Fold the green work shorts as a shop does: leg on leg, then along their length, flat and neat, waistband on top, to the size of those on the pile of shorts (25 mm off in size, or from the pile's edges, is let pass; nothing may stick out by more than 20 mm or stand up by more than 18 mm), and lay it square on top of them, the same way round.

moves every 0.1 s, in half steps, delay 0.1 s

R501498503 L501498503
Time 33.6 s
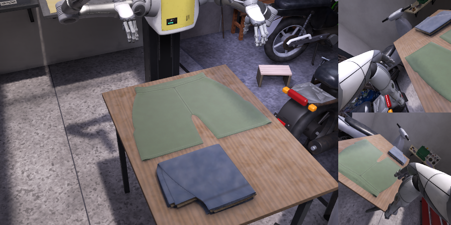C541 R451700628500600500544500410104t509490633i525612635m507613635r489613631e369693672 L594703623500600500456500590104t509510633i525388635m506387635r489387631e627709698

R501494503 L501494503
R501480503e500480500 L501482503e498484499
R501464503e500464500 L501464503e500466500
R501452505e500452500 L501450505e498456499
R501444505e502446501 L501444505e498452496
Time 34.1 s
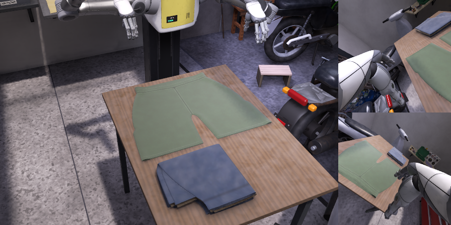C541 R452693628500600500544500410104t509490633i525612635m507613635r489613631e369686672 L594696623500600500456500590104t509510633i525388635m506387635r489387631e627703698

R501452503e502454501 L501454503e498458499
R501466503e500466500 L501466503e498468499
R501466503e500464500 L501466503e498468499
R501460503e500458500 L501460503e500462500
R501458503e500458500 L501458503e500460500
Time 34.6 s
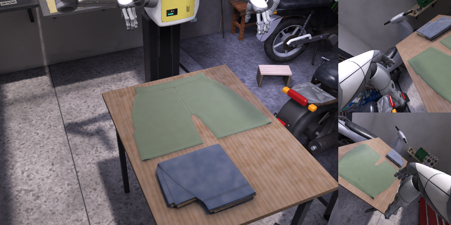C541 R451682628500600500544500410104t509490633i525612635m507613635r489613631e369675672 L594685623500600500456500590104t509510633i525388635m506387635r489387631e627692697

R501464505e500464500 L501466503e500466500
R502480504e498476499 L501480503e501480503
R501494503e498492499
Re500498500
hold
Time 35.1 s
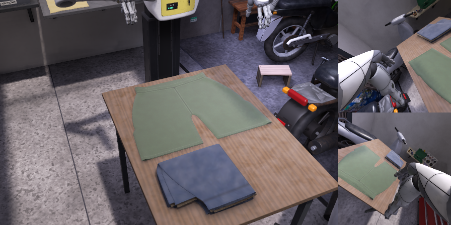C541 R451678628500600500544500410104t509490633i525612635m507613635r489613631e369671672 L594681623500600500456500590104t509510633i525388635m506387635r489387631e627687698

hold
hold
L501498505 B500499500
B500495500
L501498503 B500490500
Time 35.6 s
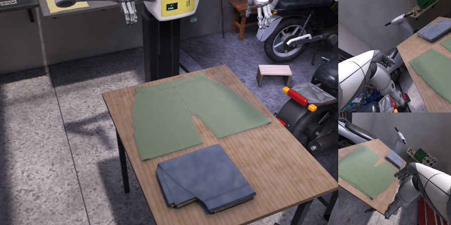C541 R451677628500600500544500410104t509490633i525612635m507613635r489613631e368671672 L594681623500600500456500590104t509510633i525388635m506387635r489387631e626687697

R497498501 B500484500
B500479500
B500475500
B500470500
B500465500
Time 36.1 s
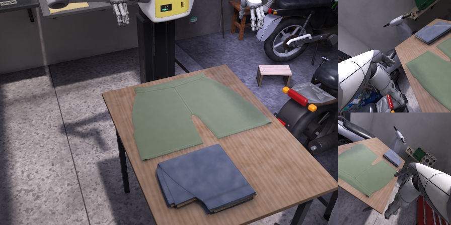C541 R440677623500600500544500410104t509490633i525612635m507613635r489613631e357671667 L583680618500600500456500590104t509510633i525388635m506387635r489387631e616687692

B500461500
B500457500
B500453500
B500449501
B500445501
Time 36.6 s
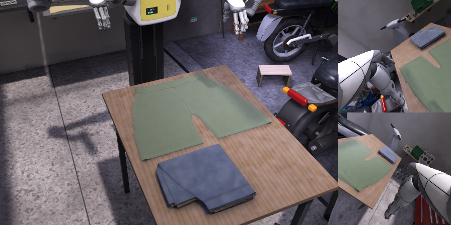C541 R418677612500600500544500410104t509490633i525612635m507613635r489613631e336671656 L561680607500600500456500590104t509510633i525388635m506387635r489387631e594687682

B500442500
B500440500
B500437500
B499435500
B499433500
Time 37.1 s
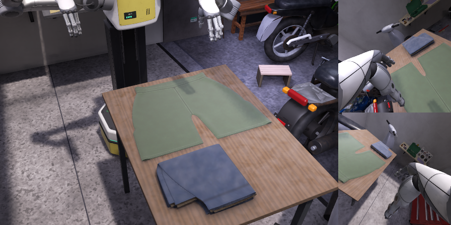C541 R388677598500600500544500410104t509490633i525612635m507613635r489613631e305671641 L531681593500600500456500590104t509510633i525388635m506387635r489387631e564687667

B500432500
B500432500
B500431500
B500430500
B500430501
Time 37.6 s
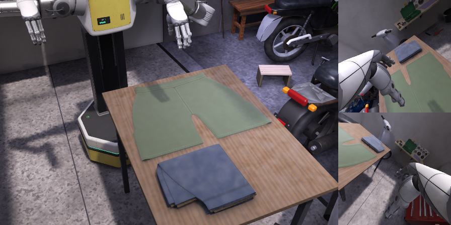C541 R355677581500600500544500410104t509490633i525612635m507613635r489613631e272670625 L497680576500600500456500590104t509510633i525388635m506387635r489387631e530687651

B500431501
B500432500
B500433500
B500435500
B500437500
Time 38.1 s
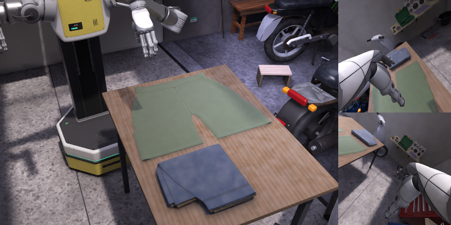C541 R321677565500600500544500410104t509490633i525612635m507613635r489613631e239670609 L464680560500600500456500590104t509510633i525388635m506387635r489387631e497687635

B500439500
B500442500
B500445500
B500448500
B500452500
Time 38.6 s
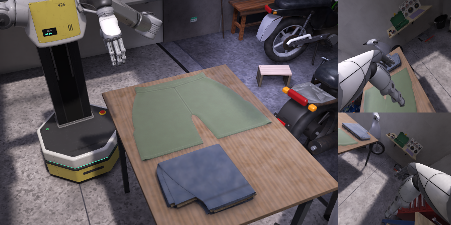C541 R293677551500600500544500410104t509490633i525612635m507613635r489613631e211670595 L436680546500600500456500590104t509510633i525388635m506387635r489387631e469687622

B500456500
B500460501
B500465500
B500469500
B500474500
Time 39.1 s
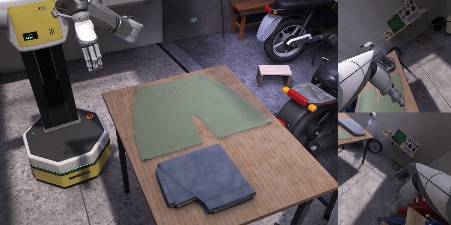C541 R274677542500600500544500410104t509490633i525612635m507613635r489613631e192670586 L417680537500600500456500590104t509510633i525388635m506387635r489387631e450687612

B500478500
B500483500
B500489500
B500494500
B500497501
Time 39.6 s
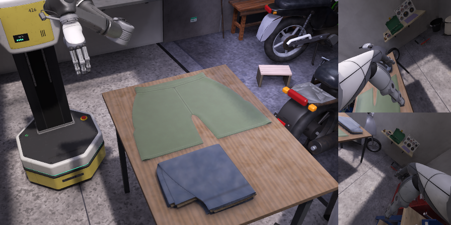C541 R267677538500600500544500410104t509490633i525612635m507613635r489613631e185670582 L410680534500600500456500590104t509510633i525388635m506387635r489387631e443687609

B503497506
B508493512
B513489519
B517485525
B521481531
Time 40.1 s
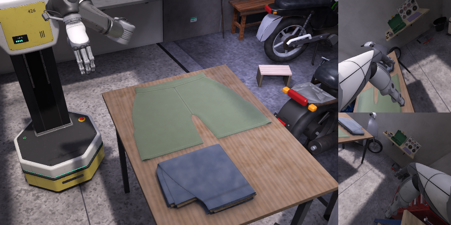C541 R273677530500600500549500413104t509490633i525612635m507613635r489613631e188670569 L415680533500600500451500587104t509510633i525388635m506387635r489387631e444687609

B525477538
B530474544
B534471550
B537468555
B541466559
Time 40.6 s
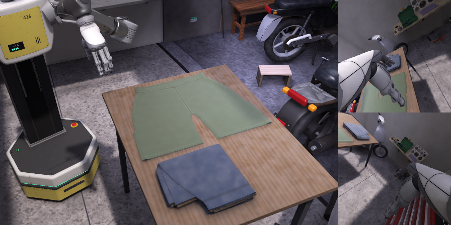C541 R293677503500600500563500423104t509490633i525612635m507613635r489613631e203670527 L433680531500600500437500577104t509510633i525388635m506387635r489387631e448687611

B544463563
B547461568
B550459572
B552458574
B554456578
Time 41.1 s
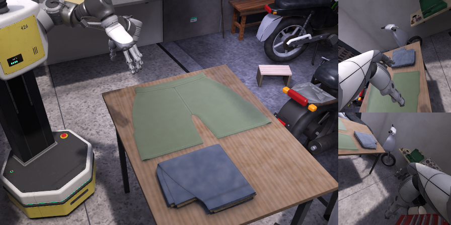C541 R332677470500600500581500441104t509490633i525612635m507613635r489613631e238670470 L460680533500600500419500559104t509510633i525388635m506387635r489387631e454687615

B555455580
B556454581
B556454581
B557453582
B557454581
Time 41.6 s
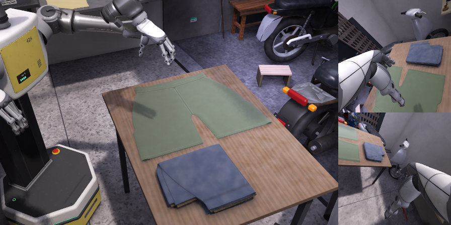C541 R386677447500600500595500469104t509490633i525612635m507613635r489613631e297670418 L489680546500600500405500531104t509510633i525388635m506387635r489387631e458687622

B556455580
B555455580
B554456578
B552457575
B550459571
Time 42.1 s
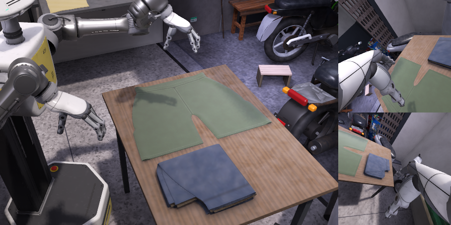C541 R444677440500600500600500498104t509490633i525612635m507613635r489613631e367670387 L513680565500600500400500502104t509510633i525388635m506387635r489387631e461687629

B547461568
B545463565
B541465560
B537468555
B534471550
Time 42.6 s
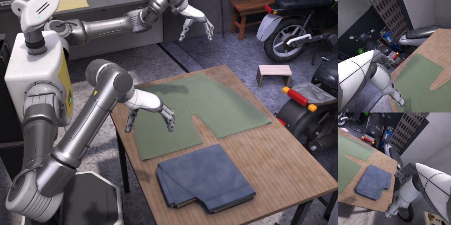C541 R489677448500600500598500522104t509490633i525612635m507613635r489613631e428670377 L527681585500600500402500478104t509510633i525388635m506387635r489387631e461687635

B530474545
B526477539
B522480532
B518484526
B513488520
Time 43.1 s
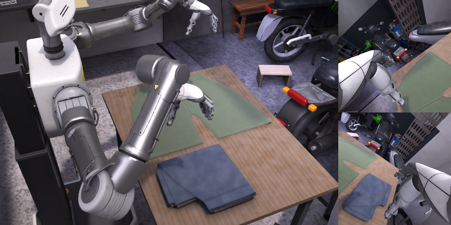C541 R515677457500600500594500535104t509490633i525612635m507613635r489613631e463670379 L533681598500600500406500465104t509510633i525388635m506387635r489387631e461687638

B508492513
B504496506
hold
hold
hold
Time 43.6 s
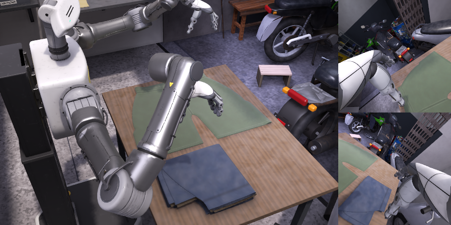C541 R519677459500600500593500538104t509490633i525612635m507613635r489613631e470670379 L533680601500600500407500462104t509510633i525388635m506387635r489387631e461687639

hold
hold
R498498503502500501500
R496498511508502502500
R496500519516506505500
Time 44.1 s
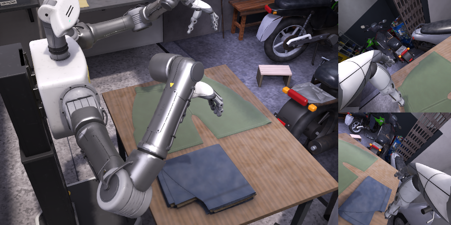C541 R519677460499600503593500537104t509490633i525612635m507613635r489613631e470670379 L533680601500600500407500462104t509510633i525388635m506387635r489387631e461687639

R496502526521508508500
R496502535529510510500
R496502542537512515500
R495498548544514519500e509532501
R494494554550518525500e515534506
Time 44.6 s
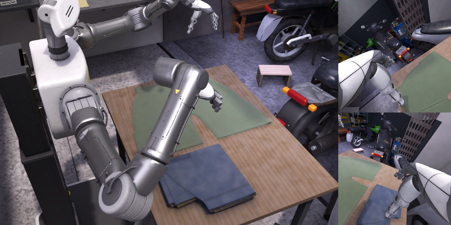C541 R518678471489594533596502528104t509490633i525612635m507613635r489613631e471676379 L533680601500600500407500462104t509510633i525388635m506387635r489387631e461687639

R494488561555520533500e518538506
R495482564561520538500e513540505
R495474564566522546500e515546506
R497464563568524554500e518552508
R501456561572524563500
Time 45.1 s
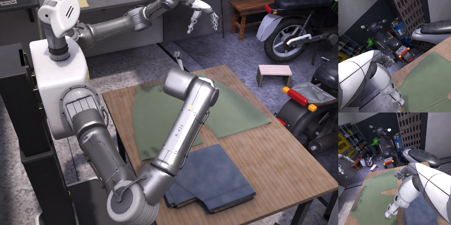C541 R517670490471552580594529516104t509490633i525612635m506613635r489613631e475686381 L533680601500600500407500462104t509510633i525388635m506387635r489387631e461687639

R506452557575524574500
R515446549576522584500
R525444540575518593500
R533448534574514602500e531566530
R543454525573510608500
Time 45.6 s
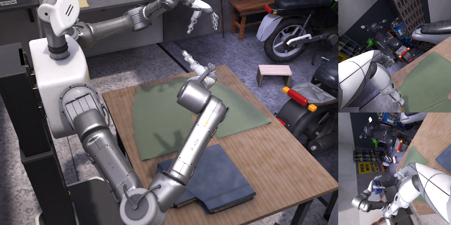C541 R523653503482466592552576539104t509490633i525612635m506613635r489613631e482700386 L533680601500600500407500462104t509510633i525388635m506387635r489387631e461687639

R552464522572506614500
R562478521570500621500e529558541
R569494520569492627500e533562547
R577510522570488630500e533558550
R583524528570484634500e535554555
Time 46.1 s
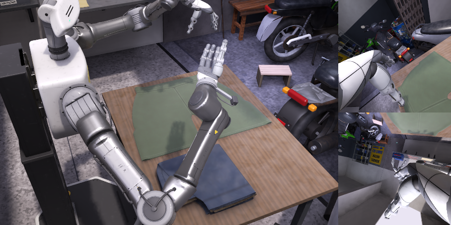C541 R545648507550432554469544584104t509490633i525612635m506613635r489613631e490715397 L533680601500600500407500462104t509510633i525388635m506387635r489387631e461687639

R591536535573482636500
R601548541576486638500
R610560546575492633500
R612566546566504620500e552524582
R610572542553514608500
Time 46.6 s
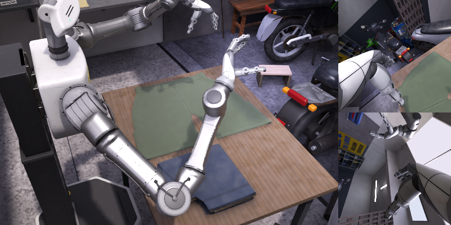C541 R576665517594501534474436572104t509490633i525612635m506613635r489613631e501725416 L533681601500600500407500462104t509510633i525388635m506387635r489387631e461687639

R598576539539520595500
R581580541528524586500
R559582542518524580500e545484578
R539582544509522575500e541480576
R519582546502522571500
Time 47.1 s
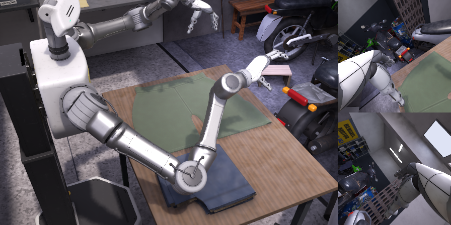C541 R597690527573564524547428551104t509490633i525612635m506613635r489613631e513722436 L533680601500600500407500462104t509510633i525388635m506387635r489387631e461687639

R499576548496520565500
R483570548494516561500
R471562545492514556500e527470565
R464550541489514549500e523470560
R463540536488512544500e519472558
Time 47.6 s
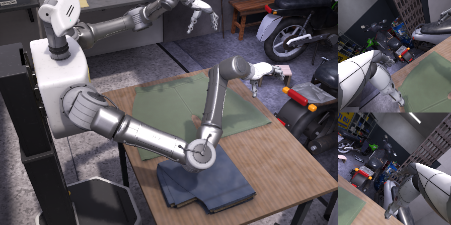C541 R591711539530595512584468543104t509490633i525612635m506613635r489613631e521716453 L533680601500600500407500462104t509510633i525388635m506387635r489387631e461687639

R460534532489510538500e515478553
R461526526491508532500e510482546
R465518519490506524500e507486539
R473510514492504518500e507486532
R479508511494504515500
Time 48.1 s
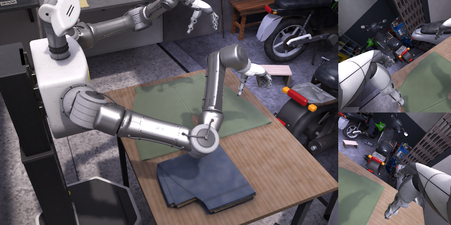C541 R581718545504600502592496538104t509490633i525612635m506613635r489613631e523711463 L533680601500600500407500462104t509510633i525388635m506387635r489387631e461687639

R487502506
R493498500499500502500
hold
R498498499
hold
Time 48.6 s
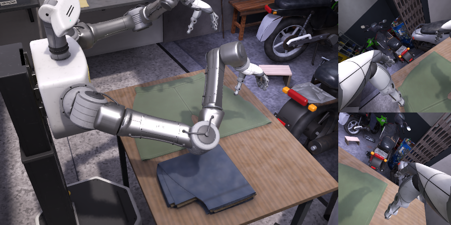C541 R580719546500600500593500537104t509490633i525612635m506613635r489613631e524711465 L533680601500600500407500462104t509510633i525388635m506387635r489387631e461687639

hold
hold
hold
R496496500
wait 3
R499500502t500502500i500499500m500499500r500498500 L498502503t500498500i500501500m500501500r500502500e493498508
R503500502t500507502i500496501m500498500r500497500 L499506509t500493502i500504501m500502500r500503500e486496515
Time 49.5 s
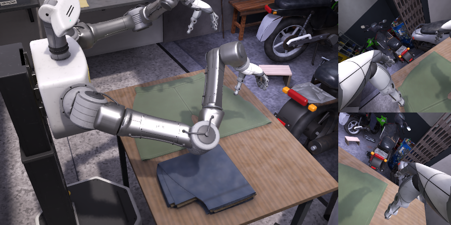C541 R579719546500600500593500537104t509490633i525612635m506613635r489613631e524711465 L533681601500600500407500462104t509510633i525388635m506387635r489387631e460687639

R507504504t500502500i500498500m500497500 L500514516t500498501i500502501m500503500e480492523
R512508507t500506501i500497501r500497500 L502522524t500494501i500503501m500502500r500503500e474490529
R517512510t500499499i500499500r500499500 L504530533t500501499i500501500r500501500e464484537
R521514512500500500500t500501500i500497500m500496500r500497500 L505538538t500499500m500501500r500503500e458486540
R524516514t500503500i500497500m500498500 L504546544t500491501i500505501m500504500e461502535
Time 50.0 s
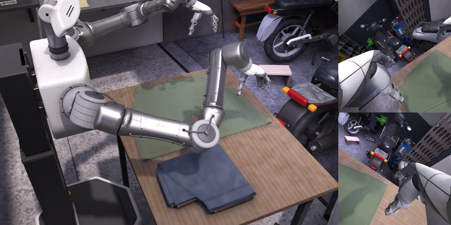C541 R583721548500600500593500537097t510495634i525608636m506610635r489609631e524710468 L535687607499600500407500462097t510504634i525392636m506390635r489391631e452683648

R528520516t500501500i500500499r500499500 L506552548t500498500i500501500m500503500r500503500e466528526
R529524517t500502500i500499500m500497500r500498500 L509560552m500501500r500502500
R529528517t500505500i500497500r500497500 L509566552t499496500i500503500m500502500r500503500
R529532515t500500499i500498500m500499500r500499500 L507570551t500502499i500499499r500502500
R529534515t500502500i500497500m500497500r500496500 L507572551t500499499i500502499m500505500r500503500
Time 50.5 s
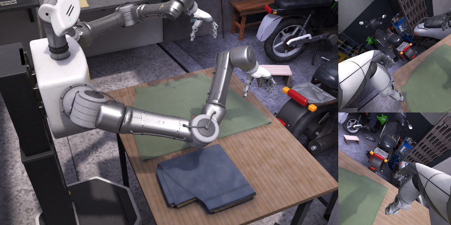C541 R592729553499600500593501538089t510500634i525604636m506605635r489606631e523710474 L537703621499600500407499463089t510500635i525395636m506394635r489395631e444692654

R527538514t500503500i500498500r500497500 L508576546t500501499i500502499
R525540513t500510501i500494501m500495500r500496500 L507578544t500494501i500504501r500503500
R523540512t500502500i500498500m500498500 L506578541t501483501i500509501m500506500
R522540510t500501500i500499500r500497500 L505580535t500497500i500503500m500503500r500503500
R515542509t500507500i500496500m500497500 L503578530t499499500m500501500
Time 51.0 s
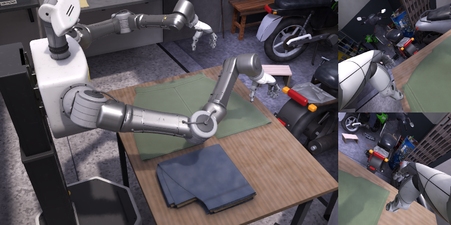C541 R599740557499600500593501538080t511505634i525600636m506601635r489602631e522712480 L540725634499600500407499462074t512491635i525402636m506400635r489398631e437703656

R512542507t500501500i500499500r500497500 L504576525t499495499i500504500m500504500r500504500
R510542506m500499500 L503574518t500502499i500501500m500502500e486536496
R510540503t500505500i500497500m500497500r500497500 L501570514t500498500i500502500r500503500e490528497
R506538501t500500499i500498499m500497500 L501564510t499505500m500501500
R503536499t500501500i500499500m500498500r500497500 L500558507t500501500m500502500r500502500
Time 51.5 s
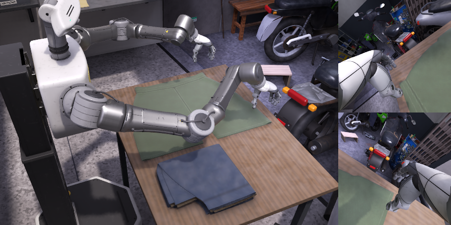C541 R603752559499600500593501537073t512509634i525597636m506598635r489598631e520716484 L541746640499600500407499462072t512492634i525404636m506403635r489403631e433712656

R501532498t500511499i500494500m500495500 L500552504i500499500m500501500r500502500
R501528498500500500500t500501500i500497500m500497500r500497500 L499544502t500494500i500502500m500501500r500503500
R500522500t500502500i500498500m500499500 L498536499t500500499i500501500m500501500r500502500
R498516499t499496500i500499500m500497500r500497500 L498528499t500497500i500504500m500504500r500503500
R497510498 L498518499i500504500m500504500
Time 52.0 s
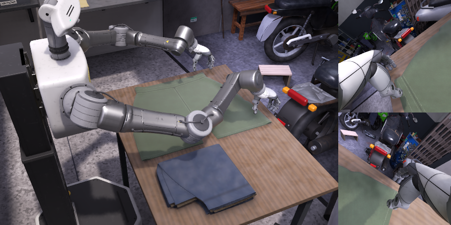C541 R604760559499600500593501538065t512512634i525593636m506594635r489594631e519718486 L541759641500600500407500462069t512490634i525405636m506405635r489406631e431719654

R497506498r500498500 L497510498t500498500i500500499m500501500r500502500
L498504496t500492500i500502500m500501500
L499500497t500501500i500501500
Lt500501500
hold
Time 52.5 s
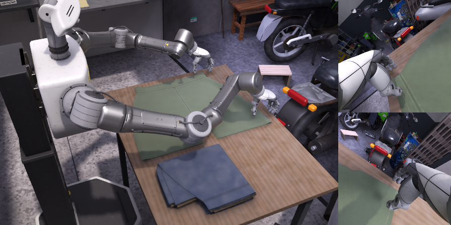C541 R604761559500600500593501538064t512511634i525591636m506591635r489592631e519719486 L541761641500600500407500462062t512487634i525408635m506408635r489408631e431720653

hold
hold
L497496498
R499496495 L497494498
hold
hold
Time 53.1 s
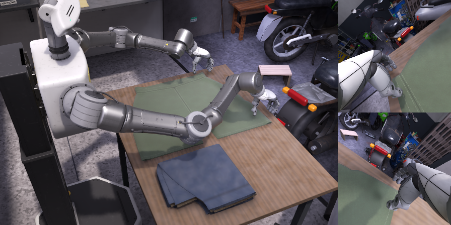C541 R604761559500600500593500538064t512511634i525591636m506591635r489592631e519719485 L541761641500600500407500462064t512489634i525408635m506408635r489408631e431719654

hold
R498504499 L499502497
R498508499 L499508497
R497516498 L498516499
R497520498 L498520499
R498524499 L498522499
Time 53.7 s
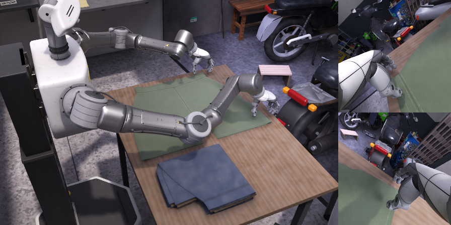C541 R604764559499600500593501538064t512511634i525591636m506591635r489592631e518720486 L541764641500600500407500462064t512489634i525408635m506408635r489408631e431721653

R498522499 L498522499
R498518499 L498518499
R497510501 L499512497
R497504498
hold
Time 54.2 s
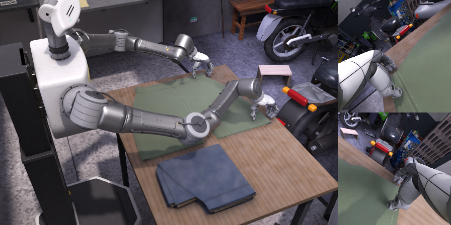C541 R604769560499600500593501538064t512511634i525591636m506591635r489592631e517722487 L541769641500600500407500462064t512489634i525408635m506408635r489408631e431723652

hold
hold
R498498499 L498498499
R498502499 L498502499
R497504498 L498504499
R497504498 L499504497
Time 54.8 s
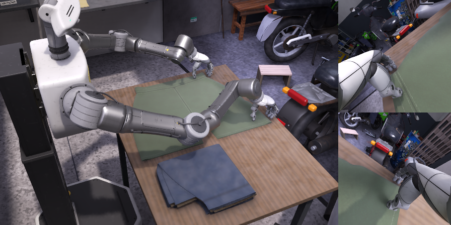C541 R604770559499600500593501538064t512511634i525591636m506591635r489592631e517722487 L541769641500600500407500462064t512489634i525408635m506408635r489408631e430724652

R497504498 L499504497
R497504498 L498504499
R499504497 L498504499
L498506499
R498504499 Lt500501500
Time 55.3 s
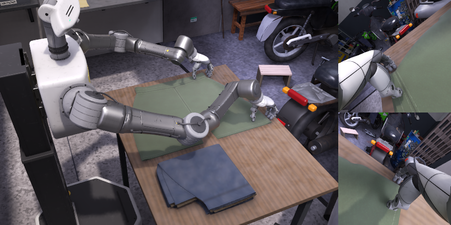C541 R604771559499600500593501538064t512511634i525591636m506591635r489592631e517722488 L541770641500600500407500462064t512489634i525408635m506408635r489408631e431724651

L498504499
hold
R498506496
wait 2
Rr500498500 L497504498t500499500r500503500
R495506497t500505500i500498500m500499500r500494500 Lt500494500i500503500m500502500r500506500
R493506496t501513499i500493499m500496499 L495504497t500499500i500501500m500501500r500501500
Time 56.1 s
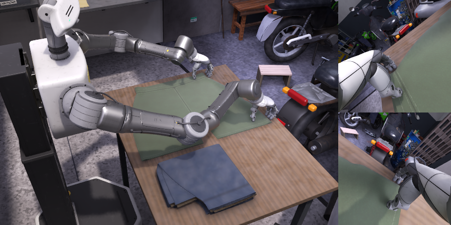C541 R604771559499600500593501538063t512512634i525591636m506591635r489590631e517722488 L541770641499600500407499462063t512488634i525409635m506409635r489411631e431724651

R493506496t502524497i500487499m500493499 L493506496t500497500i500504500m500504500r500502500
R495506497t503533493i499482497m500489498r500497500 L495506497t501488499i500506499r500503500
R496506495t502527494i499485498m500490499r500495500 L495506497t502476497i499513499m500507499
R496506495t500515497m500491500r500492500 L495504497t503467493i499518497m500510498r500505500
R495504497t498499502i500497501m500494501r500490500 L495504497t502471493i499515498m500510498r500505500
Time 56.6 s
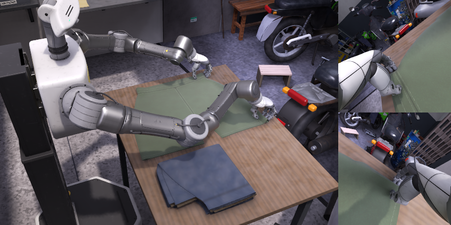C541 R603771559500600500593500538015t518543628i524571633m506578633r489582631e516723486 L540770641499600500407499462034t516469632i524422634m506416634r489415631e430724652

R493504496t497494503i500500501 L495504497t501483496i500511498m500510499r500507500
R491504495t497488503i501505501m500501501r500499500 L493502496t498499501i500504500r500509500
R491506495t497484503i501507501m500503501r500504500 Lt497504503i500501501m500503501
R491506495t497483503i501507501m500504501 L495502497t497512504i500496502m500499501r500501500
R493506496i501504501m500501501r500501500 L495504497t496517505i501493502m500497502
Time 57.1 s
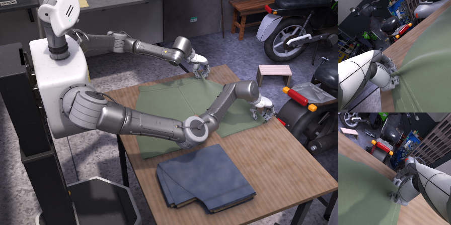C541 R602771559500600500593500538029t516532632i525577635m506578635r489579631e516724485 L539771640500600500407500462014t518458630i524430634m506425634r489425631e429725652

R493506496t498487503 L493504496t497518504i501492502r500497500
R493508496t499495502i500498501m500497501r500497500 L492506498t497516503i501495501m500500501r500501500
R494508494t500501501i500499500m500499500r500495500 Lt497515503r500501500
R494508494t501512498i499493499m500496499 L493508496t499507502i500503500m500504500r500503500
R494508494t502522494i499487497m500493498r500496500 L493508496t499500500m500501499r500505500
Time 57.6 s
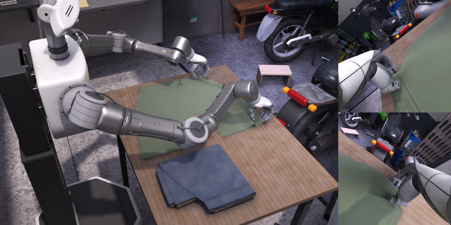C541 R600771558499600500593501538030t515530633i525576635m506576635r489574631e516725484 L538770640500600500407500462030t515470633i525424635m506424636r489424631e428725652

R495508497t502522493i499487497m500493498r500497500 Lt500493499i500506499m500502499
R497506498t500513496m500495499r500496500 L497508498t500490498i499507498m500503499r500504500
Rt498500501i500498500r500496500 Lt500492499i499505499m500502500
Rt498494503i500501501m500499501 Lt500495500r500502500
Rt498492503i500502501m500500501r500497500 Lt499500501i501500500r500502500
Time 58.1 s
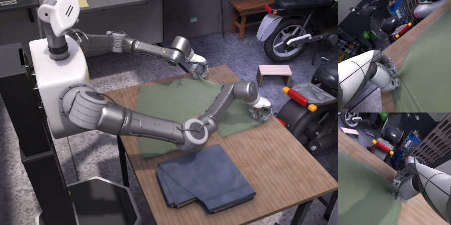C541 R600771558500600500593500538006t518546630i524567634m506569634r489569631e516726483 L537770640500600500407500462017t517462632i524431634m506427635r489430631e427725653

Rt498493503r500497500 Lt499502501i501499500m500501500r500502500
Rt498493503 Lt499503501r500502500
Rt498493502i500502501 Lt499504501
Lt499505501
Rr500499500 Li500499500
Rt499494502i501501501 Li500499501
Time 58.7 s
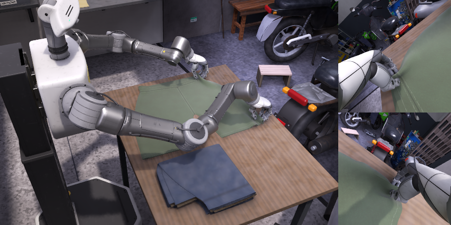C541 R600771558500600500593500538013t517540632i524569635m506570635r489566631e516726483 L538770640500600500407500462018t517462632i525430634m506428635r489432631e428725653

Rt499494502 Lt499505502
Lt499503501i500501500
Rt499494502i500502500m500501501r500502500 L497506498t499501501i500502500m500501500
R498506496t499493502i500499500m500499501r500504500 L497504498t500497500i499504499m500502500r500501500
Lt500491497i499507498m500504499
Rt499496502r500499500 Lt501482494i499512496m500507498r500502500
R496506495t499496501 Lt502478491i499514496m500508498
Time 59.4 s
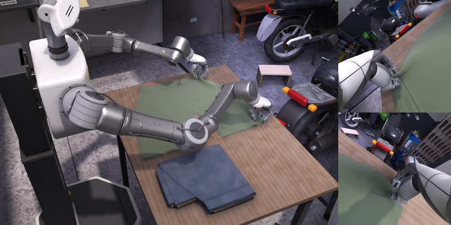C541 R600771558500600500593500538014t517538633i525568635m506569636r489569631e516725483 L537771639500600500407500462010t517458631i524434634m506430634r489433631e427725653

Rt500506499i499495499m500497499r500495500 L499502497t501483493m500506498
Rt501514495i499490497m500494498r500496500 Lt500486494r500502500
R498504496t501513496 Lt500488495i499509497r500503500
Rt500508497r500498500 Lt500491497i499508498m500504499
Rt499503499i500497499r500498500 L497504498t499494498i499506498m500503499
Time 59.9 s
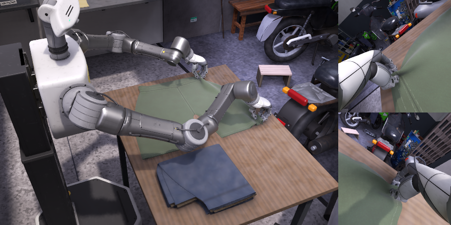C541 R600771558500600500593500538003t518545631i524563634m506565634r489563631e516726483 L537771639500600500407500462003t518453630i525436634m506433634r489436631e427725653

Rt499500500i500498500m500499500 Lt499497500i499505499m500502500
R499504497t499498501i500499500 Lt499499500i500504499r499501500
Rt499496501i499500500m501500500 Lt499501501i500503500m500501500
Rt499500501i500499500m500499500r500499500 Lt499498500i500505499m500503500
R498504496t500505498i499495498m500497499 Lt500491497i499508498m500505499r500501500
Rt501513495i499491497m500495498 Lt501485494i498512496m500507498r500502500
Rt502521490i498486494m500492497 L497504498t502480491i498515495m500508497
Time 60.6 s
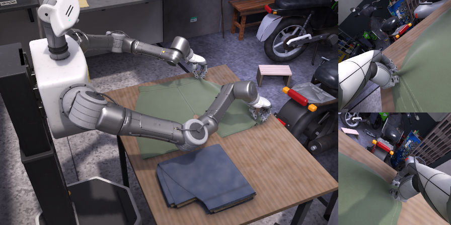C541 R600771558500600500593500538002t518545631i524563634m506564634r489561631e516726483 L537770639500600500407500462003t518454632i525436635m507434635r488438632e427725653

Rt502521490 Lt502479490i498516494m499509497
Rt502520491i498486495 Lt502479490r500501500
R498502496t502520491r499499500 Lt502479489m499509496r500502500
Rt502520491i498485495 Lt502478489i498517493
Rt502521490i498484494m499494497r500498500 Lt502478490
Rt502521491m499494498 Lt502479490
Rt502521491 Lt502478490
Rt502521490m500493498 Lt502478490
Rt502521490i497483494r500499500 Lt502478490
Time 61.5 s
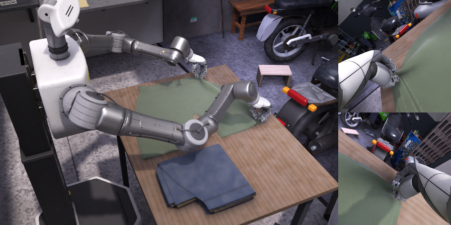C541 R599771558500600500593500538000t518548632i524563635m506561635r489559631e516726482 L537770639500600500407500462001t518452632i525436635m506435635r488440632e427725653

Rt502522490m500492497 Lt502478489m500509496
Rt502522489r500498500 Lt502478489
Rt502522489i498482493 Lt502478489
Rt502523489 Lt502478489
Rt502523489 L498504496t502478489
R498500496t502523489m500492497 L499502495t502478489
R495494497t502523489 L497498494500500500500t502478489
R493484496501500498500t502523489r500499500 L496494495501500498500t502478489
R491476495t502523489i497481493m500492496 L495488497t502478489
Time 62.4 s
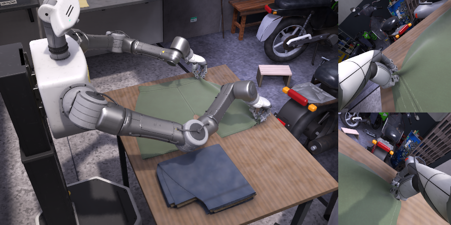C541 R599770558500600500593500538000t518548632i525563636m506561635r489557631e516726481 L537770639500600500407500462001t518452632i525436635m506435635r488440632e426726653

R491466495500500496500t502523489 L493482496501500498500t502478489
R490460494500500496500t502524488 L493478496500500496500t502479489
R486456492502500497500t502524488i496482492m499491496r500499500 L493476496501500494500t502479489
R483454493502500497500t502524488 L491474495503500495500t502479489
R480450491502500497500t502524488 L488472493503502495500t502479490
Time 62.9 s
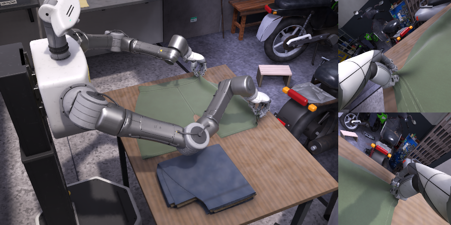C541 R597760557504600501593496538000t518548632i526561636m506560635r489556631e517726476 L536765638504600501408504462000t518452631i526436635m506436635r488440632e424725654

R477444488503500495500t502524488 L485470494503502495500t502479490
R470442487501500494500t502524488 L483468493501500494500t502479490
R466442487501500494500t502524488 L482466492501500494500t502479490
R465440484503500495500t502524488e505492473 L479466492503500495500t502479490
R461440484503500495500t502524488 L477466491504500493500t502479490
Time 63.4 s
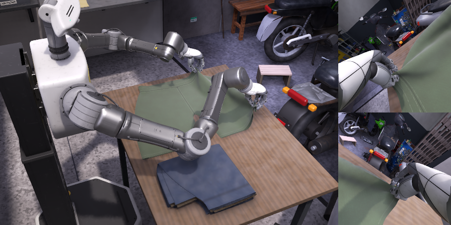C541 R590745554510599504592490537000t518548632i527561636m506560635r489555631e518725469 L532757637510599504408510463000t518452631i526436635m506436635r488440632e420723657

R457442482501500494500t502524488 L477468488502500492500t502479490
R454444480502500492500t502524488 L474468489502500492500t502479490
R452446479504498493500t502524488 L472470488503500495500t502479490
R449448479503498495500t502524488 L472472488503500495500t502479490e483492509
R448452478501500494500t502524488 L472472488502500492500t502479490e481492509
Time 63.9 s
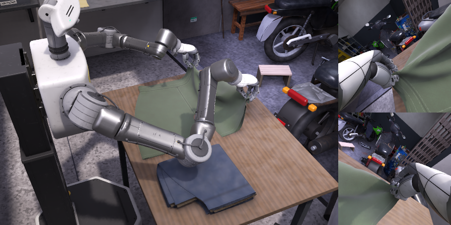C541 R578730549517598507591481537000t518548632i527561636m506560635r489555631e517725461 L525749634517598507409518463000t518452631i526436635m506436635r488440632e414722660

R446454477501500494500t502524488 L470474487502500492500t502479490
R446458477503500495500t502524488 L469476486503500495500t502479490
R449462477502500497500t502524488 L470478487503500495500t502479490
R448466478500500496500t502524488 L472482488503500495500t502479490
R449470479500500496500t502524488 L472484488503500495500t502479490
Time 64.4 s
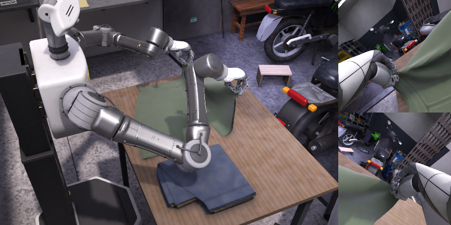C541 R564719543523597510590475537000t518548632i527561636m506560635r489555631e517726456 L518743631523597509410525464000t518452631i526436635m506436635r488440632e408722662

R454476480502500497500t502524488e499498486 L472486488501500494500t502479490
R457478482502500497500t502524488 L475486487500500496500t502479489
R461482484t502524488 L478488490502500497500t502479489
R466486487501500498500t502524488 L482492492502500497500t502479490
R474490489501500498500t502524488 L483494493t502479490
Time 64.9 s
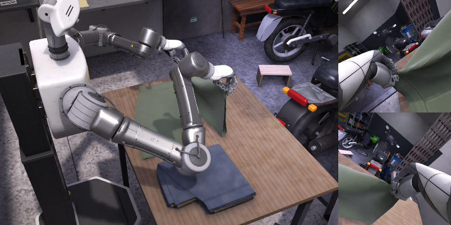C541 R553713539527596511589471536000t518548632i527561636m506560635r489555631e516726453 L512739629528595511412530464000t518452631i526436635m506436635r488440632e404723662

R478490490499500497500t502524488 L487494495501500498500t502479490
R483494493t502524488 L491496495t502479490
R490496497500500500500t502524488 L495498497t502479490
Rt502524488 L497498498t502479489
Rt502524488 Lt502479489
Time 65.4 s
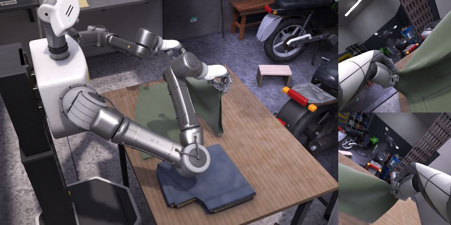C541 R549712537529595511588469536000t518548632i527561636m506560635r489555631e516727453 L510739628529595511412531464000t518452631i526436635m506436635r488440632e402723663

Rt502524488 Lt502479490
R498498496t502524488 Lt502479490
Rt502524488 Lt502479490
Rt502524488 Lt502479490
Rt502524488 Lt502479489r500501500
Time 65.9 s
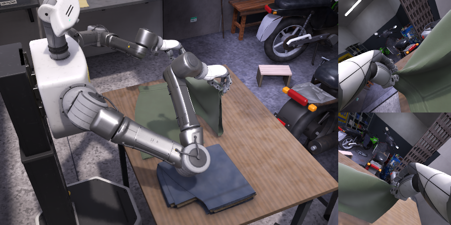C541 R549712537529595511588469536000t518548632i527561636m506560635r489555631e516727453 L509739628529595511412531464000t518452631i526436635m506436635r488440632e402723663

Rt502524488 Lt502479489
Rt502524488 Lt502479489
Rt502524488 Lt502479490
Rt502524488 Lt502479490
Rt502524488 Lt502479490
Rt502524488 Lt502479490
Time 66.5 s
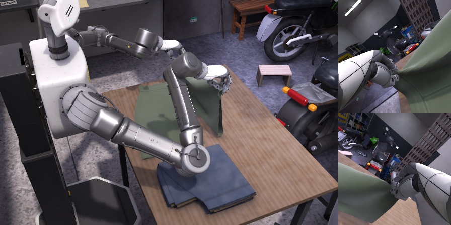C541 R549712537529595511588469536000t518548632i527561636m506560635r489555631e516727453 L509739628529595511412531464000t518452631i526436635m506436635r488441632e402723663

Rt502524488 Lt502479489
Rt502524488 Lt502479489
R498498499t502524488 Lt502479490
R500498500t502524488 L500498500t502479490
R503498499t502524488 L502498501t502479490 B498500500
R504498500t502524488 L504498500t502479490 B497500500
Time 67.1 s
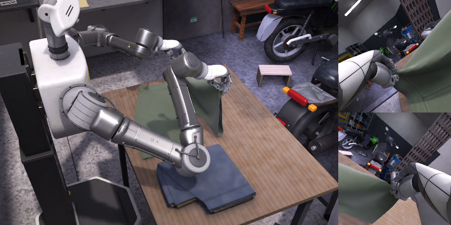C541 R549712537528595511588469536000t518548632i527561636m506560635r489555631e516726453 L510739628529595511412531464000t518452631i526436635m506436635r488441632e402723663

R503496499t502524488 L503496499t502479489 B496500500
R506496501t502524488 L506496501t502479489 B495500500
R508498502t502524488 L510498503t502479489 B495500500
R510498503t502524488 L511498502t502479490 B494500500
R513498505t502524488 L512498503t502479490 B492500500
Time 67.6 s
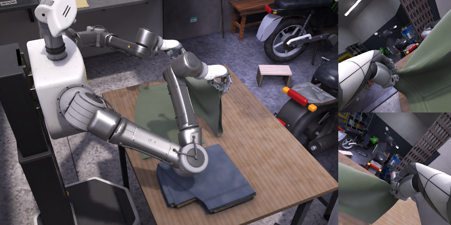C541 R549712537528595511588469536000t518548632i527561636m506560635r489555631e514726453 L510739628529595511412531464000t518452631i526435635m506436635r488441632e401723661

R514498504t502524488 L513496505t502479490 B491500500
R512496503t502524488 L513494505501500498500t502479490 B491500500
R516496505t502524488 L517498507t502479489e514494499 B490500501
R519498507t502524488 L519500507t502479489 B489500501
R519498507t502524488 L519496507t502479489 B489500500
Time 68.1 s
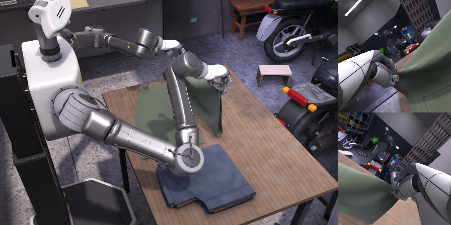C541 R549712538528595511588470536000t518548632i527561636m506560635r489555631e509725452 L509739628529595512412531464000t518452631i526435635m506436635r488441632e399722659

R519498507t502524488 L519496507t502479490 B488500500
R523498509t502524488 L523498509t502479490 B487500500
R523498509t502524488 L523498509t502479490 B486500500
R523496509t502524488 L523496509t502479490 B486500500
R525498508t502524488 L524496510t502479489 B485500500
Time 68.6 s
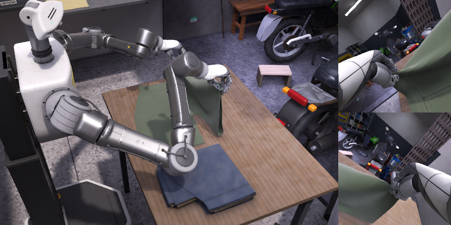C541 R549712538528595511588470536000t518548632i527561636m506560635r489555631e504723452 L509739628529595512412531464000t518452631i526435635m506436635r488441632e397721655

R525498508t502524488 L526498511t502479489 B485500500
R525498508t502524488e506490506 L527498509t502479489 B484500500
R527496509t502524488e506488506 L527496509t502479490 B484500500
R529496510t502524488e506490510 L526496511t502479490 B484500500
R528498512t502524488 L528496512t502479490 B484500500
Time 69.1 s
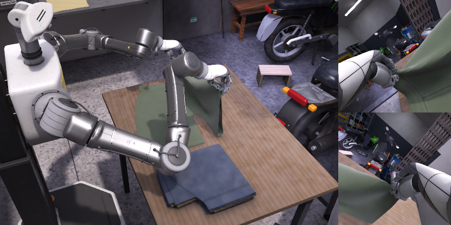C541 R549712538528595511588470536000t518548632i527561636m506560635r489555631e497721450 L509739628529595512412531464000t518452631i526435635m506436635r488441632e394721651

R528500512t502524488 L531498511t502479490 B483500500
R529496510t502524488 L529498510t502479489 B483500500
R529496510t502524488 L528496512t502479489 B483500501
R529498510t502524488 L530496513t502479489 B482500501
R529498510t502524488 L530498513t502479490e523492493 B482500500
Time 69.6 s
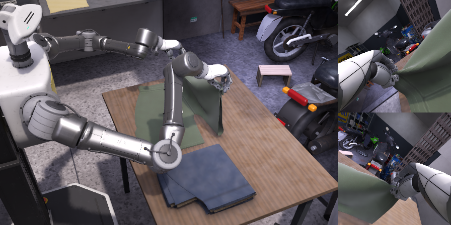C541 R549712538528595511588470536000t518548632i527561636m506560635r489555631e490718451 L509739628529595512412531464000t518452631i526435635m506436635r488441632e391720645

R529496510t502524488 L529496510t502479490 B483500500
R529496510t502524488 L529496510t502479490 B483500500
R528500512t502524488 L528498512t502479490 B483500500
R528498512t502524488 L528496512t502479489 B484500500
R526496511t502524488 L526496511t502479489 B484500500
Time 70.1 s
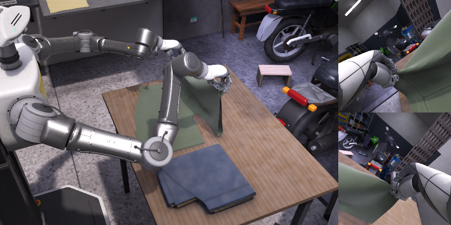C541 R549712538528595511588470536000t518548632i527561636m506560635r489555631e483715451 L509739628529595512412531464000t518452631i526435635m506436635r488441632e389718639

R527496509t502524488 L527498509t502479489 B484500500
R527496509t502524488 L527496509t502479490 B484500500
R525496508t502524488 L524498510t502479490 B485500500
R523498509t502524488 L524498510t502479490 B485500500
R523498509t502524488 L524496510t502479490 B486500501
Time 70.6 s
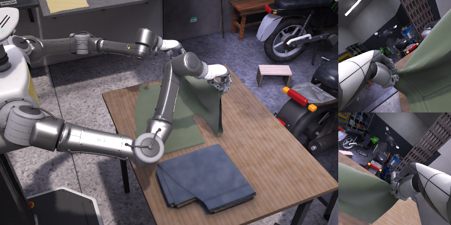C541 R549712538528595511588470536000t518548632i527561636m506560635r489555631e476712453 L509739628529595512412531464000t518452631i526435635m506436635r488441632e387717633

R523496509t502524488 L521496508t502479489 B486500501
R521496508t502524488 L521496508t502479489 B487500500
R519498507t502524488 L518496508t502479489 B488500500
R519498504t502524488 L518496508t502479490 B489500500
R518496506501500498500t502524488 L518498506t502479490 B489500500
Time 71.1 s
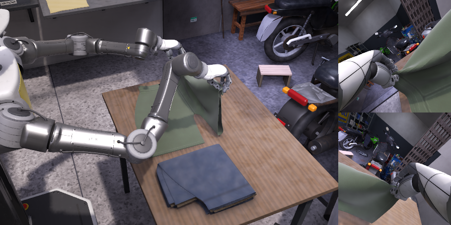C541 R549712538528595511588470537000t518548632i527561636m506560635r489555631e470710454 L509739628529595512412531464000t518452631i526435635m506436635r488441632e385716628

R515496506t502524488 L516496505t502479490 B490500500
R513498505t502524488 L513496505t502479490 B491500500
R512498503t502524488 L513498505t502479489 B492500500
R512498503t502524488 L511498504t502479489e516490493 B492500500
R510496503t502524488e503486511 L510496503t502479489 B493500500
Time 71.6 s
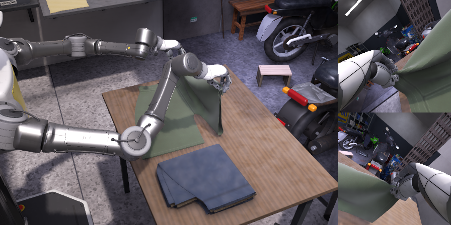C541 R549712538528595511588469536000t518548632i527561636m506560635r489555631e466708456 L509739628529595512412531464000t518452631i526435635m506436635r488441632e384714625

R506496501t502524488 L506496501t502479490 B495500500
R504496500t502524488 L504498500t502479490 B496500500
R506500501t502524488 L506498501t502479490 B496500500
Rt502524488 Lt502479490
R498496499t502524488 L498496499t502479489 B499500500
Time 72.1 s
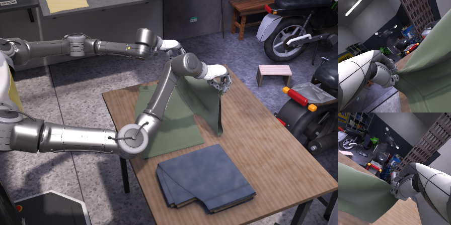C541 R549712538529595511588469536000t518548632i527561636m506560635r489555631e464706456 L509739628529595512412531464000t518452631i526435635m506436635r488441632e384713623

Rt502524488 Lt502479489
Rt502524488 Lt502479489
Rt502524488 L498496499t502479490
Rt502524488 Lt502479490
Rt502524488 Lt502479490
Rt502524488 Lt502479490
Rt502524488 Lt502479489
Rt502524488 Lt502479489
Rt502524488 Lt502479489
Rt502524488 Lt502479490
Rt502524488 Lt502479490
Rt502524488 Lt502479490
R493496496t502524488 L497496498t502479490
R490494494t502524488 L493496496t502479489
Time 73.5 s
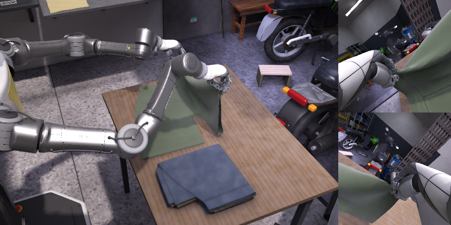C541 R548712538529595511588469536000t518548632i527561636m506560635r489555631e464706455 L509739628529595512412531464000t518452631i526435635m506436635r488441632e384713623

R483492490501500498500t502524488 L490494494501500498500t502479489
R477492488502500497500t502524488 L486494492502500497500t502479489
R470492484502500497500t502524488 L483494490502500497500t502479490
R464492483502500497500t502524488 L481494489500500496500t502479490
R456498481500500496500t502524488 L477496488501500494500t502479490
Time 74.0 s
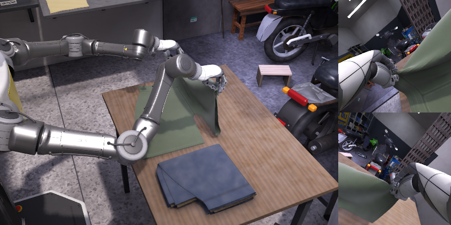C541 R542710535531594513587466536000t518548632i527561636m506560635r489555631e463710450 L505738626532594513413534464000t518451631i526435635m506436635r488441632e380715625

R450504478501500494500t502524488 L472500488503500495500t502479490
R447510476503500495500t502524488 L470504487504500493500t502479490
R443514475504500493500t502524488 L468508483502500492500t502479490
R439520473502500492500t502524488e482540459 L466510482502500492500t502479490
R437526472502500492500t502524488 L465512484502500492500t502479490
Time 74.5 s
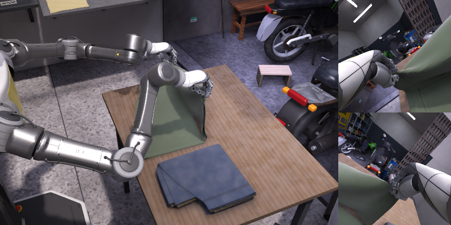C541 R527713529538591516584459535000t518548632i527561636m506560635r489555631e459721439 L498739623538591515416541465000t518451631i526435635m506436635r488441632e372722627

R437530472502500492500t502524488 L464514486505500491500t502479490
R436534474502500492500t502524488 L464518486505500491500t502479490
R438538475504500493500t502524488 L465520484503502490500t502479490
R441544474505500491500t502524488 L467522485503502490500t502479490e466530499
R443546475503500490500t502524488 L466522487503500490500t502479490e469528498
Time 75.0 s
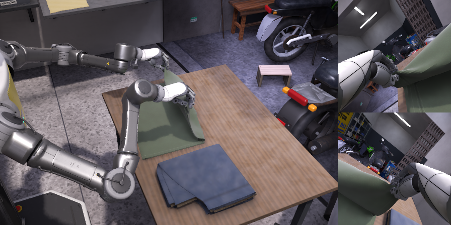C541 R511723522546587519580450533000t518548632i527561636m506560635r489555631e451735428 L489744619546587519420550467000t519451631i526435635m506436635r488441632e362730627

R443548475502500492500t502524488e461544463 L467524485503500490500t502479490
R446550477502500492500t502524488e459542464 L470526487503500490500t502479490
R452550479503500490500t502524488e455544466 L472526488505500491500t502480490i496519493
R456552481503500490500t502524488 L475526487505500491500t502480490
R459550483504500493500t502524488 L477526488502500492500t502480490
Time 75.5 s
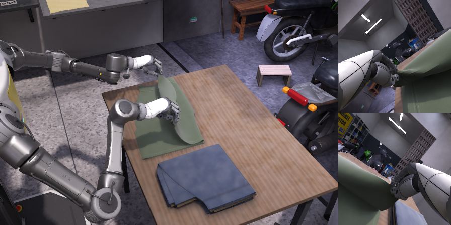C541 R498736516554581522575442531000t518548632i527561636m506560635r489555631e438747418 L481751616553582522424558469000t519451631i525435636m506436635r488441632e352739625

R463548485504500493500t502524488 L479524492502500492500t502479489m500509496
R466546487502500492500t502524488 L481524493502500492500t502479489
R470546487502498492500t502524488e461524475 L483524493502500492500t502479489
R475542487503500495500t502524488 L485522494504500493500t502479489
R478536490503500495500t502524488 L487518495503500495500t502479489
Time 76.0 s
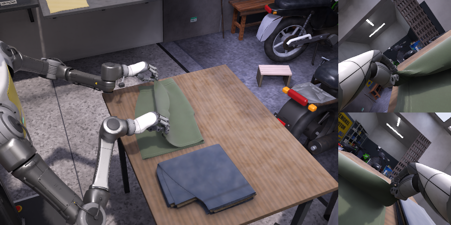C541 R490749513559577524571436529000t518548632i527561636m506560635r489555631e426756412 L477758614559577524428563471000t519451631i525435636m506436635r488441632e345747621

R483532493t502524488 L487516495500500496500t502479489
R487526495502500497500t502524488 L490512497502500497500t502479489
R489518496t502524488 L495510497502500497500t502479489
R493512496501500498500t502524488 L497504498t502479489
R498506496t502524488 L497502498t502479489
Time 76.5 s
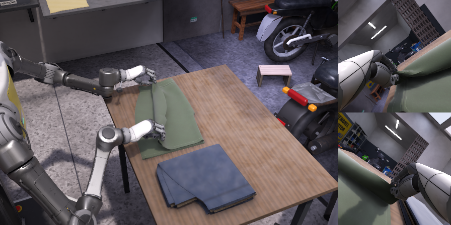C541 R487755512561575525569434528000t518548632i527561636m506560635r489555631e420760410 L475761614561575525430566472000t519451631i525435636m506436635r488441632e343751618

Rt502524488 Lt502479489
Rt502524488 Lt502479489
Rt502524488 Lt502479489
Rt502524488 Lt502479489
Rt502524489 Lt501482492i498518494m500508497
Rt501517493i496486495m500494497r500502500 Lt501487495i498515495m500507498
Rt499503499i497494498m500498499r500505500 L500496500t500489496i498513496m500506498
R500496500t498490502i498501499m501503500r500508500 L502494501t500494497i498510496m500505498r500499500
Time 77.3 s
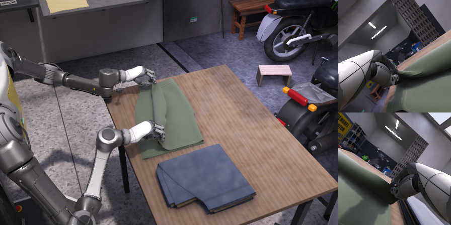C541 R487756512561575525569434528000t518548633i526562636m506560635r489557631e420760409 L475762614561575525430566472000t518452632i525435636m506436636r488441632e343751618

Rt498491502i499499499m501501500r500505500 L502494501t499503501i499506498m500503499r500497500
R500496500t498488502i500503499m501504500r500506500 Lt498512502i500499499m500498499r500492500
R500496500t499495501i500502500m500501500r500502500 L500496500i500501500m500500499r500495500
R502494501t499495500i500505500m500504500r500505500 L503494499t498512501i500496500m500496500r500494500
Rt500500499i500501500m500501500r500501500 L503494499t499505500i500498500m500499500r500499500
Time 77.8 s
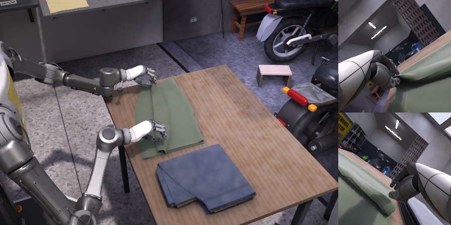C541 R487755512561575525569434528012t516536635i525564635m507564635r489565631e420760410 L476761614561575525430566472012t516464634i525436636m506435635r488435632e343751618

R501496498t500497499i500504500m500505500r500504500 Lt499504500i500495499m500496500r500496500e505494503
R501496498t500499500i500501500m500502500r500501500 L500494500t500499500i500498500m500498500r500498500
R500496500t499496500i500505500m500505500r500505500 L502494501t499503500i500495500m500495500r500495500
R500496500t500498500i500502500m500502500r500502500 L502496501t500502500i500498500m500497500r500497500
R502496501t499495500i500505500m500505500r500505500 L502496501t499505500i500495500m500495500r500495500
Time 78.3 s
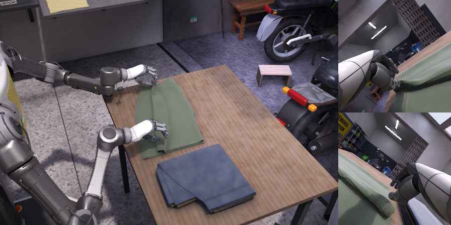C541 R488754512561575525569434528021t516532634i525569635m507569635r489570631e421759410 L477760614561575525430566472023t515469634i525430635m506430635r488429632e344750619

Rt500498500i500502500m500501500r500502500 L500494500t500501500i500499500m500499500r500498500
R500496500t499496500i500505500m500504500r500505500 L500494500t499504500i500496500m500496500r500496500
R500494500t500498500i500502500m500502500r500502500 L500496500t500502500i500498500m500499500r501499500
Rt499495500i500505500m500505500r500505500 L502496501t499505500i500495500m500495500r501495500
R501496498t500498500i500501500m500502500r500501500 L503496499t500501500i500499500m500499500r500499500
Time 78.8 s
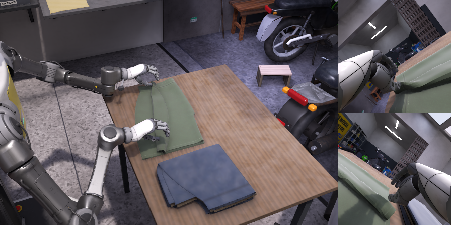C541 R488754513561575525569434528030t515528634i525574635m507574635r489575631e421759410 L477759615561575525430566472031t515473634i525426635m506426635r489425632e345749619

Rt499496500i500504500m500504500r500504500 L501494498t499504500i500496500m500496500r500496500
R500496500t500498500i500501500m500501500r500501500 L500494500t500501500i500499500m500498500r500499500
R500496500t499495500i500505500m500505500r500505500 L502494501t499505500i500495500m500495500r500495500
R502496501t500498500i500501500m500501500r500501500 L502496501t500501500i500499500m500499500r500499500
Rt499496500i500504500m500505500r500504500 L502496501t499504500i500496500m500496500r500496500
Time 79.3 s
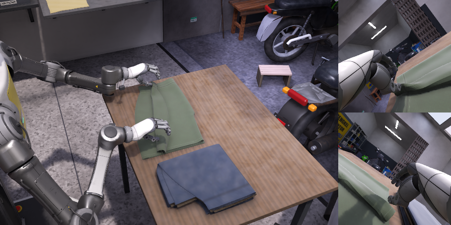C541 R489753513561575525569434528040t514523634i525579635m507579635r489579631e422759411 L478759615561575525430566472041t514478634i525421635m506421635r489420632e346749619

R500496500t500499500i500501500m500501500r500501500 Lt500501500i500499500m500499500r500499500
R500496500t499495500i500505500m500505500r500505500e510494499 L501494498t499505500i500495500m500495500r500495500
R500496500t500499500i500501500m499501500r500501500 L501494498t500501500i500499500m500499500r500499500
R501496498t499496500i500504500m499504500r500504500 L502494501t499504500i500496500m500496500r500496500
R501496498t500499500i500501500m500501500r500501500 Lt500501500i500499500m500499500r500499500
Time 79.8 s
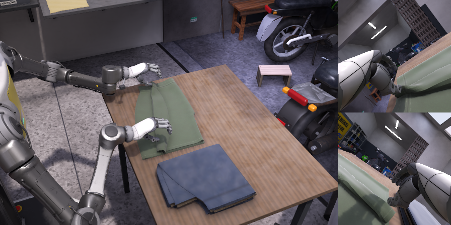C541 R490753513561575525569434528047t513519634i525582635m506583635r489583631e423758411 L479758615561575525430566472048t513481634i525417635m507417635r489417632e346748619

R500496500t499495500i500505500m500504500r500505500 L500496500t499504500i500496500m500496500r500496500
R502496501t500499500i500501500m500501500r500501500 L503496499t500501500i500499500m500499500r500499500
R502496501t499496500i500504500m500504500r500504500 L503494499t499504500i500496500m500496500r500496500
R500496500t499494500i500506500m500506500r500506500 Lt499506500i500494500m500494500r500494500
Rt498491500i500510500m500509500r500510500 L498496499t498510499i500490500m500491500r500490500
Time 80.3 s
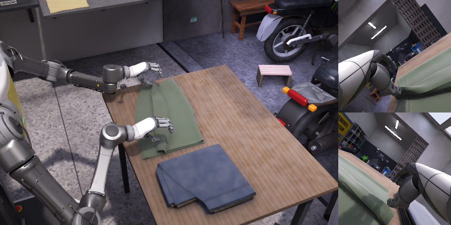C541 R490752513561575525569434528057t513514634i525588635m506588635r489588631e424758411 L480757615561575525430566471058t513486634i525412635m507412635r489412632e347748620

Rt498489500i500511500m500511500r500511500 Lt498511499i500489500m500489500r500489500
Rt498490500i500509500m500510500r500510500 Lt498510500i500491500m500490500r500490500
Rr500506500 Lt499506500i500494500m500494500
hold
Ri500501500
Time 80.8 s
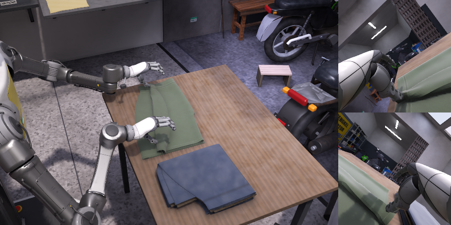C541 R490752513561575525569434528083t510501634i525600635m506601635r489601632e424758411 L480757616561575525430566472083t511498634i525399635m507400635r489399632e347748620

Rt500499500i500502500m500501500r500501500 Lt500501500i500499500m500499500
R499496502 L499496497
R500496504499500502500m500501500r500501500 L500494493499500502500t500502500i500499500m500498500r500499500
R500494507497502505500m500501500r500501500 L500492488499500506500t500501500i500499500
R498494511497502510500t500499500i500501500m500502500r500502500 L499490486498502508500t500501500i500498500m500498500r500498500
R498492515497502510500 L501486482497502510500
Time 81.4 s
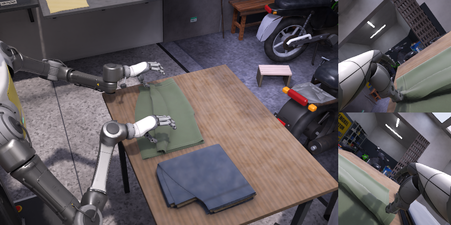C541 R490751515558578524572437529086t510500634i525602635m506602635r489603632e426757414 L480756613558578524428563471086t510500634i525398635m507398635r489398632e349746621

R498490520497502512500t500498500i500502500m500502500r500502500 L501486479496502514500t500501500i500498500r500498500
R498492522495502516500 L499486474495502516500t500501500m500499500e528468516
R500492523494504518500t500498500i500502500r500501500 L500486472494504518500t500502500i500499500m500498500r500498500
R499492525493504519500m500501500 L501486470495504520500
R499492525492504521500t500499500i500502500m500502500r500502500 L501486470494504522500t500502500i500499500m500498500
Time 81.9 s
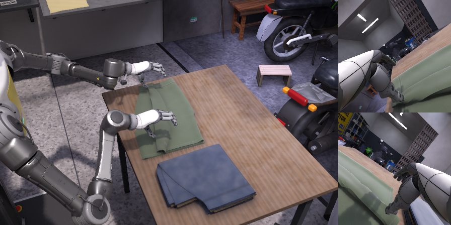C541 R490750521547586519581450529090t510498634i525604635m507604635r489605632e432755425 L480753607547587519419550471091t510502634i525396635m507396635r489395632e356739624

R501494526494504522500 L502488469493504524500
R501496526493506524500t500499500m500502500 L504490470493506524500t500501500i500498500m500499500r500498499
R501500526492506525500 L503494472493506524500
R499502525492504525500t500498500i500501500m500501500r500501500e523480551 L502496473492504525500t500501500i500498500m500498500
R501506522492504525500m500501500e522480545 L502500473492504525500r500499500
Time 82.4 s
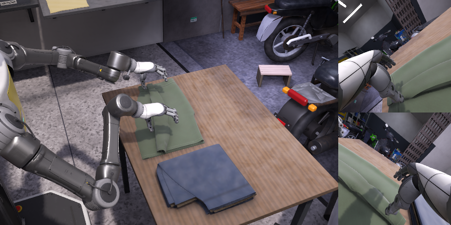C541 R490751528526596511592472528094t510496634i525606635m507606635r489606632e438752439 L480753599527596511408529472094t510504634i525393635m507394635r488393631e366730625

R503508518492506525500t500498500i500502500m500502500r500502500 L503502476492506525500t500502500r500499500
R501510517492506525500 L503506479492506525500
R501512514493504524500t500499500r500502500 L503508483492504525500t500502500i500499500m500499500r500498500
R500516512493504524500i500501500m500501500 L502512485492504525500
R503516511494506522500t500499500m500501500r500502500 L502514485493504524500t500501500i500498500m500498500
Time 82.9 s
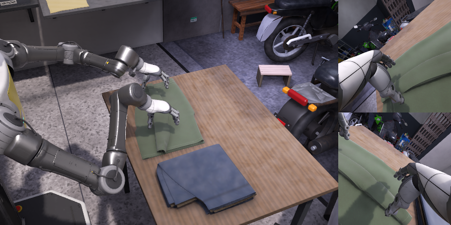C541 R490755533503600503597497525098t509494634i525608635m507608635r488609632e441748450 L480756594503600502403504475099t509507633i525392635m507392635r488391631e375724624

R501518510492504521500 L504516489494504522500
R501520505493504519500t500498500i500501500m500502500 L504516493495504520500t500501500i499498500m500498500r500499500e529480490
R502518504494504518500 L501516494496504519500
R502518501495504516500i500502500m500502500r500502500 L500516496495504516500t500502500m500498500r500498500
R502516501496502514500 L500516496495502513500t500501500
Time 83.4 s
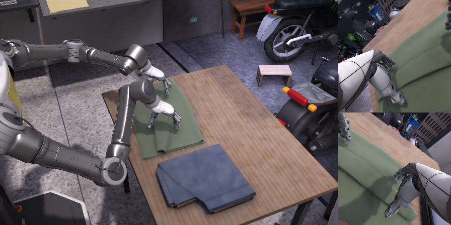C541 R490761534484599497597516520102t509492634i525610635m507610636r488611632e442746457 L481761592484599498404484479103t509508633i524389635m507390635r488390631e382720621

R500514500497502512500t500499500m500502500 L501514498496502511500t500501500i500499500m500498500r500498500
R500512500497502510500m500501500 L501510498497502510500
R500510500498502508500t500498500i499501500m500502500r500501500 L499508497498502508500t500501500i500499500r500498500
Rm500501500 L498506499500500504500
R499502497 L498502499501500503500
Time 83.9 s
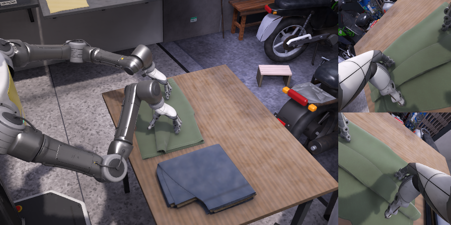C541 R490764535475597495595525519104t509490633i525612635m507613636r488613632e442745460 L481765591475597495405475481104t509510633i524388635m507388635r488387631e385719619

R499500497500500500500
hold
R498498499
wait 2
R497500498 L497498498
R492500498 L492500498
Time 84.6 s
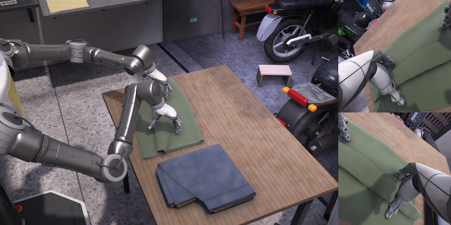C541 R490765535475597495595525518104t509490633i524612635m507613636r488613632e442745460 L481765591475597495405474481104t509510633i524389635m507388635r488386631e385719619

R488500497 L489500498
R484500495 L486500496
R480498495 L482500494
R478498494 L480498495
R475498495 L478498494
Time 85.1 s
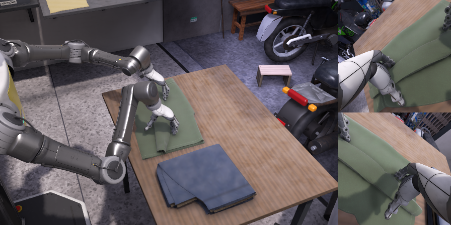C541 R486765534475597495595525518104t509490633i524612635m507613636r488613632e440748459 L477765591475597495405475481104t509510633i524389635m507388635r488386631e382720620

R474498494 L476498493
R474498494 L475498495
R475498495e498504496 L477498496
R477498496e498502496 L478498494
R478500494 L481500493
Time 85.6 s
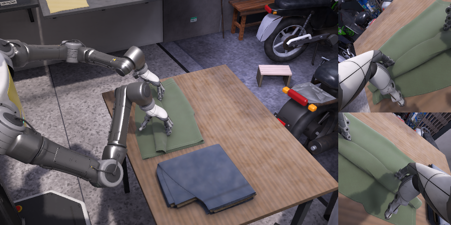C541 R479765533475597495595525518104t509490633i524612635m507613636r488613632e438750457 L471765589475597495405475481104t509510633i524389635m507388635r488386631e378722623

R482500494 L484500495
R486498496 L486498496
R490498497 L490498497
R492498498 L495498497
hold
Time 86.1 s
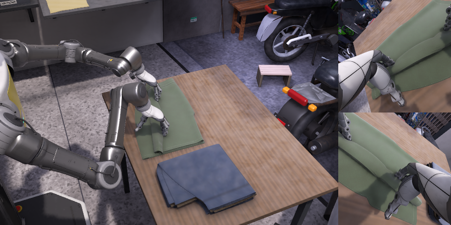C541 R476765532475597495595525518104t509490633i524612635m507613636r488613632e437752457 L468765589475597495405475481104t509510633i524389635m507388635r488386631e376722624

hold
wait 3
R497498498 L497498498
R495500497 L494498499501500498500
R490500497499500497500 L490500497
R484500495500500496500 L484500495499500497500
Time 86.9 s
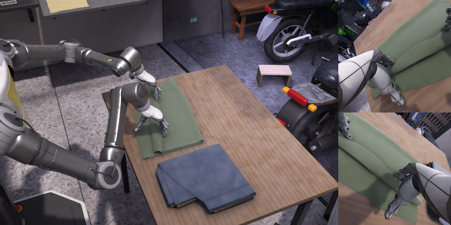C541 R475765532476597495595525518104t509490633i524612635m507613636r488613632e436752457 L467765589476597495405475481104t509510633i524389635m507388635r488386631e375723624

R480500495 L481500496500500496500
R478500494502500497500 L480498495501500494500
R476500493501500494500 L478500494501500494500
R474500494501500494500 L476500493501500494500
R474500494501500494500 L476498493500500496500
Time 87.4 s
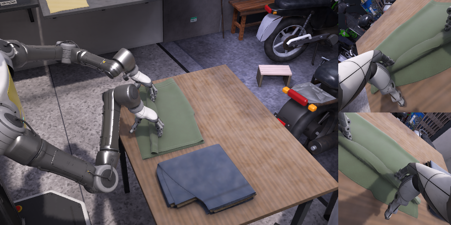C541 R469766531481598496596520519104t509490633i524612635m507613636r488613632e433755455 L462766588481598496404481481104t509510633i524389635m507388635r488386631e369725626

R474498494500500496500 L475498495500500496500
R476498493500500496500 L477498496502500497500
R477500496500500496500 L478498494503500495500
R480500495500500496500e502500489 L481498493500500496500
R484498495e508496486 L486498496499500497500
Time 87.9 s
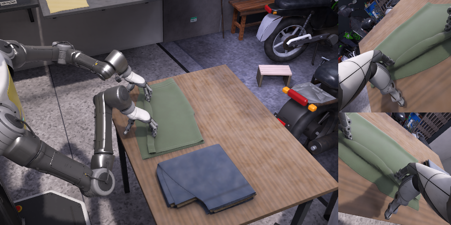C541 R463766530486599497597515519104t509490633i524612635m507613636r488613632e431757452 L456766587486599497403486480104t509510633i524389635m507388635r488386631e363727628

R489498496501500498500e509494489 L490498497501500498500
Re507496492 L493500496
R497498498
hold
hold
hold
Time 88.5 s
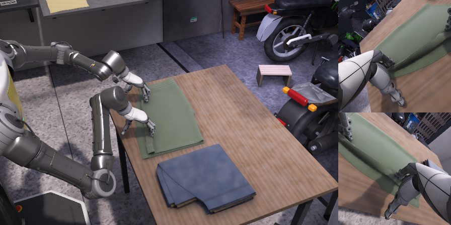C541 R462766529486599497597514519104t509490633i524612635m507613636r488613632e432757451 L455766586487599498403486480104t509510633i524389635m507388635r488386631e362728629

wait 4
R499498497 L497498498
R500498496501500498500 L494498499
R503500495 L489498498501500498500
R505500491499498497500 L486498496
R506500490500498496500 L483500497499500497500e487498506
R507500488502498497500 L480500495500500496500
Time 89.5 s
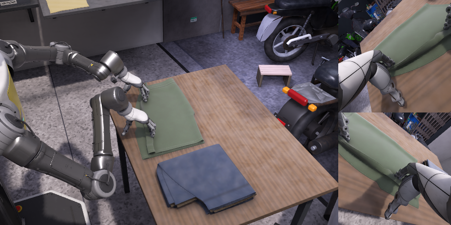C541 R463766528488599497597512520104t509490633i524612635m507613636r488613632e432757449 L453766586488599498403488480104t509510633i524389635m507388635r488386631e359728630

R509502489502498497500 L477500496
R510502487500498496500 L477500496501500498500
R510502487500496496500 L477500496499500497500
R510500487 L474502496500500496500
R508500486502498497500 L476502497
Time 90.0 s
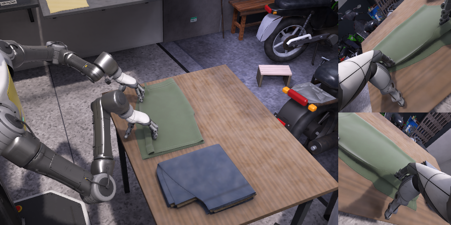C541 R466767526492600498597508522104t509490633i524612635m507613636r488613632e433757444 L447766585491600498402491480104t509510633i524389635m507388635r488386631e353729631

R507500488500498496500 L477500496501500498500
R508502491500498496500 L481500496501500498500
R507500492 L486500496501500498500
R504500493501500498500 L490500497
L494498499
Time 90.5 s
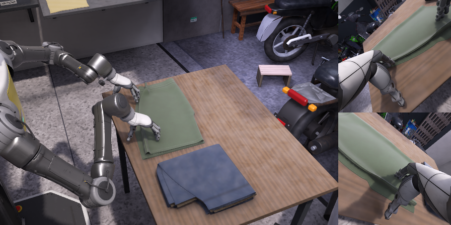C541 R468767523495600498597506524104t509490633i524612635m507613636r488613632e433756441 L442767585493600499402493480104t509510633i524389635m507388635r488386631e349730632

R499498497 L497498498
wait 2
L498498499
L498496499
R499498497 L500480500
R499498495501498498500 L502466504
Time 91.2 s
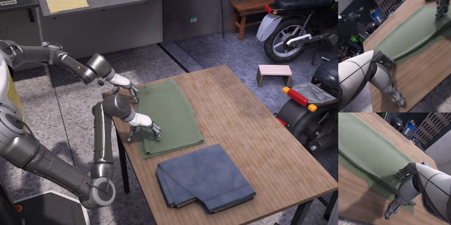C541 R469767523495600498597505524104t509490633i524612635m507613636r488613632e433757441 L442765585493600499402493480104t509510633i524389635m507388635r488386631e349729633

R501500491 L507464509500498500500
R501500487500498500500 L511468513
R503500483 L516474521499496502500
R504500481500496500500 L518478525499496502500
R503500479 L520480528500496500500
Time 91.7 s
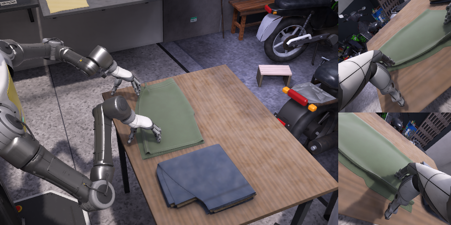C541 R469767520495600498596505526104t509490633i524612635m507613636r488613632e432757437 L446758590492600498403492478104t509510633i524389635m507388635r488386631e352724634

R504498477500496500500 L523484532500494500500
R505498475500496500500 L525490536501494503500
R506500474502496501500 L527492537501494503500
R505500473502496501500e503494467 L527496537500494500500
R505500473500496500500e505492468 L525500536500494500500
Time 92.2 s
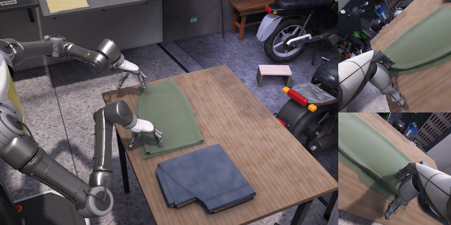C541 R471768513495600499595505530104t509490633i524612635m507613636r488613632e432756429 L453756600491600497404490473104t509510633i524389635m507388635r488386631e355721635

R505500475500496500500e499496474 L525504536502494501500
R505498475500496500500 L525508533501494503500
R503498479500496500500 L522514529499494502500
R504500481500496500500 L520516526500496500500
R503500483 L516520521501496498500
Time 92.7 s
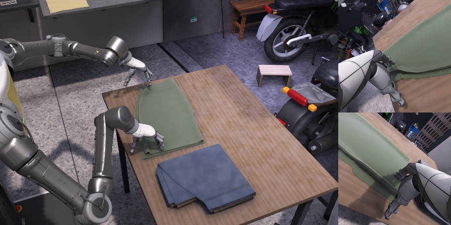C541 R473768508495600498594505533104t509490633i524612635m507613636r488613632e432755423 L460759609489599496406488468104t509510633i524389635m507388635r488386631e358721634

R502500485500498500500 L510524518
R502498489 L506530513500498500500e505506496
L503532506
R498498496 L499520502
R495498497 L497506498
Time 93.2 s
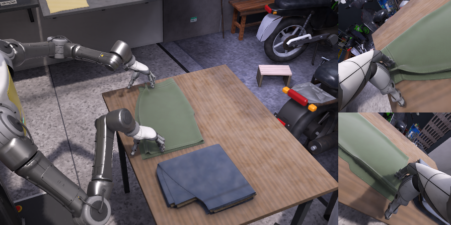C541 R473768506495600498594505534104t509490633i524612635m507613636r488613632e431755421 L462767612489599496407488467104t509510633i524389635m507388635r488386631e359723633

R489498496 L490500497
R485500494 L485498494
R482500492 L483498493m499500500
R477498491 L481498493
R474498489 L477498491
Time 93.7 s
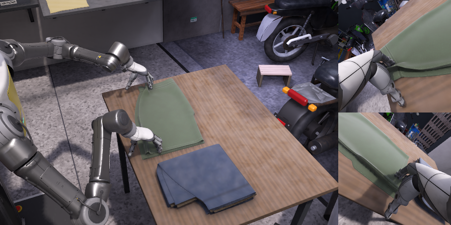C541 R469768504495600498594505534104t509490633i524612635m507613636r488613632e429756419 L458767611489599496406489466104t509510633i524389635m506387635r488386631e356723634

R471500490 L476498490
R469500489 L474500489
R469500489 L474498489
R470500487 L474498489
R472500488 L475500492m501500501
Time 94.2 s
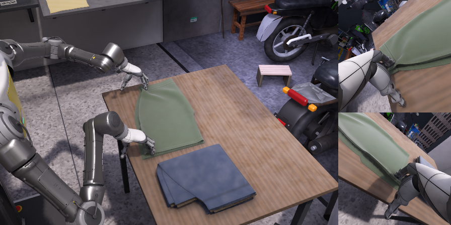C541 R461768501495600498594505534104t509490633i524612635m507613636r488613632e425759417 L452767609489599496406489466104t509510633i524389635m506387635r488386631e350724635

R474498489 L477500491
R477498491 L480500491
R479500492 L482500492m500502500
R483500493e498498492 L484498495
R489498496 L490498497m500503500
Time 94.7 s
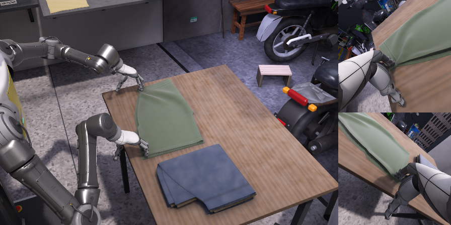C541 R456768499495600498594505534104t509490633i524612635m507613636r488613632e423760415 L447767607489599496406489467104t509510633i524389635m507386635r488386631e347724636

R493498496 L495500497
L497500498
L497498498i501499500
Lm499502500
hold
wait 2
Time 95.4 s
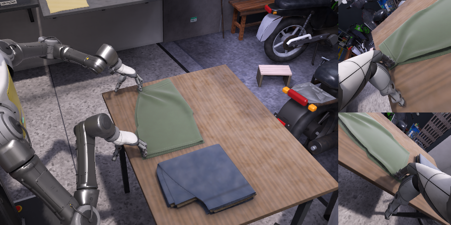C541 R455768499495600498594505534104t509490633i524612635m507613636r488613632e423760415 L446767607489599496406488467104t509510633i525387635m506388635r488386631e346724636

R498500499
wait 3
R500494500501498498500 L498494499i499500500m501500500
R500488500 L498486499501498498500
R500476500502500497500 L499476497502498497500
R502468501503500495500 L499468497503500495500i500501500m500499500
R505460503501498494500 L501458498504500493500
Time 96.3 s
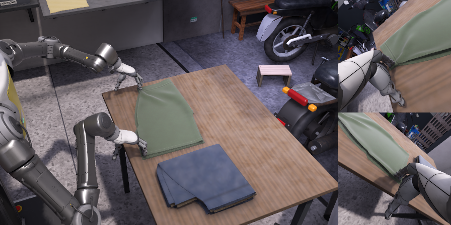C541 R455765499497600499594503535104t509490633i524612635m507613636r488613632e424759416 L446764607491600497407490466104t509510633i524387635m507388635r488386631e346723637

R510452506502498492500 L502452497502498492500
R519448511502498492500 L506450494502498492500
R525448517504498493500 L510448494503498490500
R533446522505498491500 L516448493503498490500
R539448525503498490500 L517450491503498490500
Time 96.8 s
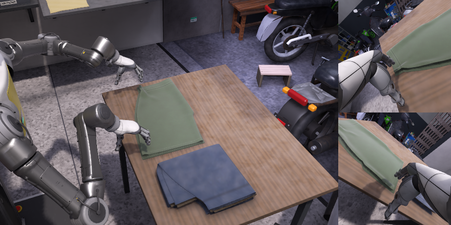C541 R461752503504600502593495537104t509490633i524612635m507613636r488613632e433754422 L449751606499600500407499464104t509510633i525388635m507387635r488386631e348720638

R545454526503500490500 L518456492505498491500e522484502
R546458527503500490500e538470522 L518462492505500491500
R543464525502498492500 L517466491502500492500
R536472521503498495500 L515472490501500494500
R525480517 L511482493
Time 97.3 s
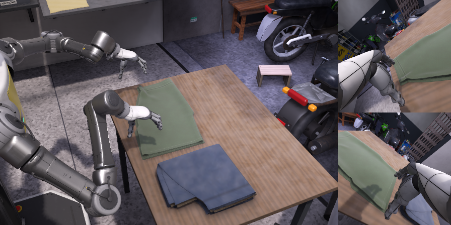C541 R473741510511599504592488538104t509490633i524612635m507613636r488613632e442747429 L454740604507600503407507463104t509510633i525388635m507387635r488386631e353717638

R515488509502500497500 L508490495501498498500
R507494504 L502494497
L498496499501500498500
hold
L498498499
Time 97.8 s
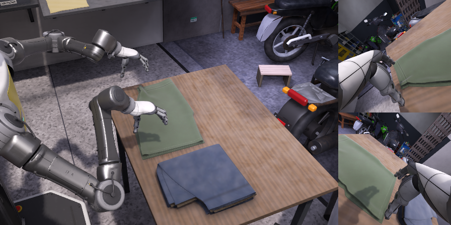C541 R477739513513599505592486538104t509490633i524612635m507613636r488613632e443746430 L456739604509600504408509463104t509510633i525388635m507387635r488386631e354716637

R498498499t500502501i500498501m500498500r500499500 Lt500499501i500502501m500502500r500502500
R498500503t500504501m500499500r500498500 L505500499
R497500510t500509502i500495501m500497500r500496500 L513500498t501497501i500504501
R497504521499500502500t500501500i501500500r500498500 L524504498499500502500t500499500i500501500r500503500
R496506530t500503501i500501500m500499500r500496500 L535508500t500494502i500503501m500502501r500505500
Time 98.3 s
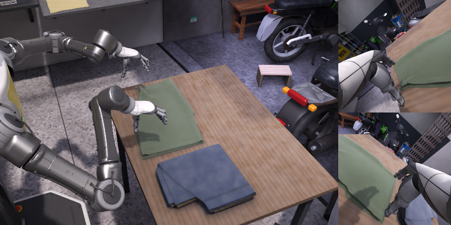C541 R476739514513599505592486538096t510496634i524606637m507611636r488610632e443746433 L458739604508600503408509463101t509508634i524391636m507389635r488388631e357717636

R495510539501500503500t500512501i500498500m500496500 L544512500t500502499i500500499m500502500r500502500
R494514545500500504500t500501500i500503499m500497500r500498500 L551514500499500502500t500499500i500504500m500505500r500503500
R492518549498500503500t500499499i500499499m500495500r500497500 L554518499t500498499i500501499r500503500
R494522550498500503500t499496498i500500499m500495500r500496500 L556524500499500502500t501495500i501499499m500505500r500505500
R495528548500500504500i500497499 L556530500499500502500i501500498m500505500r500504500
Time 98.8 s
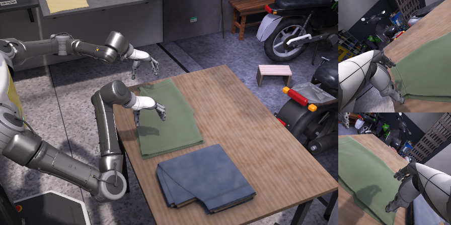C541 R475744526509600503592490538092t510498635i525607636m507606635r489606632e443746444 L471744604506600502407506463093t510504634i524398638m507394635r488394631e368718631

R494534545500500504500t500502500i500497500m500495500r500496500e496502530 L552534498t501495500i501502498m500505500r500504500
R493538540500500504500t501503500i500496500r500497500 L545538499499500502500t500497500i500499498m499500500r500501500
R495538532500500504500t501504500i500495500m500496500r500496500 L538540499t500490501i500496500m500503500r500502500
R496542526500500504500m500497500r500496500 L531542499501500503500t500499500i500499500m500501500r500502500
R498542520500500504500t501503500i500496500m500496500r500496500 L523544500t501497500i500504500m500505500r500506500
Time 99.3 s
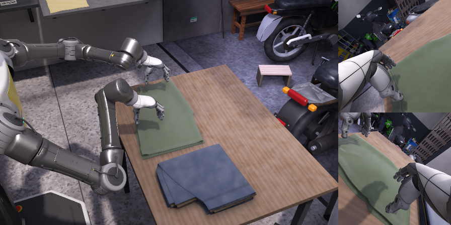C541 R474754538504600502593495538081t511502634i524600636m507599635r489600632e441748451 L484755604502600501407502463083t511496634i525395636m506399635r489398631e377721624

R496542514498500503500i500499500m500499500r500497500 L515542497500500500500t500498499i500508499m500505500
R498538508498500503500t500509500i500495500m500497499r500496500 L508538498499500502500t500497500i500498500m500501500r500502500e510510487
R498532503t500501500i500499500m500499500r500499500 L505532499t501486500i500503501m500505500r500502500e509508489
R499526502501500503500t500502500i500496500m500495500r500497500 L503526499t500499500i500501500m500502500r500503500e503510490
R498518499t500502500i500495500m500495501r500496500 L499518497t500498500i500507499m500505500r500505500
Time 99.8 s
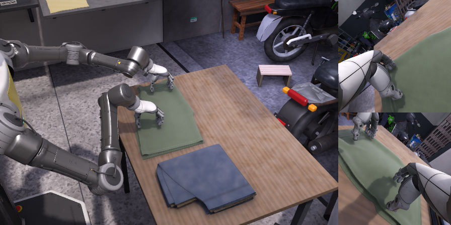C541 R474765541501600500593499538072t512508634i524596636m506596635r489595632e438751451 L488765605500600500407500463070t512488634i525400637m506404635r489404631e379724621

R498510499t500508500i500495500m500498500 L498510499t500502500i500506499m500504500
R498504499t500499500i501500500m500499500r500499500 L498504499t500493500i500497500m500502500r500501500
Rt500501500i501499500m500499500r500499500 Lt501483499i500502501m500504500r500501500
Lt500501500i500503500m500501500
Rm500499500 Lt500498500m500503500r500504500
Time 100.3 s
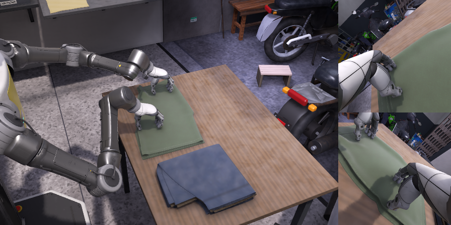C541 R474767541500600500593500538066t512510634i525592636m506592636r489592632e438751451 L488768605500600500407500463057t514480634i525405636m506409635r489408631e378725620

R499500497 Lt498510500m500499500r500501500
L498500499
R499502497 L498502499r500498500
R498502499 L499504497
R498504499
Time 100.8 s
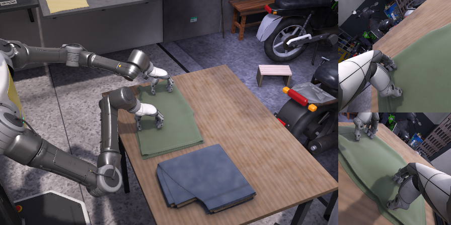C541 R474768541500600500593500538064t512511634i525591636m506591636r489591632e437752451 L488768605500600500407500463064t512489634i525409636m506409635r489409631e378726620

L497502498
R499502497 L497502498
R499502497 L498502499
R498502499 L499504497
R498502499 L499504497
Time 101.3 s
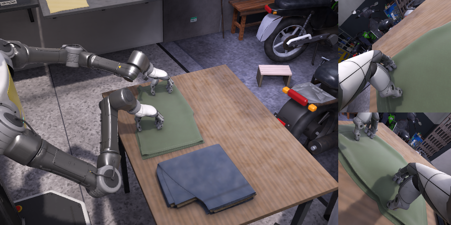C541 R474769541500600500593500538064t512511634i525591636m506591636r489591632e437752450 L488769605500600500407501463064t512489634i525409636m506409635r489408631e378726620

R498502499
R499504497 L498502499499500502500
hold
hold
R498502499i499500500 Li500501499
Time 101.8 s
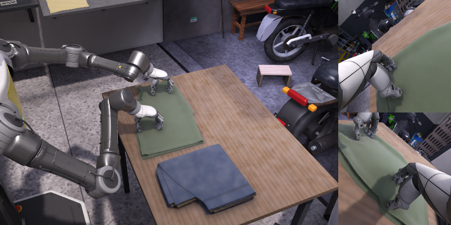C541 R474770541500600500593499538064t512511634i525591635m506591635r489591632e437752450 L488770605500600500407500463064t512489634i525409636m506409635r489408631e378726620

R499502502 L498504499
R498500503 L496504502
R496502507 L494502506
R494502510 L492502509
R492502514t500500499 L492504514i500500501
R491502515 L492504518
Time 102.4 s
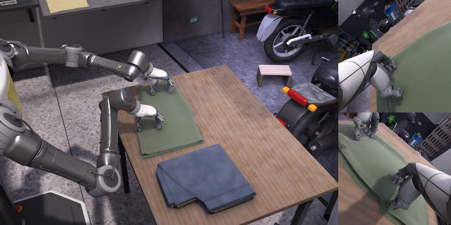C541 R473770543501600500593499537064t512511634i524591635m506591635r489591632e436752452 L487770606500600500407500463064t512489634i525409635m507409635r489408631e377726621

R490502517i501500500 L491504520
R491502515 L490504517
R492502514 L491504515
R492504514t500501501 L492504514
R494502510 L494502510
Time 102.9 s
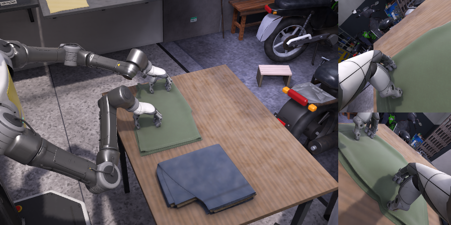C541 R472770547501600500593499537064t512510633i525591635m506591635r489591632e436752456 L486770610501600500407501463064t512489634i525409636m507409635r489408631e375726622

Rm501501500 L496504507
R496502502 L495504504
Ri500501500 Lm500499501
hold
hold
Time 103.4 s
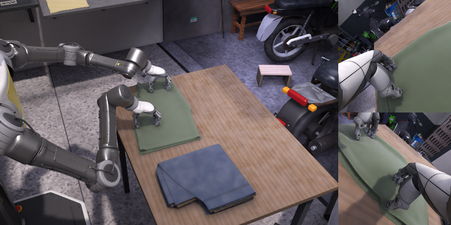C541 R471770548501600500593499537064t512511634i525591635m507591635r489591632e436752457 L485770611501600500407501463064t512489634i525409636m507409636r489408631e374726623

R499502502 L498504503i499501500
L497504505m499500500
R497502505 L496504507
R495502509 L494504510
R493504512i501500500m500500501 L492504514
R491502515 L490504517
R491502520 L489504519i500501499
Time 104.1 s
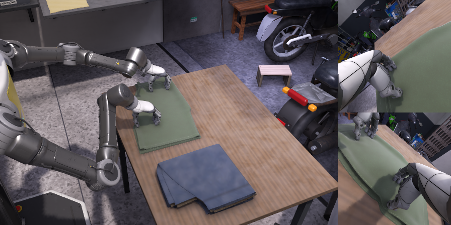C541 R470770550501600500593499537064t512511634i525591635m507591635r489591632e435752459 L485770613501600500407501463064t512489634i525409636m506409635r489408631e373725624

R491504520 L488504521
R490504522t500500499 L490504522
R488504521 L488504523m500499500
R488504521 L488502523
R490504522i499500500 L488502523i500500501
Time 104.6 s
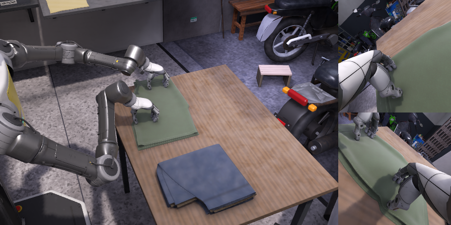C541 R468770555501600500593499537064t512511633i525591635m506591636r489591632e434751464 L482770619500600500407500463064t512489634i525409635m507409635r489408631e370725626

R490502522 L490504522
R489502519 L491502520i500500501m499499501
R491504515t500501501 L491502515m499499501
R493504512m501500500 L492504514
R494502510 L494504510
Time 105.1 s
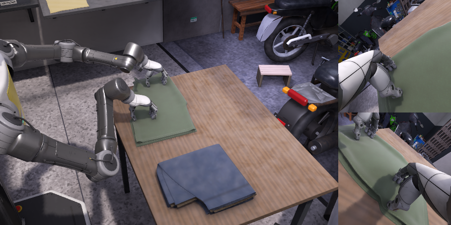C541 R466770560501600500593499537064t512511634i524591635m506591636r489591632e434751468 L480770624501600500407500463065t512489634i525409636m506408635r489408631e368724628

R496502507 L493502508
R496504502i501499500 L495502504
hold
hold
hold
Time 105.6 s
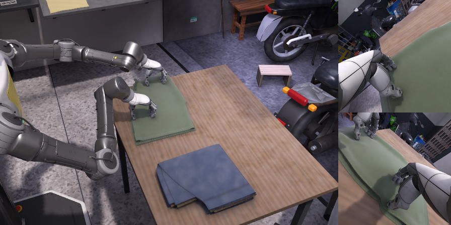C541 R466770562501600500593499537064t512511634i525591635m507591635r489591632e433751469 L480770625501600500407500463064t512489634i525409636m506408636r489408631e367724628

R498500499t500499500i500501500m500501500r500501500e507494500 L497500501500500500500t500501500
R497494501501502498500e514490499 L497494501501502498500i500499500r500499500
R497486501502502497500e517486499 L497486498500504496500m500499500
R497476498501502494500t500499500m500502500r500501500e520480498 L497476498499506495500t500502500m500498500
R496468495502504492500m500501500e525474496 L496466495500508493500t500501500m500499500
R494462494503504490500t500499500i500501500e530470497 L495460492500512488500r500499500
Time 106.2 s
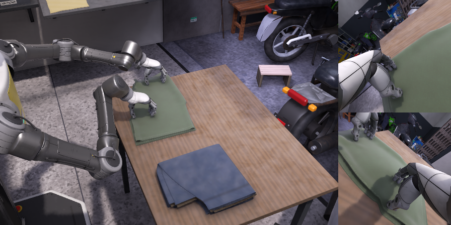C541 R465766562504600501593495536066t512510634i525592635m507592635r489592632e438746468 L479766625504600499406504467067t512490634i525408636m506407636r489408631e365723630

R491456495503504488500e524472503 L493456491501514487500i500499500
R491452495504506486500t500499500r500501500e522472506 L492452490499516486500t500501500
R489452496504506486500e517476507 L489452487499516483500
R487450495503506483500t500499500i500501500m500501500 L488450481500518481500r500499500
R482452492504508481500 L486450476500520481500
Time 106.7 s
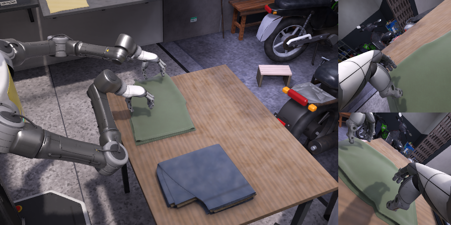C541 R464754561517598504594482531067t512509634i525592635m507593635r489593632e443740469 L478754623518598498404517480068t512491634i525407636m506407636r489407631e357720635

R477450491504508481500t500499500r500501500 L484450472498522480500t500501500i500499500m501499500
R474454489504508481500 L481452465499522478500
R471458490505508480500t500499500i500501500m500501500e492500521 L477456461499522478500r500499500
R468460491503506479500e440552532 L475462455499522478500
R466464487503508479500t500499500r500501500e417570535 L475464452499522478500t500501500i500499500m500499500
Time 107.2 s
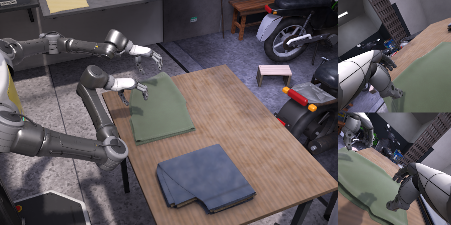C541 R458741559536593507590463523069t512508634i525594635m507594635r489594632e438743475 L474742614536593493407536500069t512492634i525407636m507406636r489406631e346719638

R464472483503510479500e423558529 L470470448499522478500
R461476484503508479500t500499500i500501500m500501500e436544522 L471474443499522478500r500499500
R461482484504508481500e446536517 L472480442498522480500
R461484484504508481500t500499500r500501500e453528512 L472484442499522483500t500501500i500499500m500499500
R461488487503508483500e458524508 L472488442499518483500
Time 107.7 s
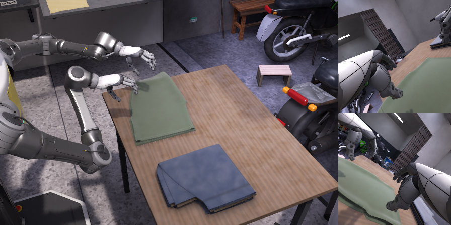C541 R449734556552585508584447514071t512508634i525595635m507595635r489595632e421755481 L467734599551584483417554517071t512492634i525406636m507405636r489405631e338722639

R464492486502506485500t500499500i500501500e462520505 L473490444499516483500t500501500r500499500
R466494487502506485500e468518502 L475494448499516486500
R470496487503506488500t500499500m500501500r500501500e474516501 L478496455500514488500t500501500i500499500m500499500
R474498489501504491500e478512501 L481498461498510492500
R479498492500502493500t500499500i500501500e484510500 L484498468500508493500t500501500r500499500
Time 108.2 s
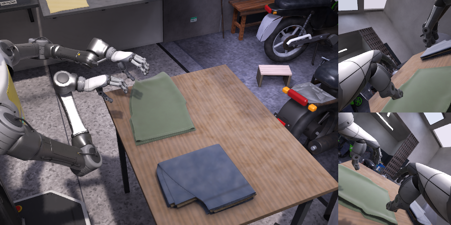C541 R440732552563577507577436508073t511507634i525595635m507595635r489596632e413760481 L461732586559577475429564528073t511493634i525405636m507404636r489404631e333728637

R485498494501502494500 L489498475500506496500
R491500495 L493498484499504497500
R496500495
hold
hold
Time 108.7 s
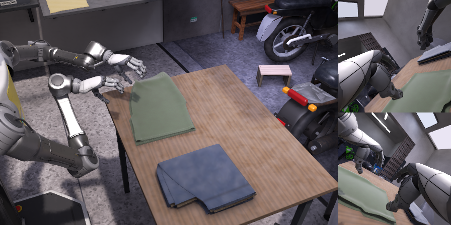C541 R437732552566575506574434507074t511506634i525596635m507596635r489596632e412761481 L459732582561575473432566530074t511494634i525404636m507404636r489403631e332729636

L498498496
hold
L499498497 B500504498
B501510496
B502517492
B502523489
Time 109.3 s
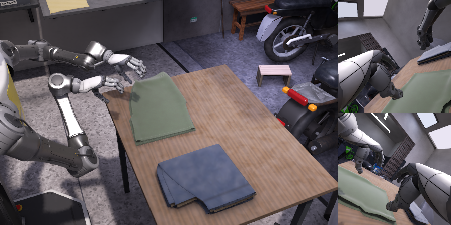C541 R437732553566575506574434506074t511506634i525596635m507596635r489596632e410761484 L459732583560575472432566531074t511494634i525404636m507404636r489403631e333729640

B503530486
B503537484
B504543481
B505547478
B506552476
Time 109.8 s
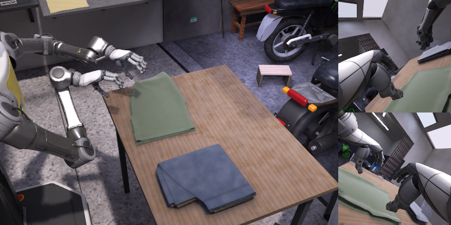C541 R435732565566575502575434502074t511506634i525596635m507596635r489596632e404761499 L459732594559575469434566535074t511494634i525404636m507404636r489403631e337729659

B506556474
B506560472
B506563471
B507565471
B507567470
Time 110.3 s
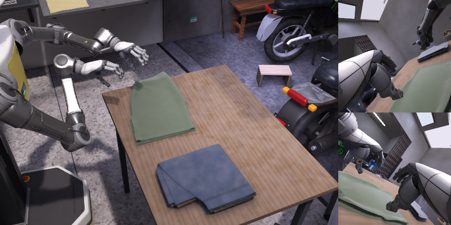C541 R434732585566575495575434494074t511506634i525596635m507596635r489596632e396761523 L461732611555575463438566542074t511494634i525404636m507404636r489403631e347729690

B507567469
B508567469
B508567470
B507566470
B506563471
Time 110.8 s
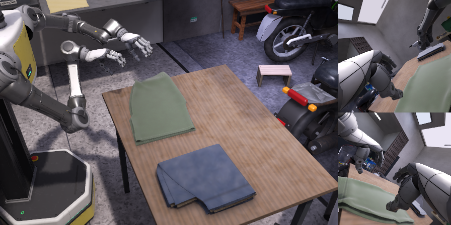C541 R436732608565575487573434486074t511506634i525596635m507596635r489596632e391761550 L465732631550575456443566549074t511494634i525404636m507404636r489403631e361729722

B506559473
B506556474
B506552476
B505548479
B504542481
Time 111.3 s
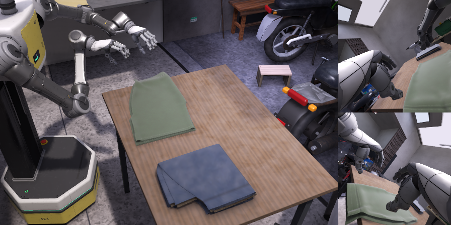C541 R439732627564575481572434478074t511506634i525596635m507596635r489596632e389761573 L470732646546575452448566554074t511494634i525404636m507404636r489403631e375729746

B503536483
B503530486
B502523490
B501516493
B501509496
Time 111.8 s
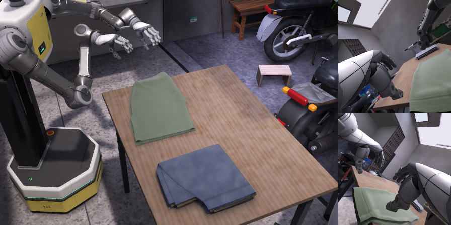C541 R442732637562575477570434475074t511506634i525596635m507596635r489596632e388761584 L474732655543575449451566557074t511494634i525404636m507404636r489403631e383729758

hold
hold
R497504498t500498500i500501500m500502500r500502500 L497502498t500502500i500498500m500499500r500499500
R497510501499500497500i500502500 L497508501498500499500m500498500r500498500
R499518502498500496500t500498500m500502500r500502500e502502485 L497520501497500498500t500502500i500498500
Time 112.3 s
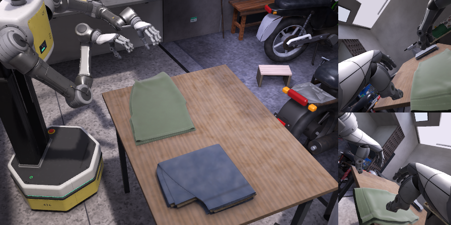C541 R442733637562575477570433474075t511505634i525597635m507597635r489597632e388761585 L474732655543575449452567557075t511495634i525403636m507404636r489402631e383730759

R498528499498500496500t500498500i499502500m500502500r500502500e506500478 L496530500496500495500t500502500i500498500m500498500r500498500
R498538499499500495500t500498500 L497538498496500495500m500498500
R498546499498500492500t500498500i500502500m499502500r500502500e472522481 L495544497494500494500t500502500i500498500r500498500
R498552499497500489500t500498500e448534486 L496550500492500493500t500502500m500498500
R498556499497500489500t500498500i500502500m500502500r500502500e446534485 L496556500491500492500t500502500i500498500m499498500r500498500
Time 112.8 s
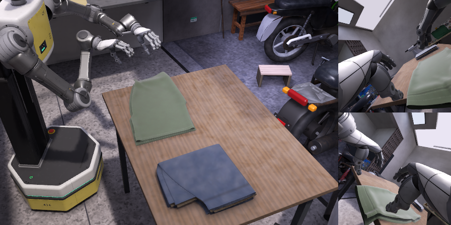C541 R442742638567570475566429476080t511503634i525599635m507599635r489600632e382766579 L474742655546570445455571553080t511497634i525401636m507401636r488400631e377739756

R498560499497500489500t500498500i500502500m500502500e446532485 L497560498491500492500t500502500
R499562497495500488500t500498500i500502500m500502500r500502500e455526482 L498560496491500492500t500502500i500498500m500498500r500498500
R501558498495498488500m500502500 L498558496492500490500t500502500
R501556498496498486500t500498500i500502500m500502500r500502500 L498558496490500489500t500502500i500498500m500497500r500498500
R502554497496500486500m500502500 L499552495489500491500
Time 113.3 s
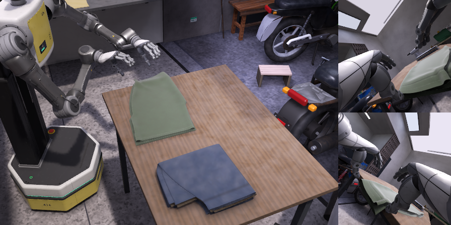C541 R443758638574561472557421479086t510500634i525602635m506602635r489602632e372771574 L474758655551561439461579547086t510500634i525398636m507398636r488397631e370749750

R504550498496500486500t500498500i500502500m500502500r500502500 L499548495489500491500t500502500i500498500m500498500r500498500
R505544496495500488500 L500542496489500491500
R505538496495500488500t500498500i500502500m500502500r500503500 L501538494491500492500t500502500i500498500m500498500r500498500
R505532496495500488500 L501532494491500492500
R505526496497500489500t500498500i500502500m500502500 L501526494491500492500t500502500i500498500m500498500r500498500
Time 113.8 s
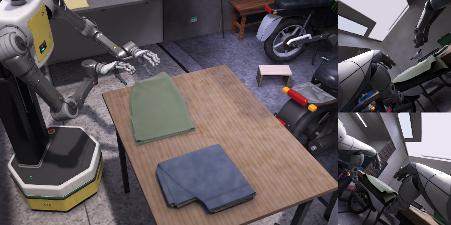C541 R445770637581549469546413483092t510497634i525605635m506605635r488606632e371772572 L474770654555550433468587538092t510503634i525395636m507395636r488395631e369754745

R504520498498498492500 L501522494492500493500
R504516498497498494500t500498500i500502500m500502500r500502500 L501516494494500494500t500502500i500498500m500498500r500498500
R504512498497500494500 L501510494496500495500
R502508497499500495500t500498500i500502500m500502500r500502499 L501508494498500496500t500502500i500498500m500498500r500498500
R501504498500500496500 L500504496497500498500r500498500
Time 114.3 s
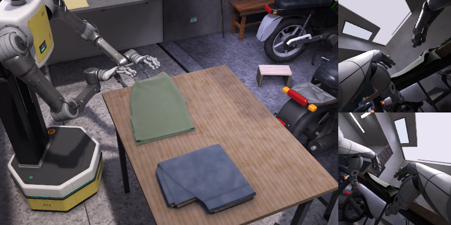C541 R446775637585542468539409486097t509495634i525608635m506607635r488608632e372772572 L475775652558542430473591533097t509505634i525392636m506393636r488392631e370757741

L499500497
Rm500501500r500501500
R498498499500500500500 L498498499
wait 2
L499498497501500498500
R499498497
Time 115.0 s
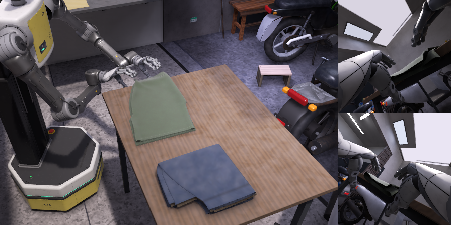C541 R447776637586541468538409486099t509493634i525609635m506609635r488610631e372772572 L475776652558541430474591531099t509507634i525391636m506392636r488391631e370757741

R502500497t500501500i500499500m500499500r500499500 L499500497t500499500i500501500r500501500
R502502497499500497500t500504501i500497501e512494500 L500502496498500499500t500496501
R505502496t500501500i500499500e512494500 L502502492497500498500t500499500
R508502495499500497500 L505502491t500497501
R509502493499500497500 L505502491498500499500t500494501i499503501m500502500
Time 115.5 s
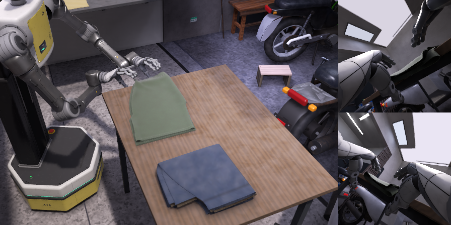C541 R448776636586539468537408486096t510496634i525607636m506608635r488609631e374771572 L476777651559539429475592530096t510504634i525392636m506392636r488392631e371758739

R509502493498500496500r500499500 L504500489t500501500i500500499m500501500
R508502495 L504500489499500497500t500499500i500501500
R508500495499500497500 L506500490498500496500t499496500i500502500m500501500
R509500493 L506500490t500502499i500499500m500499500
R510500494499500497500m500499500 L505500491498500499500m500500499
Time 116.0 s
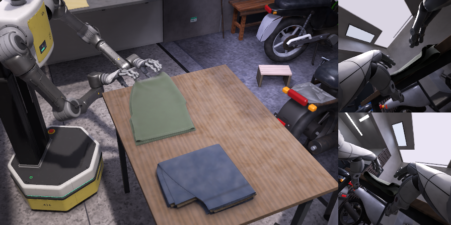C541 R451777635587536468534407487097t509495634i525608635m506608635r488608631e375770572 L478777649559537428477593528090t510500635i525395636m506393636r488392631e374759736

R509500496t500502500i500498500 L505500491
R508500495t500499500i499500500m500500501 L506500490498500499500
R509500493499500497500t500500499m500499500 L504500489
R509500493t500499500i500501500m500499500 L504498489499500497500
R509498493m500500499 L506498490499500497500m500500501
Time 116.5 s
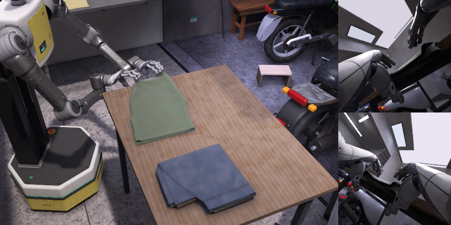C541 R454778634588534467532406488096t510495634i524608635m506607636r488608631e376770571 L480778646560535428477594527096t510505634i525393636m506393635r488392631e376760733

R509498493 L505498491i500501500r500501500
R509500496499500497500t500501500i500499500 L505500491498500499500
R509500496 L506500490
R508498495 L506498490
R509498493501500498500 L504498489498500499500
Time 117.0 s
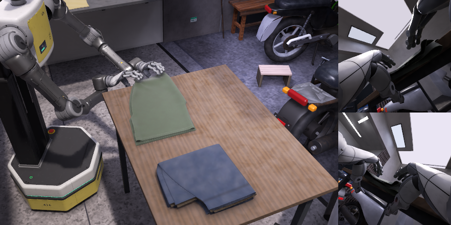C541 R457778633588533467531406489095t510496634i525606635m506607635r488608631e378769571 L482778644560533427479594526095t510505634i525394636m506393636r488392631e378760731

R509498493499500497500m500499501r500499500 L504498489
R510500494 L505498491
R509500496m500499500 L505498491499500497500
R508498495501500498500 L504498489
R509498493 L504500489t500499500r500501500
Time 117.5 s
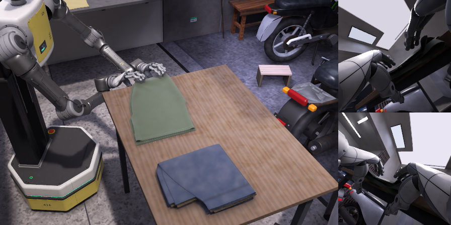C541 R459778632589532467530405489095t510496634i525606635m506606635r488607631e379768571 L484778642560532427480595524095t510505634i525394636m506393636r488392631e380761728

R509498493498500499500 L505498491m500501500
R506498497498500499500 L504498493
R502498497 L503498495498500499500
R499498497
hold
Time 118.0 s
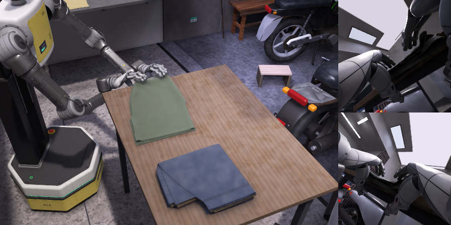C541 R461778631589531467529405489095t510496634i525606635m506606635r488607631e380768571 L486778640560531427480595524094t510504634i525394636m506394636r488393631e382761726

hold
R497496501t500502500i500497500m500497500r500497500 L498496499t500498500i500502500m500502500r500503500
R495496501t500504501m500498501r500494500 L498494499t500496501i500501500m500501500r500505500
R495494501t500515501i500492501m500495500 L497494501t500485501i500507501m500504500
R495494501t500501500i500499500m500497500r500498500 L497494501t500498500i500501500m500502500
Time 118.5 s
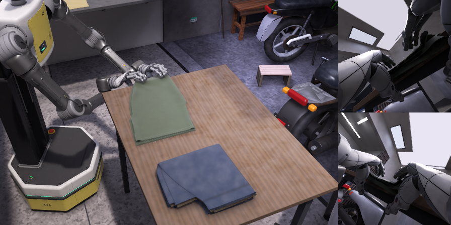C541 R461777632589531467529405489087t510500635i525603636m506604636r488602631e380768571 L486777640560531427480595524087t510499635i525396636m506395636r488397631e381761726

R495494501t500500499i500497500m500495500r500497500 Lt500499499i500503499m500504499r500504500
R495496501t500498499i500498499m500495500r500495500 L498494499t500501499i500501499m500504500r500505500
R496494500m500495500 L498494499i500503500m500505500r500505500
R496494500t501504500i500496500m500495500r500495500 L497494501t501496500i500505500m500505500r500505500
R497494498t501504500i500495500m500496500r500496500 L497494501t501495500i500505500m500505500r500504500
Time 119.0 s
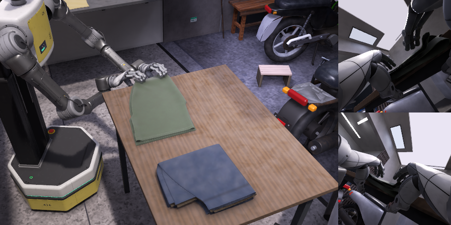C541 R460776632589531467529405489078t511503634i525598635m506596635r489597631e380768571 L486777641560531427480595524077t511495634i525401636m506402635r488404631e381761727

R497494498i500494500m500495500r500495500 L497494501i500504500m500505500r500505500
R497494498t501504500i500495500m500496500r500496500 Lt501496500i500505500m500505500r500504500
Rt501504500i500495500m500495500r500495500 L497496501t501496500i500505500m500505500r500505500
R497496498t501504500i500495500m500496500 L497494501t501496500i500505500m500505500
R496494500t501504500i500495500m500495500r500495500 L497494501t501496500i500505500m500505500r500504500
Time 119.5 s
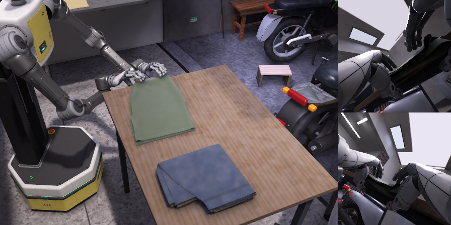C541 R460776632589531467529405489064t512509634i525589635m506589635r489590631e379768571 L485776641560531427480595524063t512489634i525409635m506410635r489411631e381760728

R496494500t501504500i500496500m500496500 L498494499t501495500i500505500m500505500r500504500
R497494498t501505500i500495500m500495500r500495500 L498494499i500505500m500505500r500505500
R495494497t501505500i500496500m500496500r500496500 L497494501t501496500i500505500m500505500r500504500
R497494498t501505500i500495500m500495500r500495500 L497494501t501496500i500505500m500505500r500505500
R496494500t501504500i500496500m500496500r500496500 L497494501i500505500m500504500r500504500
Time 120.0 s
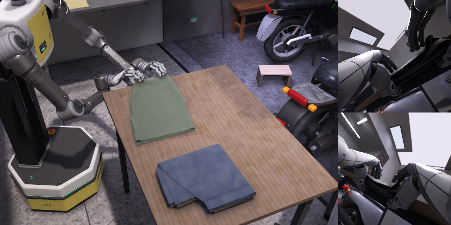C541 R459774632589531467529405489051t513516634i525583635m506583635r489583631e379768570 L485775642560531427480595524050t513483634i525417635m506417635r489417631e380760728

R497494498t501504500i500495500m500495500r500496500 L498494499t501496500i500505500m500504500r500505500
R497494498t501504500i500496500r500496500 L498494499t501496500i500505500m500504500r500504500
R497494498t501504500i500496500m500496500r500496500 L497494501i500505500m500505500r500504500
Rt501504500i500496500m500496500r500496500 L497494501t501497500i500504500m500504500r500504500
R496494500t501505500i500495500m500495500r500496500 L497494501t501497500i500505500m500505500r500504500
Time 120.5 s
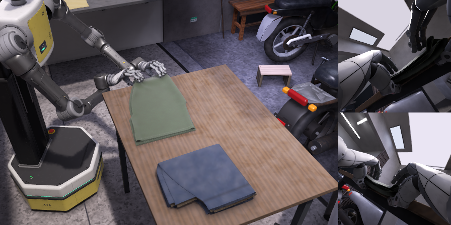C541 R459773632589531467529405489038t514521634i525576635m506576635r489577631e379768570 L485774642560531427480595524038t514478634i525424635m506424635r489423631e380760729

R496494500i500496500m500496500r500496500 L499494502t501497500i500504500r500504500
R495494497t501505500i500496500m500496500r500496500 L499494502t501495501i500505500m500505500r500505500
Ri500496500m500496500r500496500 L497494501i500504500
R497494498t501505500i500495500m500495500r500496500 Lt501496500i500505500m500505500r500505500
R497494498i500496500r500496500 L497494501t501494500m500504500r500504500
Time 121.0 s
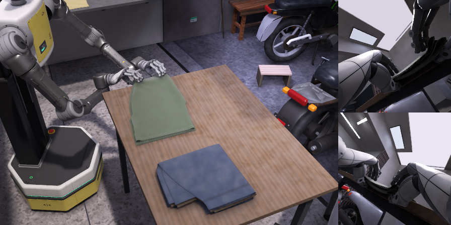C541 R458772632589531467529405489026t515528634i525569635m506569635r489571631e379768569 L485773643560531427480595524025t515472635i525431636m506430635r489430631e380760730

R497494498t501505500i500495500m500495500r500496500 Lt501494500i500504500m500505500r500505500
R497494498r500496500 L497494501i500504500m500504500r500504500
R497494498t501505500i500495500m500495500r500496500 L497494501t501495500i500505500m500505500r500505500
R497494498i500496500m500496500r500496500 Lt501495500i500504500r500504500
R496496500t501504500i500495500m500495500r500496500 L497496501t501495500i500505500m500505500r500505500
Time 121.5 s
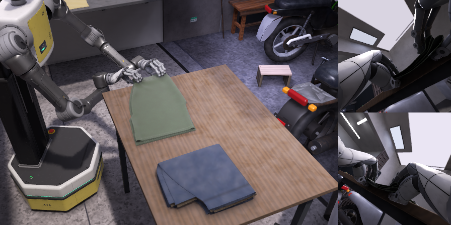C541 R457771632589531467529405489013t516534634i525563636m506563636r489565631e379768569 L485772643560531427480595524011t516464635i525437636m506437636r489437631e380759730

R497496498t501504500i500495500m500495500r500496500 L497494501t501495500i500506500m500505500r500505500
R497494498i500494500m500495500r500496500 Lt501495500i500506500m500506500r500505500
Rt501504501i500494500m500494500r500496500 L498496499t501494500i500507500m500506500r500505500
Rt501504500i500493499m500494499r500496500 Lt501493500i500508499m500507499r500505500
Rt501506500i500493498m500493499r500495500 Lt501497499m500508498r500505500
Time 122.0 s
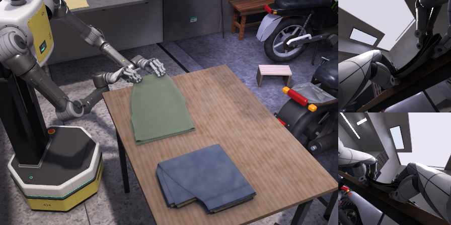C541 R457771632589531467529405489004t516536635i525557636m506557637r489559631e379768569 L485771643560531427480595524003t516462636i526443637m506442637r489444632e380759731

Rt501506499i499495499m500496499r500495500 Lt502484495i498510497m500507497r500505500
Rt502517495i497490497m500494497r500494500 Lt504471489i495516494m499511495
Rt504530488i495484493m499490494 Lt505461483i494520491m499513493
Rt505537484i495480491m499488493 Lt505462483
R497498498t504536484 Lt505462483
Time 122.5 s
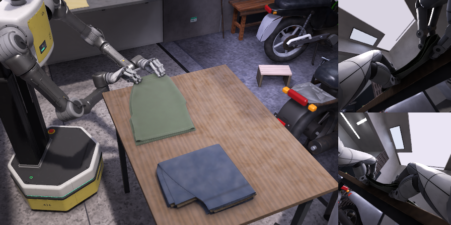C541 R457771632589531467529405489002t516538635i522555636m506556637r489552631e379768569 L485771643560531426480595524001t516461636i525445636m507444637r489448632e380759731

Rt504535485 Lt505462483
Rt504535485 Lt505462483
Rt504535485i496480491 Lt505462483
Rt504535484 L498496499502500501500t505462483
R497494498502500501500t504535484 L499494497t505462483
R498490496504500500500t504535484e506496497 L499490497504500500500t505462483
R498486496506500501500t504535484 L500486496506500501500t505462483
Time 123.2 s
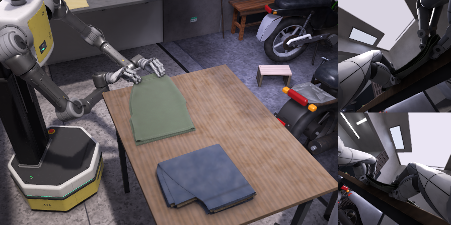C541 R457770632589532467529405488001t516538635i525554636m506556637r489552631e380768568 L485771643560532427480595524001t516461636i525445636m507444637r489448632e379759731

R499482495510500503500t504535484 L500480496510500503500t505462483
R500478493511500504500t504535484 L501476494511500504500t505462483
R499474490513500505500t504535484 L502472492515500506500t505462483
R499470490517500507500t504535484 L502470489518500506500t505462483
R501468487519500507500t504535484 L504466486519500507500t505462483
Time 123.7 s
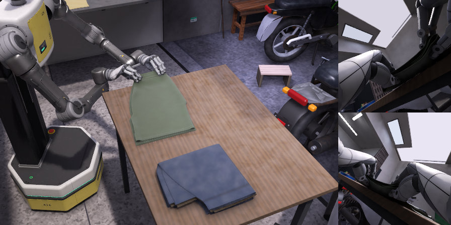C541 R458765630588538471533408479001t516538635i525554636m506556637r489552631e379768567 L485766642558542431476591535001t516461636i525445636m507444637r489449632e380756735

R501466487521500508500t504535484 L505462484521500508500t505462483
R503462483524500510500t504535484 L506460482524500510500t505462483
R503460483527500509500t504535484 L506460482527500509500t505462483
R503460479527500509500t504535484e502500497 L508458479529500510500t505462483
R504458477529500510500t504535484 L507458476528500512500t505462483
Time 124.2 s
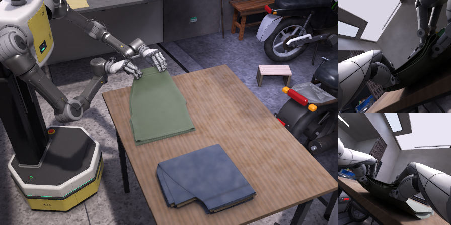C541 R459757627584552481541419459001t516538635i525554636m506556637r489552631e378769566 L487757638554561442468578553000t516461636i525445636m507444637r489449632e388749738

R505458475529500510500t504535484 L508456475531500511500t505462483
R504458477531500511500t504535484 L508456475531500511500t505462483e566438502
R505458475531502511500t504535484 L508458475531500511500t505462483e569434497
R505460475528502512500t504535484 L508458475530500513500t505462483e572426492
R505462475528500512500t504535484 L508460475530500513500t505462483e571422486
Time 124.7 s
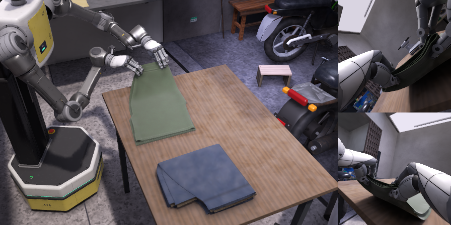C541 R461747621577563497549438439001t516538635i525554636m506556637r489552631e378769567 L489747633547580462461557572000t516462636i525445636m507445637r489449632e405734738

R504464474527500509500t504535484 L508464475529500510500t505462483e567422481
R503466476525500508500t504535484 L507466476527500509500t505462483e560428477
R503468479523500509500t504535484 L506468478524500510500t505462483e556430473
R504472481521500508500t504535484 L507472481523502509500t505462483e547440472
R503474483519500507500t504535484 L506474482519502507500t505462483
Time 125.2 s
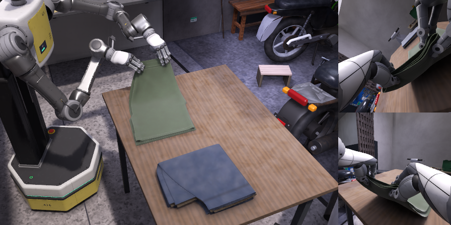C541 R463739616571569513554459427001t516538635i525553635m506556636r489552631e378769570 L491739627539591483456534583000t516462636i525446636m507445637r489449632e419716732

R499480486515502506500t504535484 L505480484515500506500t505462483
R500482488511502504500t504535484 L503482488513500505500t505462483
R500486493508500502500t504535484 L502488492510500503500t505462483
R499490495504500500500t504535484 L501492494t505462483
Rt504535484 L500496496502500501500t505462483
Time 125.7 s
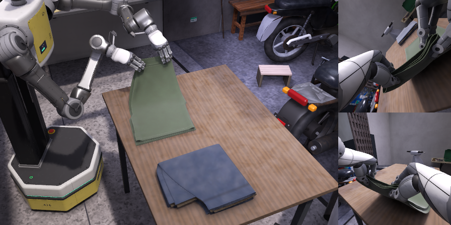C541 R464735614568570521555470423001t516538635i525553635m506556636r489552631e379768572 L492736625534594493455522587000t516462636i525446636m507445637r489449632e425709727

R497496498t504535484 Lt505462483
Rt504535484 Lt505462483
Rt504535484 Lt505462483
Rt504535484 Lt505462483
Rt504535484 Lt505462483 B501499500
Rt504535484 Lt505462483 B504492500
Rt504535484 Lt505462483 B508482500
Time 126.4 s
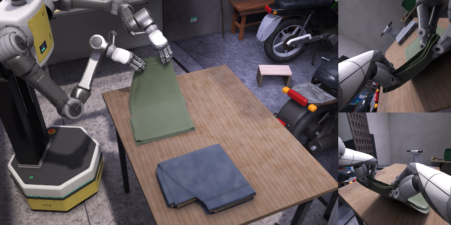C541 R464735613568570521555470422001t516538635i525553635m506556636r489552631e379768571 L492735624534594493455522587000t516462636i525446636m507445637r489449632e426708726

Rt504535484 Lt505462483 B513471500
Rt504535484 Lt505462483 B518462500
Rt504535484 Lt505462483 B521454500
Rt504535484 Lt505462483 B523448499
Rt504535484 Lt505462483 B526444499
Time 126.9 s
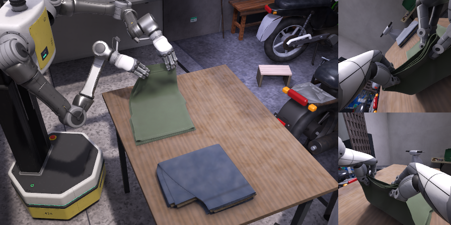C541 R472735593568570521555470422001t516538635i525553635m506556636r489552631e388768549 L500735604533594494455522587000t516462636i525446636m507445637r489449632e434708703

Rt504535484 Lt505462483 B527441500
Rt504535484 Lt505462483 B527440500
Rt504535484 Lt505462483 B527441500
Rt504535484 Lt505462483 B526444499
Rt504535484 Lt505462483 B523449499
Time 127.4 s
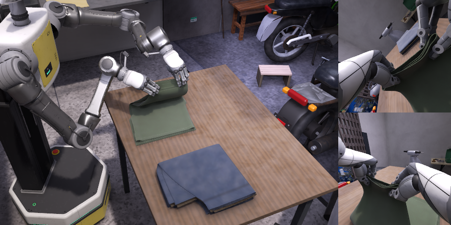C541 R485735560568570521555470422001t516538635i525553635m506556636r489551631e401768516 L513735571534594494455522587000t516462636i525446636m507445637r489449632e447708670

Rt504535484 Lt505462483 B520456500
Rt504535484 Lt505462483 B516464500
R495496504500500500500t504535484 Lt505462483 B512473500
Rt504535484 Lt505462483 B508483500
Rt504535484 Lt505462483
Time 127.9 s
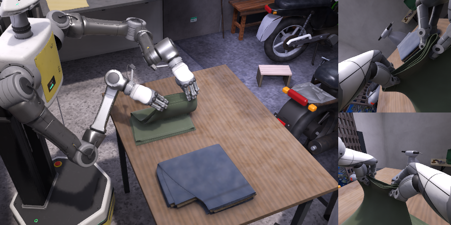C541 R493735538568570521555470422001t516538635i525553635m506556636r489551631e407768498 L521735550533594494455521587000t516462636i525446636m507445637r489449632e454708652

Rt504535484 Lt505462483
Rt504535484 Lt505462483
Rt504535484 Lt505462483
Rt504535484 Lt505462483
Rt504535484 Lt505462483
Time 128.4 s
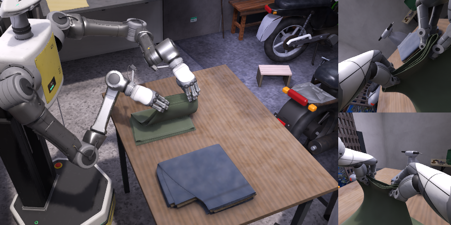C541 R493735539568570521555470422001t516538635i525553635m506556636r489551631e408768498 L521735550534594494455522587000t516462636i525446636m507445637r489449632e454708652

Rt504535484 Lt505462483
Rt504535484 Lt505462483
Rt504535484 Lt505462483
Rt504535484 Lt505462483
Rt504535484 L498498499t505462483
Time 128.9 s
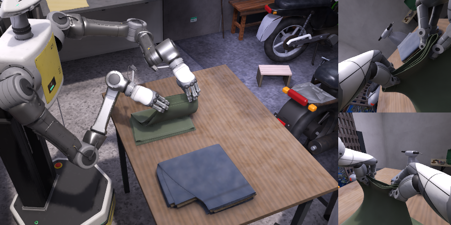C541 R493735538568570521555470422001t516538635i525553635m506556636r489551631e408768498 L521735550534594494455522587000t516462636i525446636m507445637r489449632e454708652

R499500497t504535484 L499500497t505462483
R499500497502500501500t504535484 L500502496502500501500t505462483
R500504493506500501500t504535484 L500504493506500501500t505462483
R501506491508500502500t504535484 L502504489508500502500t505462483
R501508487510500503500t504535484 L504508486510500503500t505462483
R502512485511500504500t504535484 L504510486511500504500t505462483
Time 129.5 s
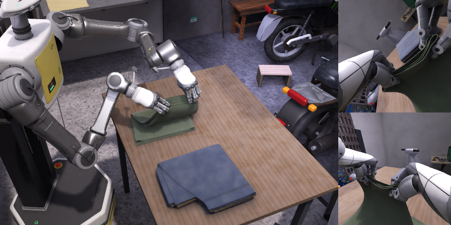C541 R494737537566570525556476421001t516538635i525553635m506556636r489551631e406769498 L522737548532595499455516588000t516462636i525446636m507445637r489449632e456707649

R505514484513500505500t504535484 L506514482513500505500t505462483
R506516482516500505500t504535484 L507516481518500506500t505462483
R505518480519500507500t504535484e489506491 L507518481519500507500t505462483
R505520480518500508500t504535484e497502477 L508518479519500507500t505462483
R508522479521500508500t504535484e504498465 L509520477521500508500t505462483
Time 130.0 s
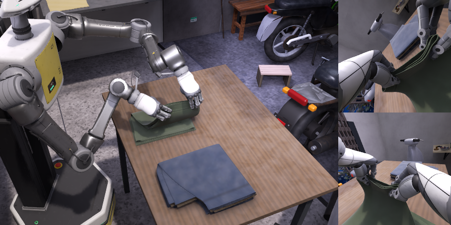C541 R496742533562570536557491418000t516538635i525553635m506556636r489551631e403771495 L524742544525596513454500589000t516462636i525446636m507445637r489449632e461703638

R508522479521500508500t504535484e504498458 L509520477521500508500t505462483
R506524478523500509500t504535484e503498455 L509522477521500508500t505462483
R508524479523500509500t504535484e501496454 L509524477523500509500t505462483
R508524479523500509500t504535484e500496453 L509526477523500509500t505462483
R507524481523500509500t504535484e500494453 L509524480524500507500t505462483
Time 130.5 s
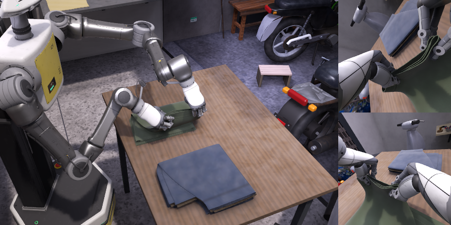C541 R499749528557565550556513418000t516538635i525553635m506555636r489551631e403770483 L527750539517593533455477587000t516462636i525446636m507445637r489449632e466698621

R506526482523500509500t504535484e499496455 L508522482524500507500t505462483
R506526482522500510500t504535484e492500470 L506522482521500508500t505462483
R505522484520498509500t504535484 L505522484519500507500t505462483
R503520488519500507500t504535484 L504520489519500507500t505462483
R503520490519500507500t504535484 L506520490518502506500t505462483
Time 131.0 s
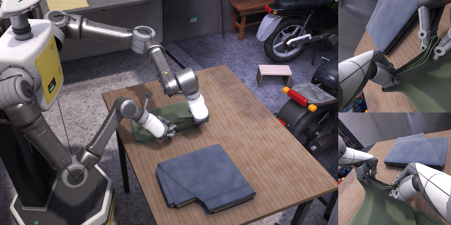C541 R501756524552558563555534423000t516538635i525553635m506555636r489551631e400771477 L529756535510585551458457580000t516462636i525446636m507445637r489449632e467696603

R502520492517500507500t504535484 L505518491518502506500t505462483
R501516494513500505500t504535484 L502514492516500505500t505462483
R500514496511500504500t504535484 L500512496512500503500t505462483
R499512497510500503500t504535484e496498486 L501510498509500501500t505462483
R499508497507500504500t504535484e502496478 L500506500508500502500t505462483
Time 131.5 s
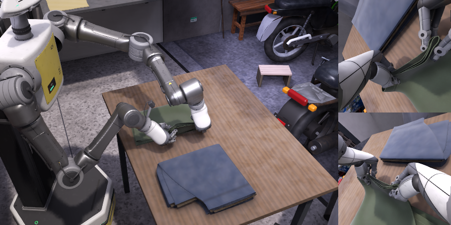C541 R502761523549552570553546429000t516538635i525553635m506555636r489551631e397772476 L530760533506578562460445574000t516462636i525446636m507445637r489449632e465696590

R498506499505500503500t504535484e504496486 L500504500506500501500t505462483
Rt504535484 L499502502t505462483
R497500501502500501500t504535484 L498500503t505462483
Rt504535484 L498498503500500500500t505462483
Rt504535484 Lt505462483
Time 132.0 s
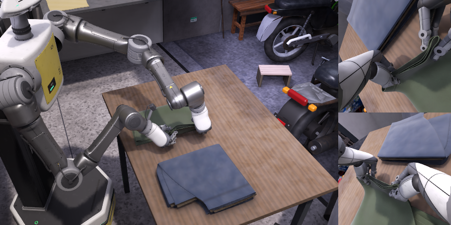C541 R502762523548551571552549430000t516538635i525553635m506555636r489551631e397772474 L530761533506577564461443572000t516462636i525446636m507445637r489449632e464696586

Rt504535484 Lt505462483
Rt504535484 L498498503t505462483i495519491
R497496505t503528489i497488495m500493496r500502500 L497496505t504470488i497513494m499507495r500497500
R494494506t502516496i499496498m501498498r500504500 L496494507t502482495i499505498m499503497
R494494506t501503499i500509501m501505499r500508500 L495494509t501496499i500494501m499496499r500492500
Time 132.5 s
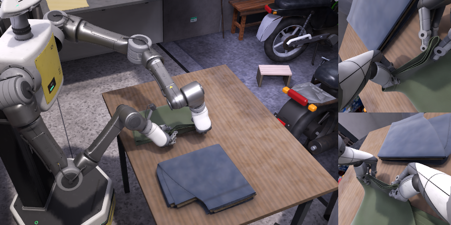C541 R502761523548551571552549430001t516538635i525554636m506556636r489553631e397772475 L530761533506577564461443572001t516461636i527445636m507443636r489447632e464696587

R494494506t501506499i500507501m501502499r500505500 L495494509t501494499i498498500m499500499r500496500
R494494506t500502499i499505499m500504499r500506500 Lt501497499i498494500m500497499r500494500
R494496506t500503499i499500498m500501499r500502500 L495494504t501495498i498501498m500501499r500499500
R495496504t500498499i499503497m500504499r500505500 L495494504t500499497i498498497m500498498r500496500
R496494502t500500499i499501498m500502499r500502500 L495494504t501497498i499501498m500501499r500499500
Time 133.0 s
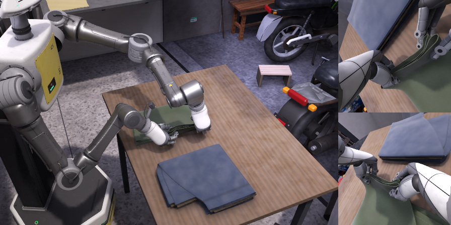C541 R501761524548551571552549430006t517540634i525563635m507562635r489561631e397772475 L529760534506577564461443572004t517459635i524439635m507439636r489440632e465696589

R498492499t499495500i500504499m499505500r500505500 L497492501t500501498i500498498m500497499r500496500
R500492496i500504500m500503501 L500490496t500503499i500497499m500496499r500496500
R501492491t499493500i500506500m500505500r500507500 L501490491t499507499i500493499m500492499r500493500
R501490487t499496500i500502501m500502500r500504500 L502490489i500494500m500496500r500496500
R502488485t499494500i500503501m500504500r500506500 L501490487t499507501i501495501m500495501r500494500
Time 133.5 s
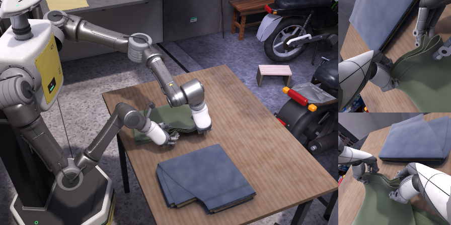C541 R501759522548551571552549430019t516534634i524569634m507568635r489568631e397771474 L530758532505577564461443572017t516465633i524432634m507432634r489433632e464695586

R505490484t500497500r500503500 L501488487t499506501i501496501m500496501r500494500
R505490484t499495500i500505500m500505500r500505500 L502488485t499508502i501494502m500493501r500492500
R505488484t500499500i500501500m500501500r500501500 L504490486t499503501i500497501m500497501r500496500
R504490486t499496500i500504500m500504500r500504500 L503490488t499505500i500496500m500495500r500495500
R503490488t500498500i500501500m500502500r500502500 L502490489t500501500i499500500m500499500r500499500
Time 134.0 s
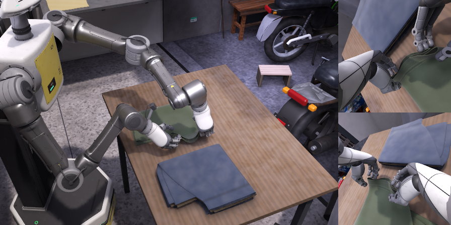C541 R503757517548551571552549430028t515529634i524573635m507573635r489573631e399770472 L531756528505577564461442572030t515473634i525426635m507426636r489425632e462693579

R501490491t499495500i500505500m500505500r500505500 L501488491t499504500i500496500m500496500r500496500
R500492493t500498500i500501500m500501500r500501500 L500490493t500501500i500499500m500499500r500499500
R499494495t499496500i500504500m500504500r500504500 Lt499504500i500496500m500496500r500496500
Rt499494500i500506500m500506500r500506500 L497496501t499507500i500493500m500493500r500494500
Rt498491500i500509500m500509500r500510500 L497496501t499509500i500491500m500491500r500491500
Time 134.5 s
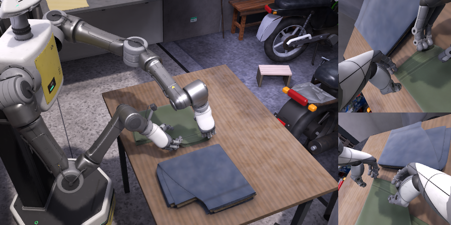C541 R503755515548551571552549430039t514523634i524578635m507579635r489579631e399770471 L532754526505577564461443572041t514478634i525421635m507421635r489420632e461692575

R499498502t499492500i500508500m500507500
hold
Rm500502500
hold
hold
L494498506
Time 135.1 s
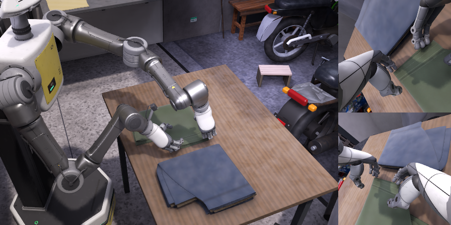C541 R503755515548551571552549430054t513516634i524586635m507586635r489587631e399770471 L532754526506577564461443572054t513484634i525414635m507414635r489413632e460692574

R498498503 L493498508
hold
hold
hold
R498496503498498499500 Lm500499500
R498494503t500499500r500501500 L497494505t500501500i500499500
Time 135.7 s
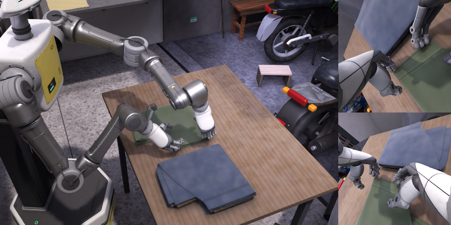C541 R503755515548551571552549430054t513516634i524586635m507586635r489587631e400770471 L532754526506577564461443572054t513484634i525414635m507414635r489413632e461692576

R498490503496496500500 L496490507497498501500
R498488503493494500500i500501500m500501500 L494488506496498500500r500499500
R497486505490492501500e520486482 L493486508494496499500
R497482505488490500500 L494484510492496498500t500501500i500499500m500499500
R497478505487488499500 L493482512491494499500
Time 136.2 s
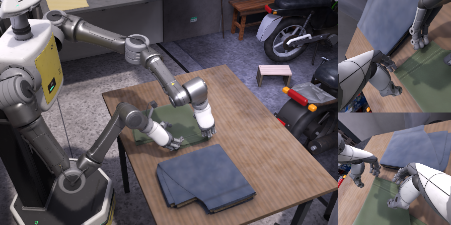C541 R503753516544556570555545430056t513515634i524587635m507587635r489587631e403767467 L532752527505579561459446573056t513485634i525413635m507413635r488413632e463691582

R497478510486486501500t500499500r500501500 L491480511490494501500r500499500
R496476511483484501500 L491478511488494500500
R493476512481482500500i500501500m500501500 L491478515488492497500e511492544
R492474514478480501500 L489478519487492499500
R491474515477480500500 L488476521485492498500t500501500i500499500m500499500
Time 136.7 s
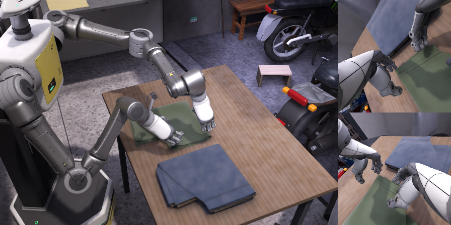C541 R502748518534567567565534433057t513514634i524587635m507588635r489588631e412761463 L530747530503585553454454576057t513486634i525413635m507412635r488412632e467689595

R491476520477478500500 L487476522485490498500
R488476523476478502500t500499500r500501500 L486478524484490500500r500499500
R486476524476478502500 L483480525484490500500
R485478526474476501500i500501500m500501500 L481482528484490500500
R482482531474474501500e540462496 L480482530482490499500
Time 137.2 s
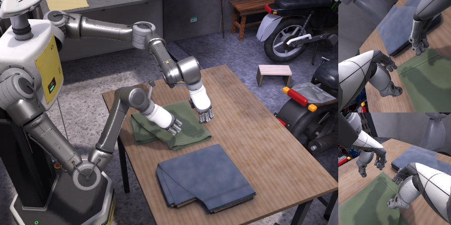C541 R498742523521581555578520441058t512513634i524588635m507588635r489589631e422753461 L526742535500592540446466577059t512486634i525412635m507412635r488411632e468691612

R481484533473476503500t500499500e540462498 L479488532482490499500t500501500i500499500m500499500
R480486534473476503500 L479488532484490500500
R479488536476476502500r500501500 L478492533484490500500r500499500
R476490537476476502500 L476494532485490498500
R476494537476478502500i500501500m500501500e537460504 L476494532485490498500t500501500
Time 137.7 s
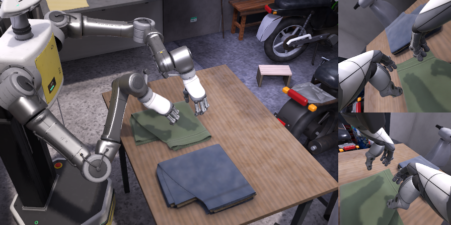C541 R493739531509593537590509457060t512513634i525589635m507589635r489589631e432744463 L521739543499597525439480576060t512487634i525411635m507411635r488411632e465695629

R476496537477478500500e539448493 L476496532484490500500
R476496537478480501500t500499500r500501500e541444494 L475500534487492499500i500499500m500499500r500499500
R476498537480480502500e539444500 L476502532487492499500
R477500535480482502500m500501500e537444504 L477502531488492500500
R478502533483484501500e534446506 L478502529488494500500
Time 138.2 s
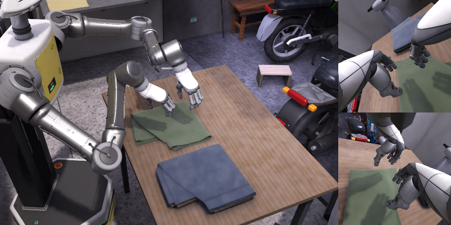C541 R486740540503599517596502474061t512512634i525589635m507590635r488591631e442729463 L515739551499599511432491573062t512488634i525410635m507410635r488409632e460701644

R478502529485486503500t500499500i500501500e531450507 L479502524489494498500t500501500
R480502526487486502500e524458510 L481504521491494499500
R482502522490488501500r500501500e520466514 L484504519493496500500i500499500m500499500r500499500
R484502519490490501500e516472512 L486502515496496500500
R488500516493492500500i500501500m500501500e515474509 L487502513496498500500t500501500
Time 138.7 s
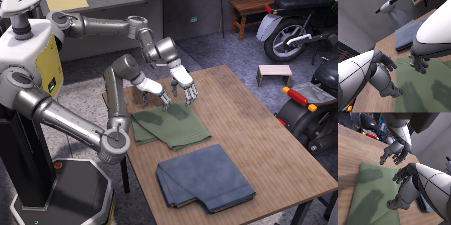C541 R481741547501600503599500486063t512511634i525590635m507590635r488591631e449719466 L510741557500600502428498570063t512489634i525410635m507410635r488409632e455705653

R492500509496496500500e511476504 L492500509
R494500506497498501500e508480498 L495500504497498501500
Re505486496
hold
hold
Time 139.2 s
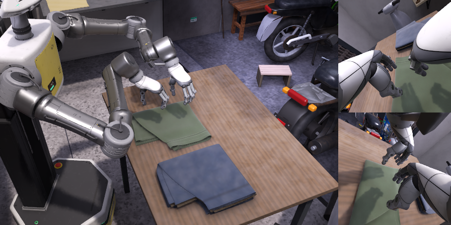C541 R480741549501600500599499489064t512511634i525591635m507591635r488591631e451714466 L509741558500600500427500569064t512489634i525409635m507409635r488409631e453706655

hold
hold
R497498498
L499498495
R497498498
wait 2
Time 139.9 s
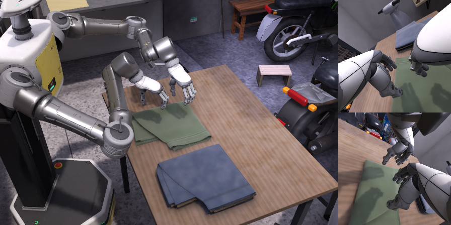C541 R480741549500600500599500489064t512511634i525591635m507591635r488591631e451714466 L509741558500600500427500569064t512489634i525409635m507409635r488409631e454706654

R498504499e500494496 L497504501
R498510499e502488489 L497510501
R498518499e503482488 L498520499
R498526499e504478486 L498528499
R499534497e503480488 L498536499
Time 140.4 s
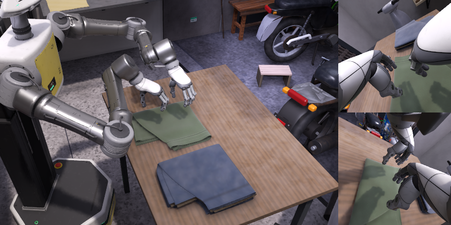C541 R480745549500600500599500489064t512511634i525591635m507591635r488591631e452710464 L509745558500600500427500569064t512489634i525409635m507409635r488409631e453709654

R498542499e497498489 L497542501501500498500
R498546499e492516493 L497546501
R498548499 L497548501
R498548499 L497548501
R497544501 L498544499
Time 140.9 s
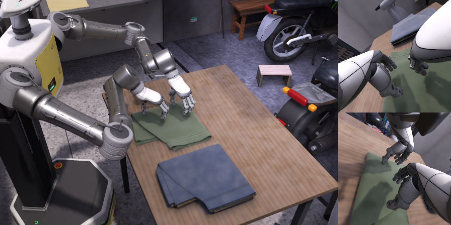C541 R480758549500600500599500489064t512511634i525591635m507591635r488591631e450714463 L509758558500600500427500569064t512489634i525409635m507409635r488409631e450716654

R498540499 L498540499
R498532499 L498532499
R498520499 L497522501
R497514498 L496512500
L497504498
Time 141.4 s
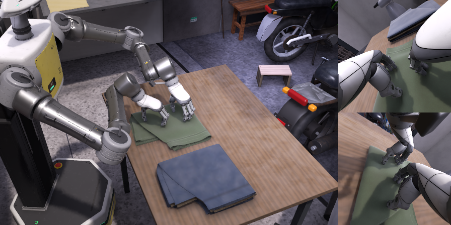C541 R480766549500600500599500489064t512511634i525591635m507591635r488591631e448719463 L509766558500600500427500569064t512489634i525409635m507409635r488409631e448721653

hold
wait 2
R498500499
R498502499 L498500499
R498504499 L498504499
R497506501 L498504499
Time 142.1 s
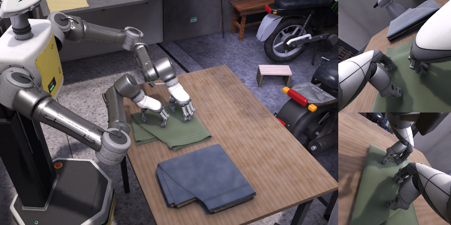C541 R480767549500600500599500489064t512511634i525591635m507591635r488591631e448719463 L509767558500600500427500569064t512489634i525409635m507409635r488409631e448722653

R497506501 L498504499
R498504499 L497504501
R498506499t500499500 L497506501
R498506499
R498504499i500500501 L498504499
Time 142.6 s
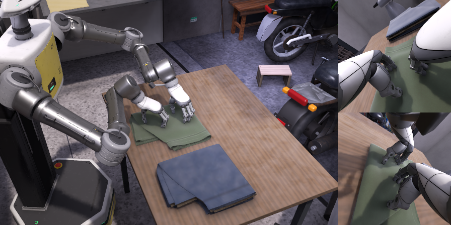C541 R480769549500600500599500489064t512511634i525591635m507591635r488591631e447720463 L509768558500600500427500569064t512489634i525409635m507409635r488409631e448722653

R498504499 Li500499500
hold
R498506499i501500500 L500504500m499499500
Lt500500499
R498504499
Rm499500501 L497504501
Lt500499500i501499501m500498501
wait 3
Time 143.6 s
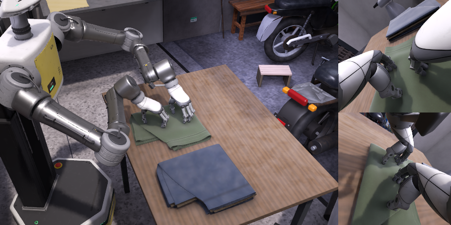C541 R480769549501600500599499489064t512511634i525591636m506591636r488591631e447720463 L509768558501600500427501569064t512490633i525409636m506409635r488409631e448723653

Lt500499501i501498500 B500501500
B499502500
B498503500
Li500499499m500499500 B498505500
Rm501500500 B498506500
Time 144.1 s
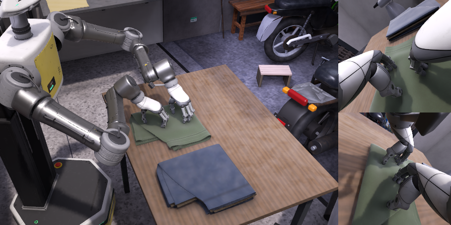C541 R480769550501600500599499489064t512511634i525591636m506591636r488591631e447720464 L508768559501600500428501569064t512487634i525408636m507407636r488409631e447723654

Rt500499499i500500499 B497506500
Lt500502500m500501500 B496507500
Rm501500500 Li500501500 B496508500
Rt500499500 L498504503t500503499 B496508500
Li500502500m499502500 B496509500
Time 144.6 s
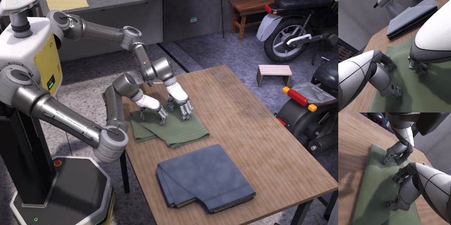C541 R478769554501600500599499489065t512511633i525592635m507591635r488591631e445720468 L507768563501600500428501569064t512488634i525408635m507407635r488409631e446723658

Rt500499501i500499501 Lt499503500 B496510500
B495509500
Lt500503500m500502500 B495509501
Ri500499500 Li500501501 B496510501
Rm500499500 B496509500
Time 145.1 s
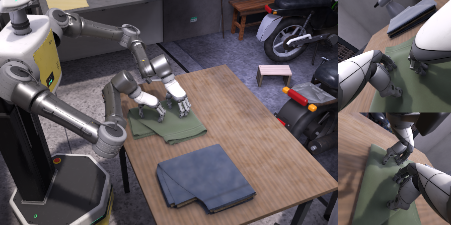C541 R476769560501600500599499489064t512511634i525591636m507591635r488591631e443720474 L505768568501600500428501569064t512489634i525409635m507409635r488409631e443723664

Li500501501 B496509500
B496508500
Ri501499500 B496508500
Lm499501500 B497507500
Li499501499 B497506500
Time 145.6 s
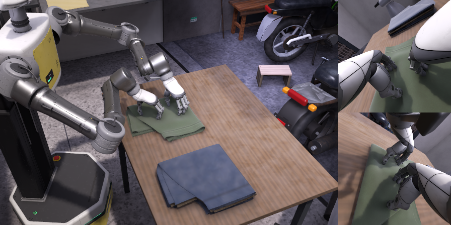C541 R474769564501600500599499489064t512511634i525591635m507591635r488591631e441720478 L503768573501600500428501569064t512490634i525409636m507409635r488409631e442723668

Lt500502500 B497505500
Rt500499500 Lt500502501 B498504500
B499503500
B499502500
Lt500501500i501500500
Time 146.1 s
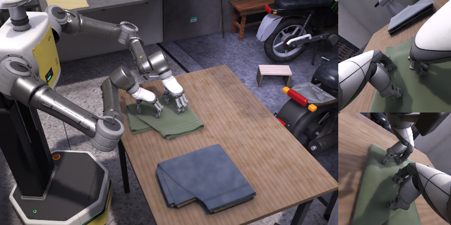C541 R473769566501600500599499489064t512510634i525591635m507591635r488591631e440720480 L502769575501600500428501569064t512490634i524410635m506409635r488409631e441723670

Lm500500501 B500501500
Ri500499500 B499502500
Rm500500501 B498503500
B498504500
Li500500501m500501500 B498505500
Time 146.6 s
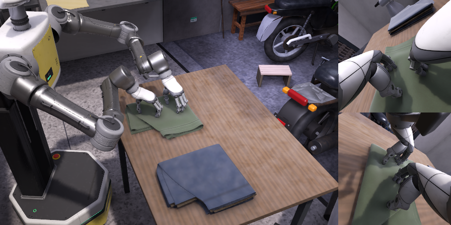C541 R473769567501600500599499489064t512511634i525591635m507591636r488591631e440720481 L502768576501600500428501569064t512489634i525409635m506409636r488409631e440723672

Ri500499501 B497506500
Rm500501500 B497508500
B496509500
B496509500
B496509500
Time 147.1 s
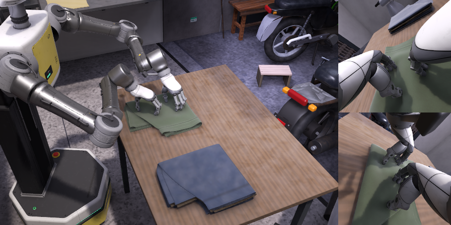C541 R471769572501600500599499489064t512511634i525591636m506591635r488591631e438720486 L500768581501600500428501569064t512489634i525409636m507409636r488409631e439723676

B495509500
Ri500499499 B495509500
Li500500499 B496509500
B496509500
B496508500
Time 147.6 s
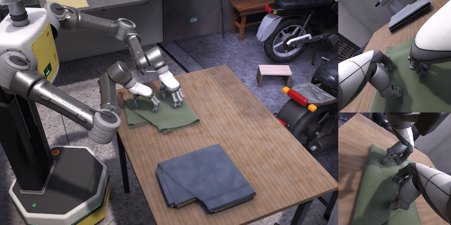C541 R469769577501600500599499489064t512511634i525591635m506591635r488591631e436720491 L498768586501600500428501569064t512489634i525409635m507409636r488409631e437723681

B496508500
Lt500502499m500501499 B497507500
B497506500
B498504500
Lt500502500 B499503500
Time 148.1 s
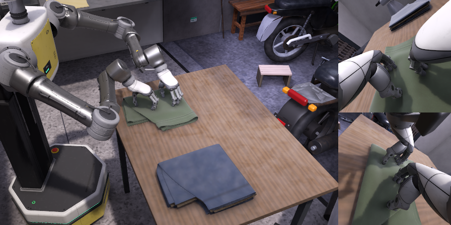C541 R468769580501600500599499489064t512511634i525591635m506591635r488591631e435720494 L496769589501600500428501569064t512489633i525409635m507409635r488409631e435723684

B499502500
Lm500500501
Li499501501
hold
Lt500502501
Li500501500m499501500
Ri501499501m501500500
hold
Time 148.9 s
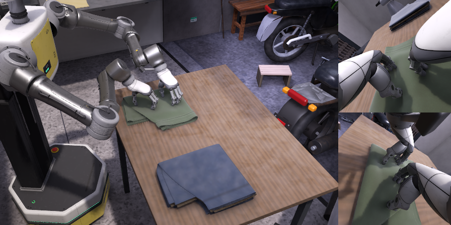C541 R467769581501600500599499489064t512511634i525591636m507591635r488591631e434720495 L496768590501600500428501569064t512489634i525409636m506409635r488409631e435723685

hold
R500498500500500500500 L498498499500500500500
B500501500
R497502501 B499502500
Ri500500499m499500500 L498502503i500499500 B498503500
Lm501500501 B498504500
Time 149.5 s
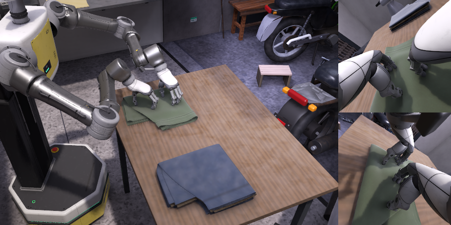C541 R468768581501600500599499489064t512510634i525590636m507591635r488591631e434720496 L496768590501600500428501569064t512490634i525410636m506409635r488409631e435722686

Ri500500499 B498505500
Rt500501500 Lt500500499i500501500m500501500r500502500 B497506500
Lt500495499i500503499m500502499r500505500 B497507500
R497500501 Lt500492500i500505500m500504499r500506500 B496508500
Lt500494500r500506500 B496508500
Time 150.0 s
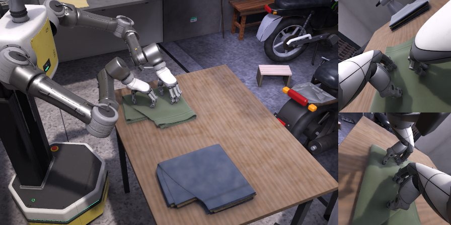C541 R466768584501600500599499489064t512511634i525591635m506591635r488591631e433720499 L495768593501600500428501569061t512487634i525411635m507410635r488412632e433723689

Lt500497500i500504500m500504500r500505500 B496509500
Rt500499500i500500501 Lm500504500r500505500 B496509500
B495510499
Li500502500r500503500 B495510500
Rm501500500 Lm500502500 B496509500
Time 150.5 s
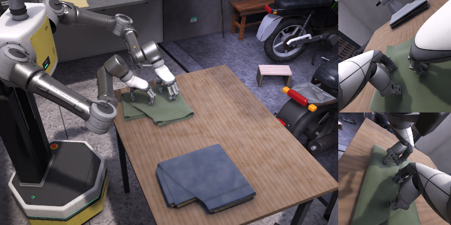C541 R464768589501600500599499489064t512511634i525591636m506591635r488591631e430720504 L493768598501600500428501569053t513483634i525414635m507414635r488419632e431722694

Lt500501500 B496509500
Lm500502500r500501500 B496509500
Lr500501500 B496508500
Rm500500501 B496508500
Rt500498500 Li500501500r500501500 B497507500
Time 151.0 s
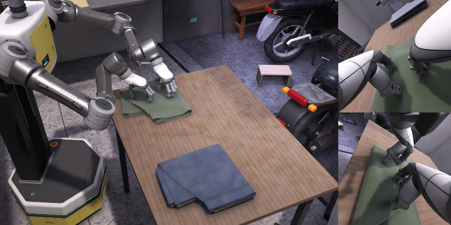C541 R462768594501600500599499489064t512511634i525591636m507591635r488591631e428720509 L491768603501600500428501569052t513483634i525415635m507415635r489421632e429723699

Ri500499499 B497506500
B497505500
B498504500
B499503500
hold
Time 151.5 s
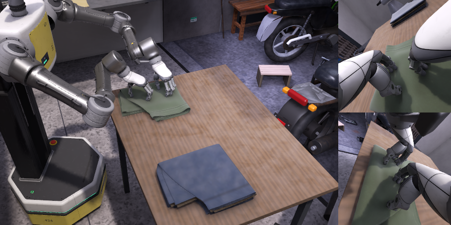C541 R461768597501600500599499489064t512511634i525591635m507591636r488591631e427720512 L489768606501600500428501569052t513483634i525415635m507415635r489421632e428723702

Rm500500499 B499502500
B495510500
Ri500500501 B489523499
B484533499
B484535500
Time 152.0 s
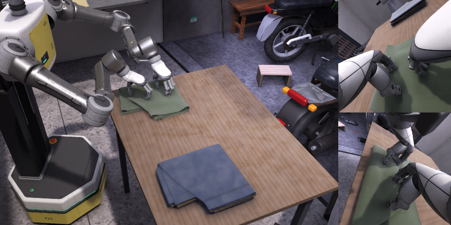C541 R458768603501600500599499488064t512511634i525591635m506591635r488591631e424720521 L487768612501600500428500569052t513483634i525415635m507415635r489421632e425722711

L497500505 B488526500
Ri501500500m500500501
Li500501500
hold
Rm500501500
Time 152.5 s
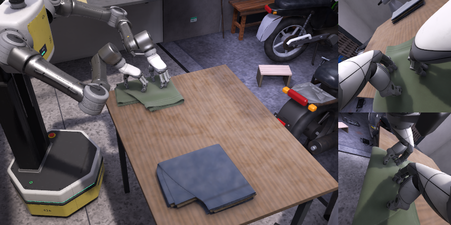C541 R455769613501600500599499488065t512510634i525590636m507590635r488591631e421720527 L483768621501600500428500569052t513485634i525417635m507417635r489421632e422722717

hold
hold
Rt500501500
hold
Ri500500499
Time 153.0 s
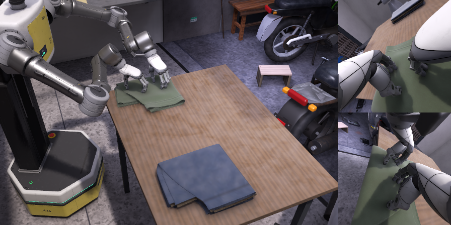C541 R455768613501600500599499488065t512510634i525591636m507591635r488591631e421720527 L483768622501600500428501569052t513484634i525416635m507416635r489421632e422723717

hold
R498500499
R498502499
R498504499i499500500 L498502499
R497506501 L498504499
R497506501
Ri500500501 L499504502
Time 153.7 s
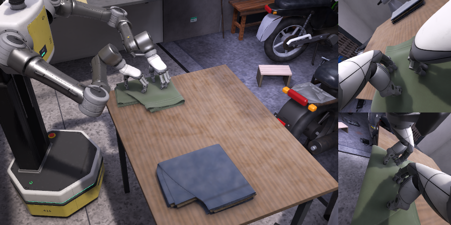C541 R454769613501600500599499488065t512510634i524591635m506591635r488591631e421720527 L483769622501600500428501569052t513484634i525416635m507416635r489421632e422723717

R498506503 L498506503
R496506507t500501500m500501501 L496506507
R495506509 L494504510
R494506510 L495506513
R492506514 L495506513
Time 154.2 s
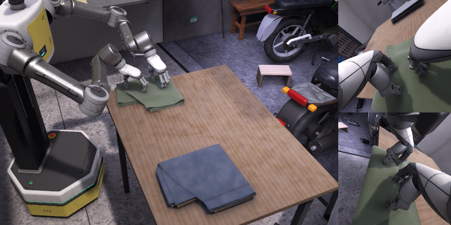C541 R454769614501600500599499488064t512511634i524591636m506592636r488591631e421721528 L483769623501600499428501569051t513483633i525415635m507415635r489421632e421723719

R492506514 L493506512
R493506512i501499500 L494506510
R495506509 L495506509
R494506506 L496506507
Rm501500500
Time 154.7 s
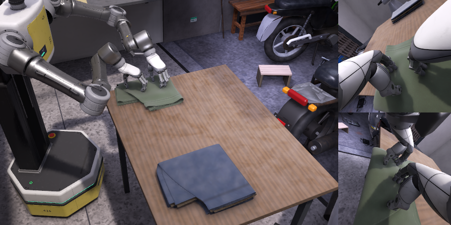C541 R453769616501600500599499488064t512511634i525591636m506592636r488591631e421721530 L482769625501600499428501569051t513482633i525415635m507415635r489421632e420723720

hold
Rt500499501
hold
Rt499497501i501500500m500501500r500502500 L498504503
R496500502500500500500t499496500i500501500 L498500503500500500500t499503500i500499500m499499500r500496500
R496494502499502497500t499494500i500502500m500503500r500503500 L498492503497500498500t500502500r500494500
R496482502500502493500t499494499i500503500m500503500 L499480502494502494500t499506500i500495500m500494500r500488500
R496468500500504488500t499493499i500504500m500505500r500503500 L498468499492504493500t500502500i500498500m500498500r500494500
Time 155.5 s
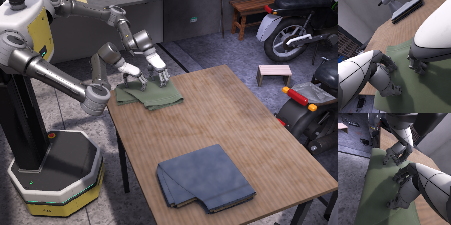C541 R453768616503600499599497487068t512509635i525592636m507593635r488594631e422721531 L482768625502600498428503569054t513484633i525414635m506414635r489417632e419723722

R496458495497506485500m500503500 L499458497491504492500t499505500i500496500m500495500r500493500
R496454491497506485500t500498500i500503500m500503500r500503500 L502454497490502489500t500501500i500499500m500499500r500498500
R499456486497506485500t500501500m500501500e510476499 L507456492488504488500t499504500i500496500m500496500r500495500
R501460482496506484500t500499500i500503500m500502500r500503500e509478496 L511460490487504487500t500501500i500499500m500499500r500499500
R503466479496506484500t500499500e505484496 L512464488487504487500t499504500i500496500m500496500r500496500
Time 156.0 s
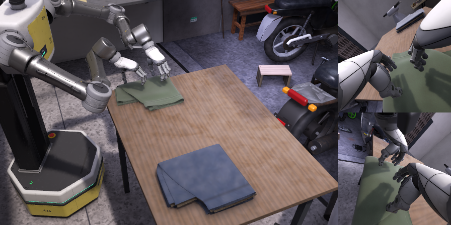C541 R454757614516599497597483483077t511504634i525597636m507597635r488597631e424717531 L484757624511599488432516571064t512489634i525409635m507409635r488408632e418721725

R503470476497506485500t500498500i500502500m500502500r500503500 L513470487488504488500t500501500i500499500m500499500r500499500
R503476476496506486500t500498500i500502500m500502500 L514476488490504489500t499504500i500496500m500496500r500496500
R503484479497504489500t500498500i500502500m500502500r500502500 L512482488492504493500t500501500i500499500m500499500r500499500
R502490485498502492500t500498500i500502500m500503500r500502500 L510488492494502494500t499504500i500496500m500496500r500496500
R501494491 L506494494t499506500i500494500m500494500r500494500
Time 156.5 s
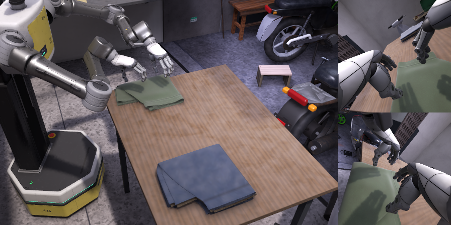C541 R456750608528596494593471479083t511501634i525600636m507600635r488601631e424715529 L488750621519596478436529571071t512492634i525406635m507406635r488405632e418722725

R499496495 Lt499507500i500493500m500493500r500493500
L498498499498500499500
hold
hold
L497498498 B499501500
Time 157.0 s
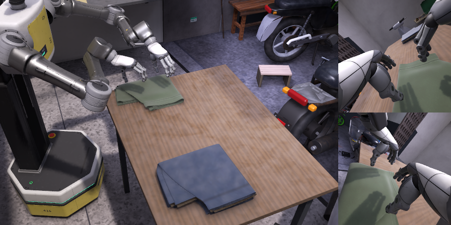C541 R456750607529595493593470479085t510501634i525601636m507602635r488602631e424715528 L489750620520595477436531571085t510499634i525399635m507399635r488398632e417723725

B495508500
B489521500
B482534500
R496496511498502499500 B476543500
B473547500
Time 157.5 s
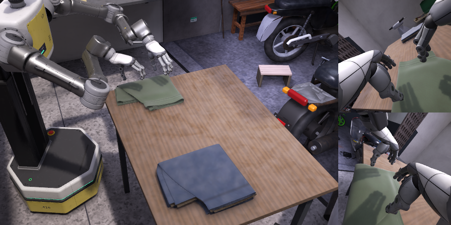C541 R451750618529595494593470478085t510501634i525601636m507602635r488602631e417715543 L484750631520595477436530571085t510499634i525399635m507398635r488398632e411723739

B473548500
B476544500
B480536500
B486524501
B494511501
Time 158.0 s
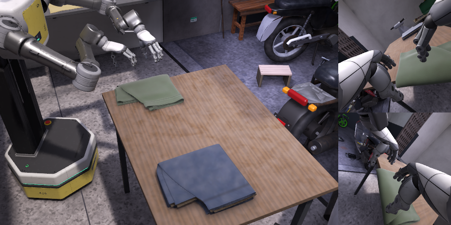C541 R439750643529595492593470478085t510501634i525601636m507602635r488602631e407715564 L472750655520595477436531571085t510499634i525399635m507399635r488398632e400723760

hold
hold
hold
hold
L495496504
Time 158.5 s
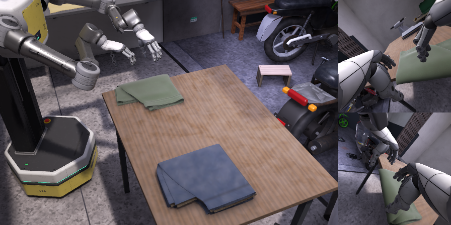C541 R439750643529595493593470478085t510501634i525601636m507602635r488602631e407715565 L472750656520595477436531571085t510499634i525399635m507398635r488398632e400723761

hold
hold
hold
hold
hold
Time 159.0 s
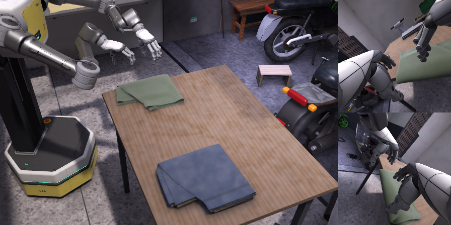C541 R439750643529595493593470478085t510501634i525601636m507602635r488602631e407715565 L471750656520595477436531571085t510499634i525399635m507398635r488398632e400723761

Re494516499
Re488528500
hold
hold
hold
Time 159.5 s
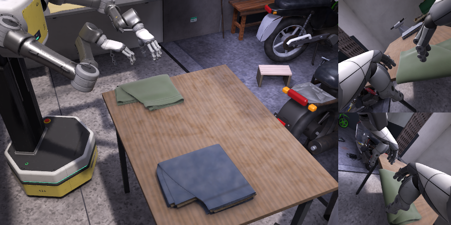C541 R439750643529595493593470478085t510501634i525601636m507602635r488602631e405718565 L471750656520595477436531571085t510499634i525399635m507398635r488398632e400723761

R497500501499498497500t500499500i500501500r500501500 Lt500501500i500499500m500499500
R497500501500498496500 L497500501498500499500r500499500
R496500500500498496500 L497502501498500496500
R496504500499496495500t500499500i500501500m500501500 L497502501496500495500i500499500m500499500
R497506501498494492500 L497504501496500495500
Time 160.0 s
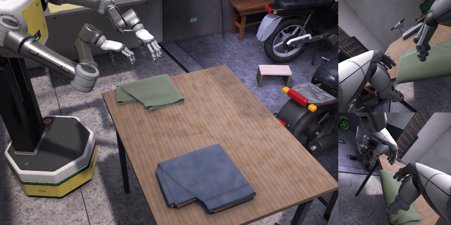C541 R439750644533594493592466480087t510499634i525602636m507602635r488603631e405719565 L471750657522594475437533570087t510501634i525398635m507398635r488397632e399725761

R497508501498494492500r500501500 L496508502494500494500t500501500r500499500
R496510500499492490500 L496510502492500493500
R495512501499492490500i500501500m500501500 L496512502491500492500i500499500m500499500
R495514501498490487500 L496514502489502491500
R495516501499490486500t500499500r500501500 L497516505489502491500r500499500
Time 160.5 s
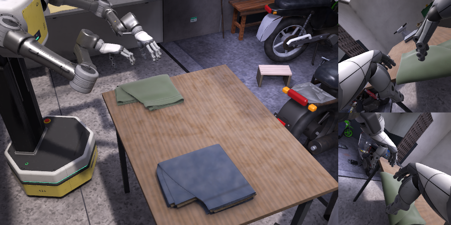C541 R438753644542590494590457488089t510499634i525603636m507603635r488604631e404719563 L471753657528591468440542568089t510502633i525396635m507396635r488396632e393731763

R494518499499490486500 L498518503487500490500
R493520500499490483500i499501500m500501500 L496522502488500488500t500501500i500499500m500499500
R493524500500490481500 L496524502487500487500
R493526500500492481500t500499500r500501500e495508497 L498526503487500487500
R494526499500494481500 L498526503485500486500
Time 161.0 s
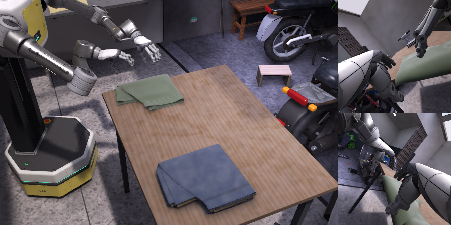C541 R438759645557582497582443496091t510498634i524605636m507604635r488605631e402722561 L471759658536583457445556562091t510502633i525395635m507396635r488395632e384743762

R496528500500496481500m500501500 L498528503485500486500t500501500m500499500r500499500
R494530499500498481500 L499530502485500486500
R494528499501500479500i500501500r500501500e483536506 L500530500485500486500i500499500
R497528498499502478500e474550505 L500530500483500485500
R495530497499506478500t500499500m500501500e465558507 L502528501483500485500m500499500r500499500
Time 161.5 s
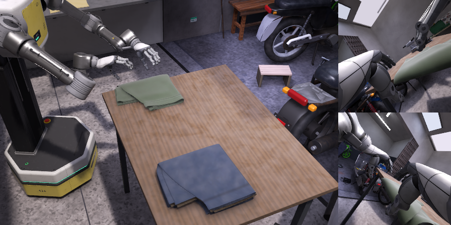C541 R437767645572570497570428498092t510497634i524606636m507605635r488606631e398731563 L472767658546570446454571553093t510503633i525394635m507395635r488394632e373754757

R495528497501508479500e462560510 L501528498485500486500
R497526498500510481500i500501500r500501500e462558513 L502526497485500486500t500501500
R498524496498512480500e462556517 L502526497485500486500
R498522496498514480500m500501500e460554521 L502522497487500487500i499499500r500499500
R498520496497514482500e461550523 L500520496487502487500m500499500
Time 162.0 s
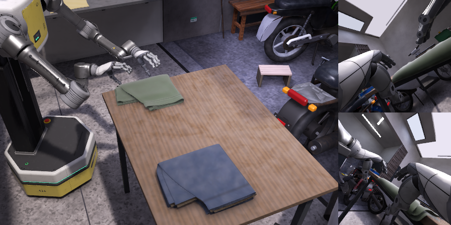C541 R437773644582555488555417492094t510496634i525607636m507606635r488607631e388746567 L473773657554556437464583542094t510504633i525394635m507394635r488393632e368762751

R498518496499514483500t500499500r500501500e462546524 L501516494488502488500
R500516496499516483500e461544526 L501514494488500488500
R500514496497516485500i500501500e463540527 L501512494489500491500t500501500r500499499
R500510496496514486500e471532525 L500510496491500492500i500499500m500499500
R500508496495514488500t500499500m500501500r500501500e477524523 L500508496491500492500
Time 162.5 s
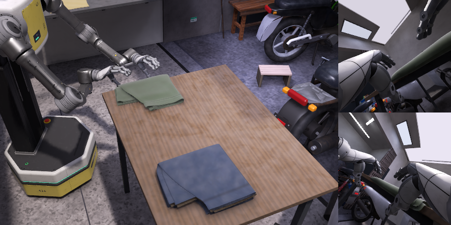C541 R437777642587542475540409488096t510495634i525608636m507607635r488608631e378758574 L474777656558543431472590533096t510505633i524393635m507393635r488392631e367764745

R499506497496512491500e481520524 L500506496492500493500
R499506497498510492500 L500504496492500493500t500501500r500499500
R499502497498508492500e485514514 L500502496494500494500m500499500
R500502496499506495500i500501500m499501500 L500500496496500495500
R499500497499504497500e484512507 Li500499500
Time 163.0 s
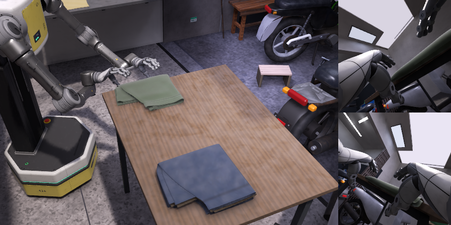C541 R438778641587535466532406487098t509494634i525608636m507608635r488608631e374762579 L475778655560535428478594527098t509506633i524392635m507392635r488391631e368765741

R498498499499502497500e484512504 L498500496
hold
L498498499
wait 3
R499498497 L499498497
R501498494e488506497 L500498493
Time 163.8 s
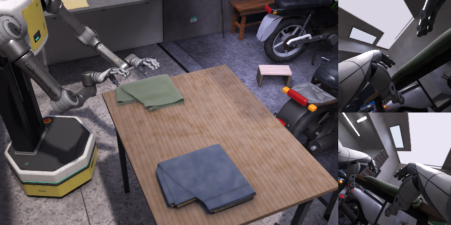C541 R438778641587534465531406487099t509494634i525609636m506608635r488608631e371763579 L475778655560535428478594527099t509506633i525391635m507392635r488391631e368765741

R502498492e484508495 L501498491
R503498490e490506494 L502498489
R503498490e494502494 L503498488
R503498490e495502492 L503498488
R503498490e495502492 L502496489
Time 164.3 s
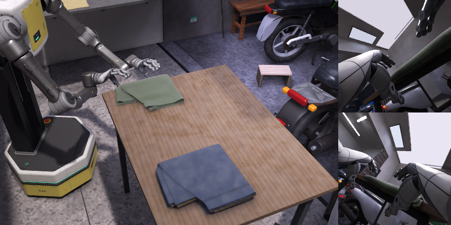C541 R439778639587534465531406487099t509494634i525609636m506608635r488608631e368765578 L476778652560535428478594527099t509506633i525391635m507392635r488391631e370765739

R503498490e495502492 L502496489
R504498489e497500494 L503496488498500499500
R503498488e495500492 L503498488
R503498490e494502494 L503498488
R503498490e494504494 L502496489
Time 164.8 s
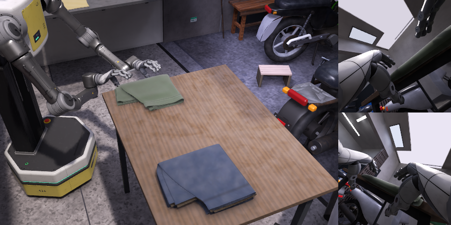C541 R441778636587534465531406487099t509494634i525609636m506608635r488608631e367765576 L477778649560534428478594526099t509506633i525391635m507392635r488391631e371765736

R503498490e492504493 L502496489
R503498490500500500500e491502495 L502498489
R503498490e491502495 L502498489
R503498490e491504495 L502498489
R503498490e491504495 L502498489
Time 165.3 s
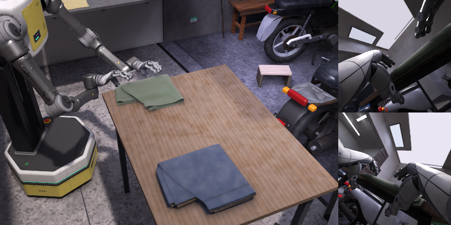C541 R442778634587534464532406487099t509494634i525609636m506608635r488608631e365766574 L478778646560534428478594526099t509506633i525391635m507392635r488391631e372765733

R503498490e493502496 L502496489
R503498490e496502495 L503496488
R503498490 L504498489
R503498490 L503498490
R503498490 L502496489
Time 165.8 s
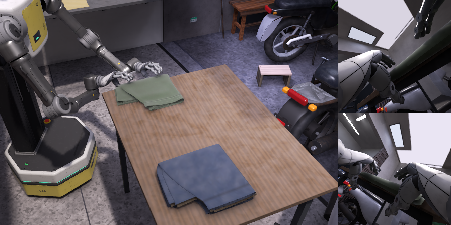C541 R444778631587534465532406487099t509494634i525609636m506608635r488608631e363766572 L479778643560534428478594526099t509506633i525391635m507392635r488391631e374765731

R503498490 L502498489
R503496490 L502498489
R503496490 L502498489
R503498490 L502496489
R503498490 L502496489
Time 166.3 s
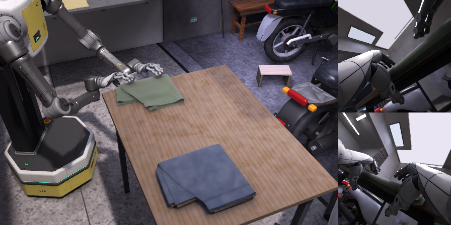C541 R445778629587534465532406487099t509494634i525609636m506608635r488608631e364766570 L480778640560534428478594526099t509506633i525391635m507392635r488391631e375765728

R503498490 L502496489
R503498490 L502498489
R502498492 L503498490
R503498495 L502498492
hold
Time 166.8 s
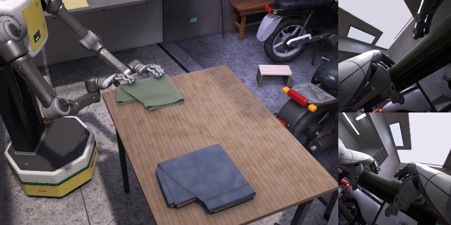C541 R446778626587534465532406487099t509494634i525609636m506608635r488608631e364765568 L481778638560534428478594526099t509506633i525391635m507392635r488391631e376765726

R498498499 L498498499
hold
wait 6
R498496499t500502500i500498500m500498500r500498500 L498494503t500497500i500502500m500502500r501502500
R497494501t500504501m500499500r500496500 L498492503t500494501r501505500
R496492500t500515502i500493501m500496500 L496492502t500484502i500508502m500505501
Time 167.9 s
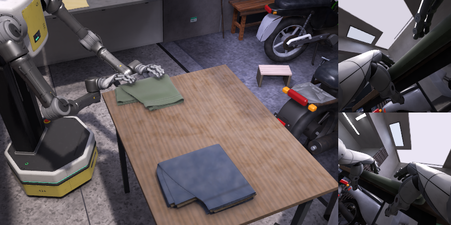C541 R446777626587534465532406487096t510495634i525607636m506608635r488608631e364765568 L481777638560534428478594526096t510505633i524392635m507392635r489392631e376765726

R496492500t500502500i500499500m500498500 L496492502t500497500i500502500m500503500
R496492500t500501499i500497499m500495500r500496500 L498492503t500498499i500504499m500505500r500503500
R497492501t500498499i500498499m500495500r500495500 L497492501t500502499i500500499m500505500r500505500
R497492501t500502499r500495500 L497492501t500498500i500503500m500505500
R497492498t501504500i500495500m500495500r500495500 L497492501t501496500i500506500m500505500r500505500
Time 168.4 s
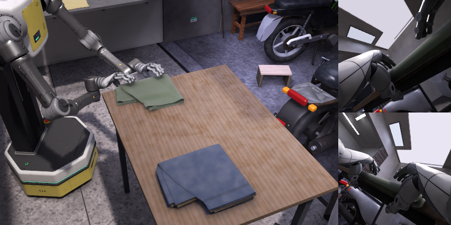C541 R446776626587534465532406487085t510501634i525602635m506602635r488601631e364765567 L481776638560534428478594526084t511498634i524397635m507399635r489399631e376765727

R497492498t501504500i500494500m500495500r500496500 L499492502i500505500m500504500r500504500
R496492500t501505500i500494500m501495500r500495500 L498492503t501496500i500504500m500505500r500505500
R496492500t501505500i500494500m501495500r500496500 L498492503t501496500i500505500m500504500
R496492500t501504500i500495500m500495500r500495500 L496492502t500494500i500504500m500501500r500505500
R497492501t501505500i500495500m500495500 L497492501t500499500i501500500m500501500r499502500
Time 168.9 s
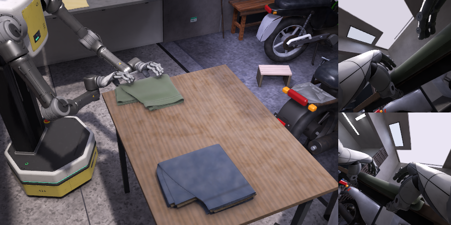C541 R445774626587534465532406487071t512507634i525594635m507594635r488594631e364765567 L481774639560534428478594526070t512492634i524405636m507406635r489406631e375765728

R497492501t500506500m500498500r500494500 L499492502t500498500i500501500m500504500r499504500
R496492500t500501500m500499500r500499500 L498490503t501496500i500505500m500505500r500504500
R496492500t500502500i500496500m500496500r500497500 Li500506500m500505500r500505500
R496492500t501504500i500495500m500495500r500496500 L496492502t501495500m500505500r500505500
R497492501i500495500m500495500r500495500 L498492503t501496500i500505500m500505500r500505500
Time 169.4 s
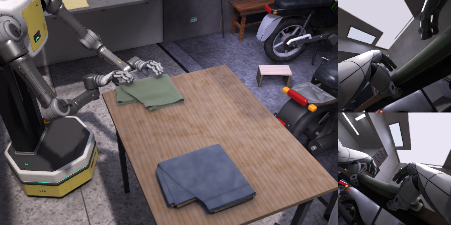C541 R445772626587534465532406487061t512512634i524589635m507589635r488589631e364765566 L481773639560534428478594526060t512487634i525411636m507411635r489412631e375765729

R497492501t501505500i500495500m500495500r500495500 L499492502t501496500i500505500m500505500r500504500
R496492500t501504500i500495500m500495500r500495500 L497492501t501496500i500505500m500505500r500505500
R496492500t501504500i500495500m500495500r500495500 L497492501t501496500i500505500m500505500r500504500
R496492500t501504500i500495500m500495500r500495500 L496492502i500505500m500505500r500505500
R496492500t501504500i500496500m500495500r500496500 L496492502t501496500i500505500m500505500r500504500
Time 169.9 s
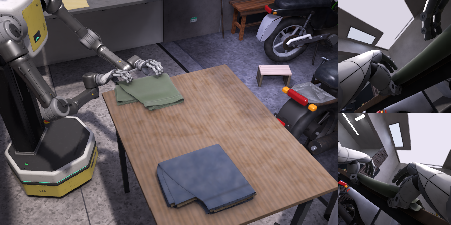C541 R444771626587534465532406487047t513518634i524581635m507582635r488581631e364765566 L481771640560534428478594526047t513481634i525418636m506419635r489419631e375765730

R496492500t501504500i500496500m500495500r500496500 L498492503i500505500m500505500r500504500
R497492498t501504500i500496500m500495500r500496500 L499492502t501496500i500505500m500505500r500504500
R497494498t501504500i500496500m500495500r500495500 L497492501t501496500i500506500m500505500r500504500
R497494501t501504500i500496500m500496500r500496500 L497494501i500505500m500504500r500504500
R497496501t501504500 L497496501t501496500
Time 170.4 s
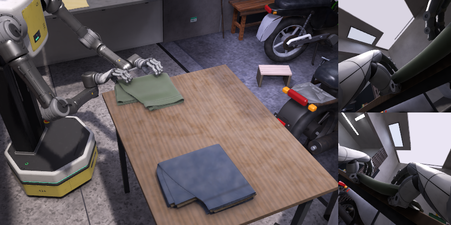C541 R443769626587534465532406487034t514524634i524574635m506574635r488574631e363764565 L481769641560534428478594526034t514477634i525426636m506426635r489425631e374765731

Lt501496500
Rt501504500i500497500m500498500r500498500 L497498501i500502500m500502500r500503500
R496498500i500497500m500497500r500497500 Lt501496500i500503500m500503500
Rt501504500 L498498503t501496500
Rt501504500 Lt501496500
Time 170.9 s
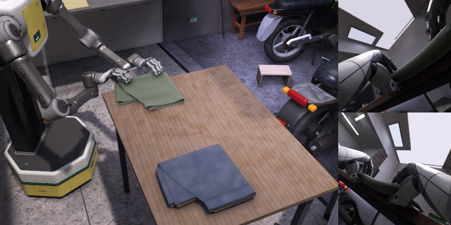C541 R443769626587534465532406487026t515528634i524570635m506570635r489571631e363764565 L480769641560534428478594526026t515472634i525430636m506430635r489429631e374765731

Rt500504499i500498499m500499499r500497500 Lt500498500i500502500m500501500r500502500
Rt501510498i500494499m500496499r500494500 L498498499t500494499i500505499m500503499r500506500
Rt500501500i500498500m500498500r500499500 Lt501488497i499509498m500505499r500507500
Rt500501501i500499501m500498501r500499500 Lt502479494i499513496m500507498r500506500
R496498500t500502500i500499500m500499500r500498500 L497498501t502479493i499512496m500507498r500504500
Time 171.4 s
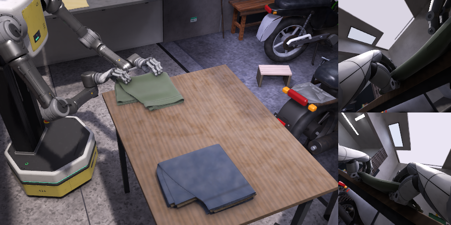C541 R443769626587534465532406487015t516535633i524566635m506567635r489567631e363764565 L480769641560534428478594526011t516463633i524437634m506434634r489435631e374765731

Rt501515495i499492497m500496498r500495500e505496499 Lt501486495i499509497r500504500
Rt502523492i499487496m500493497r500495500 Lt500491497i499507498m500504499
Rt501515495i499492497m500495498 Lt500495499i499505499r500503500
Rt500509497i499495498m500497499 Lt499497500i499504500m500503500r500503500
Rt501516494i499490497m500495499r500498500 Lt500493498i499506498m500504499r500503500
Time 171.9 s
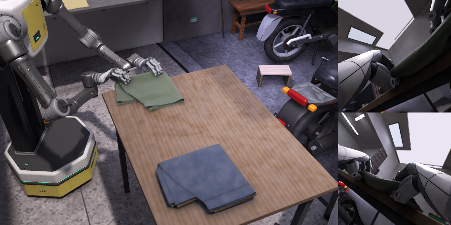C541 R443769626587534465532406487006t517541632i524563634m507564634r489562632e364764565 L480769641560534428478594526006t517460633i524439635m507437635r489439632e374765731

Rt501517494i499490497 L496498502t500492498r500503500
R496498500t502521491i499487495m499493498 L498498503t501485495i499510496m499506498r500503499
Rt502523490i498486495m499492497r500498499 Lt501481493i498512496m499507498
Rt502524490r500497499 Lt502481493
Rt502524490i497485495m500492497 Lt502478491i498514495m500508497r500503500
R496498500t502525489i497484494m500491497r500497500 L496496502t503474489i498516493m500509496
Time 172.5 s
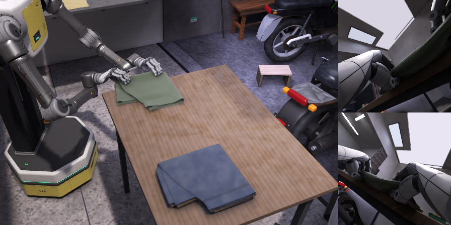C541 R442769626587534465532406487005t517542632i525563635m506563635r489561632e364764565 L480769642560534428478594526004t517460633i524440635m506439635r489441632e374765732

Rt502525489r500497500 Lt503474489i498517493r500504499
Rt503526488i498483493m499491496r500496499 L499498502t503473488m499510496r500504499
Rt503526488m499491496 Lt503473488i497517493
Rt503526488r500497499 Lt503472488r500504499
R497498501t503526488 Lt503472488i497517493
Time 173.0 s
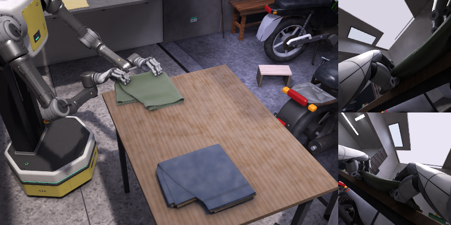C541 R442769626587534465532406487005t517541633i525562635m506562635r488559632e364764565 L480769642560534428478594526003t517460633i524440635m506440636r488443632e374765732

Rt503526488 Lt503472487i497518492m500510495
Rt503526488 Lt503472487r500504499
Rt503527488 Lt503472487m500511495
Rt503527488 Lt503472487
Rt503527488 Lt503472487
Rt503526488m500490496 Lt503472487
Rt503526488 Lt503472487
R497496501t503527488 L499496502t503472487
R498492499502500501500t503527488r500497499 L500492500502500501500t503472487
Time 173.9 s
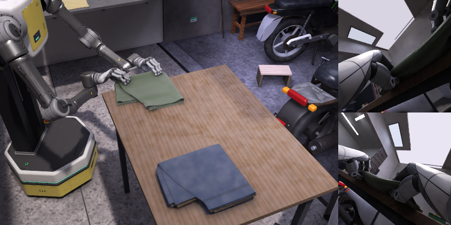C541 R442769626587534465532406487004t517542633i525562635m507562635r488559632e364764565 L480769642560534428478594526003t517459633i521440635m506440635r488444633e374765732

R498488496t503527488 L498488499t503472487
R498484496503500502500t503527488 L499482497503500502500t503472487
R499478495506500501500t503527488 L500478496506500501500t503472487
R500474493506500501500t503527488 L501472494506500501500t503472487
R502470489506500501500t503527488i497482493 L503468490505500503500t503472487
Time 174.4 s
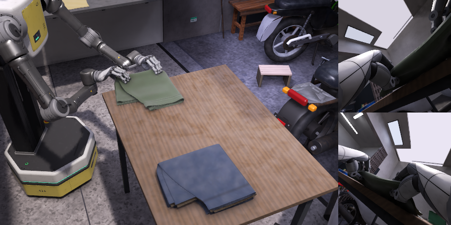C541 R443764625586537466533407483004t517542633i525562635m507562635r488559632e364763563 L480765641559538429477593530003t517459633i521440635m506440635r488444633e375764733

R503464488508500502500t503527488 L505462487507500504500t503472487
R504458486510500503500t503527488e511488486 L505458484510500503500t503472487
R504456481510500503500t503528488r500497499 L506454482510500503500t503472487
R505452480510500503500t503528488 L507450481511500504500t503472487
R506450478511502504500t503528488 L507448476511500504500t503472487
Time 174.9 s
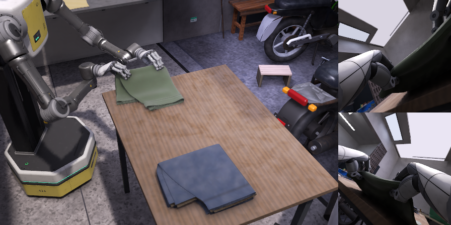C541 R445754620585543470537410475005t517541633i524562635m507562635r488559632e365761559 L482754636558546433473589538003t517460633i521440635m506440635r488444632e380761734

R506446474513502505500t503528487m499490495 L508446475511500504500t503472487
R508442470514500504500t503528487r501497499e512482479 L509442473513500505500t503472487
R508440470514500504500t503528487e515480479 L510440471516500505500t503472487
R509440468513500505500t503528487e513482482 L512438468516500505500t503472487
R510438467513500505500t503528487r500497499e515482483 L511436465513500505500t503472487
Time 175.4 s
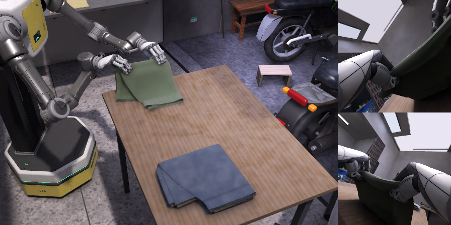C541 R448740613582551476542417464005t517541633i524562635m506561635r489558632e368757554 L486740629555557440469581549003t517460633i521440635m506441635r488445632e391752732

R511436465514502504500t503528487i498481492e516480484 L511436465513500505500t503472487
R512436463514502504500t503528487 L511436465515500506500t503472487
R512436463514500504500t503528487m500490496 L512436463515500506500t503472487
R511436462513500505500t503529487i496482493 L513436461516500505500t503471487
R512438460513502505500t503529487e521474484 L512436463514500504500t503471487
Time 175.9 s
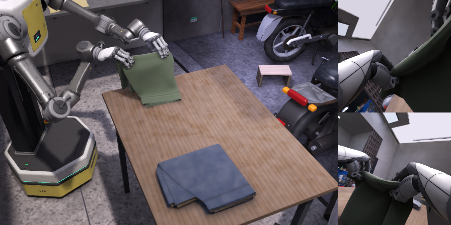C541 R452724603579558483546424453005t517541634i526561635m507561635r489558632e371752550 L490724619552568448465572560003t517460633i521440635m506441635r488445632e406737726

R513440461514502504500t503529487e521472484 L512438463513500505500t503471487
R511442465514500504500t503530486i496482492m499489495r500496499e520476486 L514442464513498505500t503471487
R511444465513500505500t503530486e519476488 L511444465513500505500t503471487
R510446464511502504500t503530486e518476490 L510446467511500504500t503471487
R509448468511502504500t503530486i498481492e519476491 L511448469511500504500t503471487
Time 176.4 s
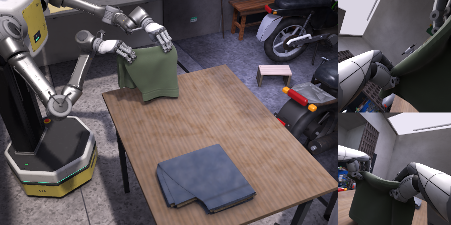C541 R456710593576564491549433444004t517540634i524561636m507560635r489557632e376745546 L494709609548576457462562568003t517460633i521441635m506441635r488445632e417717718

R508452470510500503500t503530486 L510454471511500504500t503471487
R507456472510500503500t504530486 L508456475510500503500t503471487
R508460475508502502500t504531486 L507460476508500502500t503471487
R506466478508502502500t504531486 L507464481506500501500t503471487
R506470482506500501500t504531486 L506470482506498501500t503471487
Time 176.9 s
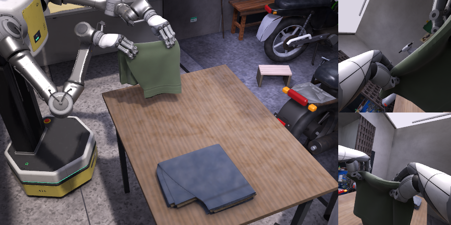C541 R458700585574567497551441438005t517540634i526561635m507560635r489557632e380740544 L496699601545582464460555573003t517460633i521441635m506441635r488445632e422702710

R503474488504500500500t504531486 L504476486506498501500t503471487
R502478489504500500500t504531486 L502480492503500502500t503471487
R501486494t504531486 L500484496502500501500t503471487i500518492
R499490497t504531486 L501488498t503471487
Rt504531486 Lt503471487
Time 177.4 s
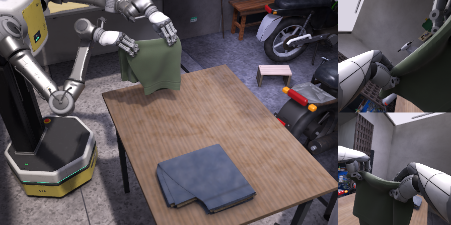C541 R460695582573568499552443436005t517540634i526561635m507560635r489557632e382738544 L498695598544583467459551575003t517460633i522441635m506441635r488445632e424696706

Rt504531486 Lt503471487
Rt504531486 Lt503471487
Rt504531486 Lt503471487
Rt504531486 Lt503471487
Rt504531486 Lt503471487
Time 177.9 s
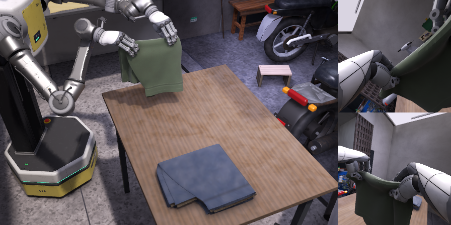C541 R460695582573568499552443436005t517540634i526561635m507560635r489557632e382738544 L498695598544583467459552575003t517460633i522441635m506441635r488445632e424696706

Rt504531486 Lt503471487
Rt504531486 Lt503471487
Rt504531486 Lt503471487
Rt504531486 Lt503471487
Rt504531486 Lt503471487
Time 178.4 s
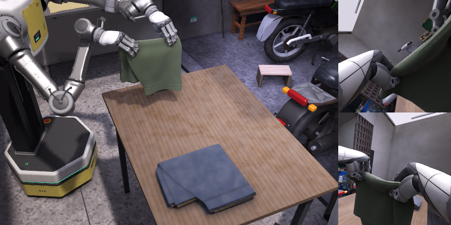C541 R460695582573568499552443436005t517540634i526561635m507560635r489557632e382738544 L498695598544583467459552575003t517460633i522441635m506441635r488445632e424696706

Rt504531486 Lt503471487
Rt504531486 Lt503471487
Rt504531486 Lt503471487
Rt504531486 Lt503471487
Rt504531486 Lt503471487
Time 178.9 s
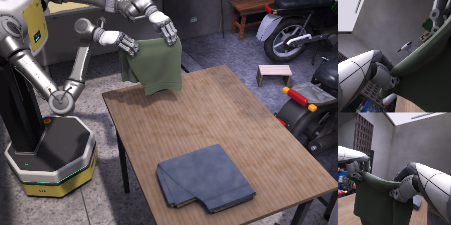C541 R460695582573568499552443436005t517540634i526561635m507560635r489557632e382738544 L498695598544583467459552575003t517460633i522441635m506441635r488445632e424696706

Rt504531486 Lt503471487
Rt504531486 Lt503471487
Rt504531486 Lt503471487
Rt504531486 Lt503471487
Rt504531486 Lt503471487
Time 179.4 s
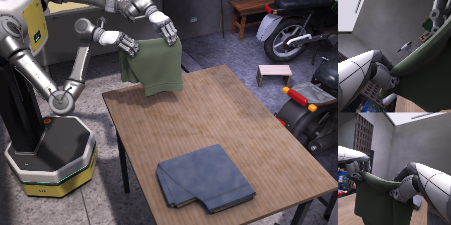C541 R460695582573568499552443436005t517540634i526561635m507560635r489557632e382738544 L498695598544583467459552575003t517460633i522441635m506441635r488445632e424696706

Rt504531486 Lt503471487
Rt504531486 Lt503471487
Rt504531486 Lt503471487
Rt504531486 Lt503471487
Rt504531486 Lt503471487
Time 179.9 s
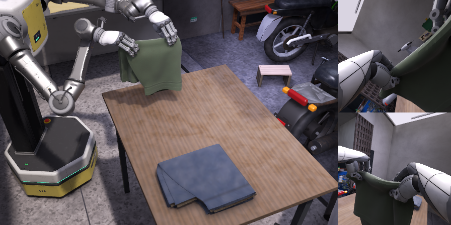C541 R460695582573568499552443436005t517540634i526561635m507560635r489557632e382738544 L498695598544583467459552575003t517460633i522441635m506441635r488445632e424696706

Rt504531486 Lt503471487
Rt504531486 Lt503471487
Rt504531486 Lt503471487
Rt504531486 Lt503471487
Rt504531486 Lt503471487
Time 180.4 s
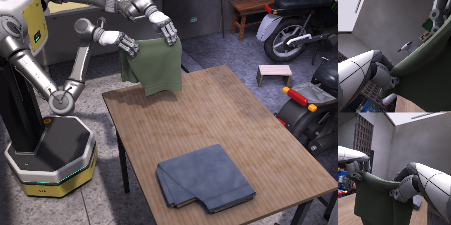C541 R460695582573568499552443436005t517540634i526561635m507560635r489557632e382738544 L498695598544583467459552575003t517460633i522441635m506441635r488445632e424696706

Rt504531486 Lt503471487
Rt504531486 Lt503471487
Rt504531486 Lt503471487
Rt504531486 Lt503471487
Rt504531486 Lt503471487
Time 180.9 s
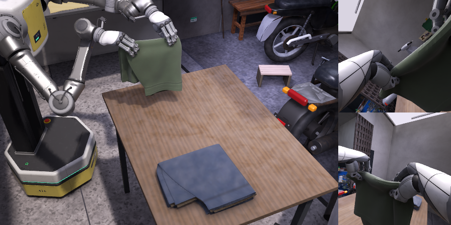C541 R460695582573568499552443436005t517540634i526561635m507560635r489557632e382738544 L498695598544583467459552575003t517460633i522441635m506441635r488445632e424696706

Rt504531486 Lt503471487
Rt504531486 Lt503471487
Rt504531486 Lt503471487
Rt504531486 Lt503471487
Rt504531486 Lt503471487
Rt504531486 Lt503471487
Rt504531486 Lt503471487
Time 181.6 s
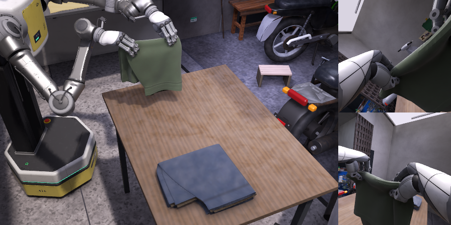C541 R460695582573568499552443436005t517540634i526561635m507560635r489557632e382738544 L498695598544583467459552575003t517460633i522441635m506441635r488445632e424696706

Rt504531486 Lt503471487
Rt504531486 Lt503471487
Rt504531486 Lt503471487 B500499500
Rt504531486 Lt503471487 B502496500
Rt504531486 Lt503471487 B505490500
Rt504531486 L498498499t503471487 B508484500
Rt504531486 Lt503471487 B511478500
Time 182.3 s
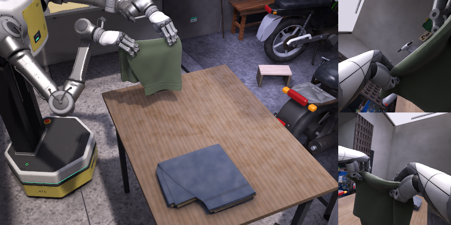C541 R461695580573568499552443436005t517540634i526561635m507560635r489557632e383738540 L499695596545583467459552575003t517460633i522441635m506441635r488445632e425696701

Rt504531486 Lt503471487 B513472500
Rt504531486 Lt503471487 B515467499
Rt504531486 Lt503471487 B518462499
Rt504531486 Lt503471487 B521457500
Rt504531486 Lt503471487 B523453500
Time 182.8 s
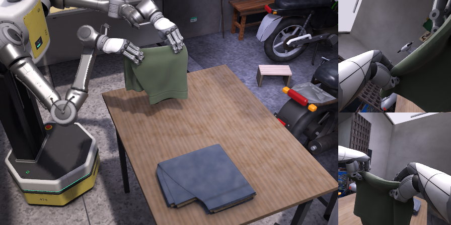C541 R468695561573568499552443436005t517540634i526561635m507560635r489557632e391738520 L506695577544583467459552575003t517460633i522441635m506441635r488445632e433696682

Rt504531486 Lt503471487 B524449499
Rt504531486 Lt503471487 B526445499
Rt504531486 Lt503471487 B528442500
Rt504531486 Lt503471487 B529439499
Rt504531486 Lt503471487 B530438499
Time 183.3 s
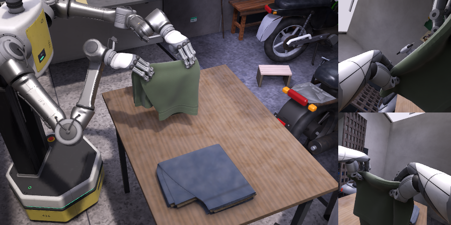C541 R480695531573568499552443436005t517540634i526561635m507560635r489557632e403738489 L518695547544583467459552575003t517460633i522441635m506441635r488445632e446696650

Rt504531486 Lt503471487 B531436499
Rt504531486 Lt503471487 B531435499
Rt504531486 Lt503471487 B531434500
Rt504531486 Lt503471487 B531434500
Rt504531486 Lt503471487 B531434499
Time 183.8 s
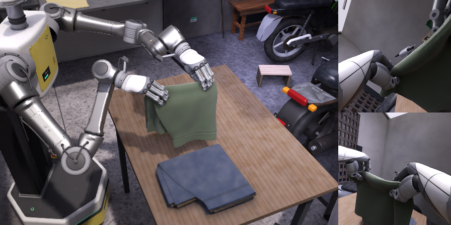C541 R495695494573568499552443436005t517540634i526561635m507560635r489557632e418738452 L533695510544583467459552575003t517460633i522441635m506441635r488445632e461696613

Rt504531486 Lt503471487 B530436499
Rt504531486 Lt503471487 B530438499
Rt504531486 Lt503471487 B529441499
Rt504531486 Lt503471487 B527443499
Rt504531486 Lt503471487 B525446500
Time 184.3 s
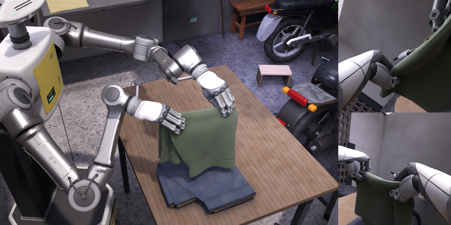C541 R508695458573568498551443436005t517540634i526561635m507560635r489557632e431738417 L546695474544583467459552575003t517460633i522441635m506441635r488445632e474696579

Rt504531486 Lt503471487 B524451500
Rt504531486 Lt503471487 B522455499
Rt504531486 Lt503471487 B519459499
Rt504531486 Lt503471487 B517463500
Rt504531486 Lt503471487 B515469500
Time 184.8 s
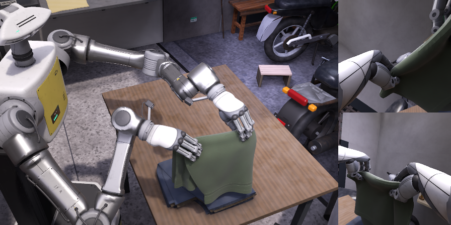C541 R518695432573568498551443436005t517540634i526561635m507560635r489557632e441738392 L557695447544583467459552575003t517460633i522441635m506441635r488445632e484696554

Rt504531486 Lt503471487 B512475500
Rt504531486 Lt503471487 B510480500
Rt504531486 Lt503471487 B507486500
Rt504531486 Lt503471487 B504492500
Rt504531486 Lt503471487
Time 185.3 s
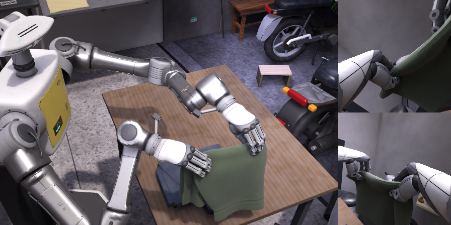C541 R523695420573568498551443436005t517540634i526561635m507560635r489557632e445738383 L561695436544583467459551575003t517460633i522441635m506441635r488445632e488696544

Rt504531486 Lt503471487
Rt504531486 Lt503471487
Rt504531486 Lt503471487
Rt504531486 Lt503471487
Rt504531486 Lt503471487
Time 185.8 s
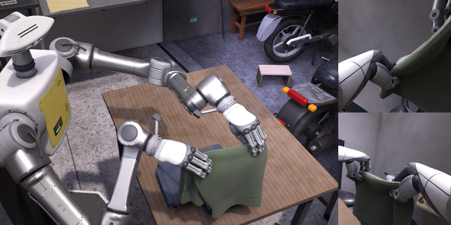C541 R523695420573568498551443436005t517540634i526561635m507560635r489557632e445738382 L561695436544583467459552575003t517460633i522441635m506441635r488445632e488696544

Rt504531486 Lt503471487
Rt504531486 Lt503471487
Rt504531486 Lt503471487
Rt504531486 Lt503471487
Rt504531486 Lt503471487
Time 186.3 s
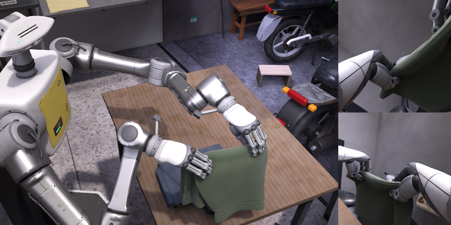C541 R523695420573568498551443436005t517540634i526561635m507560635r489557632e445738382 L561695436544583467459552575003t517460633i522441635m506441635r488445632e488696544

Rt504531486 Lt503471487
Rt504531486 Lt503471487
Rt504531486 Lt503471487
Rt504531486 Lt503471487
Rt504531486 Lt503471487
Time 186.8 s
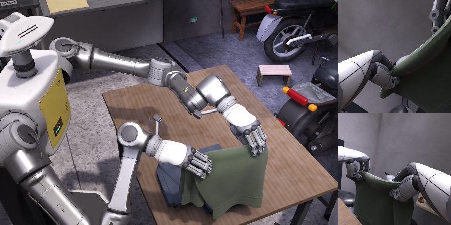C541 R523695420573568498551443436005t517540634i526561635m507560635r489557632e445738382 L561695436544583467459552575003t517460633i522441635m506441635r488445632e488696544

Rt504531486 Lt503471487
Rt504531486 Lt503471487
Rt504531486 Lt503471487
Rt504531486 Lt503471487
Rt504531486 Lt503471487
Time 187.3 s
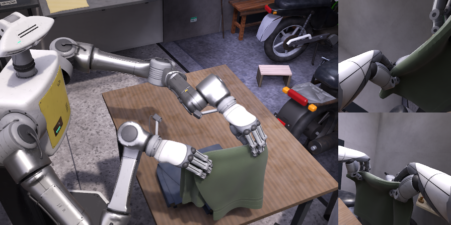C541 R523695420573568498551443436005t517540634i526561635m507560635r489557632e445738382 L561695436544583467459552575003t517460633i522441635m506441635r488445632e488696544

Rt504531486 Lt503471487
Rt504531486 Lt503471487
Rt504531486 Lt503471487
Rt504531486 Lt503471487
Rt504531486 Lt503471487
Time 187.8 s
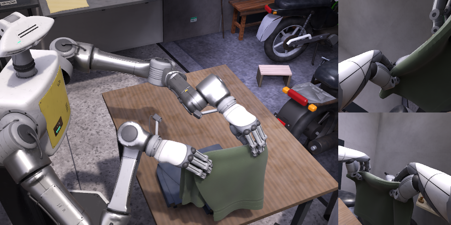C541 R523695420573568498551443436005t517540634i526561635m507560635r489557632e445738382 L561695436544583467459552575003t517460633i522441635m506441635r488445632e488696544

Rt504531486 Lt503471487
Rt504531486 Lt503471487
Rt504531486 Lt503471487
Rt504531486 Lt503471487
Rt504531486 Lt503471487
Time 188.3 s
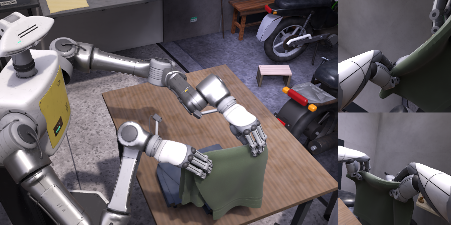C541 R523695420573568498551443436005t517540634i526561635m507560635r489557632e445738382 L561695436544583467459552575003t517460633i522441635m506441635r488445632e488696544

Rt504531486 Lt503471487
Rt504531486 Lt503471487
Rt504531486 Lt503471487
Rt504531486 Lt503471487
Rt504531486 Lt503471487
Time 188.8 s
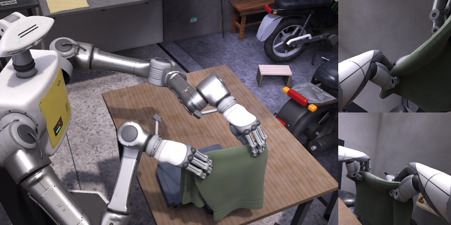C541 R523695420573568498551443436005t517540634i526561635m507560635r489557632e445738382 L561695436544583467459552575003t517460633i522441635m506441635r488445632e488696544

Rt504531486 Lt503471487
Rt504531486 Lt503471487
Rt504531486 Lt503471487
Rt504531486 Lt503471487
Rt504531486 Lt503471487
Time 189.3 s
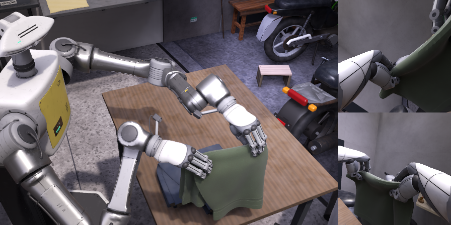C541 R523695420573568498551443436005t517540634i526561635m507560635r489557632e445738382 L561695436544583467459552575003t517460633i522441635m506441635r488445632e488696544

Rt504531486 Lt503471487
Rt504531486 Lt503471487
Rt504531486 Lt503471487
Rt504531486 Lt503471487
Rt504531486 Lt503471487
Rt504531486 Lt503471487
R497498505t504531486 L495498504t503471487
R496498507t504531486 L496498507t503471487
R494498510t504531486 L496500511t503471487
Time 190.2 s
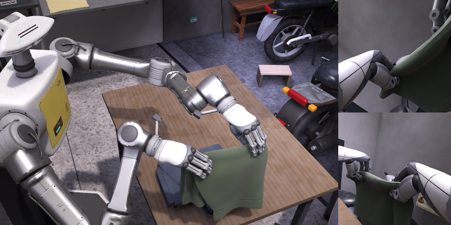C541 R523696420573568498551443436005t517540634i526561635m507560635r489557632e445738383 L561695436544583467459552575003t517460633i522441635m506441635r488445632e488697544

R494500515498500499500t504531486 L494502515498500499500t503471487
R492504518t504531486 L493504519t503471487
R492506521498500499500t504531486 L493504524498500499500t503471487
R494508522497500498500t504531486 L493508528497500498500t503471487
R495510525496498500500t504531486 L494512529t503471487
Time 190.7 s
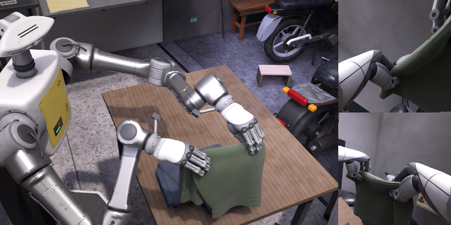C541 R522697424574567497551442436005t517540634i526561635m507560635r489557632e445739385 L560697440545582466460553575003t517460633i522441635m506441635r488445632e488701549

R495514527496498500500t504531486 L495514532497500501500t503471487
R497516528t504531486 L494516534496498500500t503471487
R496522530497500498500t504531486e498510511 L494522534497498498500t503471487
R494526529t504531486 L494526534497500498500t503471487
R493528528497498498500t504531486 L492530533497500498500t503471487
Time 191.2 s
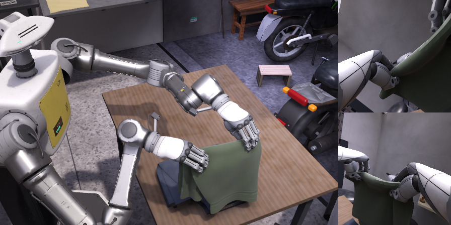C541 R522702431575566495550439439005t517540634i526561635m507560635r489557632e445742389 L559702448546581464460556573003t517460633i522441635m506441635r488445632e485708558

R490532529496498500500t504531486 L489532531496500500500t503471487
R487534530494498499500t504531486 L487532530496500500500t503471487
R485534529t504531486e487516506 L485534529497500498500t503471487
R485536529497500498500t504531486 L485536529495500497500t503471487
R486536527497500498500t504531486 L486538527495498497500t503471487
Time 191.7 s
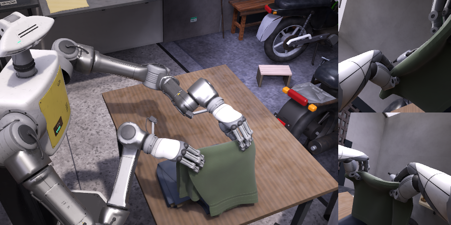C541 R519712438576565494550436442004t517540634i526561635m507561635r489557632e442748391 L556712456548579460461559570003t517460633i522441635m506441635r488445632e480719565

R486536527496498500500t504531486 L486536527496498500500t503471487
R487536525496498500500t504531486 L487536525496500500500t503471487
R488534523495498497500t504531486e487512506 L487534525497500498500t503471487
R488532523t504531486e489512503 L488534523497500498500t503471487
R487530522497500498500t504531486e490512508 L490530522497500498500t503471487
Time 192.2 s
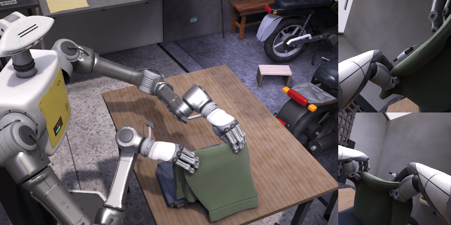C541 R517722445577563492549432445004t517540634i526561635m507561635r489557632e438752394 L554722463549576458461563567003t517460633i522441635m506441635r488445632e474730571

R488528521496500500500t504531486 L490528522497500498500t503471487
R491524520t504531486 L490526522t503471487
R490522517498498499500t504531486 L489522519497498501500t503471487
R491520515497498498500t504531486 L491518515496498500500t503471487
R492516514t504531486 L492516514t503471487
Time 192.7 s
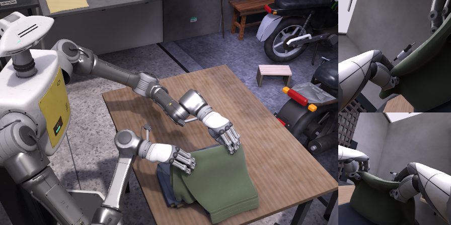C541 R514730450578562490549431447004t517540634i526561635m507561635r489557632e435756396 L551729468550574456461565565003t517460633i522441635m506441635r488445632e468737575

R493512512t504531486 L494512510t503471487
R494510510497500501500t504531486 L495508509498500499500t503471487
R496506507t504531486 L496506507t503471487
R495502504t504531486 L497502505t503471487
Rt504531486 Lt503471487
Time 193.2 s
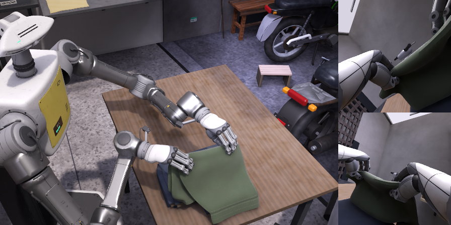C541 R513733453578562489549429448004t517540634i526561635m507561635r489557632e434757398 L550733471551573455461566564003t517460633i522441635m506441635r488445632e466739577

Rt504531486 Lt503471487
R498498499t504531486 Lt503471487
Rt504531486 Lt503471487
Rt504531486 Lt503471487
R497500501t504531486 L497500501t503471487
R496500502t504531486 L496502502t503471487
R494502506t504531486e503498499 L496504507t503471487
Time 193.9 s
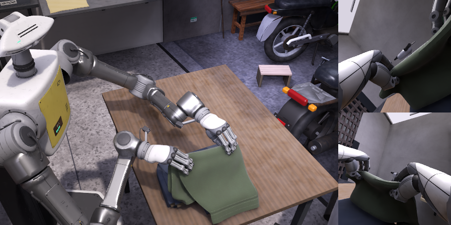C541 R513733453578562489549430448004t517540634i526561635m507561635r489557632e434757398 L550733471551573455461566564003t517460633i522441635m506441635r488445632e466740577

R495506509498500499500t504531486e503498499 L495506509498500499500t503471487
R494510510t504531486 L494508510t503471487
R493512512498498499500t504531486 L494510510498500499500t503471487
R492514514t504531486 L492514514498500499500t503471487
R491516515497500498500t504531486 L491516515498500499500t503471487
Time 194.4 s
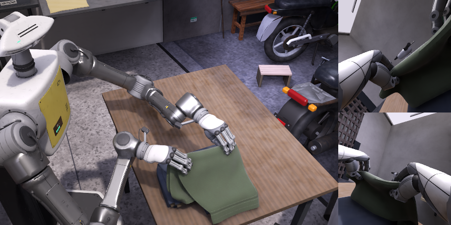C541 R512736456578561489549429450004t517540634i526561635m507561635r489557632e433758399 L549736474551572454462567563003t517460633i522441635m506441635r488445632e463742579

R489518519t504531486 L490518517497500498500t503471487
R489520519498500499500t504531486 L489520519497500498500t503471487
R489522519497498498500t504531486e484516519 L490520522497500498500t503471487
R488520523497498498500t504531486e476524525 L488520523t503471487
R487520525497498498500t504531486e480522526 L487520525497498498500t503471487
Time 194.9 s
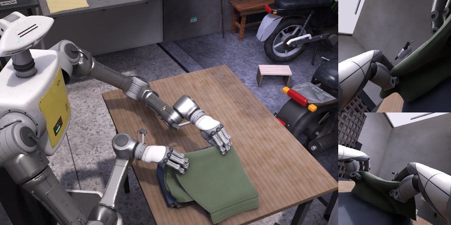C541 R510742461579559487548426452004t517540634i526561635m507561635r489557632e429763404 L547742479552570452463570561003t517460633i522441635m506441635r488445632e457746583

R487522525t504531486e489514519 L487522525t503471487
R487522525496500500500t504531486e494508518 L487522525497500498500t503471487
R487520525496500500500t504531486e497506517 L487520525496500500500t503471487
R486520527497498498500t504531486 L486520527t503471487
R485518526t504531486 L486518527497498498500t503471487
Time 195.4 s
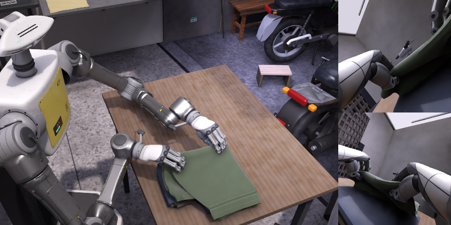C541 R507748469580558486547424455004t517540634i526561636m507561635r489557633e427766409 L544748486553568450463572559003t517460633i522441635m506441635r488444633e450751588

R487516522498500499500t504531486 L487516525t503471487
R488516523497500498500t504531486 L488514523498500499500t503471487
R490514522t504531486 L491514523498500499500t503471487
R489512519497498501500t504531486 L491514520497500498500t503471487
R489510519t504531486 L490512517t503471487
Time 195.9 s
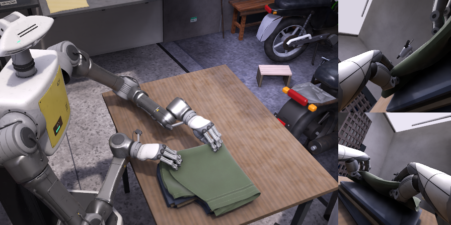C541 R504753475581557485546423457004t517540634i526561636m507561636r489557633e426768414 L541753492555566449464574556003t517460633i522441635m506441635r488444633e443753592

R490508517498500499500t504531486 L491508515498500499500t503471487
R491506511498500499500t504531486 L492506514t503471487
R493506508t504531486e489506510 L494504510t503471487
R494504506t504531486e484510511 L495502504t503471487
R495500504t504531486e484510511 L496500502t503471487
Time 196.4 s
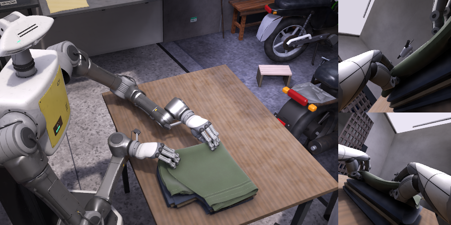C541 R502755478581557484546422458004t517540634i526561635m507561636r489557633e423769417 L540755496555565448464575556003t517460633i522441635m506441635r488444633e441754595

Rt504531486r500493497e491506507 Lt503471487
Rt504531486 Lt503471487
Rt504531486 Lt503471487
Rt504531486 Lt503471487
Rt504531486 Lt503471487
Rt504531486 Lt503471487
Rt504531486 Lt503471487
Rt504531486 L498498499t503471487
Rt504531486 Lt503471487
Rt504531486 Lt503471487
Rt504531486 Lt503471487
Rt504531486 Lt503471487
R498498499t503528488i496484493m499490496r500495497 L499498497t503474489i500517493m500509496
R499496497t502518494i497490496m500494497r500499498 L499496497t501484495i501510497m500504498r500499499
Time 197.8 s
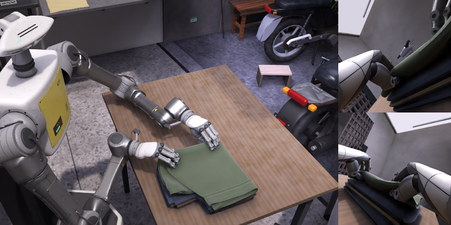C541 R502755478581557484546422458005t517540634i525561636m506560636r488556632e422770418 L540755496555566448464575556003t517460633i522441635m506441635r488444633e441754595

R499494497t500503499i499500499m500501499r500506499 L500494496t500498500i502499500m500497500r500492499
R499492497t500497500i501503500m500504500r501508500 L500492496t499503501i502495500m500495500
R500492496r501508500 L500492496r501493499
R500494496t499494500i501505500m500505500r500507500 L500492496498500499500t499505500i501494499m500495499r501494500
R502494497t499497500i500503500m500503500r500504500 L500494496t500502500i500497500m500498500r500497500
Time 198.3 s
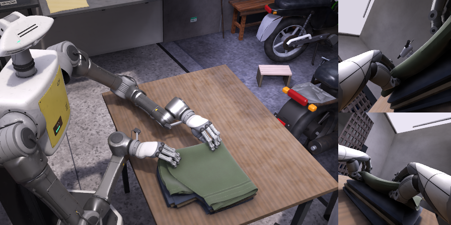C541 R503754478581557484546422458013t516536634i525565636m506565636r489565631e422770418 L540753495555565448464575555013t516464635i525435635m506435635r489435631e441753594

R502494497t499494500i500505500m500505500r500505500 L500494496t499505500i500496500m500496500r500496500
R500494496t499497500i500502500m500502500r500502500 L500494496i500499500m500499500r500498500
R499494497t499494500i500504500m500505500r500504500 L498494496t499506499i500496500m500495500r500495500
R497494501t499497500i500502500m500502500r500502500 L496494500t500503499i500498500m500498500r500498500
R495494504t499494500i500505500m500505500r500505500 L495494504t499505499i500495500m500495500r500495500
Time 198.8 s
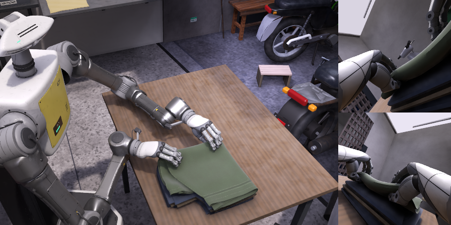C541 R504752477581557484546422458026t515528634i525570635m506571635r489571631e423770418 L540752495555565448464575555025t515471634i525430635m506430635r489429631e442753594

R491494507t500497500i500502500m500502500r500503500 L496494507i500497500m500498500r500498500
R489494510t499494500i500505500m500505500r500505500 L494494510t499506500i500494500m500495500r500495500
R488494512t500498500i500502500m500502500r500502500 L490494513i500496500
R486494512t499495499i500505500m500505500r500505500 L489494514t499506500i500494500m500494500r500494500
R485496514t500499499i500503500m500502500r500502500 L491494515i500497500m500496500r500496500
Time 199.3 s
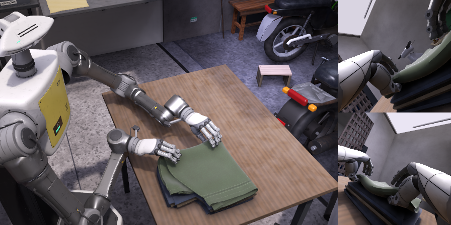C541 R501751480581557484546422458037t514522634i525575636m507576635r489576631e423770421 L539752498555565448464575555038t514478634i525424635m506424635r489424631e440752597

R486496515t499496500i500505500m500505500r500505500 L490494517t499504500i500495500m500494500r500494500
R486496515t500499500i500503500m500503500r500502500 L490496517t500500501m500497500r500497500
R485496514t499497500i500505500m500506500r500505500 L490496517t500503500i500494500m500494500r500494500
R486496512t500499500i500503500m500503500 L491494515t500501500i500497500m500497500r500497500
R488494512t499496500i500506500m500506500r500506500 L492494514t499504500i500495500m500494500r500494500
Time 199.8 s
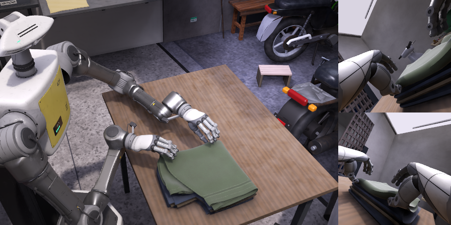C541 R498751485581556484546422458048t513518634i525582636m507582636r489582631e422771425 L537751503555565448464575555050t513482634i525417635m506416635r489416631e438751602

R489494510t500499500i500502500m500502500r500503500 L492496509t500501500i500499500m500499500r500498500
R491496507t499496500i500505500m500505500r500505500 L493496508t499504500i500496500m500496500r500496500
R492496505t499494500i500506500m500506500r500506500e508496502 L494494506t499506500i500494500m500495500r500495500
Re508496502 L496496502
R497498501 L497498501
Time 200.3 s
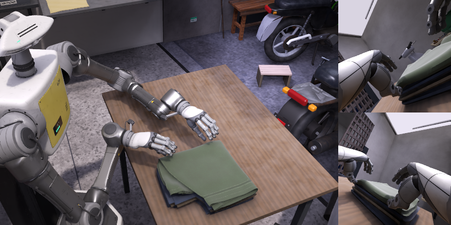C541 R496750487581557484546422458062t512512634i525590636m507590636r489590631e422771427 L536750505555565448464575555062t512488634i525410635m506410635r489409631e437750604

Lt500501500
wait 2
R497496498 L498496499502498501500
R496492500499498502500 L498494499
R496484500498496503500 L498490499504500505500
R495478497498494508500 L497484501505498508500
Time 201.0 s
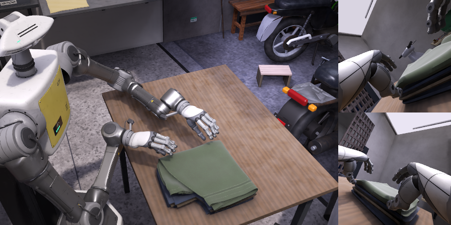C541 R496749487580557485548422459064t512511634i525591636m507591636r489591631e423771427 L536749505555566449463574556064t512489634i525409635m506409635r489409631e438749605

R495474497498492511500 L497480501507498509500
R493468496497490512500 L499474502508498510500
R493464491496488514500 L502472501509496512500
R495462488497486517500e518490497 L502468501511496513500
R497460485498486520500e524488498 L504466500512496514500
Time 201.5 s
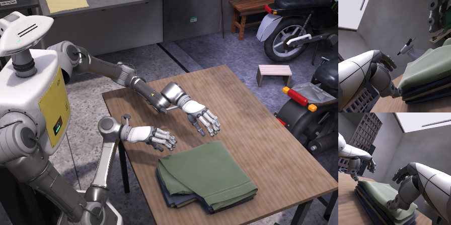C541 R494742486574566490560428466064t512511634i525591636m507591636r489591631e425770426 L536744506549575455454566559064t512489634i525409635m506409635r489409631e444741608

R499458478497486521500 L507464500513496517500
R500458472494484522500 L510462499515494518500
R501460466493482524500 L514460496515494518500
R504464458495482525500 L516460496517496519500
R506466450495482525500e531478479 L519460495516496521500
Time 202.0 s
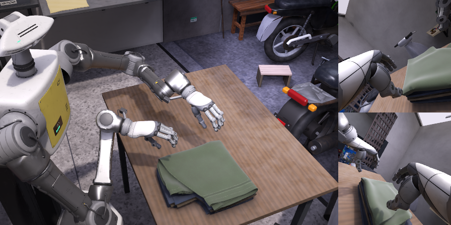C541 R495732480559581497579442480064t512511634i525591636m507591636r489591631e432766425 L539735507538587467442550564064t512489634i525409635m506409635r489409631e457724609

R510470443495482525500e533476471 L522460494516494521500
R513474438495482525500e530476469 L526460492517494519500
R514480434495482525500e526478464 L528462491517494519500
R516482430496482523500e522476459 L531464491515494518500
R518486427496484523500 L531468491513494517500
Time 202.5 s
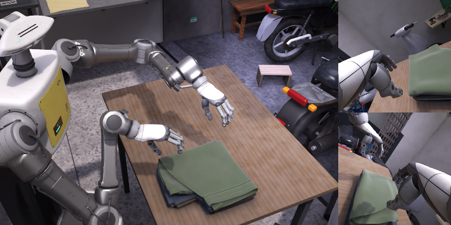C541 R498726464538593502593463498064t512511634i525591636m507591636r489591631e439760416 L546726506521596483431528567064t512489634i525409635m506409635r489409631e471705602

R519490425495484520500 L532468489513494517500
R519494428496484519500 L531470491511496516500
R517498431496486519500e505476445 L529474490511496513500
R517500436497490517500e503476444 L527478490512496512500
R516500442496490514500e499474439 L524480491510498511500
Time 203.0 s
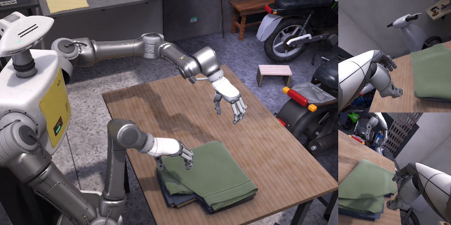C541 R503725445518598502597482513064t512511634i525591636m507591636r489591631e442754403 L554719504507600494425509566064t512489634i525409635m506409635r489409631e480693590

R512500452498492511500e495472434 L520484493507498509500
R509500461498494508500e494472436 L515488495506498506500
R506500474e495478450 L510492499
R504500486501498503500e494484466 L505492499502498501500
R500498496
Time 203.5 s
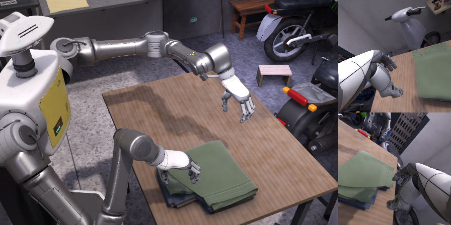C541 R506726434510600501598490520064t512511634i525591636m507591636r489591631e440747389 L559717503500600500424500565064t512489634i525409635m506409635r489409631e483688584

R498498499
hold
hold
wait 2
B497498500
B490492500
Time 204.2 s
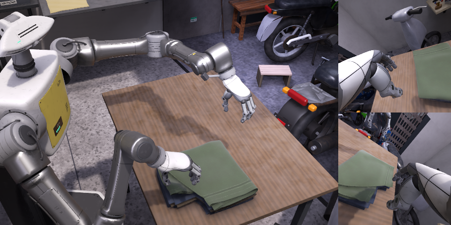C541 R506726433509600502598491520064t512511634i525591636m507591636r489591631e440747388 L559716503500600500424500564064t512489634i525409635m506409635r489409631e483688583

B480483500
B470474500
B462468499
B457464499
B453461499
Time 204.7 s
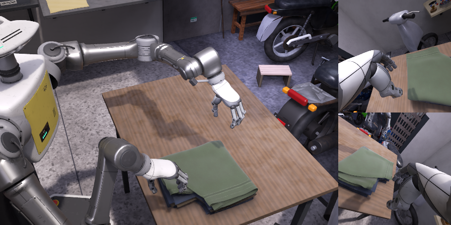C541 R490726422509600502598491520064t512511634i525591636m507591636r489591631e421747374 L543716491500600500424500565064t512489634i525409635m506409635r489409631e465688570

B454461500
B457463500
B463469499
B470475499
B480483500
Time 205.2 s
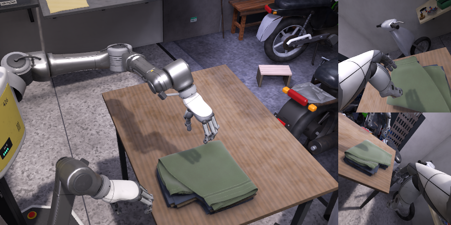C541 R465726403509600502598490519064t512511634i525591636m507591636r489591631e399747358 L519716472500600500424500565064t512489634i525409635m506409635r489409631e443688553

B490492500
hold
hold
hold
hold
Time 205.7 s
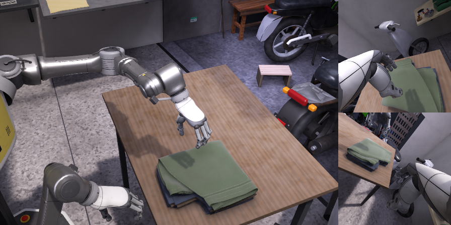C541 R462726402509600502598491520064t512511634i525591636m507591636r489591631e396747356 L516717471500600500424500565064t512489634i525409635m506409635r489409631e440688551

R495498501501500498500e498496492 L494494499
R497500505499500497500e495494485
R499504509500500496500e491496483
R501506514502502492500t500501500i500499500m500499500e488500486
R500508519503502488500
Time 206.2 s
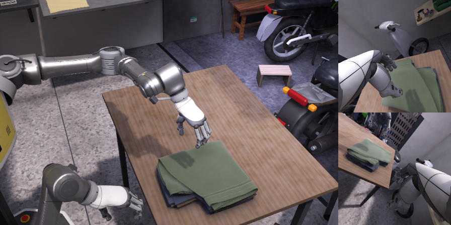C541 R462727403512599502597488519064t512511634i525591636m507591636r489591631e394746353 L515716470500600500424500565064t512489634i525409635m506409635r489409631e440688552

R501510522502502485500r500499500
R501512526502500485500
R502516532501500482500
R503518534503502479500
R504520537504502477500t500501500
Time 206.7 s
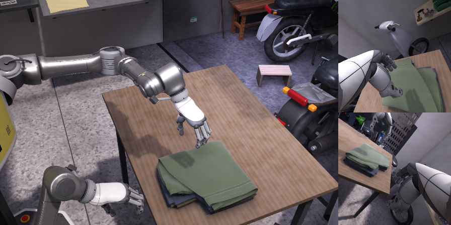C541 R464730410526596503595474518062t512512634i525590636m507590636r489590631e389753356 L515716470500600500424500565064t512489634i525409635m506409635r489409631e440688552

R504522540504502474500i500499500m500499500
R505524542504504474500i499500500r500499500
R506524545505504473500i500499500
R506524548504502470500
R508526549504502470500i500499500
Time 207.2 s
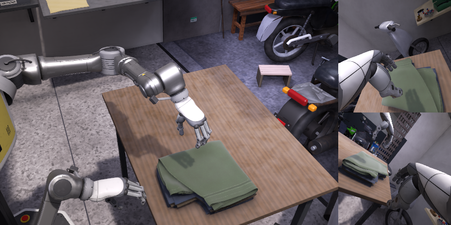C541 R467736421549587505586451513061t512512634i525589636m507589636r489590631e378764365 L515716470500600500424500565064t512489634i525409635m506409635r489409631e440688551

R508526549504502470500
R510528550505502468500t500501500m500499500
R510526550505502468500r500499500e451534548
R510526550506502471500i500499500e454530550
R511526548506502471500i500500499e457526553
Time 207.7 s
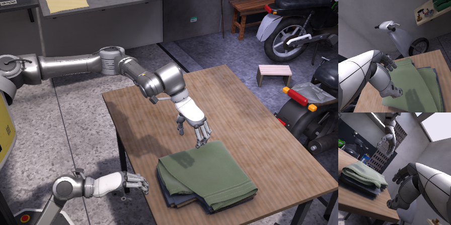C541 R470742435571570507569429510059t512513634i525589636m507589636r489589631e364774378 L515716471500600500424500565064t512489634i525409635m506409635r489409631e440688551

R512526547505504473500i500499500e467518543
R511526544505502473500r500499500e483510529
R512522542504502474500t500501500m500499499e497504517
R512522539504502477500i500499500m500499500e513498505
R511520537503500479500t500505500i500498500m500498500e528492491
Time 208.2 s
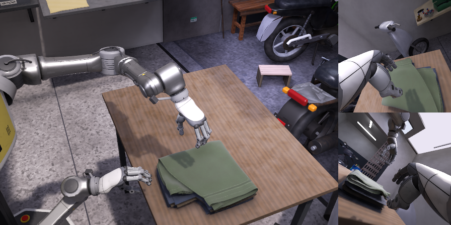C541 R474748447586550506550413505058t513514634i525588636m507588635r489588631e361776386 L515716471500600500424500565064t512489634i525409635m506409635r489409631e440688551

R509518531502500480500t500501500i500499500m500499500e538486483
R508514526503500483500e536488491
R507510523502500485500r500499500
R504508521503500488500
R504504516502500492500
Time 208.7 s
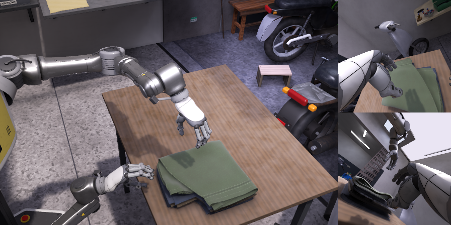C541 R477752455594535506534406503055t513515634i525586636m507586635r489587631e368774385 L515716471500600500424500565064t512489634i525409635m506409635r489409631e440688551

R503504511501500494500
hold
R500498500
hold
hold
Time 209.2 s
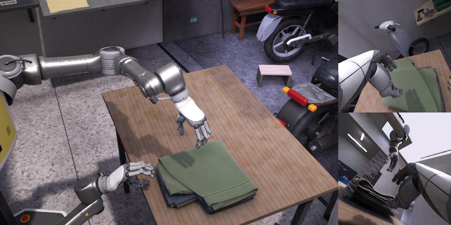C541 R478753457595531506531405502055t513515634i525586636m507586635r489587631e370774386 L515716471500600500424500565064t512489634i525409635m506409635r489409631e440688551

hold
R500500500499500502500
R505500499499498506500
R508498498499498509500
R510498499500498507500
R510498499499498506500
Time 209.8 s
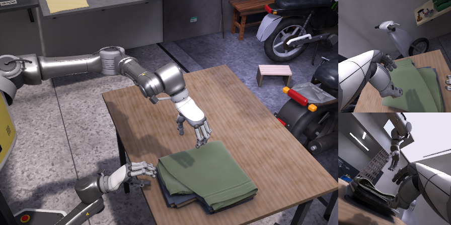C541 R480753457593536507535407503055t513515634i525586636m507586635r489587631e370774387 L515716471500600500424500565064t512489634i525409635m506409635r489409631e440688551

R508498498499498506500
R507500500499498506500
R507500500501498505500e512494500
R510500499501498505500e516492496
R510500499499498506500e517492494
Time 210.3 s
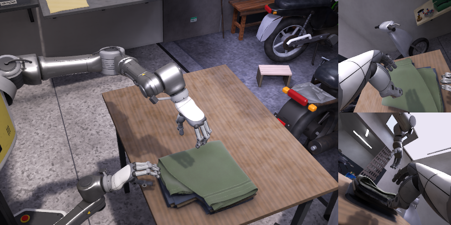C541 R483754458591541509540409504055t513515634i525586636m507587635r489587631e372773387 L515716471500600500424500565064t512489634i525409635m506409635r489409631e440688551

R508500498499498506500e516494496
R508500498499498506500e516494496
R510500499499500506500e514494499
R510500499499500506500
R507500500500498507500
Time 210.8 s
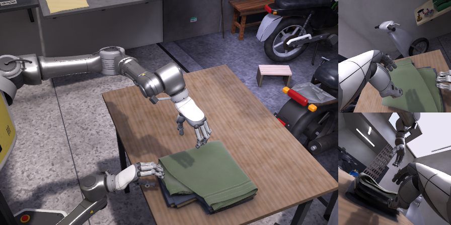C541 R486755457588546509546411506055t513515634i525586636m507587635r489587631e375772386 L515716471500600500424500565064t512489634i525409635m506409635r489409631e440688551

R508498498501498505500
R510498499500500504500
R512500500499500506500e519492500
R509498501499500506500e521490496
R509498501500500504500e519490495
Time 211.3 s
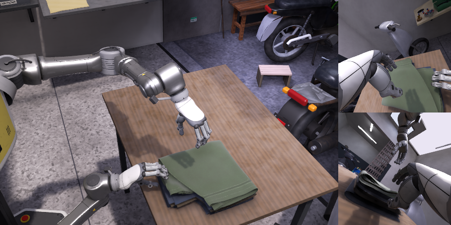C541 R489755458585551510551414506055t513515634i525586636m507587635r489587631e378770386 L515716471500600500424500565064t512489634i525409635m506409635r489409631e440688552

R509498501e519490495
R509498501e519490495
R509500501t500501500e516490496
R512500500e514492499
R513498501t500503500 L498500499
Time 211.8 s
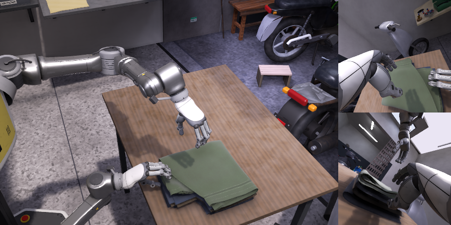C541 R492755458584553510552415506057t513514634i525586636m507587635r489587631e382768385 L515716471500600500424500565064t512489634i525409635m506409635r489409631e440688551

R513498501
R512498500
R510496499
R511494502t501503500
R511494502t501504500
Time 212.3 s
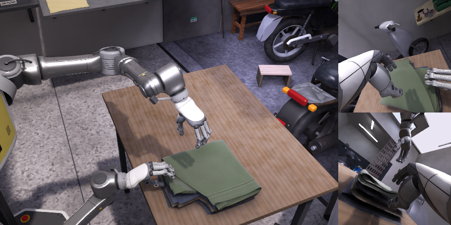C541 R495755458584553510553415506056t513514634i525586636m507587635r489587631e384767386 L515716471500600500424500565064t512489634i525409635m506409635r489409631e440688552

R510494503
R508492502
R509492501t501505500
R509494501
R509494501
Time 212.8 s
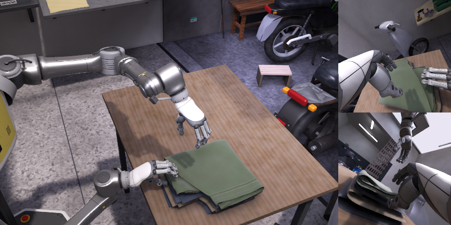C541 R498754459584553510553415506056t513515634i525586636m507587635r489587631e386766387 L515716471500600500424500565064t512489634i525409635m506409635r489409631e440688552

R509492501
R509492501t501505500
R506494501
R504496500t500501500
Rt500498500
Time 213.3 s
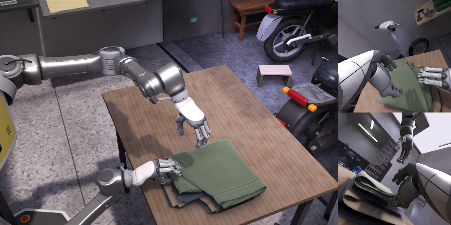C541 R500753459584553510552415506051t513519634i525586636m507587635r489587631e388765388 L515716471500600500424500565064t512489634i525409635m506409635r489409631e440688552

R498498499
Rt499497500
R497498498499500502500t499496500
R496498500
R496498500499498506500t499496500
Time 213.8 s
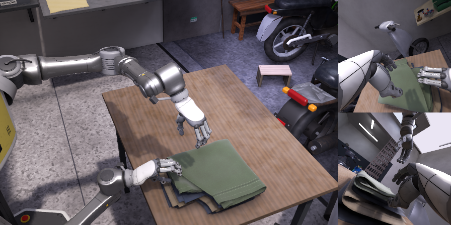C541 R500753459584554510553416507054t513516634i525586636m507587635r489587631e388765388 L515716471500600500424500565064t512489634i525409635m506409635r489409631e440688552

R495498501498498511500e513492494
R492496505498500515500t500499500e522484490
R490496506498500520500t500501500e528480488
R489496507496498523500e526480495
R489500510495498527500e526482504
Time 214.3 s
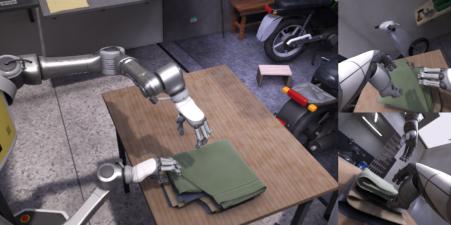C541 R498753461574566510566425509056t513515634i525586636m507587635r489587631e393762386 L515716471500600500424500565064t512489634i525409635m506409635r489409631e440688552

R491500511495498532500
R492502514494498534500
R492502514495498532500
R495502513495498532500
R495504513494498529500e539470513
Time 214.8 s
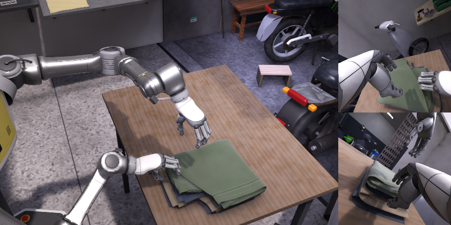C541 R496756464551586508585448514055t513515634i525586636m507587635r489587631e401756389 L515716471500600500424500565064t512489634i525409635m506409635r489409631e440688552

R497504512495498527500e545460503
R499504509496498526500e545456499
R500502507497498521500e535466504
R500500507497498517500
R499500506498500511500
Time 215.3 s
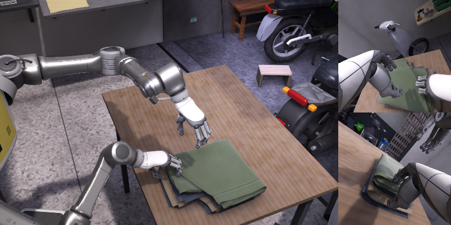C541 R495758467531595505593469517055t513515634i525586636m507587635r489587631e410748390 L515717471500600500424500565064t512489634i525409635m506409635r489409631e440688552

R498500503499500506500
hold
hold
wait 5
R499500497
hold
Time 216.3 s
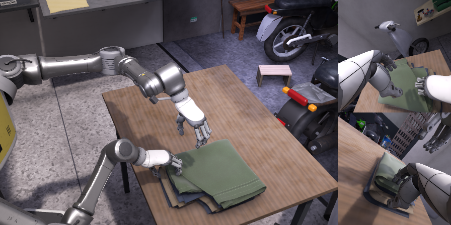C541 R495758468528596505594471517055t513515634i525586636m507587635r489587631e411747391 L515716471500600500424500565064t512489634i525409635m506409635r489409631e440688552

hold
hold
hold
R498500499
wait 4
R498500499
hold
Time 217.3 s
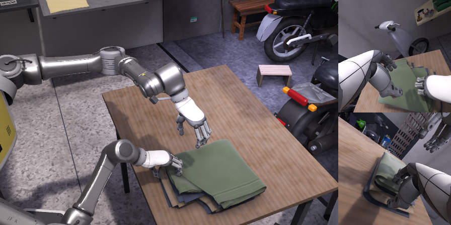C541 R496759467528596505594471517055t513515634i525586636m507587635r489587631e410747391 L515716471500600500424500565064t512489634i525409635m506409635r489409631e440688552

R498500499
R498500499
R498500499
R498500499
hold
hold
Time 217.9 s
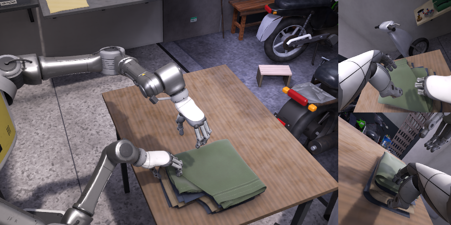C541 R496760468528596505594471517055t513515634i525586635m507587635r489587631e410748391 L515716471500600500424500565064t512489634i525409635m506409635r489409631e440688552

Ri500499500
R498500499
hold
R498500499
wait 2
R497500498
R492502498
R490502497
R489500498
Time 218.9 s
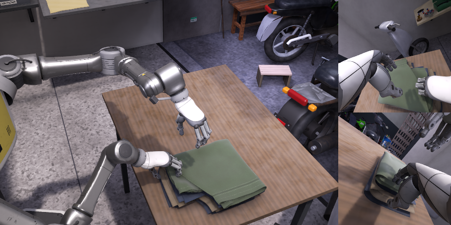C541 R495760467529596505594471517056t513515634i525587636m507587635r489587631e409748391 L515716471500600500424500565064t512489634i525409635m506409635r489409631e440688552

R488502497m500499500
R488502497
R489502498
R489502498
R489502498i500496499
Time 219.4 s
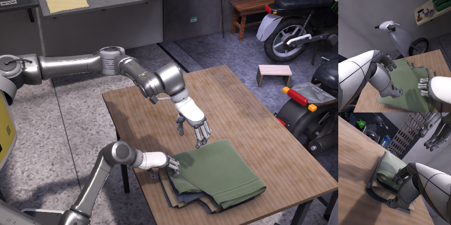C541 R492760467529596505594471517057t513515634i525589636m507588635r489587631e408750390 L515716471500600500424500565064t512489634i525409635m506409635r489409631e440688552

R492502498m500497500
hold
R497502498i500496500m500496500
Rm500495500
R498498499500500500500
Rm500494499
R497498498501500498500m500494499
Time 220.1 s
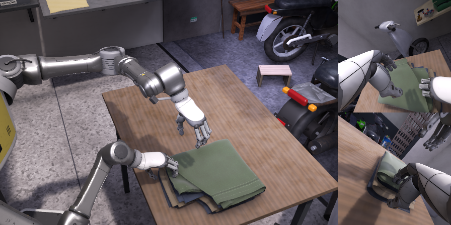C541 R492760467529595505594470517054t513515634i525584635m507587636r489587631e408750390 L515716471500600500424500565064t512489634i525409635m506409635r489409631e440688552

R495494497502498497500i500500501
R496488495502498492500
R497482489503498488500i500501500
R500478484505496484500i500501500m500502500
R502478478506496482500m500504500
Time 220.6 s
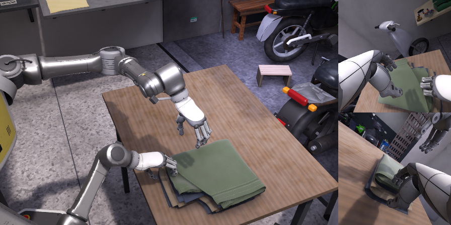C541 R492757465538592508590462519052t513515634i525585636m507583635r489587631e406751386 L515716471500600500424500565064t512489634i525409635m506409635r489409631e440688552

R503478472505496480500i500501500
R506482466505494480500
R508484463506494478500
R510490459506496478500
R511494462505496480500e474508461
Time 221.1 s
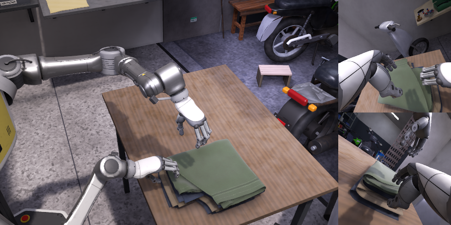C541 R495752456554583514580444520055t513515634i525586636m507586635r489587631e399754376 L515716471500600500424500565064t512489634i525409635m506409635r489409631e440688552

R511500465505494480500
R511504469506496482500
R510504478505496484500
R509504485504496486500
R507504488503498490500
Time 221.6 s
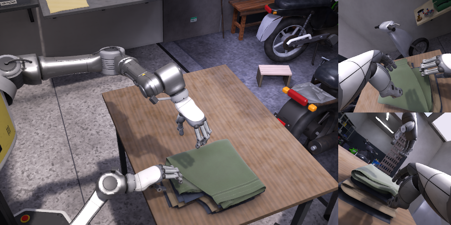C541 R499752450565573520570432521055t513515634i525586636m507586635r489587631e392757371 L515716470500600500424500565064t512489634i525409635m506409635r489409631e440688552

R502504492
R499502497500500496500
hold
R497498501500500500500
hold
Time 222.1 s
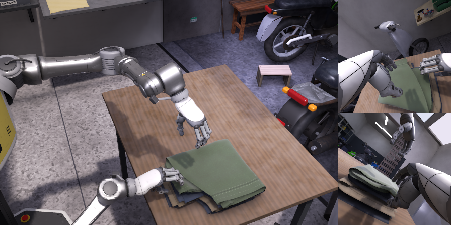C541 R499753449567571520568430521055t513515634i525586636m507586635r489587631e391759371 L515716470500600500424500565064t512489634i525409635m506409635r489409631e440688552

hold
R503496502501498498500
R509496505
R512496507
R515496509
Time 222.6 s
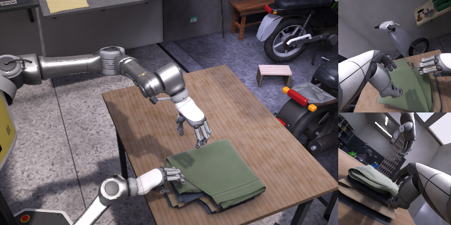C541 R501753450567571521568429521055t513515634i525586636m507586635r489587631e392758372 L515716470500600500424500565064t512489634i525409635m506409635r489409631e440688552

R518496513
R518498513
R514496511
R513496510
R512492512
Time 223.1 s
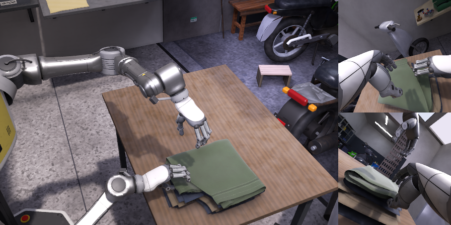C541 R506752453567571521568429521056t513514634i525586636m507586635r489587631e396757376 L515716470500600500424500565064t512489634i525409635m506409635r489409631e440688552

R511492513
R511488513e519490511
R510484515e521488512
R511482516e521488515
R511480516e520486517
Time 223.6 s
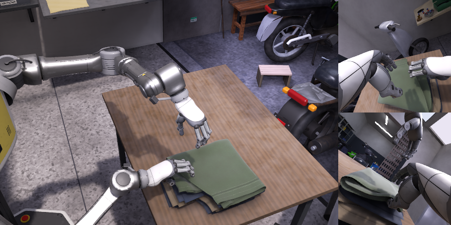C541 R510750457567571521568429521055t513515634i525586636m507586635r489587631e400755380 L515716471500600500424500565064t512489634i525409635m506409635r489409631e440688552

R511480513e518486513
R509480508e515488509
R507482504e513490505
R504484500e511490502
R501490498e506494501
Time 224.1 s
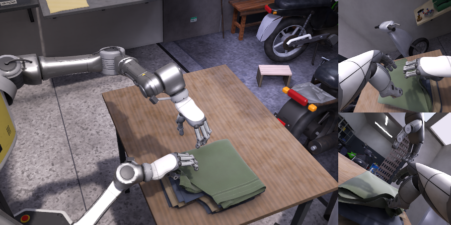C541 R513745459567571521568429521055t513515634i525586636m507586635r489587631e404752381 L515716471500600500424500565064t512489634i525409635m506409635r489409631e440688552

Re503498502
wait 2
R497500498
R496504495
R499510490501502498500
R499514486
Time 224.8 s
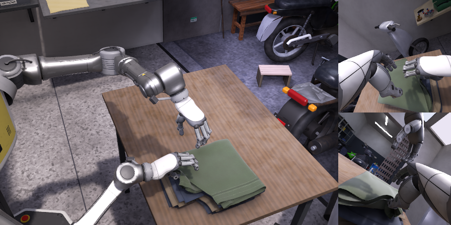C541 R513746459568571521567429521055t513515634i525586636m507586635r489587631e403752381 L515716471500600500424500565064t512489634i525409635m506409635r489409631e440688552

R500516484500500500500
R504514486
R506514485
R507514488
R505514491
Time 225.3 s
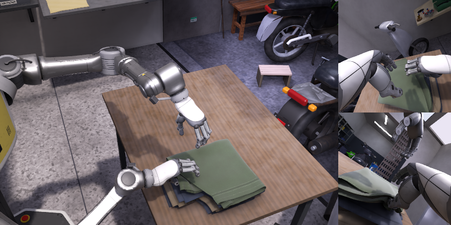C541 R514750455568570521567429521055t513515634i525586636m507586635r489587631e401754380 L515716471500600500424500565064t512489634i525409635m506409635r489409631e440688552

R501510494
R500506496
R500504496
hold
hold
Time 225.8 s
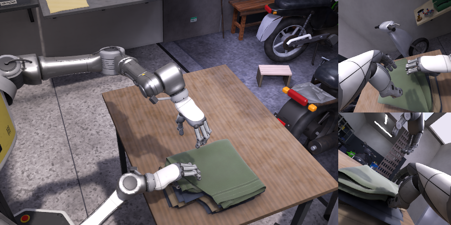C541 R515753454568570521567429521053t513517634i525586636m507586635r489587631e400755380 L515716471500600500424500565064t512489634i525409635m506409635r489409631e440688552

hold
R499500497
R499500495t500497500
R499500490
R497498485
R497498482t499495501
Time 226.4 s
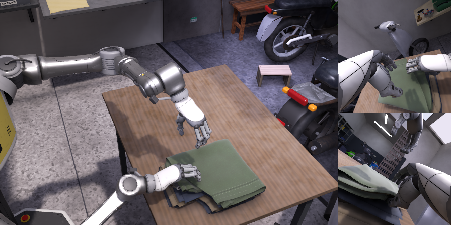C541 R515753452568571521567429521052t513518634i525586636m507586635r489587631e400755379 L515716471500600500424500565064t512489634i525409635m506409635r489409631e440688552

R497500482e500494484
R495500481t499495501
R496500479t499494500
R496500479t499493500
R496500479
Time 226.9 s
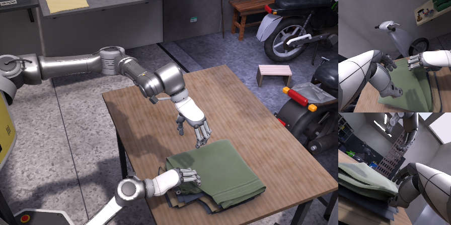C541 R514753447568570521567429521052t513518634i525586636m507586635r489587631e399754374 L515716471500600500424500565064t512489634i525409635m506409635r489409631e440688552

R498500480t499493500
R497502485t499492500
R497502489
R498502492
Rt499492500
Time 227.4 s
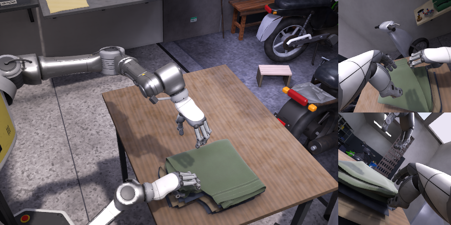C541 R514753444568570521567429521053t513517634i525586636m507586635r489587631e398754372 L515716471500600500424500565064t512489634i525409635m506409635r489409631e440688552

Rt499491500
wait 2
R498498496t498491500
R498496496t498490500
R495494497
R493494496
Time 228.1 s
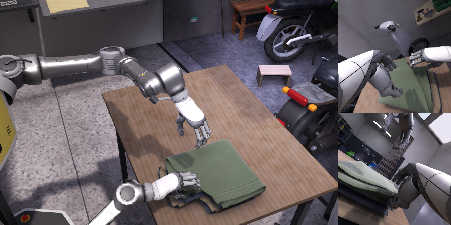C541 R514752443568570521567429521057t512513634i525586636m507586635r489587631e398753371 L515716470500600500424500565064t512489634i525409635m506409635r489409631e440688552

R488496493t499494500
R480498491t499496500
R474500489t500497500
R470500487t500498500
R467498485t500501500
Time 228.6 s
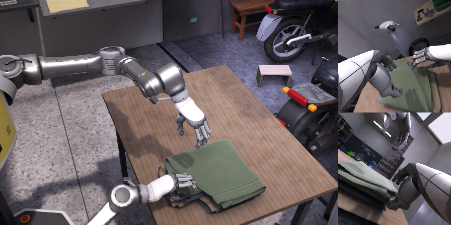C541 R508752441568570521567429521061t512509634i525586636m507586635r489587631e394755367 L515716470500600500424500565064t512489634i525409635m506409635r489409631e440688552

R464492483t501505500
R456484481498502508500t501506500
R449480479496502514500e503468448
R465486489498500511500
hold
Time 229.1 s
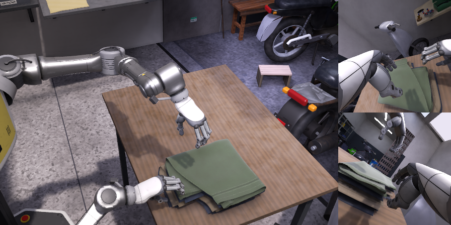C541 R498749436563575520572434521055t513515634i525586636m507586635r489587631e391752358 L515716470500600500424500565064t512489634i525409635m506409635r489409631e440688552

R497498501499500502500
hold
hold
R471486490498502508500
R445472479495502516500
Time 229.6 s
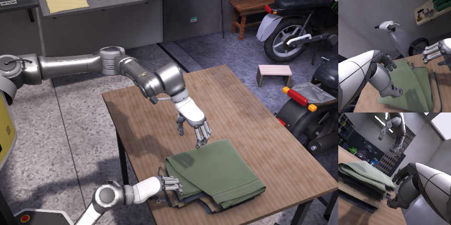C541 R495748435561577518574436521055t513515634i525586636m507586635r489587631e391750356 L516716470500600500424500565064t512489634i525409635m506409635r489409631e440688552

R434466475494502518500
R434464475494502518500
R434462477495502520500e508456458
R437462477495502520500e513452461
R439462478493502519500
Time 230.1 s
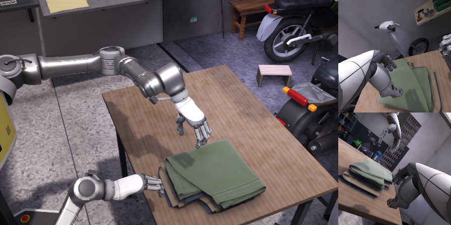C541 R478740428548587514584450522055t513515634i525586636m507586635r489587631e391740344 L515716470500600500424500565064t512489634i525409635m506409635r489409631e440688552

R441460479493502519500
R446462482495502520500
R449464484495504520500
R455468485494504522500
R461468487493502519500
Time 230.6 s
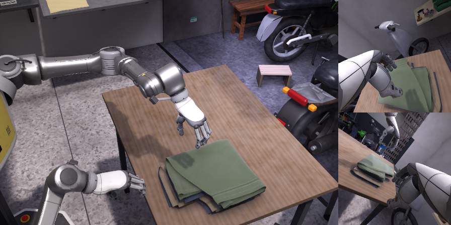C541 R463731423532594509592467522055t513515634i525586636m507586635r489587631e395730338 L515716470500600500424500565064t512489634i525409635m506409635r489409631e440688552

R468474491493502519500
R476478493495502520500
R484484495495502520500
R491490499494502518500
R496494500496502511500
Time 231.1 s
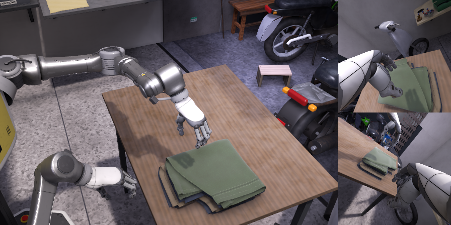C541 R457727421515599504596484521055t513515634i525586636m507586635r489587631e401722338 L515716470500600500424500565064t512489634i525409635m506409635r489409631e440688552

hold
hold
hold
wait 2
R500498504
hold
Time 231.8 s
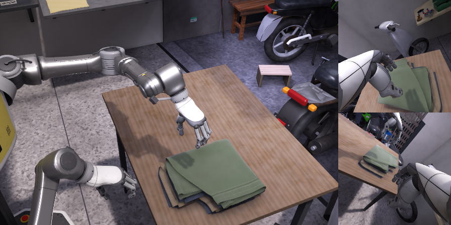C541 R457727421513599503597486521055t513515634i525586636m507586635r489587631e403721339 L515716470500600500424500565064t512489634i525409635m506409635r489409631e440688552

hold
hold
B502500500
B509502500
B518503500
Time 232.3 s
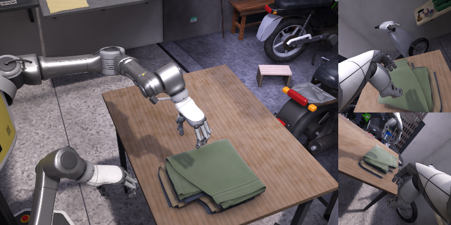C541 R458726421514599503597486521055t513515634i525586636m507586635r489587631e404721339 L516716470500600500424500565064t512489634i525409635m506409635r489409631e441688552

B527505500
B535506501
B542507501
B545508500
B548509500
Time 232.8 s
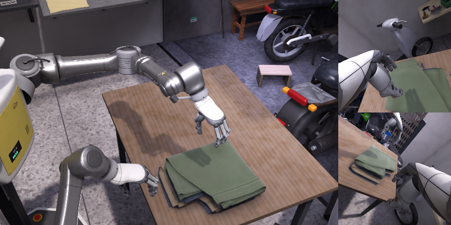C541 R479727423513599503597487521055t513515634i525586636m507586635r489587631e424721341 L537717473500600500424500565064t512489634i525409635m506409635r489409631e461688554

B548508500
B547508501
B543508501
B538507500
B531505500
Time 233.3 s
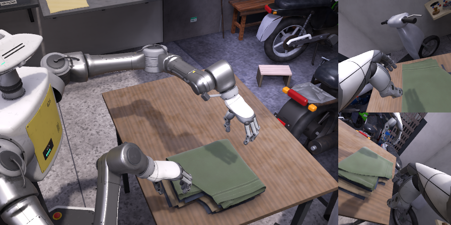C541 R503727426513599503597487521055t513515634i525586636m507586635r489587631e449721344 L561717476500600500424500565064t512489634i525409635m506409635r489409631e485688557

B522504500
B513502500
hold
hold
hold
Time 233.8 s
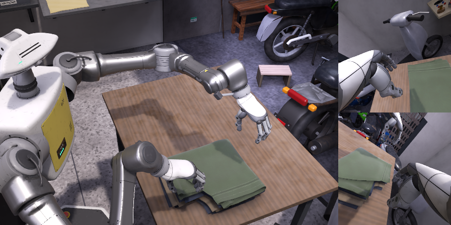C541 R509726427513599503597486521055t513515634i525586636m507586635r489587631e455721344 L567716476500600500424500565064t512489634i525409635m506409635r489409631e492688557

hold
hold
L503502502t500502500i500498500m500497500r500497500
L502502504500502500500m500498500r500498500
L506508506499504502500t499505500i500495500m500495500r500495500
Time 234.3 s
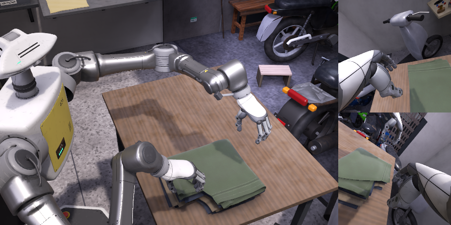C541 R509727427513599503597487521055t513515634i525586636m507586635r489587631e455721344 L568717476500600500424500565067t512490634i525407635m507407635r489407631e492689557

L514514508496506502500t500501500i500499500m500499500r500499500
L518520508496508502500t499504500i500496500m500496500r500496500
L522526510496510502500t500502500i500499500m500498500r500498500
L522532510496512502500t499505500i500495500m500495500r500495500
L521538512498514503500t500502500i500499500m500499500r500499500
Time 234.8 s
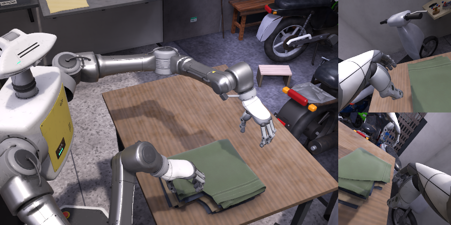C541 R509727427513599503597486521055t513515634i525586636m507586635r489587631e455721344 L574724478497600497430500571076t511495634i525403635m507403635r489402632e492691554

L519544511497514505500t499504500i500496500m500496500r500496500
L518550508495516504500t500502500m500498500r500498500
L517554507495516504500t499505500i500494500m500494500r500495500
L512558507495516504500t500502500i500498500m500498500r500498500
L508562507495516504500t499505500i500496500m500495500r500495500
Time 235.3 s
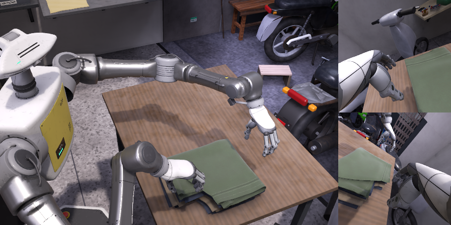C541 R509726427513599503597486521055t513515634i525586636m507586635r489587631e455721344 L579738481491599494442499581087t510501634i525397635m507397636r488397632e494697547

L504564505495514504500t500502500m500498500r500497500
L502562504496508502500t499505500i500494500m500494500r500494500
L499560502t500502500i499498500m500498500r500498500
L497558501t499505499i499496500m500495499r500495500
L496550500t499505499i500497500m500495500r500495500
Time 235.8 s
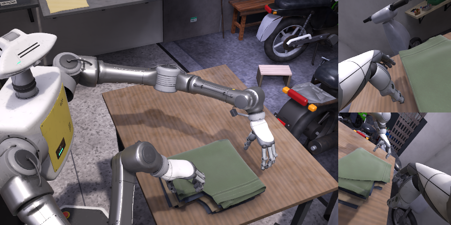C541 R509726427513599503597486521055t513515634i525586636m507586635r489587631e455721344 L580755481488599492447500585097t509506634i525392635m507392635r488392632e494704541

L495544501i500496500
L495534501i500498499
L496522500
L496514500
hold
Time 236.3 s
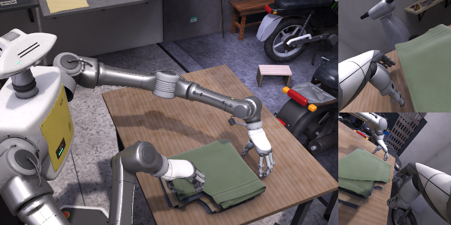C541 R509726427513599503597486521055t513515634i525586636m507586635r489587631e455721344 L580764481488599492447500585104t509510633i524392636m507388636r488387632e493709539

hold
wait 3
L496498502
hold
L495496501
L495496501
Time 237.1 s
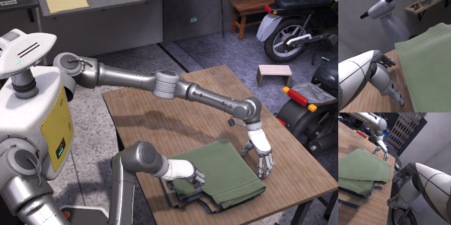C541 R509726427513599503597486521055t513515634i525586636m507586635r489587631e455721344 L579764481488599492447500585104t509510633i524392636m507388636r488387632e492709540

hold
Le506492490
L492498498
L488496497
L485498498
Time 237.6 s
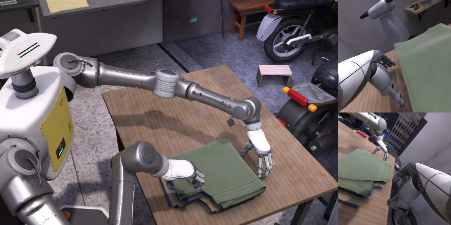C541 R509727427513599503597486521055t513515634i525586636m507586635r489587631e455721344 L578764481488599492447500585104t509510633i524392636m507388636r488387632e492709541

L488498497
L488498497
L486498496
L484498495
L484498495
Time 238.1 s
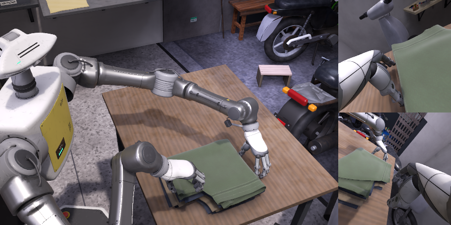C541 R509726427513599503597486521055t513515634i525586636m507586635r489587631e455721344 L575765480488599492447500585104t509510633i524392636m507388636r488387632e491710545

L485498498
L485498498i501494498
L485496498
L483496497i502493498
L485498498i502493498
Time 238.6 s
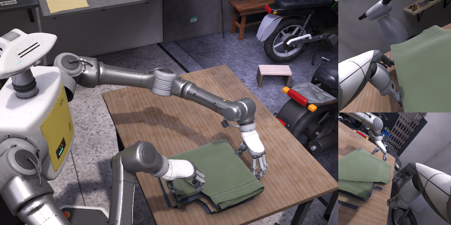C541 R509727427513599503597486521055t513515634i525586636m507586635r489587631e455721344 L572764479488599493447500585104t509509633i524390636m507388636r488387632e490711548

L485498498
L485498498
L485498498
L485496498t500502499
L485496498
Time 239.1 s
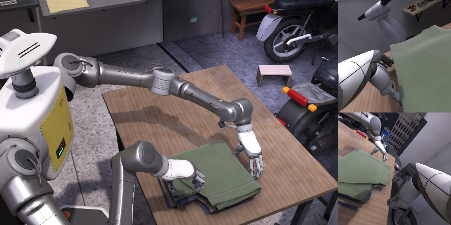C541 R509727427513599503597486521055t513515634i525586636m507586635r489587631e455721344 L569765479488599493447500585104t509509633i525385634m507388636r488387632e489713551

L485498498t500503499i501500500
L487498499
L487496499i501501500
L488498500t500502499
L491498499i501501501
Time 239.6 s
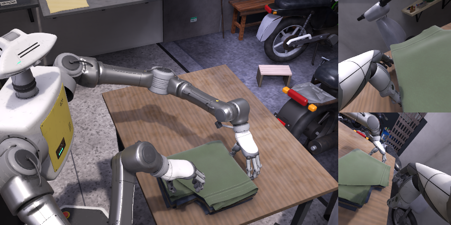C541 R509726427513599503597486521055t513515634i525586636m507586635r489587631e455721344 L567765478488599492447500585104t509510633i525386634m507388636r488387632e487714553

hold
L496496500500502500500i501502501
Lt500500499
Lt500499500
Lt500497501i502503501
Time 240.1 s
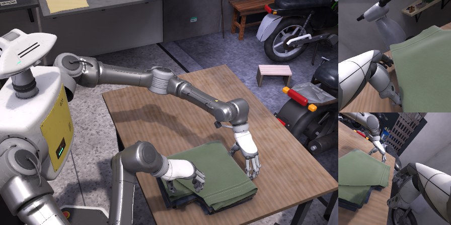C541 R509727427513599503597486521055t513515634i525586636m507586635r489587631e455721344 L566765478488599493447500585104t509510632i525386634m507388636r488387632e487714553

Lt501495502
Lt501495502i502503501
Li502503501
Lt500498500i502504501
hold
L500496500
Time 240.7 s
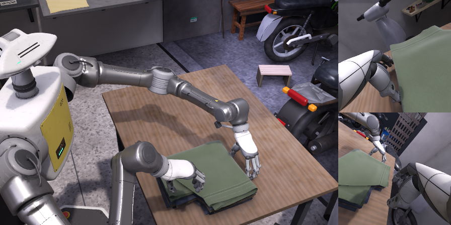C541 R509727427513599503597486521055t513515634i525586636m507586635r489587631e455721344 L566764478488599493447500585102t509506634i525387634m507388636r488387632e487714553

L503494502t500503500i501504501
L506490506t499504500i501505502
L507484509t500502500i500506502m500501500r500501500
L508478510500502500500i499501501
L506470513498504499500t501497501i499501500m500502500r500502500
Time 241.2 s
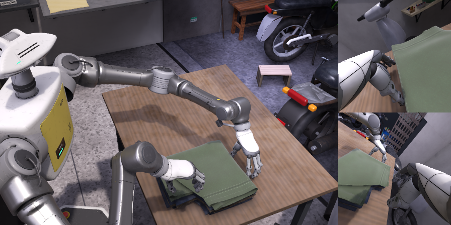C541 R509726427513599503597486521055t513515634i525586636m507586635r489587631e455721344 L568762479488599493448500585102t509509633i526393637m507388636r488388632e488712552

L500462516499504497500i499497499m499500500r500504500
L491454523499506497500t500491502i499501500m500502500r500506500e502474520
L479450527499506497500t500498500i500494498r500500499
L466448533499506497500t500498499i500498498m500504499r500502500
L453452540499508497500t500500499i500500498m500505500r500504500
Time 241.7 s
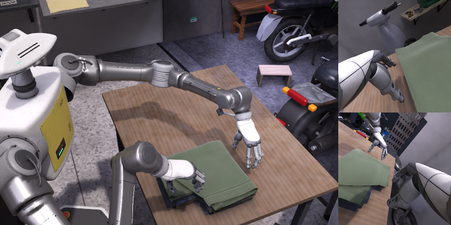C541 R509727427513599503597486521055t513515634i525586636m507586635r489587631e455721344 L566751485490599492452502588093t510502635i524396637m507390635r488392631e487706561

L442456547498508499500t500498499i500504498m500507500
L433466551498508499500t501496500m500506500r500504500
L427476552498506499500t501496500i500505499m500505500r500504500
L426486551500506500500t501495500i500503500m500505500r500504500
L429496549500508500500t501495500i500505500m500505500r500504500
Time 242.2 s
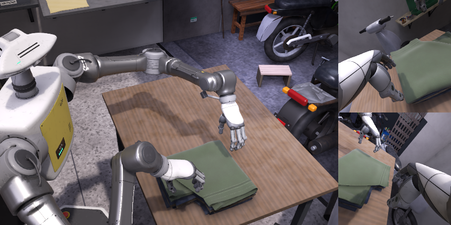C541 R509726427513599503597486521055t513515634i525586636m507586635r489587631e455721344 L550742498493599492458504591083t510499634i524401635m506399635r488398632e475704582

L435506543500508500500t501495500i500505500m500505500r500504500
L446510536498506499500t501495500i500505500m500505500r500504500
L461514526t501495500i500505500m500505500r500505500
L472516516499504502500t501495500i500505500m500505500r500505500
L482514510t501495500m500505500r500505500
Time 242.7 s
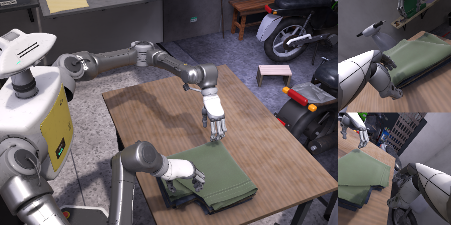C541 R509726427513599503597486521055t513515634i525586636m507586635r489587631e455721344 L536744508495600492462506593068t512491634i524409635m506407635r489405631e465705593

L490512506t500495500i500503500m500502500r500505500e495498504
L495508501t500499500i501501500r500501500
L496506500t500498500i500501500m500501500r500502500
L498512499t500500501i500499500
L498520499t500499500
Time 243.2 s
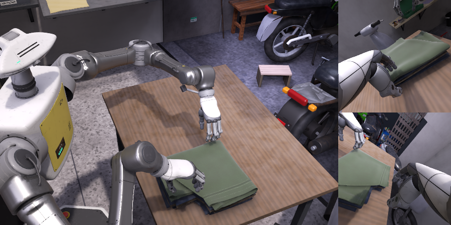C541 R509726427513599503597486521055t513515634i525586636m507586635r489587631e455721344 L534748509494599492464505593060t512487634i525412635m506410635r489410632e463706594

L498524499
L498522499
L498520499t500501500
L496518500
L497516501
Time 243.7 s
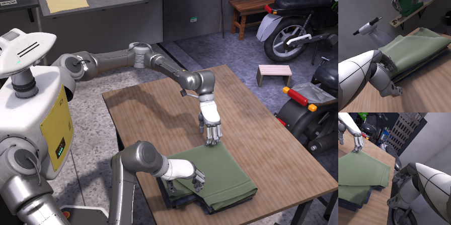C541 R509726427513599503597486521055t513515634i525586636m507586635r489587631e455721344 L534754509493599492464505593059t512487634i524411635m506411635r489411632e463709593

L498512499
L498508499
L498506499
hold
L497504501i501501500
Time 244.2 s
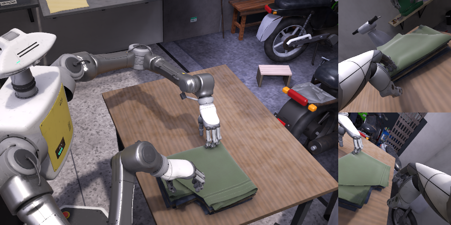C541 R509726427513599503597486521055t513515634i525586636m507586635r489587631e455721344 L534757509494599491464506593060t512487634i525411635m507411635r489411631e463710593

hold
Lm500500501
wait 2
L499504502i500501500
L499506502
Li499501500
L497506501
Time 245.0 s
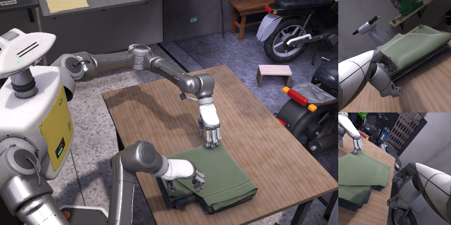C541 R509726427513599503597486521055t513515634i525586636m507586635r489587631e455721344 L534757509494599491464506593059t512487634i525412635m507412635r489411631e462710593

Lm499500501
L497504501
L497494501m499499501r500500499
L497482501
L494468499i500499500m499499500
L487458495r500500501
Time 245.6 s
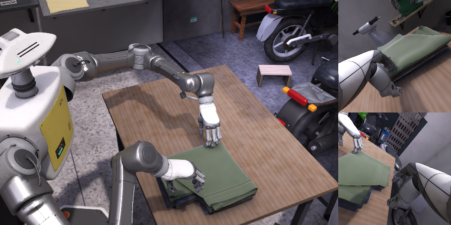C541 R509727427513599503597487521055t513515634i525586636m507586635r489587631e455721344 L534754509494599492463506593060t512487634i524412635m506411636r489411631e463709593

L469464489m500500499r500500501
L456478483
L450492482
L453502481
L466516487
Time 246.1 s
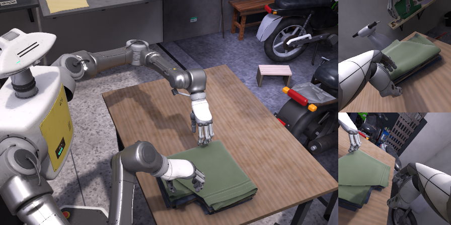C541 R509726427513599503597486521055t513515634i525586636m507586635r489587631e455721344 L523749505494599492463505593060t512487634i524411635m506411635r489411631e459707597

L482524494
L492526498
L497528498
L497524498
L498516499
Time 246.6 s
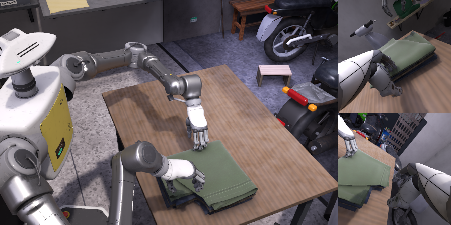C541 R509726427513599503597486521055t513515634i525586636m507586635r489587631e455721344 L521756504494599492464505593060t512487634i524411635m506411635r489411632e458711597

L497510501m501501500
L497508501i500501500
hold
hold
Lm500501501
hold
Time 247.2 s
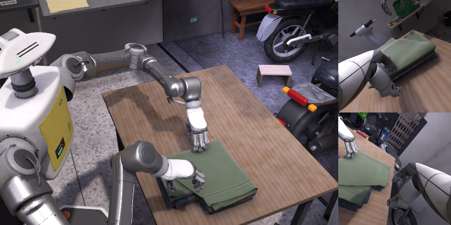C541 R509726427513599503597486521055t513515634i525586636m507586635r489587631e455721344 L521757504494599491464506593060t512487634i525411635m507411635r489411631e457711597

Li501501500m500502501
hold
L499502502
L497494501i500501500
L496482502m499501501r500499499
L493466500
L487458495i499500500
L474466489r500500501
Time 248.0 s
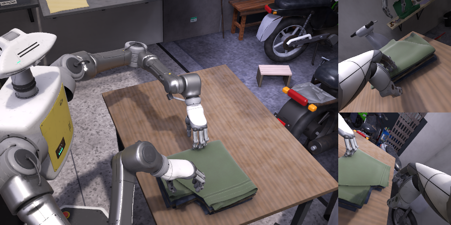C541 R509726427513599503597487521055t513515634i525586636m507586635r489587631e455721344 L520751504494599492464505593059t512487634i525412635m506412636r489410631e458708597

L463478485m500499499
L456492481
L457504482
L469516486
L483524493
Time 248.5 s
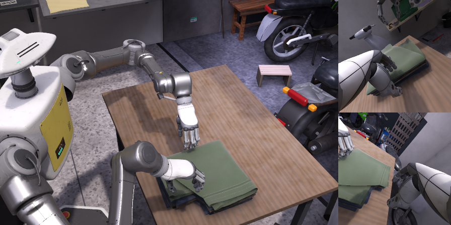C541 R509726427513599503597486521055t513515634i525586636m507586635r489587631e455721344 L510750500494599492463505593060t512487634i524412635m506411635r489410632e455709599

L492526498
L496526500
L498522499
L498518499
L498510499
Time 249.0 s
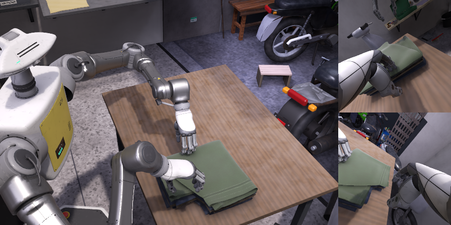C541 R509726427513599503597486521055t513515634i525586636m507586635r489587631e455721344 L510757499494599492464505593060t512487634i524412635m506411635r489410632e454713598

L497506501i500499500
Lm501501501
Lr500501499
L497492501i501499500
L497480501
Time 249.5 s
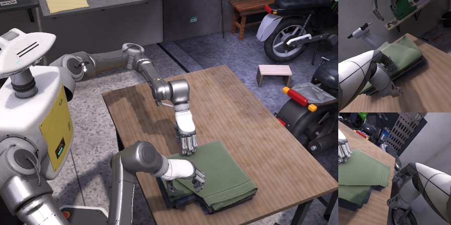C541 R509726427513599503597486521055t513515634i525586636m507586635r489587631e455721344 L510757499494599491464506593060t512487634i525411635m507411635r489411631e454713599

L494468499
L487458495
L476466490i499501500
L465480484r500499501
L459492483
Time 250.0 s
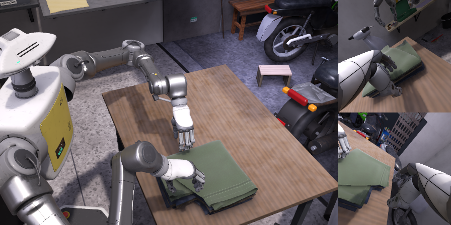C541 R509726427513599503597486521055t513515634i525586636m507586635r489587631e455721344 L505749497494599492463505593060t512487634i525411635m507412636r489411631e454709600

L459502483
L470516487
L483524493
L492528498
L496528500
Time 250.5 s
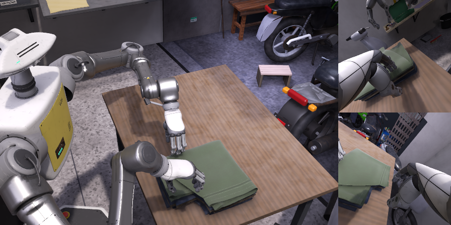C541 R509726427513599503597486521055t513515634i525586636m507586635r489587631e455721344 L499753495493599492463505593059t512487634i524412635m507412636r489410632e452713600

L498522499
L498516499
L498510499
L497506501m499499500
Lm499499500
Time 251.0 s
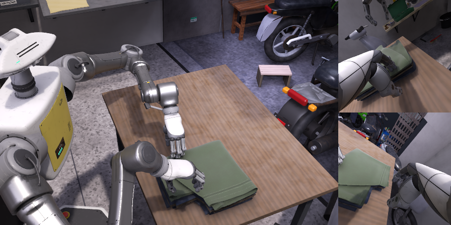C541 R509726427513599503597486521055t513515634i525586636m507586635r489587631e455721344 L499757495494599491464506593059t512487634i524412635m507412635r489410632e451715599

L500502500i501499500r500501499
L500492500
L497480501
L494466499
L489458496
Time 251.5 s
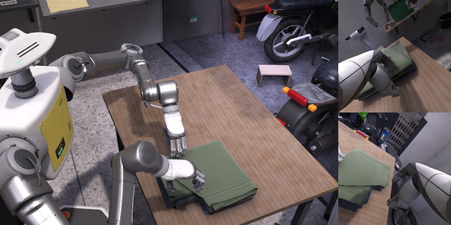C541 R509727427513599503597487521055t513515634i525586636m507586635r489587631e455721344 L498754495494599492464506593060t512487634i525411635m506411635r489411631e452713600

L478466490
L467480485r500499501
L461492484
L463502485
L474514489
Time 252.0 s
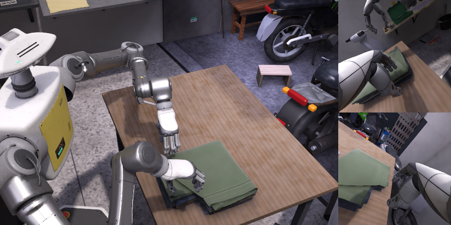C541 R509726427513599503597486521055t513515634i525586636m507586635r489587631e455721344 L491749491494599492463505593060t512487634i525411635m506411635r489410632e452713600

L485524494
L492528498
L497528498
L498522499
L498516499
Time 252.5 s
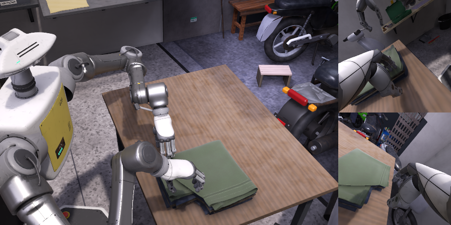C541 R509726427513599503597486521055t513515634i525586636m507586635r489587631e455721344 L489756491494599492464505593060t512487634i525411635m506411635r489410632e450718599

L497510501
L497506501
hold
hold
Lm501500500r500501499
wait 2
Re501478487 Li499500500m500500501
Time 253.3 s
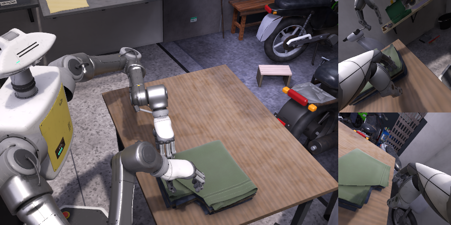C541 R509726427513599503597486521055t513515634i525586636m507586635r489587631e455721344 L489757490494599491464506593060t512487634i525411635m507411635r489411631e449719599

Re501436466
Re500408456
Re501400463
Re499400469 Lr500500501
Re499402478 Lm500500501
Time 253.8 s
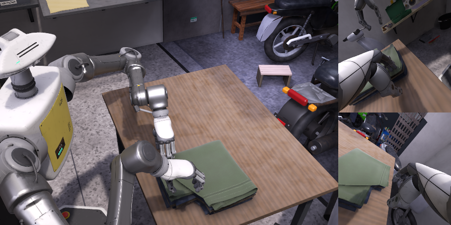C541 R509727427514599502597486521055t513515634i525586636m507586635r489587631e456698335 L489757490494599491464506593060t512487634i524411635m507411635r489411631e450719599

Re497406485
Re497406489
Re497408494
Re497418501
R498496499e497418505
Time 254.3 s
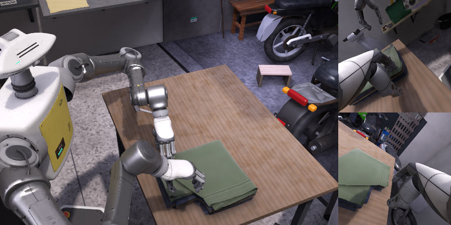C541 R509726427514599502597486521055t513515634i525586636m507586635r489587631e455673333 L489757490494599491464506593060t512487634i524411635m507412635r489411632e449719599

Re498424511
R494498503e502448513
R489502507501500503500e506476510 L499500502m499499501
R484506516501498503500e509456519 L500496500
R478508526501496503500e515402546 L500494500r500500499
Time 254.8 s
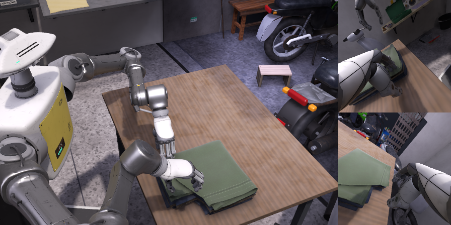C541 R508727428512599503597487521055t513515634i525586636m507586635r489587631e456659337 L489757491494599491464506593060t512487634i524411635m506411636r489411632e450719599

R470510527501498505500e514356578 L499492502501498498500m500499500
R462514529499498509500e514344606 L500486504
R457522530498498511500e517364624 L501482503501498498500
R457530530498496511500e522406620 L505478503r500500501
R457536530500496512500e526446601 L510474503501498498500m500501499
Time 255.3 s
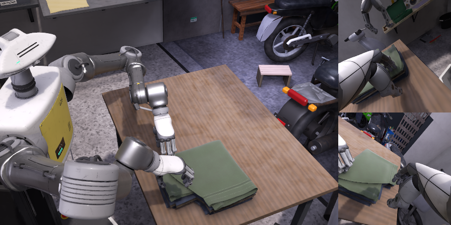C541 R498732436507600504597492524055t513515634i525586636m507586635r489587631e461625364 L490754491495600492462506592060t512487634i524411635m506411636r489411631e451716599

R460540528500496512500e531488569 L516474505
R468544523500496512500 L519474507499498497500
R475544518500496512500e534542509 L524472510499498497500
R481542512501496510500e530554488 L529472515500496496500
R487538506502496508500e524554479 L534472518
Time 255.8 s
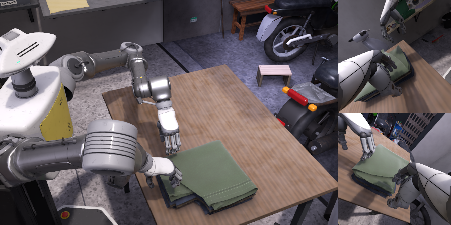C541 R490744443496600504596503528055t513515634i525586636m507586635r489587631e469630373 L496747494497600492461506592060t512487634i524411635m506412635r489411632e452710601

R494530503501496505500e518542485 L537472520501498498500
R497520501501498505500 L541472524502498497500
R498516499 L544472528500496496500
R497516498 L544472531
R497520498 L546472532501498498500
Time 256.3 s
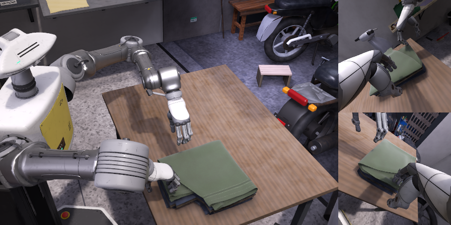C541 R489751444491600504595507530055t513515634i525586636m507586635r489587631e473638371 L507740501500600492458507591060t512487634i524411635m506412635r489411632e453703603

R498522499 L545474534501498498500
R498522499 L543474533500496496500
R498520499 L539476532
R498516499 L535478532501498498500
R497510498e504526489 L532478528501498498500
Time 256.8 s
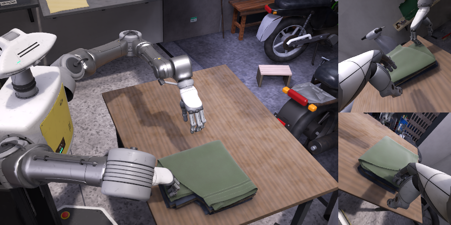C541 R489757444491600505595507530055t513515634i525586636m507586635r489587631e475644370 L519734510502600492457508590060t512487634i524411635m506412635r489411632e453697604

R497506498e502524480 L527480525
Ri500501500 L522484522501498498500
Rm500501501 L516488516501498498500
L510490511
Rm500501502 L506492506
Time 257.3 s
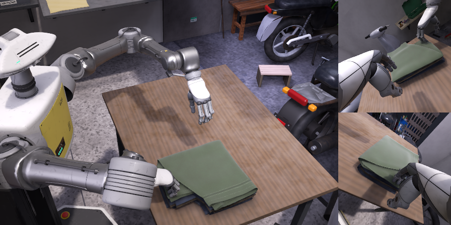C541 R489757444492600505595506530054t513515634i525585635m507586634r489587631e476647368 L526730516503600493455508589060t512487634i524411635m506412635r489411632e453695604

hold
Ri500502500
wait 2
Rm500502501
L499498497
L500500496
L500500496
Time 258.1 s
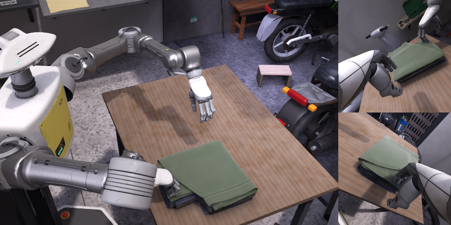C541 R489757444493600505595506530054t513515634i525586635m507586635r489587631e476647368 L527729517503600493455508589060t512487634i524411635m506412635r489411632e454695604

hold
Rm500502502
hold
Rm500503502 Lt500502500i500498500m500498500r500498500
R498502496 Lt500503500i500497500m500497500r500497500
R498498496 Lt500502500i500499500m500498500r500498500
R499492497499500502500 Lt499504500i500496500m500496500r500496500
R499482497498500499500t500499500i500502500m499504500r500502500 Lt500501500i500499500m500498500r500498500
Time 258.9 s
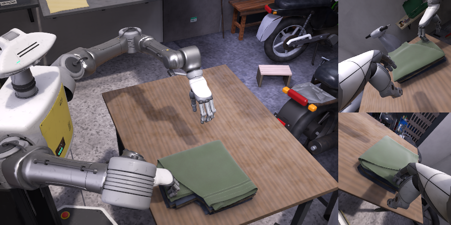C541 R489757444492600504595506530055t513515634i525587635m507587637r489587631e475646368 L527729517503600493455508589065t512490634i524409635m506409635r489408632e454695604

R501472498t499496500i500503500m499507500r500504500 Lt499504500i500496500m500495500r500495500
R503464495499502497500t500498500i500501500m500501499r500501500 Lt500501500i500499500m500498500r500499500
R507460492t499496500i500503500m501502499r500504500 Lt499505500i500495500m500495500r500496500
R509458489499500497500t500498500i500501500m501499499r500502500e477460496 Lt500502500i500498500m500499500r500499500
R515456486499500495500t499495500i500505500m500503499r500505500e474456494 Lt499505500i500495500m500496500r500496500
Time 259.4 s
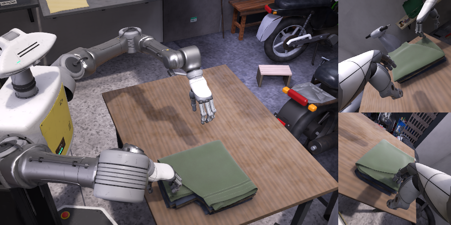C541 R491747443494600504595504529063t512512634i525590635m507591636r489591631e470637367 L527729517503600493455508589075t511494634i525403635m506403635r489403632e454695604

R522456483499502495500t500499500i500501500m500501500r500501500e470458492 Lt500502500i500498500m500498500
R526456480499502495500t499496500i500504500m500504500r500504500 Lt499505499i500495500m500495500r500495500
R529454478t500498500i500502500m500501500r500502500 Lt500502499i500498500m500498500r500498499
R531458474498502496500t499495500i500505500m500505500r500505500e471480474 Lt499505500i500495500m500495500r500495499
R532462473498502496500t500498500i500502500m500501500r500501500e474492469 Lt500501500i500499500m500499500r500499500
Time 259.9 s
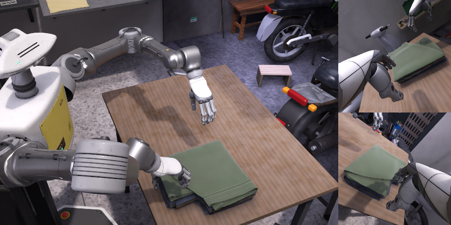C541 R499736437499600502596501528071t511507634i525595635m507595635r489595631e462628362 L527729517503600493455508589084t511499633i525399635m506399635r489399631e454695604

R535466472499502495500t499496500i500504500m500504500r500504500e477498468 Lt499504500i500496500m500496500r500496500
R533468475i500502500r500502500e479504469 Lt499506500i500494500m500494500r500494500
R527474479499500497500t499495500i500505500m500506500r500505500e485510470 Lt499509500i500491500m500491501r500492500
R523480481499500497500t499493499i500507500m500508500r500507500e489514475 Lt499507499m500492500r500493500
R515486486t498490499i500510500m500510500r500510500e495508485 Li500497499r500495500
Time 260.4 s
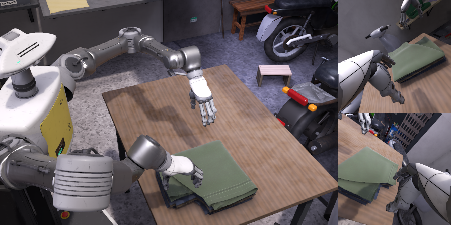C541 R507728431501600501596498527084t510501634i525601635m507602635r489602632e456628354 L527729516503600493455508589104t509509633i525389635m506389636r489389631e454695604

R508492491t498489499m500511500r500509500 Li500499500
R503496495r500508500 Lt500501500
Ri500504500
hold
hold
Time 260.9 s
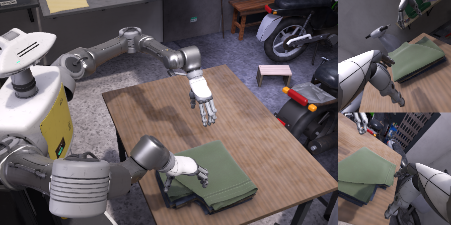C541 R509727430502600501596498527104t509490633i525612635m507613635r488613632e455628353 L527729517503600493455508589104t509510633i525388635m506387635r488387631e454695604

Ri500501500
hold
hold
R498500496
hold
R497498498
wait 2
R508500502
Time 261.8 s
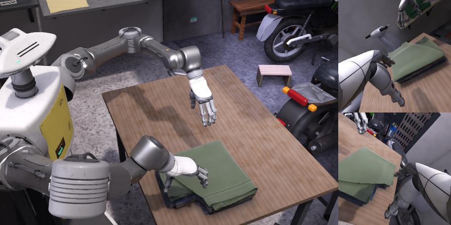C541 R509727430502600501596498527104t509490633i525613635m507613635r488613632e455628352 L527729516503600493455508589104t509510633i525388635m506387635r488387631e454695604

R521502508
R542506515500498500500
R560510524501494498500e536528521
R576512529503494499500e543534530
R586516532502494501500
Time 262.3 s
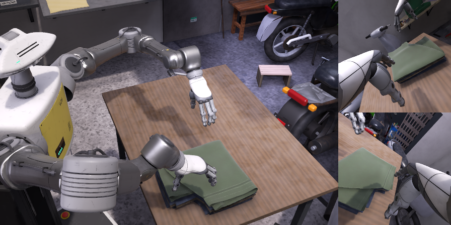C541 R520730434501600501596498530104t509490633i525613635m507613635r489613632e462632358 L527729517503600493455508589104t509510633i525388635m506387635r488387631e454695604

R592518533503492499500
R592522533503492499500
R585526529503492499500
R577528527503492499500e542532555
R565532520504492498500e538534550
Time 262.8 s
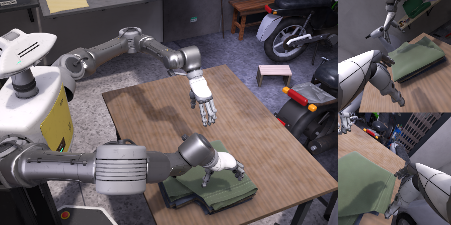C541 R544736443498600503593500536104t509490633i525613635m507613635r489613632e475639374 L527729517503600493455508589104t509510633i525388635m506387635r488387631e454695604

R551534516504492498500e532538540
R538536511503494499500
R526534506503494499500
R515532502503494499500
R507528500503496499500
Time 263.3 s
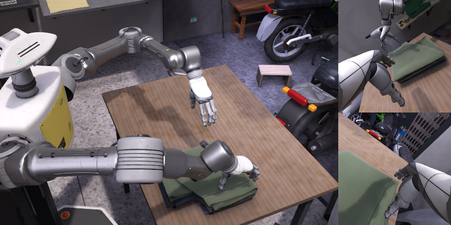C541 R556746447497600505590500543104t509490633i525613635m507613635r489613632e481647382 L527729517503600493455508589104t509510633i525388635m506387635r488387631e454695604

R501520498
R498512499501498498500
R497516498
R497522498
R498524499
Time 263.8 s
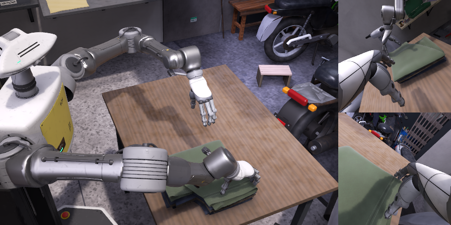C541 R557752447498600506590500545104t509490633i525613635m507613635r489613632e482653380 L527729517503600493455508589104t509510633i525388635m506387635r488387631e454695604

R498522499
R498518499
R497514498
R497510498
R498510496
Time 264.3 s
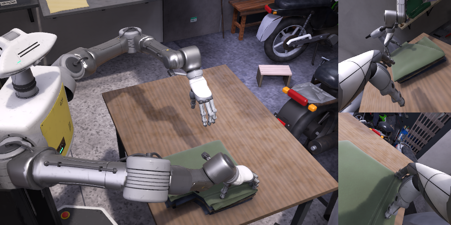C541 R557757447498600506589499545104t509490633i525613635m507613635r489613632e483658379 L527729517503600493455508589104t509510633i525388635m506387635r488387631e454695604

hold
R497504498
Rm499499500
hold
hold
R497498498
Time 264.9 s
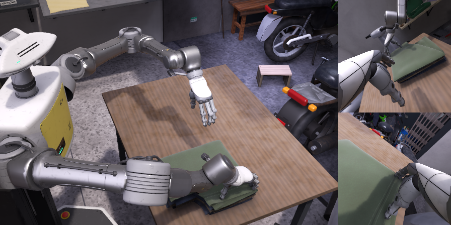C541 R557758447498600506589499545104t509490633i525613635m507613635r489613632e483659379 L527729517503600493455508589104t509510633i525388635m506387635r488387631e454695604

R497492498i499499500m499499501
R495480497499502502500
R495468497
R491456495498502499500i500501500
R487450495498502499500m501500500e489450514
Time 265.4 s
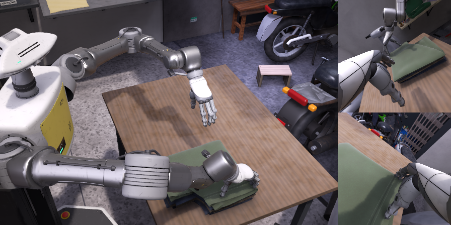C541 R556752447498600505590499544104t509490633i524612635m506612636r489613632e482653379 L527729517503600493455508589104t509510633i525388635m506387635r488387631e454695604

R483446493499504502500e485442514
R477444491497504501500e482444508
R470444487498504499500e477448496
R462446482498504499500e474456480
R451450476497504501500e470468464
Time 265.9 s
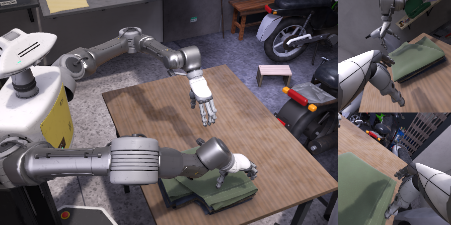C541 R550737444499600504592499540104t509490633i524612635m507612636r489613632e475639376 L527729517503600493455508589104t509510633i525388635m506387635r488387631e454695604

R444456474497504501500
R437462470497504501500
R432466467497504501500
R426474463496504502500
R427480462
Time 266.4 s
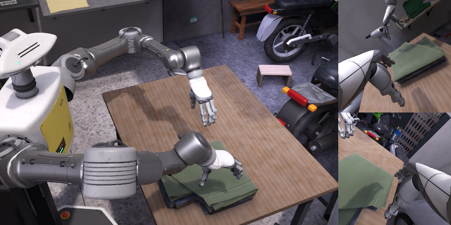C541 R533727436500600502593500536104t509490633i524612635m507612636r489613632e464632362 L527729517503600493455508589104t509510633i525388635m506387635r488387631e454695604

R429484463499502502500e459482459
R433490465499504502500e462486461
R442494468e468492467
R451496473497502501500
R465498481
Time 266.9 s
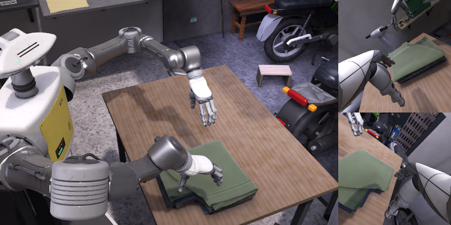C541 R517724427500600501594500533104t509490633i524612635m507612636r489613632e454629351 L527729516503600493455508589104t509510633i525388635m506387635r488387631e454695604

R478498490499500502500
R490500494
R495500497
hold
hold
hold
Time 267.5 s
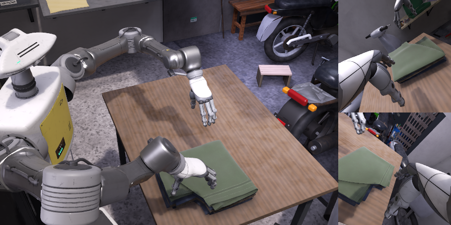C541 R514724426499600500594501533104t509490633i524612635m507612636r489613632e452629349 L527729516503600493455508589104t509510633i525388635m506387635r488387631e454695604

B493499500
B480497500
B466494500
B455492500
B447491499
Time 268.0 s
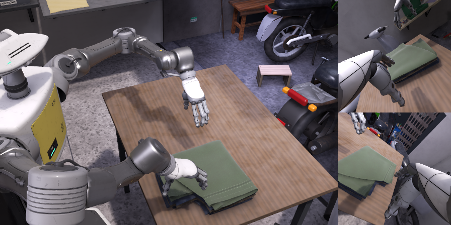C541 R501724424499600500594501533104t509490633i524612635m507612636r489613632e438629347 L514729515503600493455508589104t509510633i525388635m506387635r488387631e440694603

B442490499
B441490500
B445491500
B451492499
B460493499
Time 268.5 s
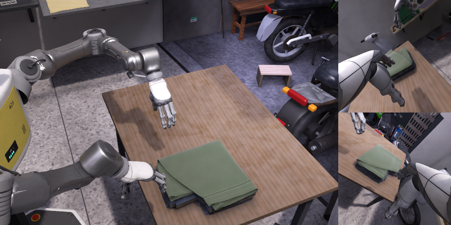C541 R470724421499600500594501533104t509490633i524612635m507612636r489613632e408629345 L483729512504600493456508589104t509510633i525388635m506387635r488387631e411695599

B473496500
B488498500
hold
hold
hold
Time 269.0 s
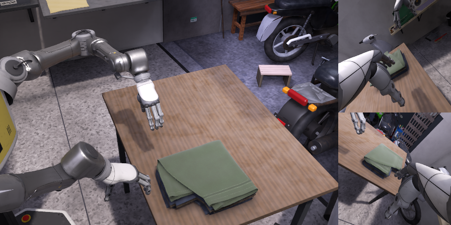C541 R464725420499600500594501533104t509490633i524612635m507612636r489613632e401629344 L477730511503600493456508589104t509510633i525388635m506387635r488387631e404695598

hold
hold
hold
hold
hold
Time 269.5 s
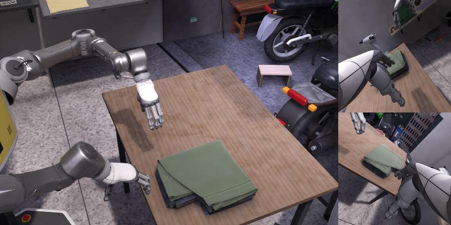C541 R463724420499600500594501533104t509490633i524612635m507612636r489613632e401629344 L476729511503600493456508589104t509510633i525388635m506387635r488387631e403695599

hold
hold
hold
hold
hold
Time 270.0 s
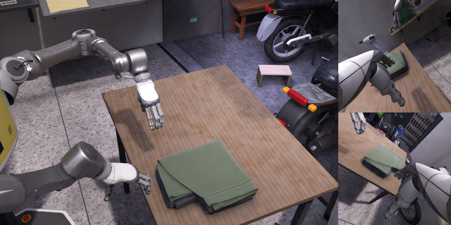C541 R463724420499600500594501533104t509490633i524612635m507612636r489613632e401629344 L476729511503600493456508589104t509510633i525388635m506387635r488387631e403695599

hold
hold
hold
hold
hold
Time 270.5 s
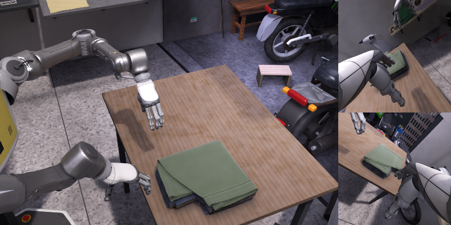C541 R464724420499600500594501533104t509490633i524612635m507612636r489613632e401629344 L476729511503600493456508589104t509510633i525388635m506387635r488387631e403695599

hold
hold
hold
hold
hold
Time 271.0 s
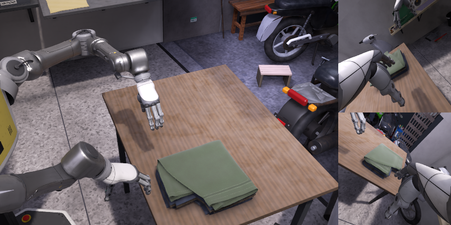C541 R464724420499600500594501533104t509490633i524612635m507612636r489613632e401629344 L476729511503600493456508589104t509510633i525388635m506387635r488387631e403695599

done
